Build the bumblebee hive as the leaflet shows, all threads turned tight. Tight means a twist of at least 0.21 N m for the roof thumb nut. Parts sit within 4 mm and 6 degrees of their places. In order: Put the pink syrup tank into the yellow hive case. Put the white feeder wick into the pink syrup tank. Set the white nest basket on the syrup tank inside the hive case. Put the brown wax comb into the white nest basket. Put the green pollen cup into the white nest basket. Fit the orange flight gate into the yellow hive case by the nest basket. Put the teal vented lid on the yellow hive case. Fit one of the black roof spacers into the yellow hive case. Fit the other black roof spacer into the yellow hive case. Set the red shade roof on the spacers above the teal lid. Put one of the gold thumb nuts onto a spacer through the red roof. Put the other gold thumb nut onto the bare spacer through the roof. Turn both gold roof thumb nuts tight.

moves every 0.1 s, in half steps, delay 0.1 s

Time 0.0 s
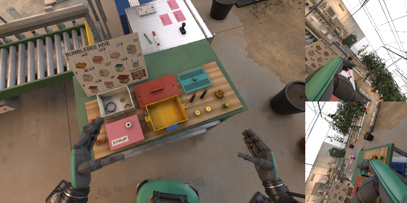C568 R580644268424490564559533574096t515488623i521606624m504606625r487607622l472604602e625721202 L467601268581496558558503419096t515512623i521394624m504394625r487393622l472396602e400678220

hold
R500494498e505494493 L500496498
R499484496e515478480 L499486496e505490503
R499474494502500500500e521462466 L499472492502500500500e507480505
R499464494e520452459 L501462492e506470499
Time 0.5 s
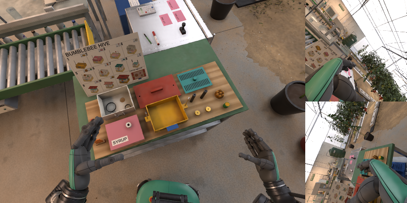C568 R579641268424490564559532574096t515488623i521606624m504606625r487607622l472604602e626719200 L467599268581496558558503419096t515512623i521394624m504394625r487393622l472396602e400677221

R499456496e516442461 L499456494e508462497
R500448498e515432465 L499448496e510456499
R500450498e513434468 L500450500e508454497
R500452500500500500500e510440470 L500452502e507456495
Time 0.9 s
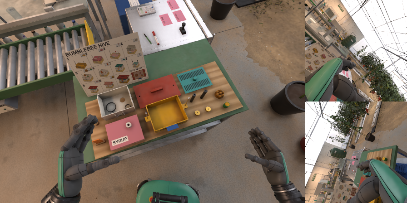C568 R579631267424489564559532575096t515488623i521606624m504606625r487607622l472604602e630706193 L467589266581495558558504419096t515512623i521394624m504394625r487393622l472396602e402669221

R500458500e504446473 L500456500e505460491
R500460500e502448475 L500460500e502462490
R500460500e505448477 L500460500e503462491
R500460500e503450479 L500460500e505464493
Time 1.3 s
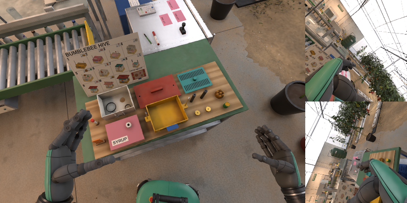C568 R579621267424489564558532575096t515488623i521606624m504606625r487607622l472604602e632694187 L467579266581495558558504419096t515512623i521394624m504394625r487393622l472396602e403659219

R502460500e503450479 L500460502e505464493
R502458500e503448481 L500458502e505462493
R500462500e503450481 L500460500e505464493
R500462502e504450483 L500460500e505464495
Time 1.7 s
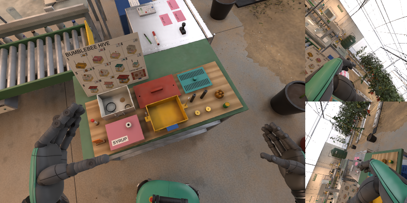C568 R580612267424489564559532575096t515488623i521606624m504606625r487607622l472604602e633682182 L467570267581495558558504419096t515512623i521394624m504394625r487393622l472396602e404651218

R500460502e504448485 L500460502e506464497
R500464500e502452486 L501464504e505466495
R500464500e502452486 L500464502e505466495
R500462502e504450485 L500462502e508464499
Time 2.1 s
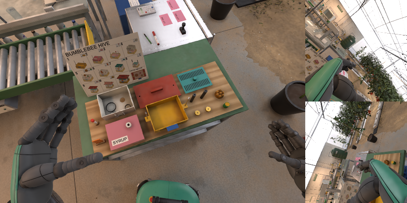C568 R580604267424489564559532574096t515488623i521606624m504606625r487607622l472604602e633672179 L467562267581495558558504419096t515512623i521394624m504394625r487393622l472396602e405643217

R500460502e504448487 L500460502e508464501
R500464502e504450487 L500464502e508466499
R500466500498500500500e504452487 L500464502e508468501
R500466500e504450485 L500464502498500500500e510468502
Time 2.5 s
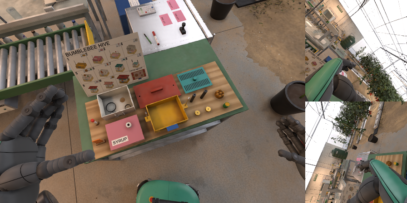C568 R580596268424489564559532574096t515488623i521606624m504606625r487607622l472604602e634661176 L467554267581495558558504419096t515512623i521394624m504394625r487393622l472396602e407635217

R500470502e503452481 L500470502e510472501
R500478502e505458479 L498478502e508482497
R500490502e506472485 L501490504e509494503
Le509500507
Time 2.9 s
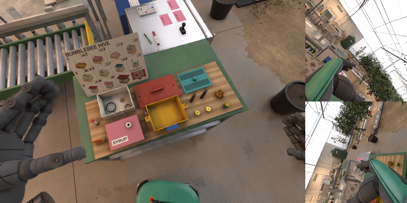C568 R580590268424489564558533574096t515488623i521606624m504606625r487607622l472604602e635651172 L467548268581496558558503419096t515512623i521394624m504394625r487393622l472396602e409630217

hold
hold
hold
hold
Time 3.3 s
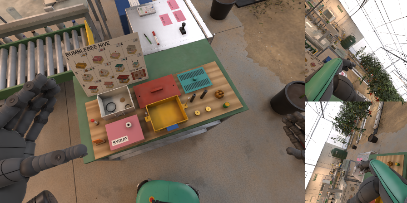C568 R580591268424489564558533574096t515488623i521606624m504606625r487607622l472604602e636650171 L467548269581496558558503419096t515512623i521394624m504394625r487393622l472396602e410630217

B502499502
B507494509
L500500502 B514488518
B521482528
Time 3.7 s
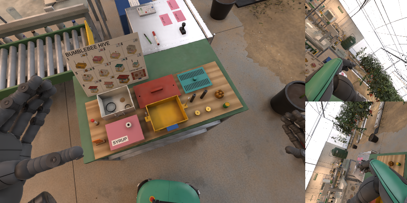C568 R578590270423489563557532575096t515488623i521606624m504606625r487607622l472604602e637650174 L466548268580495560560503420096t515512623i521394624m504394625r487393622l472396602e411630218

B528477536
B533472543
B537469549
B540467553
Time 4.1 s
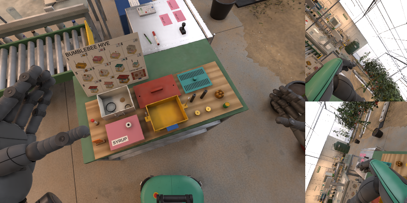C568 R577590289416489554548533581096t515488623i521606624m504606625r487607622l472604602e644649196 L466548274573496568568503427096t515512623i521394624m504394625r487393622l472396602e415630217

B542466554
B542466554
B541468552
B538470549
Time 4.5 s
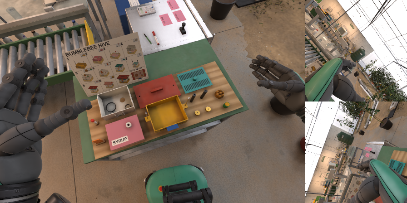C568 R571590315409489539534533588096t515488623i521606624m504606625r487607622l472604602e652649234 L463548282561496579579503439096t515512623i521394624m504394625r487393622l472396602e422630216

B533473543
B528477536
B521482528
B514488519
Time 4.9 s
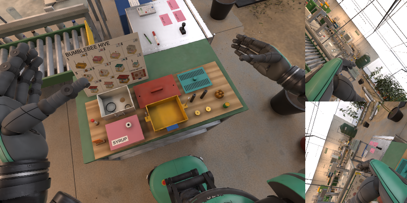C568 R563591334405489528523533592096t515488623i521606624m504606625r487607622l472604602e653649265 L460548288551496586586503450096t515512623i521394624m504394625r487393622l472396602e428630217

B507494509
hold
hold
hold
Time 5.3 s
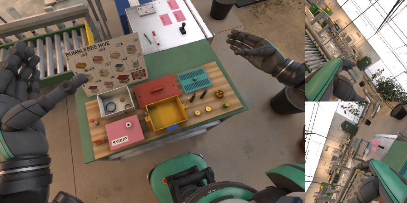C568 R560590337404489526521533592096t515488623i521606624m504606625r487607622l472604602e653649273 L459548288548496587588503452096t515512623i521394624m504394625r487393622l472396602e429630218

hold
hold
hold
hold
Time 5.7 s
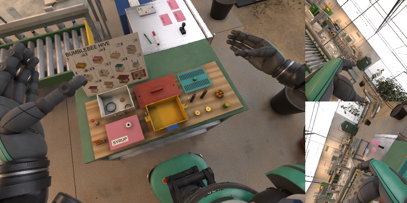C568 R560590336404489526521533592096t515488623i521606624m504606625r487607622l472604602e653649273 L459548288548496587588503452096t515512623i521394624m504394625r487393622l472396602e429630218

hold
hold
hold
R498500498498498502500
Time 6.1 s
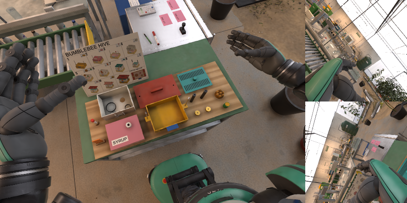C568 R560590336404489526521533592096t515488623i521606624m504606625r487607622l472604602e653649273 L459548288548496587588503452096t515512623i521394624m504394625r487393622l472396602e429630218

R493500493497494505500
R490498487495490507500e504500497
R487498484493486509500e505498495
R485496480490484514500e505500495
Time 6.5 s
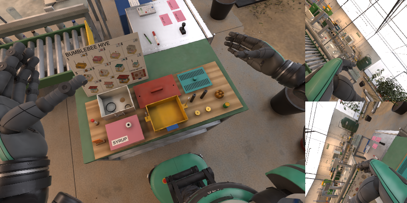C568 R559590334403486521515536592096t515488623i521606624m504606625r487607622l472604602e653650273 L459548288548496587588503452096t515512623i521394624m504394625r487393622l472396602e429630218

R482494476488482516500e503500495
R482492472487478520500e505500493
R483488468485476522500e505502491
R485484464481474525500e503502493
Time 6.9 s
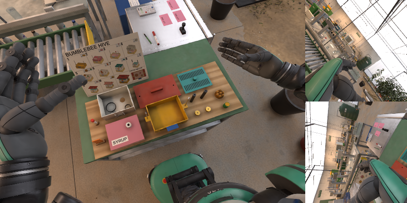C568 R555588328404475508496545589096t515488623i521606624m504606625r487607622l472604602e654650272 L459548288548496587588503452096t515512623i521394624m504394625r487393622l472396602e429630218

R486478462478472530500e507500491
R490474463475470534500e507500491
R497468464473470538500e508502489
R503464469470470541500e506502489
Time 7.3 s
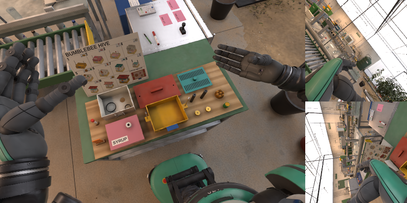C568 R553582320412453495466555576096t515488623i521606624m504606625r487607622l472604602e655650270 L459548288548496587587503452096t515512623i521394624m504394625r487393622l472396602e429630218

R510460474466470543500e506502489
R519454481462472546500e506502489
R527454488459472549500e506502489
R534454499453474551500e506502489
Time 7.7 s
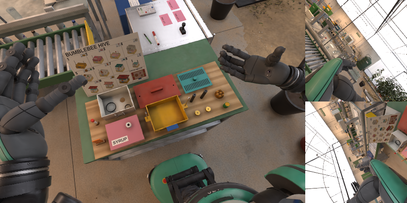C568 R557572315434425494433556549096t515488623i521606624m504606625r487607622l472604602e657650267 L459548288548496587587503452096t515512623i521394624m504394625r487393622l472396602e429630218

R543458514449476552500e506502489 L500500500
R549466527445478553500e506502489
R553476541441482553500e508502487
R554488551439484552500e508502487
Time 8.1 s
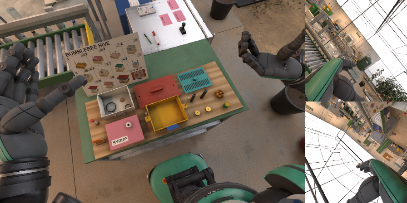C568 R567563320466408520409537516096t515488623i521606624m504606625r487607622l472604602e659650265 L459548288548496587588503452096t515512623i521394624m504394625r487393622l472396602e429630218

R556502560435486552500
R553520569430488549500
R547536572428490547500e510496486
R541554571426490543500e506498489
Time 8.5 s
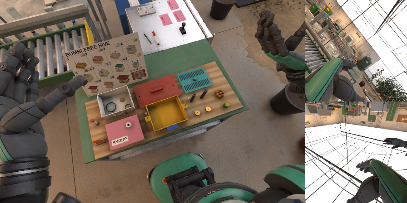C568 R580566335495422562400503495096t515488623i521606624m504606625r487607622l472604602e661649262 L459548288548496587587503452096t515512623i521394624m504394625r487393622l472396602e429630218

R534574566421492540500e506498489
R525588557420492536500e508496489
R515600544420492532500e508494489
R507608531420492530500e508494489
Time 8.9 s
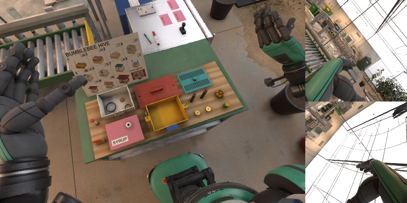C568 R587584350505470595404472496096t515488623i521606624m504606625r487607622l472604602e662649259 L459548288548496587588503452096t515512623i521394624m504394625r487393622l472396602e429630218

R500614516419492526500e508494489
R499622504415492529500e506496489
R503632495410494534500
R510638486405498540500
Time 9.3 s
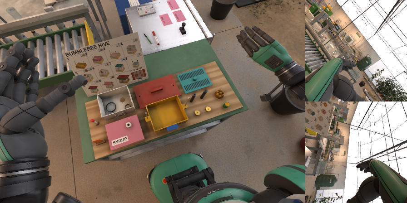C568 R587613354499532595412455514096t515488623i521606624m504606625r487607622l472604602e664648257 L459548288548496587587503452096t515512623i521394624m504394625r487393622l472396602e429630218

R512632472403500543500e505508481
R508616458407502540500e507502481
R504598447413502537500e505500481
R501580439418502534500e505502481
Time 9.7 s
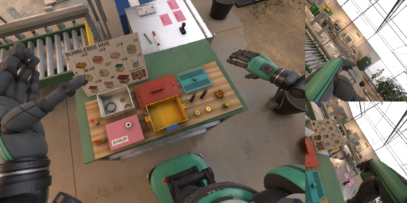C568 R588642345480583552426452548096t515488623i521606624m504606625r487607622l472604602e665650252 L459548288548496587587503452096t515512623i521394624m504394625r487393622l472396602e429630218

R500564435424502530500e506502483
R500548435429500527500e504502485
R499534439435500524500e504500487
R500524443442500521500e504498487
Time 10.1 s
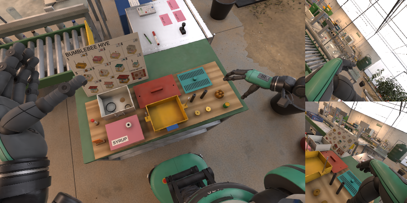C568 R588655330460592502435471570096t515488623i521606624m504606625r487607622l472604602e666651248 L459548288548496587588503452096t515512623i521394624m504394625r487393622l472396602e429630218

R503516449448498518500e504498489
R503508455456498517500e502498490
R502502461464498514500e503500491
R502500469469498511500e503500493
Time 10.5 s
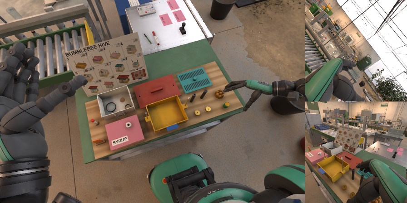C568 R588658318449580469437489577096t515488623i521606624m504606625r487607622l472604602e666651245 L459548288548496587587503452096t515512623i521394624m504394625r487393622l472396602e429630218

R502500475475498508500e501500496
R502496484483500507500e501498496
R501498490490500503500
hold
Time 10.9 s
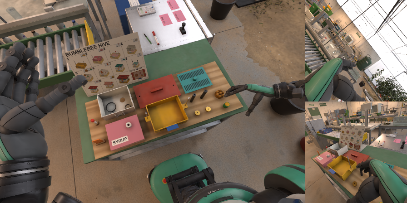C568 R588657313444571457437498578096t515488623i521606624m504606625r487607622l472604602e667651244 L459548288548496587587503452096t515512623i521394624m504394625r487393622l472396602e429630218

hold
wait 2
Li501500500r500513502l500503502
Li502500500m501500500r501546492l502524507
Lm502500500r502562468l506556494
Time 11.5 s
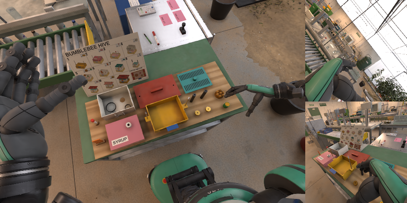C568 R588658312445571456437499577096t515488623i521606624m504606625r487607622l472604602e667651244 L459548288548496587588503452096t515512623i522395624m504394625r488400623l472397603e429630218

Li502500500r502551450l507562465
Lr501522456l504540454
Lr501505477l502511463
Ll501500487
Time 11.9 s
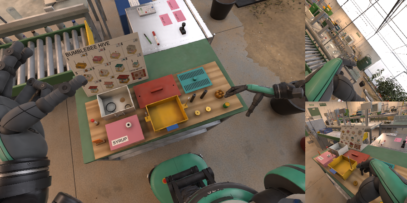C568 R588658312445571456437499577096t515488623i521606624m504606625r487607622l472604602e667651244 L459548288548496587588503452096t515512623i524395624m506394625r489460573l478463569e429630218

Lt500499500i500503501m500501500r501500495l501499494
R500514498 L500510500498504502500t500494501i500510501m500507500
R502536498 L498526502495508507500t500489501i500515501m500512500
R502554498 L497544505490514514500t500485501i500512500m500512500
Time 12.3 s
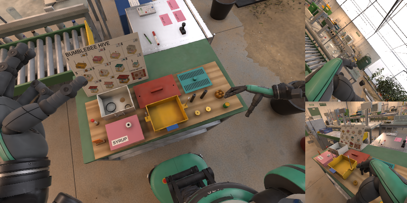C568 R588660312445571456437499577096t515488623i521606624m504606625r487607622l472604602e667652244 L459550288550497586586504450094t515509624i524402626m506398625r490460567l479461560e429631217

R500564500 L497556507488518516500t500487501i500510500m500512500
R500558500 L495566509487522518500t500488500i500511500m500512500
R500546498 L496574511485524520500t500487500i500511500m500512500
R500528498 L498578510483526521500t500493500i500500499
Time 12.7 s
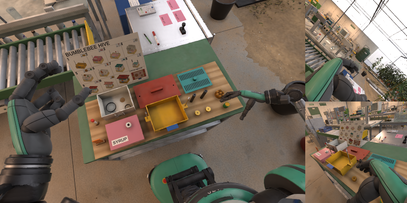C568 R588672312445571456437499578096t515488623i521606624m504606625r487607622l472604602e665656240 L459563289562512578578509437063t515493625i524417626m506413625r490460567l479461559e429639213

L498578510483526521500t500488499i499505499m500506499r500500498l500500499
L498578510483526523500t500500499i500503500m500502500r500500499l500499500
L498578512483526523500t500501500i500502500
L500578512483524523500t501486498i500507500m500509499r500500499l500500499
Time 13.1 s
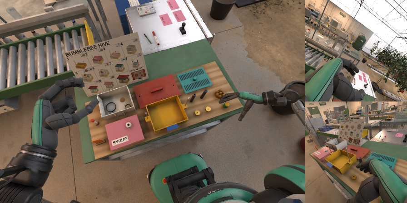C568 R588675312445571456437499578096t515488623i521606624m504606625r487607622l472604602e665657239 L459581291572531562562511422048t515484624i523422625m506420625r490460566l479461559e431647209

R500500500498498500500 L500580512481524523500t500499500i500501500m501502500r500500501l500500501
L500578512483526521500t501488499i500507500m500506499r500500499l500500499
R500500500500500500500 L500578512483526521500t499507501i500498500m500497501r500500501l500500501
R500498500 L500580512483526523500
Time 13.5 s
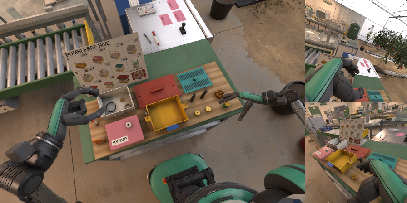C568 R588675312445570455436499577096t515488623i521606624m504606625r487607622l472604602e665656240 L459599293576550543544509411036t516477624i524426625m506425625r490460565l479461559e432651207

L499580510483526523500
L499578510483524523500t500503500
L502578512485524522500
L502578512492524526500
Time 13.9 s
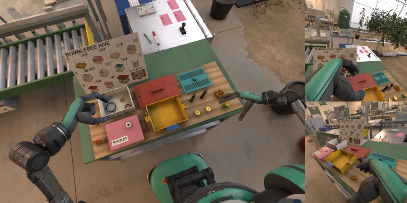C568 R588675312445570455436499577096t515488623i521606624m504606625r487607622l472604602e665656240 L459617294572566521525503403046t515483624i523423625m506423625r490460566l478461560e433652206

L501580510500526526500
L503580510504526528500
L503580510506524527500
L503578510506524527500
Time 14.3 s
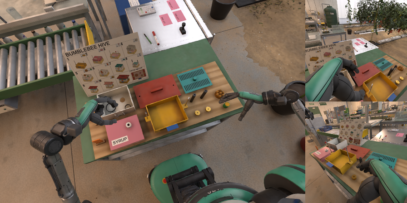C568 R588675312445570455436499577096t515488623i521606624m504606625r487607622l472604602e665656240 L459635296560579508505506400046t515484624i523423625m506423626r490460566l478461560e434655206

L503580510504526526500
L503580510504526526500
L503580508506526527500
L503580508506524527500
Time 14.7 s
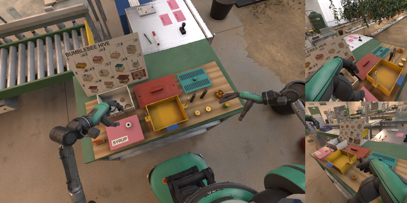C568 R588675312445570455436499577096t515488623i521606624m504606625r487607622l472604602e665656240 L459653298545589500484508402046t515484624i523423625m506423626r490460566l478461560e436659205

L503580508506524527500
L503580508506526527500
L503580508504526528500
L505580507504524526500
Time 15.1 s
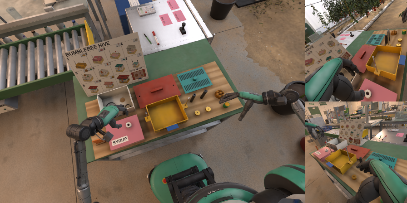C568 R588675312445570455436499577096t515488623i521606624m504606625r487607622l472604602e665656240 L459671299525597497464507407046t515484624i523423625m506423626r490460566l478461560e438662203

L505578507506524525500
L505570505506522523500
L503560504505518519500
L503548504504514516500
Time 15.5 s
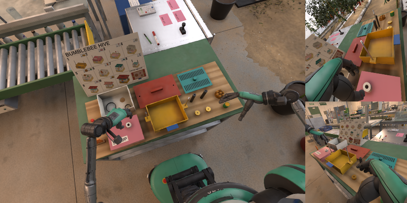C568 R588675312445570455436499577096t515488623i521606624m504606625r487607622l472604602e665656240 L459688300507600498447502415046t515484624i523423625m506423626r490460566l478461560e439665203

L503534504502512512500
L502520502501508508500
hold
hold
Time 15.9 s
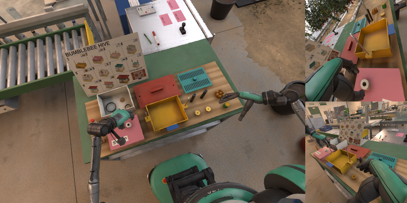C568 R588675312445570455436499577096t515488623i521606624m504606625r487607622l472604602e665656240 L459694301499600499441499419046t515484624i523423625m506423626r490460566l478461560e440666203

hold
hold
L499518496500498498500
L499534492
L499536494
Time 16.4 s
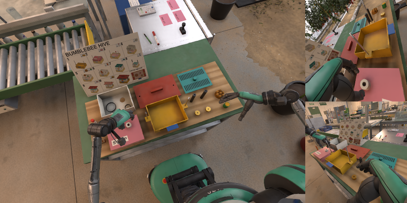C568 R588675312445570455436499577096t515488623i521606624m504606625r487607622l472604602e665656240 L459696301500600499442499419046t515484624i523423625m506423626r490460566l478461560e440666202

L499530496
L500528498
L500524500
L500514500
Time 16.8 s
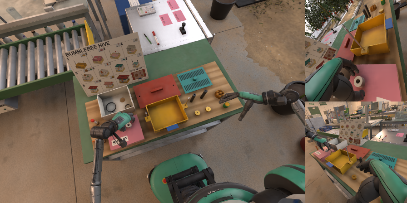C568 R588675312445570455436499577096t515488623i521606624m504606625r487607622l472604602e665656240 L459703300500600499442499419046t515484624i523423625m506423626r490460566l478461560e442668200

hold
hold
Lt500497500i500502500m500503500
Lt500495500i500504500m500505500
Li500504500
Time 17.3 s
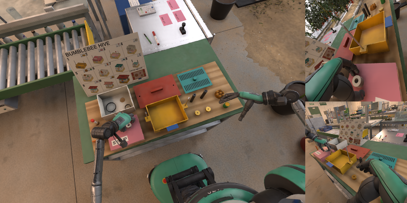C568 R588675312445570455436499577096t515488623i521606624m504606625r487607622l472604602e665656240 L459704300500600499442500419045t515484624i523423625m506423625r490460566l478461560e442668200

R500500500 L500502500t500495500i500504500m500505500
Lt500495500i500504500m500505500
Li500504500m500505500
Lt500495500i500504500m500505500
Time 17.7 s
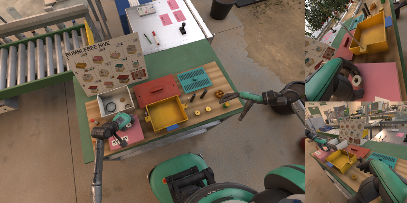C568 R588675312445570455436499577096t515488623i521606624m504606625r487607622l472604602e665656240 L459704300500600499442499419036t515480624i523428625m506430625r490460566l478461560e442668200

Lt500495500i500504500m500505500
Lt500494500i500504500m500505500
Lt500494500i500504500m501500500
Lt500494499i500504500
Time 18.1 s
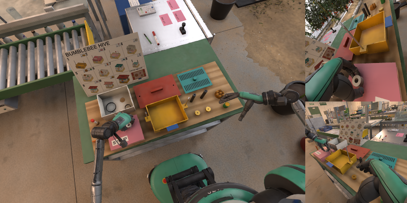C568 R588675312445570455436499577096t515488623i521606624m504606625r487607622l472604602e665656240 L459704300500600499442499419028t515476625i523433625m506435626r490460566l478461560e442668200

Lt500494499i500499500
Lt500496500i500499500
Lt501490498i499505499m499506498r500500499l500500499
Lt502482495i499511497m499511496r500500497l501500497
Lt503474491i498515496m499514495
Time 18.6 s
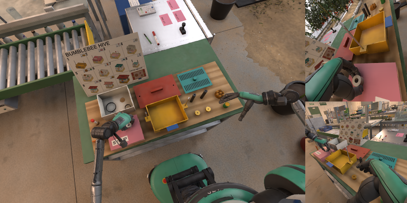C568 R588675312445570455436499577096t515488623i521606624m504606625r487607622l472604602e665656240 L459704300500600499442499419023t515472625i523434626m506434625r490460566l478461559e442668200

L500500500498500500500r500500497
L500486500496500501500i498514496r500500497l501500498
L500472502494500501500t502478493i498512496m500510496l501500498
L500462502492500503500t502481494i499511497m500509497r500500497l500500498
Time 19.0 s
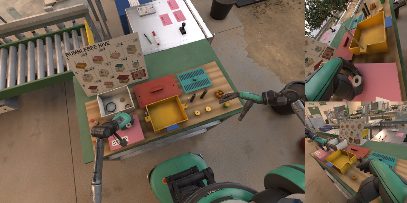C568 R588675312445570455436499577096t515488623i521606624m504606625r487607622l472604602e665657240 L459703300500600497442497419021t515472625i524436625m506436625r491460562l479461556e442668201

L502462502492500503500t502477492i499511496m500509496r500500497l500500498
L502472500494500503500t503475491i498512496m499511496l500500498
Lt503473490i498513496m499511495r499499497l500499498
Ll500499498
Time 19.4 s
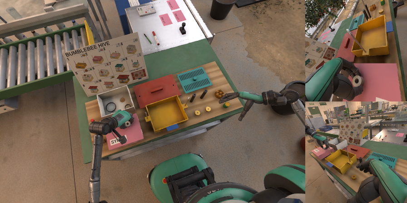C568 R588675312445570455436499577096t515488623i521606624m504606625r487607622l472604602e665656240 L459697300498600493442493419021t515472625i524436625m506437625r491460559l479461553e441666204

hold
L500494500
L500476500r500499499l500499499
L500454500
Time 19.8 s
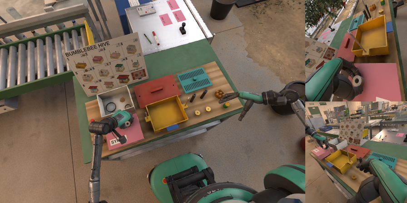C568 R588675312445570455436499577096t515488623i521606624m504606625r487607622l472604602e665656240 L459697300498600492442493419020t515472625i524436625m506437625r490459557l479460552e440666205

L500436500
L502426500
L502412500m500511496r500498499
L502400500
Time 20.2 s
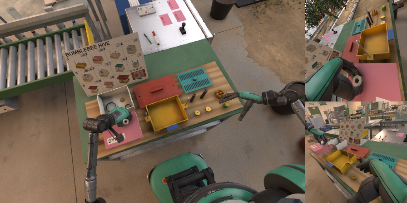C568 R588675312445570455436499577096t515488623i521606624m504606625r487607622l472604602e665656240 L459683300498600493442493419020t515472625i524436625m506437625r490459556l478459551e439662207

L506392501
L515392504
L532398513
L554410522
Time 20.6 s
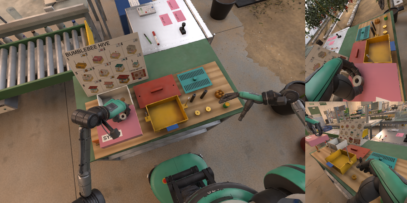C568 R588675312445570455436499577096t515488623i521606624m504606625r487607622l472604602e665656240 L461661301498600493442493419020t515472625i524436625m506437625r490457556l478459551e437656215

L576436533
L591460539
L599480542
L602490544
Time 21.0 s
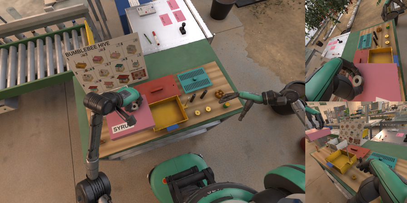C568 R588675312445570455436499577096t515488623i521606624m504606625r487607622l472604602e665656240 L478649309498600492442492419020t515472625i524436625m506437625r490457556l478459551e442650230

L602496544
L602498544502498502500
L601500542
L597506540
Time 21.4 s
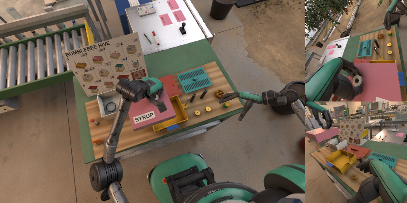C568 R588675312445570455436499577096t515488623i521606624m504606625r487607622l472604602e665656240 L500649318497600493443492418020t515472625i524436625m506437625r490457556l478459551e452648243

L588530537
L573558532
L543582520
L517594508
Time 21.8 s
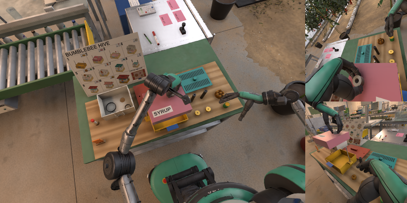C568 R588675312445570455436499577096t515488623i521606624m504606625r487607622l472604602e665656240 L518657326497600493443492418020t515472625i524436625m506437625r490457556l478459551e463649251

L502592502
L498582498
L498568498
L500558500
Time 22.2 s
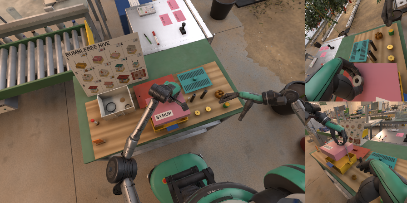C568 R588675312445570455436499577096t515488623i521606624m504606625r487607622l472604602e665656240 L518677327497600493443493418020t515472625i524436625m506437625r490457556l478459551e464658246

L500544500
L500532498
L500516498
Li497514495
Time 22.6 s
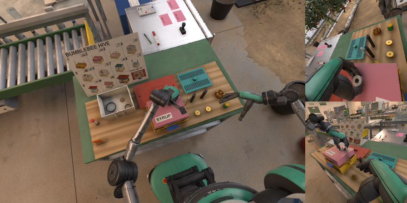C568 R588675312445570455436499577096t515488623i521606624m504606625r487607622l472604602e665656240 L519686327497600493443493418020t515472625i524436625m506437625r490457556l478459551e464662243

hold
hold
hold
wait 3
L500500498500502502500
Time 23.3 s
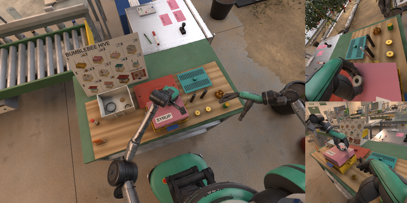C568 R588675312445570455436499577096t515488623i521606624m504606625r487607622l472604602e665656240 L519686327497600493443493418021t515472625i523436625m506437625r490457556l478459551e464663243

L499504496503502504500
L499510496
L500512498
L500514500
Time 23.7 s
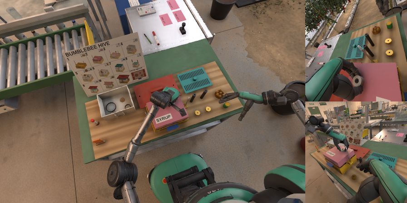C568 R588675312445570455436499577096t515488623i521606624m504606625r487607622l472604602e665656240 L518688326496600495442494419021t515472625i523436625m506437625r490457556l478459551e464663242

L500512500
L500506500
hold
hold
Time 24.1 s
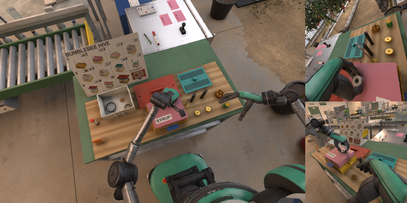C568 R588675312445570455436499577096t515488623i521606624m504606625r487607622l472604602e665656240 L518691326496600495442494419021t515472625i523436625m506437625r490457556l478459551e464664241

hold
L500512498
L500526498
L500534498
L500530500
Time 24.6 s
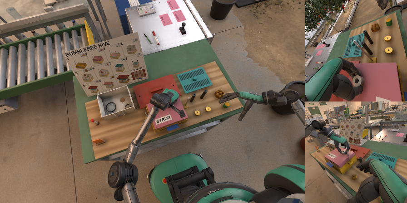C568 R588675312445570455436499577096t515488623i521606624m504606625r487607622l472604602e665656240 L518694326496600495442493419021t515472625i523436625m506437625r490457556l478459551e464665240

L500526500
L500524500
L500520498
L500514498
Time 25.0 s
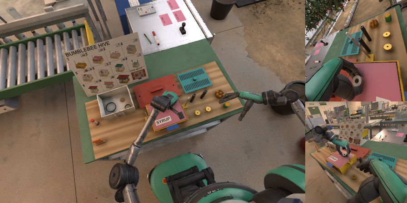C568 R588675312445570455436499577096t515488623i521606624m504606625r487607622l472604602e665656240 L518701326496600495442493419021t515472625i523436625m506437625r490457556l478459551e465667239

L500506500
hold
hold
L502500498500502500500t502480494i499510497m500508497
Lt501493498i500504499m500503499
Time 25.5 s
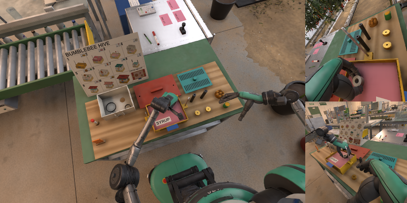C568 R588675312445570455436499577096t515488623i521606624m504606625r487607622l472604602e665656240 L518703326496600495442494419021t515472625i523436625m506437625r490457556l478459551e465668238

Lt500501500i500499500m500499500
Lt500501500i500498500m500498500
Lt500501500i499498500m500498500
Lt500501500i500497500m500497500
Lt500505499i500494500m500494500r500501501l500501501
Lt500509499i500488500m500490500r500501502l501502503
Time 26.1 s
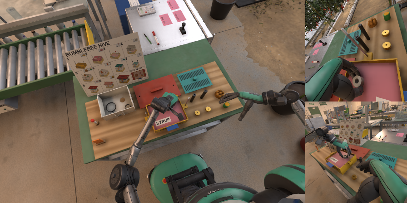C568 R588675312445570455436499577096t515488623i521606624m504606625r487607622l472604602e665656240 L519703326496600495441494419026t515475625i523434625m506434625r490457556l478459551e465668238

Lt500507500i500487500m500492500r500502506l501502505
Li500488500r500501504l500501504
Lr500503504
Lt501499500r500502504l500500502
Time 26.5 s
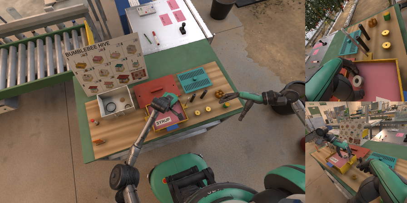C568 R588675312445570455436499577096t515488623i521606624m504606625r487607622l472604602e665656240 L519703326496600495441494419044t514482624i523421625m506425625r490459560l479461555e465668238

L498498500
L498480500i500500501l501500502
L500460500i500501501r500499501
L500446500500498502500i500506500r500499501l500500502
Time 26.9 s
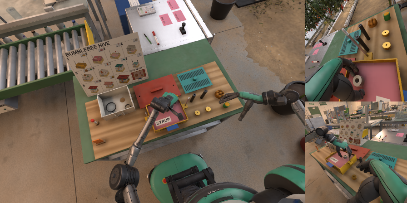C568 R588675312445570455436499577096t515488623i521606624m504606625r487607622l472604602e665656240 L518702326496600495441494419046t515482625i524418625m506425625r490461564l478461557e465668238

L500444500i500506500r500499501l500500502
L500450500500500500500r500499501
L502462500
L500480500i500501500
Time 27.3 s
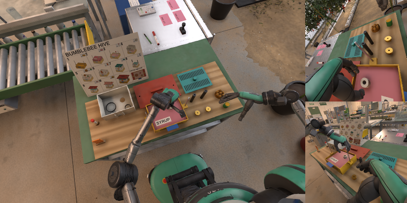C568 R588675312445570455436499577096t515488623i521606624m504606625r487607622l472604602e665656240 L518691326495600495442493419042t515482624i523424626m506425625r490460565l479461559e464664241

L500492500
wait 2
Lt500501500i500499500m500501500
Lt500507501i499491501m499509497
Lt500518501i496480501m499523480
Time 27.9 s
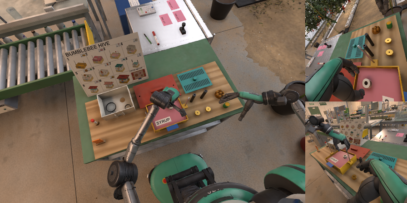C568 R588675312445570455436499577096t515488623i521606624m504606625r487607622l472604602e665656240 L518688326496600495442493419042t515482624i523424626m506425625r490459566l479461560e464663242

Lt500526499i495475499m500529461
Lt500524497i494480497m501521455
Li495489497m501508470
Lm501501488
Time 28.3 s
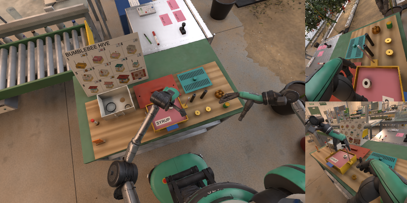C568 R588675312445570455436499577096t515488623i521606624m504606625r487607622l472604602e665656240 L518688326496600495442493419063t515505624i519399625m506455589r490459566l479461560e464663242

Lm500501496
Lt500501500
L496498499500498500500t500491502i500508502
L483484496499494496500t500485502i500514502
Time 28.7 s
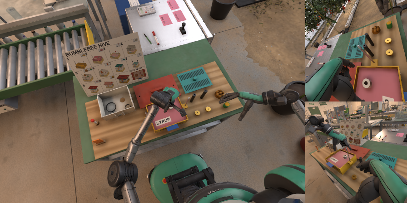C568 R588675312445570455436499577096t515488623i521606624m504606625r487607622l472604602e665656240 L518688326496600495442493419072t515512623i515395624m506457575r490459566l479461560e464663242

L469470495497488492500t500483501i500516501
L452456491497484490500t500487500i500512500
L440446489496480488500t500489500i500510500
L429438486494476487500t500487500i500512500
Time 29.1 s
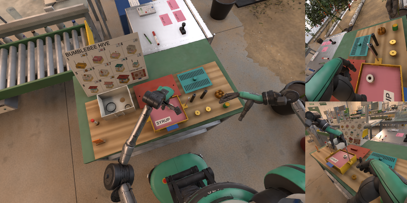C568 R588675312445570455436499577096t515488623i521606624m504606625r487607622l472604602e665656240 L511681325502600493450495414044t515494624i515413625m506457575r490459566l479461560e460663240

L421434484494472485500t500486500i500511500
L414438482493472483500t500494500
L408446481495472482500t500494499i500506499m500500499l500500499
L404456480495470482500t500502500i500502500m500499500l501500500
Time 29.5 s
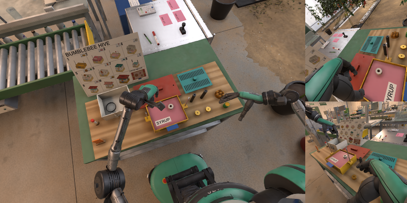C568 R588675312445570455436499577096t515488623i521606624m504606625r487607622l472604602e665656240 L494667321516598491468496405026t515481624i515424626m506457574r490459566l479461560e452660235

L400464479498470484500t500498500i500503500
L396478479498472484500t500494499i500508499m500500499l500500499
L394488477500472484500t500499500i500501500m500501500l499500500
L394494477499472482500t500494499i500506499m500500499l500500499
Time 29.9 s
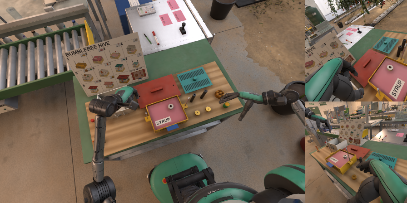C568 R588675312445570455436499577096t515488623i521606624m504606625r487607622l472604602e665656240 L472661316529595495489498401019t515478624i516430625m506456574r490459566l479461559e444659226

L395498475502474484500t500502501i500497501m500500501l500500501
L395504475502472484500
L395508475502472484500
L395516477502472484500
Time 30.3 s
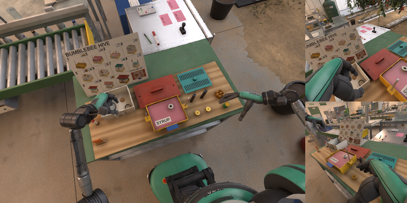C568 R588675312445570455436499577096t515488623i521606624m504606625r487607622l472604602e665656240 L450660311542591503510499401021t515478624i516429626m506457574r490459566l478461560e439659215

L397526477502472484500
L401538476504470483500i499500500
L408550477506470485500
L414562478508470485500
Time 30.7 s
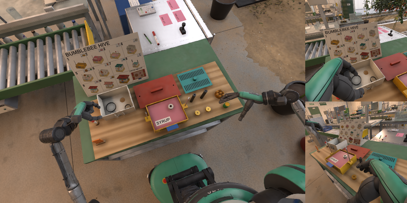C568 R588675312445570455436499577096t515488623i521606624m504606625r487607622l472604602e665656240 L428667307551584516532499405022t515479625i515428626m506457574r490459566l478461560e437661205

L422572479508470487500
L428576480508472487500
L435576483508474487500
L445568486506478489500
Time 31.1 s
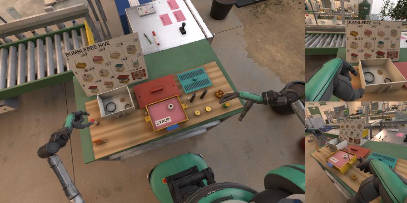C568 R588675312445570455436499577096t515488623i521606624m504606625r487607622l472604602e665656240 L411682303555577533551500414022t515479625i515428626m506457574r490459566l478461560e440666198

L456556488505482491500
L466542491503484493500
L475530494503488495500
L485516496
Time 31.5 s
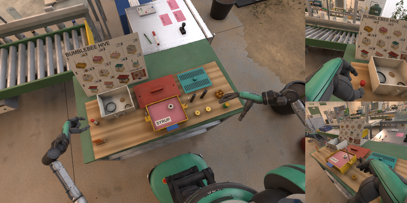C568 R588675312445570455436499577096t515488623i521606624m504606625r487607622l472604602e665656240 L402693301555572543562499421022t515479625i515428626m506457574r490459566l478461560e443670197

hold
hold
hold
hold
L512510510
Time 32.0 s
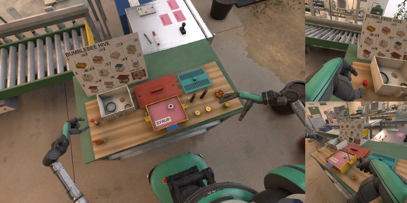C568 R588675312445570455436499577096t515488623i521606624m504606625r487607622l472604602e665656240 L401694301555571544563499422022t515479625i515428626m506457574r490459566l478461560e444671197

L521520521
L522522523500502500500
L519520517
L516518514
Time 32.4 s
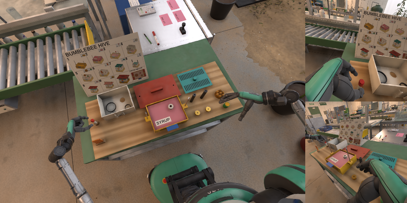C568 R588675312445570455436499577096t515488623i521606624m504606625r487607622l472604602e665656240 L405698305555571543562499422022t515479625i515428626m506457574r490459566l478461560e445672198

L514516510
hold
L502502502
hold
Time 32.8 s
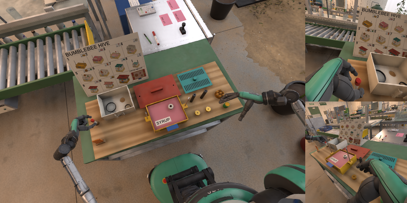C568 R588675312445570455436499577096t515488623i521606624m504606625r487607622l472604602e665656240 L407701306555571543562499422022t515479625i515428626m506457574r490459566l478461560e446673200

Lt500494500i500507500
hold
Lt500494500i500507500
Lt500495500i501507500
Lt500495500i501507500
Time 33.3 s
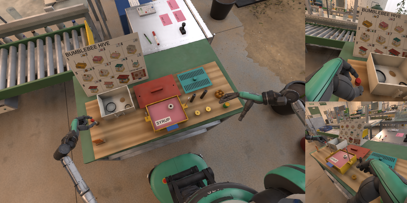C568 R588675312445570455436499577096t515488623i521606624m504606625r487607622l472604602e665656240 L407701306555571543562499422012t515473625i515435626m506457574r490459566l478461560e446673200

Lt500495500i501507500
Lt500495500i501507500
Lt500497499i500504499
Lt500493498i501508497m500500498r500500498l501500498
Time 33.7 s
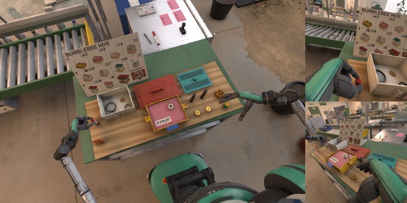C568 R588675312445570455436499577096t515488623i521606624m504606625r487607622l472604602e665656240 L407701306555571543562500422006t515470625i516440627m506457574r490459566l478461560e446673200

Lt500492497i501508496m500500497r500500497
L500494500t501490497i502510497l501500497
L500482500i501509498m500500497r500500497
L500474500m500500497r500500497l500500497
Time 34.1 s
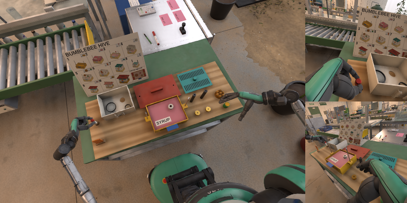C568 R588675312445570455436499577096t515488623i521606624m504606625r487607622l472604602e665656240 L407700306555571543562499422005t515469624i516441626m506457572r491459563l479461557e446673200

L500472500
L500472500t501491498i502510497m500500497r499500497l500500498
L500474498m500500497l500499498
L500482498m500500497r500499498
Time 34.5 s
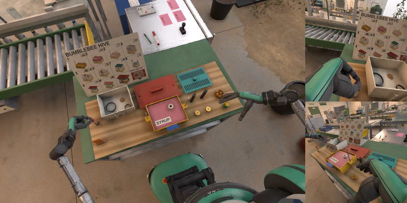C568 R588675312445570455436499577096t515488623i521606624m504606625r487607622l472604602e665656240 L407694306555571543562500422000t516462623i517449624m506456568r490460560l479461555e445672199

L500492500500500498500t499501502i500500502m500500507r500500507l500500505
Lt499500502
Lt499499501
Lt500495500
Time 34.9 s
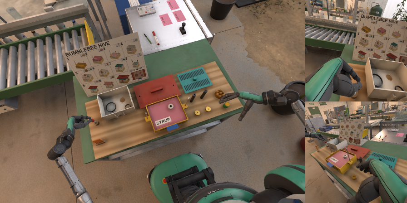C568 R588675312445570455436499577096t515488623i521606624m504606625r487607622l472604602e665656240 L407692306556571543562499422000t515463625i517448626m506457574r490460565l479461558e444671199

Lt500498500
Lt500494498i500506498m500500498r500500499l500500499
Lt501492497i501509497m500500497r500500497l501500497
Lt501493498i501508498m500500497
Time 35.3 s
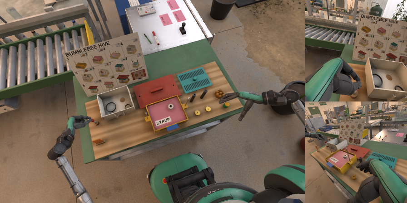C568 R588675312445570455436499577096t515488623i521606624m504606625r487607622l472604602e665656240 L407692306556571543562499422000t515460624i517449625m506456574r490460566l478460559e444671199

Lt501496499i501505499m500500497r500500497
Lm500500497r500500498l500500498
L493500493t500499499i500500499m500500498
L479502483t500507500i499491501m500500501r500500501l500500501
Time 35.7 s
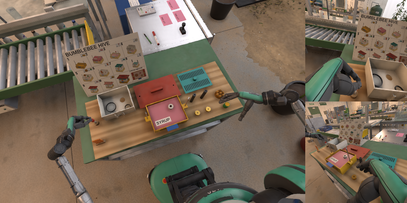C568 R588675312445570455436499577096t515488623i521606624m504606625r487607622l472604602e665656240 L407692306556571543562499422000t515461625i517450625m506456570r490460562l479460556e444671199

L472504478t500516500i498478502m500500504r500500502l500501503
L475504480t500518500i498479500m500500505r500499503
L484502486t500512500i499486499m500500502r500500502l500500502
L493500493m500500501r500500502l500500502
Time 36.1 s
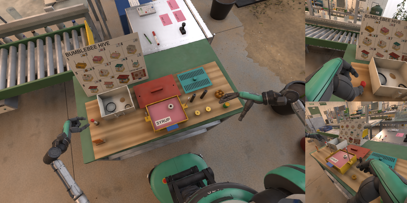C568 R588675312445570455436499577096t515488623i521606624m504606625r487607622l472604602e665656240 L402693302556571543562499422018t515476624i515430626m506456574r490460564l478461558e444670198

L498500498
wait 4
L500500500
hold
hold
L502502502
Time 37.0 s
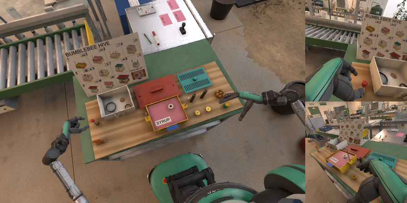C568 R588675312445570455436499577096t515488623i521606624m504606625r487607622l472604602e665656240 L401693302556571543562499422022t515479624i515427625m506456574r490460566l478461560e443670198

L509512509
L518524515502500500500
L519526517
L516522514
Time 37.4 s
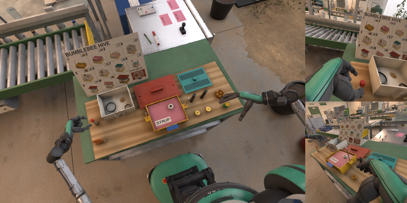C568 R588675312445570455436499577096t515488623i521606624m504606625r487607622l472604602e665656240 L404697304556570544562499422022t515479624i515427625m506456574r490460566l478461560e445671199

L514516512
L514516510
L509510507
hold
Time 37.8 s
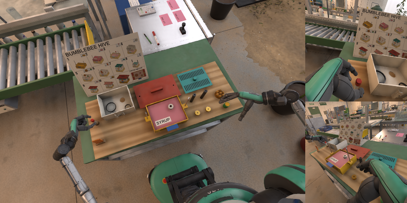C568 R588675312445570455436499577096t515488623i521606624m504606625r487607622l472604602e665656240 L407701306556570544562499422022t515479624i515427625m506456574r490460566l478461560e446673200

L500500500
Lt500497500i500502500
Lt500494500i500504500
Li500504500
Lt500495500i500504500
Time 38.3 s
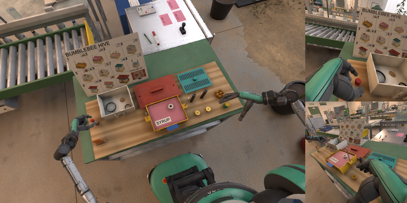C568 R588675312445570455436499577096t515488623i521606624m504606625r487607622l472604602e665656240 L407701307556570544562500422017t515475624i515430625m506456574r490460566l478461560e447673200

Lt500496500i500505500
Lt500496500
Lt500496500i500505500
Lt500496500i500505500
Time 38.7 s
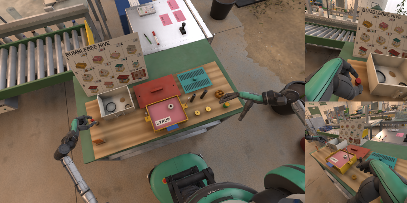C568 R588675312445570455436499577096t515488623i521606624m504606625r487607622l472604602e665656240 L407701307556570544562500422009t515470624i515435625m506456574r490460566l478461560e447673200

Lt500496500i500505500
Lt500496500i501505500
Lt500497499i500503499
Lt500493498i501507498m500500498r500500498l501499498
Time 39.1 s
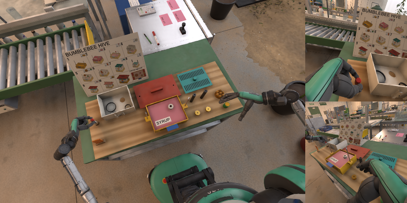C568 R588675312445570455436499577096t515488623i521606624m504606625r487607622l472604602e665656240 L407701307556570544562500422005t515468625i516438626m506456574r490460566l478461560e447673200

L500498500t500493497m500500497r500500497
L500488500t500491498i501508498l501499497
L500476500m500500497r500500497
L500472500t501492498m500500497r500500497l500500498
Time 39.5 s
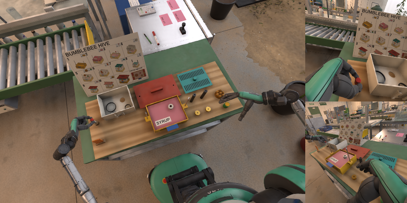C568 R588675312445570455436499577096t515488623i521606624m504606625r487607622l472604602e665656240 L407699307556571544562500422004t515467624i515439626m507456571r490460563l479460557e446673200

L500472500m500500497r500500497l500500498
L500474498
L500476498m500500497r500499497l500499498
L500486500
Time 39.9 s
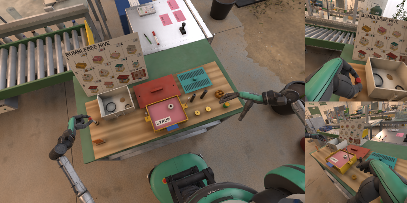C568 R588675312445570455436499577096t515488623i521606624m504606625r487607622l472604602e665656240 L407693306556571544562500422004t515466624i515439626m507456568r490460560l479460555e445672199

hold
Lm500499498r499499499l500499498
hold
L502496500
L512482502
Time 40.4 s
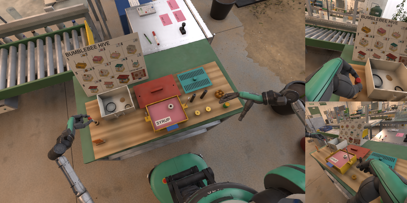C568 R588675312445570455436499577096t515488623i521606624m504606625r487607622l472604602e665656240 L407692307556570544562500422005t515466624i515439626m507455565r490458558l478458552e445672199

L525466504
L537450505
L546436507
L554424508
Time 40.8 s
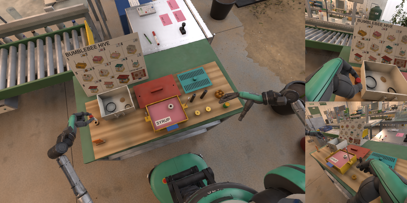C568 R588675312445570455436499577096t515488623i521606624m504606625r487607622l472604602e665656240 L413684308556570544562500422005t515466624i515439626m507455565r490458558l478458552e444672198

L560420509
L567420512500502500500
L573424513
L579432515500504500500
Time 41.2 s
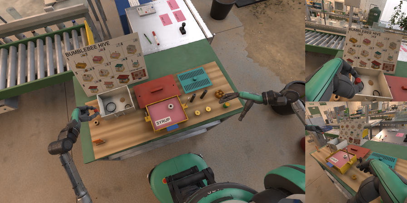C568 R588675312445570455436499577096t515488623i521606624m504606625r487607622l472604602e665656240 L427667310556571543562500421005t515466624i515439626m507455565r490458558l478458552e443670198

L587444515502506500500
L593458516502506500500
L598470518502508500500
L600482519502510500500
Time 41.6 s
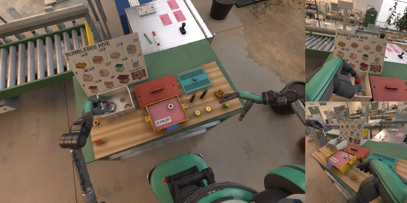C568 R588675312445570455436499577096t515488623i521606624m504606625r487607622l472604602e665656240 L446656313557571542559500419005t515466624i515439626m507455565r490458558l478458552e443669202

L602492519502510500500
L604498519502510498500
L602500517502508500500
L602506517502508500500
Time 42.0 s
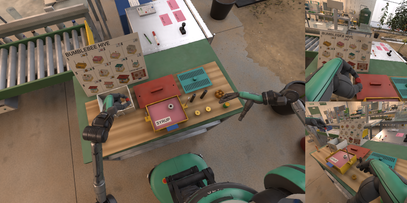C568 R588675312445570455436499577096t515488623i521606624m504606625r487607622l472604602e665656240 L469655318560570539553501415005t515466624i515439626m507455565r490458558l478458552e446671208

L602512519502508500500
L600522519500508500500
L598532518500506500500
L593544514
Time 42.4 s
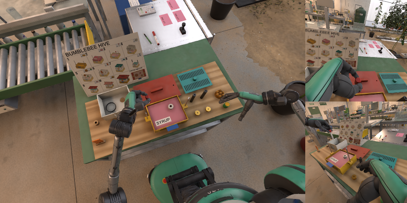C568 R588675312445570455436499577096t515488623i521606624m504606625r487607622l472604602e665656240 L491659322562570536548502412005t515466624i515439626m507455565r490458558l478458552e453675215

L587554513
L581558514
L575560513
L560556509
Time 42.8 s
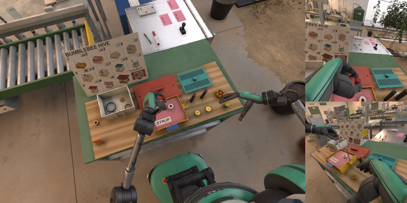C568 R588675312445570455436499577096t515488623i521606624m504606625r487607622l472604602e665656240 L509670325562570535548502412005t515466624i515439626m507455565r490458558l478458552e462680217

L546550507
L527544504
L512536500
L502520500
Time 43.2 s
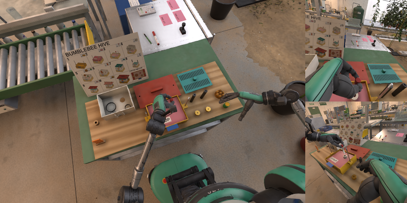C568 R588675312445570455436499577096t515488623i521606624m504606625r487607622l472604602e665656240 L518681326562570535548502412005t515466624i515439626m507455565r490458558l478458552e469684216

hold
hold
L500498500500502500500
hold
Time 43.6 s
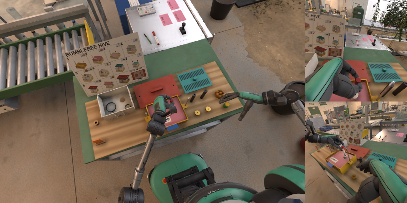C568 R588675312445570455436499577096t515488623i521606624m504606625r487607622l472604602e665656240 L518682326562570536548502412005t515466624i515439626m507455565r490458558l478458552e470685215

L498500500500500500500
hold
L502502498
L503506495
L503508495
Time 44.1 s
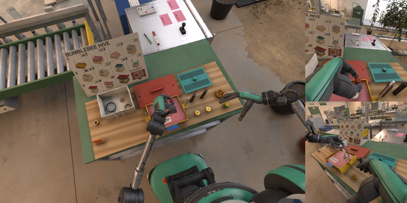C568 R588675312445570455436499577096t515488623i521606624m504606625r487607622l472604602e665656240 L518683326562570535547502412005t515466624i515439626m507455565r490458558l478458552e469685215

L502506498
L500506500
L500508500
L500512500
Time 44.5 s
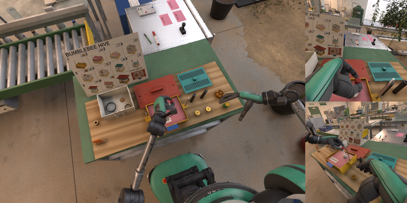C568 R588675312445570455436499577096t515488623i521606624m504606625r487607622l472604602e665656240 L518684326562570535547502412005t515466624i515439626m507455565r490458558l478458552e470685214

L500514498
L500510498
hold
hold
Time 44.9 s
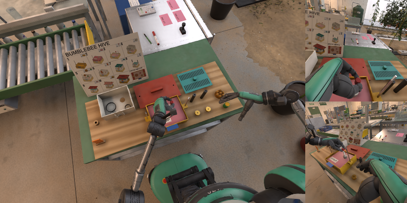C568 R588675312445570455436499577096t515488623i521606624m504606625r487607622l472604602e665656240 L519687325562570535547502412005t515466624i515439626m507455565r490458558l478458552e470686213

hold
L500514500
L498528500
L498534500
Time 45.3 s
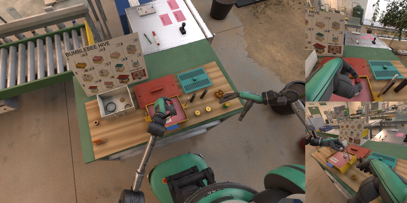C568 R588675312445570455436499577096t515488623i521606624m504606625r487607622l472604602e665656240 L519689325562570535547502412005t515466624i515439626m507455565r490458558l478458552e470686213

L500534500
L500532500
L500528500
L500524498
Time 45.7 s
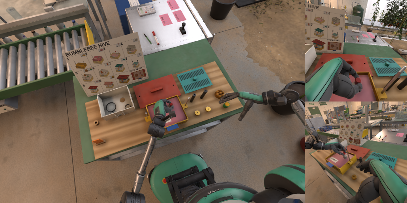C568 R588675312445570455436499577096t515488623i521606624m504606625r487607622l472604602e665656240 L518696326562570535547502412005t515466624i515439626m507455565r490458558l478458552e471687210

L500518498
L500510500e496498499
hold
hold
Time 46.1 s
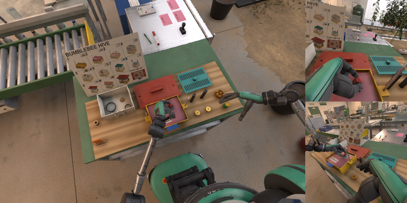C568 R588675312445570455436499577096t515488623i521606624m504606625r487607622l472604602e665656240 L518699325563570535547502412005t515466624i515439626m507455565r490458558l478458552e471687209

hold
Lt501496499i501504499
Lt499500500i500501500
Lt500501500i500499500
Lt500502500i500498500
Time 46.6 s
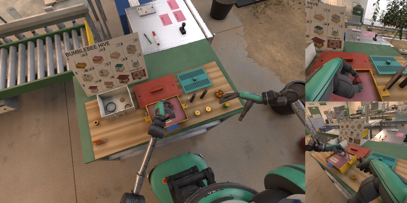C568 R588675312445570455436499577096t515488623i521606624m504606625r487607622l472604602e665656240 L518699325562570535547502412006t516467625i516438626m507455565r490458558l478458552e471687209

Lt500502500i500498500
Lt500503500i500497500
Lt499507500i499494500m500500502r500500502l500501501
Lt500506500m500501506l501503503
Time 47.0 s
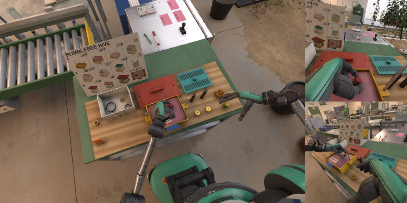C568 R588675312445570455436499577096t515488623i521606624m504606625r487607622l472604602e665656240 L518700325562570535547502412010t515470625i516435626m507455565r490458558l478458552e471687209

Lr500501506l501502504
Lt500502500m499499504l500501502
Lm499500502r500501505l500500502
Lm500500502r500500502l500500502
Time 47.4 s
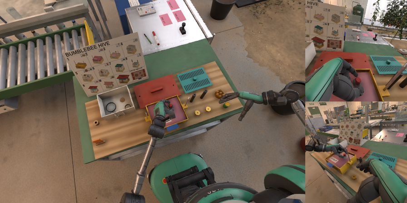C568 R588675312445570455436499577096t515488623i521606624m504606625r487607622l472604602e665656240 L518699325562570535547502412018t515475625i515430626m506455570r490459563l478461556e471687209

Lm500500502r500500502
Lm500500502l501500502
L496490499m500500502
L489472494l500500502
L485456492
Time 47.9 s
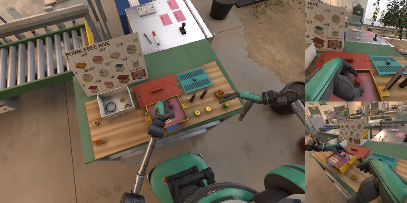C568 R588675312445570455436499577096t515488623i521606624m504606625r487607622l472604602e665656240 L518698325562570535547502412018t515476625i515430626m506456573r490459566l479461558e470687209

L487446492m500500501l500500501
L491448493
L495458497
L498472498
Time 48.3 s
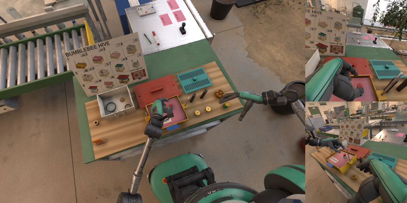C568 R588675312445570455436499577096t515488623i521606624m504606625r487607622l472604602e665656240 L515687324562570535547502412018t515476625i515430626m506456574r490459566l478461559e468686210

hold
hold
hold
Lt500501500i500499500m500500501
Lt500508501i501490501m499500511r500500503l501501501
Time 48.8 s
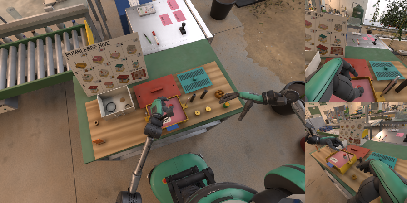C568 R588675312445570455436499577096t515488623i521606624m504606625r487607622l472604602e665656240 L515685323562570535547502412018t515476625i515430626m506456574r490459566l478461559e467685211

Lt500521501i503477501m498491531r499499525l502503513
Lt500531499i503470499m497462547r498473551l499491538
Lt500529497i503477498m498440539r496444551l494460547
Li504485497m499447520r499442531l492433528
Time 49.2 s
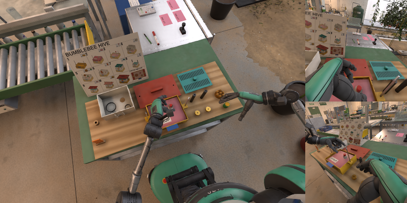C568 R588675312445570455436499577096t515488623i521606624m504606625r487607622l472604602e665656240 L515685324562570535547502412064t515499625i517404627m504437615r489451605l480461586e467685211

Lm501473503r500461507l492446508
Lm501490499r501480498l499472495
Ll500491496
L498496500500498500500t500491502i500503501m500503500r500500499l501500500
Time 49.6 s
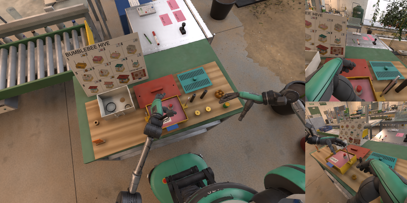C568 R588675312445570455436499577096t515488623i521606624m504606625r487607622l472604602e665656240 L515685324562570535547502412096t515512623i521394624m504396625r488397622l471399604e467685211

L498478500500494498500t500486502i500508501m500510500r500510500l501506503
L494458499500488498500t500483501i500512501m500512500r500512500l501509504
L483442494499482496500t500488500i500510500m500512500r500512500l501510504
L467436493497476494500t500490500m500512500r500512500l500510503
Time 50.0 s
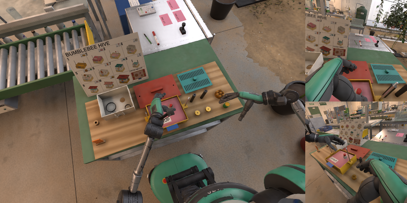C568 R588675312445570455436499577096t515488623i521606624m504606625r487607622l472604602e665656240 L514679323561569539553501415077t515497625i521405627m504405625r488405622l473405607e468685212

L440448489497472494500t500488500i500507499m500512500r500512500l500510502e491494505
L417464486497470494500t500485500i500510500m500512500r500512500l500513501e480494489
L403482484497472492500t500488500i500511500m500512500r500512500l500512500e478498475
L398494483499474492500t500491500i500511500m500512500r500512500l500510500e477500469
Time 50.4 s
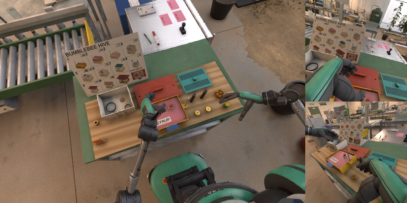C568 R588675312445570455436499577096t515488623i521606624m504606625r487607622l472604602e665656240 L499669321555567550570497428050t515483625i521415626m504420625r488420622l473420610e467684213

L396502483499474494500t500498500i500511500m500505500r500505500l500503500e479500467
L398500483497474494500t500498500i500511500m500505500r500504500l500503500e481496470
L399498485497474494500t500498500i500506500e482494472
L399502485499474494500i500501500m500501500e484496474
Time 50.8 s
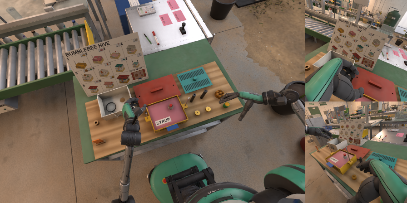C568 R588675312445570455436499577096t515488623i521606624m504606625r487607622l472604602e665657240 L477669318547565559582492443034t515478625i521429626m504429625r488429622l473426610e462684206

L398508483499472494500t500493498i500503499m500503499l500501500
L400516482499472494500t500499500i500501500m499500500
L403524484499472494500
L407534486499472494500
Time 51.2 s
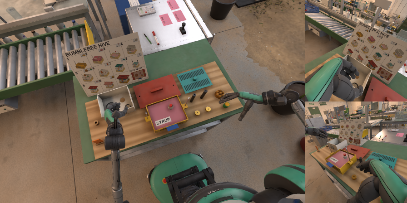C568 R588675312445570455436499577096t515488623i521606624m504606625r487607622l472604602e665657240 L454671315538564567591488461028t515474624i521431625m504431625r488430622l473428609e460683201

L409544485499472494500
L413552487499472494500e505504479
L421560487501474496500e507506481
L430562488501476496500m501500500e512508486
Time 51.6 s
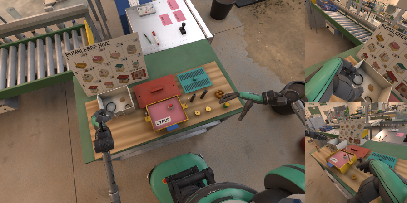C568 R588675312445570455436499577096t515488623i521606624m504606625r487607622l472604602e665656240 L434681312526562574597483480030t515475625i521430626m503430625r488430622l473428610e461684196

L440558489501478496500
L450546491501482496500
L463536493499486496500
L473526496500490498500
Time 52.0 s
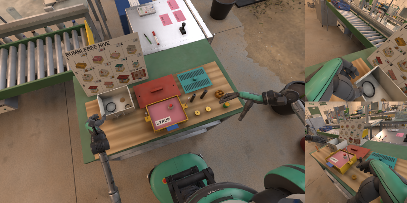C568 R588675312445570455436499577096t515488623i521606624m504606625r487607622l472604602e665656240 L422693310517561578598480494030t515475625i521430626m504430625r488430622l473428610e463686194

L486514498500494500500
hold
hold
hold
L501510518
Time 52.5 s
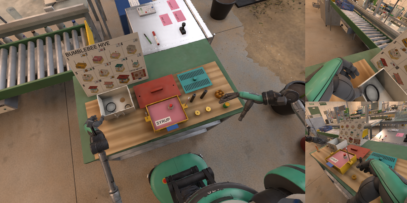C568 R588675312445570455436499577096t515488623i521606624m504606625r487607622l472604602e665656240 L419695310515561578598479498030t515475625i521430626m504430625r488430622l473428610e464686194

L501520534
L503520534502500500500
L502518526
L501516522
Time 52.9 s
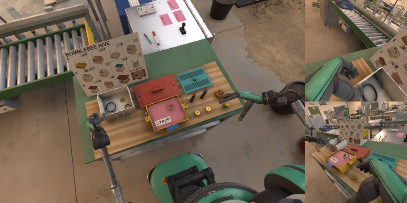C568 R588675312445570455436499577096t515488623i521606624m504606625r487607622l472604602e665656240 L419698315515560578598479497030t515475625i521430626m504430625r488430622l473428610e465687199

L501514520
L502508512
hold
hold
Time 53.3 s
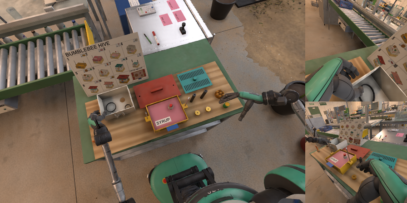C568 R588675312445570455436499577096t515488623i521606624m504606625r487607622l472604602e665656240 L419701319515560579598479497030t515475625i521430626m504430625r488430622l473428610e466687202

Lt500497500i500504500m500503500r500503500l500503500
Lt500494500i500506500m500505500r500505500l500505500
Li500506500r500505500
Lt500495500i500506500m500505500r500505500l500505500
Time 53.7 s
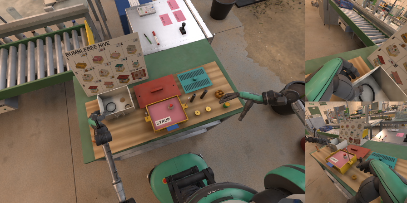C568 R588675312445570455436499577096t515488623i521606624m504606625r487607622l472604602e665656240 L419701319515560579598479498023t515472625i521435626m504434625r488433622l472431610e466687202

Lt500495500i500506500m500505500r500505500l500506500
Lt500495500i500506500m500505500r500505500l500506500
Lt500495500i500507500m500505500r500505500l500506500
Lt500495500i500502500m500505500r500505500l500506500
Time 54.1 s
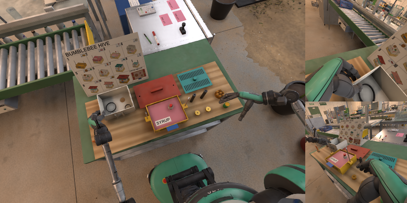C568 R588675312445570455436499577096t515488623i521606624m504606625r487607622l472604602e665656240 L419701319515560579598479498011t515466625i521441626m504440625r488439622l472438610e466687202

Lt500495500i500501499m500505500r500505500l500506500
Lt500497500m500505500r500505500l500506500
Lt500500499m500505500r500505500
Lt501485494i500509497m500504497r500505500l501503500
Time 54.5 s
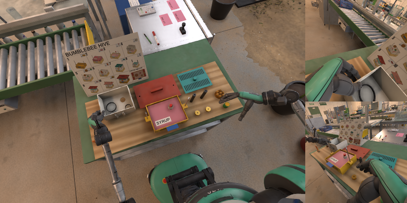C568 R588675312445570455436499577096t515488623i521606624m504606625r487607622l472604602e665656240 L419701319515560579598479498005t515463625i521442625m504444626r488445622l472445610e466687202

Lt503470486i499517494m500507495
Lt505460478i499521490m500510493r500506497
L500496500t505463480i499520491r501507497
L500484500m501510495r501508496
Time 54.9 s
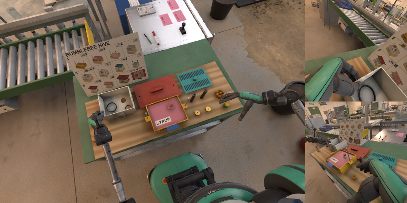C568 R588675312445570455436499577096t515488623i521606624m504606625r487607622l472604602e665656240 L419701319514560578598480498000t515459623i520445625m504445625r487447622l473447610e466687202

L500470500
L498464500t505465480i500521490e486492504
L498464500r501506497e486492504
L500476500e492496503
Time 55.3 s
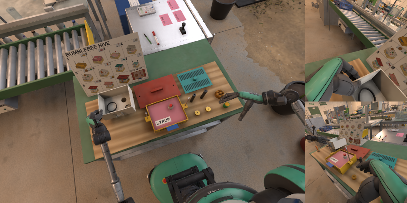C568 R588675312445570455436499577096t515488623i521606624m504606625r487607622l472604602e665656240 L419696319514560578598480498000t515459624i520445625m505446624r487448621l473447610e465686203

hold
hold
hold
L510480497
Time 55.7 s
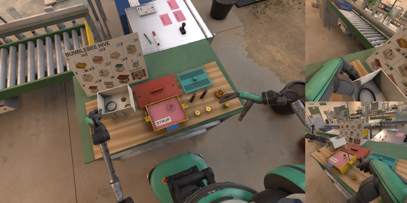C568 R588675312445570455436499577096t515488623i521606624m504606625r487607622l472604602e665657240 L419694319514560578598480498000t516459623i520445625m505446624r487448621l473447610e464685203

L519458493
L529442492
L533432491
L539420492502500498500
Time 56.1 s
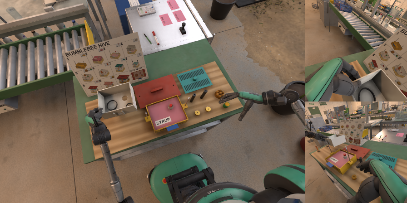C568 R588675312445570455436499577096t515488623i521606624m504606625r487607622l472604602e665657240 L424685318514560578598480498000t516459623i520445625m505446624r487448621l473447610e464685204

L545410491e491490524
L553404488t504466481i499522489e490486528
L556404486e493486535
L568412484500500500500
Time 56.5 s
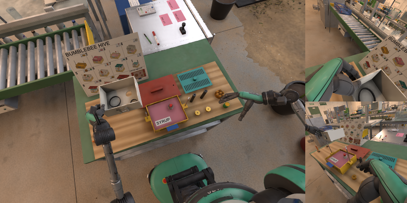C568 R588675312445570455436499577096t515488623i521606624m504606625r487607622l472604602e665656240 L434666315514560579598480498000t516459624i521445625m505446624r487448621l473447610e463684208

L582424482500498502500
L594440478503496504500
L604458476503496504500
L610476476503496506500e524502523
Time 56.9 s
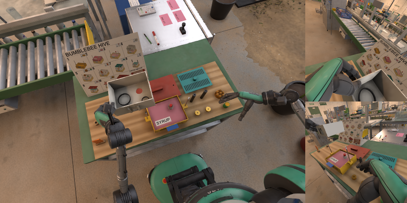C568 R588675312445570455436499577096t515488623i521606624m504606625r487607622l472604602e665656240 L452651311511560579598482500000t516459624i521445625m505446624r487448621l473447610e464682216

L612488475503494506500e523504519
L611496473503494506500
L612502475503494508500
L608518476501494508500e548512513
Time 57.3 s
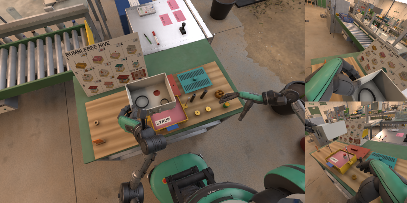C568 R588675312445570455436499577096t515488623i521606624m504606625r487607622l472604602e665656240 L475649305504559581599488505000t516459624i521445625m505446624r487448621l473447610e470683221

L600536477501496506500e564524493
L571564485502498502500
L539588492502500502500
L514594496t503466481m500508496
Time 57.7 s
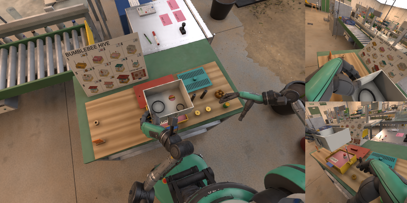C568 R588675312445570455436499577096t515488623i521606624m504606625r487607622l472604602e665656240 L493659302498558581599492508000t516459624i521445625m505446624r487448621l473447610e480687219

L502586498e502518433
L500572498e514516441
L502560500e511510454
L502548500e502504469
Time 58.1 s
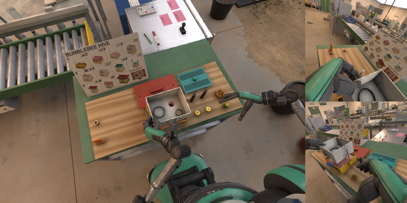C568 R588675312445570455436499577096t515488623i521606624m504606625r487607622l472604602e665657240 L494677301498558581599493507000t515459624i521445625m504446624r487448621l473447610e481692204

L500536498e495500481
L498520498
hold
hold
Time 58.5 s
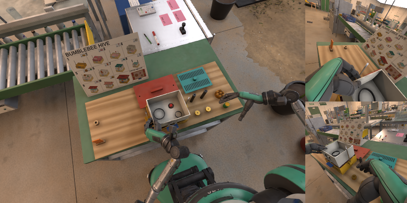C568 R588675312445570455436499577096t515488623i521606624m504606625r487607622l472604602e665657240 L494684301498558581599493507000t515459624i521445625m504446624r487448621l473447610e481692200

hold
hold
hold
Lt503467481i498523488r502507497
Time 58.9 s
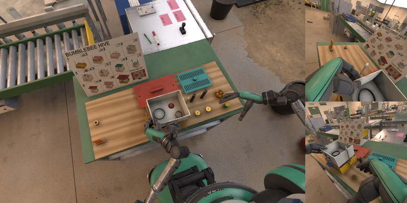C568 R588675312445570455436499577096t515488623i521606624m504606625r487607622l472604602e665657240 L494684301498558581599493507000t515459624i521445625m504446624r487448621l473447610e481692200

hold
hold
L502500498502496498500
L501504496501494496500
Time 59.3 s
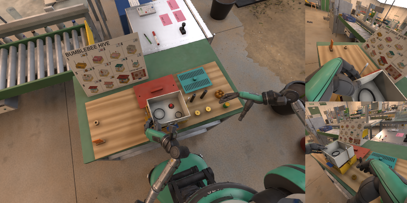C568 R588675312445570455436499577096t515488623i521606624m504606625r487607622l472604602e665657240 L494684301498558581599492508000t515459623i522446625m504446624r488447621l473447610e481692200

L502506498
L500506498502498498500
L500506498
L500508498
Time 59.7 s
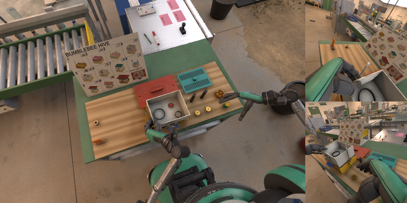C568 R588675312445570455436499577096t515488623i521606624m504606625r487607622l472604602e665657240 L494685301497558582599491510000t515459623i522446625m504446624r488447621l473447610e482692199

L500510500
L500514500
L500516500
L500514500
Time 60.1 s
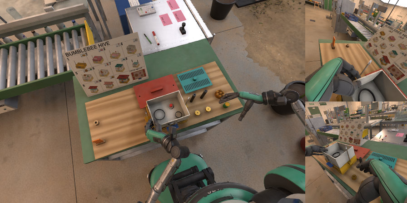C568 R588675312445570455436499577096t515488623i521606624m504606625r487607622l472604602e665657240 L494688301497558582599491510000t516459623i522446625m504446624r489448621l473447610e482693198

L500508500
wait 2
L502500500
L502500500500500500500
L502494500500500502500t502467482i498524487m500507497r500505497
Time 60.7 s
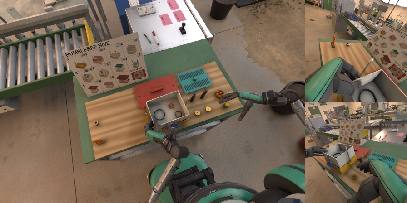C568 R588675312445570455436499577096t515488623i521606624m504606625r487607622l472604602e665657240 L494689301497558582599490510000t516459623i522445625m504446624r489449621l473447610e482693197

L502488500499500504500
L502486500499500504500
L500488500499500504500
hold
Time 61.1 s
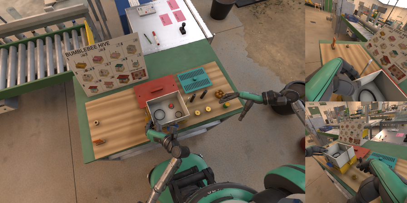C568 R588675312445570455436499577096t515488623i521606624m504606625r487607622l472604602e665657240 L494688301495558581599493511000t515459623i520445625m504446625r488448621l473447610e482693198

L500500500500500502500
L500504498500500502500
L500508498
L500510500
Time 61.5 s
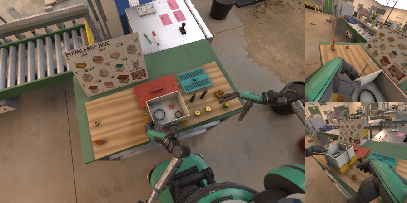C568 R588675312445570455436499577096t515488623i521606624m504606625r487607622l472604602e665657240 L494688301494559581599495511000t515459623i520445625m504446625r488448621l473447610e482693199

L500510500
hold
hold
hold
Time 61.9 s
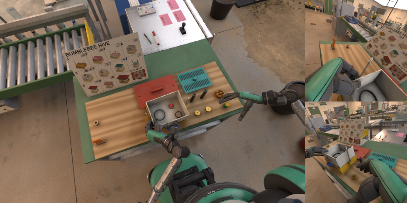C568 R588675312445570455436499577096t515488623i521606624m504606625r487607622l472604602e665657240 L494690301494558581599495511000t515459623i520445625m504446625r488449620l473447610e482693198

L502490500
L502480500t503468483r501504498
L500478500e498498512
L498480498502498500500e496498511
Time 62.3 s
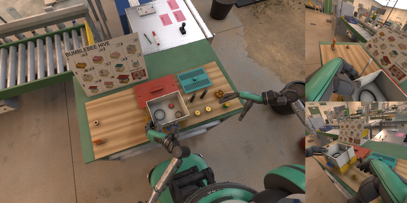C568 R588675312445570455436499577096t515488623i521606624m504606625r487607622l472604602e665657240 L494688301494559581599495511000t515459623i520445625m504446625r488449620l473447610e482693198

L498488498
hold
hold
L498494500502500498500
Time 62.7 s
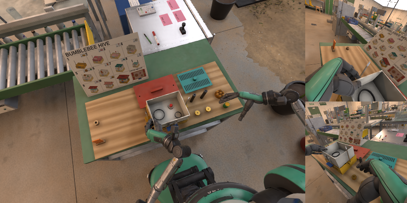C568 R588675312445570455436499577096t515488623i521606624m504606625r487607622l472604602e665657240 L494685301493558581599495512000t515459624i520446625m504446625r488448621l473447610e482692200

L498494500503500495500r500504498
L498496500503500495500
L500502500501500496500
L500504500
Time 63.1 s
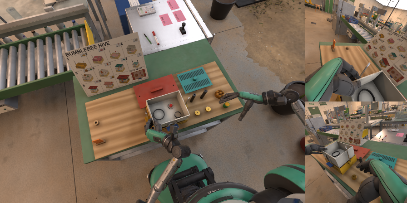C568 R588675312445570455436499577096t515488623i521606624m504606625r487607622l472604602e665657240 L494685301494557582599493512000t515459624i520446625m504446625r488447621l473447610e482692200

L500506498
L500510498
L500514500
L500516500
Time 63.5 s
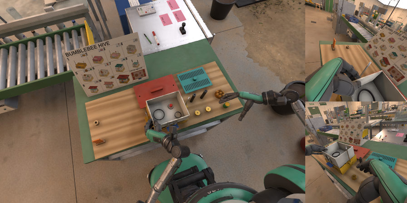C568 R588675312445570455436499577096t515488623i521606624m504606625r487607622l472604602e665657240 L494686301495558582599492512000t515459624i520446625m504446625r488447621l473447610e482693199

L502514500
L500508498
L500502498
hold
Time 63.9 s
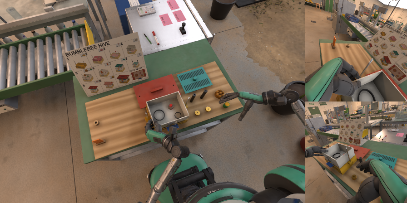C568 R588675312445570455436499577096t515488623i521606624m504606625r487607622l472604602e665657240 L494689301495557582599492512000t515459624i520446625m504446625r488448620l473447610e482693197

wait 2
Ri501500500r500492501l500499501
Ri502500500m501500500r500462496l502480507
Rm502500500r502437471l505448499
Ri502500500m502500500r502445450l507437472
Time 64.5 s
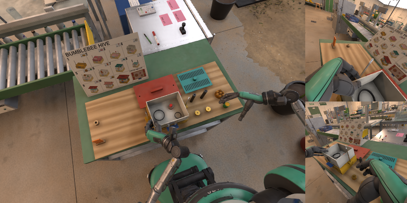C568 R588675312445570455436499577096t515488623i522605624m504606625r487583622l473593607e665657240 L494689301495557582599492512000t515459624i520446625m504446625r488448620l473447610e482693197

Rr502471451l505457452 Lt503468483i499524486r501503499
Rr501494471
Rl500500480
Rr501501497
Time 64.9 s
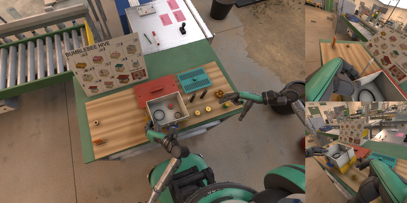C568 R588675312445570455436499577096t515488623i524605624m506606625r490540568l478539563e665657240 L494689301495557582599492512000t515459624i521446625m504446625r488447621l473447610e482693197

L500500500t501483493i499513494m501504498r500502499
Rr500501499 Lt499500500i499500500m500501500r499500500
R501506510504500497500t500505501i500491501m500494500 L499490494t500501500i500499500m500499500r500499500l500499500
R506516525507500491500t500511501i500486501m500489500 L498470484500504502500t500501500i500498500m500498500r500498500l500498500
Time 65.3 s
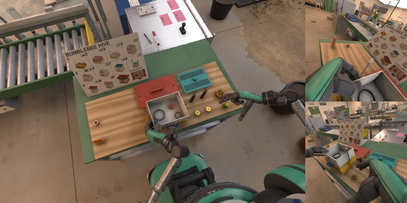C568 R588675312445571455436499577096t515488623i524605624m506606625r490541566l478539560e665657240 L494689301495557582599492512001t515461624i520445625m504446625r488447621l473447610e482693197

R510526543512500484500t500511501i500486500m500488500 L491462479498510502500t500501500i500498500m500497500r501497500l500497500
R511534557517500479500t500512500i500496500m500488500 L483466480496520503500t500501499i500497500m500497500r500497500l500496500e459490482
R512542567521500477500t500505500i500497500m500495500 L474476488494528503500t500508499i500491500m500492500r500490500l500489500e444484474
R513548577522502474500t500501500m501500500 L469486497494532503500t500510500i500491500m500491500r499490501l500491500e437478469
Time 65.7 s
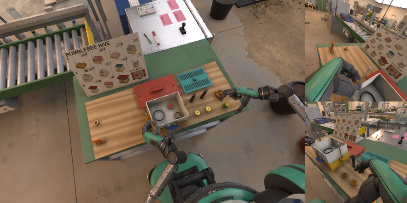C568 R591682323454581463436499577075t515502624i524591625m506592625r490541566l478539560e666653246 L492682297503559581600494501006t515463624i521442625m504442625r488444621l473444610e478692195

R516550582524502472500t500508501i500494500m500497500r500500499l501501499 L468492503494534503500r499491501
R518552582526500470500t500502500i500499500m500498500r500499500 L468494503495536505500i500497501l500494500
R515548575524500472500t500508500i500498500m500496500r500500499 L468494503495536505500r500498500
R512542565521502477500t500498500i500502500m500499500r500500501 L470492502494536503500
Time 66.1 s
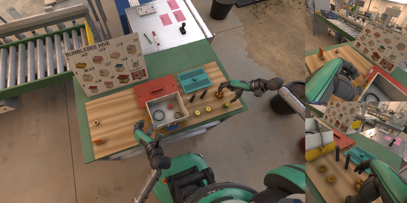C568 R595693341472594478436499577067t515506625i524588625m506589625r490540566l479540559e663649257 L486681297522563575597496475023t515472624i521434625m504434625r487434622l473434610e464686188

R508534553517502481500t500498500l500499500 L470494502494536503500e431448470
R506526540512500486500m500501500 L470494502495536505500
R504516524509500491500 L468494503495536505500
L470494502494536503500
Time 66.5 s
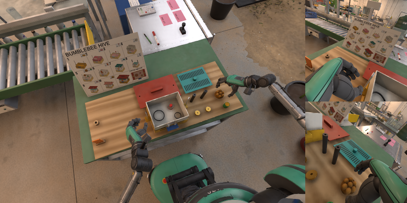C568 R597700351484598488437499578069t515505625i524589625m506589625r490540567l479539559e658653263 L480680297539567564587497450024t515473624i521434626m504434625r488433621l473432610e449675181

R500500502r500500499 L470494502494534503500
L470494504495534505500
L470494504497536507500
L472494504497536507500
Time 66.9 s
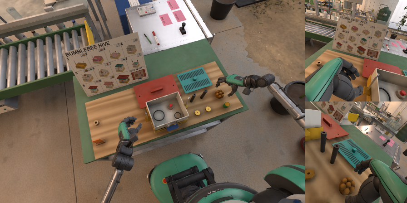C568 R597701352485598489437499578069t515505625i524589625m506589625r490540566l479539559e657654264 L474679297551571549571497429024t515473624i521434626m504434625r488433621l473431610e438661178

L472494504499536506500
L472494504499536506500
L472494504499536506500
L470494504499534506500
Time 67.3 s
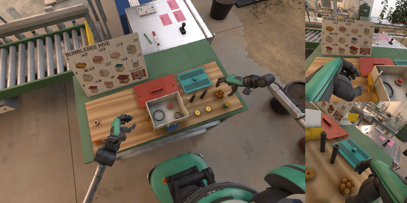C568 R597701352485598489437499578069t515505625i524589625m506589625r490540566l479539559e657654264 L468678298559574533549499413024t515473624i521434626m504434625r488433621l473431610e430647177

L470494504499534508500
L472494504499536508500
L476496504499536506500
L476496504499534506500
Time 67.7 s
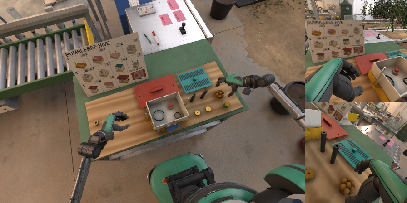C568 R597701352485598489437499578069t515505625i524589625m506589625r490540566l479539559e657654264 L461677298561577517525501403024t515473624i521434626m504434625r488433621l473431610e429644181

L478496503499532506500
L482496503499528506500
L486496502499522506500
L488496502499516504500
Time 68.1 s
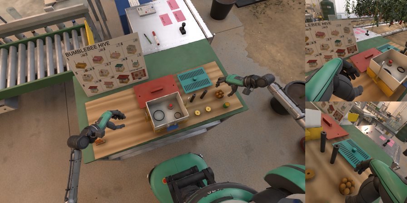C568 R597701352485598489437499578069t515505625i524589625m506589625r490540566l479539559e657654264 L457676298560580502503501400024t515473624i521434626m504434625r488433621l473431610e430650189

L492498501500510502500
hold
L500500498
hold
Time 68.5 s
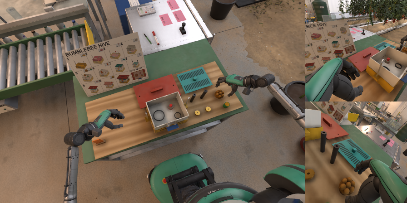C568 R597701352485598489437499578069t515505625i524589625m506589625r490540566l479539559e657654264 L455676298559580499497501400024t515473624i521434626m504434625r488433621l473431610e430651192

hold
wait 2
L500502500
hold
hold
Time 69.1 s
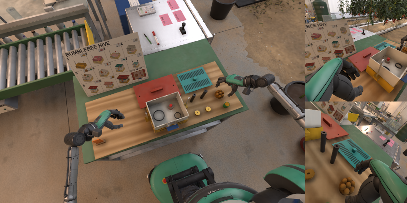C568 R597701352485598489437499578069t515505625i524589625m506589625r490540566l479539559e657654264 L455676298559581499497501400024t515473624i521434626m504434625r488433621l473431610e430651192

hold
R498518498
R493534495500502500500
R493536495
R495528497
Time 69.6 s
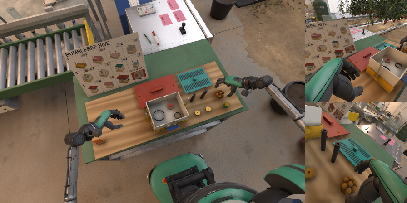C568 R597704352485598489437499578069t515505625i524589625m506589625r490540566l479539559e656655263 L455676298559581499497501400024t515473624i521434626m504434625r488433621l473431610e430651192

R497526496
R497522496
R498514498
hold
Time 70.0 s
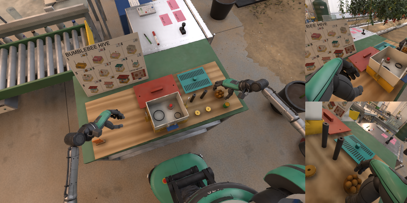C568 R596710351485598490438499578069t515505625i524589625m506589625r490540566l479539559e655658263 L456676298559581499497501400024t515473624i521434626m504434625r488433621l473431610e430651192

hold
Rt500502500i500497500m500497500
Rt500504500i500495500m500495500
Rm500495500
Rt500504500i500495500m500495500
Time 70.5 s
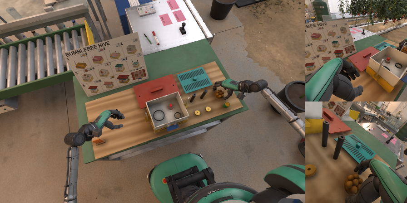C568 R596711351485598490438499578066t515506625i524587625m506587625r490540566l479539559e655658263 L455676298559581499497501400024t515473624i521434626m504434625r488433621l473431610e430651192

Rt500504500i500495500m500495500
Ri500495500m500495500
Rt500504500i500495500m500495500
Rt500504500i500495500m500495500
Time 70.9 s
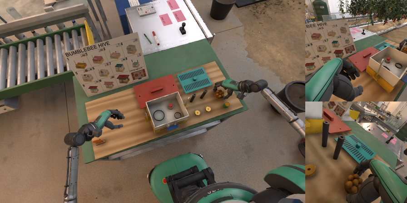C568 R596711351485598490438499578055t515511625i524581625m506581625r490540566l479539559e655658263 L456676298559581499497501400024t515473624i521434626m504434625r488433621l473431610e430651192

Rt500504500i500495500m500495500
Rt500499500i500495500m500499500
Rt499500500i500499500m500499500
Rt500505499i500499499m500498499
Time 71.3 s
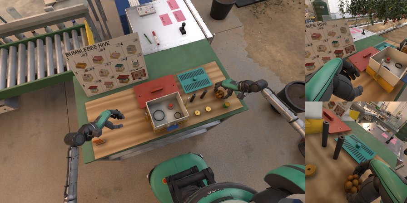C568 R596711351485598490438499578049t515512625i524576626m506577626r490540566l479539559e655658263 L455676298559581499497501400024t515473624i521434626m504434625r488433621l473431610e430651192

Rt500511499i499497500m500495499r500500497l500500498
Rl501500497
R500496500i499495500m500494499r500500497
R500484500r500500497l501501497
R500472500r500500497
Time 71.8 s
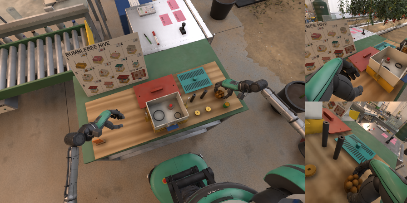C568 R596711351485598490438499578047t515514624i523575626m506577625r490540563l479539557e655658263 L456676298559581499497501400024t515473624i521434626m504434625r488433621l473431610e430651192

R500466500t501509499i500497499l500500498
R500466500r500500497l500500498
R500478500
hold
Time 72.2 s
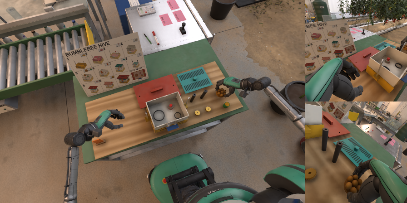C568 R596704351485598490438499578045t515515624i524574625m506576625r490540560l479539554e657655263 L456676298559581499497501400024t515473624i521434626m504434625r488433621l473431610e430651192

Rt500508499r500501498l500501498
hold
R500496500
R489480496r499501499l500501499
R479458493
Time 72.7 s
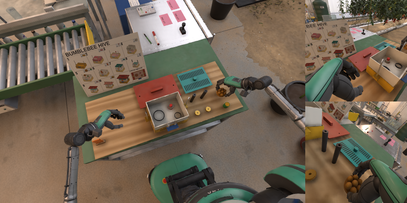C568 R595703351485598489438499578045t516515624i524574625m506576625r490541557l479540552e657655263 L456676298559581499497501400024t515473624i521434626m504434625r488433621l473431610e430651192

R468438489
R459424486r500501499l500501500
R453412485
R449406483
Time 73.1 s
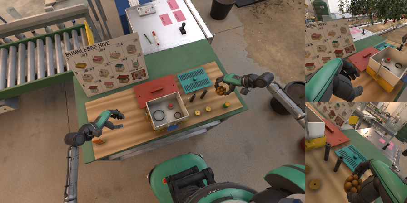C568 R589691349485598490438499578045t516515624i524574625m506576625r490542557l478541551e657652265 L456676298559581499497501400024t515473624i521434626m504434625r488433621l473431610e430651192

R444406480
R438408479
R427418474498500502500
R417432470496500503500
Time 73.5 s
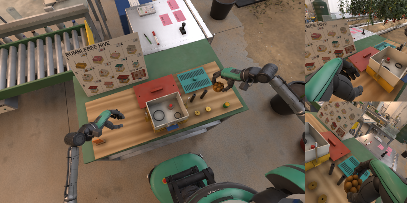C568 R577671344485598489438499578045t516515624i524574625m506576625r490542556l478542551e654650271 L456676298559581499497501400024t515473624i521434626m504434625r488433621l473431610e430651192

R408450467
R402464466496500501500
R397480463496500503500
R395492463496500503500
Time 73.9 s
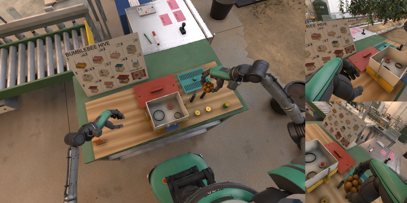C568 R558659337485598487438501578045t516515624i524574625m506576625r490542556l478542551e642652281 L456676298559581499497501400024t515473624i521434626m504434625r488433621l473431610e430651192

R395498461496500503500
R395502461496500503500
R397510461496500503500
R397520463
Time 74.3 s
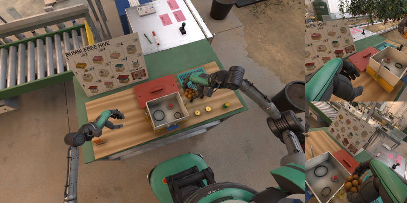C568 R535659328483597484438502578045t516515624i524574625m506576625r490542556l478542551e626655289 L456676298559581499497501400024t515473624i521434626m504434625r488433621l473431610e430651192

R401534462498500500500
R406544464
R412552467
R423556471500500502500
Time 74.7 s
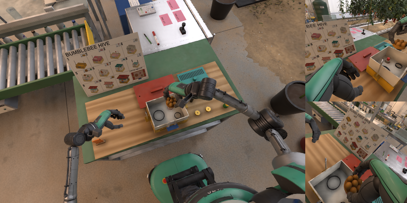C568 R513666320484597482437504578045t516515624i524574625m506576625r490542556l478542551e610659291 L455676298559581499497501400024t515473624i521434626m504434625r488433621l473431610e430651192

R446564478
R470572486
R489576494e508522485
R498572498
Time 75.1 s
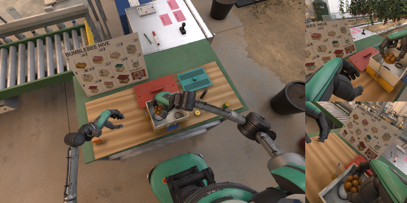C568 R501680315483597482437504578045t516515624i524574625m506576625r490542556l478542551e602664288 L455676298559581499497501400024t515473624i521434626m504434625r488433621l473431610e430651192

R502558500
R502542500
R502524500
hold
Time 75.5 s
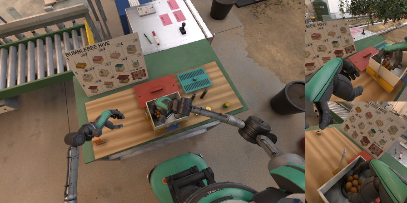C568 R500693315483597482438504578045t516515624i524574625m506576625r490542556l478542551e605668285 L456676298559581499497501400024t515473624i521434626m504434625r488433621l473431610e430651192

hold
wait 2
R500502500t499508499r500501500
R500508500
R500512498
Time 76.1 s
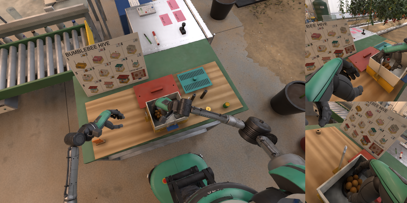C568 R500694315483597482438503578045t515515624i524574625m506576625r490542556l478542551e605668284 L455676298559581499497501400024t515473624i521434626m504434625r488433621l473431610e430651192

R500512498
R500512500
R502512500
R502508500
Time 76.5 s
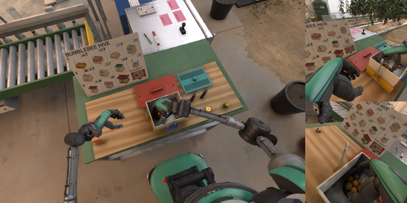C568 R500697315483597482438503578045t515515624i524574625m506576625r490543556l478542551e605669284 L455676298559581499497501400024t515473624i521434626m504434625r488433621l473431610e430651192

hold
hold
Rt500506500i500498500m500496499
Rt500502500i500499500m500499500
R500500500t500499500i500501500m500501500
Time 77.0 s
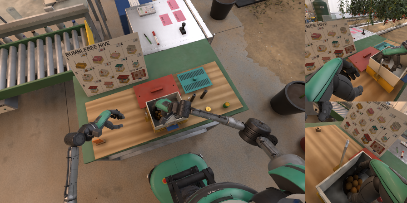C568 R500698315483597482438503578045t515514624i524574625m506576625r490543556l478542551e605670283 L455676298559581499497501400024t515473624i521434626m504434625r488433621l473431610e430651192

Rt500499500i500502500m500502500
Rt500498500i500503500m500502500
Rt500498500i500503500m500503500
Rt500494500i500507500m500506500r500499501l500499501
R500500500i500508500m500507500r500500503l500500503
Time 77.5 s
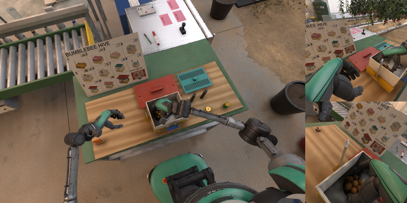C568 R500698315483597482438503578051t515512624i524577625m506579625r490543556l478542551e605670283 L455676298559581499497501400024t515473624i521434626m504434625r488433621l473431610e430651192

Rt500497500i500507500m500505500r500500504l500499504
Rt501500500r500499503l501498506
R500496500r500497504
R500478500t500501500r500498504l500499502
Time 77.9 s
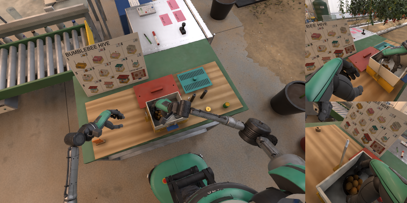C568 R500698315483597482438503578061t515508624i524584625m506585625r490542560l478540556e605670283 L455676298559581499497501400024t515473624i521434626m504434625r488433621l473431610e430651192

R500454500r500499505l500500502
R502432502r500500502
R512420502500502498500t500503500i500497500m500497500r500500502
R539422506499508496500t500505500i500495500m500495500
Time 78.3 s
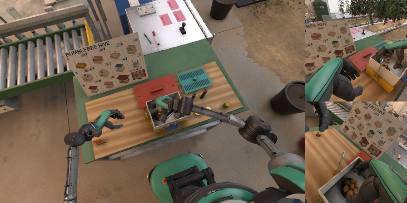C568 R501687315483597482438503578061t515509624i524585625m506585625r490540565l478540559e604667285 L455676298559581499497501400024t515473624i521434626m504434625r488433621l473431610e430651192

R570432512497516494500i500495500m500495500
R589444517497520492500t500505500i500496500m500496500
R598452518497520490500i500498500e560474507
R600456518497520490500t500501500
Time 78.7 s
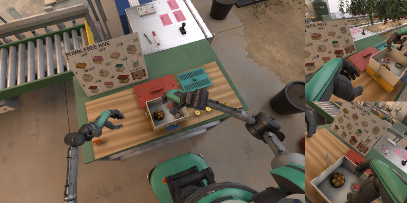C568 R516673318485597483448507585050t515514624i524579625m506579626r490540566l478540559e611663288 L455676298559581499497501400024t515473624i521434626m504434625r488433621l473431610e430651192

R602458517497522490500t500502500i500498500m500498500
R604466517497524490500t500501500i500499500m500499500
R604474517497524490500
R608490516494524489500i500501500m500501500
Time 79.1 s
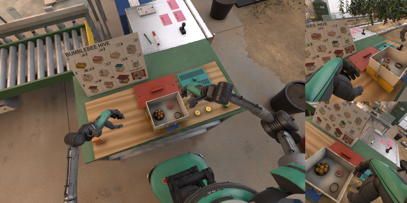C568 R538665321488598483463511592047t515516624i524578625m506578626r490540566l478540559e624657288 L455676298559581499497501400024t515473624i521434626m504434625r488433621l473431610e430651192

R608506518494524489500t500499500
R606526519495524491500
R599542516493522491500
R593554514493522491500
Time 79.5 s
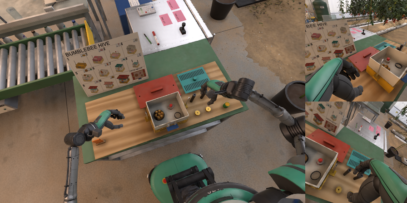C568 R561668325491598481481517597048t515515624i524578625m506578626r490540566l478540559e639654282 L456676298559581499497501400024t515473624i521434626m504434625r488433621l473431610e430651192

R587562513495522493500
R585568514495522493500e560472453
R585568514495522493500
R583566514495520493500
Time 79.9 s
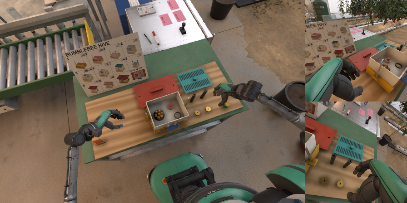C568 R580682329493597478498522598048t515515624i524578625m506579626r490540566l478540559e653650272 L455676298559581499497501400024t515473624i521434626m504434625r488433621l473431610e430651192

R581564512495520493500
R570556510495518495500
R558548510495514495500
R546536507497512494500
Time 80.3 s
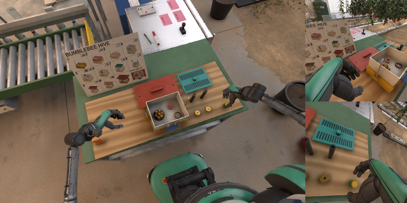C568 R596695331493597475513526596048t515515624i524578625m506579626r490540566l478540559e662644264 L456676298559581499497501400024t515473624i521434626m504434625r488433621l473431610e431651192

R533524505499508496500
R518512501500504498500
hold
hold
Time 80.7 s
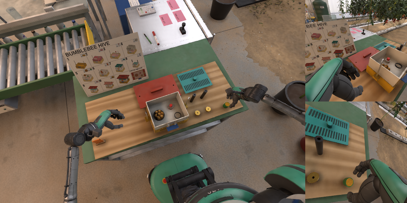C568 R602699332494596474518527595048t515515624i524578625m506579626r490540566l478540559e663642262 L456676298559581499497501400024t515473624i521434626m504434625r488433621l473431610e431651192

hold
hold
R498518500
R498536498500500502500
R500538498
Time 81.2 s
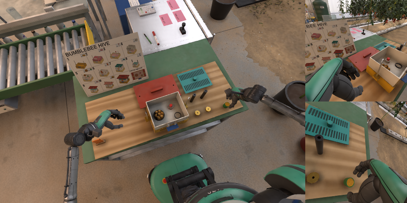C568 R602702332494596474518527595048t515515624i524578625m506579626r490540566l478540559e663642262 L455676298559581499497501400024t515473624i521434626m504434625r488433621l473431610e431651192

R500530500
R500526500
R500522500
R500514498
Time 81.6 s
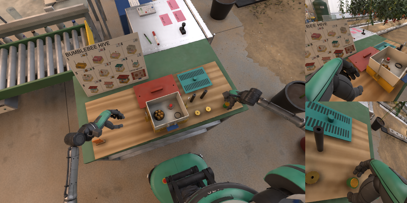C568 R602709332493596474518527595048t515515624i524578625m506579626r490540566l478540559e662645262 L456676298559581499497501400024t515473624i521434626m504434625r488433621l473431610e431651192

hold
hold
Rt500503500i500497500m500497500
Rt500505500i500495500m500495500
Rt500505500m500495500
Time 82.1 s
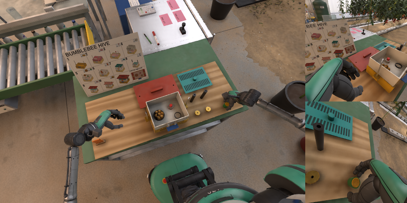C568 R602710332494596474518527595046t515516624i524577625m506577626r490540566l478540559e662646262 L455676298559581499497501400024t515473624i521434626m504434625r488433621l473431610e431651192

Rt500505500i500495500m500495500
Rt500504500i500496500m500495500
Rt500504500i500496500m500495500
Rt500504500i500496500m500495500
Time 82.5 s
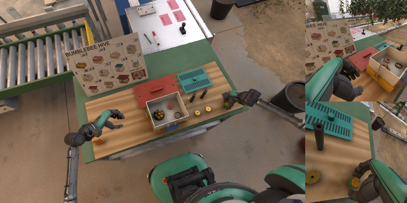C568 R602710332494596474518527595034t515522624i524571625m506571626r490540566l478540559e662646262 L456676298559581499497501400024t515473624i521434626m504434625r488433621l473431610e431651192

Rt500504500i500496500m500494500
Rt500505500i500496500m500494500
Rt499500500i500496500m500499500
Ri500495500m500500499
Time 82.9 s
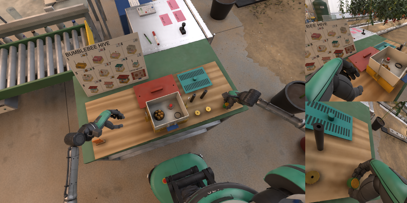C568 R602710332494596474518527595027t515524625i524567625m506566626r490540566l478540559e662646262 L456676298559581499497501400024t515473624i521434626m504434625r488433621l473431610e431651192

Rt500504499i499500500m500497499
Rt501510498i499499499m500495498r500500499l501500499
Rm500495499r500500497l501500497
R500496500
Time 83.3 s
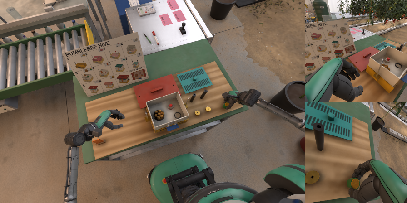C568 R602710332494596474518527595026t515525624i523566625m506566626r490540565l479540559e662646262 L455676298559581499497501400024t515473624i521434626m504434625r488433621l473431610e431651192

R500484502t501507499i500498500r500500497
R500470502i500497500r500500497l500500498
R500466500500502500500m500494498l500500498
R500468500
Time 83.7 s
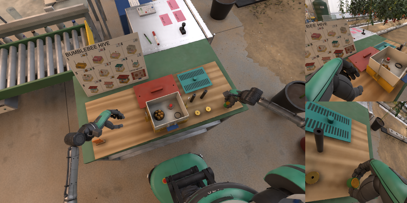C568 R602706332494596474518526595025t516526625i524566626m506566626r490540561l479540555e663645262 L456676298559581499497501400024t515473624i521434626m504434625r488433621l473431610e431651192

R500480500r500501498l500501498
hold
hold
Rr499501499
R498498498500498500500
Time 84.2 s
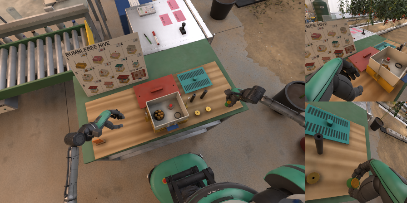C568 R602702332493596474519527595025t516525625i524566626m507565626r490541559l478541553e663643262 L456676298559581499497501400024t515473624i521434626m504434625r488433621l473431610e431651192

R490486498500492500500
R477472495500486500500
R465458493502480500500
R456448490502474502500
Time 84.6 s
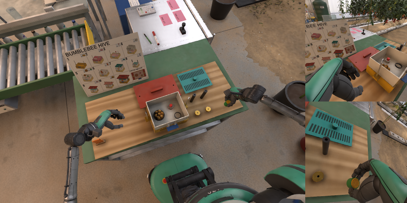C568 R599698331495596474512526596025t516525625i524566626m507565626r490541559l478541553e663643263 L456676298559581499497501400024t515473624i521434626m504434625r488433621l473431610e431651192

R448440490500468502500
R444434488500466500500
R441432486502464500500
R441432486502464502500
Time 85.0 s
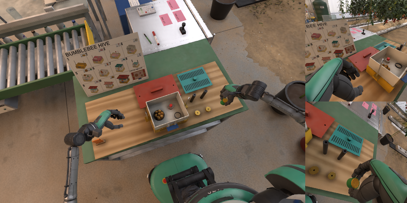C568 R587685329501597475489525596025t516525625i524566626m507565626r490541559l478541553e659645267 L456676298559581499497501400024t515473624i521434626m504434625r488433621l473431610e431651192

R442432488500466502500
R441434486500464500500
R439440487500464500500
R437450487500464502500
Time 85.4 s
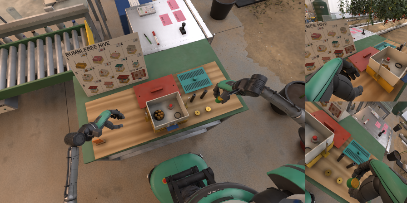C568 R575671326508597478463524590025t516525625i524566626m507565626r490541559l478541553e651648275 L456676298559581499497501400024t515473624i521434626m504434625r488433621l473431610e431651192

R435462485502464502500
R433474484502466502500
R431484484500466502500
R427496483500464502500
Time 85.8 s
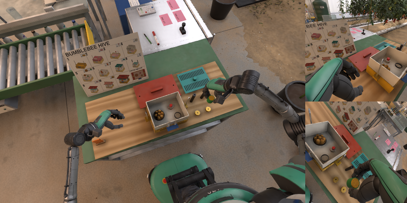C568 R561663322513597482440522577025t516525625i524566626m507565626r490541559l478541553e640650283 L456676298559581499497501400024t515473624i521434626m504434625r488433621l473431610e431651192

R424510481500464502500
R422520479502464502500
R420528480502464502500
R420532480500466502500t500507499
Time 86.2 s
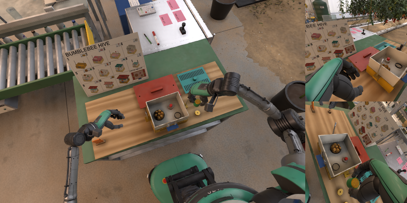C568 R544666318517598487421521558025t516525625i524566626m507565626r490541559l478541553e628653289 L455676298559581499497501400024t515473624i521434626m504434625r488433621l473431610e431651192

R424538481501468504500t500508498i500497499m499494497r500501499l500500499
R433544484503470504500t500509498m499493497r500501498
R454556489502480502500l500501498
R474566492500488502500m500494498r500501498
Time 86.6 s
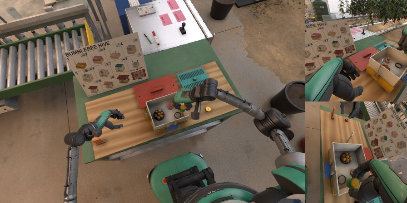C568 R529675315518598492410520538024t516526625i524566625m506565625r490542557l478541552e617657290 L455676298559581499497501400024t515473624i521434626m504434625r488433621l473431610e431651192

R491570495
R500566498
R502554500
R502538500
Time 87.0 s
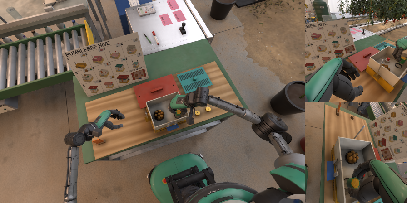C568 R527689314518598492409520535024t516526624i524566625m506565625r490543556l478542551e617662287 L456676298559581499497501400024t515473624i521434626m504434625r488433621l473431610e431651192

R500520500
hold
hold
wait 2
R502502498502500498500
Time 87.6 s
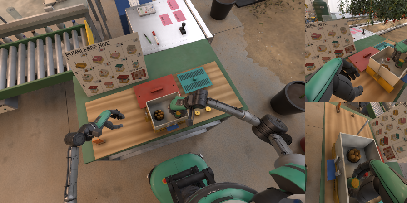C568 R527693314518598492409519536024t516526624i524566625m506565625r490543556l478542551e618664286 L455676298559581499497501400024t515473624i521434626m504434625r488433621l473431610e431651192

R502506498504500497500
R502510500504500497500
R502512500
R500512500
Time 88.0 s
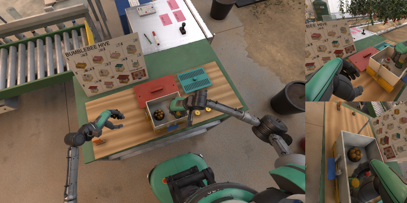C568 R527695314520598494409520536024t516526624i524566625m506565625r490543556l478542551e618664285 L455676298559581499497501400024t515473624i521434626m504434625r488433621l473431610e431651192

R500510500
R500506500
hold
hold
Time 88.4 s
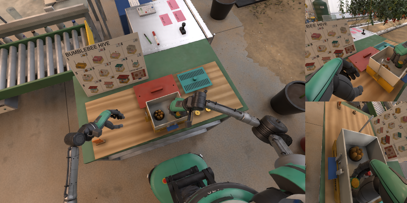C568 R527697314519598494409520536024t516526624i524566625m506565625r490543556l478542551e618665285 L455676298559581499497501400024t515473624i521434626m504434625r488433621l473431610e431651192

hold
Le509522507
Le522544513
Le531556518
Le535556521
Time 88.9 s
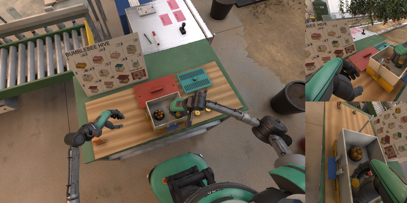C568 R527697314519598494409520536024t516526624i524566625m506565625r490543556l478542551e618665285 L456676298559581499497501400024t515473624i521434626m504434625r488433621l473431610e433656193

Le538556525
L500500500e541552528
L500502498498500500500e538542527
Le523522517
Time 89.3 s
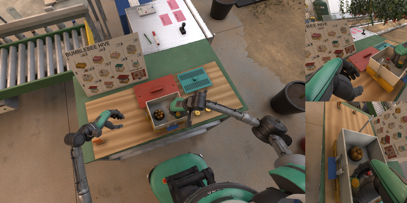C568 R527697314519598494409520536024t516526624i524566625m506565625r490543556l478542551e618665285 L455676298559581499497501400024t515473624i521434626m504434625r488433621l473431610e441668198

hold
L500498500
hold
hold
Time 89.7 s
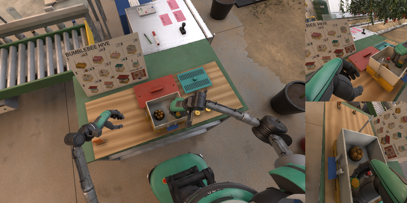C568 R527697314519598494409520536024t516526624i524566625m506565625r490543556l478542551e618665285 L455676298559581498497500400024t515473624i521434626m504434625r488433621l473431610e444671200

Lt500501500i500498500
Lt500508502i499489502m500508495r500504498l500500499
Lt500522503i498475502m501520479r501517487l502511495
Rt499509498i499496499 Lt500531500i495467499m502523461r502527467l506526481
Lt501531497i496472496m501513458r502521456l507529463
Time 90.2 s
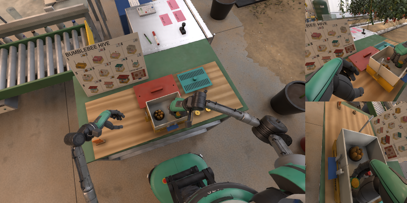C568 R527697314519598494409520536024t516526624i524566625m506565625r490543556l478542551e618665285 L455676298559581498497500400033t514481626i520423628m505443618r488439618l473434608e444670200

Li498483496m500502473r502510462l504517460
Li498494498m501500489r501501480l500505470
Li499497499m501500495l500500488
Lr500499495l500500495
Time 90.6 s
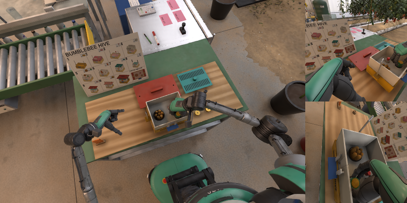C568 R527697314519598494409520536024t515526624i524566625m506565625r490543556l478542551e618665285 L455676298559581498497500400070t515511623i516395624m505456577r490461571l479462565e444670200

Rt500505499i500498499m500497499 Ll500499497
R500502498t500501500i500499500m500499500
R500492498t500499500i500501500m500501500 L491502495500498498500t500496501i500505501
R500468500t500499500i500502500m500502500 L472510486500494498500t500490501i500510501
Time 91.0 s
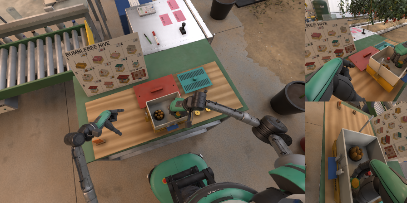C568 R527697314519598494409520536025t515525625i524566625m506565625r490543556l478542551e618665285 L455676298559581498497500400072t515512623i515395624m506456574r490460567l478461560e444670200

R504444501500502502500t500498500i500503500m500502500 L450518477499490496500t500488501i500511501
R510426501496504503500t500497500i500503500m500503500 L434524467497486494500t500487500i500512500
R524428498491508507500t500496500i500505500m500507500r500499502l500499501e520476511 L421528461497482494500t500488500i500513500
R546444499484514515500r500499504l501498505 L411532457497480494500t500488500i500513500
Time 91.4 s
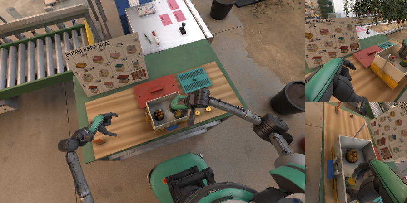C568 R528686314518598493409520537030t515523625i524569625m506568626r490543556l478542551e618662287 L446680294562579502504499400053t516500624i515407625m506456574r490460566l478461559e443671195

R564464498479520519500i500503500m500504500r500497505l501499503 L406536453497478492500t500486500i500513500
R568476498477522520500i500502500r500499506l501499506 L406534453497478492500t500488500i500513500
R568482498477522520500r500500504 L413532456497480492500t500490500i500512500
R568486498479522521500r500501503l500499504 L424528463497484494500t500491500i500510500
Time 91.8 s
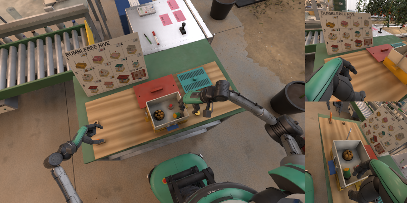C568 R539677313503597478413514547038t515520625i524573625m506573626r490540561l478540555e631660283 L426687284565575511520497402029t516484624i515424625m506456574r490460566l478461559e443670187

R568490496479522521500r500500502 L437524469497486496500t500492500i500504500
R570494496479522523500 L452518477498490498500t500500499i500502500
R572496495479522523500l501500501 L472512486498494498500t501488497i502515496m500500498r500500498l501500499
R572500495481520523500r500499501 L489502494t500497500i500502500m499500500r500500499l501500500
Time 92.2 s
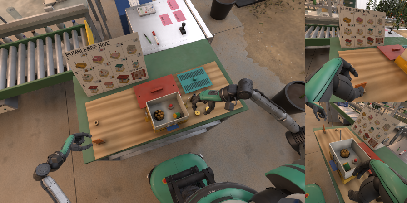C568 R553674312482592464420508559038t515520625i524573625m506573626r490541565l478539559e649658272 L412692278566573517530494405016t516475624i515432625m507456574r490460566l478461559e442669186

R568502494483520525500 Lt500488498i501510497m500500499r500500499l500500499
R566504494483520525500e549484422 L500500500t499504501i498493502m500500501r500500501l500500501
R562506495483518523500e527510425 Lt499503501m500500501
R556506494485516518500e510528432 Li499493502
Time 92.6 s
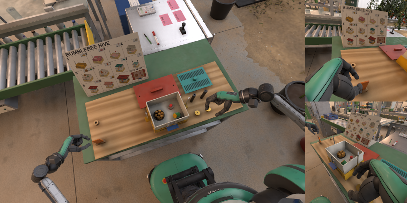C568 R568674311460581457429502570038t515520625i524573625m506573626r490540566l479539560e663652256 L410692277566573517531494405004t516468623i516441623m506456573r490460565l479461559e442669186

R546506495488514514500e502530443
R534506497492510511500e498524458
R524504496495506507500
hold
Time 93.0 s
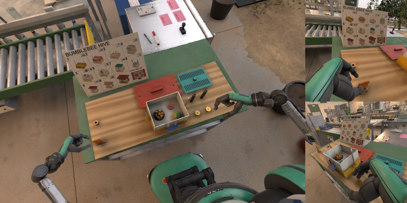C568 R577674310446571456437499577038t515520625i524573625m506573626r490540566l479539560e664657243 L410693277566573517531494405013t515473624i515434625m506456574r490460566l479461560e442668186

hold
hold
L511510506500498500500
L524520511
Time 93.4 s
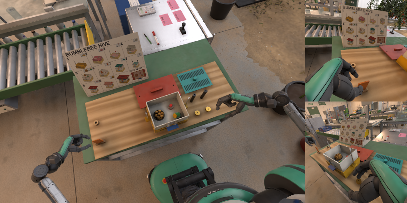C568 R578675310444570456437499578038t515520625i524573625m506573626r490540566l479539560e664658242 L410693277566573517531494405013t515473624i515434625m506456574r490460566l479461560e442668186

L526524508
L521522507502500500500
R500500500 L517518506
L515516504
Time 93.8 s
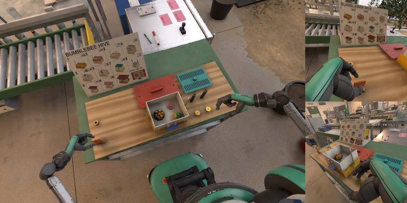C568 R578675310445570456437500578038t515520625i524573625m506573626r490540566l479539560e664658242 L415697279566573518532494405013t515473624i515434625m506456574r490460566l479461560e445671185

L509510503
hold
hold
Lt500496500i500503500
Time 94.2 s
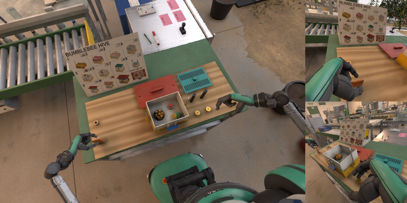C568 R578675310445571456437500578038t515520625i524573625m506573626r490540566l479539560e664658242 L417699279566573518532494405013t515473624i515434625m506456574r490460566l479461560e446673185

Lt500494500i500505500
hold
Lt500495500i500505500
Lt500496500i500505500
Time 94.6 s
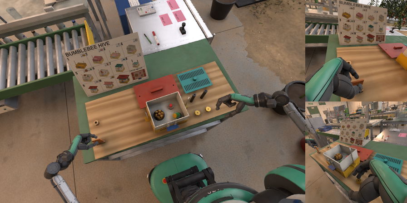C568 R578675310445571456437500578038t515520625i524573625m506573626r490540566l479539560e664658242 L417699279566573518532494405005t515468624i516438625m506456574r490460566l479461560e446673185

Lt500496500i500505500
Lt500495500i501506500
Lt500495500i501506500
Lt500495500i501506500
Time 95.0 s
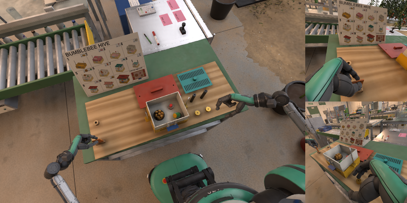C568 R578675310445571456437500578038t515520625i524573625m506573626r490540566l479539560e664658242 L417699279566573518532494405000t515463625i516444626m506456574r490460566l479461560e446673185

Lt500499499i500503499
Lt501495498i501506498m500500499r500500499l500500499
Lt501490496i501508496m500500497r500500497l500500497
L502498500t501488496i501505497l501500497
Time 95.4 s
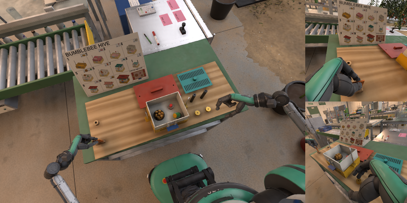C568 R578675310445571456437500578038t515520625i524573625m506573626r490540566l479539560e664658242 L417699279566573518532494405000t515464625i517449625m506456574r490460566l479461559e446673185

L502488500t501489497i501504498m500500497r500500497
L500478500i501504498m500500497r500500497l501499498
L500472500i501504498m500500497l500500498
L500472500m500500497r500500497l500500498
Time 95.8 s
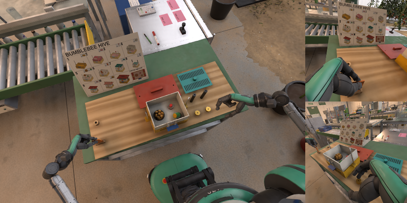C568 R578675310445571456437500578038t515520625i524573625m506573626r490540566l479539560e664658242 L417696279566573518532494405000t515463625i517449625m506456570r490460562l479460556e446672184

L500474500m500500497r500500497l500500498
L500476500
L500484500i500504498m500500497r500499497l500499498
hold
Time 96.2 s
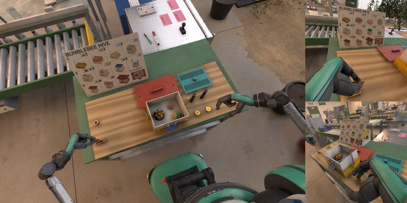C568 R578675310445571456437500578038t515520625i524573625m506573626r490540566l479539560e664658242 L417691279566573518532494405000t515463625i517449625m506456566r491460559l479460554e444671184

Lm500500497l500499498
Lm500499498r499499498
L502498500
L519490503
L537482507
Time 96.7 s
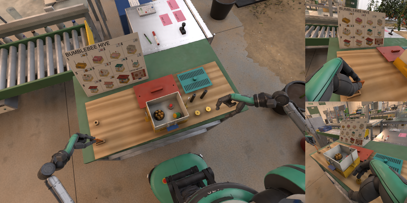C568 R578675310445571456437500578038t515520625i524573625m506573626r490540566l479539560e664658242 L417691279566573518532494405000t515463625i517449625m506456563r490458556l479459551e444671184

L556472510t502489496i501503498r500498499l500499499
L570464512
L581458514
L588456517
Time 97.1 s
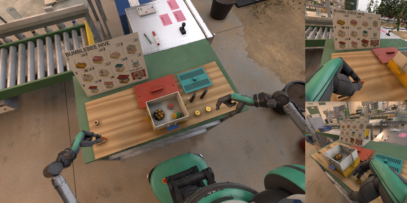C568 R578675310445571456437500578038t515520625i524573625m506573626r490540566l479539560e664658242 L429685282566573518532494405000t515463625i517449625m506455563r490457556l478458551e446672181

L592454519500500500500
L593454516
L593452516
L594452518
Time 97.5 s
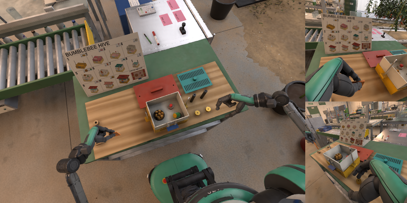C568 R578675310445571456437500578038t515520625i524573625m506573626r490540566l479539560e664658242 L448676285566573518532494406000t515463624i517449625m506455563r490457555l478458550e448674180

L596456518
L596460518
L598466520500498498500
L600470521500496498500
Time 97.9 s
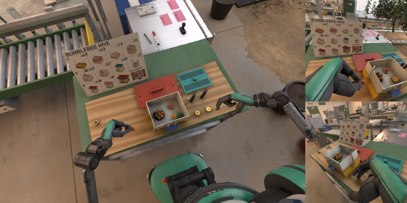C568 R578675310445571456437500578038t515520625i524573625m506573626r490540566l479539560e664658242 L469666289566573518532494405000t515463624i517449625m506455563r490457555l478458550e447674184

L602478521
L602484521500496498500
L602492521500494498500
L602496521500494498500e532522564
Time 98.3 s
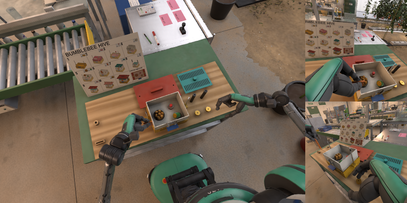C568 R578675310445571456437500578038t515520625i524573625m506573626r490540566l479539560e664658242 L491661294566573519535493406000t515463624i517449625m506455563r490457555l478458550e448675195

L600498519500494498500
L594502518t503489497i500503498
L568516510500498500500
L538532500500498500500
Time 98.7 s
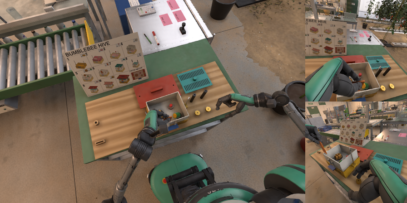C568 R578675310445571456437500578038t515520625i524573625m506573626r490540566l479539560e664658242 L513661298566572522538493408000t515463624i517449625m506455563r490457555l478458550e455679208

L516538496
L504534497
L500522498
hold
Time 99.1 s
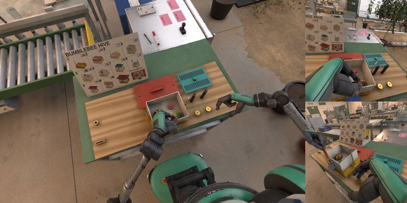C568 R578675310445571456437500578038t515520625i524573625m506573626r490540566l479539560e664658242 L518668298566572522539493408000t515463625i517449625m506455563r490457555l478458550e458681206

hold
hold
L498504502502498502500
L497508505504498501500
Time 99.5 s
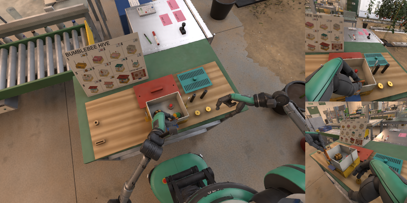C568 R578675310445570456437500578038t515520625i524573625m506573626r490540566l479539560e664658242 L518669298566572522539493408000t515463625i517449625m506455563r490457555l478458550e458682205

L497508505504500501500
L499508504
L500510502
L500512500
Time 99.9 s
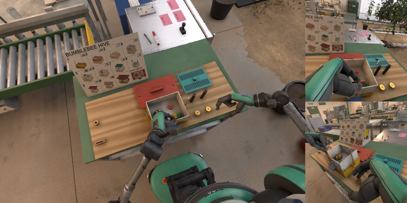C568 R578675310445571456437500578038t515520625i524573625m506573626r490540566l479539560e664658242 L518671300565572524540495408000t515463625i517449625m506455563r490457555l478458550e458682204

L500512500
L500512500
hold
hold
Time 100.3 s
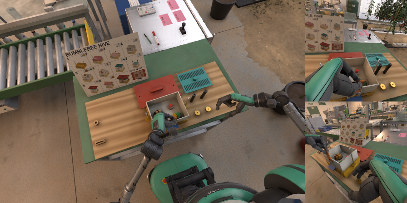C568 R578675310445571456437500578038t515520625i524573625m506573626r490540566l479539560e664658242 L518674300565572524540495408000t516463625i517449625m506455563r490457555l478458550e458682202

hold
L500512498502500500500
L500526498502500502500
L500530498502500502500
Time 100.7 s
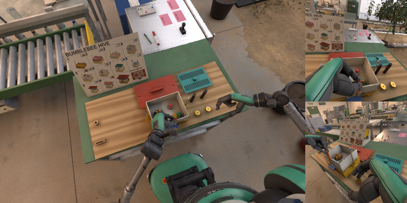C568 R578675310445570456437500578038t515520625i524573625m506573626r490540566l479539560e664658242 L518675299565572525540496408000t516463625i517449625m506455563r490457555l478458550e458683201

L500528498502500502500
L498526500502500502500
L500522500502500500500
L500518500
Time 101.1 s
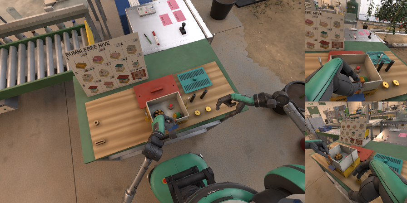C568 R578675310445571456437500578038t515520625i524573625m506573626r490540566l479539560e664658242 L518682299564573526539498408000t516463625i517449625m506455563r490457555l478458550e459683197

L500516500
L500508500
hold
hold
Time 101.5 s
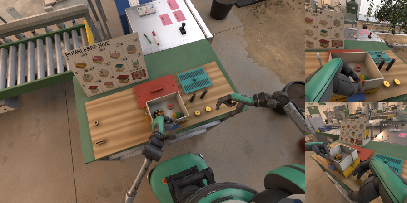C568 R578675310445571456437500578038t515520625i524573625m506573626r490540566l479539560e664658242 L518684299564572526540498408000t516463625i517449625m506455563r490457555l478458550e459684195

R486496502501498494500t500501500i500499500m500499500 L500482500
R472492504502496488500 L500462500
R460488506505492481500 L498448500
R454486505507490479500 L498446500
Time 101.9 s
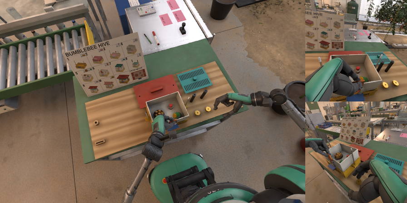C568 R575674310450574455436503576037t515521625i524573625m506573626r490540566l479539560e664655246 L518679299564572526540498408000t516463625i517449625m506455563r490457555l478458550e459683197

R454486505509490476500 L498446500
R454486505509492476500e477482566 L498450500
R450486505508492474500e451524568 L480456501
R440484505508490473500 L447462500
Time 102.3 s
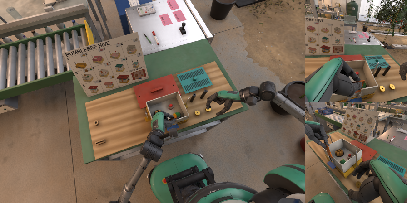C568 R565672311468584457431511572037t515521625i524572625m506573626r490540566l479539560e663646260 L517668299564572526540498408000t516463625i517449625m506455563r490457555l478458550e458682203

R434484506510488470500 L418470492502500500500
R432486506511486468500 L400482481
R434490506511486468500e411506578 L396490469
R436492503511488468500e412492572 L399496460
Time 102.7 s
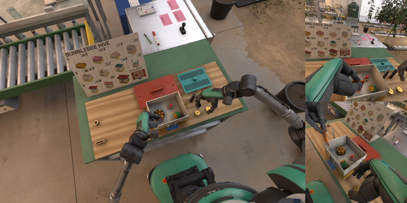C568 R553669312493592461428522566037t515521625i524572625m506573626r490540566l479539560e646653277 L499663297564572527540499408000t516463625i517449625m506455563r490457555l478458550e451677198

R438496503512488470500 L406500453
R438500503512488470500 L411504447
R436504503512488470500 L419508447
R436508503512486470500 L430514452t501488496
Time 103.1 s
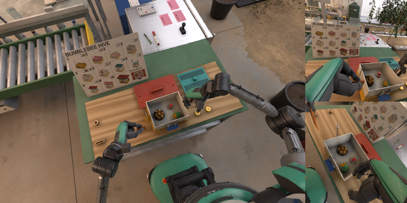C568 R540669313518593469429534562037t515521625i524572625m506573626r490540566l479539560e626651291 L479663286564572527540499408000t516463625i517449625m506455563r490457555l478458550e446672180

R436510503512486470500e409470530 L446514462
R438512503514486470500e417452528 L461514471498500500500
R440518503514488472500e418450522 L475510481
R442528503512488472500e417464510
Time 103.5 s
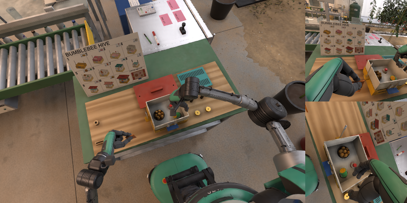C568 R527672315542589480433545559037t515521625i524572625m506573626r490540566l479539560e606644298 L468666278564572527540499408000t515462625i517449625m506455563r490457555l478458550e450672169

R452538501509490478500e432472504
R470550500506494487500e459488498
R486554500503496493500e481508495
R496546501 L502498500
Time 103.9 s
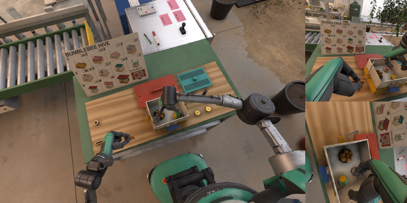C568 R519681315556582488437552557037t515521625i524572625m506573626r490540566l479539560e592638299 L467666278564572526540498408000t515462625i517448626m506455563r490457555l478458550e451672168

R502532500
hold
hold
hold
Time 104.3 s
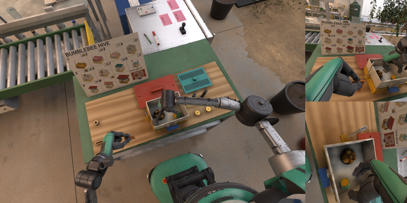C568 R518686315556582489436552557037t515521625i524572625m506573626r490540566l479539560e591641298 L467666278564572526540498408000t515462625i517448626m506455563r490457555l478458550e451672168

hold
R505514493
R512528488502500498500
R514530488
R511524490
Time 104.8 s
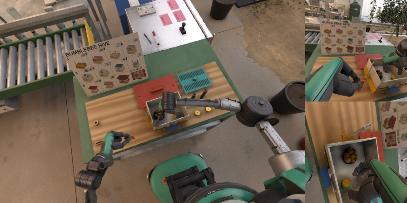C568 R520689314557582489437552557037t515521625i524572625m506573626r490540566l479539560e592642298 L467666278564572526540498408000t515462625i517448626m506455563r490457555l478458550e451672168

R509520493
R507518495
R507516495
R507516495
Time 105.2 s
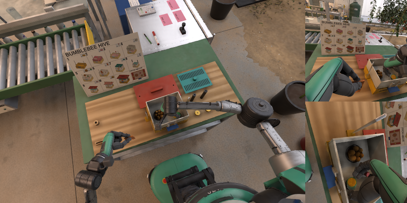C568 R522694313557582489437552558037t515521625i524572625m506573626r490540566l479539560e594645297 L467666278564572526540498408000t515462624i517448626m506455563r490457555l478458550e451672168

hold
hold
R500500500
Rt500506500i500496500m500494500
hold
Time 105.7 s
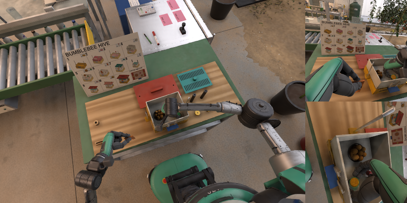C568 R523696312557582489437552558037t515521625i524572625m506573626r490540566l479539560e595646297 L467666278564572526540498408000t515462624i517448626m506455563r490457555l478458550e451672168

Ri500496500m500494500
Rt500505500i500496500m500494500
Rt500500499i500496500m500499499
Ri500496500
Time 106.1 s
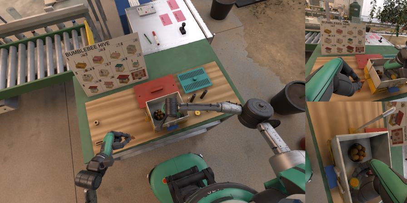C568 R523696312557582489437552558027t515526625i524568625m506567626r490540566l479539560e595646297 L467666278564572526540498408000t515462624i517448626m506455563r490457555l478458550e451672168

Ri500495500
Rt500504500i499500500m500497500
Rt501509499i499499499m500496499r500501498l500500498
Rr500500497
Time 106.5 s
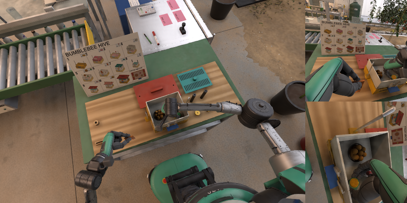C568 R523696312557582489437552558026t515524624i524565626m506566625r490540566l479539560e595646297 L467666278564572526540498408000t515462624i517448626m506455563r490457555l478458550e451672168

R500494500i500497499l500500497
R498484500m500496499r500500497
R496478503r500500497l501501498
R494476503l501501498
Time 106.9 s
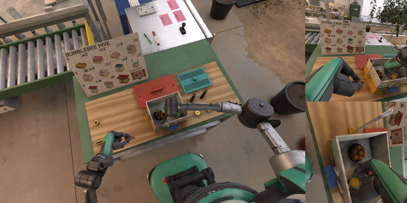C568 R522695312557582489437552558024t515526624i524566625m506566625r490540563l479539557e595645297 L467666278564572526540498408000t515462624i517448626m506455563r490457555l478458550e451672168

R496480503r500501497l500501498
R498490500l500500498
R500498500500500498500t500507498l500500498
Rr500501498l500501498
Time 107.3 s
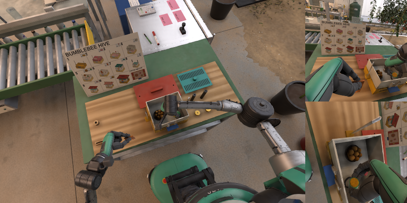C568 R522691312557582489437552558024t515526624i524566625m506566625r490541559l479540554e594644298 L467666278564572526540498408000t515462624i517448626m506455563r490457555l478458550e451672168

hold
R500500500498496502500t500508498m500495498
R502500500497490505500i499496499r499501499l500500499
R504500499493484509500
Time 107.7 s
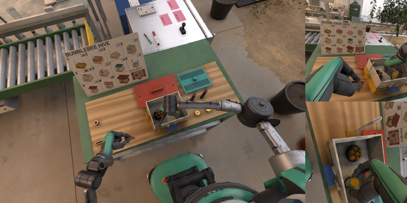C568 R522691313557581489436552557024t515527624i524566625m506566625r490542558l478541552e594644298 L467666278564572526540498408000t515462624i517448626m506455563r490457555l478458550e451672168

R504500499492480511500
R506498499490476514500r500501499
R506498499488472514500
R506500501486470516500l500501499
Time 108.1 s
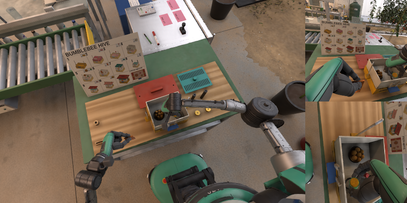C568 R522691313552585493425550543024t515526624i524566625m506566625r490543557l478541552e599645298 L467666278564572526540498408000t515462624i517448626m506455563r490457555l478458550e451672168

R506500501486470516500
R508500501486468516500
R506500501486468516500e528502498
R506500501486470516500
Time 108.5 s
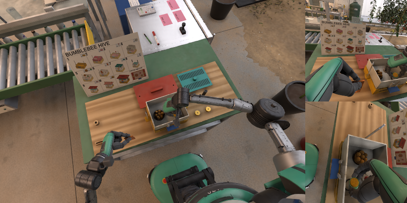C568 R523692313543590495412543519024t515526624i524566625m506566625r490543556l478542551e606647297 L467666278564572526540498408000t515462624i516448626m506455563r490457555l478458550e451672168

R506498501486470514500
R506500501486470512500 Lt503489497i501504498
R506502501483470511500
R506502501481468509500
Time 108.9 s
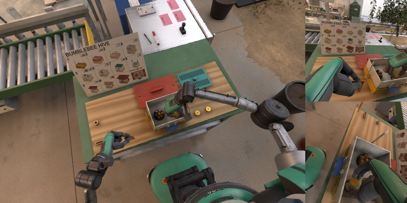C568 R524692313534594495406534494024t515526624i523566625m506566625r490543556l478542551e610648296 L467666278564572526540498408000t515462624i516448626m506455563r490457555l478458550e451672168

R505502503481468505500t499508498m500495498
R503500504480470503500
R503500504480470501500
R504500501480470501500
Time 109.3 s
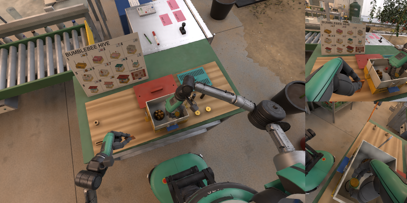C568 R525692313532594489409527468024t515526624i523565625m506565625r490543556l478542551e607649296 L467666278564572526540498408000t516462625i517448626m506455563r490457555l478458550e451672168

R504500501480470501500
R504500501480470501500
R502500502480470501500
R502502502482472503500
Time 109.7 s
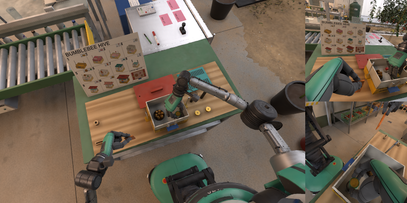C568 R526692314534592482419519444024t514526624i523565625m506565625r490543556l478542551e599648296 L467666278564572526540498408000t516462625i517448626m506455563r490457555l478458550e451672168

R502502502484476502500
R502500502488480500500
R502498502490486499500
R502500500494492501500
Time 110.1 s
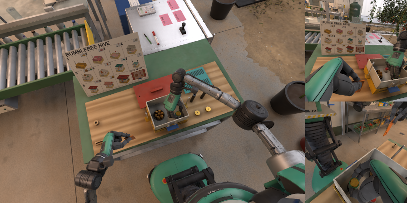C568 R526692314536590478431510429024t514526624i523565625m506565625r490543556l478542551e590647296 L467666278564572526540498408000t516462625i517448626m506455563r490457555l478458550e451672168

R502500500498496500500
hold
hold
R498502500
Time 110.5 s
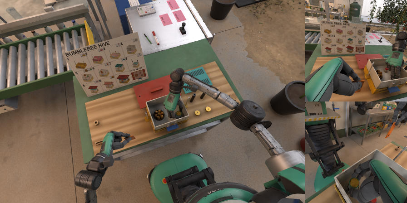C568 R527692314537590477434508425024t514526624i523565625m506565625r490543556l478542551e588647296 L467666278564572526540498408000t516462625i517448626m506455563r490457555l478458550e451672168

R498506500498500502500e500492502
R500510500e501490504
R500510502e500494502
R500512500e498500500
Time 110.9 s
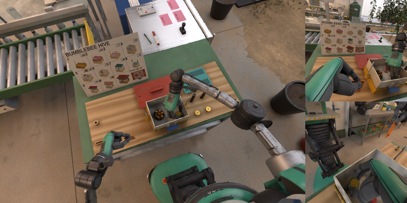C568 R526694314536590476434507425024t514526624i523565625m506565625r490543556l478542551e588646296 L467666278564572526540498408000t516462625i517448626m506455563r490457555l478458550e451672168

R500510498
hold
hold
R500500500
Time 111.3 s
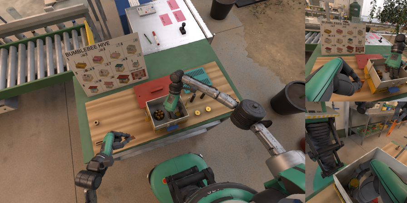C568 R526696314536590476434507426024t514526624i523565625m506565625r490543556l478542551e588646296 L467666278564572526540498408000t516462625i517448626m506455563r490457555l478458550e451672168

hold
Rt500507499i500498500m500496499
Rt500502500i500499500m500499500
Rt500499500i500501500m500501500
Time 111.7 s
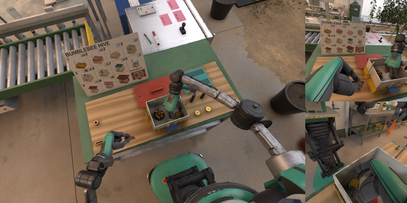C568 R526696314536590476434507425024t514526624i524565625m506565625r490543556l478542551e588646296 L467666278564572526540498408000t516462625i517448626m506455563r490457555l478458550e451672168

Rt500499500i500502500m500501500
Rt500498500i500503500m500502500
Rt500498500i500503500m500503500
Rt500495500i500506500m500507500r500499501l500499501
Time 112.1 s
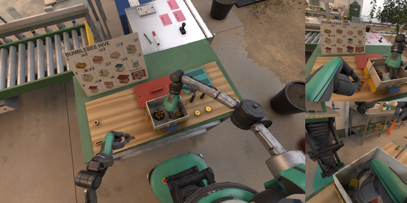C568 R526696314536590476434507425028t514524624i524568625m506567625r490543556l478542551e588646296 L467666278564572526540498408000t516462625i517448626m506455563r490457555l478458550e451672168

Ri500506500r500500503l501498504
Rr500498506l501499503
Rm500502500r500499503l501498505
Rt501500500r500497504l500500503
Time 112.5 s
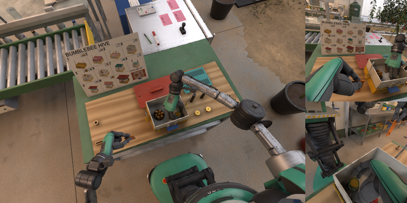C568 R526696314536590476434507425039t514519624i524574625m506574625r490542560l478541554e588646296 L467666278564572526540498408000t516462625i517448626m506455563r490457555l478458550e451672168

Rr500498504l500500503
Rl500500502
hold
Rr500501501
R500498500r500501501l501500501
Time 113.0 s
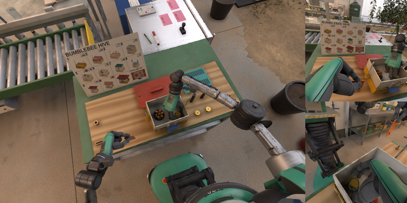C568 R526696314536590476434507425039t515520624i524574625m506574625r490539565l478540558e588646296 L467666278564572526540498408000t516462625i517448626m506455563r490457555l478458550e451672168

R495484505r500501501
R487470510
R486464512l500499501
R486464512
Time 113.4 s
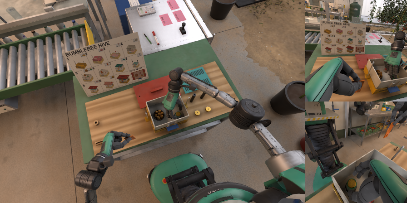C568 R525692315536590476434507425039t515520624i524574625m506574625r490540566l479540559e586644296 L467666278564572526540498408000t516462625i517448626m506455563r490457555l478458550e451672168

R491454509
R497444507500504500500e506466511
R507438505500512498500e526466514
R518438510496522499500e539476514
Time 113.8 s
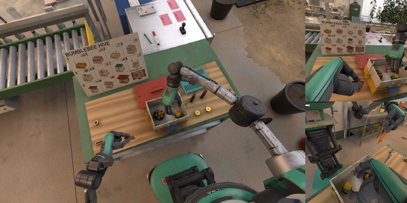C568 R523681317536590475432507427039t515520624i524574625m506574625r490540566l478539560e584639297 L467666278564572526540498408000t516462625i517448626m506455563r490457555l478458550e451672168

R524446513494532499500
R526456514493536497500
R526460512491536497500
R526464514491536497500
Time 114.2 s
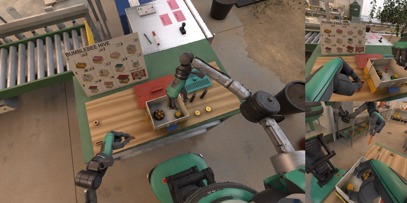C568 R528670319530588464417505444039t515520624i524574625m506574625r490540566l478539560e594635300 L467666278564572526540498408000t516462625i517448626m506455563r490457555l478458550e451672168

R528466514493536497500
R531470516494536499500
R535474517492538499500
R537480517492538499500
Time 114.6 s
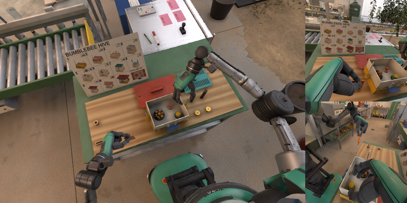C568 R534663322519586452405504469039t515520624i524574625m506574625r490540566l478539560e605635300 L467666278564572526540498408000t516462625i517448626m506455563r490457555l478458550e451672168

R539486518494536501500
R541488518494536501500 L502498502
R543492518492536501500 L516494512
R545498520492536501500 L534488527
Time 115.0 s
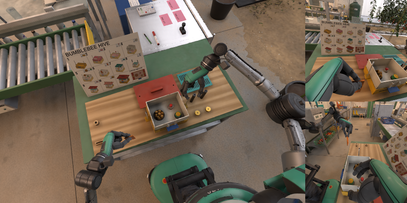C568 R542659326505583444400503496039t515520624i524574625m506574625r490540566l478539560e619636298 L468666278564572526540498408000t516462625i517448626m506455563r490457555l478458550e451672168

R546502522492536503500 L551482541
R546506522494536503500 L564482549
R545510520494536503500 L577488553e484502569
R543512518494536503500 L587492554e498512581
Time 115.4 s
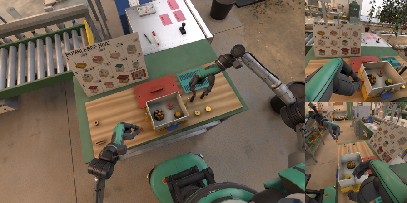C568 R551660330487580441403501523039t515520624i524574625m506574625r490540566l478539560e632638293 L480663288564572526539498408000t516462625i517448626m506455563r490457555l478458550e445670177

R541516514494536503500 L596496548502498498500e511520585
R541520514495536505500 L599500542e525526583
R538524513493536505500 L601502529
R536526513495536505500 L599504516
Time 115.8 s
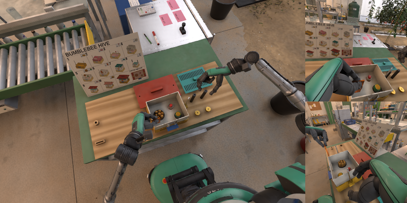C568 R559664334469576443413500548039t515520624i524574625m506574625r490540566l478539560e645638286 L500663298564572527540498408000t516462625i517448626m506455563r490457555l478458550e447674195

R534532509495536505500 L587514503
R529532508495534505500 L568520496
R525530506497530505500 L542526496
R521526507498524502500 L520530497
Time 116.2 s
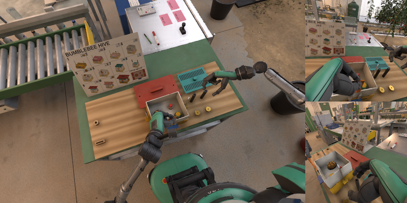C568 R565670337452572450428500570039t515520624i524574625m506574625r490540566l478539560e654638277 L517666298564572527540498408000t516462625i517448626m506455563r490457555l478458550e455679204

R515520506498518502500 L506520499
R510514502498514502500 L500508500
hold
hold
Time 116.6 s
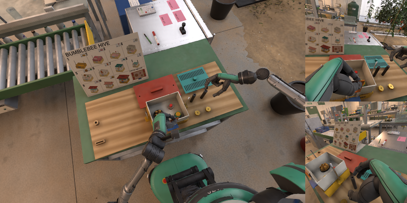C568 R568674338444571456438500578039t515520624i524574625m506574625r490540566l478539560e659636272 L519670298564572527540498409000t516462625i517448626m506455563r490457555l478458550e456681203

R500500500500500500500
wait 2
L496502503500500502500
L494506503502498502500
L494506503502498502500
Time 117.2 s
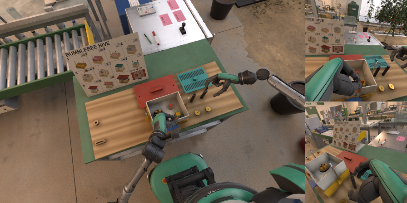C568 R568674338444571456438500578039t515520624i524574625m506574625r490540566l478539560e659636272 L518670299564572527541499409000t516462625i517448626m506455563r490457555l478458550e456681203

R500498500 L496506503
L498508502
L500512500
L500512500
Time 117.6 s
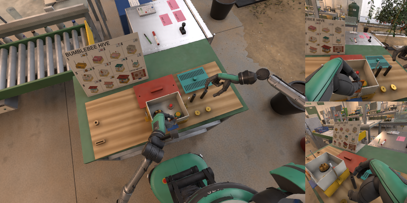C568 R568674338444571456438500578039t515520624i524574625m506574625r490540566l478539560e659636272 L518672299563572528541500409000t516462625i517448626m506455563r490457555l478458550e456681202

L500512500
L500508500
hold
L500500500
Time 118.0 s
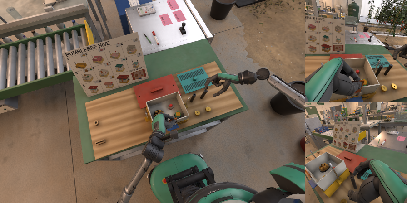C568 R568674338444571456438500578039t515520624i524574625m506574625r490540566l478539560e659636272 L518674299563572528541500409000t516462625i517448626m506455563r490457555l478458550e456681200

hold
L500502500
L500512498
L500522498502500500500
L500528498
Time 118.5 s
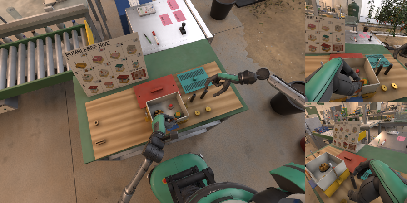C568 R568674338444571456438500578039t515520624i524574625m506574625r490540566l478539560e659636272 L518676299563572528541500409000t516462625i517448626m506455563r490457555l478458550e456681199

L500528498502500502500
L500524498
L500520500
L502518500
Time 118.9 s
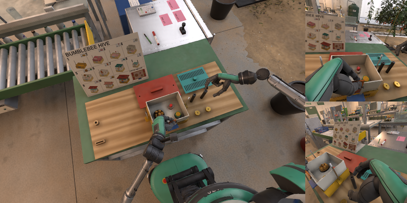C568 R568674338444571456438500578039t515520624i524574625m506574625r490540566l478539560e659636272 L518682299563572529541501409000t516462625i517448626m506455563r490457555l478458550e457682195

L500516500
L500508500
hold
Lt501490496i501505497
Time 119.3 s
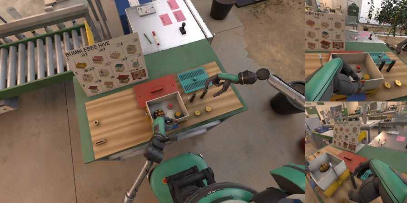C568 R568674338444571456438500578039t515520624i524574625m506574625r490540566l478539560e659636272 L518684299563572529541501409000t516462625i517447626m506455563r490457555l478458550e457682194

hold
Lt501492497i501504498
Lt500497499i500501500
Lt500500501i499498500
Lt500501500
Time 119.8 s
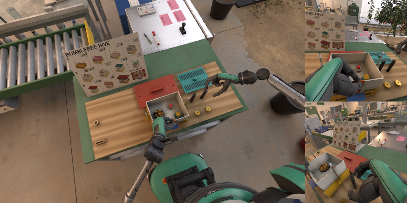C568 R568674338444571456438500578039t515520624i524574625m506574625r490540566l478539560e659636272 L518684299563572529541501409000t516463624i517448626m506455563r490457555l478458550e457682194

Lt500501500i499497501
Lt501501500i500496501
Lt501504499i499488501m500500502r500501501l500501501
Lt500509499i498482500m500501506r500503503l501503503
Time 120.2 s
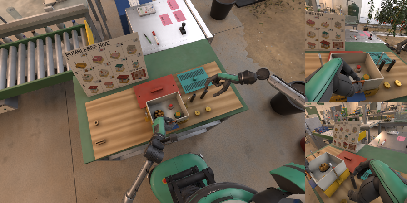C568 R568674338444571456438500578039t515520624i524574625m506574625r490540566l478539560e659636272 L518684299563572529541501409000t515465625i516447626m506455563r490457555l478458550e457682194

Lt499507499i498485500m500500506r500501505l500502504
Lt499503500i499495498m500501504r500503505l501502506
Li500501498m500500502r500501506
Li500503499m500500502l501500504
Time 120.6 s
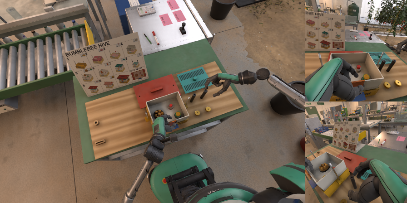C568 R568674338444571456438500578039t515520624i524574625m506574625r490540566l478539560e659636272 L518684299563572529541501409013t515472624i515433626m506456569r490459560l478460555e457682194

R500502502500502500500 L498496498m500500502r500499503l500500502
R498508514502508498500 L489480496m500500502r500500502l500500502
R498516529501514494500 L476464491500502500500m500500502r500500502
R496524543503520491500 L451462485500508500500m500500502
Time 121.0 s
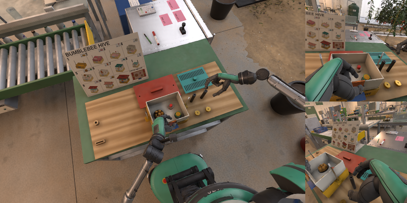C568 R568675339444571458440500580039t515520624i524574625m506574625r490540566l478539560e659636272 L517683298563572529541501409010t515471624i515435625m506456571r490460565l478461559e456682194

R494530555504526489500 L428470480498514498500m500500502
R493536564506530487500 L410482479498520498500m500500502
R494540570506534485500e476504526 L397494477500524498500
R494542572506536485500 L393500475500526498500
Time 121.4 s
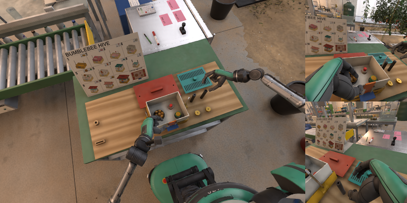C568 R567682351443576470455502589039t515520624i524574625m506574625r490540566l478539560e655639276 L503676294566572523532500405010t515471624i515435625m506456573r490460566l478461559e445672187

R495540574506536487500 L393498475498526498500
R494540572506534487500 L394498477498526498500
R494540570506534485500 L398498479500526498500
R495536559506530487500 L412498479500524498500
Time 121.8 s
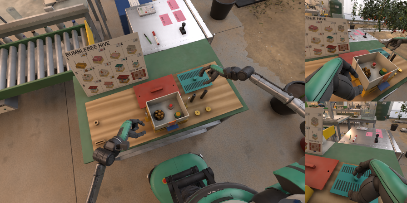C568 R566691368445582487479502598039t515520624i524574625m506574625r490540566l478539560e648641282 L479676289569572509514499401010t515471624i515435625m506456574r490460566l478461559e435656177

R495534545506526489500 L428500480500520498500
R498530525503520491500 L445500486500514498500
R499526510501516494500 L460500490498510498500
R503516504 L479498495498506500500
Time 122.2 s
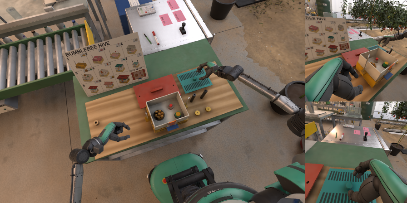C568 R565698378450587499498500600039t515520624i524574625m506574625r490540566l478539560e640644287 L463676284571570499500499400010t515471624i515435625m506456574r490460566l478461559e434655177

R500506500
hold
hold
R492514499502500498500
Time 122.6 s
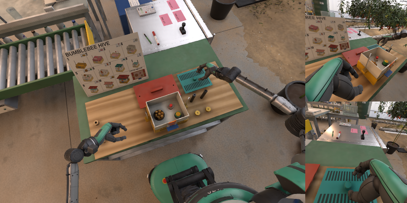C568 R565701378452587501502500600039t515520624i524574625m506574625r490540566l478539560e640645287 L460676284571570497497499400010t515471624i515435625m506456574r490460566l478461559e434655178

R482528499
R481532497
R486526498
R488522500e489504506
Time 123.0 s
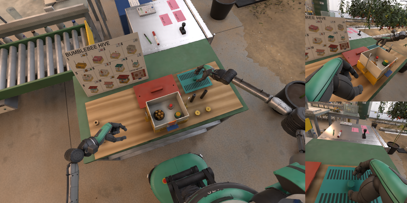C568 R562705378452588501502500600039t515520624i524574625m506574625r490540566l478539560e637647287 L460676284571570497497499400010t515471624i515435625m506456574r490460566l478461559e434655178

R490518499
R494512501
R498504500
hold
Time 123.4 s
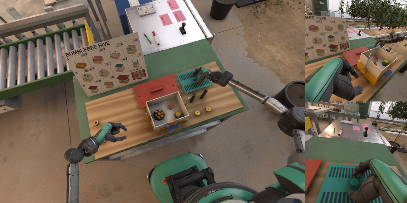C568 R560709378452588501502500600039t515520624i524574625m506574625r490540566l478539560e635648288 L460676284571570497497499400010t515471624i515435625m506456574r490460566l478461559e434655178

Rt500503500i500498500m500498500
Rt500505500i500495500m500496500
Rm500496500
Rt500504500i500495500m500496500
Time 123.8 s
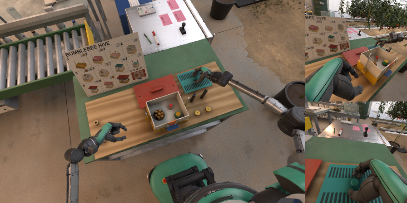C568 R560709378452588502502499600033t515523624i524571625m506572625r490540566l478539560e635648288 L460676284571570497497499400010t515471624i515435625m506456574r490460566l478461559e434655178

Rt500504500i500495500m500496500
Rt500504500m500496500
Rt500504500i500495500m500496500
Rt500504500i500495500m500496500
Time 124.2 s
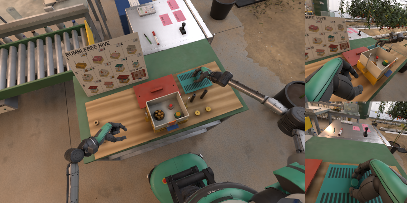C568 R560709378452588502502499600024t515527624i524565625m506567625r490540566l478539560e635648288 L460676284571570497497499400010t515471624i515435625m506456574r490460566l478461559e434655178

Rt500504500i500495500m500496500
Rt500499500i500495500m500496501
Rt500502499i500499499m499500500
Rt500508498i499498499m500499499r500500499l501500499
Rt501515496i499497498m500498498r500500497l501500497
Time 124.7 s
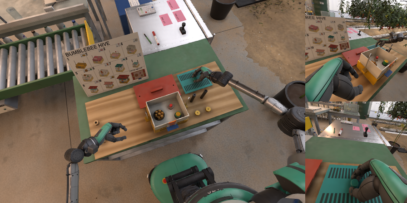C568 R560709378452588502502499600019t515528625i524561625m506563625r490540566l478539560e635648288 L460676284571570497497499400010t515471624i515435625m506456574r490460566l478461559e434655178

Rt501516496i499494499m500495498
R500496500t501514496i499494498r500500497
R500484500i499493498m499493498r500500497l501501497
R500470502
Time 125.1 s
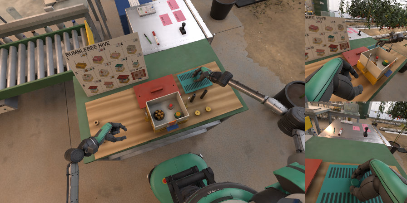C568 R560709378453588501502500600017t515531624i524561625m506564625r490540563l479539557e635648288 L460676284571570497497498400010t515471624i515435625m506456574r490460566l478461559e434655178

R500464502r500500497 L500500498
R500464500r500500497l500500498
R500478498
R500492500r500501497l500500498
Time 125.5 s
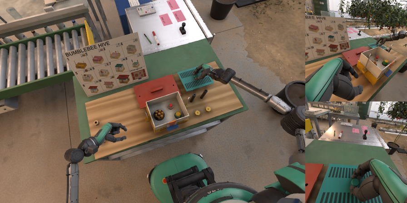C568 R560702378452588502502499600016t515531624i524561625m506564625r490540559l479540554e637646288 L460676284571570497497499400010t515471624i515435625m506456574r490460566l478461559e434655178

hold
hold
R495480491r499501499l500501499
R487458484
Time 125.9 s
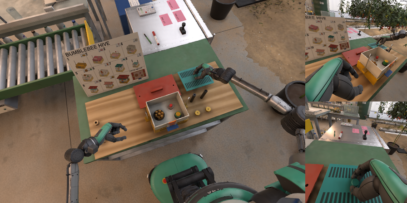C568 R560702378452588501502500600016t515531624i524561625m506564625r490541557l479540552e637645288 L460676284571570497497498400010t515471624i515435625m506456574r490460566l478461559e434655178

R481440479
R476428473r500502499l500501499
R473416470
R471410466500500500500e509470503
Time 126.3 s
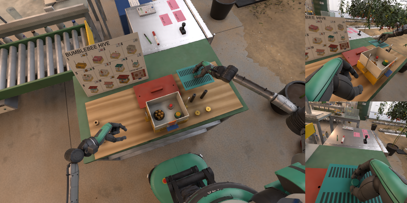C568 R556688373453588502502499600016t515531624i524561625m506564625r490542556l478541551e639642288 L460676284571570497497498400010t515471624i515435625m506456574r490460566l478461559e434655178

R466408465e505468505
R464410461e499472508
R456418450500500500500e495480509
R449426443e490482512
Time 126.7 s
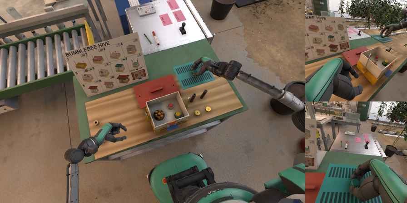C568 R548669364453588502503499600016t515531624i524561625m506564625r490543556l478542551e641636289 L460676284571570497497498400010t515471624i515435625m506456574r490460566l478461559e434655178

R442442436500500500500
R437458429500500498500
R432472423
R432486421502500498500
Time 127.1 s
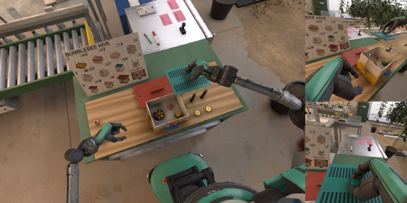C568 R536658349453588503503499600016t515531624i524561625m506564625r490543556l478542551e637634292 L460676284571570497497498400010t515471624i515435625m506456574r490460566l478461559e434655178

R432494421e455502521
R432496421e449498522
R432498421502500498500
R432504423
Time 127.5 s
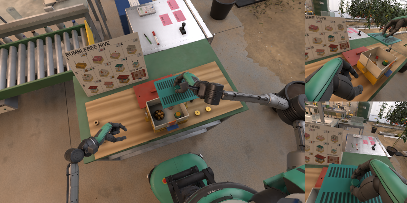C568 R521657332454589503503498600016t515531624i524561625m506564625r490543556l478542551e627634296 L460676284571570497497498400010t515471624i515435625m506456574r490460566l478461559e434655178

R446532437
R465558457
R485568480
R497564494e501524492
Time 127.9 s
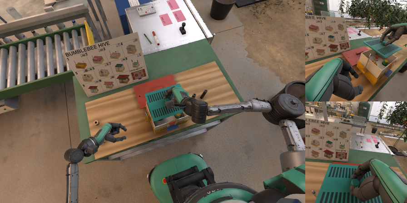C568 R511666320456589504503497600016t515531624i524561625m506564625r490543556l478542551e616638298 L460676284571570497497499400010t515471624i515435625m506456574r490460566l478461559e434655178

R502552500e505514493
R502538500
R500522498
hold
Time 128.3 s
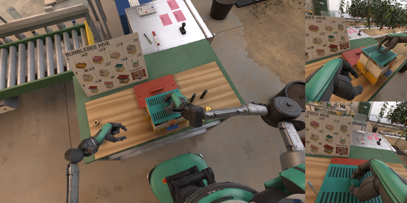C568 R511676320455589504503497600016t515531624i524561625m506564625r490543556l478542551e617643297 L460676284571570497497498400010t515471624i515435625m506456574r490460566l478461559e434655178

Rt502512497m500492497
hold
hold
hold
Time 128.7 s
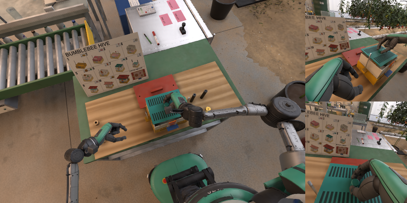C568 R511676320455589504503497600016t516531624i524561625m506563625r490543556l478542551e617643297 L460676284571570497497498400010t515471624i515435625m506456574r490460566l478461559e434655178

hold
R502496500
hold
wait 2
R500502500500496498500
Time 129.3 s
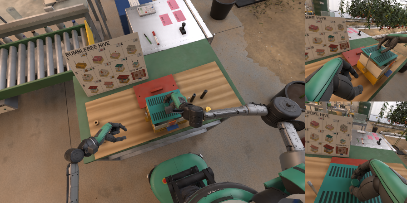C568 R511676320455589504503497600016t516531624i524561625m506563625r490543556l478542551e617643297 L460676284571570497497498400010t515471624i515435625m506456574r490460566l478461559e434655178

R500506500499494496500t500513496m500493497
R502506500499494496500
R502504498500494498500
R500502500
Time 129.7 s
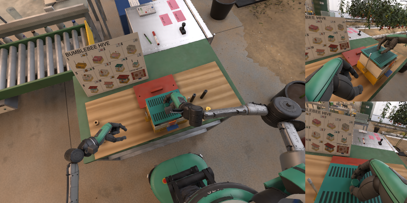C568 R511677320457590502500497600016t515531624i524561625m506563625r490543556l478542551e617643297 L460676284571570497497498400010t515471624i515435625m506456574r490460566l478461559e434655178

hold
hold
hold
R503500493
R504500487498502500500
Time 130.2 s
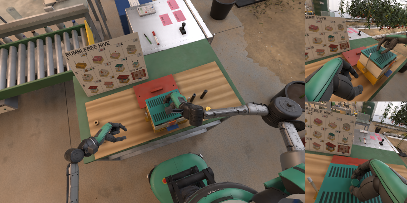C568 R511677320457590501498498600016t515531624i524561625m506563625r490543556l478542551e618643297 L460676284571570497497498400010t515471624i515435625m506456574r490460566l478461559e434655178

R502502490
R501506494
R502510498500502500500
R500510498
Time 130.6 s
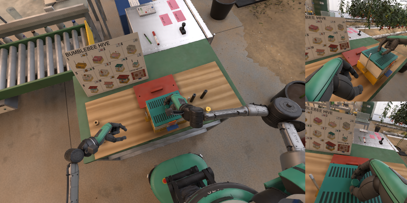C568 R511678318457590501499498600016t515531624i524561625m506563625r490543556l478542551e618644296 L460676284571570497497499400010t515471624i515435625m506456574r490460566l478461559e434655178

hold
R500500500
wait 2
Rt500506498i499497499m500496498
Rt501500500i500499500m500499500
Rt500499500i500501500m500501500
Rt500499500i500502500m500502500
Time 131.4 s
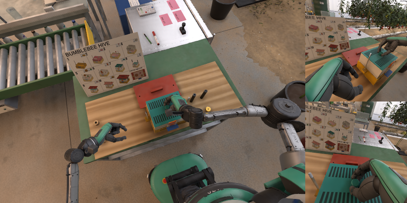C568 R511680318457590501500498600019t516529624i524561625m506564625r490543556l478542551e618644296 L460676284571570497497498400010t515471624i515435625m506456574r490460566l478461559e434655178

Rt500499500i500503500m500503500
Rt500498500i500503500m500503500
Rt500493500i500509500m500507500r500498504l500499503
hold
Rr500498507l501498506
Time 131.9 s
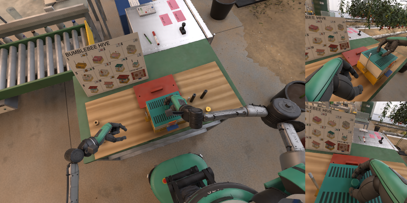C568 R511680318457590501500498600029t515525624i524568625m506570625r490542558l478541552e618644296 L460676284571570497497499400010t515471624i515435625m506456574r490460566l478461559e434655178

Rl501499503
Ri500501500
Rr500500502l500500502
R500490500r500500502
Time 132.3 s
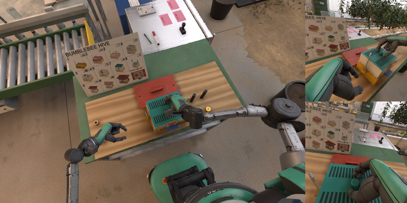C568 R511680318457590501500498600036t515521624i524572625m506572625r490541563l479540556e618644296 L460676284571570497497499400010t515471624i515435625m506456574r490460566l478461559e434655178

R500472500r500500502
R500454498r500500502l500500502
R500444498e493474509
R500446500e495472509
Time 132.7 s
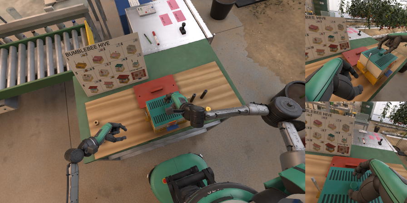C568 R511673318457590501500498600036t515521624i524572625m506572625r490541566l478539559e617642297 L460676284571570497497498400010t515471624i515435625m506456574r490460566l478461559e434655178

R500456500l501500501e495478507
R500472500
hold
hold
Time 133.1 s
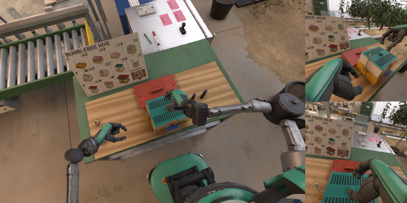C568 R511665318457590501500498600036t515521624i524572625m506572625r490541566l479539560e616638298 L460676284571570497497498400010t515471624i515435625m506456574r490460566l478461559e434655178

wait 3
Rt499496501i499505502m500496498
Rt499486502i497516502m499483488
Rt499475501i494524501m499472467
Rt500472498i493526497m500477458
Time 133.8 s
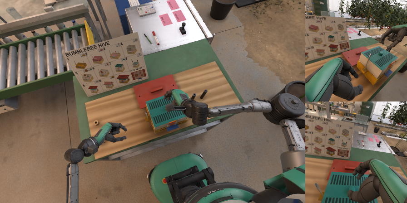C568 R511665318457590501500498600041t515517625i523578627m505567622r490541566l479539560e616638298 L460676284571570497497499400010t515471624i515435625m506456574r490460566l478461559e434655178

Rt501479497i494518496m501488464
Ri498509497
Ri499506498m501500492
R500498500
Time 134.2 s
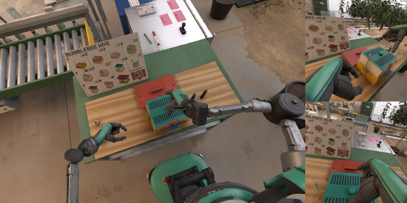C568 R511665318457590501500498600068t515489623i516602625m506543577r490541566l479539560e616638298 L460676284571570497497499400010t515471624i515435625m506456574r490460566l478461559e434655178

Rt500502501i499499500
R510500502500504502500t499511501i499492501
R523504507501510504500t500517501i500489501
R538510511501518506500t500512501i500487501
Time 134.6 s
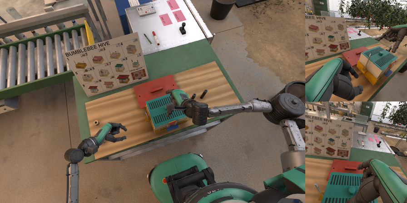C568 R512665318457590502501498600068t515490624i515601625m506544574r490541566l479539560e617638298 L460676284571570497497499400010t515471624i515435625m506456574r490460566l478461559e434655178

R551512515503522508500t500508500i500487500
R561514519503526510500t500502499i500487500
R568514520504530512500t500501498i500489500
R572516522504532514500t500507499i500488500e555504476
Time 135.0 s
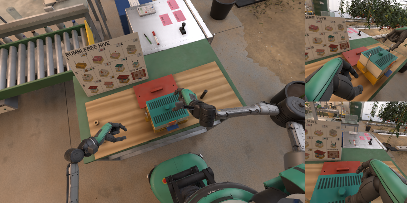C568 R522667322453587511517497599045t515504625i515585625m506544574r490541566l479539560e625640295 L460676284571570497497499400010t515471624i515435625m506456574r490460566l478461559e434655178

R574518521504534512500t500511500i500494500e553498476
R572518522504534512500t500511500i500495500
R572518522504532512500t500511500i500497500
R570518522504532512500t500499500i500498500
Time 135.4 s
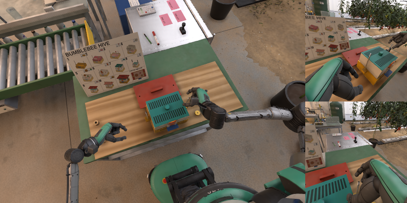C568 R538671327449582525541497591031t515513624i515575625m506544574r490541566l479539560e637641290 L460676284571570497497499400010t515471624i515435625m506456574r490460566l478461559e434655178

R566520521504534512500t500503500i500492499m500500499r500500499l500500499
R557528516504532512500i500499500m499500500r500499500l500499500
R544536512506530511500t500505500m500500501
R531540507505528509500t500501500i500501500m500500501
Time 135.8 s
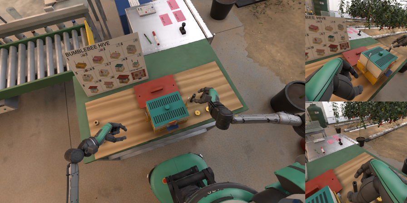C568 R552675332449576540562500579024t515517625i515569625m506544574r490540566l479539559e645642284 L460676284571570497497499400010t515471624i515435625m506456574r490460566l478461559e434655178

R519542503505526507500t500506499i500494499m500500499r500500499l500501499e488518502
R508538501505520505500t500503500i499500500m500500499r500501500l500501500
R502530500505514503500t500505499i500497499
R500520498502508502500t500500501i500504500m500500501
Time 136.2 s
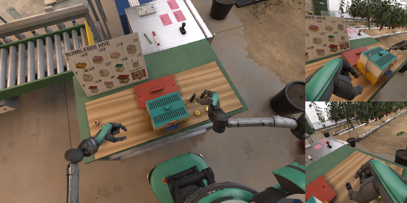C568 R557684334453571552575501566019t515522624i515568625m506543574r490540566l479539559e644646283 L460676284571570497497498400010t515471624i515435625m506456574r490460566l478461559e434655178

Rt500499500
R500500500500502500500
hold
hold
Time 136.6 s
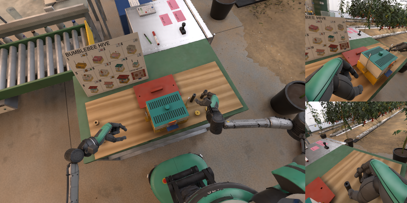C568 R557687334455570555578501563020t515522624i515572625m506543574r490541566l479539560e642648283 L460676284571570497497499400010t515471624i515435625m506456574r490460566l478461559e434655178

R495508507
R489522518
R485528522
R487524518
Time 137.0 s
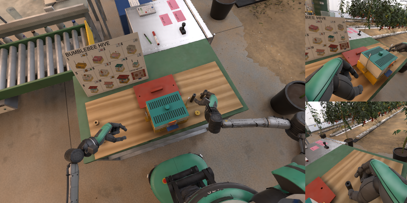C568 R556689336455570555578501563021t515522624i515572625m506543574r490541566l479539560e641650284 L460676283571570497497499400010t515471624i515435625m506456574r490460566l478461559e434655178

R488520514
R490518514
R493512509
hold
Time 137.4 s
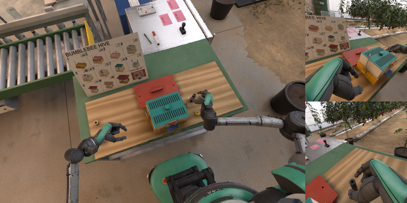C568 R553694340455570555578501562021t515522624i515572625m506543574r490541566l479539560e637652285 L460676284571570497497498400010t515471624i515435625m506456574r490460566l478461559e434655178

R500502500
R500500500t500503500i500499500
Rt500505500i500497500
hold
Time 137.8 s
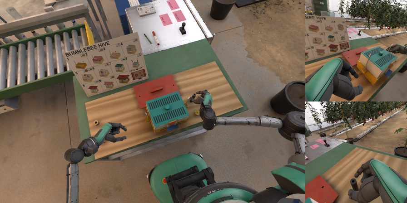C568 R553694340455570555578501562021t515522624i515572625m506543574r490541566l479539560e637652285 L460676284571570497497498400010t515471624i515435625m506456574r490460566l478461559e434655178

Rt500504500i500497500
Rt500504500i500497500
hold
Rt500503500i500497500
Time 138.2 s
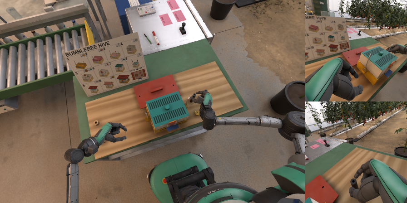C568 R553694340455570555578501562013t515528624i516569625m506543574r490541566l479539560e637652285 L460676284571570497497498400010t515471624i515435625m506456574r490460566l478461559e434655178

Rt500504500i500497500
hold
Rt500503500i500497500
Rt500503500i500497500
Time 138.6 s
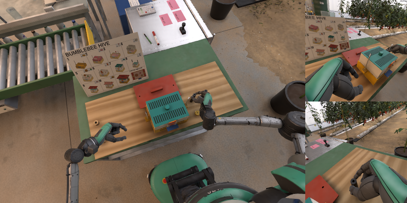C568 R553694340455570555578501563008t515532624i516566625m506543574r490541566l479539560e637652285 L460676284571570497497499400010t515471624i515435625m506456574r490460566l478461559e434655178

Rt500504500i500497500
Ri500497500
Rt499500500i499500500
Rt500504499i500496499m500500499r500500499l500500499
Rt500508497i501491497m500500497r500500497l500500497
R500496500t501509497l501500497
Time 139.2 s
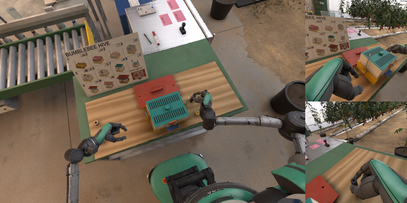C568 R553694340455570555578501562004t515534624i515563625m506543574r490541566l478539559e637652285 L460676284571570497497499400010t515471624i515435625m506456574r490460566l478461559e434655178

R500484500t501510497i502491497m500500497r500500497
R500472500i501491498m500500497r500500497l501501498
R500468500m500500497l501500498
R500468500m500500497r500500497l500500498e501484506
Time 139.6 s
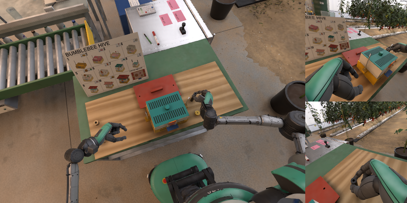C568 R553690340455570555578501563003t515535624i516562625m506544570r490541562l479540556e637652285 L460676284571570497497498400010t515471624i515435625m506456574r490460566l478461559e434655178

R500470502m500500497r500500497l500500498
R500474500
R500484500m500500497r500501497l500501498
hold
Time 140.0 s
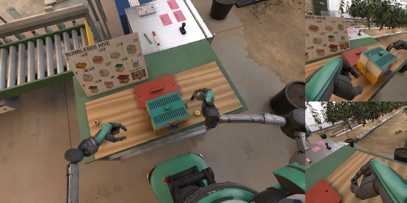C568 R552685340455570555578501563003t515535624i515562625m506544567r490540559l479540553e638649286 L460676284571570497497499400010t515471624i515435625m506456574r490460566l478461559e434655178

Rm500500497l500501498
Rr499501498
R500494500
R500476500502494500500m500501499r499501499l500501499
R498454498502488500500
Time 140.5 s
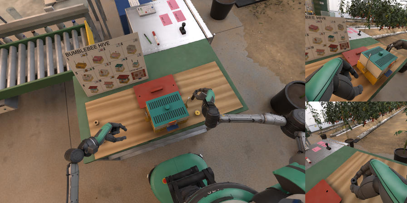C568 R552684340455570555578501563003t515535624i515562625m507544564r490542556l478541551e638649286 L460676284571570497497498400010t515471624i515435625m506456574r490460566l478461559e434655178

R491436495500482500500
R481424493500476500500e515466504
R461418486500470500500e506466511
R444420476502468500500e490476516
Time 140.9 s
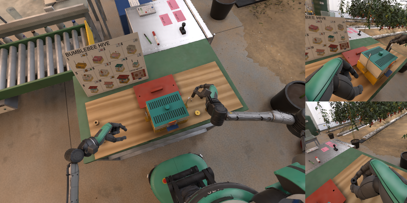C568 R550671339448570549569501572003t515535624i515562625m507545563r490542556l478542551e641643286 L460676284571570497497499400010t515471624i515435625m506456574r490460566l478461559e434655178

R429436468502468500500e473486522
R418448464502470500500e460488528
R411462461500472500500
R409468461500472502500
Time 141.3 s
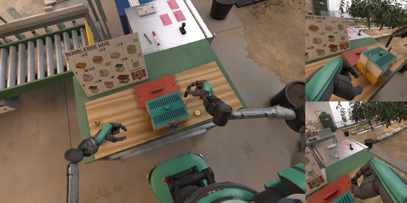C568 R535657332439570537551499586003t515535624i515562625m507545563r490542556l478542551e635639291 L460676284571570497497498400010t515471624i515435625m506456574r490460566l478461559e434655178

R409472459502472502500
R409470459502472500500e435496524
R409470459500472500500e433490522
R409470459500474500500e432490518
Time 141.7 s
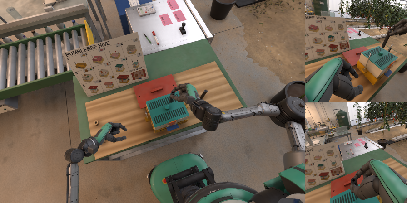C568 R515650323432570524532498595003t515535624i515562625m507545563r490542556l478542551e621639297 L460676284571570497497498400010t515471624i515435625m506456574r490460566l478461559e434655178

R409472461502474502500e431490514
R414474462502474502500e437488509
R426482466500478500500e444492506
R441488472500482500500e456494503
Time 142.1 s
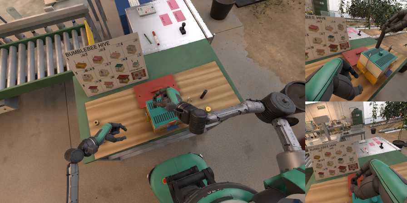C568 R495645313429570510512498599003t515535624i515562625m507545563r490542556l478542551e606637300 L460676284571570497497498400010t515471624i515435625m506456574r490460566l478461559e434655178

R463510483500488502500
R483520492
R495518497500498500500t500509497r500501500
hold
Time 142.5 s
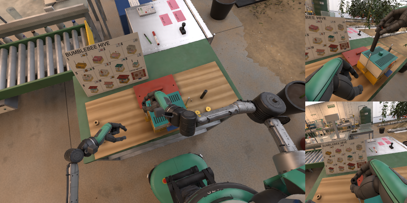C568 R486646309428569504503498600003t515535624i515562625m507545563r490542556l478542551e600638300 L460676284571570497497499400010t515471624i515435625m506456574r490460566l478461559e434655178

hold
hold
R500502498502500500500
R500506498502500498500
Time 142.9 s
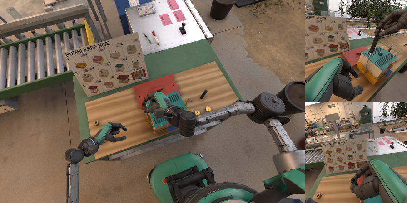C568 R486646309428570504503498600003t515535624i515562625m507545563r490543556l478542551e600638300 L460676284571570497497499400010t515471624i515435625m506456574r490460566l478461559e434655178

R502506498
R502506500
R500506500
R500506500
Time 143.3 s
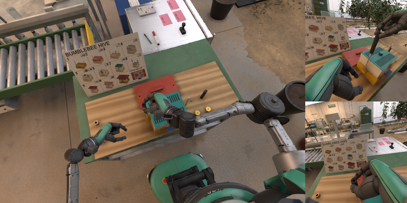C568 R486648308429570504503497600003t515535624i515562625m507545563r490543556l478542551e600638300 L460676284571570497497499400010t515471624i515435625m506456574r490460566l478461559e434655178

R500510500
R500514500
hold
R500510500500500498500
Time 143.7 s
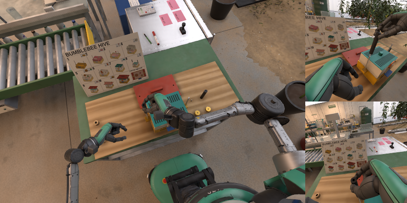C568 R486649308429570504503496600003t516536624i515562625m507545563r490543556l478542551e600639299 L460676283571570497497499400010t515471624i515435625m506456574r490460566l478461559e434655178

R500502500
hold
hold
hold
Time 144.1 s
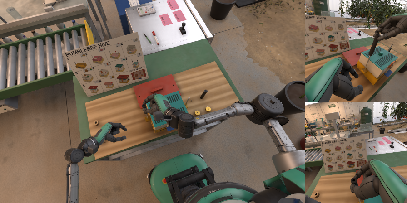C568 R486650308429571504502497600003t515536624i515562625m507545563r490543556l478542551e600640299 L460676284571570497497498400010t515471624i515435625m506456574r490460566l478461559e434655178

R500510500
R500520500
R500526500
R500526498e504506499
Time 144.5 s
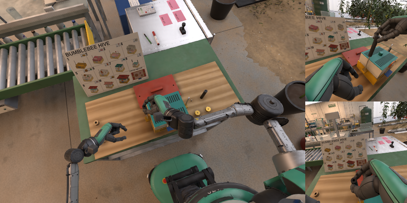C568 R486653308429571504502497600003t515536624i515562625m507545563r490543556l478542551e600641299 L460676284571570497497499400010t515471624i515435625m506456574r490460566l478461559e434655178

R500532498t500507498i502490497
R500526500
R500530500
R500538498
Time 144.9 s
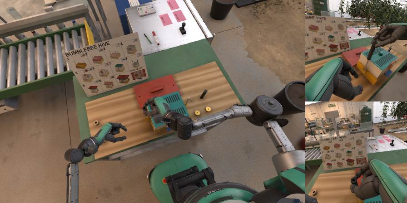C568 R486658308429571504503496600003t515535624i516562625m507545563r490543556l478542551e601643299 L460676284571570497497498400010t515471624i515435625m506456574r490460566l478461559e434655178

R502546498
R502550498
R500550498e505516493
R500546498
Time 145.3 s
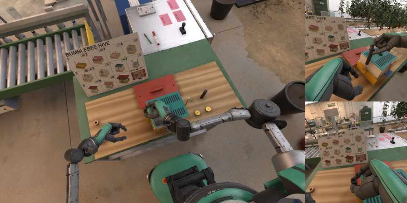C568 R486668308429571504503496600003t515535624i516562625m507545563r490543556l478542551e602648297 L460676284571570497497499400010t515471624i515435625m506456574r490460566l478461559e434655178

R502538498
R502530498
R500522498
R500516498
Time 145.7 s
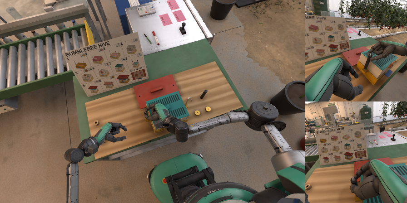C568 R486677308429571504503497600003t515535624i516562625m507545563r490543556l478542551e603651295 L460676284571570497497498400010t515471624i515435625m506456574r490460566l478461559e434655178

R500508498
hold
hold
hold
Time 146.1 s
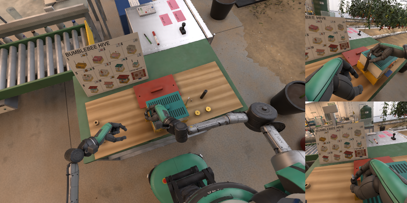C568 R486679308429571504503497600003t515535624i516562625m507545563r490543556l478542551e603652295 L460676284571570497497498400010t515471624i515435625m506456574r490460566l478461559e434655178

Rt500504499i500495499
Rt501500500i500499500
Rt500499500i500501500
Rt500498500i500501500
Rt500497500i500502500
Rt500497500i500502500
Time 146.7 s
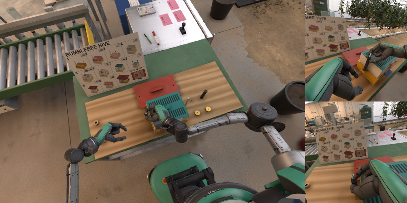C568 R486679308429571504503497600006t515534624i516565626m507545563r490543556l478542551e603652295 L460676284571570497497498400010t515471624i515435625m506456574r490460566l478461559e434655178

Rt500492500i500506499m500498503r500498503l500498503
Rm500498507r500497504l500499503
Rt500494500i500502500m500499509r500499505l501498506
Rr500500503l501500504
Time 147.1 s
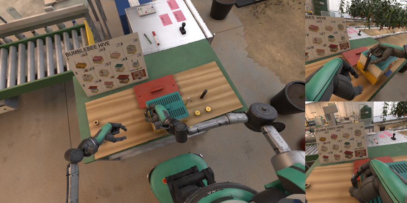C568 R486679308429571504503497600015t515527624i515570625m507543568r490541559l478541553e603652295 L460676284571570497497499400010t515471624i515435625m506456574r490460566l478461559e434655178

R506490501m500501504r500500502l500500503
R516472502r500500502l500500502
R535458507t500497501i500502500m500500502r500500502e534476509
R553452514r500500502e554468508
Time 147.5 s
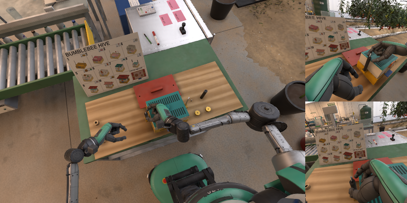C568 R488675308429571504503497600016t515525624i516569626m507544573r490541562l478540557e605651295 L460676284571570497497499400010t515471624i515435625m506456574r490460566l478461559e434655178

R572456524t500497500r500500502l501500501e573470501
R586464532500502500500r500500502e592470492
R594476536500504500500r500500502e596472482
R599480540498508500500l500499501e597472473
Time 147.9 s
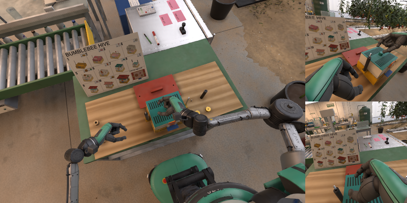C568 R505667314429570505504496600020t515522624i516571626m507543574r490541565l479540559e620645296 L460676284571570497497499400010t515471624i515435625m506456574r490460566l478461559e434655178

R601488540498512500500e590476466
R599494538498518500500e583478461
R599498538498522500500e575476459
R599502538498522500500
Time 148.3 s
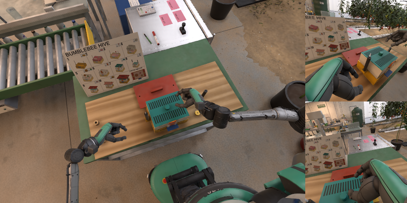C568 R527664323430570512515498599021t515522624i516571626m507543574r490541566l478539559e640639289 L460676284571570497497499400010t515471624i515435625m506456574r490460566l478461559e434655178

R599508538498520500500
R599514538498518500500
R597526538498516500500
R592536537498514500500
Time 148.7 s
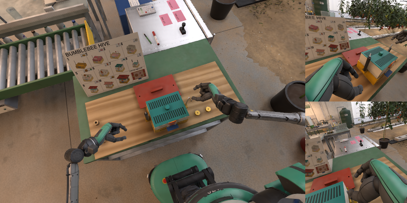C568 R548667332432570521529499596021t515522624i516571626m507543574r490541566l478539559e655634278 L460676284571570497497499400010t515471624i515435625m506456574r490460566l478461559e434655178

R588546533498510500500
R582554532498508498500
R571558528
R558554524
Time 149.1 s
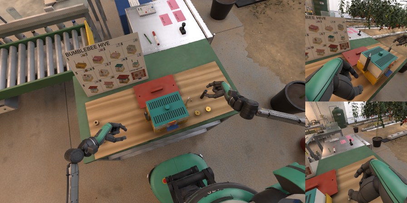C568 R567677340433570525536501593021t515522624i516571626m507543574r490541566l478539559e664629267 L460676284571570497497499400010t515471624i515435625m506456574r490460566l478461559e434655178

R547546517
R534534513
R521522507
hold
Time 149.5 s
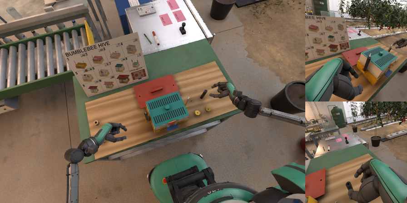C568 R576686344433570525536501593021t515522624i516571626m507543574r490541566l478539559e666628263 L460676284571570497497499400010t515471624i515435625m506456574r490460566l478461559e434655178

hold
hold
R489512506500500502500
R477526509
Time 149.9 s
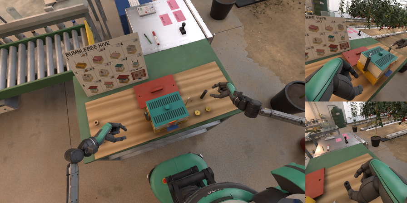C568 R576687344433570525536500593021t515522624i516571626m507543574r490541566l478539559e666628263 L460676284571570497497499400010t515471624i515435625m506456574r490460566l478461559e434655178

R475528510
R481522509
R483518507
R484516504e488510516
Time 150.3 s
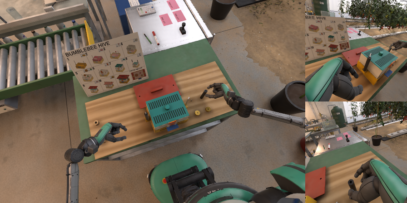C568 R571693346433570525536501593021t515522624i516571626m507543574r490541566l478539559e663633267 L460676284571570497497498400010t515471624i515435625m506456574r490460566l478461559e434655178

R490508501
hold
R500500500
Rt500502500i499497500
Rt500505500i499494500
hold
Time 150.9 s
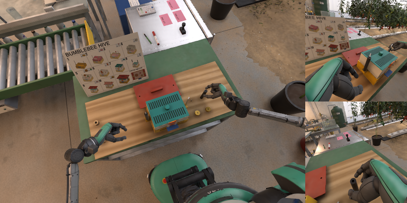C568 R570694346433570525536501593020t515522624i515571626m507543574r490541566l478539559e661634269 L460676284571570497497499400010t515471624i515435625m506456574r490460566l478461559e434655178

Rt500504500i500494500
Rt500504500i501493500
Ri501493500
Rt500504500i501493500
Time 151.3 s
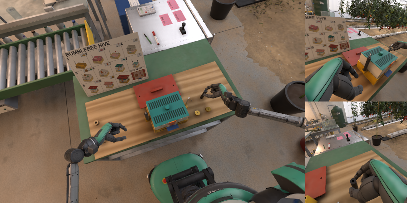C568 R570694346433570525536501593011t515527624i515564626m507543574r490541566l478539559e661634269 L460676284571570497497498400010t515471624i515435625m506456574r490460566l478461559e434655178

Rt500504500i501493500
Rt500499500i500498499
Rt500504499i501494498m500500499
Rt500509497i501491496m500500497r500500497l501500497
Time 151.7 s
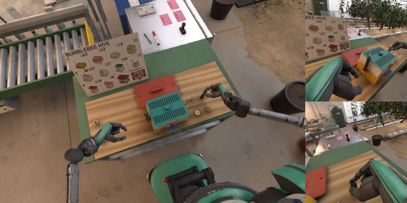C568 R570694346433570525536501593007t515529625i516558626m507543574r490541566l478539559e661634269 L460676284571570497497499400010t515471624i515435625m506456574r490460566l478461559e434655178

Rt501512497i502491497
R500498500i502490497m500500497r500500497
R500486500m500500497r500500497l501501497
R500472500i501490497m500500497
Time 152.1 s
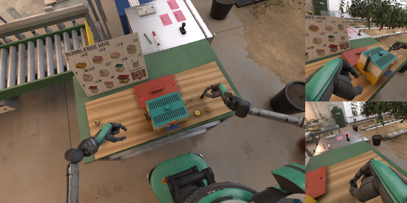C568 R570694346433570525536501593005t515530624i516557625m507543571r490540563l479539557e661634269 L460676284571570497497499400010t515471624i515435625m506456574r490460566l478461559e434655178

R500466500m500500497r500500497
R500468500m500500497r500501497l500500498
R500470500
R500472500m500500497r500501497l500500498
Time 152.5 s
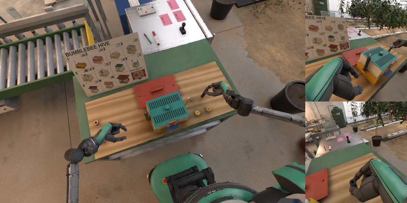C568 R570688346433570525536501593005t515530624i516557626m507544568r490541560l479540554e663632268 L460676284571570497497499400010t515471624i515435625m506456574r490460566l478461559e434655178

R500482500
hold
Rm500501498r500501499l500501499
hold
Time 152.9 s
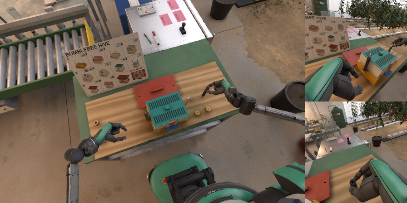C568 R569684346433570525536501593006t515530624i516557626m507544564r490542557l479541552e663631268 L460676284571570497497499400010t515471624i515435625m506456574r490460566l478461559e434655178

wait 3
R500500502
hold
R500500500
hold
hold
R491484493
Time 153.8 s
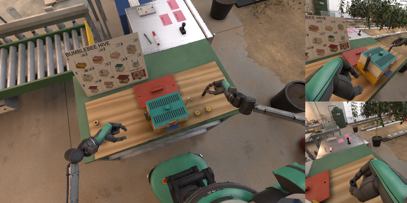C568 R570684347433570525536501593006t515530624i516557626m507545563r490542557l478541551e663631268 L460676284571570497497498400010t515471624i515435625m506456574r490460566l478461559e434655178

R480466487500502500500
R467452481
R460442476500500502500
R453432473498500502500
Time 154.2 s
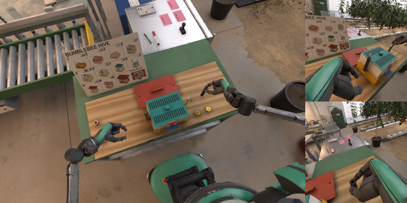C568 R564677343433570526537501593006t515530624i516557626m507545563r490542557l478541551e662631269 L460676284571570497497498400010t515471624i515435625m506456574r490460566l478461559e434655178

R449424469
R447422468e478494532
R445422468498500502500
R447422469
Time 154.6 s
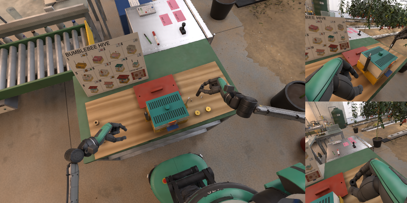C568 R554660336432569525537502593006t515530624i516557626m507545563r490542557l478541551e659630274 L460676284571570497497499400010t515471624i515435625m506456574r490460566l478461559e434655178

R451428471
R456438474
R462452477
R475482483498500502500
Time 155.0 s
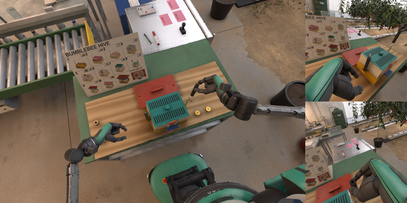C568 R543646330432569525537503593006t515530624i516557626m507545563r490542557l478541551e651630282 L460676284571570497497498400010t515471624i515435625m506456574r490460566l478461559e434655178

R484508490
R493514495
hold
hold
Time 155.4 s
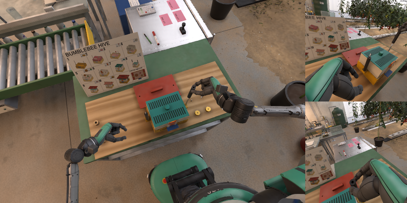C568 R540647328431569524537504593006t515530624i516557626m507545563r490542557l478541551e647630285 L460676284571570497497498400010t515471624i515435625m506456574r490460566l478461559e434655178

hold
R502504500
R502508500
R502508500
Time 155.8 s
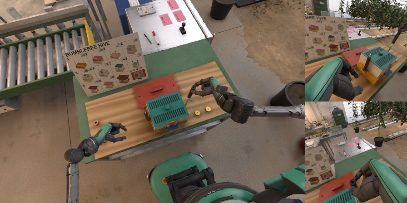C568 R541647328431569524537504593006t515530624i516557626m507545563r490542557l478541551e647631285 L460676284571570497497499400010t515471624i515435625m506456574r490460566l478461559e434655178

R500506500
R500504500
R500504500
R500508500
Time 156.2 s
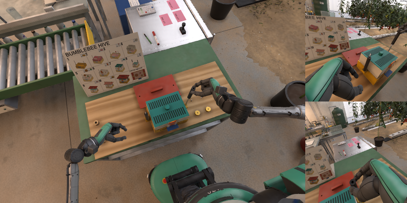C568 R541649328431569524537504593006t515530624i516557626m507545563r490542557l478541551e648631285 L460676284571570497497498400010t515471624i515435625m506456574r490460566l478461559e434655178

R500512500
R500510500
hold
hold
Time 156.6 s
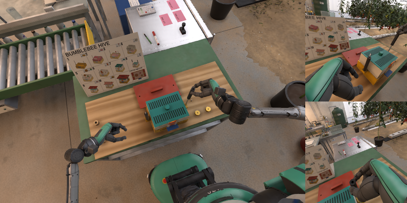C568 R541651328431569524537504593006t515530624i516557626m507545563r490542557l478541551e648632284 L460676284571570497497499400010t515471624i515435625m506456574r490460566l478461559e434655178

hold
R500510498e502496500
R500522498
R500526500
R500526500
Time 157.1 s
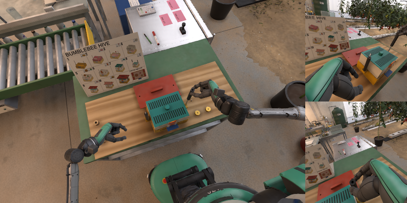C568 R541653328431569524537504593006t515530624i516557626m507545563r490542557l478541551e648632284 L460676284571570497497498400010t515471624i515435625m506456574r490460566l478461559e434655178

R502532500500500498500
R500528500
R500532500
R500536498
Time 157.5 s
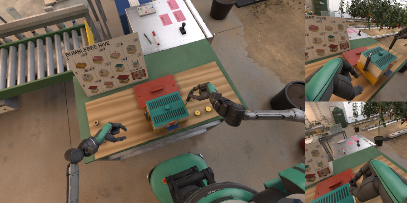C568 R541659328432569525537503593006t516530624i516557626m507545563r490542557l478541551e648634284 L460676284571570497497498400010t515471624i515435625m506456574r490460566l478461559e434655178

R500542498
R500550498
R500552500
R500546500
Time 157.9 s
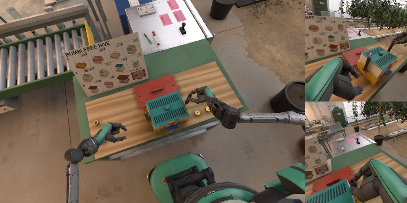C568 R541669328432569525537503593006t516530624i516557626m507545563r490542557l478541551e648638283 L460676284571570497497499400010t515471624i515435625m506456574r490460566l478461559e434655178

R502538500e500506498
R500528498
R500520500
R500518498
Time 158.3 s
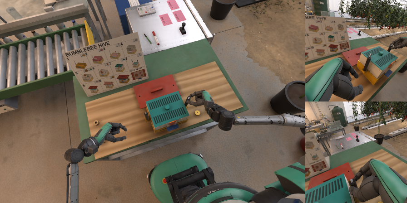C568 R541677328432569525537503593006t516530624i516557626m507545563r490542557l478541551e648640282 L460676284571570497497498400010t515471624i515435625m506456574r490460566l478461559e434655178

hold
R502502500
hold
hold
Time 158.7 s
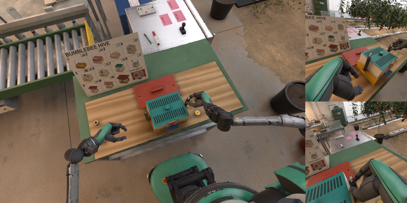C568 R541679328432569525537503593006t516530624i516557626m507545563r490542557l478541551e648641282 L460676284571570497497498400010t515471624i515435625m506456574r490460566l478461559e434655178

hold
Lt500504501i500494501m500500504
Lt499516502i501483502m499496521
Lt500531501i503471501m498475542
Lt500535498i506470499m498449546
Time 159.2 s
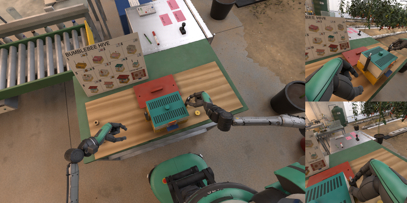C568 R541679328432569525537503593006t516530624i516557626m507545563r490542557l478541551e648641282 L460676284571570497497499400018t515475625i515429627m506457580r490460566l478461559e434655178

Lt501527496i506476497m500442529
Li506486497m502461510
Lm502481500
hold
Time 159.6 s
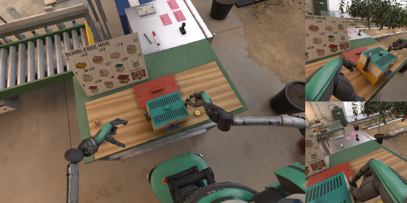C568 R541679328432569525537503593006t516530624i516557626m507545563r490542557l478541551e648641282 L460676284571570497497499400096t515510623i522397625m505400626r490460566l478461559e434655178

R500500500i501492497m500500499r499501499l500501499 Lt500501500
Rt501505499i501496499
Rt500499500i500501500m500500501r500499500l500500501
Rm500500501r501499501l500499501
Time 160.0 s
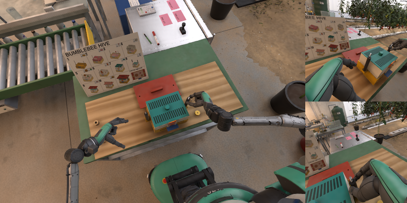C568 R541680328432569525537503593006t516530624i516557626m507545563r490543556l478542551e648641282 L460676284571570497497499400096t515513623i524394624m506394625r490460566l478461559e434655178

Rt500498500i500501500
Rt500498500i500502500
Rt500497500i499503500
Rt500493500i499511500m500498503r499500503l501499502
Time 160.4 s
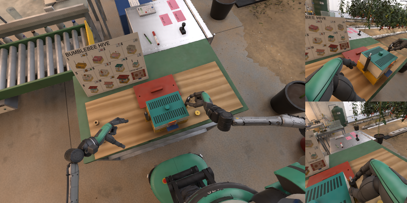C568 R541680328432569525537503593010t516527624i516559626m507545564r491542557l478541552e648641282 L460676284571570497497499400096t515513623i524394624m506394625r490460566l478461559e434655178

Rt500495500m500500504r499499504l501498503
Rt500498500m500499504l501499505
Rt500502500m499500503r500497504
Rr500498503l500499503
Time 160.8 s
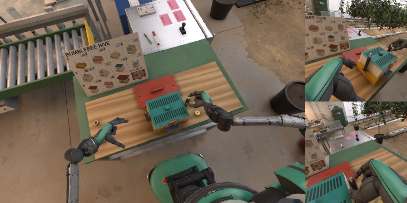C568 R541680328432569525537503593019t515522624i515570626m507544568r490541561l479539556e648641282 L460676284571570497497499400096t515513623i524394624m506394625r490460566l478461559e434655178

Ri500500499m500500502r500499503l500499502 Lt500497501i500502501m500501500
R506488499500498500500m500500502l500500502 L506494511t500489501i500510501m500506500
R516470498500496500500m500500502 L515486530t500484501i500516501m500512500
R526464500500490498500m500500502r500501501l501500501 L523478549t500486500m500512500
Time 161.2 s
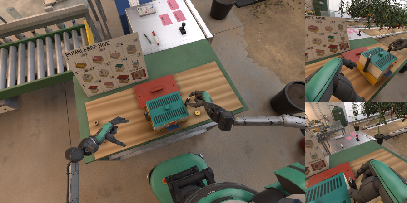C568 R541678328432569524536503593017t516524624i515570625m506543570r490539564l478539558e649640281 L461675285571570497497498400092t515506624i524401626m506397625r490460566l478461559e434655179

R533470505502480498500m500500502r500501501 L532474564498496502500t500488500i500510500m500512500
R534482511502472500500m500500502r500501501 L538472579499492506500t500487500i500511500m500512500
R534494513500466500500m500500502r500500501 L544474589498490510500t500486500i500512500m500512500
R533500515500464500500m500500502r500500501 L546478594496486513500t500488500i500511500m500512500
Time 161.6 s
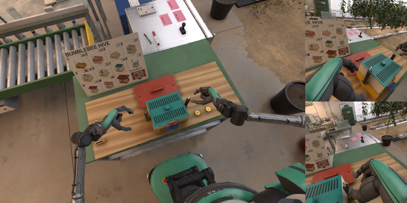C568 R548673329429569514521502598017t516524624i515570625m506543572r490540565l479539559e657633275 L468670300569572498500497400059t515489624i524416625m506413625r490460566l478461559e433657193

R531504518500464500500 L549484596494480515500t500491500i500510500m500512500
R531506516500464500500 L549490598492476517500t500498500i500505500m500507500
R531504516500462500500 L549498598491476520500t500498500i500504500m500505500
R531502518502462500500 L548514594493476519500t500501500i500501500m500501500
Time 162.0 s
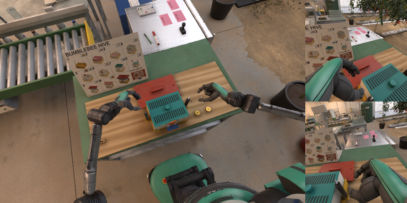C568 R555673331428569494494502600017t516524624i515570625m506543574r490540566l479539559e663628268 L478668321560580502515492401038t515480624i524427625m506426625r490460566l478461559e438657215

R529504518502466500500 L545530588495480519500t500496499i500503499m500503499r500500499l500500499
R527504516500466500500 L542546581496484515500t500501500i500501500m500501500r499500500l501500500
R526504514500464500500 L538562575498486510500t500497500i500502500m500502500r500500499
R526502512502462500500 L532578566497490507500t500500501i500499501r500500501l500500501
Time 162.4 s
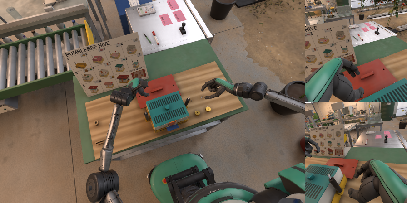C568 R561674335432570477469501595017t516524624i515570625m506543574r490540566l479539559e664627267 L487675340549587506528490405035t515479624i524429625m506428625r490460565l479461559e448656233

R524502513502464500500 L527588557t500497500i500501500
R522500513500466502500 L523586547t499500500i500499500
R520502509500472502500 L518576538
R515502508502478500500 L514562528t500501500
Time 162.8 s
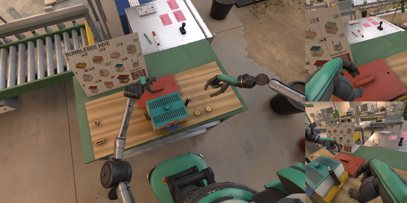C568 R567674338440570461446500584017t516524624i515570625m506543574r490540566l479539559e661629270 L492693352547588506531489406033t515477624i524429625m506429625r490460566l478461560e459658242

R511500506502484500500 L509546521
R507498503500490500500 L506530513
hold
R500498498500498500500
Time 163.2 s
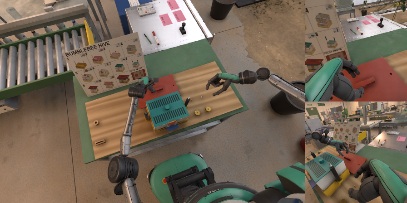C568 R569674339444570456437499578017t516524624i515570625m506543574r490540566l479539559e659631273 L494701356547588506531490406034t515478624i524429625m506429625r490460566l478461560e465659246

R500500498 L500500498
hold
L504510499
L510526502
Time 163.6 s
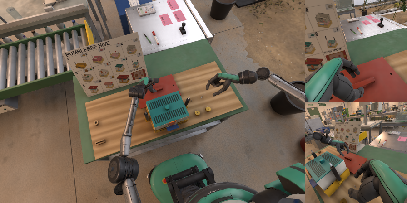C568 R569674339444570455437499577017t516524624i515570625m506543574r490540566l479539559e659631273 L494701356547588507532490406034t515478624i524429625m506429625r490460566l478461560e465659246

L515534504
L514530502
L512524502
L510522502
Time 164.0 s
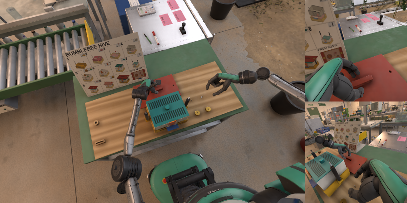C568 R569675339444570455437499578017t516524624i515570625m506543574r490540566l479539559e659631273 L497708357548588506531490406034t515478624i524429625m506429625r490460566l478461560e468661246

L509516503
hold
L504508497m500498501
L502508498
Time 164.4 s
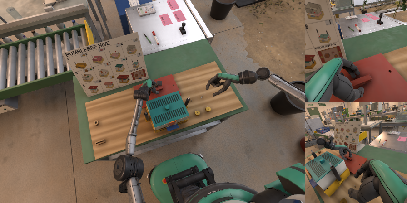C568 R569674338444570455437499578017t516524624i515570625m506543574r490540566l479539559e659631273 L498710358547588507532491406033t515478624i524429625m506430624r490460566l478461560e470661247

Lt500495500i500505500m500502501
hold
L502506498498500500500i500505500
Lt500496500i500505500m500503501
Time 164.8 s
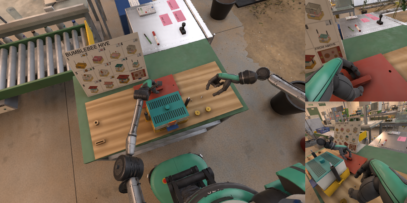C568 R569675338444570455437499578017t516524624i515570625m506543574r490540566l479539559e659631273 L498710358547588507532491406026t515474624i524433625m506432624r490460566l478461560e470661247

Lt500496500i500505500
Lt500496500i500505500m500503501
Lt500496500i500506500m500503501
Lt500499500i500505500m500503501
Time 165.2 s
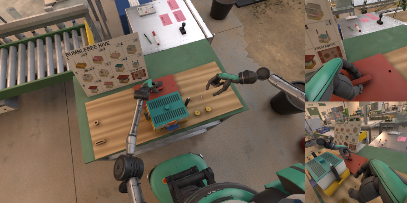C568 R569675338444570455437499578017t516524624i515570625m506543574r490540566l479539559e659631273 L498710358547588507532491406018t515470624i524438626m507435624r490460566l478461560e470661247

Lt500501500i500506500m500503501
Li500501500m500504501
Lm500504501
Lm499504501
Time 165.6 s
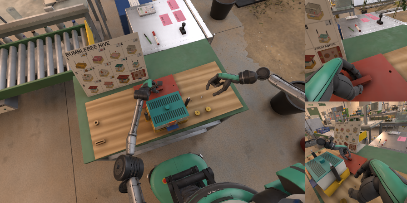C568 R569675338444570455437499578017t516524624i515570625m506543574r490540566l479539559e659631273 L498710358547588507532491406016t515471625i524442626m507440625r490460566l478461560e470661247

Lm499504501
Lt500495499i500503499m499501500
Lt501487497i499507498m500504498r500500498l501500498
Lt502479493i498510496m500507496r500500497
L500498498t502477492i498510496m499508496l501500497
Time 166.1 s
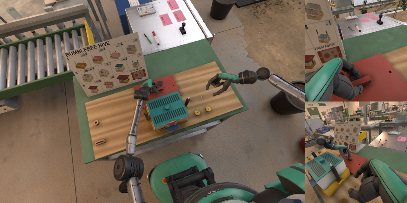C568 R569675338444570455437499578017t516524624i515570625m506543574r490540566l479539559e659631273 L498710358547588507532491406013t515470624i524443625m506442625r490460566l478461560e470661247

L500482498i498511496m499509496r500500497l501500497
L498468500t502482495i498509497m499508497r500500497
L500462500t502484495m500507497r500500497l501500497
L500470500r500500497
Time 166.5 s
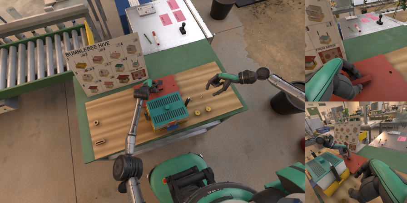C568 R569675339444570455437499578017t516524624i515570625m506543574r490540566l479539559e659631273 L498707357547588507532490406011t515469624i524443625m506442625r490460562l479461556e469661247

L500484500t502482494i498510496m500508496l500500498
Lt502480494i498511496m499510496r500499497l500500498
Lt503479493i498512495m499510495l500499498
hold
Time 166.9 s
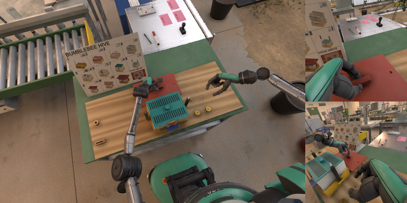C568 R569675339444570455437499578017t516524624i515570625m506543574r490540566l479539559e659631273 L498703358547588506532490406011t515469624i524443625m507442625r490460559l479461553e468660247

L498488500r499499498l500499499
L498468502
L497446507
L496432511i497511496r500498499l500499499e490470514
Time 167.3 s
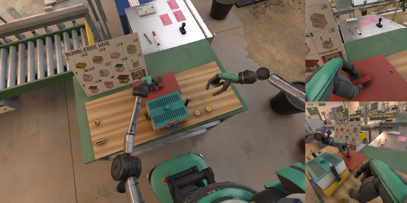C568 R569675339444570455437499578017t516524624i515570625m506543574r490540566l479539559e659631273 L498700358547588507532490406011t515469624i524444625m506442625r490459557l479460552e468659248

Re500492502 L496418513e490462518
L496406513e495458519
L496398513
L494392515
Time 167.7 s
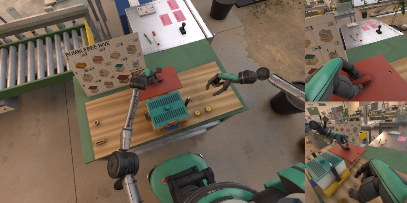C568 R569674339444570455437499578017t516524624i515570625m506543574r490540566l479539559e659630274 L497684361547588507532490406011t515469624i523443626m506442625r490457556l478459551e466652251

L502398498
L511408468502498502500
L521434436504496501500
L527468409504496501500e447532453
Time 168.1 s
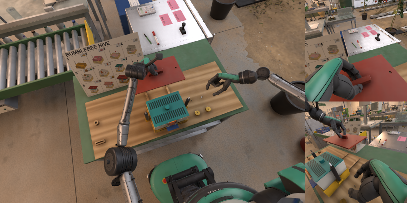C568 R569675339444570455437499578017t516524624i515570625m506543574r490540566l479539559e659630274 L498662360546588507532491406011t515469624i523443626m506442625r490457556l478459551e464644253

R500498498 L533494394502498502500
L535504394502500500500
L534504400500500500500
L533506408
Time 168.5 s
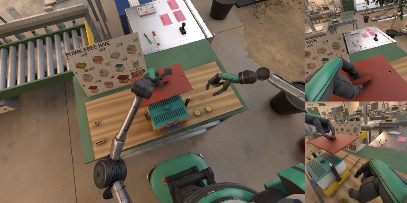C568 R569674339444570455437499578017t516524624i515570625m506543574r490540566l479539559e659630274 L504658339545588512535495406011t515469624i523443626m506442625r490457556l478459551e454652243

L529510421
L523516434
L515522451
L508528473
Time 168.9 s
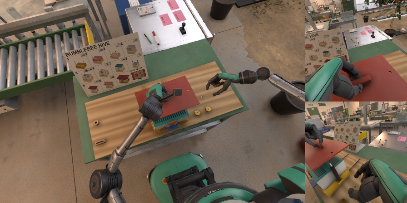C568 R569674339444570455437499578017t516524624i515570625m506543574r490540566l479539559e659630274 L511660322545589512535495406011t515469624i523443626m506442625r490457556l478459551e450657235

L504524489e492506485
hold
L500500500
hold
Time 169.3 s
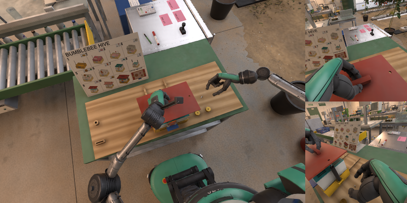C568 R569674339444570455437499578017t516524624i515570625m506543574r490540566l479539559e659630274 L512665318545589511535494406011t515469624i523443626m506442625r490457556l478459551e448659231

hold
L500502498502500498500
L500506500502502498500
L500508500
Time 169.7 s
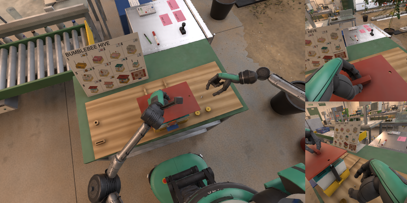C568 R569675339444570455437499578017t516524624i515570625m506543574r490540566l479539559e659630274 L512665318546588511534494406011t515469624i523443626m506442625r490457556l478459551e448659231

L500506500502502500500
L502506498
L500506498
L500510500
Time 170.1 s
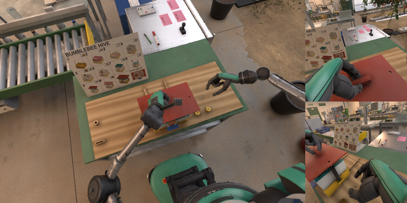C568 R569675339444570455437499578017t516524624i515570625m506543574r490540566l479539559e659630274 L512667318546588511533495406011t515469624i523443626m506442625r490457556l478459551e448660230

L500512500
Lt502480493
hold
hold
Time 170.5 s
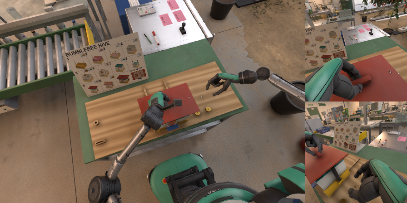C568 R569675339444570455437499578017t516524624i515570625m506543574r490540566l479539559e659630274 L512669318546588511533495406011t515469624i523443626m506442625r490457556l478459551e448661229

hold
L500508498
L500516498
L500518498
L500516500
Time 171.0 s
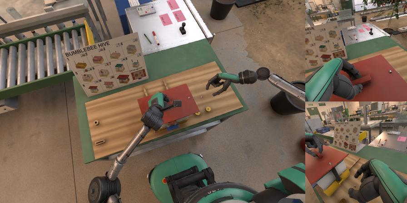C568 R569675339444570455437499578017t516524624i515570625m506543574r490540566l479539559e659630274 L512671318546588511533495406011t515469624i523443626m506442625r490457556l478459551e448662228

hold
hold
hold
hold
Re499518496
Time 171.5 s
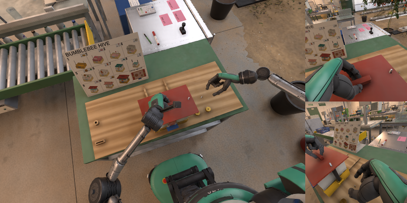C568 R569675339444570455437499578017t516524624i515570625m506543574r490540566l479539559e659630274 L512673318546588511533495406011t515469624i523443626m506442625r490457556l478459551e448662227

Re499528494
Re499530494 L500500498
Re497530494
Re497532492
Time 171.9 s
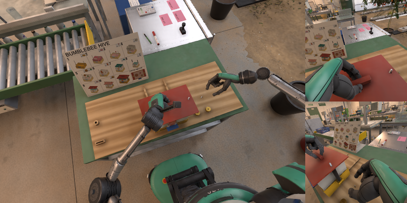C568 R569674339444570456437499578017t516524624i515570625m506543574r490540566l479539559e659634273 L512673318546588511533495406011t515469624i523443626m506442625r490457556l478459551e448663227

Re495532493
Re493538493 L500500500
Re489542494
R498500500e487548492
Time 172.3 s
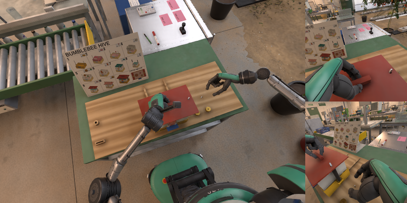C568 R569674339444570455437499577017t516524624i515570625m506543574r490540566l479539559e658642271 L512673318546588511533495406011t515469624i523443626m506442625r490457556l478459551e448662227

Re481552493
Re476556491
Re470558490
R500500500e462560491
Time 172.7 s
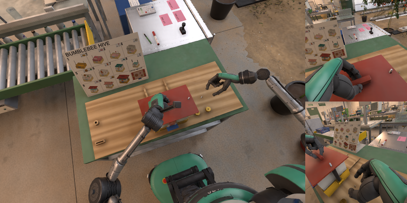C568 R569674339444570455437499577017t516524624i515570625m506543574r490540566l479539559e654653269 L512673318546588511533495406011t515469624i523443626m506442625r490457556l478459551e448663227

Re456562492
Re450560493
R500498500500500498500e443558494
Re447546498
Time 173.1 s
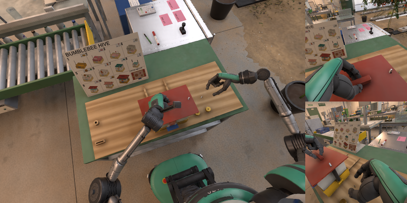C568 R569675339444570455437499577017t516524624i515570625m506543574r490540566l479539559e645666268 L512673318546588511533495406011t515469624i523443626m506442625r490457556l478459551e448663227

R498500500500500500500
hold
hold
hold
Rt499499500i500502501m500500501
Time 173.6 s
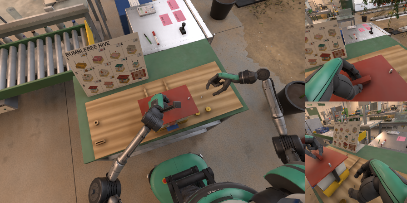C568 R569675339444570455437499578017t516524624i515570625m506543574r490540566l479539559e638672267 L512673318546588511533495406011t515469624i523443626m506442625r490457556l478459551e448663227

Rt499490502i500511503m499502514
Rt499477501i503523502m498512534
Rt500469499i507529499m498542547
Rt501473497i506523497m500555538
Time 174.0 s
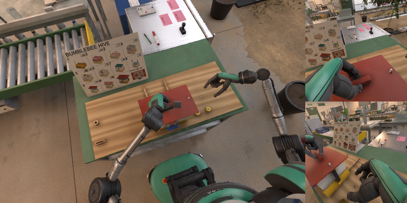C568 R569675339444570455437499578042t515510626i516587628m505547598r490540566l479539559e638672267 L512673318546588511533495406011t515469624i523443626m506442625r490457556l478459551e448663227

Ri506514497m502549518
Rm502528502
Rt500497499m501512498
Rm500505499
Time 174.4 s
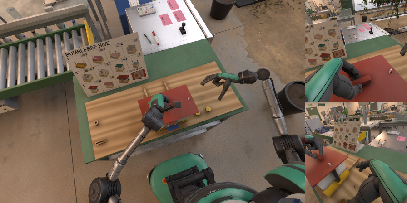C568 R569675339444570455437499578096t516489623i523605624m506603626r490540566l479539559e638672267 L512673318546588511533495406011t515469624i523443626m506442625r490457556l478459551e448663227

Lt501485495i499509496m500507496
Lt500495499i500503499m500503499
Lt500501500i500499500m500499500
Lt500501500i499498500
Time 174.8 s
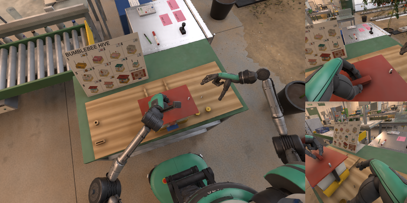C568 R569675339444570455437499578096t515488623i524606624m506606625r490540566l479539559e638672267 L512673318546588511533495406012t515470624i524443625m506442625r490457556l478459551e448663227

Lt500501500i499498500m500498500
Lt500502500i500498500m500498500
Lt500505500i500493500m500493500r500501501l500501501
Lt500507500i500490500m500491500r500503503l501502503
Lt501504500r500502506l501502505
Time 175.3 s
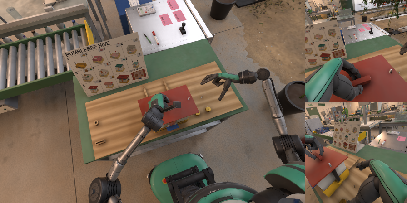C568 R569675339444570455437499578096t515488623i524606624m506606625r490540566l479539559e638672267 L512673318546588511533495406019t514472624i523439626m506439625r490457556l478459551e448663227

Li501495500r500501504
Lt500499500r500500503
Lt500499500r500500502l500500502
R500500498t500509502i500497501m500497500 L500496500r500500502
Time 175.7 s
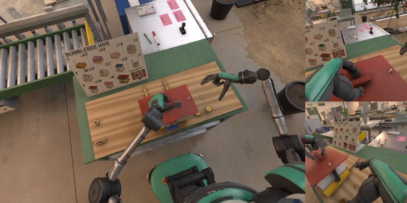C568 R569675339444570455437499578096t515488623i524606624m506606625r490540566l479539559e638672267 L512673318546588511533495406030t515476624i524431626m506431625r490460561l479461556e448663227

R497506492505498495500t500514502i500492501m500491500 L500478500r500500502l500500502
R492514487511494490500t499517501i500489501m500487500 L498456498r500500502
R489522483516492485500t499512500i500488500m500487500 L485448492501504496500r500500502l500500502
R487528480518490483500t500510500i500489500m500488501 L464452487503508491500r500500502
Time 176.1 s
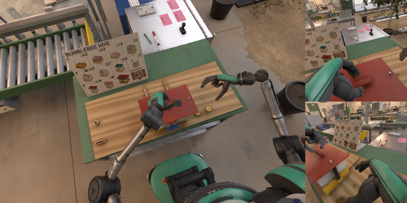C568 R568677337449575458435498576078t515503625i524596626m506596625r490540566l479539559e638672267 L512667318547588511533495406030t515476624i524431626m506431625r490460564l478461558e448661229

R484532474522488483500t500508500i500489500m500488500 L430472478504516487500r500500502
R479536471525486480500t500509500i500489500m500488500 L404492468505524481500
R479536471525486478500t500505500i500501500m500500499 L391504464505526479500
R479538471525486478500t500509500i500500499m500500499r500500498l500501499 L391506464507524479500
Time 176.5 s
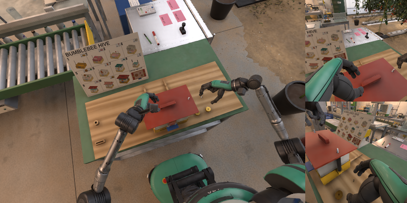C568 R565685332464588468428496569054t515513624i524582626m506581625r490540566l479539559e640673263 L496662312558581507519495402030t515476624i524431626m506431625r490460566l478461559e440659218

R481538470525488478500t500502500i500496500m500497500r500501500l500501500 L394514465505522481500
R483540470525488478500i500496500m500496500 L398524467504520485500
R484540472525486478500i500498500m500499501r500500501l500500501 L404534468504516487500
R482538472523486478500i500499500m500501500 L411542471503512491500
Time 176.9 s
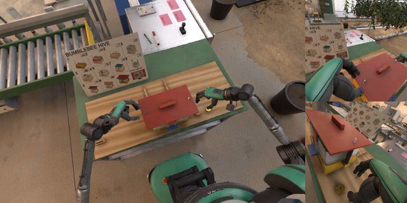C568 R562694326482597483421496561049t515516624i524581626m506580625r490541566l479540559e643673260 L474665304568573501503498400030t515476624i524431626m506431625r490460566l478461559e434657201

R484530476522488483500t500505500i500497500m500498500r500500499l500500499 L423544475501508494500
R487526480518490485500t500499500i500498500r500499500l500499500 L438542479
R489520483512494488500t500502500m500498500r499500500 L455534484500502500500
R494514489509496493500t500497500r500500501l500500501 L470526488
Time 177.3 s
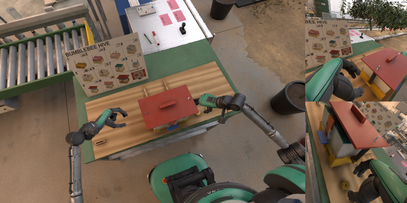C568 R559701322496600497416498554046t515518625i524579625m506579625r490540566l478539559e644674258 L458674299571570498499499400030t515476624i524431626m506431625r490460566l478461559e434658194

R497508494 L485514494
R500504498502498500500
hold
hold
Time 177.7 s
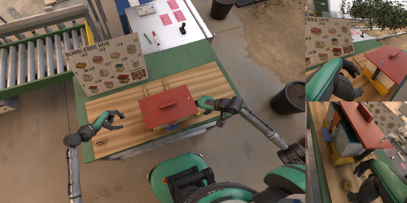C568 R558703321498600500415498552048t515516625i524579625m506579625r490540566l478539560e644674257 L455677298571570498498499400030t515476624i524431626m506431625r490460566l478461559e434658193

hold
hold
R500518500500500498500
R498538500498500498500
R498540500 L500500500
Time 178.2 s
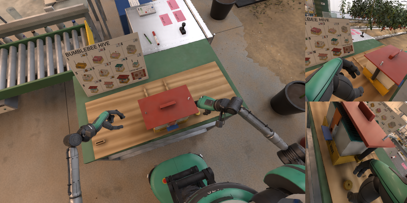C568 R558706321499600500415499552048t515515625i524579625m506579625r490540566l478539560e644674257 L455677298571570498498499400030t515476624i524431626m506431625r490460566l478461559e434658193

R500530500
R500526498
R500524498
R500516500
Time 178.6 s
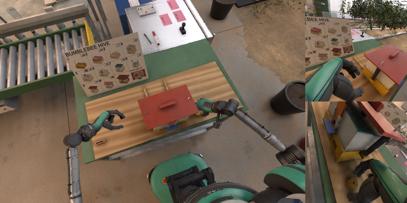C568 R558713321499600499415499552048t515515625i524579625m506579625r490540566l478539560e643676255 L455677298571570498498499400030t515476624i524431626m506431625r490460566l478461559e434658193

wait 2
Rt500503500i500497500m500498500
Rt500505500i500495500m500496500
hold
Ri500495500m500496500
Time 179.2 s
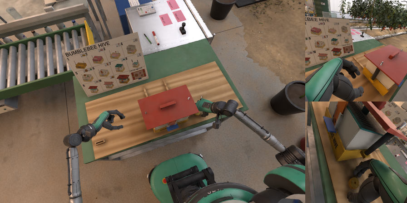C568 R558714321499600499415499552047t515515625i524577625m506577625r490540566l478539560e643676255 L455677298571570498498499400030t515476624i524431626m506431625r490460566l478461559e434658193

Rt500506500i500495500m500496500
Ri500495500m500496500
Rt500506500i500495500m500496501
Rt500507500i500494500m500496501
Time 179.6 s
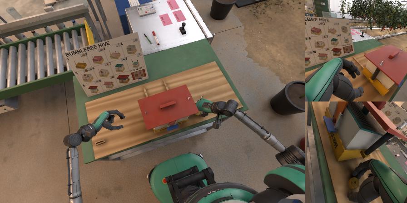C568 R558714321499600499415499552039t515517625i524572626m506571625r490540566l478539560e643676255 L455677298571570498498499400030t515476624i524431626m506431625r490460566l478461559e434658193

Ri500494500m500495500
Rt500507500i500494500m500494500
Rt500507500i500494500m500494500
Rt500508499i500494500m500495500
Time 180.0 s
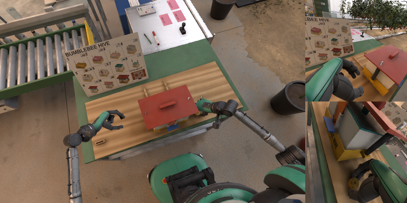C568 R558713321499600499415499552029t515521625i524565626m506566626r490540566l478539560e643676255 L455677298571570498498499400030t515476624i524431626m506431625r490460566l478461559e434658193

Rt500510499i500494500m500494500
Rt500510499m500494500
Rt500506499i500498499m500499499
Rt501512497i499495498m500497498r500500499l501500499
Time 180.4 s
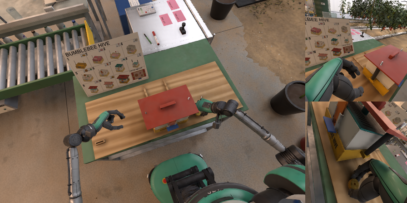C568 R558713321499600499415499552022t515523626i524560626m506562626r490540566l478539560e643676255 L455677298571570498498499400030t515476624i524431626m506431625r490460566l478461559e434658193

Rt502518495i498493497m500494497r500500497l501500497
Rt502522494i498491497m500491496
R500500500r500500497
R498486500t502522494i499491497r500500497l501500497
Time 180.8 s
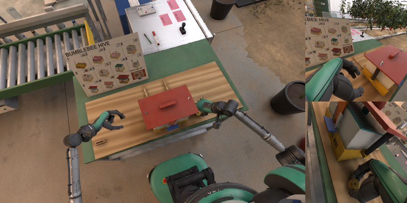C568 R558713321499600499415500552021t515525625i524560625m506561625r490540564l479539557e643676255 L455677298571570498498499400030t515476624i524431626m506431625r490460566l478461559e434658193

R498472502r500500497e497500505
R500464502t502521494m499491496r500500497
R500466498r500500497l500500498
R500478500
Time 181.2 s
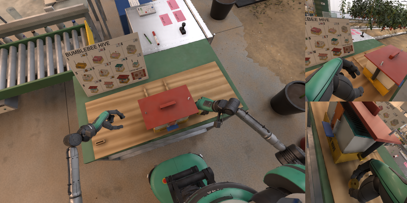C568 R558708321499600499415499552020t515525625i525560625m506562625r490540560l479539555e643676255 L455677298571570498498499400030t515476624i524431626m506431625r490460566l478461559e434658193

Rr500501497l500500498
hold
hold
R504478499r499501499l500501499
R508454499
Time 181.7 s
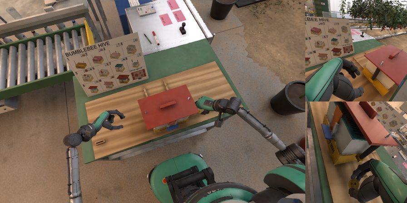C568 R558706321499600499415499552020t515525625i525560625m506562625r491541557l479539552e643675256 L455677298571570498498499400030t515476624i524431626m506431625r490460566l478461559e434658193

R510434501
R512422502i498490497r500501499l500501499
R514406502
R514398502
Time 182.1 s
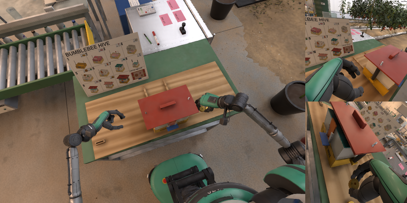C568 R560693321499600500415499552020t515525625i525560625m506562625r490542557l478541552e645672260 L455677298571570498498499400030t515476624i524431626m506431625r490460566l478461559e434658193

R508396501
R498396498
R473404496500498500500
R445418494500494500500
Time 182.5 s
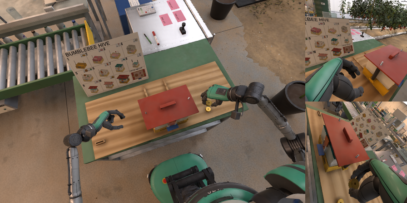C568 R562671321499600500415499552020t515525625i525560626m506562625r490542556l478541551e644666269 L455677298571570498498499400030t515476624i524431626m506431625r490460566l478461559e434658193

R420442490500494500500
R403466486500494500500
R395486485500494500500
R395496485500494500500e410502534
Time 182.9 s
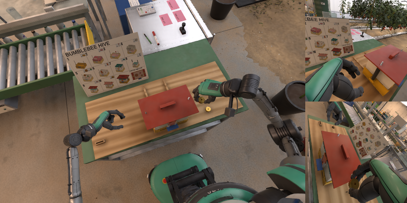C568 R546658319499600500413499548020t515525625i525559626m506562625r490542556l478541551e629662283 L455677298571570498498499400030t515476624i524431626m506431625r490460566l478461559e434658193

R394500483500492502500
R394500483500492502500
R395500485500494502500
R395500485500494502500
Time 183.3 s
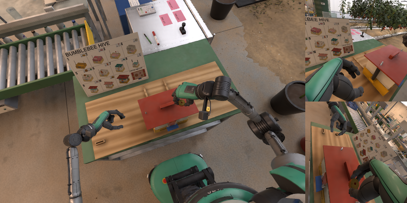C568 R523658315500600499410500544020t515525625i525560626m506562625r490542556l478541551e610662289 L455677298571570498498499400030t515476624i524431626m506431625r490460566l478461559e434658193

R395500485500494502500
R395500485501494504500e427474509
R397500485501494504500e444454516
R405504488500494502500e450450516
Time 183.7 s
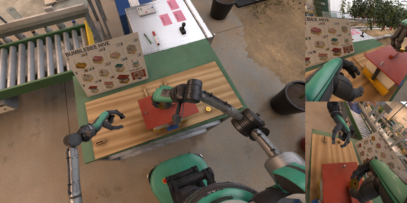C568 R500657312499600499408500539020t515525625i525560626m506562625r490542556l478541551e592657292 L455677298571570498498499400030t515476624i524431626m506431625r490460566l478461559e434658193

R430516492500496502500e462476504
R457532494
R481538497500498502500
R496534499
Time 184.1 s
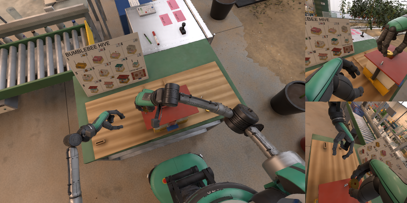C568 R485661309500600499407500537020t515525625i525560626m506562625r490542556l478541551e583651293 L455677298571570498498499400030t515476624i524431626m506431625r490460566l478461559e434658193

R502520500500500502500t503520495i497490496r500501500l500501500
R500506500
hold
Rt503518496i498491497m500492497
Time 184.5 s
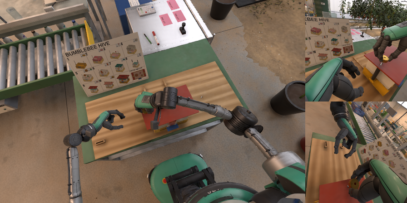C568 R484666309499600499407499536020t515525625i524560625m506562625r490543556l478542551e584653292 L455677298571570498498499400030t515476624i524431626m506431625r490460566l478461559e434658193

R502500500t502515497i499492498m500493498
R502502500498500502500
R502504498497500507500t501515496
R502504498497500507500i498492497m500493497
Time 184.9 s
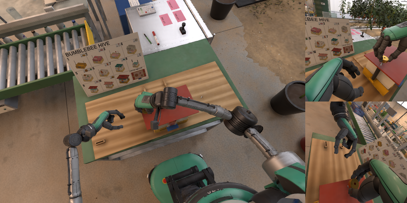C568 R484666309498600499407499536021t516525625i524560626m506562626r490543556l478542551e584654292 L455677298571570498498499400030t515476624i524431626m506431625r490460566l478461559e434658193

R502504500
R502506500498500500500
R500508498
R500510500
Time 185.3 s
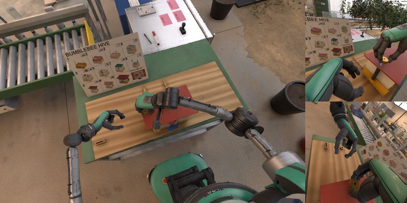C568 R484667309495600497407497536021t515525625i524560626m506562626r490543556l478542551e586655291 L455677298571570498498499400030t515476624i524431626m506431625r490460566l478461559e434658193

R500512500
R500514500
R500514498
R502510500
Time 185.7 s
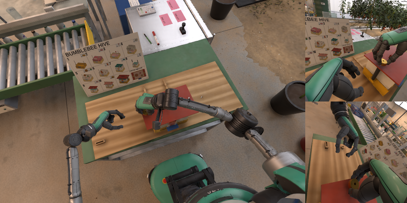C568 R484670309495600497407497536021t515525625i524560626m506562626r490543556l478542551e586657291 L455677298571570498498499400030t515476624i524431626m506431625r490460566l478461559e434658193

hold
Rt501516496
R500502500t502518496i498491497m500492497
Rt501514497i499493498m500494497
Rt500505499i500498499m500498499
Rt500499500i500501500m500501500
Rt500499500i500501500m500501500
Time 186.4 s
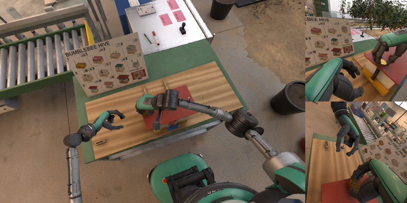C568 R484671309495600497407497536022t515525625i524561626m507562625r490543556l478542551e586657290 L455677298571570498498499400030t515476624i524431626m506431625r490460566l478461559e434658193

Rt500498500i500502500m500502500
Rt500498500i500502500m500502500
Rt500495500i500507500m500507500r500499501l500499501
Rt500491500i500513500m500511500r500498504l500500503
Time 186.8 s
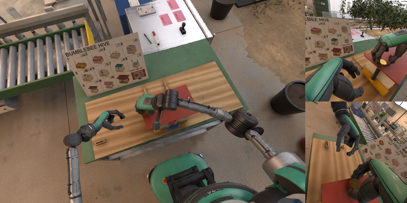C568 R484671309495600497407497536027t515522625i524563626m507565626r490543556l478542551e586657290 L455677298571570498498499400030t515476624i524431626m506431625r490460566l478461559e434658193

Rt500495500l500499504
Rt500499500r500499507l501498506
hold
Rr500499504l500499502
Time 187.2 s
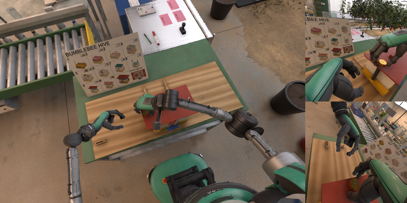C568 R484671309495600497407497536043t515517625i524575626m507575626r490541562l478540556e586657290 L455677298571570498498499400030t515476624i524431626m506431625r490460566l478461559e434658193

R502496500r500500502l500500502
R504478499r500500502
R510458502t500499500i499501500m500502500
R533450507t500498500i499503500m500503500
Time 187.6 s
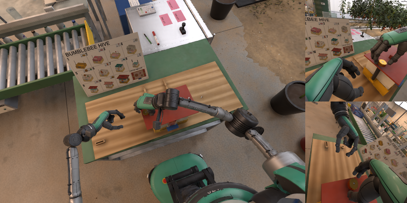C568 R485668309495600497407497536043t515518625i524575626m507575626r490540565l478540559e586657291 L455677298571570498498499400030t515476624i524431626m506431625r490460566l478461559e434658193

R560454511l501499501
R585468516i500502500
R602480519
R608488520500500498500
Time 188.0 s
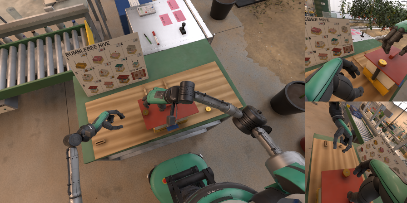C568 R499660312495600497407496536047t515516625i523578626m507578626r490540566l479539560e594655293 L455677298571570498498499400030t515476624i524431626m506431625r490460566l478461559e434658193

R608494520
R608496520499500496500
R608500520501500496500
R608504520501500496500
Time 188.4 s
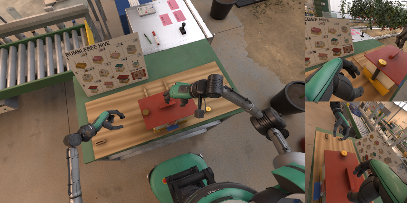C568 R522658316496600498407497536047t515516625i523578626m507578626r490540566l479539560e613657292 L455677298571570498498499400030t515476624i524431626m506431625r490460566l478461559e434658193

R610510520
R606522519499500496500
R600538518
R591556517499500496500
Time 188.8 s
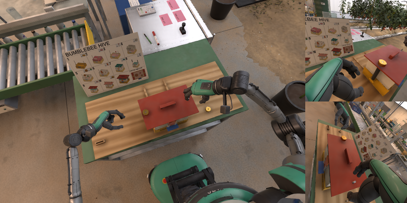C568 R545662321498600499407498536047t515516625i523578626m507578626r490540566l479539560e633656285 L455677298571570498498499400030t515476624i524431626m506431625r490460566l478461559e434658193

R581570514
R568582510502498498500
R558590510
R552594508
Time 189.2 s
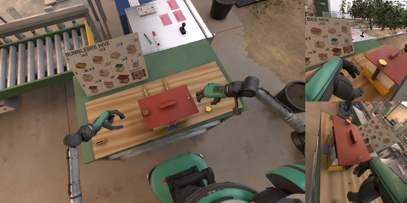C568 R562678324499600500407499536047t515516625i523578626m507578626r490540566l479539560e649656272 L455677298571570498498499400030t515476624i524431626m506431625r490460566l478461559e434658193

R548592507
R543582506
R535568505
R527552504
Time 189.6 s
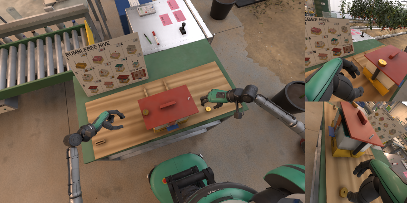C568 R572697326499600500407499536047t515516625i523578626m507578626r490540566l479539560e657655263 L455677298571570498498499400030t515476624i524431626m506431625r490460566l478461559e434658193

R519538503
R510520501
hold
hold
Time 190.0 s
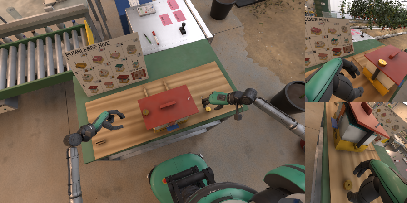C568 R575704326499600500407499536047t515516625i523578626m507578626r490540566l479539560e658656261 L455677298571570498498499400030t515476624i524431626m506431625r490460566l478461559e434658193

hold
hold
R498516502
R498534502
R498536500
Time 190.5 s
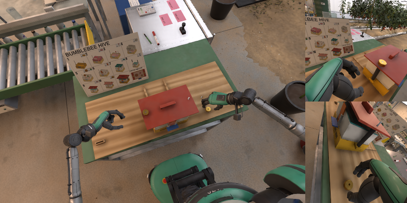C568 R575706327499600500407499536047t515516625i523578626m507578626r490540566l479539560e658656261 L455677298571570498498499400030t515476624i524431626m506431625r490460566l478461559e434658193

R500530498
R500526500500502500500
R500522500
R500514500
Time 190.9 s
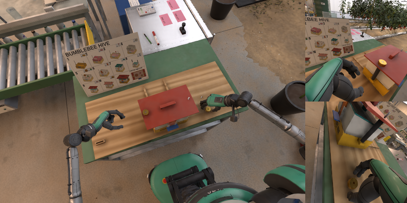C568 R575713327499600500407499537047t515516625i523578626m507578626r490540566l479539560e656659260 L455677298571570498498499400030t515476624i524431626m506431625r490460566l478461559e434658193

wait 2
Rt500504500i500497500m500497500
Rt500506500i500495500m500495500
hold
Rt500507500i500494500m500495500
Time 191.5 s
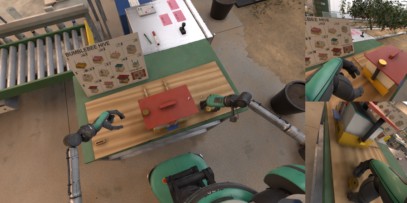C568 R575713327499600500407499537045t515517625i524577626m507576625r490540566l479539560e656660260 L455677298571570498498499400030t515476624i524431626m506431625r490460566l478461559e434658193

Ri500494500m500495500
Rt500507499i500493499m500495500
Rt500508499i500493499m500495500
Ri500493499m500495500
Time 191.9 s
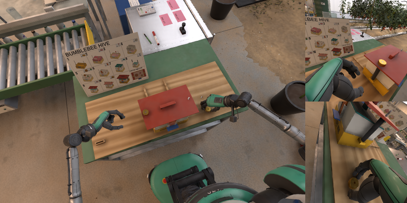C568 R575713327499600500407499537036t515520625i524573626m507570625r490540566l479539560e656659260 L455677298571570498498499400030t515476624i524431626m506431625r490460566l478461559e434658193

Ri500496500m500495500
Rt500507500i500496501m500495500
Rt500506500i500496501m500494500
Rt500507500i500495500
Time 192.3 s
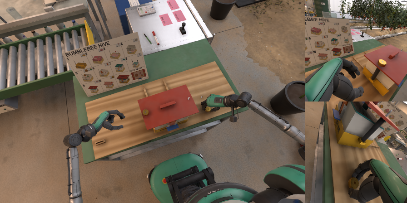C568 R575713327499600500407499537026t515524625i524566625m507565626r490540566l479539560e656660260 L455677298571570498498499400030t515476624i524431626m506431625r490460566l478461559e434658193

Rt500503499i500493499m499499499
Rt500507499i500496499m499497499
Rt501514496i499494498m499494497r500500498l500501498
Rt501520494i498491497m500491497r500500497l500500497
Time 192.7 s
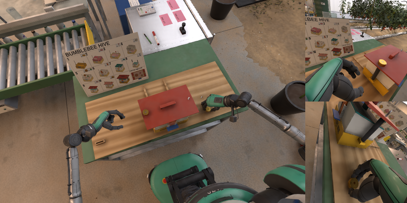C568 R574713327499600500407499537023t515525625i524563626m506563626r490540566l479539560e656660260 L455677298571570498498499400030t515476624i524431626m506431625r490460566l478461559e434658193

R502502498t502522494i498490497l501500497
R502488498r500500497l501500497
R502474500t502519494i498489496m499491496r500500497
R500464502l500500498
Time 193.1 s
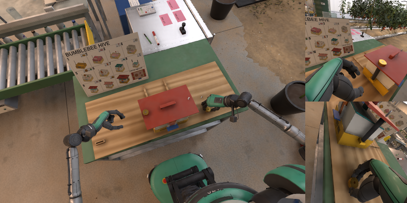C568 R575713327499600500407499537021t515527625i524564626m506562626r490540563l479539557e656659260 L455677298571570498498499400030t515476624i524431626m506431625r490460566l478461559e434658193

R498466500r500500497l500500498
R498478500
R500492500r500500497l500501498
hold
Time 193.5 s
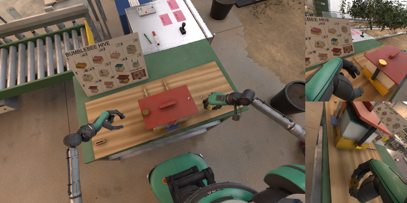C568 R575706327499600500407499537020t515527624i524563626m505562625r491540560l479539554e657657261 L455677298571570498498499400030t515476624i524431626m506431625r490460566l478461559e434658193

hold
R500478500500494502500t501519495r499501498l500501498
R498452500498488502500
R490430501498484500500
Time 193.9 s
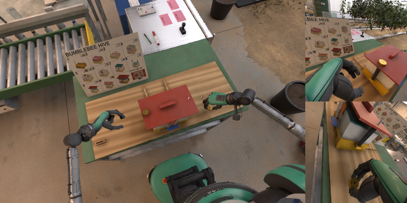C568 R575705327499600500406499535020t515527624i524563626m505562625r490540558l479540552e657656261 L455677298571570498498499400030t515476624i524431626m506431625r490460566l478461559e434658193

R480416503500478500500r500502499l500501499
R464408503500474502500
R448408504498472502500
R432416504498472502500
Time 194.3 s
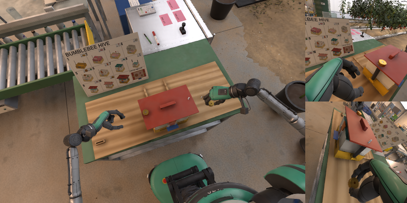C568 R570687327498600500402498520021t515527625i524563625m505562625r490542556l478542551e654655267 L455677298571570498498499400030t515476624i524431626m506431625r490460566l478461559e434658193

R420422504498474502500
R411432503498474502500
R411440503500476502500
R420450504500478502500
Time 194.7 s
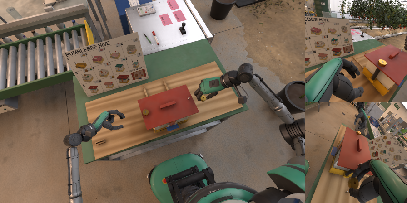C568 R554671328497600498400497500020t515527625i524563625m505562625r490543556l478542551e638656282 L455677298571570498498499400030t515476624i524431626m506431625r490460566l478461559e434658193

R434464504500482502500
R456492503500488502500
R476514500500494500500
R490514499
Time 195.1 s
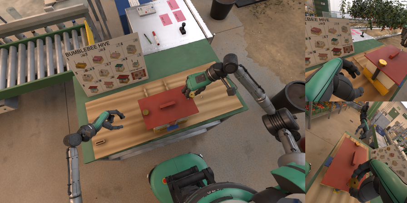C568 R539664328497600497401497486020t515527625i524563625m505562625r490543556l478542551e623655290 L455677298571570498498499400030t515476624i524431626m506431625r490460566l478461559e434658193

R498506500
hold
hold
R502502498502500502500
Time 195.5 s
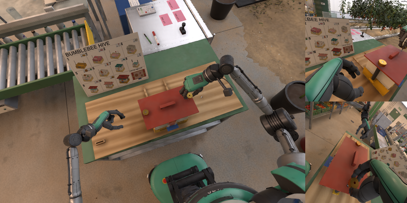C568 R538666328497600497401497485020t515527625i524563625m505562625r490543556l478542551e622655290 L455677298571570498498499400030t515476624i524431626m506431625r490460566l478461559e434658193

R503504495504500501500
R503506495
R502506498
R500506500
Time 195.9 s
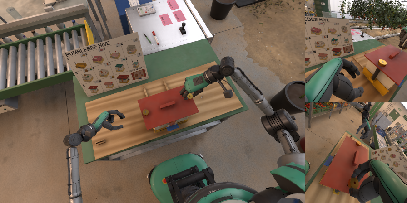C568 R538667328496600499401496485020t515527625i524563625m505562625r490543556l478542551e623656289 L455677298571570498498499400030t515476624i524431626m506431625r490460566l478461559e434658193

R500506500
R500508500
R500512500
R500514500t501520494i498489497m501492497
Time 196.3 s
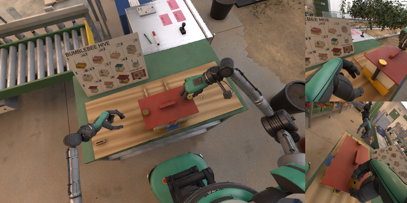C568 R538668328496600499401496485020t515527625i524563625m505562625r490543556l478542551e624657289 L455677298571570498498499400030t515476624i524431626m506431625r490460566l478461559e434658193

R500514498
R500510498
hold
hold
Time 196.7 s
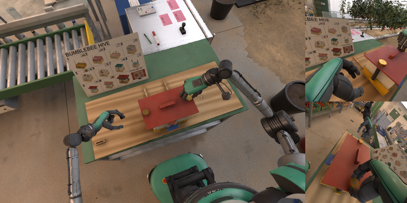C568 R538671328496600499401496485021t514527625i524563626m507562625r490543556l478542551e624657288 L455677298571570498498499400030t515476624i524431626m506431625r490460566l478461559e434658193

L504498501498494502500t500505500i500495500m500494500e495488491
L510496502497486507500t500508500i500492500m500492500
L517492504498480510500
L521492503496476513500m500496500
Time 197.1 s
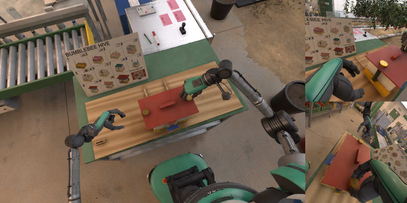C568 R538671328496600499401496485021t514527625i524563626m507562625r490543556l478542551e624657288 L457676298569573502505497400041t515481625i524425626m506425625r490460566l478461559e433656192

L523490505494472517500
L525488506494470517500
L527488506494470517500
L527490506494468517500
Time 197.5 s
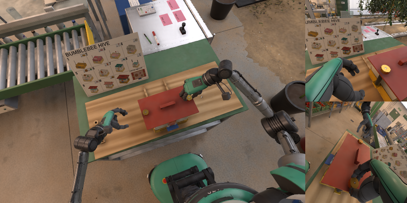C568 R538671328496600499401496485020t514527625i524563626m507562625r490543556l478542551e624657288 L461675300558581512526495404046t515483624i524423626m506423625r490460566l478461559e431651187

L527488506494468517500
L527490508494468517500
L527490508492466517500
Rt503520494 L527490508492466517500
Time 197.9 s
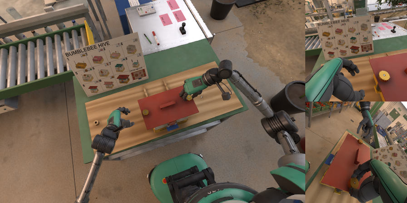C568 R538671328496600499401496485021t514527625i524563626m507562625r490543556l478542551e624657288 L467673302543588520549496413046t515483624i524423626m506423625r490460566l478461559e430651191

L527488508492468515500
L528490510490468514500
L526490510486468512500
L526492510483468511500
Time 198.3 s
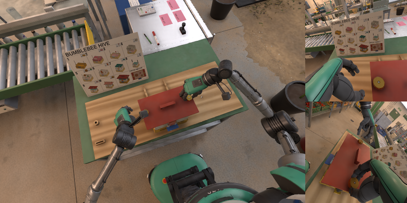C568 R538671328496600499401496485021t514527625i524563626m507562625r490543556l478542551e624657288 L472671304527594522569497428046t515483624i524423626m506423625r490460566l478461559e434656204

L528492510483468511500
L527492508483468511500
L526490508485472508500
L528490510485474506500e506442568
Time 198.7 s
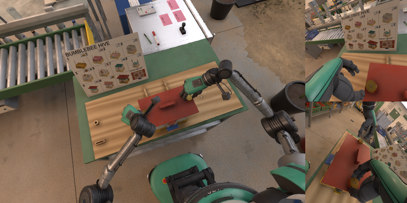C568 R538671328496600499401496485021t515527624i524563626m507562625r490543556l478542551e624657288 L477669305515598516585496447046t515484624i524423626m506423625r490460566l478461559e442658222

L530492510485474508500e479380566
L524492509485472508500e483356561
L517494508485470508500e504374554
L517494508485472506500e521400547
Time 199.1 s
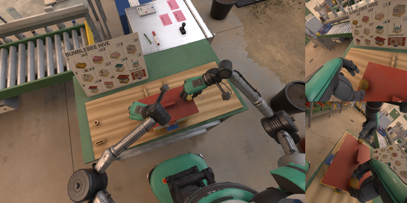C568 R538671328496600499401496485021t515527624i524563626m507562625r490543556l478542551e624657288 L482668307506599508594497466046t515484624i524423626m506423625r490460566l478461559e442638237

L517500508489478506500e531426542
L515510506491482505500e529456532
L511520504492488503500e521476521
L507524503496494501500e514482512
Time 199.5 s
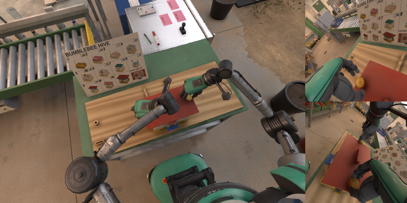C568 R538671328496600499401496485021t515527624i524563626m507562625r490543556l478542551e624658288 L485669308501600500598499482046t515484624i524423626m506423625r490460566l478461559e447622246

L502522500498496500500e505488503
L500510500
hold
hold
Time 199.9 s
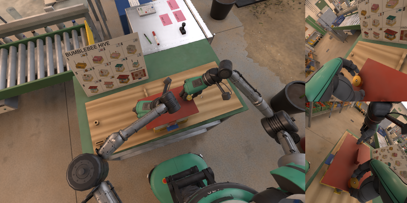C568 R538671328496600499401496485021t515527624i524563626m507562625r490543556l478542551e624657288 L486673309500600499599500485046t515484624i524423626m506423625r490460566l478461559e449619247

hold
Rt502510498i499494498m500496499
Rt499500500i500499500m500499500
Rt500499500i500501500m500501500
Rt500499500i500502500m500502500
Rt500499500i500503500m500503500
R502500500t500498500i500503500m500503500
Rt501492500i500509500m500510500r500500503l500499503
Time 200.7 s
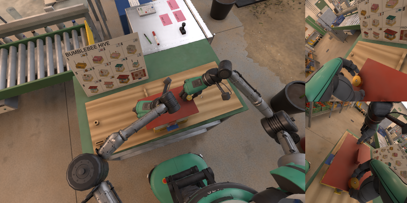C568 R538671328496600499401496485025t514524625i524565626m507564626r490543556l478542551e624657288 L486673309500600499599499485046t515484624i524423626m506423625r490460566l478461559e449619247

Rt501494500r500499504
Rt501497500r500498507l501498506
Rm499502500l500499503
Rr500500504
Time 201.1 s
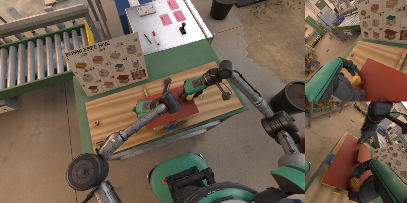C568 R538671328496600499401496485040t515518625i524574626m507574626r490541560l478541554e624657288 L486673309500600499599499485046t515484624i524423626m506423625r490460566l478461559e449619247

Rr500500502l501499503
R500500500502498500500r500500502
Le500490500
R500498498500490500500r500500502l500500502 L498500498500498500500
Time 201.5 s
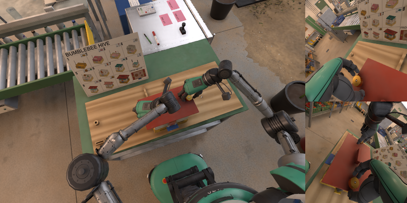C568 R538671328496600500401496484040t515519625i524574626m506574626r490541564l479539558e624657288 L486673309500600499599499485046t515484624i524423626m506423625r490460566l478461559e449619247

R502494498500478500500 L495500497500494500500e502488502
R502494500500458500500t500501500 L496500499500486500500e509482507
R500498500500430500500 L498502498500476500500e516480512
R500500500502412500500 L500500500500470500500e518476511
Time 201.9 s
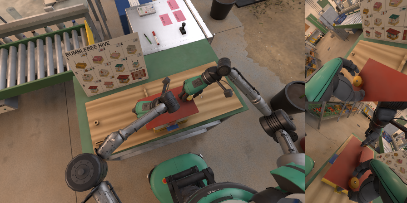C568 R539671327497600500405497468040t515519625i524574626m506574626r490541566l479539560e621656290 L485673308500600499599500490046t515484624i524423626m506423625r490460566l478461559e450616248

R498500500502406500500e443442537 L500500500500470500500e520478513
R498500498502406500500e453418539 L500500500500470500500e520480513
R502498500502406502500e452412533 L500500500500470500500e520480511
R502498500500418502500t500506500i500493500m500494500e451424523 L502498500500474500500t500493500i500506500m500505500e520482509
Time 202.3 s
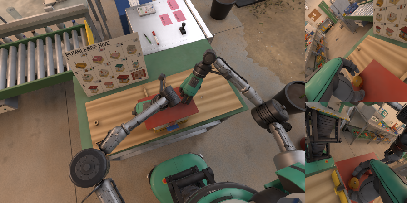C568 R538671327497600499447498415039t515520625i524574626m506574626r490541566l479539560e609645298 L485674308500600499599500513046t515484624i524423626m506423625r490460566l478461559e454612250

R500498502500436500500e457442512 L500498498500480500500t500487500i500512500m500511500
R500500500502460500500t500506500i500493500m500494500e473462508 L500500498500488500500i500512500m500512500e509490505
Rt500505500i500495500m500494500 Lt500497499i499502499m500501499
Rt500505499i500496499m500497499r500499499l500500499e500488502 Lt501491498i499504499m500503499r500500498l501500499e506484501
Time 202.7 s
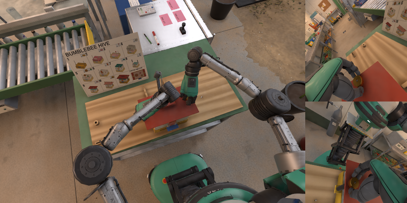C568 R539671328497600499493499400027t515525625i524568626m506569626r490541566l479539560e601632301 L485674308500600499596500528027t515474625i524432626m506432625r490460566l478461559e457609252

R502500500t501512497i499494498m500495498r500500497l500500498 Lt502484496i499507498m500506498r500500497l501500497
R502500500500502500500t501517495i499492497m500494497l501500497e504490501 L500498500500502500500t502480495i499510498m500509498e504486499
R500500498500504500500t501515495m500493497r500500497e508490501 L500498500500504500500r500500497
R500498498500512500500t501516495i499492498m500493497r500500497l501501497e514496500 L500498500500512500500t502481494i499511497m499508497r500500497l501499498
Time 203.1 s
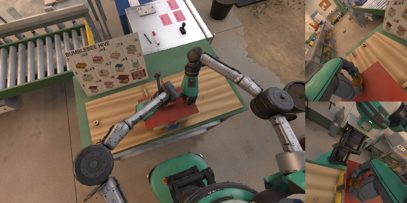C568 R539671328497600499493499400022t515528624i524564625m506566625r490541564l479539558e601630301 L485673308500600499596500528022t515471624i524434625m506434625r490460564l479461557e458606252

R500498498498524500500t502517495m500492497r500500497 L498498500500526500500l501499498
R500500500498550500500t502519495i498491498m500491497r500500497l500500498 L498498500500550500500r500500497l500499498
R500500498500584500500r500500497l500500498e580508492 L498498500500582500500r500500497l500500498e460478460
R500500498500604498500 L498498500502604500500
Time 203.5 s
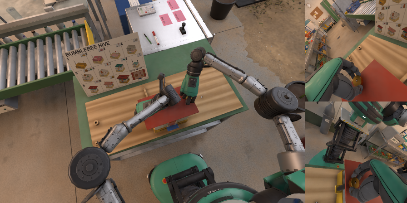C568 R539671328497600499473498404021t515529624i524564625m506566625r490541561l479540555e606630301 L485673308500600499600500507021t515470624i524435625m505434624r490460561l479460555e455605250

R500500500498610500500t502516495r500501497l500501498 L498498500502612500500i498509498m501507498r500499497l500499498
R498500500498612500500t503514496i499493498m499493498l500501498 L498498500500612500500e435496427
R498500500498612500500t503511497i499494498m499495498 L498498500500612500500
R500500502498608500500t502510497i499495498r499501499l500501499 L498498502502608500500t501482494r499499499l500499499e441508418
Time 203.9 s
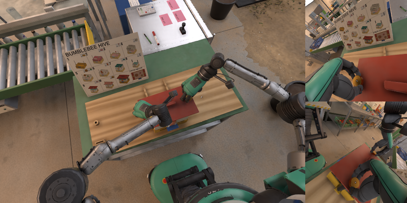C568 R539671327498600500412498453021t515529624i524564625m506565625r490541558l479540553e628631296 L485673308500600498574499433021t515471624i524435625m506435625r490459557l479459552e442602237

R500500502498604500500t502509498i499496499r499501499l500501499 L498498502502602500500t501484495i498508498m500506498
R500498502498598502500i499495499 L498498502502596500500t500486496i498507498m500505498r499499499
R500498502498588502500t502514496i499492498m500493498r500501499 L498498502500590498500t500487496i498506498m500504498r500499499
R498498502498582500500t502516495i499491497m500492497e504486499 L498498502500584498500e485510470
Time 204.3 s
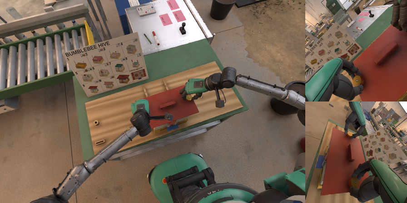C568 R539671327497600500404498528022t516528624i524565626m506566625r490542556l478541551e641628290 L485674308500600499507499400021t516471624i524435626m505435625r490458556l478458551e432605221

R500498502498580500500 L498498502502580498500t500488497r500499499
R500496502500580500500t501515496m500492498 L498498502502578498500t500485495i499508497m501505498
R500496502500580498500i498492498 L498498502500576500500t500482494i499509497m501506498r500499500e499524510
R500496502498582498500e452494527 L498498502500580500500i498510497m501507498
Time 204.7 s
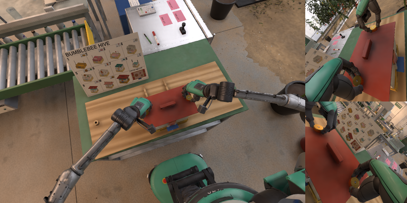C568 R539671327497600500436498577021t516529624i524564625m506565625r490543556l478542551e640627291 L485674308500600499449499414021t516471624i524434625m505434624r490457556l478458551e430608217

R500496502498588500500t501514496m500493497 L500498502500586498500t500482494
R500496502498594500500t501512497i499493498m500494498 L500498502499594496500e522530555
R500496502498602498500t501511497i499494498m500495498 L502498502500602498500i498511497
R500496502498608498500t501510498i499495499m500496499e401488529 L502498502500608498500t499482494m500508497
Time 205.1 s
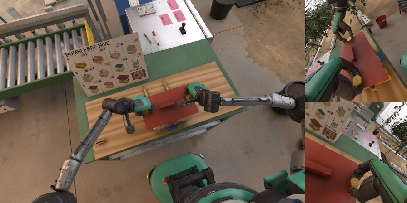C568 R539671327497600499496500600021t516528624i524564625m506565625r490543556l478542551e627627297 L484674308500600499408499462021t516470624i524434625m506434625r490457556l478458551e432614225

R500498500496610499500t501509498i499496499m500497499e402456523 L502498502498612498500
R502498500496610499500t501508498e407436514 L504498499498614500500
R502498500497612496500i500497499r500500501l500500501e414440505 L504498499500612500500
R502498500497606496500t501506498m500497499e421446498 L504498499498606500500
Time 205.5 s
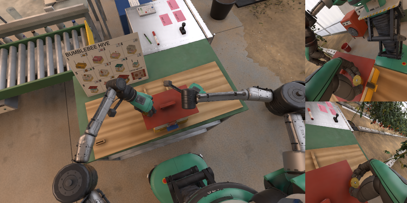C568 R538671328496600499569503572022t515527625i524564625m506565625r490543556l478542551e607620302 L484673308500600500409500541021t516470624i524434625m506434625r490457556l478458551e444618243

R502496500498586498500i500498500r500500502l501499502e441460495 L504498497498588500500
R502496500498562500500t502508498i499497499e467470493 L504498497498562500500
R502496498500532500500t502512498i499496499m500495498l501500500 L504498497498532500500
Rt502514497i499495499m499493498r500500499
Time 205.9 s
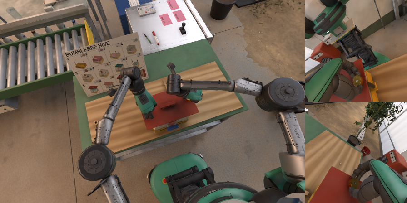C568 R539671328497600499599503515022t515527624i524563626m506566626r490542558l479541553e594611301 L484673309501600500452501588021t515470624i524434625m506434625r490457556l478458551e457617253

Ri499495498m499493497l500501499
Rr500501498l500501499
Rt501508498i499497499m500496498l500500499 Lt500487496i498507498m500505498
Rt500502500i500499500m500499500r500500501l500499500 Lt500496499i499502499m500502499
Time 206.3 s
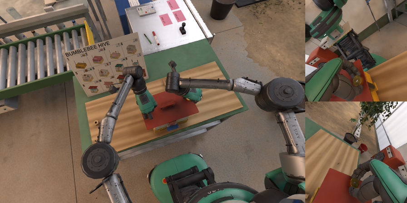C568 R539671328498600500599502511021t516528624i524563625m506565625r490543557l478542552e593611300 L484673309501600499456501590021t515470624i524435625m506434625r490457556l478458551e458617254

R502500498500494500500t500499500i500501500m500501500l500499501e502484498 L502498498500494500500t500501500i500499500m500499500
R500500498500482500500t500499500i500501500m500502500 L502496498500482500500t500501500i500499500m500498500
R500502498500464500500t500498500i500502500m500502500e509470495 L500496498500464500500t500501500i500498500m500498500
R500500498500436502500t500498500i500503500m500503500 L500498498500436502500t500501500i500498500m500497500
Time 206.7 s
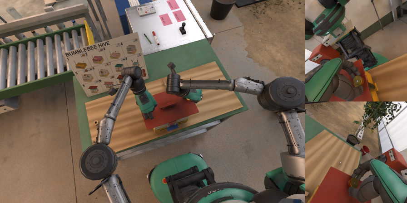C568 R538671328497600499598503520024t516526625i524565625m506567625r490543558l478541552e593609300 L485673308501600499447501585025t515473624i524433625m506433625r490457556l478458551e457618253

R500500498502410502500t499494500i500508500m500506500r500499501l501500501e550468497 L500498498500412500500t500506500i500494500m500494500r500501502l500501501e436498449
R500498498502400502500t499492499i500508500m500506500r500498504l501498503 L500496498500400500500t500508500r500503503l500502503
R502498498502398502500t499495500r500500504l501498503 L498498498500396500500r500503505l501502506e428492424
R502498498502398502500t499498500r500500504l501498503 L500498500502396500500t500503500r500501506
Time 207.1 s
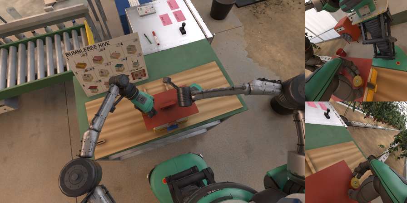C568 R538671327497600499564503576038t516520624i524573625m506573626r490541560l479540554e603602299 L485673308500600499407500536037t515479624i524428625m506427625r490459558l478460553e445618244

R500498500502400502500r500500503l500500502e586492483 L500498500502396500500r500500505l500500503
R500500500502400502500t500501500l500500502 L500498500502396498500t500499500r500501503l500500502e452478420
R502500500502400502500r500500502l500500502 L500498500502400498500r500500502l500500502
R502498500502408502500r500500502 L500496500502408500500r500500502
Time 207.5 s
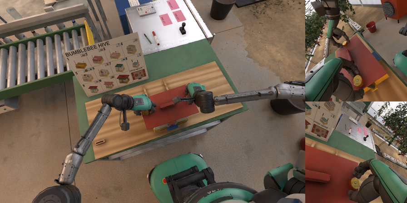C568 R538671327497600499494501600039t515519625i524574625m506574626r490541564l479539557e621600296 L484673308500600499408499460039t515481624i524427625m506427625r490460564l478460558e433615227

R502500500502416502500l500500502 L502498500502414500500e490454459
R502502502502420502500r500499501 L502498500502420500500l500501501
R503502504500424502500e536512483 L500498500500424498500
R503500504500428500500 L500500500500426498500e502490498
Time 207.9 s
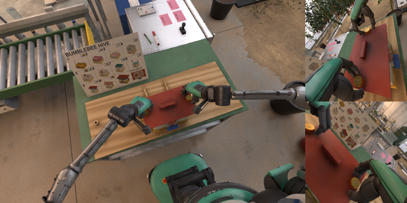C568 R539671327498600500435498576039t515520625i524574625m506574626r490541566l479539559e636605291 L485673308500600499449499414038t515480624i524427625m506427625r490460566l478461559e430606218

R500500502500428502500 L500500500500426500500e497518505
R498500502500426502500 L498500500500424500500
R498500502500424502500 L498498502500420500500
R500500502500416502500 L501498504500414500500
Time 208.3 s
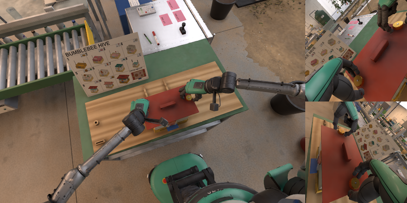C568 R538671327497600500405498532039t515520625i524574625m506574626r490540566l479539559e640607290 L484673308501600499502499400038t515480624i524427625m506427625r490460566l478461560e431606219

R502502502502408500500e471574524 L502500502500410500500
R502502500502402502500 L502500502500404500500
R502502500500400502500 L500500500498398500500
R498498500502398502500 L500500500498396500500i500499500e566484577
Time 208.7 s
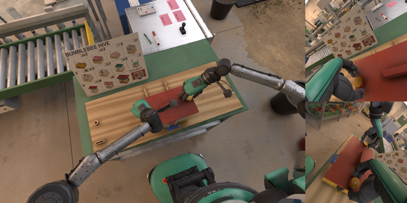C568 R539671327497600499407497464039t515520625i524574625m506574626r490540566l479539559e634620295 L485673308501600500565499424038t515480624i524427625m506427625r490460566l478461560e437603231

R498500500502396500500t500503500i500498500m500497500 L502502500498398500500t500498500i500502500m501501500
R500500500502396500500t500506500i500495500m500495500e399498525 L502500498496398501500t500495500i500504500m501507500e566502565
R500498500502400500500m500495500 L502502498496400501500m500509500e567496555
R500496500504416499500t500505500i500495500m501494500 L502500498498416500500t500496500i500504500m500504500
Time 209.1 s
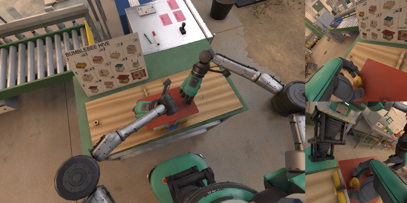C568 R538671327496600499457497410032t515523625i524571625m506570626r490540566l479539559e614623301 L485673308501600500599499490033t515477624i524429625m507430625r490460566l478461560e451603246

R500498500504438497500t500505500i500495500m501494500 L502498498498438500500t500496500i500504500m500504500
R500500500502468498500t500501500i500499500m500499500 L502500498498468500500t500496500i500504500m500499500
R500498500502494498500t500507498i499497499m500497498r500500499l500500499 L500498500500494500500t500496500i500504500
R502500500502514498500t501515496i499494498m499495497r500500497l501500498 L500498500500514500500t501495499i499501500m500502499
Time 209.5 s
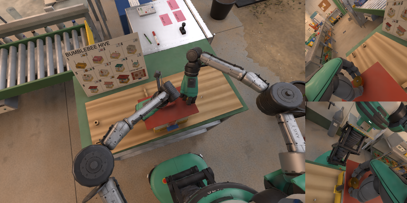C568 R538671327496600498493498400025t516526625i524567625m506566626r490540566l479539559e602622302 L485673308500600499596500527025t515474624i524434625m506433625r490460566l478461560e458604252

R502500500500532498500t501520493i499491497m500491496l501501497 L500498500500532500500t501488497i499504499m500506498r500500497l501499498
R500500498500564500500t502518494r500500497e560500497 L500500498500564500500t501487496i499505498m500507498l501499497
R500498498500594500500t503518495i498491498r500500497l501500497 L500498498500594500500t500487496i499507498m500507498r500500497
R502498498498608498500i498491498l500500498 L500498498502608500500t500486496m500507498r500500497l501500497e439482440
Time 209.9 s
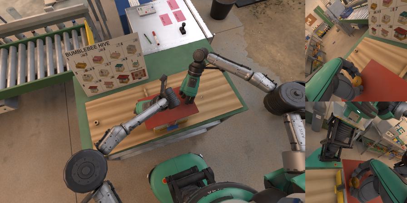C568 R538671328497600500459498409021t514529624i524566625m507565624r490540562l479540556e608622301 L485673308500600499600499492022t516472624i524436625m506435624r490460563l479460557e455602249

R500498498498612498500t504518495r500500497l500500498 L498498498502612500500t500484496m499508498r500500497
R500498498500614500500r500500497l500500498e602482465 L498498498500612500500t500482494i499507498m499509497l500500498e432498421
R500498498500612500500 L498498500500610500500t500481494r500500497l500500498
R500498498498602502500r499501497l500501498e566466466 L498498498502602500500l500500498e444514421
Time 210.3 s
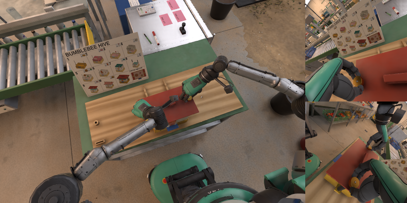C568 R539671328498600500405498469021t514529624i524566625m507565624r491540559l479539554e630620296 L485673308500600498562498421021t516472624i523436625m506435625r490460560l479460555e442600235

R500498498498592502500 L496496499502592500500r500499497l500499498
R500498498500588500500 L496498501502586500500
R498498498500584500500 L496498501500584498500
R498498498500580500500t505518494r500502499l500501499e495462497 L496498501500582498500t498481494i499508498r499499499l500499498e486510472
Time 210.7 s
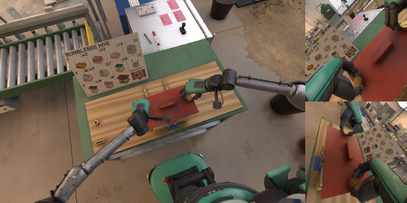C568 R539671328497600499407498536021t514529624i524566625m507565624r490541557l478540552e640614290 L485673308500600498498498400021t517471624i523436625m506435625r490459557l479459553e432604221

R498496498498580500500 L496498501502578498500
R498496498500580500500e473472510 L496498501502576498500
R498496498500578498500 L496498503500576498500r500498499e500524512
R496496501500580498500 L496498503500582498500
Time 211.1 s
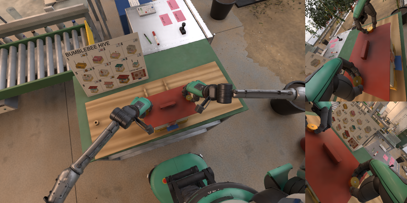C568 R539672327497600499443499582021t515529624i524566625m507565624r490543556l478541551e638608291 L485673308500600499443499418021t516471624i524436625m506435625r490458557l478459551e430607217

R496496501500588498500 L496498503500588498500t497482495
R496496503500596498500 L498498502500594498500e522530555
R496494503498602498500e407490528 L498498502500602498500
R496494503498608498500 L498498502500610498500t498485495i499506498
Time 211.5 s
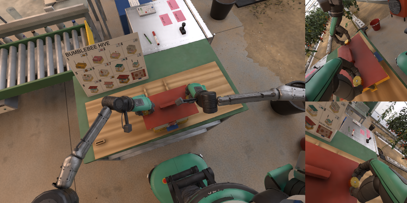C568 R539672327497600499506501600021t515529624i524566625m507565624r490543556l478541551e625605296 L485673308499600499404499471021t515471624i524436625m506435625r490457556l478459551e432613225

R497494505500612498500e397498517 L501500504500612498500t498487496m500508497
R498496502497612496500e400496509 L502500502500612498500t498488496i499505498e574508590
R498496500497612496500e400476497 L502500500498612500500
R498494502498606498500e409468489 L502498502498606500500t499485495i499506498
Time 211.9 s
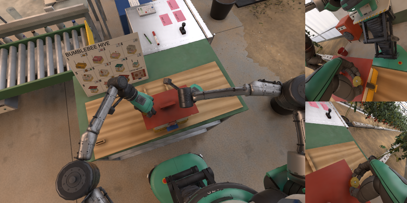C568 R539672327497600499577503564021t515529624i524565625m507565624r490543556l478541551e604604300 L484673308501600500414501551021t514471624i524436625m506435625r490457556l478459551e444617242

R500494502500586498500e435476487 L504498501498586500500t499482494i499507498m500510496
R500494502500560498500e456486490 L504498499498560500500
R500494502500530500500 L504498499500530500500
hold
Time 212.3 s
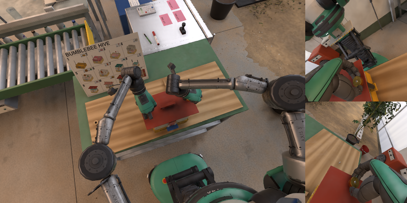C568 R538672327498600499599503513021t515529624i524565625m507565624r490543556l478541551e590600298 L484673308501600499454501589021t514471624i523436625m506435625r490457556l478459551e457617253

Rt506518494i498490497m499493498
hold
Rt504512497i499494498m500495499 Lt500488497i500505499m500507498
R500494502500498500500t500503500i500498500m501499500 L504498499498498500500t500497500i500501500m500502500
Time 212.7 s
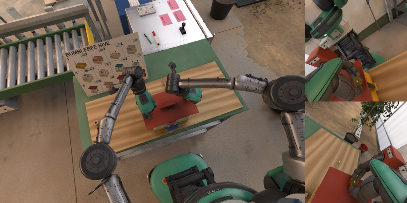C568 R538672327497600499599503512021t516529624i523566625m506564625r490543556l478541551e590599297 L484673308501600499455501589021t514471624i524436625m506435625r490457556l478459551e457617254

R500494502500492500500t499499500i500501500m501501500 L504498499500492500500t500501500i500499500m500499500
R500496502502478500500t499499500i500501500m500502500 L502500500500478500500t500501500i499498500m500498500
R500498502502458502500t499499499i500502499m500502499 L502500502500458500500t499501500i500498500m500498500
R500500500502428502500t500498499i500503500m500502499e536472495 L500500500500426500500t500502500i500497500m500497500
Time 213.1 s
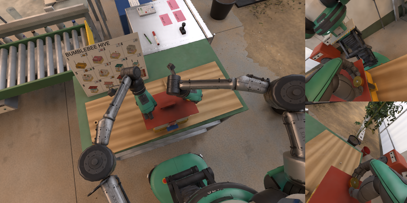C568 R538671327497600499597503524026t515526624i524567625m506567625r490543556l478541551e590599297 L485673308501600499445501584025t514474624i524434625m506433625r490457556l478459551e456617253

R500500500502402502500t500493499i500506500m500507499r500499502l500499501 L500498500500402500500t500506500i500493500m500494500r500501502l500501501
R500498498502390500500t500493500m500506500r500498504l500499504e572470491 L498498498500390500500i500492500r500503503l501502505e422494425
R499498496502388502500i500504500m500505501r500499503l500499503 L498498498500388500500i500495500r500501505l500501504
R501498496502390502500t500498501r500499506l501499505e593490486 L500496500500388498500t501502500r500501503l500501503e436486412
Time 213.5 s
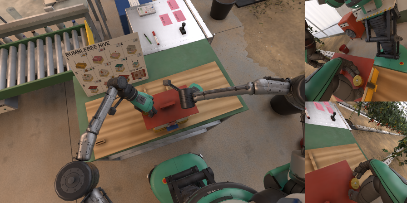C568 R538671328497600499557502582037t515520624i524573625m506573624r490541559l478540553e602593296 L484673308499600499403500526037t514479624i524427625m506427625r490459558l478460553e444617242

R502500498502390502500t500500501 L500498500502388498500m500499500r500499505l500501505
R502500500502392502500r500499505l500500503e598510479 L500498500502390500500r500501505l501501504e458472419
R502500500502398502500t500501500l500500502e598532481 L500498500502396500500r500501505l501500504e476454433
R502498500502410502500r500500502 L502498500502410500500
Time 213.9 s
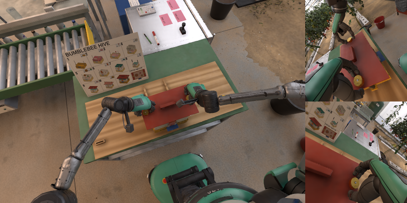C568 R538671327498600499479500598039t515519625i524574625m506574625r490540564l478540558e622593293 L484673308500600499415499447039t515480624i524426625m506426625r490459564l478461558e432613224

R502502502502422502500 L502498500502422500500
R502502502500428502500r500500501l501500501 L500498500500428498500
R502502502498430500500 L500498498500428498500e505474495
R500502502500430500500 L500500498500428500500e500500502
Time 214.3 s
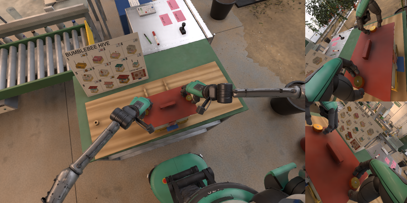C568 R538671327498600499428499569039t515520624i524574625m506574625r490540566l479540559e636599290 L484673308501600499459499409039t515480624i524426625m506426625r490460566l479461560e431604218

R500500502502428502500e519546503 L500500500500426500500e500524514
R500498502502426502500l500499500e514574510 L498498502500424500500e504526526
R502502502500422502500 L501498504500422500500
R503502504500416502500e479574521 L503500504500416500500
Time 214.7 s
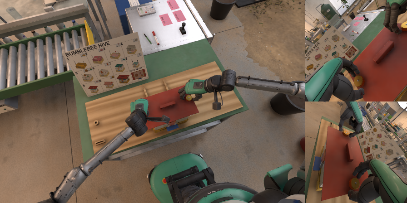C568 R538671327498600500402498522039t515520624i524574625m506574625r490540566l479539559e639608290 L484673308501600499513499401039t515480624i524426625m506426625r490460566l479461560e431606220

R500500502502404502500 L502500502500404500500
R502502500502394502500 L500500500498394500500e556484581
R498498500502390502500 L500500500498390500500e569484585
R498500500502388500500t500503500i500497500m500497500 L500500500498388500500t500497500i500502500m500503500e575488580
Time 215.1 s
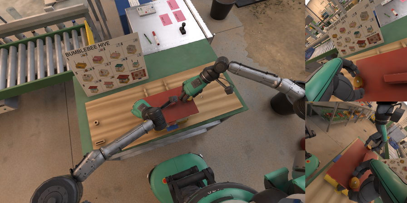C568 R539671327497600500413497451039t515520624i524574625m506574625r490540566l479539559e631620296 L484673308501600500575499434039t515480624i524426625m506426625r490460566l479461560e439604234

R498500500502386500500t500505500i500492500m500495500 L502502498496386501500t500495500i500508500m500505500
R498498498502392500500i500491500 L502502498496392501500t500495500i500509500e572498560
R498498500502414500500t500504500i500496500m500495500 L502500498496414501500t500496500i500504500m500505500e561486541
R500496500504440497500t500504500i500497500m500495500 L502496498498440500500t500496500i500503500m500505500
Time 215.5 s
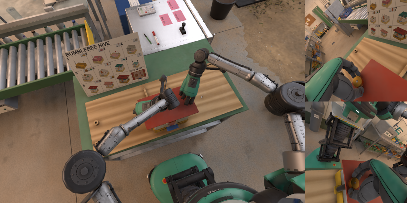C568 R538671327496600498474497403029t515524624i524566625m506569625r490540566l479539559e609622301 L484673308501600500600499508028t515476624i524434625m506431625r490460566l479461560e454603249

R502498500504470497500t499500500i500501500m500498500 L502498498500470500500t500499500m500505500
R500498500502496498500t500507498i499496499m500498499r500500499 L502500498500496500500t500496499m500501499
R500500498500518498500t501514496i499493498m500496498r500500497l501500498 L500500500500518500500t501488497i499505499m500503498r500500497l500500498
R500500500500538498500 L500498500500540500500t502481495i498508498m500506497
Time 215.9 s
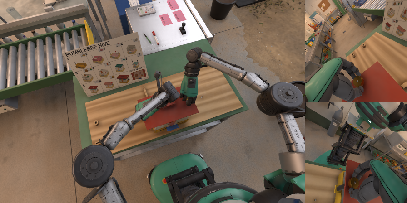C568 R538671327497600499490498400024t515526624i523565625m506566625r490540566l479539559e602622302 L485673308500600499597500525025t515474624i524434625m506434625r490460566l479461560e459603252

R502500500500570500500t502513497i499493499m500496499r500500497l501501497e568498494 L500498500500572500500r500500497l501500497e469478468
R502500498500598500500t503514496i499492498m499495498r500500497 L500498500500598500500t501481494i499510497m500508497r500500497l501499497
R502500498500610498500t503515496i499491498m499494498r500500497l501500497e610494478 L498498498502608500500r500500497e441480440
R500500498498612498500t504517495i499491497r500500497l500500498 L498498500502610500500r500500497l500500498
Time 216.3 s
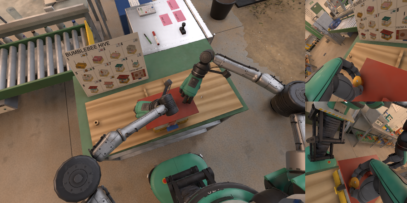C568 R538671327497600500438498422021t513528624i524564625m506564624r490540562l479540556e615622301 L485673308501600499595499468022t515472624i524435625m506435624r490460562l479460556e452599246

R500500498498612500500t504518495m500494498r500500497l500500498e600486463 L498496500500612500500r500500497l500500498
R500498498498610500500t504519495i498490497m500493498l500500498 L498496500500610500500e438510420
R500498498498598502500r500501497l500501498e562464467 L498496500502598500500m500507498r500499497l500499498
R500498498500586502500 L498496500502584500500
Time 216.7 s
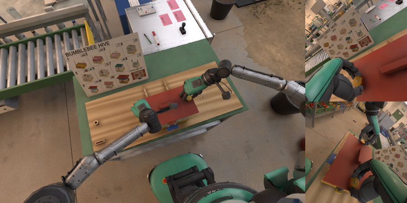C568 R539671327498600499400498491021t513528624i524564625m506564624r490540559l479539553e635619294 L485673308500600498542498409022t515472624i524436625m506435624r490460559l479460554e438599230

R500498498500580500500 L498496502502580500500
R500498498500578500500t505518495r499501499l500501499 L498498502502578498500i498510497r499499499l500499498e478516461
R498498498500578498500e497464496 L498498500500576498500
R498498498498578498500 L496496501500576498500
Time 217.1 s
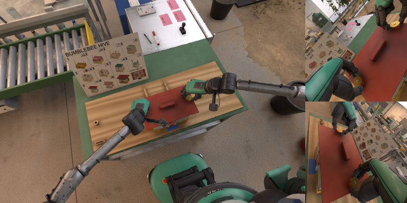C568 R539671327497600499413498549021t514528624i523564625m506564625r490541557l478541552e641612290 L485674308500600499483499401022t515472624i524435625m506436625r490459557l478459552e432603219

R498498498500576500500t505517495r500502499l500501499e475474510 L496498503500574498500r500499499e493518497
R498496498502576500500 L496498503502574498500
R498496500500578498500 L498498502500578498500
R496496501498586498500t504516495m500494497e437480526 L498498502500584498500e507534535
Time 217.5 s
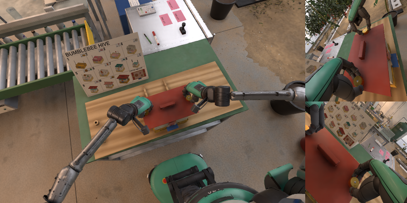C568 R539671327497600499453499588021t515528624i524565625m506564625r490543556l478542551e636607292 L485673308499600499433499426021t516472624i524435625m506436625r490458556l478458551e430607218

R496496501500592498500m500494498 L498498502500592498500
R498496500500600498500t503516496i499490497m500495498 L498498500500602498500
R496496501498608498500t503517495e399492525 L500498500498608498500e546524580
R496496503497612496500m500494498 L500498500498610498500
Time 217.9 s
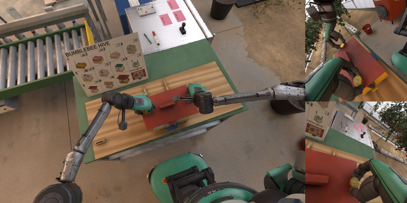C568 R539672327496600499521502598021t515528624i524564625m506564624r490543556l478542551e621604297 L484673308500600500401500488021t516471624i524435625m506435625r490458556l478458551e434614228

R498496502499612496500e401502513 L502498500498612498500e572508588
R498496500497612496500e405484500 L502498500498612500500t499483495i499512497r500499500
R498496500497608496500t505516495m500495498e409462487 L502498500498608500500
R498496500500590498500e427470487 L502498500498590500500
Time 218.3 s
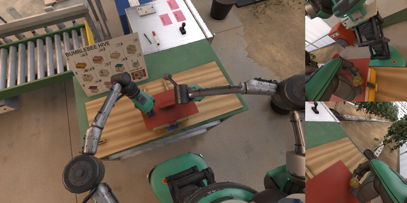C568 R539672327497600499586503550021t514528624i524564625m506564624r490543556l478542551e601603300 L484673308500600500424500564021t516471624i524435625m506435625r490457556l478458551e448616246

R498496500500566498500e454484489 L502498498498566500500
R500494500500536498500 L502498498498536500500t500483495i498510497
R500494502500512500500 Lt500489497i498506498m500504498
Rt504517495i498490497m500494498 Lt500490498m500503499
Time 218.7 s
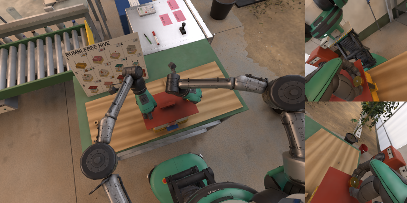C568 R538672327498600499599502512021t515528624i524564625m506564624r490543556l478542551e589599297 L484673308501600499455501589022t515472624i524436625m506435625r490457556l478458551e458616254

Li499506498
Lt500488497
Lm500504499
Lt501487497
L502498500
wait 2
R500496500500498500500t502508498i499495499m500497499 L502498498500498500500t500494499i499503499m500502499
R500496502500494500500t500499500i500499500m500499500 L502498498500494500500t499500500i500501500m500501500
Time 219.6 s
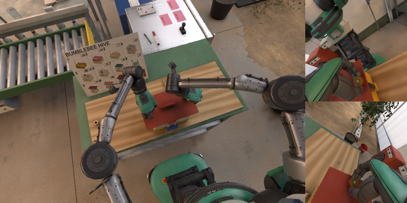C568 R538672327497600499599503512021t515528624i524564625m506564625r490543556l478542551e590599297 L485673308501600499455501589022t515473624i524435625m506435625r490457556l478458551e458616254

R500496502502484500500i500501500m500501500 L502498500500484500500t500501500i500499500m500499500
R500498502502468502500t500499500i500502500m500502500 L502498500500468500500t500501500i500498500m500498500
R498498500500438502500t500499500i500502500m500503500e530476496 L500500500500438502500t500501500i500497500m500497500
R498500500502412502500t500498500i500503500m500503500 L498500500500412500500t500502500i500497500m500496500
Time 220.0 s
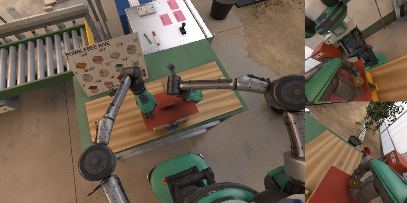C568 R539671327497600500597503525025t515526624i524566625m506565625r490543556l478542551e591598297 L485673308501600499444501583026t515475625i524434625m506434625r490457556l478458551e456617252

R500498498502400502500t500494500i500506500m500507500r500498503l500499503e562470493 L498498498500400500500t500506499i500493500m500493500r500502503l500501503e426496434
R499498496502398500500i500506500r500497504 L498498498500398500500t500505500r500503504
R502498498502400500500r500498506l501498506e579484490 L500498500500398500500r500502506l501502506e434488421
R502500500502400502500i500502500l500499503 L500498500502398498500
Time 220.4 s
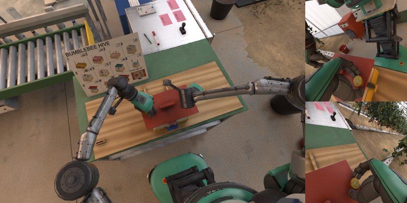C568 R538671327497600499558502582035t515521624i524572625m506572625r490541558l478541553e604592296 L485673308500600499404500527037t514479624i524428625m506428625r490459558l478459553e442616240

R502500500502398502500r500500502e595502484 L500498500502396500500l500500503e449478419
R502500498502400502500r500500502l500500502 L500498500500398500500r500500502l500500502
R502500498502408502500r500500502e591538484 L500496500502406500500r500500502l500500502e477462443
R502500500502416502500 L500498498502414500500r500500502e492448461
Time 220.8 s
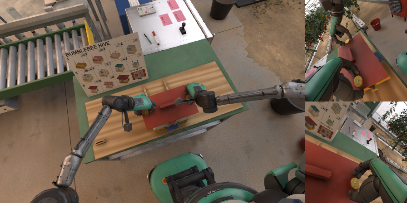C568 R538671327498600499485500599039t515520624i524573626m506574625r490540562l478540556e623593293 L485673308500600498412499453039t514481625i524427625m506426625r490460563l478460557e432612224

R502502502500422502500r500500502l501500501 L502498500502420498500r500500502
R502502502500426502500r500500502l501500501 L502498500502426498500r500500502l501500501
R503502504500430502500 L500500500500430500500e506476497
R500500502500430502500l500499501 L500500500498430500500e501508508
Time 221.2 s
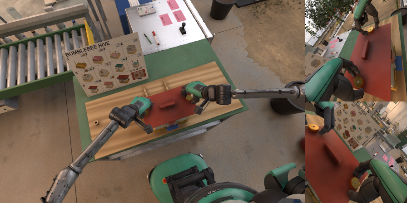C568 R538671327497600500432498573039t515520624i524574626m506574625r490540565l479540558e636599290 L485673308501600499454500411039t514481625i524426625m506426625r490460565l479461559e431602218

R500500502500430502500e517548504 L500500500500428500500e498528514
R498500502502430500500e514574510 L498498502502428500500e503520522
R502502502502424500500 L500498502500422500500
R502500502500414500500e483570519 L502498502500412500500
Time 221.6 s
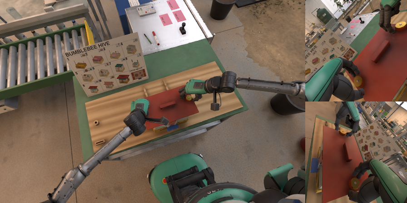C568 R538671327497600500404498529039t515520624i524574626m506574625r490540566l478539559e639609290 L485673308501600499504499400039t514481625i524426625m506426625r490460566l479461560e432605220

R502500502500406502500 L502500502500406500500
R502504500500400502500 L500502502498402500500
R498500500502398502500e422516534 L500500500498398500500e560492578
R498500500502396502500 L500500498498396500500e572486576
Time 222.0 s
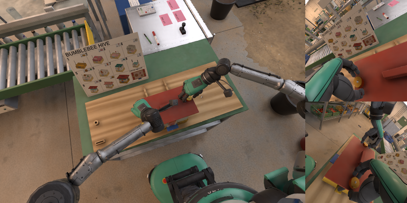C568 R539671327497600499407497463039t515520624i524574626m506574625r490540566l478539559e631620296 L485673308501600500567499425039t514481625i524426625m506426625r490460566l479461560e440603234

R498498500502396502500t500505500i500495500m500495500 L500500498498396500500t501494500i500505500m500505500
R500498498504398499500t500510500 L502502498498398500500e563506557
R500500500504410499500t500504500i500494500 L502502498496410501500t500494500i500505500m500505500e557504546
R498498502504428497500t500504500i500494500m500495500 L502500500498430500500t500495500i500505500m500505500
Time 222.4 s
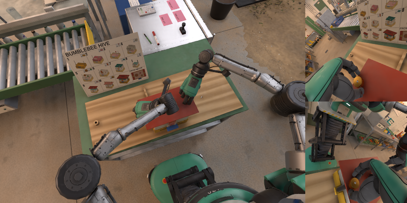C568 R539671327496600499459497409032t515523624i524570626m506570625r490540566l478539559e612622301 L485673308501600500600499493032t515477625i524430625m506430625r490460566l479461560e453602248

R498498500502456498500t500498500m500495500 L502500500500456500500t500498500i500502500m500502500
Rt500502500i500499500m500499500 L500500498t500495499i499502500m500503499r500500499
R502500500502506498500t500508498i499497499m500499499r500500499l501500499 L502498498500506498500t501489497i499504499m500506498r500500497l500500498
R502500500502524498500t501512497i499496498m500498498r500500497l501500497 L502498498500526500500t502482494i499508497m499509496
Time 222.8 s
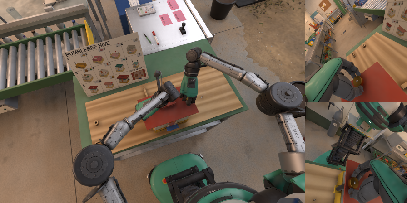C568 R538671327496600498493498400026t515524624i524565626m506565625r490540566l478539559e601622302 L485673308500600500596500528025t515473625i524433625m506432626r490460566l479461560e459604252

R502500500502550498500t501509498i499497499m500498499e548496497 L500498500500552500500i499509497r500500497l500500497
R502498498500584498500t502510498i500495499m500497499r500500497 L500498500500584500500t500482494i499510497m500510496r500500497
R502498498498604500500t502511498i499493499m500495499r500500497l501501498e605498482 L500496500500604500500m500510497r500500497l501500498e445476445
R500500498498612500500t502513497i499493498m500494498l501501498 L500496500502610500500r500500497l501499498
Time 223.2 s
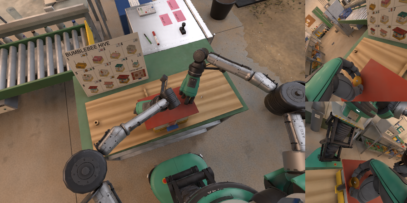C568 R538671328498600499457499410023t514528624i524565625m506566624r490540563l479539556e611622301 L485673308501600499599499490021t516470624i524435624m505434625r490460562l479461557e453602247

R500500498498612500500t503515496i499493498m500493498r500500497l500501498e602488467 L498496500502610500500i498507498r500500497l501499498e434492425
R500500500498612500500t503517495i499492497r500500497l500500498 L498496500502610500500
R500498500500606500500t504519494i499491497m499492497l500500498e574470465 L498496500502604500500r500499497l500500498e442510422
R500498498500594500500r500501497l500501498e552458470 L498496500502592500500
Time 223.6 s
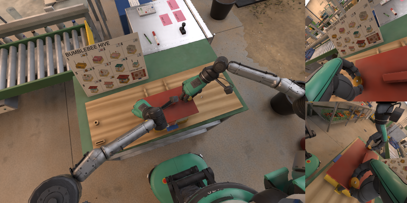C568 R539671327498600499405498470021t514528624i524564625m507565624r490540560l479540554e633619295 L485673308501600499560499420021t516471624i524436624m505434625r490460559l479460554e440600232

R500498498500584500500t503518495l500501498 L496496501500582500500t499482494m501509497l500500498
R498498500498578502500 L496496503500578500500
R500498500498578500500 L498498502500576500500r499499499l500499499
R500498498500578498500r499501499l500501499 L498498502500576500500
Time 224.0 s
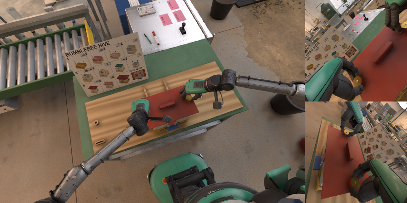C568 R539672327497600499406498534021t514528624i524564625m506565624r490541557l479541552e640612290 L485673308500600498499498400021t516471624i523436625m506434625r490459557l479460552e432603220

R498498500500578498500e487494508 L496498503500576498500
R498496500500576500500 L496498503500576498500t498481494r500499499l500499499e499516504
R498496500500578500500 L498498502500576498500
R498496500500584498500 L498496502500582498500
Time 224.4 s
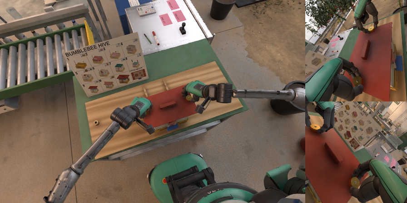C568 R539672327497600499440499580021t514529624i524564625m506566624r490542556l478542551e638610291 L485673308499600499445499417021t517471624i523436625m506434625r490458556l478459551e430607218

R498496502500590498500 L498498502500588498500e515534544
R498496502500596498500 L498498502498596498500
R500496502498606498500e403492529 L500498502498606498500t496482494i499508498
R500496502497612496500 L502498502498610498500e556518591
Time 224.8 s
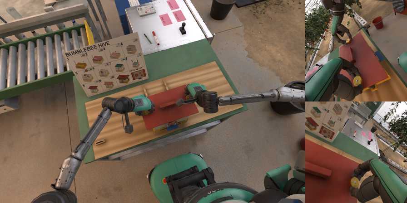C568 R538672327496600499501501600021t514529624i524564625m506565624r490542556l478542551e624608297 L484673308499600500405499467021t517470624i524435625m506434625r490457556l478458551e433614226

R498496502497612496500e395494516 L502498502498612498500
R500496500495612497500e401472503 L504498501498612498500
R502496500495612497500e403452490 L506500501496612501500
R500496500497600496500t504518494r500501500e413456485 L506498501496600501500
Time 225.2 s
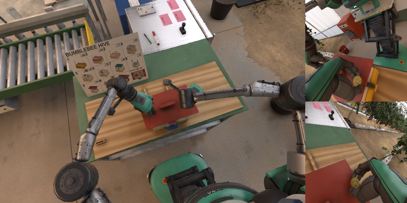C568 R538672327496600499575503567021t514528624i524564625m506565624r490542556l478542551e603606300 L484673308500600501412500547021t515470624i524435625m506433625r490457556l478458551e445617244

R500494500500578498500e435470485 L506498499496578501500
R500494500500548500500e462482489 L506498499498550500500
R500494500498520500500 L506498499498524500500
hold
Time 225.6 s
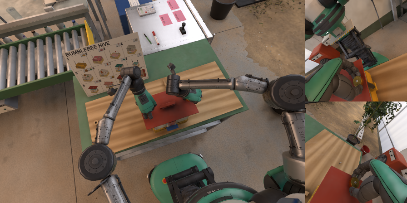C568 R538672327497600500599503514021t515528624i524564625m505565624r490543556l478542551e590599297 L484673309501600500453501588021t515470624i524435625m506433625r490457556l478458551e457617253

R502496500500500500500
hold
hold
hold
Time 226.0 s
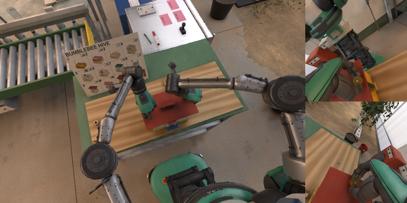C568 R538672327497600499599503512021t515528624i524564625m506565624r490543556l478542551e589599297 L484673309501600500455501590021t515470624i524435625m506433625r490457556l478458551e458617254

R502494500
R502492500
hold
R502492500 Lt497483494i499507498m500511495
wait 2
R502492500500498500500t501510498i499495499m500495499 L506498497500498500500t499491497i499504499m500506498
R502494500500494500500t500501500i500499500m500499500 L506498497500494500500t500499500i499500500m500501500
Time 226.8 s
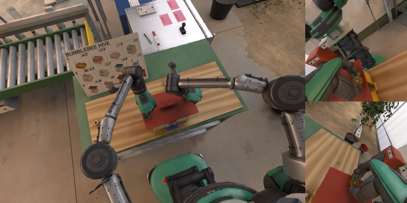C568 R538672327497600499599503512021t516528624i524564625m506565625r490543556l478542551e589599297 L484673309501600499455501590021t515470624i524436625m507433625r490457556l478458551e458617254

R502494500500482500500t500499500i500501500m500501500 L506498499498480500500t500501500i500499500m500499500
R502496498500466502500t500499500i500502500m500502500 L506498499498464500500t500501500i500498500m500498500
R502500498502434502500t500499500i500503500m500503500e534474495 L504498499500432498500t500501500i500498500m500498500e455500466
R502502498502404502500t499498500i500503500m500503500 L502500500500404500500t500502500i500498500m500497500
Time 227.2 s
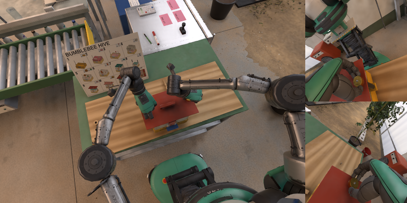C568 R538671327497600499597503526024t516526624i524565625m506566625r490543556l478542551e591597297 L484673309500600499443500582025t515473624i525433625m507432625r490457556l478458551e455617252

R501500496502390500500t499494499i500507500m500506500r500498502l500499501e570470492 L500498498498390500500t500507500i500493500m500495500r500502502l500501501e423496429
R501500496502388500500t498494499r500498506l501498505 L499496496500388498500t501508500i499493500r500502506l501502505
R502500498502390502500t499496500i500505500m501504500r500500505l500498504e591488488 L500496498500388498500t500506500i499495500r500500505l500502504e430488411
R502500498502390502500r500500503l501498504 L500498500500388498500t500502500r500501504l501502504
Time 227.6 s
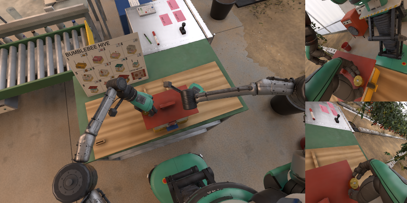C568 R539671327497600499551502586035t515521624i524571625m506572625r490541558l478541552e605591295 L484673309499600499402500520036t515478624i524428625m507427625r490459558l478459552e441617238

R502500498502390502500i499501500r500500502l500499504 L500498500500390498500r500500502l500501504e453470418
R502502498502394502500r500500502e605540482 L502500498500394500500r500500502l501501504
R502502500502406502500r500500503 L502498498502404500500r500500502l500500503
R502500502500418502500l501500502 L502496500502418500500r500500502e498450470
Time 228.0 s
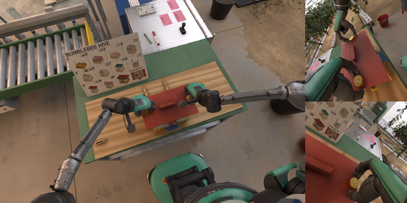C568 R538671327498600499473500596039t515519624i524573625m506573625r490541562l478539558e627595292 L484674308499600498418499442040t515481624i524426625m507426625r490459562l478461558e431610222

R502504500500426502500r500500502 L502500500500424498500r500500502
R500502502500428502500 L500500500500426498500r500500502e505472495
R500502502500428500500r500499501 L500500500500428500500e501504504
R500500502500428502500r500499501e517542504 L500498500500428500500e500524512
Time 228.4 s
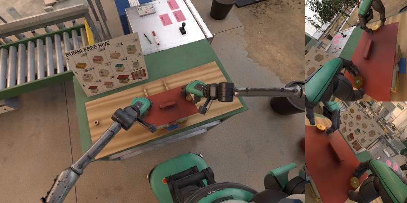C568 R539671327498600500424498565039t515519624i523573625m507574625r490541565l479539559e637599289 L485673308500600499464499407040t515481624i524426625m507426625r490459565l478461559e431602218

R500500502500426502500e516572510 L500498502500424500500e501526522
R502502502500422502500 L500498502502420500500
R502502502502418502500e485574518 L500500502500418500500
R500500500502406502500 L500500502498406500500
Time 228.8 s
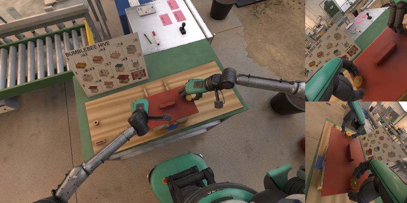C568 R539671327498600499401498516039t515520624i523573625m507574625r490540566l479539560e639611291 L485673308501600499519499402040t515481624i524426625m507426625r490459565l478461559e432606222

R502502500502394500500 L500500502498394500500
R498500500502388502500 L502502500498390500500e567486583
R498500500502388502500t500503500i500498500m500498500 L500502500498388500500t500497500i500502500m500503500e575488580
R498498500502388500500t500505500i500493500m500495500 L500500500498386502500t500492500i500507500m500505500
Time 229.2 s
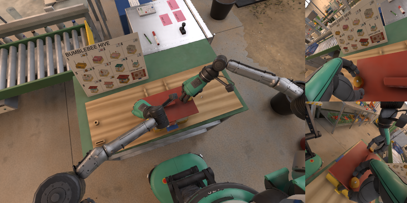C568 R539671327497600499417497444039t515520624i523573625m507574625r490540566l479539560e627621297 L485673308502600500581499441040t515481624i524426625m507426625r490459565l478461559e443603238

R498496500502392500500t500505500i500491500e390496520 L502498498496392501500t500490500i500510500e574494560
R498498498502412500500t500505500i500496500m500495500 L501500496496412501500t500496500i500504500m500505500e567476543
R500496500504436497500t500504500i500496500m500495500 L502498498498436500500t500497500i500504500m500505500e549484529
R502498500504466497500t500504500 L502498498500466500500i500501500m499501500
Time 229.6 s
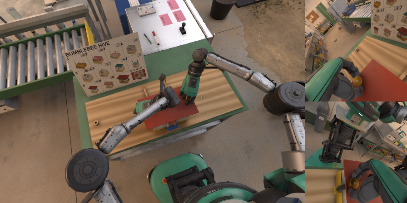C568 R538671327496600498479497402027t515525624i523566625m506569625r490540566l479539560e606622302 L485673309500600499599500513026t515474624i524434625m507431625r490459565l478461559e457601250

R500498500502494498500t500503499i500498500m500499500 L500500498500494500500t501490498i499505499m499503498r500500499l501500499
R500500500500516498500t501511497i499496499m500496498r500500498l500501498 L500500500500516500500t502484495i499508498m499507497r500500497l501500497
R500500500500536500500t501518495i499492498m499493497r500500497l501500497 L500498500500536500500t502481494i499509497m500508497
R500500500500568500500t502518494i499491497m499492496 L500498500500568500500t501481494i499510497m500508497r500500497e469478470
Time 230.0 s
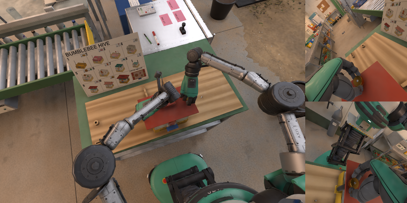C568 R539671327497600499488498401024t515527624i524565625m507566625r490540566l479539559e603621302 L485673309500600500597500523022t515471624i523435625m506434624r490459564l479461558e459601252

R500500498500596498500t502519495i499489497m499490497r500500497l501500497e593500488 L500498500500596500500r500500497l501499498
R500500498498608498500r500500497 L500496498500608500500l501499498e435492441
R500500500498612500500t502518495l500500498 L498496500500610500500r500500497l500499498
R500500500498612500500r500500497l500500498e600484463 L498496500502610500500e430504423
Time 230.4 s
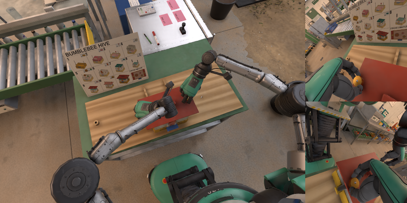C568 R539671327498600499432498427021t514528624i524564625m505565625r490540562l479539555e620621299 L485673308500600499592499460021t515471624i524435625m506434624r490459561l479460555e450597243

R500500500500610500500t502517495i498491497m501492497l500500498 L498496500502610500500m500508498r500499497l500500498
R500500500500600500500t502515495m501493497r500501497l500501498e562462467 L498496500502598500500
R500498500498588500500t502514496i498492497l500501498 L498496500502586500500r500499498l500499498
R502498500498580500500t502513497i498492498 L498496502500580500500
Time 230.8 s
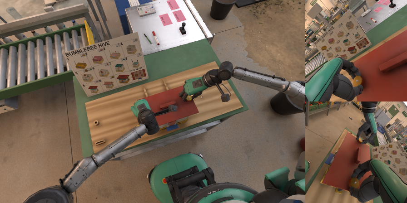C568 R539671327498600499400498498021t514529624i524564625m506565625r490540559l479540553e637616292 L485674308500600499536499407021t515471624i524436625m506434625r490459558l479460553e436600227

R502498500500578500500t503515496r500501499l500501499 L498498502500578500500r499499499l500499499e480512462
R502498500500578500500t503517495i498490497m499492497l500501499 L498498502500576498500
R502498500498576500500t503516495 L498498502500574498500
R500498502498576500500t503515496i498490497m500492497r499501499l500501499 L498498502500574498500e493520497
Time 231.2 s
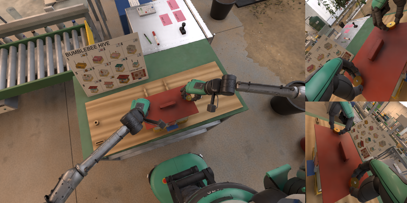C568 R539671327497600499416498554021t515529624i524565625m506566625r490541557l478541552e641611290 L485674308499600499477499403021t515471624i524436625m506434625r490458557l478459552e431603218

R500496502500576498500t502514496 L498498502500574498500
R500496502500578498500 L498498502500576498500
R500496500498586500500t501514496r500501499 L498498502500584498500e507538533
R500496500498592500500t501514496i498491497m500493498 L500498502500592498500
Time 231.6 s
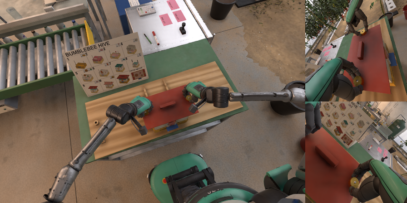C568 R539671327497600499458499591021t516529624i524565625m506565625r490542556l478542551e634609293 L485674308499600499429499430021t516471624i524435625m506435625r490458557l478459552e430609219

R500496502498600498500t501513496 L500498502498600498500t499482494m500507497r500499499l500499499e533528570
R500496502498608498500 L502498502498606498500
R502496500498612498500e402500521 L502498502498610498500
R502496500496612499500e402486510 L504498501498612498500e572512590
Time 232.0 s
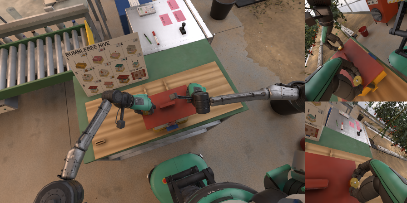C568 R538671327497600500530502595022t515528624i524564625m506565625r490543556l478542551e617608299 L484673308499600500400499495021t516471624i524435625m506434625r490457556l478458551e436615232

R502496498495610497500e403464498 L504498499498612498500
R502496498497608496500t502516496e409452487 L504498499498610500500
R502496498500590498500e425456483 L506498499498592500500
R502496500500566500500e451470485 L506498497498568500500
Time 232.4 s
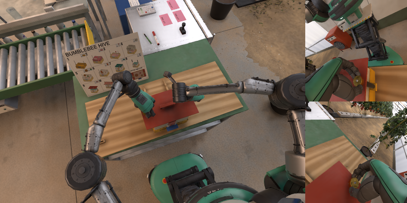C568 R539672327497600499590503543022t515528624i524564625m506565625r490543556l478542551e596602299 L484673309501600500429500570021t515470624i524435625m506434625r490457556l478458551e451616249

R502496500498538500500 L506498497498538500500
Rt502514496m500494498
Rt502513496i498493498
Rt502512497m500495498 L504496497498500500500
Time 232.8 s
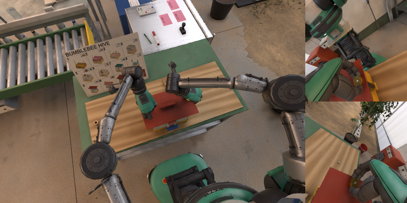C568 R539671327498600499599503511022t515528624i524564625m506565625r490543556l478542551e589599297 L484673309501600500455501589021t515471624i524435625m506434625r490457556l478458551e458616254

hold
Rt502513497i499493498
Rt502511497i499494498m500496498 Lt499486496i499508498m500506498
R500496498502498500500t501504499i500498499m500498499 L504498497500498500500t500494498i499503499m500502499
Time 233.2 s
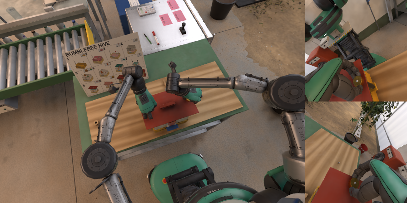C568 R539671327497600499599503512022t515527624i523564625m506565625r490543556l478542551e589599297 L484673309501600499455501589021t515471624i524435625m506434625r490457556l478458551e458616254

R502496500502496500500t500499500i500501500m500501500 L504498497500496500500t500501500i500499500m500499500
R502496498500484502500i500501500m500501500 L504498497500484500500t500501500
R502496498500470502500t500498500i500502500m500502500 L504498499500470500500t500501500i500498500m500498500
R500498498500442500500t500498500i500503500m500502500e525476494 L502498500500442500500t500501500i500497500m500497500
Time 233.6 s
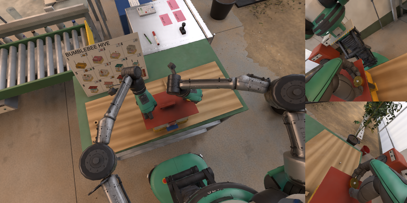C568 R539671327497600499598503520025t515526625i524566625m506567625r490543556l478542551e590598297 L485673309500600499448501585025t515474624i524434625m506433625r490457556l478458551e457617253

R500500498502414500500t500495500i500505500m500505500r500500501l500500501 L500498498500414500500t500505500i500494500m500494500r500500501l500501501e438498453
R500500498502402502500t500494500i500507500m500506500r500499504l500498504 L498498498500400500500t500507500i500493500r500502504l501502503
R500498498502400502500t500496500m500505500r500497505l500499503 L498496498500398500500t500506500i500495500r500501503l501502506e429494428
R502498498502398502500r500498506l500499504e579482488 L500498498500398498500t500503500r500502507l500501503
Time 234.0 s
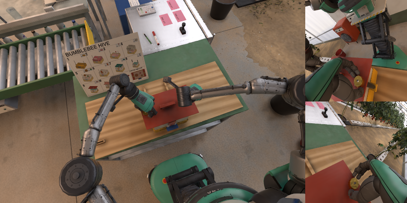C568 R539671327497600499567503574036t515521625i524572625m506572625r490542558l478541553e599593296 L485673309500600499408500538036t515479624i524427625m506427625r490458558l478459553e446617244

R502498498502398502500 L500498500500396498500r500501505l501502503
R502500498502400502500l501498504 L500498500500396500500r500500504l501502503e449480419
R500500498502400502500r500500502 L500498500502398500500m500499500r500500502
R502500500502406502500r500500502l501499503e593542486 L500498500502406500500r500500502l500500503e477462441
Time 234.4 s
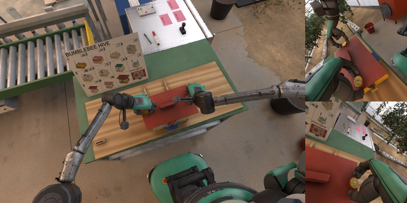C568 R538671327497600499497501600039t515519625i524574625m506574625r490540563l478539557e618591294 L485673309500600498407499463039t515480624i524426625m506427625r490459564l479462557e434614228

R502500502502414502500r500500502 L500498500502414500500l500499501e490448457
R503502504500422502500r500500502 L502498500502420500500l500499501
R502502502500426500500l500500501 L502500498500426498500r500500501
R502502502500430500500 L500498500500428498500e508470497
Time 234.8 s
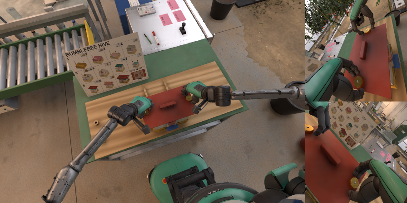C568 R539671327498600499438499578039t515519625i524574625m506574625r490540565l479539559e634598290 L485673308500600499447499415039t515480624i524426625m506426625r490460565l479461559e431604219

R500502502500432502500 L500498500500428500500e503500506
R500500502500430502500e518546501 L500500500500428500500e498526514
R500498502502430502500e515570508 L498500502500428500500e501526522
R502502502502424502500 L500500502500424500500
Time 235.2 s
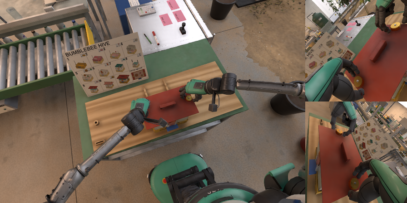C568 R538671327497600499407498537039t515519625i524574625m506574625r490540566l478539559e639604289 L485673308501600499497499400039t515480624i524426625m506426625r490460566l479461559e431603219

R502502502502414502500 L500498502500414500500
R502500500500406500500e462562528 L502498502500406500500e545484570
R500500500500400500500 L500500502498402500500
R500502500502398502500 L500500500498398500500e562490578
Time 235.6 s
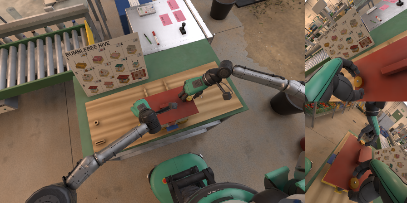C568 R539671327498600499404498473039t515519625i524574625m506574625r490540566l478539560e635617294 L485673308501600500558499419039t515480624i524426625m506426625r490460566l479461559e437603229

R498500500502398502500 L500502498498398500500e572486576
R498500500502398500500t500506500i500496500m500495500 L502500498498398500500t500495500i500504500m500504500
R498498498502396500500i500490500e398498521 L502498498498396500500t500490500i500510500m500510500e564508561
R500500498502406500500i500494500m500495500 L502502498496406501500t501496500i499501500m500501500e562502549
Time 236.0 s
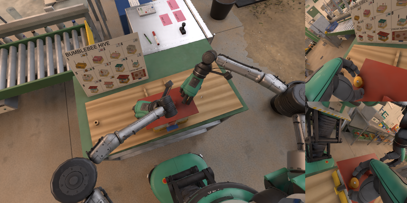C568 R539671327496600499449497414035t515522625i524572625m506571625r490540566l478539560e618622300 L485673309501600500598499481035t515478624i524428625m506428625r490460566l479461559e449601244

R500498500504428499500t500505500i500496500m500495500 L500500500498428500500t500501500i499500500m500500501
R500498500504454497500t500501500i500501500m500499500 L502498500498454500500t500498500i500499500m500499500
R500498500502480498500t500506498i500498499m500499499r500500499l501500499 L502500498t500496500i500503500m500503500
R500498500502504498500t501512497i499495499m500497498r500500497l501501498 L500500498500504500500t501488497i500507499m500507498r500500497l500500498
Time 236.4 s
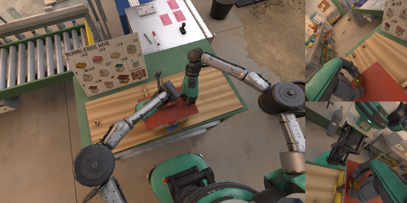C568 R539671327496600498493498400027t515525625i524567625m506567625r490540566l478539559e603621302 L485673309500600499596500528029t515475624i524431625m506430625r490460566l479461559e459603252

R500500500502522498500t502519494i499491498m500493497l501500497 L500500498500524500500t500498500i500503500m500504500r500501500l501500500
R500500498500548498500t502519495m500493498r500500497 L500498498500548500500t500497500i500501500m500501500
R502498498500580498500t502519495i499491498m500493498r500500497l500500498e578498492 L500498500502580500500t500490498i499504499m500503499r500500499l500500499
R502498498500602498500l501500498 L500498500502602500500t501486496i499505499m500505498r500500497l500500497
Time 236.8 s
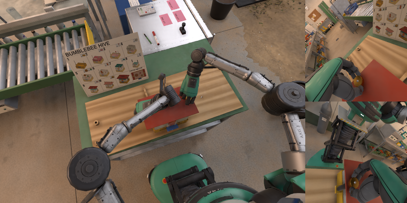C568 R539671327497600499468498405022t514528624i524564625m506565624r490540563l479539557e606622302 L485673309500600499600500502024t515473624i524433625m506433625r490460566l479461559e457602250

R502500498500612500500t503518495r500500497l501501498e609492474 L500498498502610500500t501485496i499506499e438482434
R500500498498614500500l500501498 L498498500500612500500t501484495i499506498m500507497r500500497l501499497
R500500498498614500500r500501497l500500498e593480462 L498496500500612500500t501483495i499507498r500500497e433502419
R500500498498606500500t504518494l500500498 L498496500502604500500t501482494i499508497m500508497l501499498
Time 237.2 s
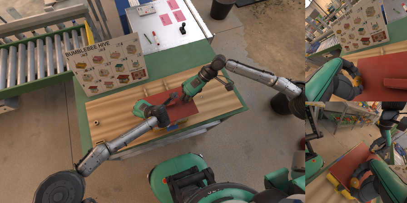C568 R539671327498600499409498459021t513528624i524564625m507565624r490540560l479540554e628620297 L485673308500600498569499428022t516471624i523434625m506434625r490460562l479460555e444599237

R500498498500594500500e552462470 L498496500502592500500i499508498r500500497l500500498e451516430
R500498500500584500500t505518494i498491497r500501498l500501498 L498496502502584500500l500500498
R500498500500580502500 L498496502502580498500e473514452
R500498498500578500500 L498498502500576498500t500482494r500499498l500499498
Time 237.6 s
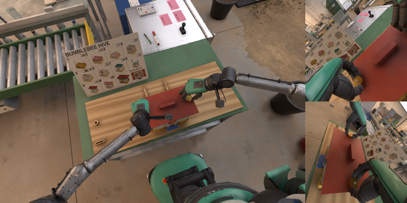C568 R539671327498600499403498526021t515528624i524565625m507565624r490541557l479540552e640614291 L485674308500600499507499400022t516471624i524434625m506434625r490460559l479460553e433602223

R500498498500578500500t503518495r499501499l500501499e493460497 L498498502500576500500
R500498500500578500500 L498496502500576500500
R500496500500576500500 L498496502500576498500r499499499l500499499
R500496500500578498500 L498498502500576498500e500524512
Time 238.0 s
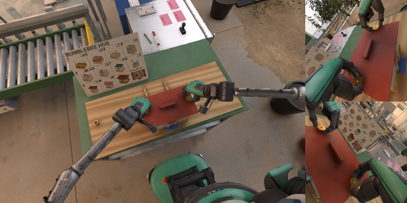C568 R539671327497600499433498575021t515528624i524565625m507565624r490542556l478541551e639607290 L485674308499600499452498412022t516471624i524434625m506434625r490460557l478459551e430605218

R498496500498584498500e443480525 L500498502502582498500
R498496500498588498500 L500496502500590498500r500498499
R498496502498596498500e415478527 L500498502500596498500
R500496502498604498500 L502498502500604498500
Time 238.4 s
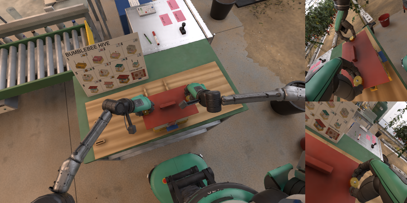C568 R539672327497600499490501600021t515528624i524565625m507565624r490542556l478542551e628604295 L484673308500600499410499457022t516470624i524434625m506434625r490458556l478458551e431612223

R500496502498610498500 L502498502498610498500e556518589
R500496502498612498500 L502498502498612500500
R502496500498612498500e410506509 L504498499498612500500t498483495
R502498498496612499500e409482497 L506498497498614500500e581504579
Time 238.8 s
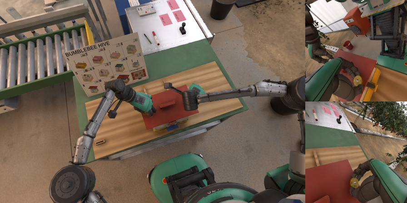C568 R538672327497600500566503575022t513528624i524564625m507565624r490542556l478542551e608603299 L484673309500600500407500536021t517470624i524433625m506434625r490457556l478458551e441616239

R502496500498602498500t506518495m499493498r500501500e417464486 L504498497498604500500
R502496500498580498500e441474486 L504498497498580500500
R503496495498552498500 L503498495498552502500t495484494
R503496495500524500500t507516495i499494498 L503496495498526502500
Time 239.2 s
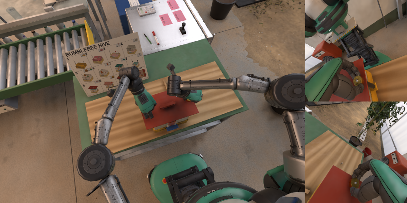C568 R538671328497600500598503518020t513529624i524562624m506567625r490543556l478542551e591599298 L484673309501600500449501586020t519469624i524434625m506434625r490457556l478458551e456617252

Rt507514495i499495498m499491496
Rt507514496i499495499 L506498497t493484495
hold
Rt507516495i499494498m500490496
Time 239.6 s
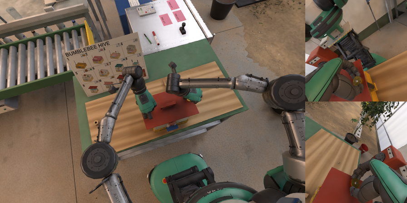C568 R539671327497600500599503512021t514529624i524562625m506567625r490543556l478542551e590599298 L484673309501600499455501589020t519469624i523435625m506434625r490457556l478458551e458617254

Rt507517495m500489496
Lt492484494i500505498
hold
hold
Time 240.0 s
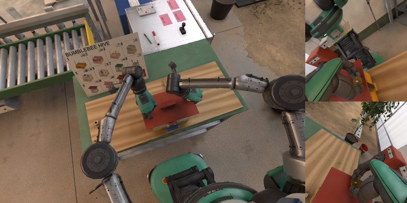C568 R539671327497600500599503513020t515529624i524562624m507567625r490543556l478542551e590599298 L484673309501600499455501589020t518470624i524436624m506434625r490457556l478458551e458617254

Rt504510498i499496499m499493498 Lt495490497i499503499m500505498
Rt501502500i500499500m500499500 Lt499498500i499500500m500501500
Rt500499500i500501500m500501500 Lt500501500i500499500m500499500
Rt500499500i500502500m500501500 Lt500501500i500498500m500498500
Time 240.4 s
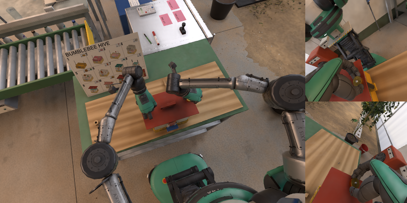C568 R539671327497600500599503513022t514528624i524563625m507568626r490543556l478542551e590599298 L484673309501600499455501589021t519471624i523435624m506434625r490457556l478458551e458617254

Rt500498500i500502500m500502500 Lt499502500i500498500m500498500
Rt500498500i500503500m500502500 Lt499502500i500497501m500497500
Rt500493500i500508500m500506500r500499502l500499502 Lt498507500i500494501m500494500r500501502l500501502
Rt501494500m500504499r500497504l500499503 Lt496508500r500501504l500501503
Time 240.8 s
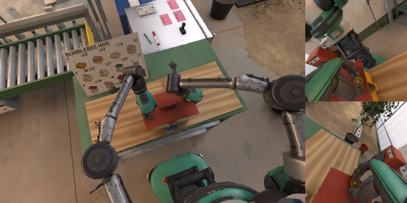C568 R539671327497600500599503512027t514526624i524566625m507570626r490543556l478542551e590599298 L485673309501600499455501589028t519474624i524432625m506431625r490457556l478458551e458617254

Ri499506500r500498506l501498506 Li500495500r500503505l501502506
Rr500499504l500500504 Lt498503500r500501506l500501504
R500500498500494500500t500499500m499500500l500500502 L500498500500494500500t499500500
R503500495500482500500r500500502l500500502e510486497 L500500500500480500500r500500504l500500502
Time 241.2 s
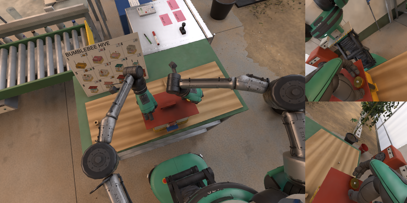C568 R539671327497600500599503513038t515521624i524573625m507574625r490541562l478540556e590599298 L485673308501600499455501589040t516481624i524427625m506426625r490460562l478460556e458617254

R505500495500458500500r500500502 L500500500500458500500r500500502
R504500497502426500500r500500502 L500500500500426500500r500500502
R500500498502402502500r500500502l501500502e556472494 L500498500500402500500l500500501e431498444
R500498498502394502500r500500502 L498498498500394500500r500500501
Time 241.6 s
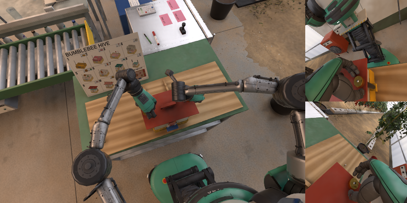C568 R539672327497600500586503552038t515520624i523573625m506574625r490541564l478540558e595596297 L485674309500600499423501563039t515480624i524426625m506426625r490460565l478460558e452618250

R500498498502394502500 L500498498502392500500e425486420
R502500498502394500500l500499501e587490487 L500498500502392500500l501500501
R502500498502394502500 L500496500502392500500
R502500500502392502500e600510479 L500498500502392500500
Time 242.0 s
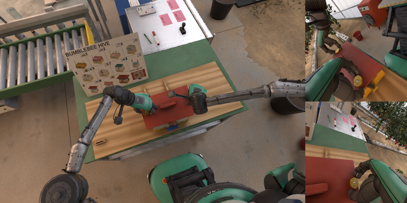C568 R539671326498600499522501598038t515520624i523573625m506574625r490541566l479539559e612592295 L485673309499600499401499488039t515480624i524426625m506426625r490460566l478460559e437615234

R502500500502398502500e598532479 L502498500502396498500l500501501e470462434
R502498500502412502500 L502498500502410498500
R502500502500422502500 L502498500502422500500e498450470
R501500504500430502500e549532487 L502498500502430500500
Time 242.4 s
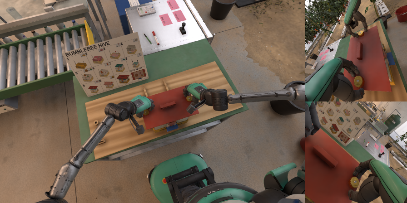C568 R539671326498600499452499588038t515520624i523573625m506574625r490541566l478539560e631597291 L485673309500600499433499426039t515480624i524426625m506426625r490460566l478461560e431608220

R501500504500438502500e537538492 L500498498500438498500e505470491
R502502502500456502500 L500498500500452498500
R502502502500478502500 L500500500500476500500e500504502
hold
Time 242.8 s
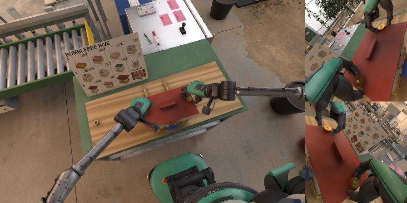C568 R539671326497600499422498562038t515520624i523573625m506574625r490541566l478539560e639603289 L485673309501600500468500405039t515480624i524426625m506426625r490460566l478461560e432601218

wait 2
L500500500
R500500500
R498502500 L498500500
R498502498 L498500500
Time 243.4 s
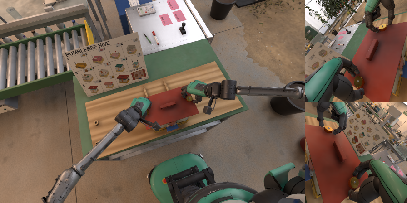C568 R539671326497600499421498562038t515520624i523573625m506574625r490541566l478539560e640603289 L485673309500600499468500405039t515480624i524426625m506426625r490460566l478461560e431602218

hold
hold
hold
L502502500
R500498502t500502500i500499500m500498500 L502504500t500497500i500502500m500502500
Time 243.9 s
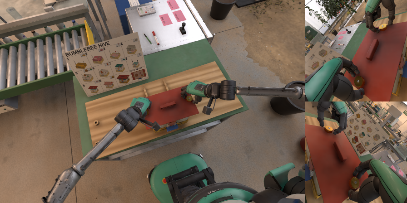C568 R539672326497600499421498562038t515520624i523573625m506574625r490541566l478539560e639603289 L485673309500600499468500405039t515480624i524426625m506426625r490460566l478461560e431602218

Rt500508500i500493500m500493500 L502504498t500491500i500508500m500507500
Rt500512500i500490500m500489500 Lt500488500i500511500m500511500
Rt500511500i500490500m500489500 Lt500489500i500511500m500511500
Rt500503499i500499500m500499500 Lt500497499i500500499m500499500l500500499
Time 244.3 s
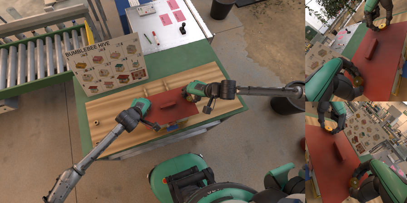C568 R539672326497600499421498562024t515527625i524566625m506566625r490541566l478539560e639603289 L485674308500600499468499405024t515473625i524435625m506434625r490460566l478461560e431602218

Rt502517494i499494498m500495497r500500498l501501498 Lt501484495i499504498m500503497r500500498l501499498
Rt504531487i498487495m500488493r500500497 Lt503470487i498511495m499510494r500500497l501500497
Rt505537483i498483494m500484492l501501497 Lt504464483i498516494m499516492l501499497
R498498500500502500500t504535484r500500497 Lt504466484m499515493r500500497
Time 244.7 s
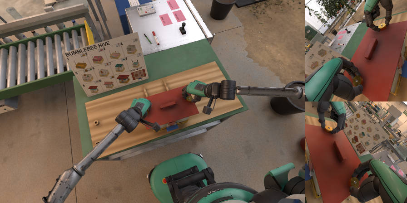C568 R539672326497600499421498562021t515530624i524566625m506565624r490541564l479540558e639603289 L485674308500600499468499405021t516470624i524435624m506434624r490460564l479461558e431602218

R498498500500510500500t505536483i497481493m499482492r500500497l500500498 L501496504500508500500t504465484i497518494m500518493r500500497l501500498
R498498500500520500500l500500498 L501496504500520500500l500500498
R498498500500532500500r500500497l500500498 L500496502502534500500r500500497l500500498
R500498502500542498500 L500498502502542500500t502464483l500500498
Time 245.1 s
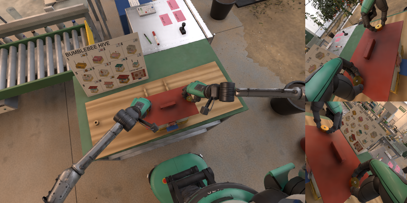C568 R539672326497600499428498570020t513530623i524565625m505565624r490540561l479540555e639603289 L485674308500600499459499409020t518470624i523436625m506435624r490460561l479460555e431603218

R500496502498546500500r500501497l500501498 L502498502500546500500
R500496502500548500500e471484510 L502498500500548500500t498464483i498519493m500515493r500499497l500499498
R501496504500548500500t512536483r500501498l500501498 L502498500500548500500
R501496504500548498500t514536483r500501498l500501498 L502498500500548500500t496464483l500499498
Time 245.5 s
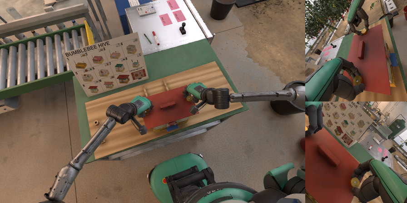C568 R539672326497600499455499589018t508531623i524563624m506565624r490541558l478541553e634601291 L485674309500600499431500428019t521470624i523435625m506436624r490459558l479460553e430608219

R503496504500548498500 L504498499500548500500e507516523
R502496502500548500500t516537482i497484494r500501499 L504498497500548500500t495464483r499499499l500499499
R502496502498550500500 L504498497500548500500
R502496502498548498500t518537482r499501499 L504498497500548500500t493464483i498519493r499498499
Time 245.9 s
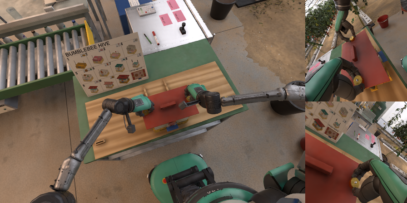C568 R539672326496600500488500599018t507531623i524563624m506565624r490542556l478542551e627599294 L485674309501600500411500455019t522470624i523435625m506437624r490459556l478459551e432612223

R502496502500540498500e459486508 L504498497500540500500
R500496500500528500500 L502498498500528500500
R502496500500516500500t520538481 L503498495498516500500t489463482m499513493
L503498495498508502500
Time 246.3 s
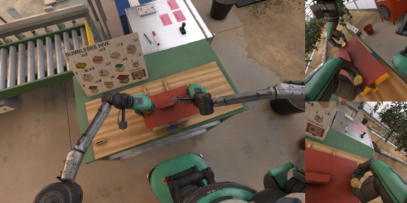C568 R539672326497600499512501599018t506531623i524562624m506565624r489543556l478542551e619598296 L485674309501600500403501477020t522470624i524434625m506438624r490457556l478458551e434615229

hold
Rt523538481i496484494m499482492 Lt497465483m500512494
Rt516530489i497488496m499486495 Lt498473489i498515495m500509496
Rt507511498i499496499m500495499 Lt499490498i499505499m500503499
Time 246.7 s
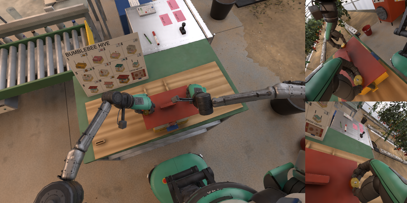C568 R539672326497600500513501599018t508530623i524563624m505564624r489543556l478542551e619598296 L485674309501600499402501479019t514470624i524434625m505438624r490457556l478458551e434615229

R500496500t498500500i501500500m501501500 Lt501500500i500499500m500499500
Rt498499500i500501500m501502500 Lt500501500i500499500m500498500
Rt499499499i500502499m500503499 Lt500501499i500498500m500497500
Rt500499499i500502500m500503500 Lt500501499i500497500m500497500
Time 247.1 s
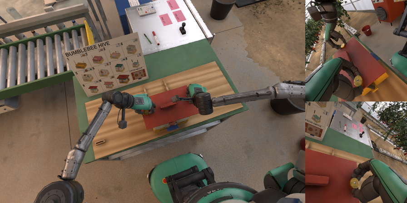C568 R539672327497600500514501599022t506528624i525564625m506566625r489543556l478542551e619598296 L485674309501600499402501479024t515473624i523433625m505436624r490457556l478458551e434615229

Rt502494499i500506500m500506500r500499501l500499501 Lt500505499i500494500m500494500r500501501l500501501
Rt505491501i500510501m500508501r500499502l500500503 Lt501508500i500494500m501491501r500501502
Rt507493502i499508501m500505501r500500505l500499504 Li500496500m501493501r500502506l501502505
Ri499504500r500499504 Lt500503501i500499500m501496501r500501504l501501503
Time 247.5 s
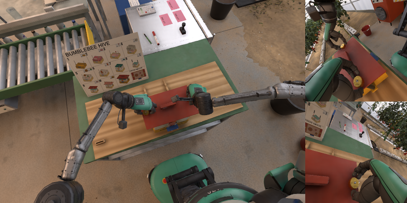C568 R539671326497600500514501599036t509521623i525572625m506573625r490542557l478541553e619597296 L485674308501600499402500480036t515479624i523427625m505429624r490458557l478459552e434615229

Rt504500500i499500500r500499507l501498505 L500500500500498500500r501502504l501501506
R502500500l501498503 L500500498500486500500r501502503
R504502499t502500500r500499505l501499503 L500498498500470500500t500499500r500501503l500501504e489484477
Rr500500502 L500498498500440500500l500500502
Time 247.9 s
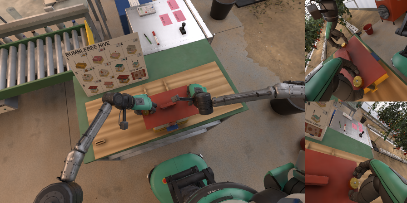C568 R539672327497600499514501599038t514520624i524573625m506574625r490541564l478539558e619597296 L485674308500600499404500472039t515481624i523426625m506427625r491461563l479461558e434615229

Rl501500501 L500498500500416500500r500500502l500500501
L502498500502416500500r500500502e490454461
L502498498502422500500
Rl500500501 L502498500500430500500r500499501
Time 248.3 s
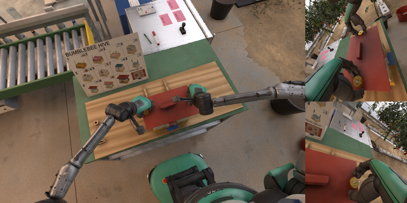C568 R539672326497600500514501599039t515519624i524573625m506574625r490541566l479539559e619598296 L485674308500600499434500425039t515480624i523426625m506427625r490461565l478461559e431608220

L502498500500440498500e503476491
L500498502500454500500e500498498
L498500500500476500500
L500500500
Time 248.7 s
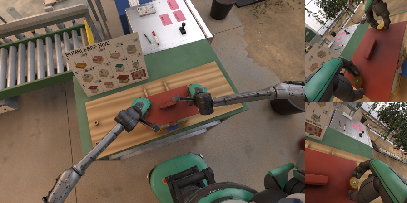C568 R540672326497600499514501599039t515519625i524573625m506574625r490541566l478539560e619598296 L485674308500600499467500405039t515480624i523426625m506427625r490460566l478461559e431602218

hold
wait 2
R498498500t500503500i500498500m501497500 Lt500498500i500502500m501502500
Rt500506500i500493500m501495500 Lt500492500i500508500m501508500
Rm500495500 Lt500488500i500511500m500511500
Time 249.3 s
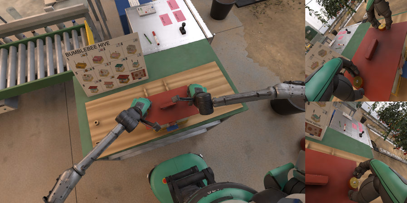C568 R539672326497600500514501599038t515520625i524573625m506573625r490541566l478539560e619598296 L485674308501600499468500405038t515480624i523427625m506427625r490460566l478461559e431603218

Rt500505500i500496500m500495500 L500500498t500489500i500511500m500511500
Rt500505500i500496500m500495500 Lt501493498i500502499m500502499r500500499
Rt500502500i500499500m500498500 Lt502479493i499507497m499507496r500500497l501500498
Rt501509497i500496499m500496498r500500499l501500499 Lt504465485i498515494m499514492
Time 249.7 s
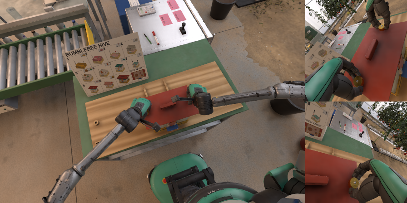C568 R539672326497600499514501599026t515526625i524566625m506567625r490541566l478539560e619598296 L485674308501600500468500405023t515473625i524435626m507435626r490460566l478461559e431603218

Rt502520493i499492497m499492496r500500497l501500497 Lt505464484i498517494m499516492r500500497l501500497
Rt503527490i498488496m499488495 Lt505463483i497520493m499519492r500500497
Rt503528490i498487496m499487495r500500497 L500498502500508500500l500500498
Rt503531488i498486496m500485494r500500497l501501497 L500498502500518500500r500500497l500500498
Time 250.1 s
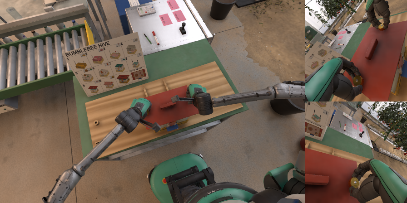C568 R539672326497600499514501599021t516529624i524564624m506565625r490540564l479539557e619598296 L485674308501600499468500405020t514470624i524435625m506436624r490460562l479461556e431603218

Rt503531487i498486495 L500498502500530500500t505470488i498516495m501514494r500500497l500500498
Rt503532487i498484495m500484494r500500497 L500498500500538500500t503474490i498514495m502511495l500499498
Rt502528490i498486496m499486495r500501497l500500498 L502500500500542500500t501472489i498516495m501511495r500499497l500499498
Rt501524492i498489497m499489496l500500498 L504500499500544500500t499468486i498518493m500513494l500499498
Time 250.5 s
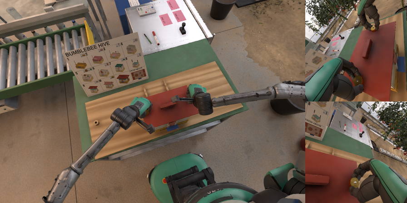C568 R539672326497600499514501599020t516529624i524564625m507565625r490540561l479540555e619598296 L485674308501600499450500414020t518471624i524434625m505437624r491460559l479460554e430605218

R502500500t501520494i499492498m499491497r500501497l500500498 L506500497500544500500t497465484i498521493m500514494l500499498
Rt500515496i499494499m500494498l500501498 L506500497500544500500t496463483i498522492m501514493r499499499
Rt500511497i500496499m500496498r500501498 L505500495500544500500t494464483l500499499e507514521
Rt500508498i499497499m500497499 L507500495498544500500t492465483r499498499
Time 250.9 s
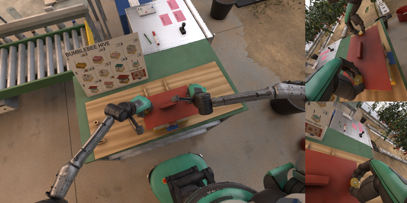C568 R539672326497600500514501599021t515528624i524563625m506565625r490541557l479540552e619598296 L484674309500600500426500433018t523469624i525434625m505440624r490459557l478459552e430610220

Rt500507498i500498499m500498499r500501499l500501499 L507498495498546500500
Rm500497499l500501500 L507498495498546500500t487465483m500510494
Rt500512497i499496499m500496498 L507498495498538500500
Rt501517495i499494498m500493497 L507498495498528500500t482466484m500507496r500499500
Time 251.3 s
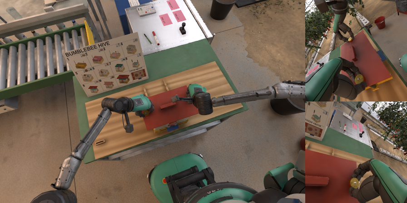C568 R539672326497600499514501599022t515527624i524564625m506565625r490542556l478542551e619597296 L484674309500600500409500459015t529469623i525434625m506443623r490458556l478458551e432613225

Rt502522494i498492498m500491497 Lt481467484i496520493m501506496
Rt502523493i499491497 L505498495500508500500t480468485i497519494
Rm500490497 Lt480469486i497518494m501504497
Rt501521493m499491496 L507498495t480470486i497520493
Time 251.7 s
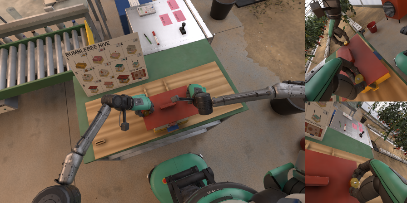C568 R539672326497600499514501599021t515528624i524563625m506565625r490542556l478542551e619597296 L484674309501600500405501469015t529468623i524433625m505444623r490457556l478458551e433615227

Rt501515496i499494498m499493497 Lt487477491i498515496m501503498
Rt500505499i499498500m500498499 Lt494493498i500505499m501501499
Rt500499500i500501500m501501500 Lt500501500i501500500m500499500
Rt500499500i500502500m501502500 L508498497498504502500t499501500i500499500m500498500
Rt500499500i500502500m500502500 Lt499501500i500498500m500497500
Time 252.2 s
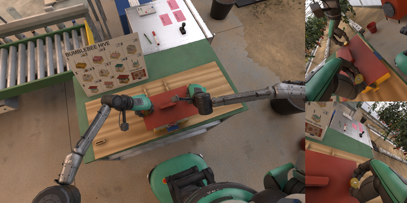C568 R539672326497600499514501599023t515527624i524564625m506565625r490542556l478542551e619597296 L484674309501600500405501470016t531469623i524432626m505444623r490457556l478458551e433615227

Rt500499500i500503500m500503500 Lt498501500i500497500m500496501
Rt500495499i500506500m500506500r500499501l500499501 Lt496505500i500494500m500491501r500501501l500501501
Rt500488499i500511500m500511500r500497503l500500503 L500500498t491512501i500490500m501483501r500500503l500500503
Rt500490500i500510500r500498506l501498505 Lt488516501i500490500m502481501r500502506l500501504
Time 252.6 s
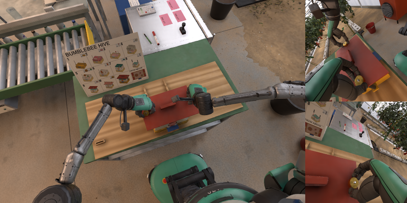C568 R539672326497600500514501599029t515524624i524568625m507569625r490542556l478542551e619598296 L485674308501600500404500471024t530473623i524429626m504439624r490457556l478458551e433615227

Ri500507500l500499503 Lt488511501i500495500m502488501r500501503l501503504
Rt500499500r500500503l501497504 Lt493504500r500502506l501502505
Rr500500502 Lt497499500i500501500r500501505
R500496500r500500502l501499503 L500496500t499498500
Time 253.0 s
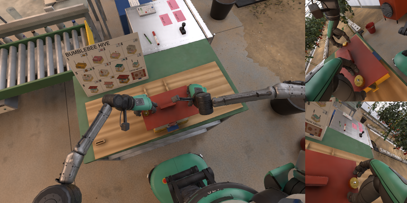C568 R539672326497600499514501599048t515515624i524578625m507578625r490540562l478540556e619598296 L485674308500600499404500471051t516487624i524421626m506422625r490459561l478461556e433615227

R500478500r500500502 L500478498l500500502
R504458497r500500502 L499458496500498500500
R519446491500492500500r500500502l500501501 L492450485500488500500e488476475
R538444484500482500500t500497500i500503500m500503500 L484450472500478500500t499503500i500498500m500497500e483474454
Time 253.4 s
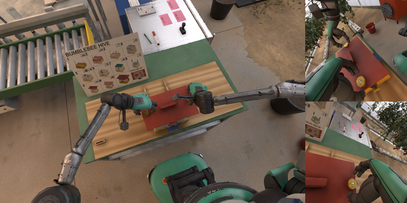C568 R539667326497600500514501599047t515516624i524578625m507578625r490540564l479539559e620596295 L485670308500600499404500471048t516485624i524421626m506421625r490460566l478461559e433613227

R555446476500474500500t500494500i500506500m500506500 L480458462500470500500t499506500i500494500m500494500e477478439
R566456470498468500500 L478470459500464500500
R568456470500466500500 L476470459500464500500
R569462472500466498500 L475474457498464500500
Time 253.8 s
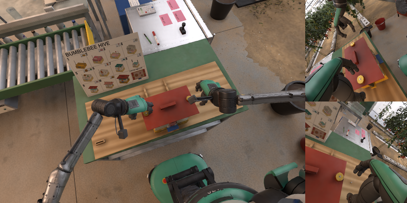C568 R550656322497600499496501600057t515511624i524583625m507583625r490540566l479539559e638595287 L481661301500600500413500451058t515489624i524417626m506417625r490460566l478461560e428609214

R559466475498470498500 L475474457500464500500
R547470479498476500500 L475474457500464500500
R536476485500482500500 L476474459500464498500
R527484490500488498500 L476474461500466498500
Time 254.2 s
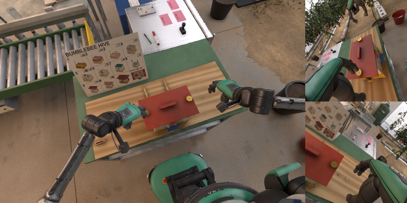C568 R563649316497600498473501596059t515510624i524584625m507584625r490540566l479539559e655603275 L476655292500600500429500429060t515490624i524416626m506416625r490460566l478461560e425609199

R513492494500494498500 L479478465498470500500
R504498499 L484482472498476500500
L487486480500482500500
R500500502498500500500 L490490485500486500500
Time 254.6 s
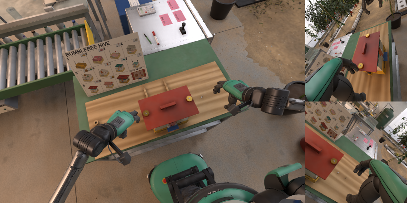C568 R567647314498600499468500595059t515510624i524584625m507584625r490540566l479539559e659606271 L471650284501600500447501415060t515490624i524416626m506416625r490460566l478461560e425612188

hold
hold
hold
L500500500
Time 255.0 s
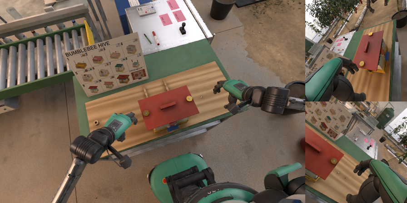C568 R567647315498600498468501595059t515510624i524584625m507584625r490540566l479539559e659606271 L470649282501600500452501412060t515490624i524416626m506416625r490460566l478461560e425613185

hold
hold
R500500498
hold
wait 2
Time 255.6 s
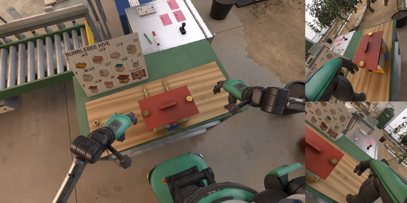C568 R567647315498600498468501595059t515510624i524584625m507584625r490540566l479539559e659606271 L470649282501600500452500412060t515490624i524416626m506416625r490460566l478461560e425613185

hold
hold
hold
hold
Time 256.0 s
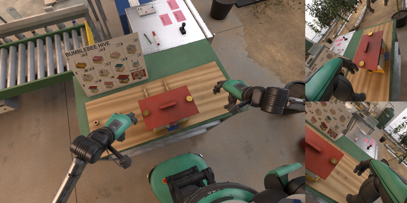C568 R567647315498600498468501595059t515510624i524584625m507584625r490540566l479539559e659606271 L470649282501600500452500412060t515490624i524416626m506416625r490460566l478461560e425613185

hold
hold
hold
hold
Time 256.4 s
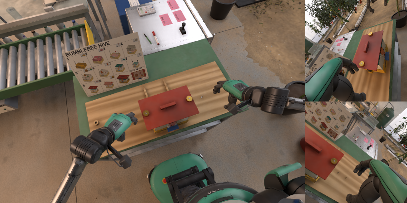C568 R567647315498600498468501595059t515510624i524584625m507584625r490540566l479539559e659606271 L470649282501600500452500412060t515490624i524416626m506416625r490460566l478461560e425613185

done
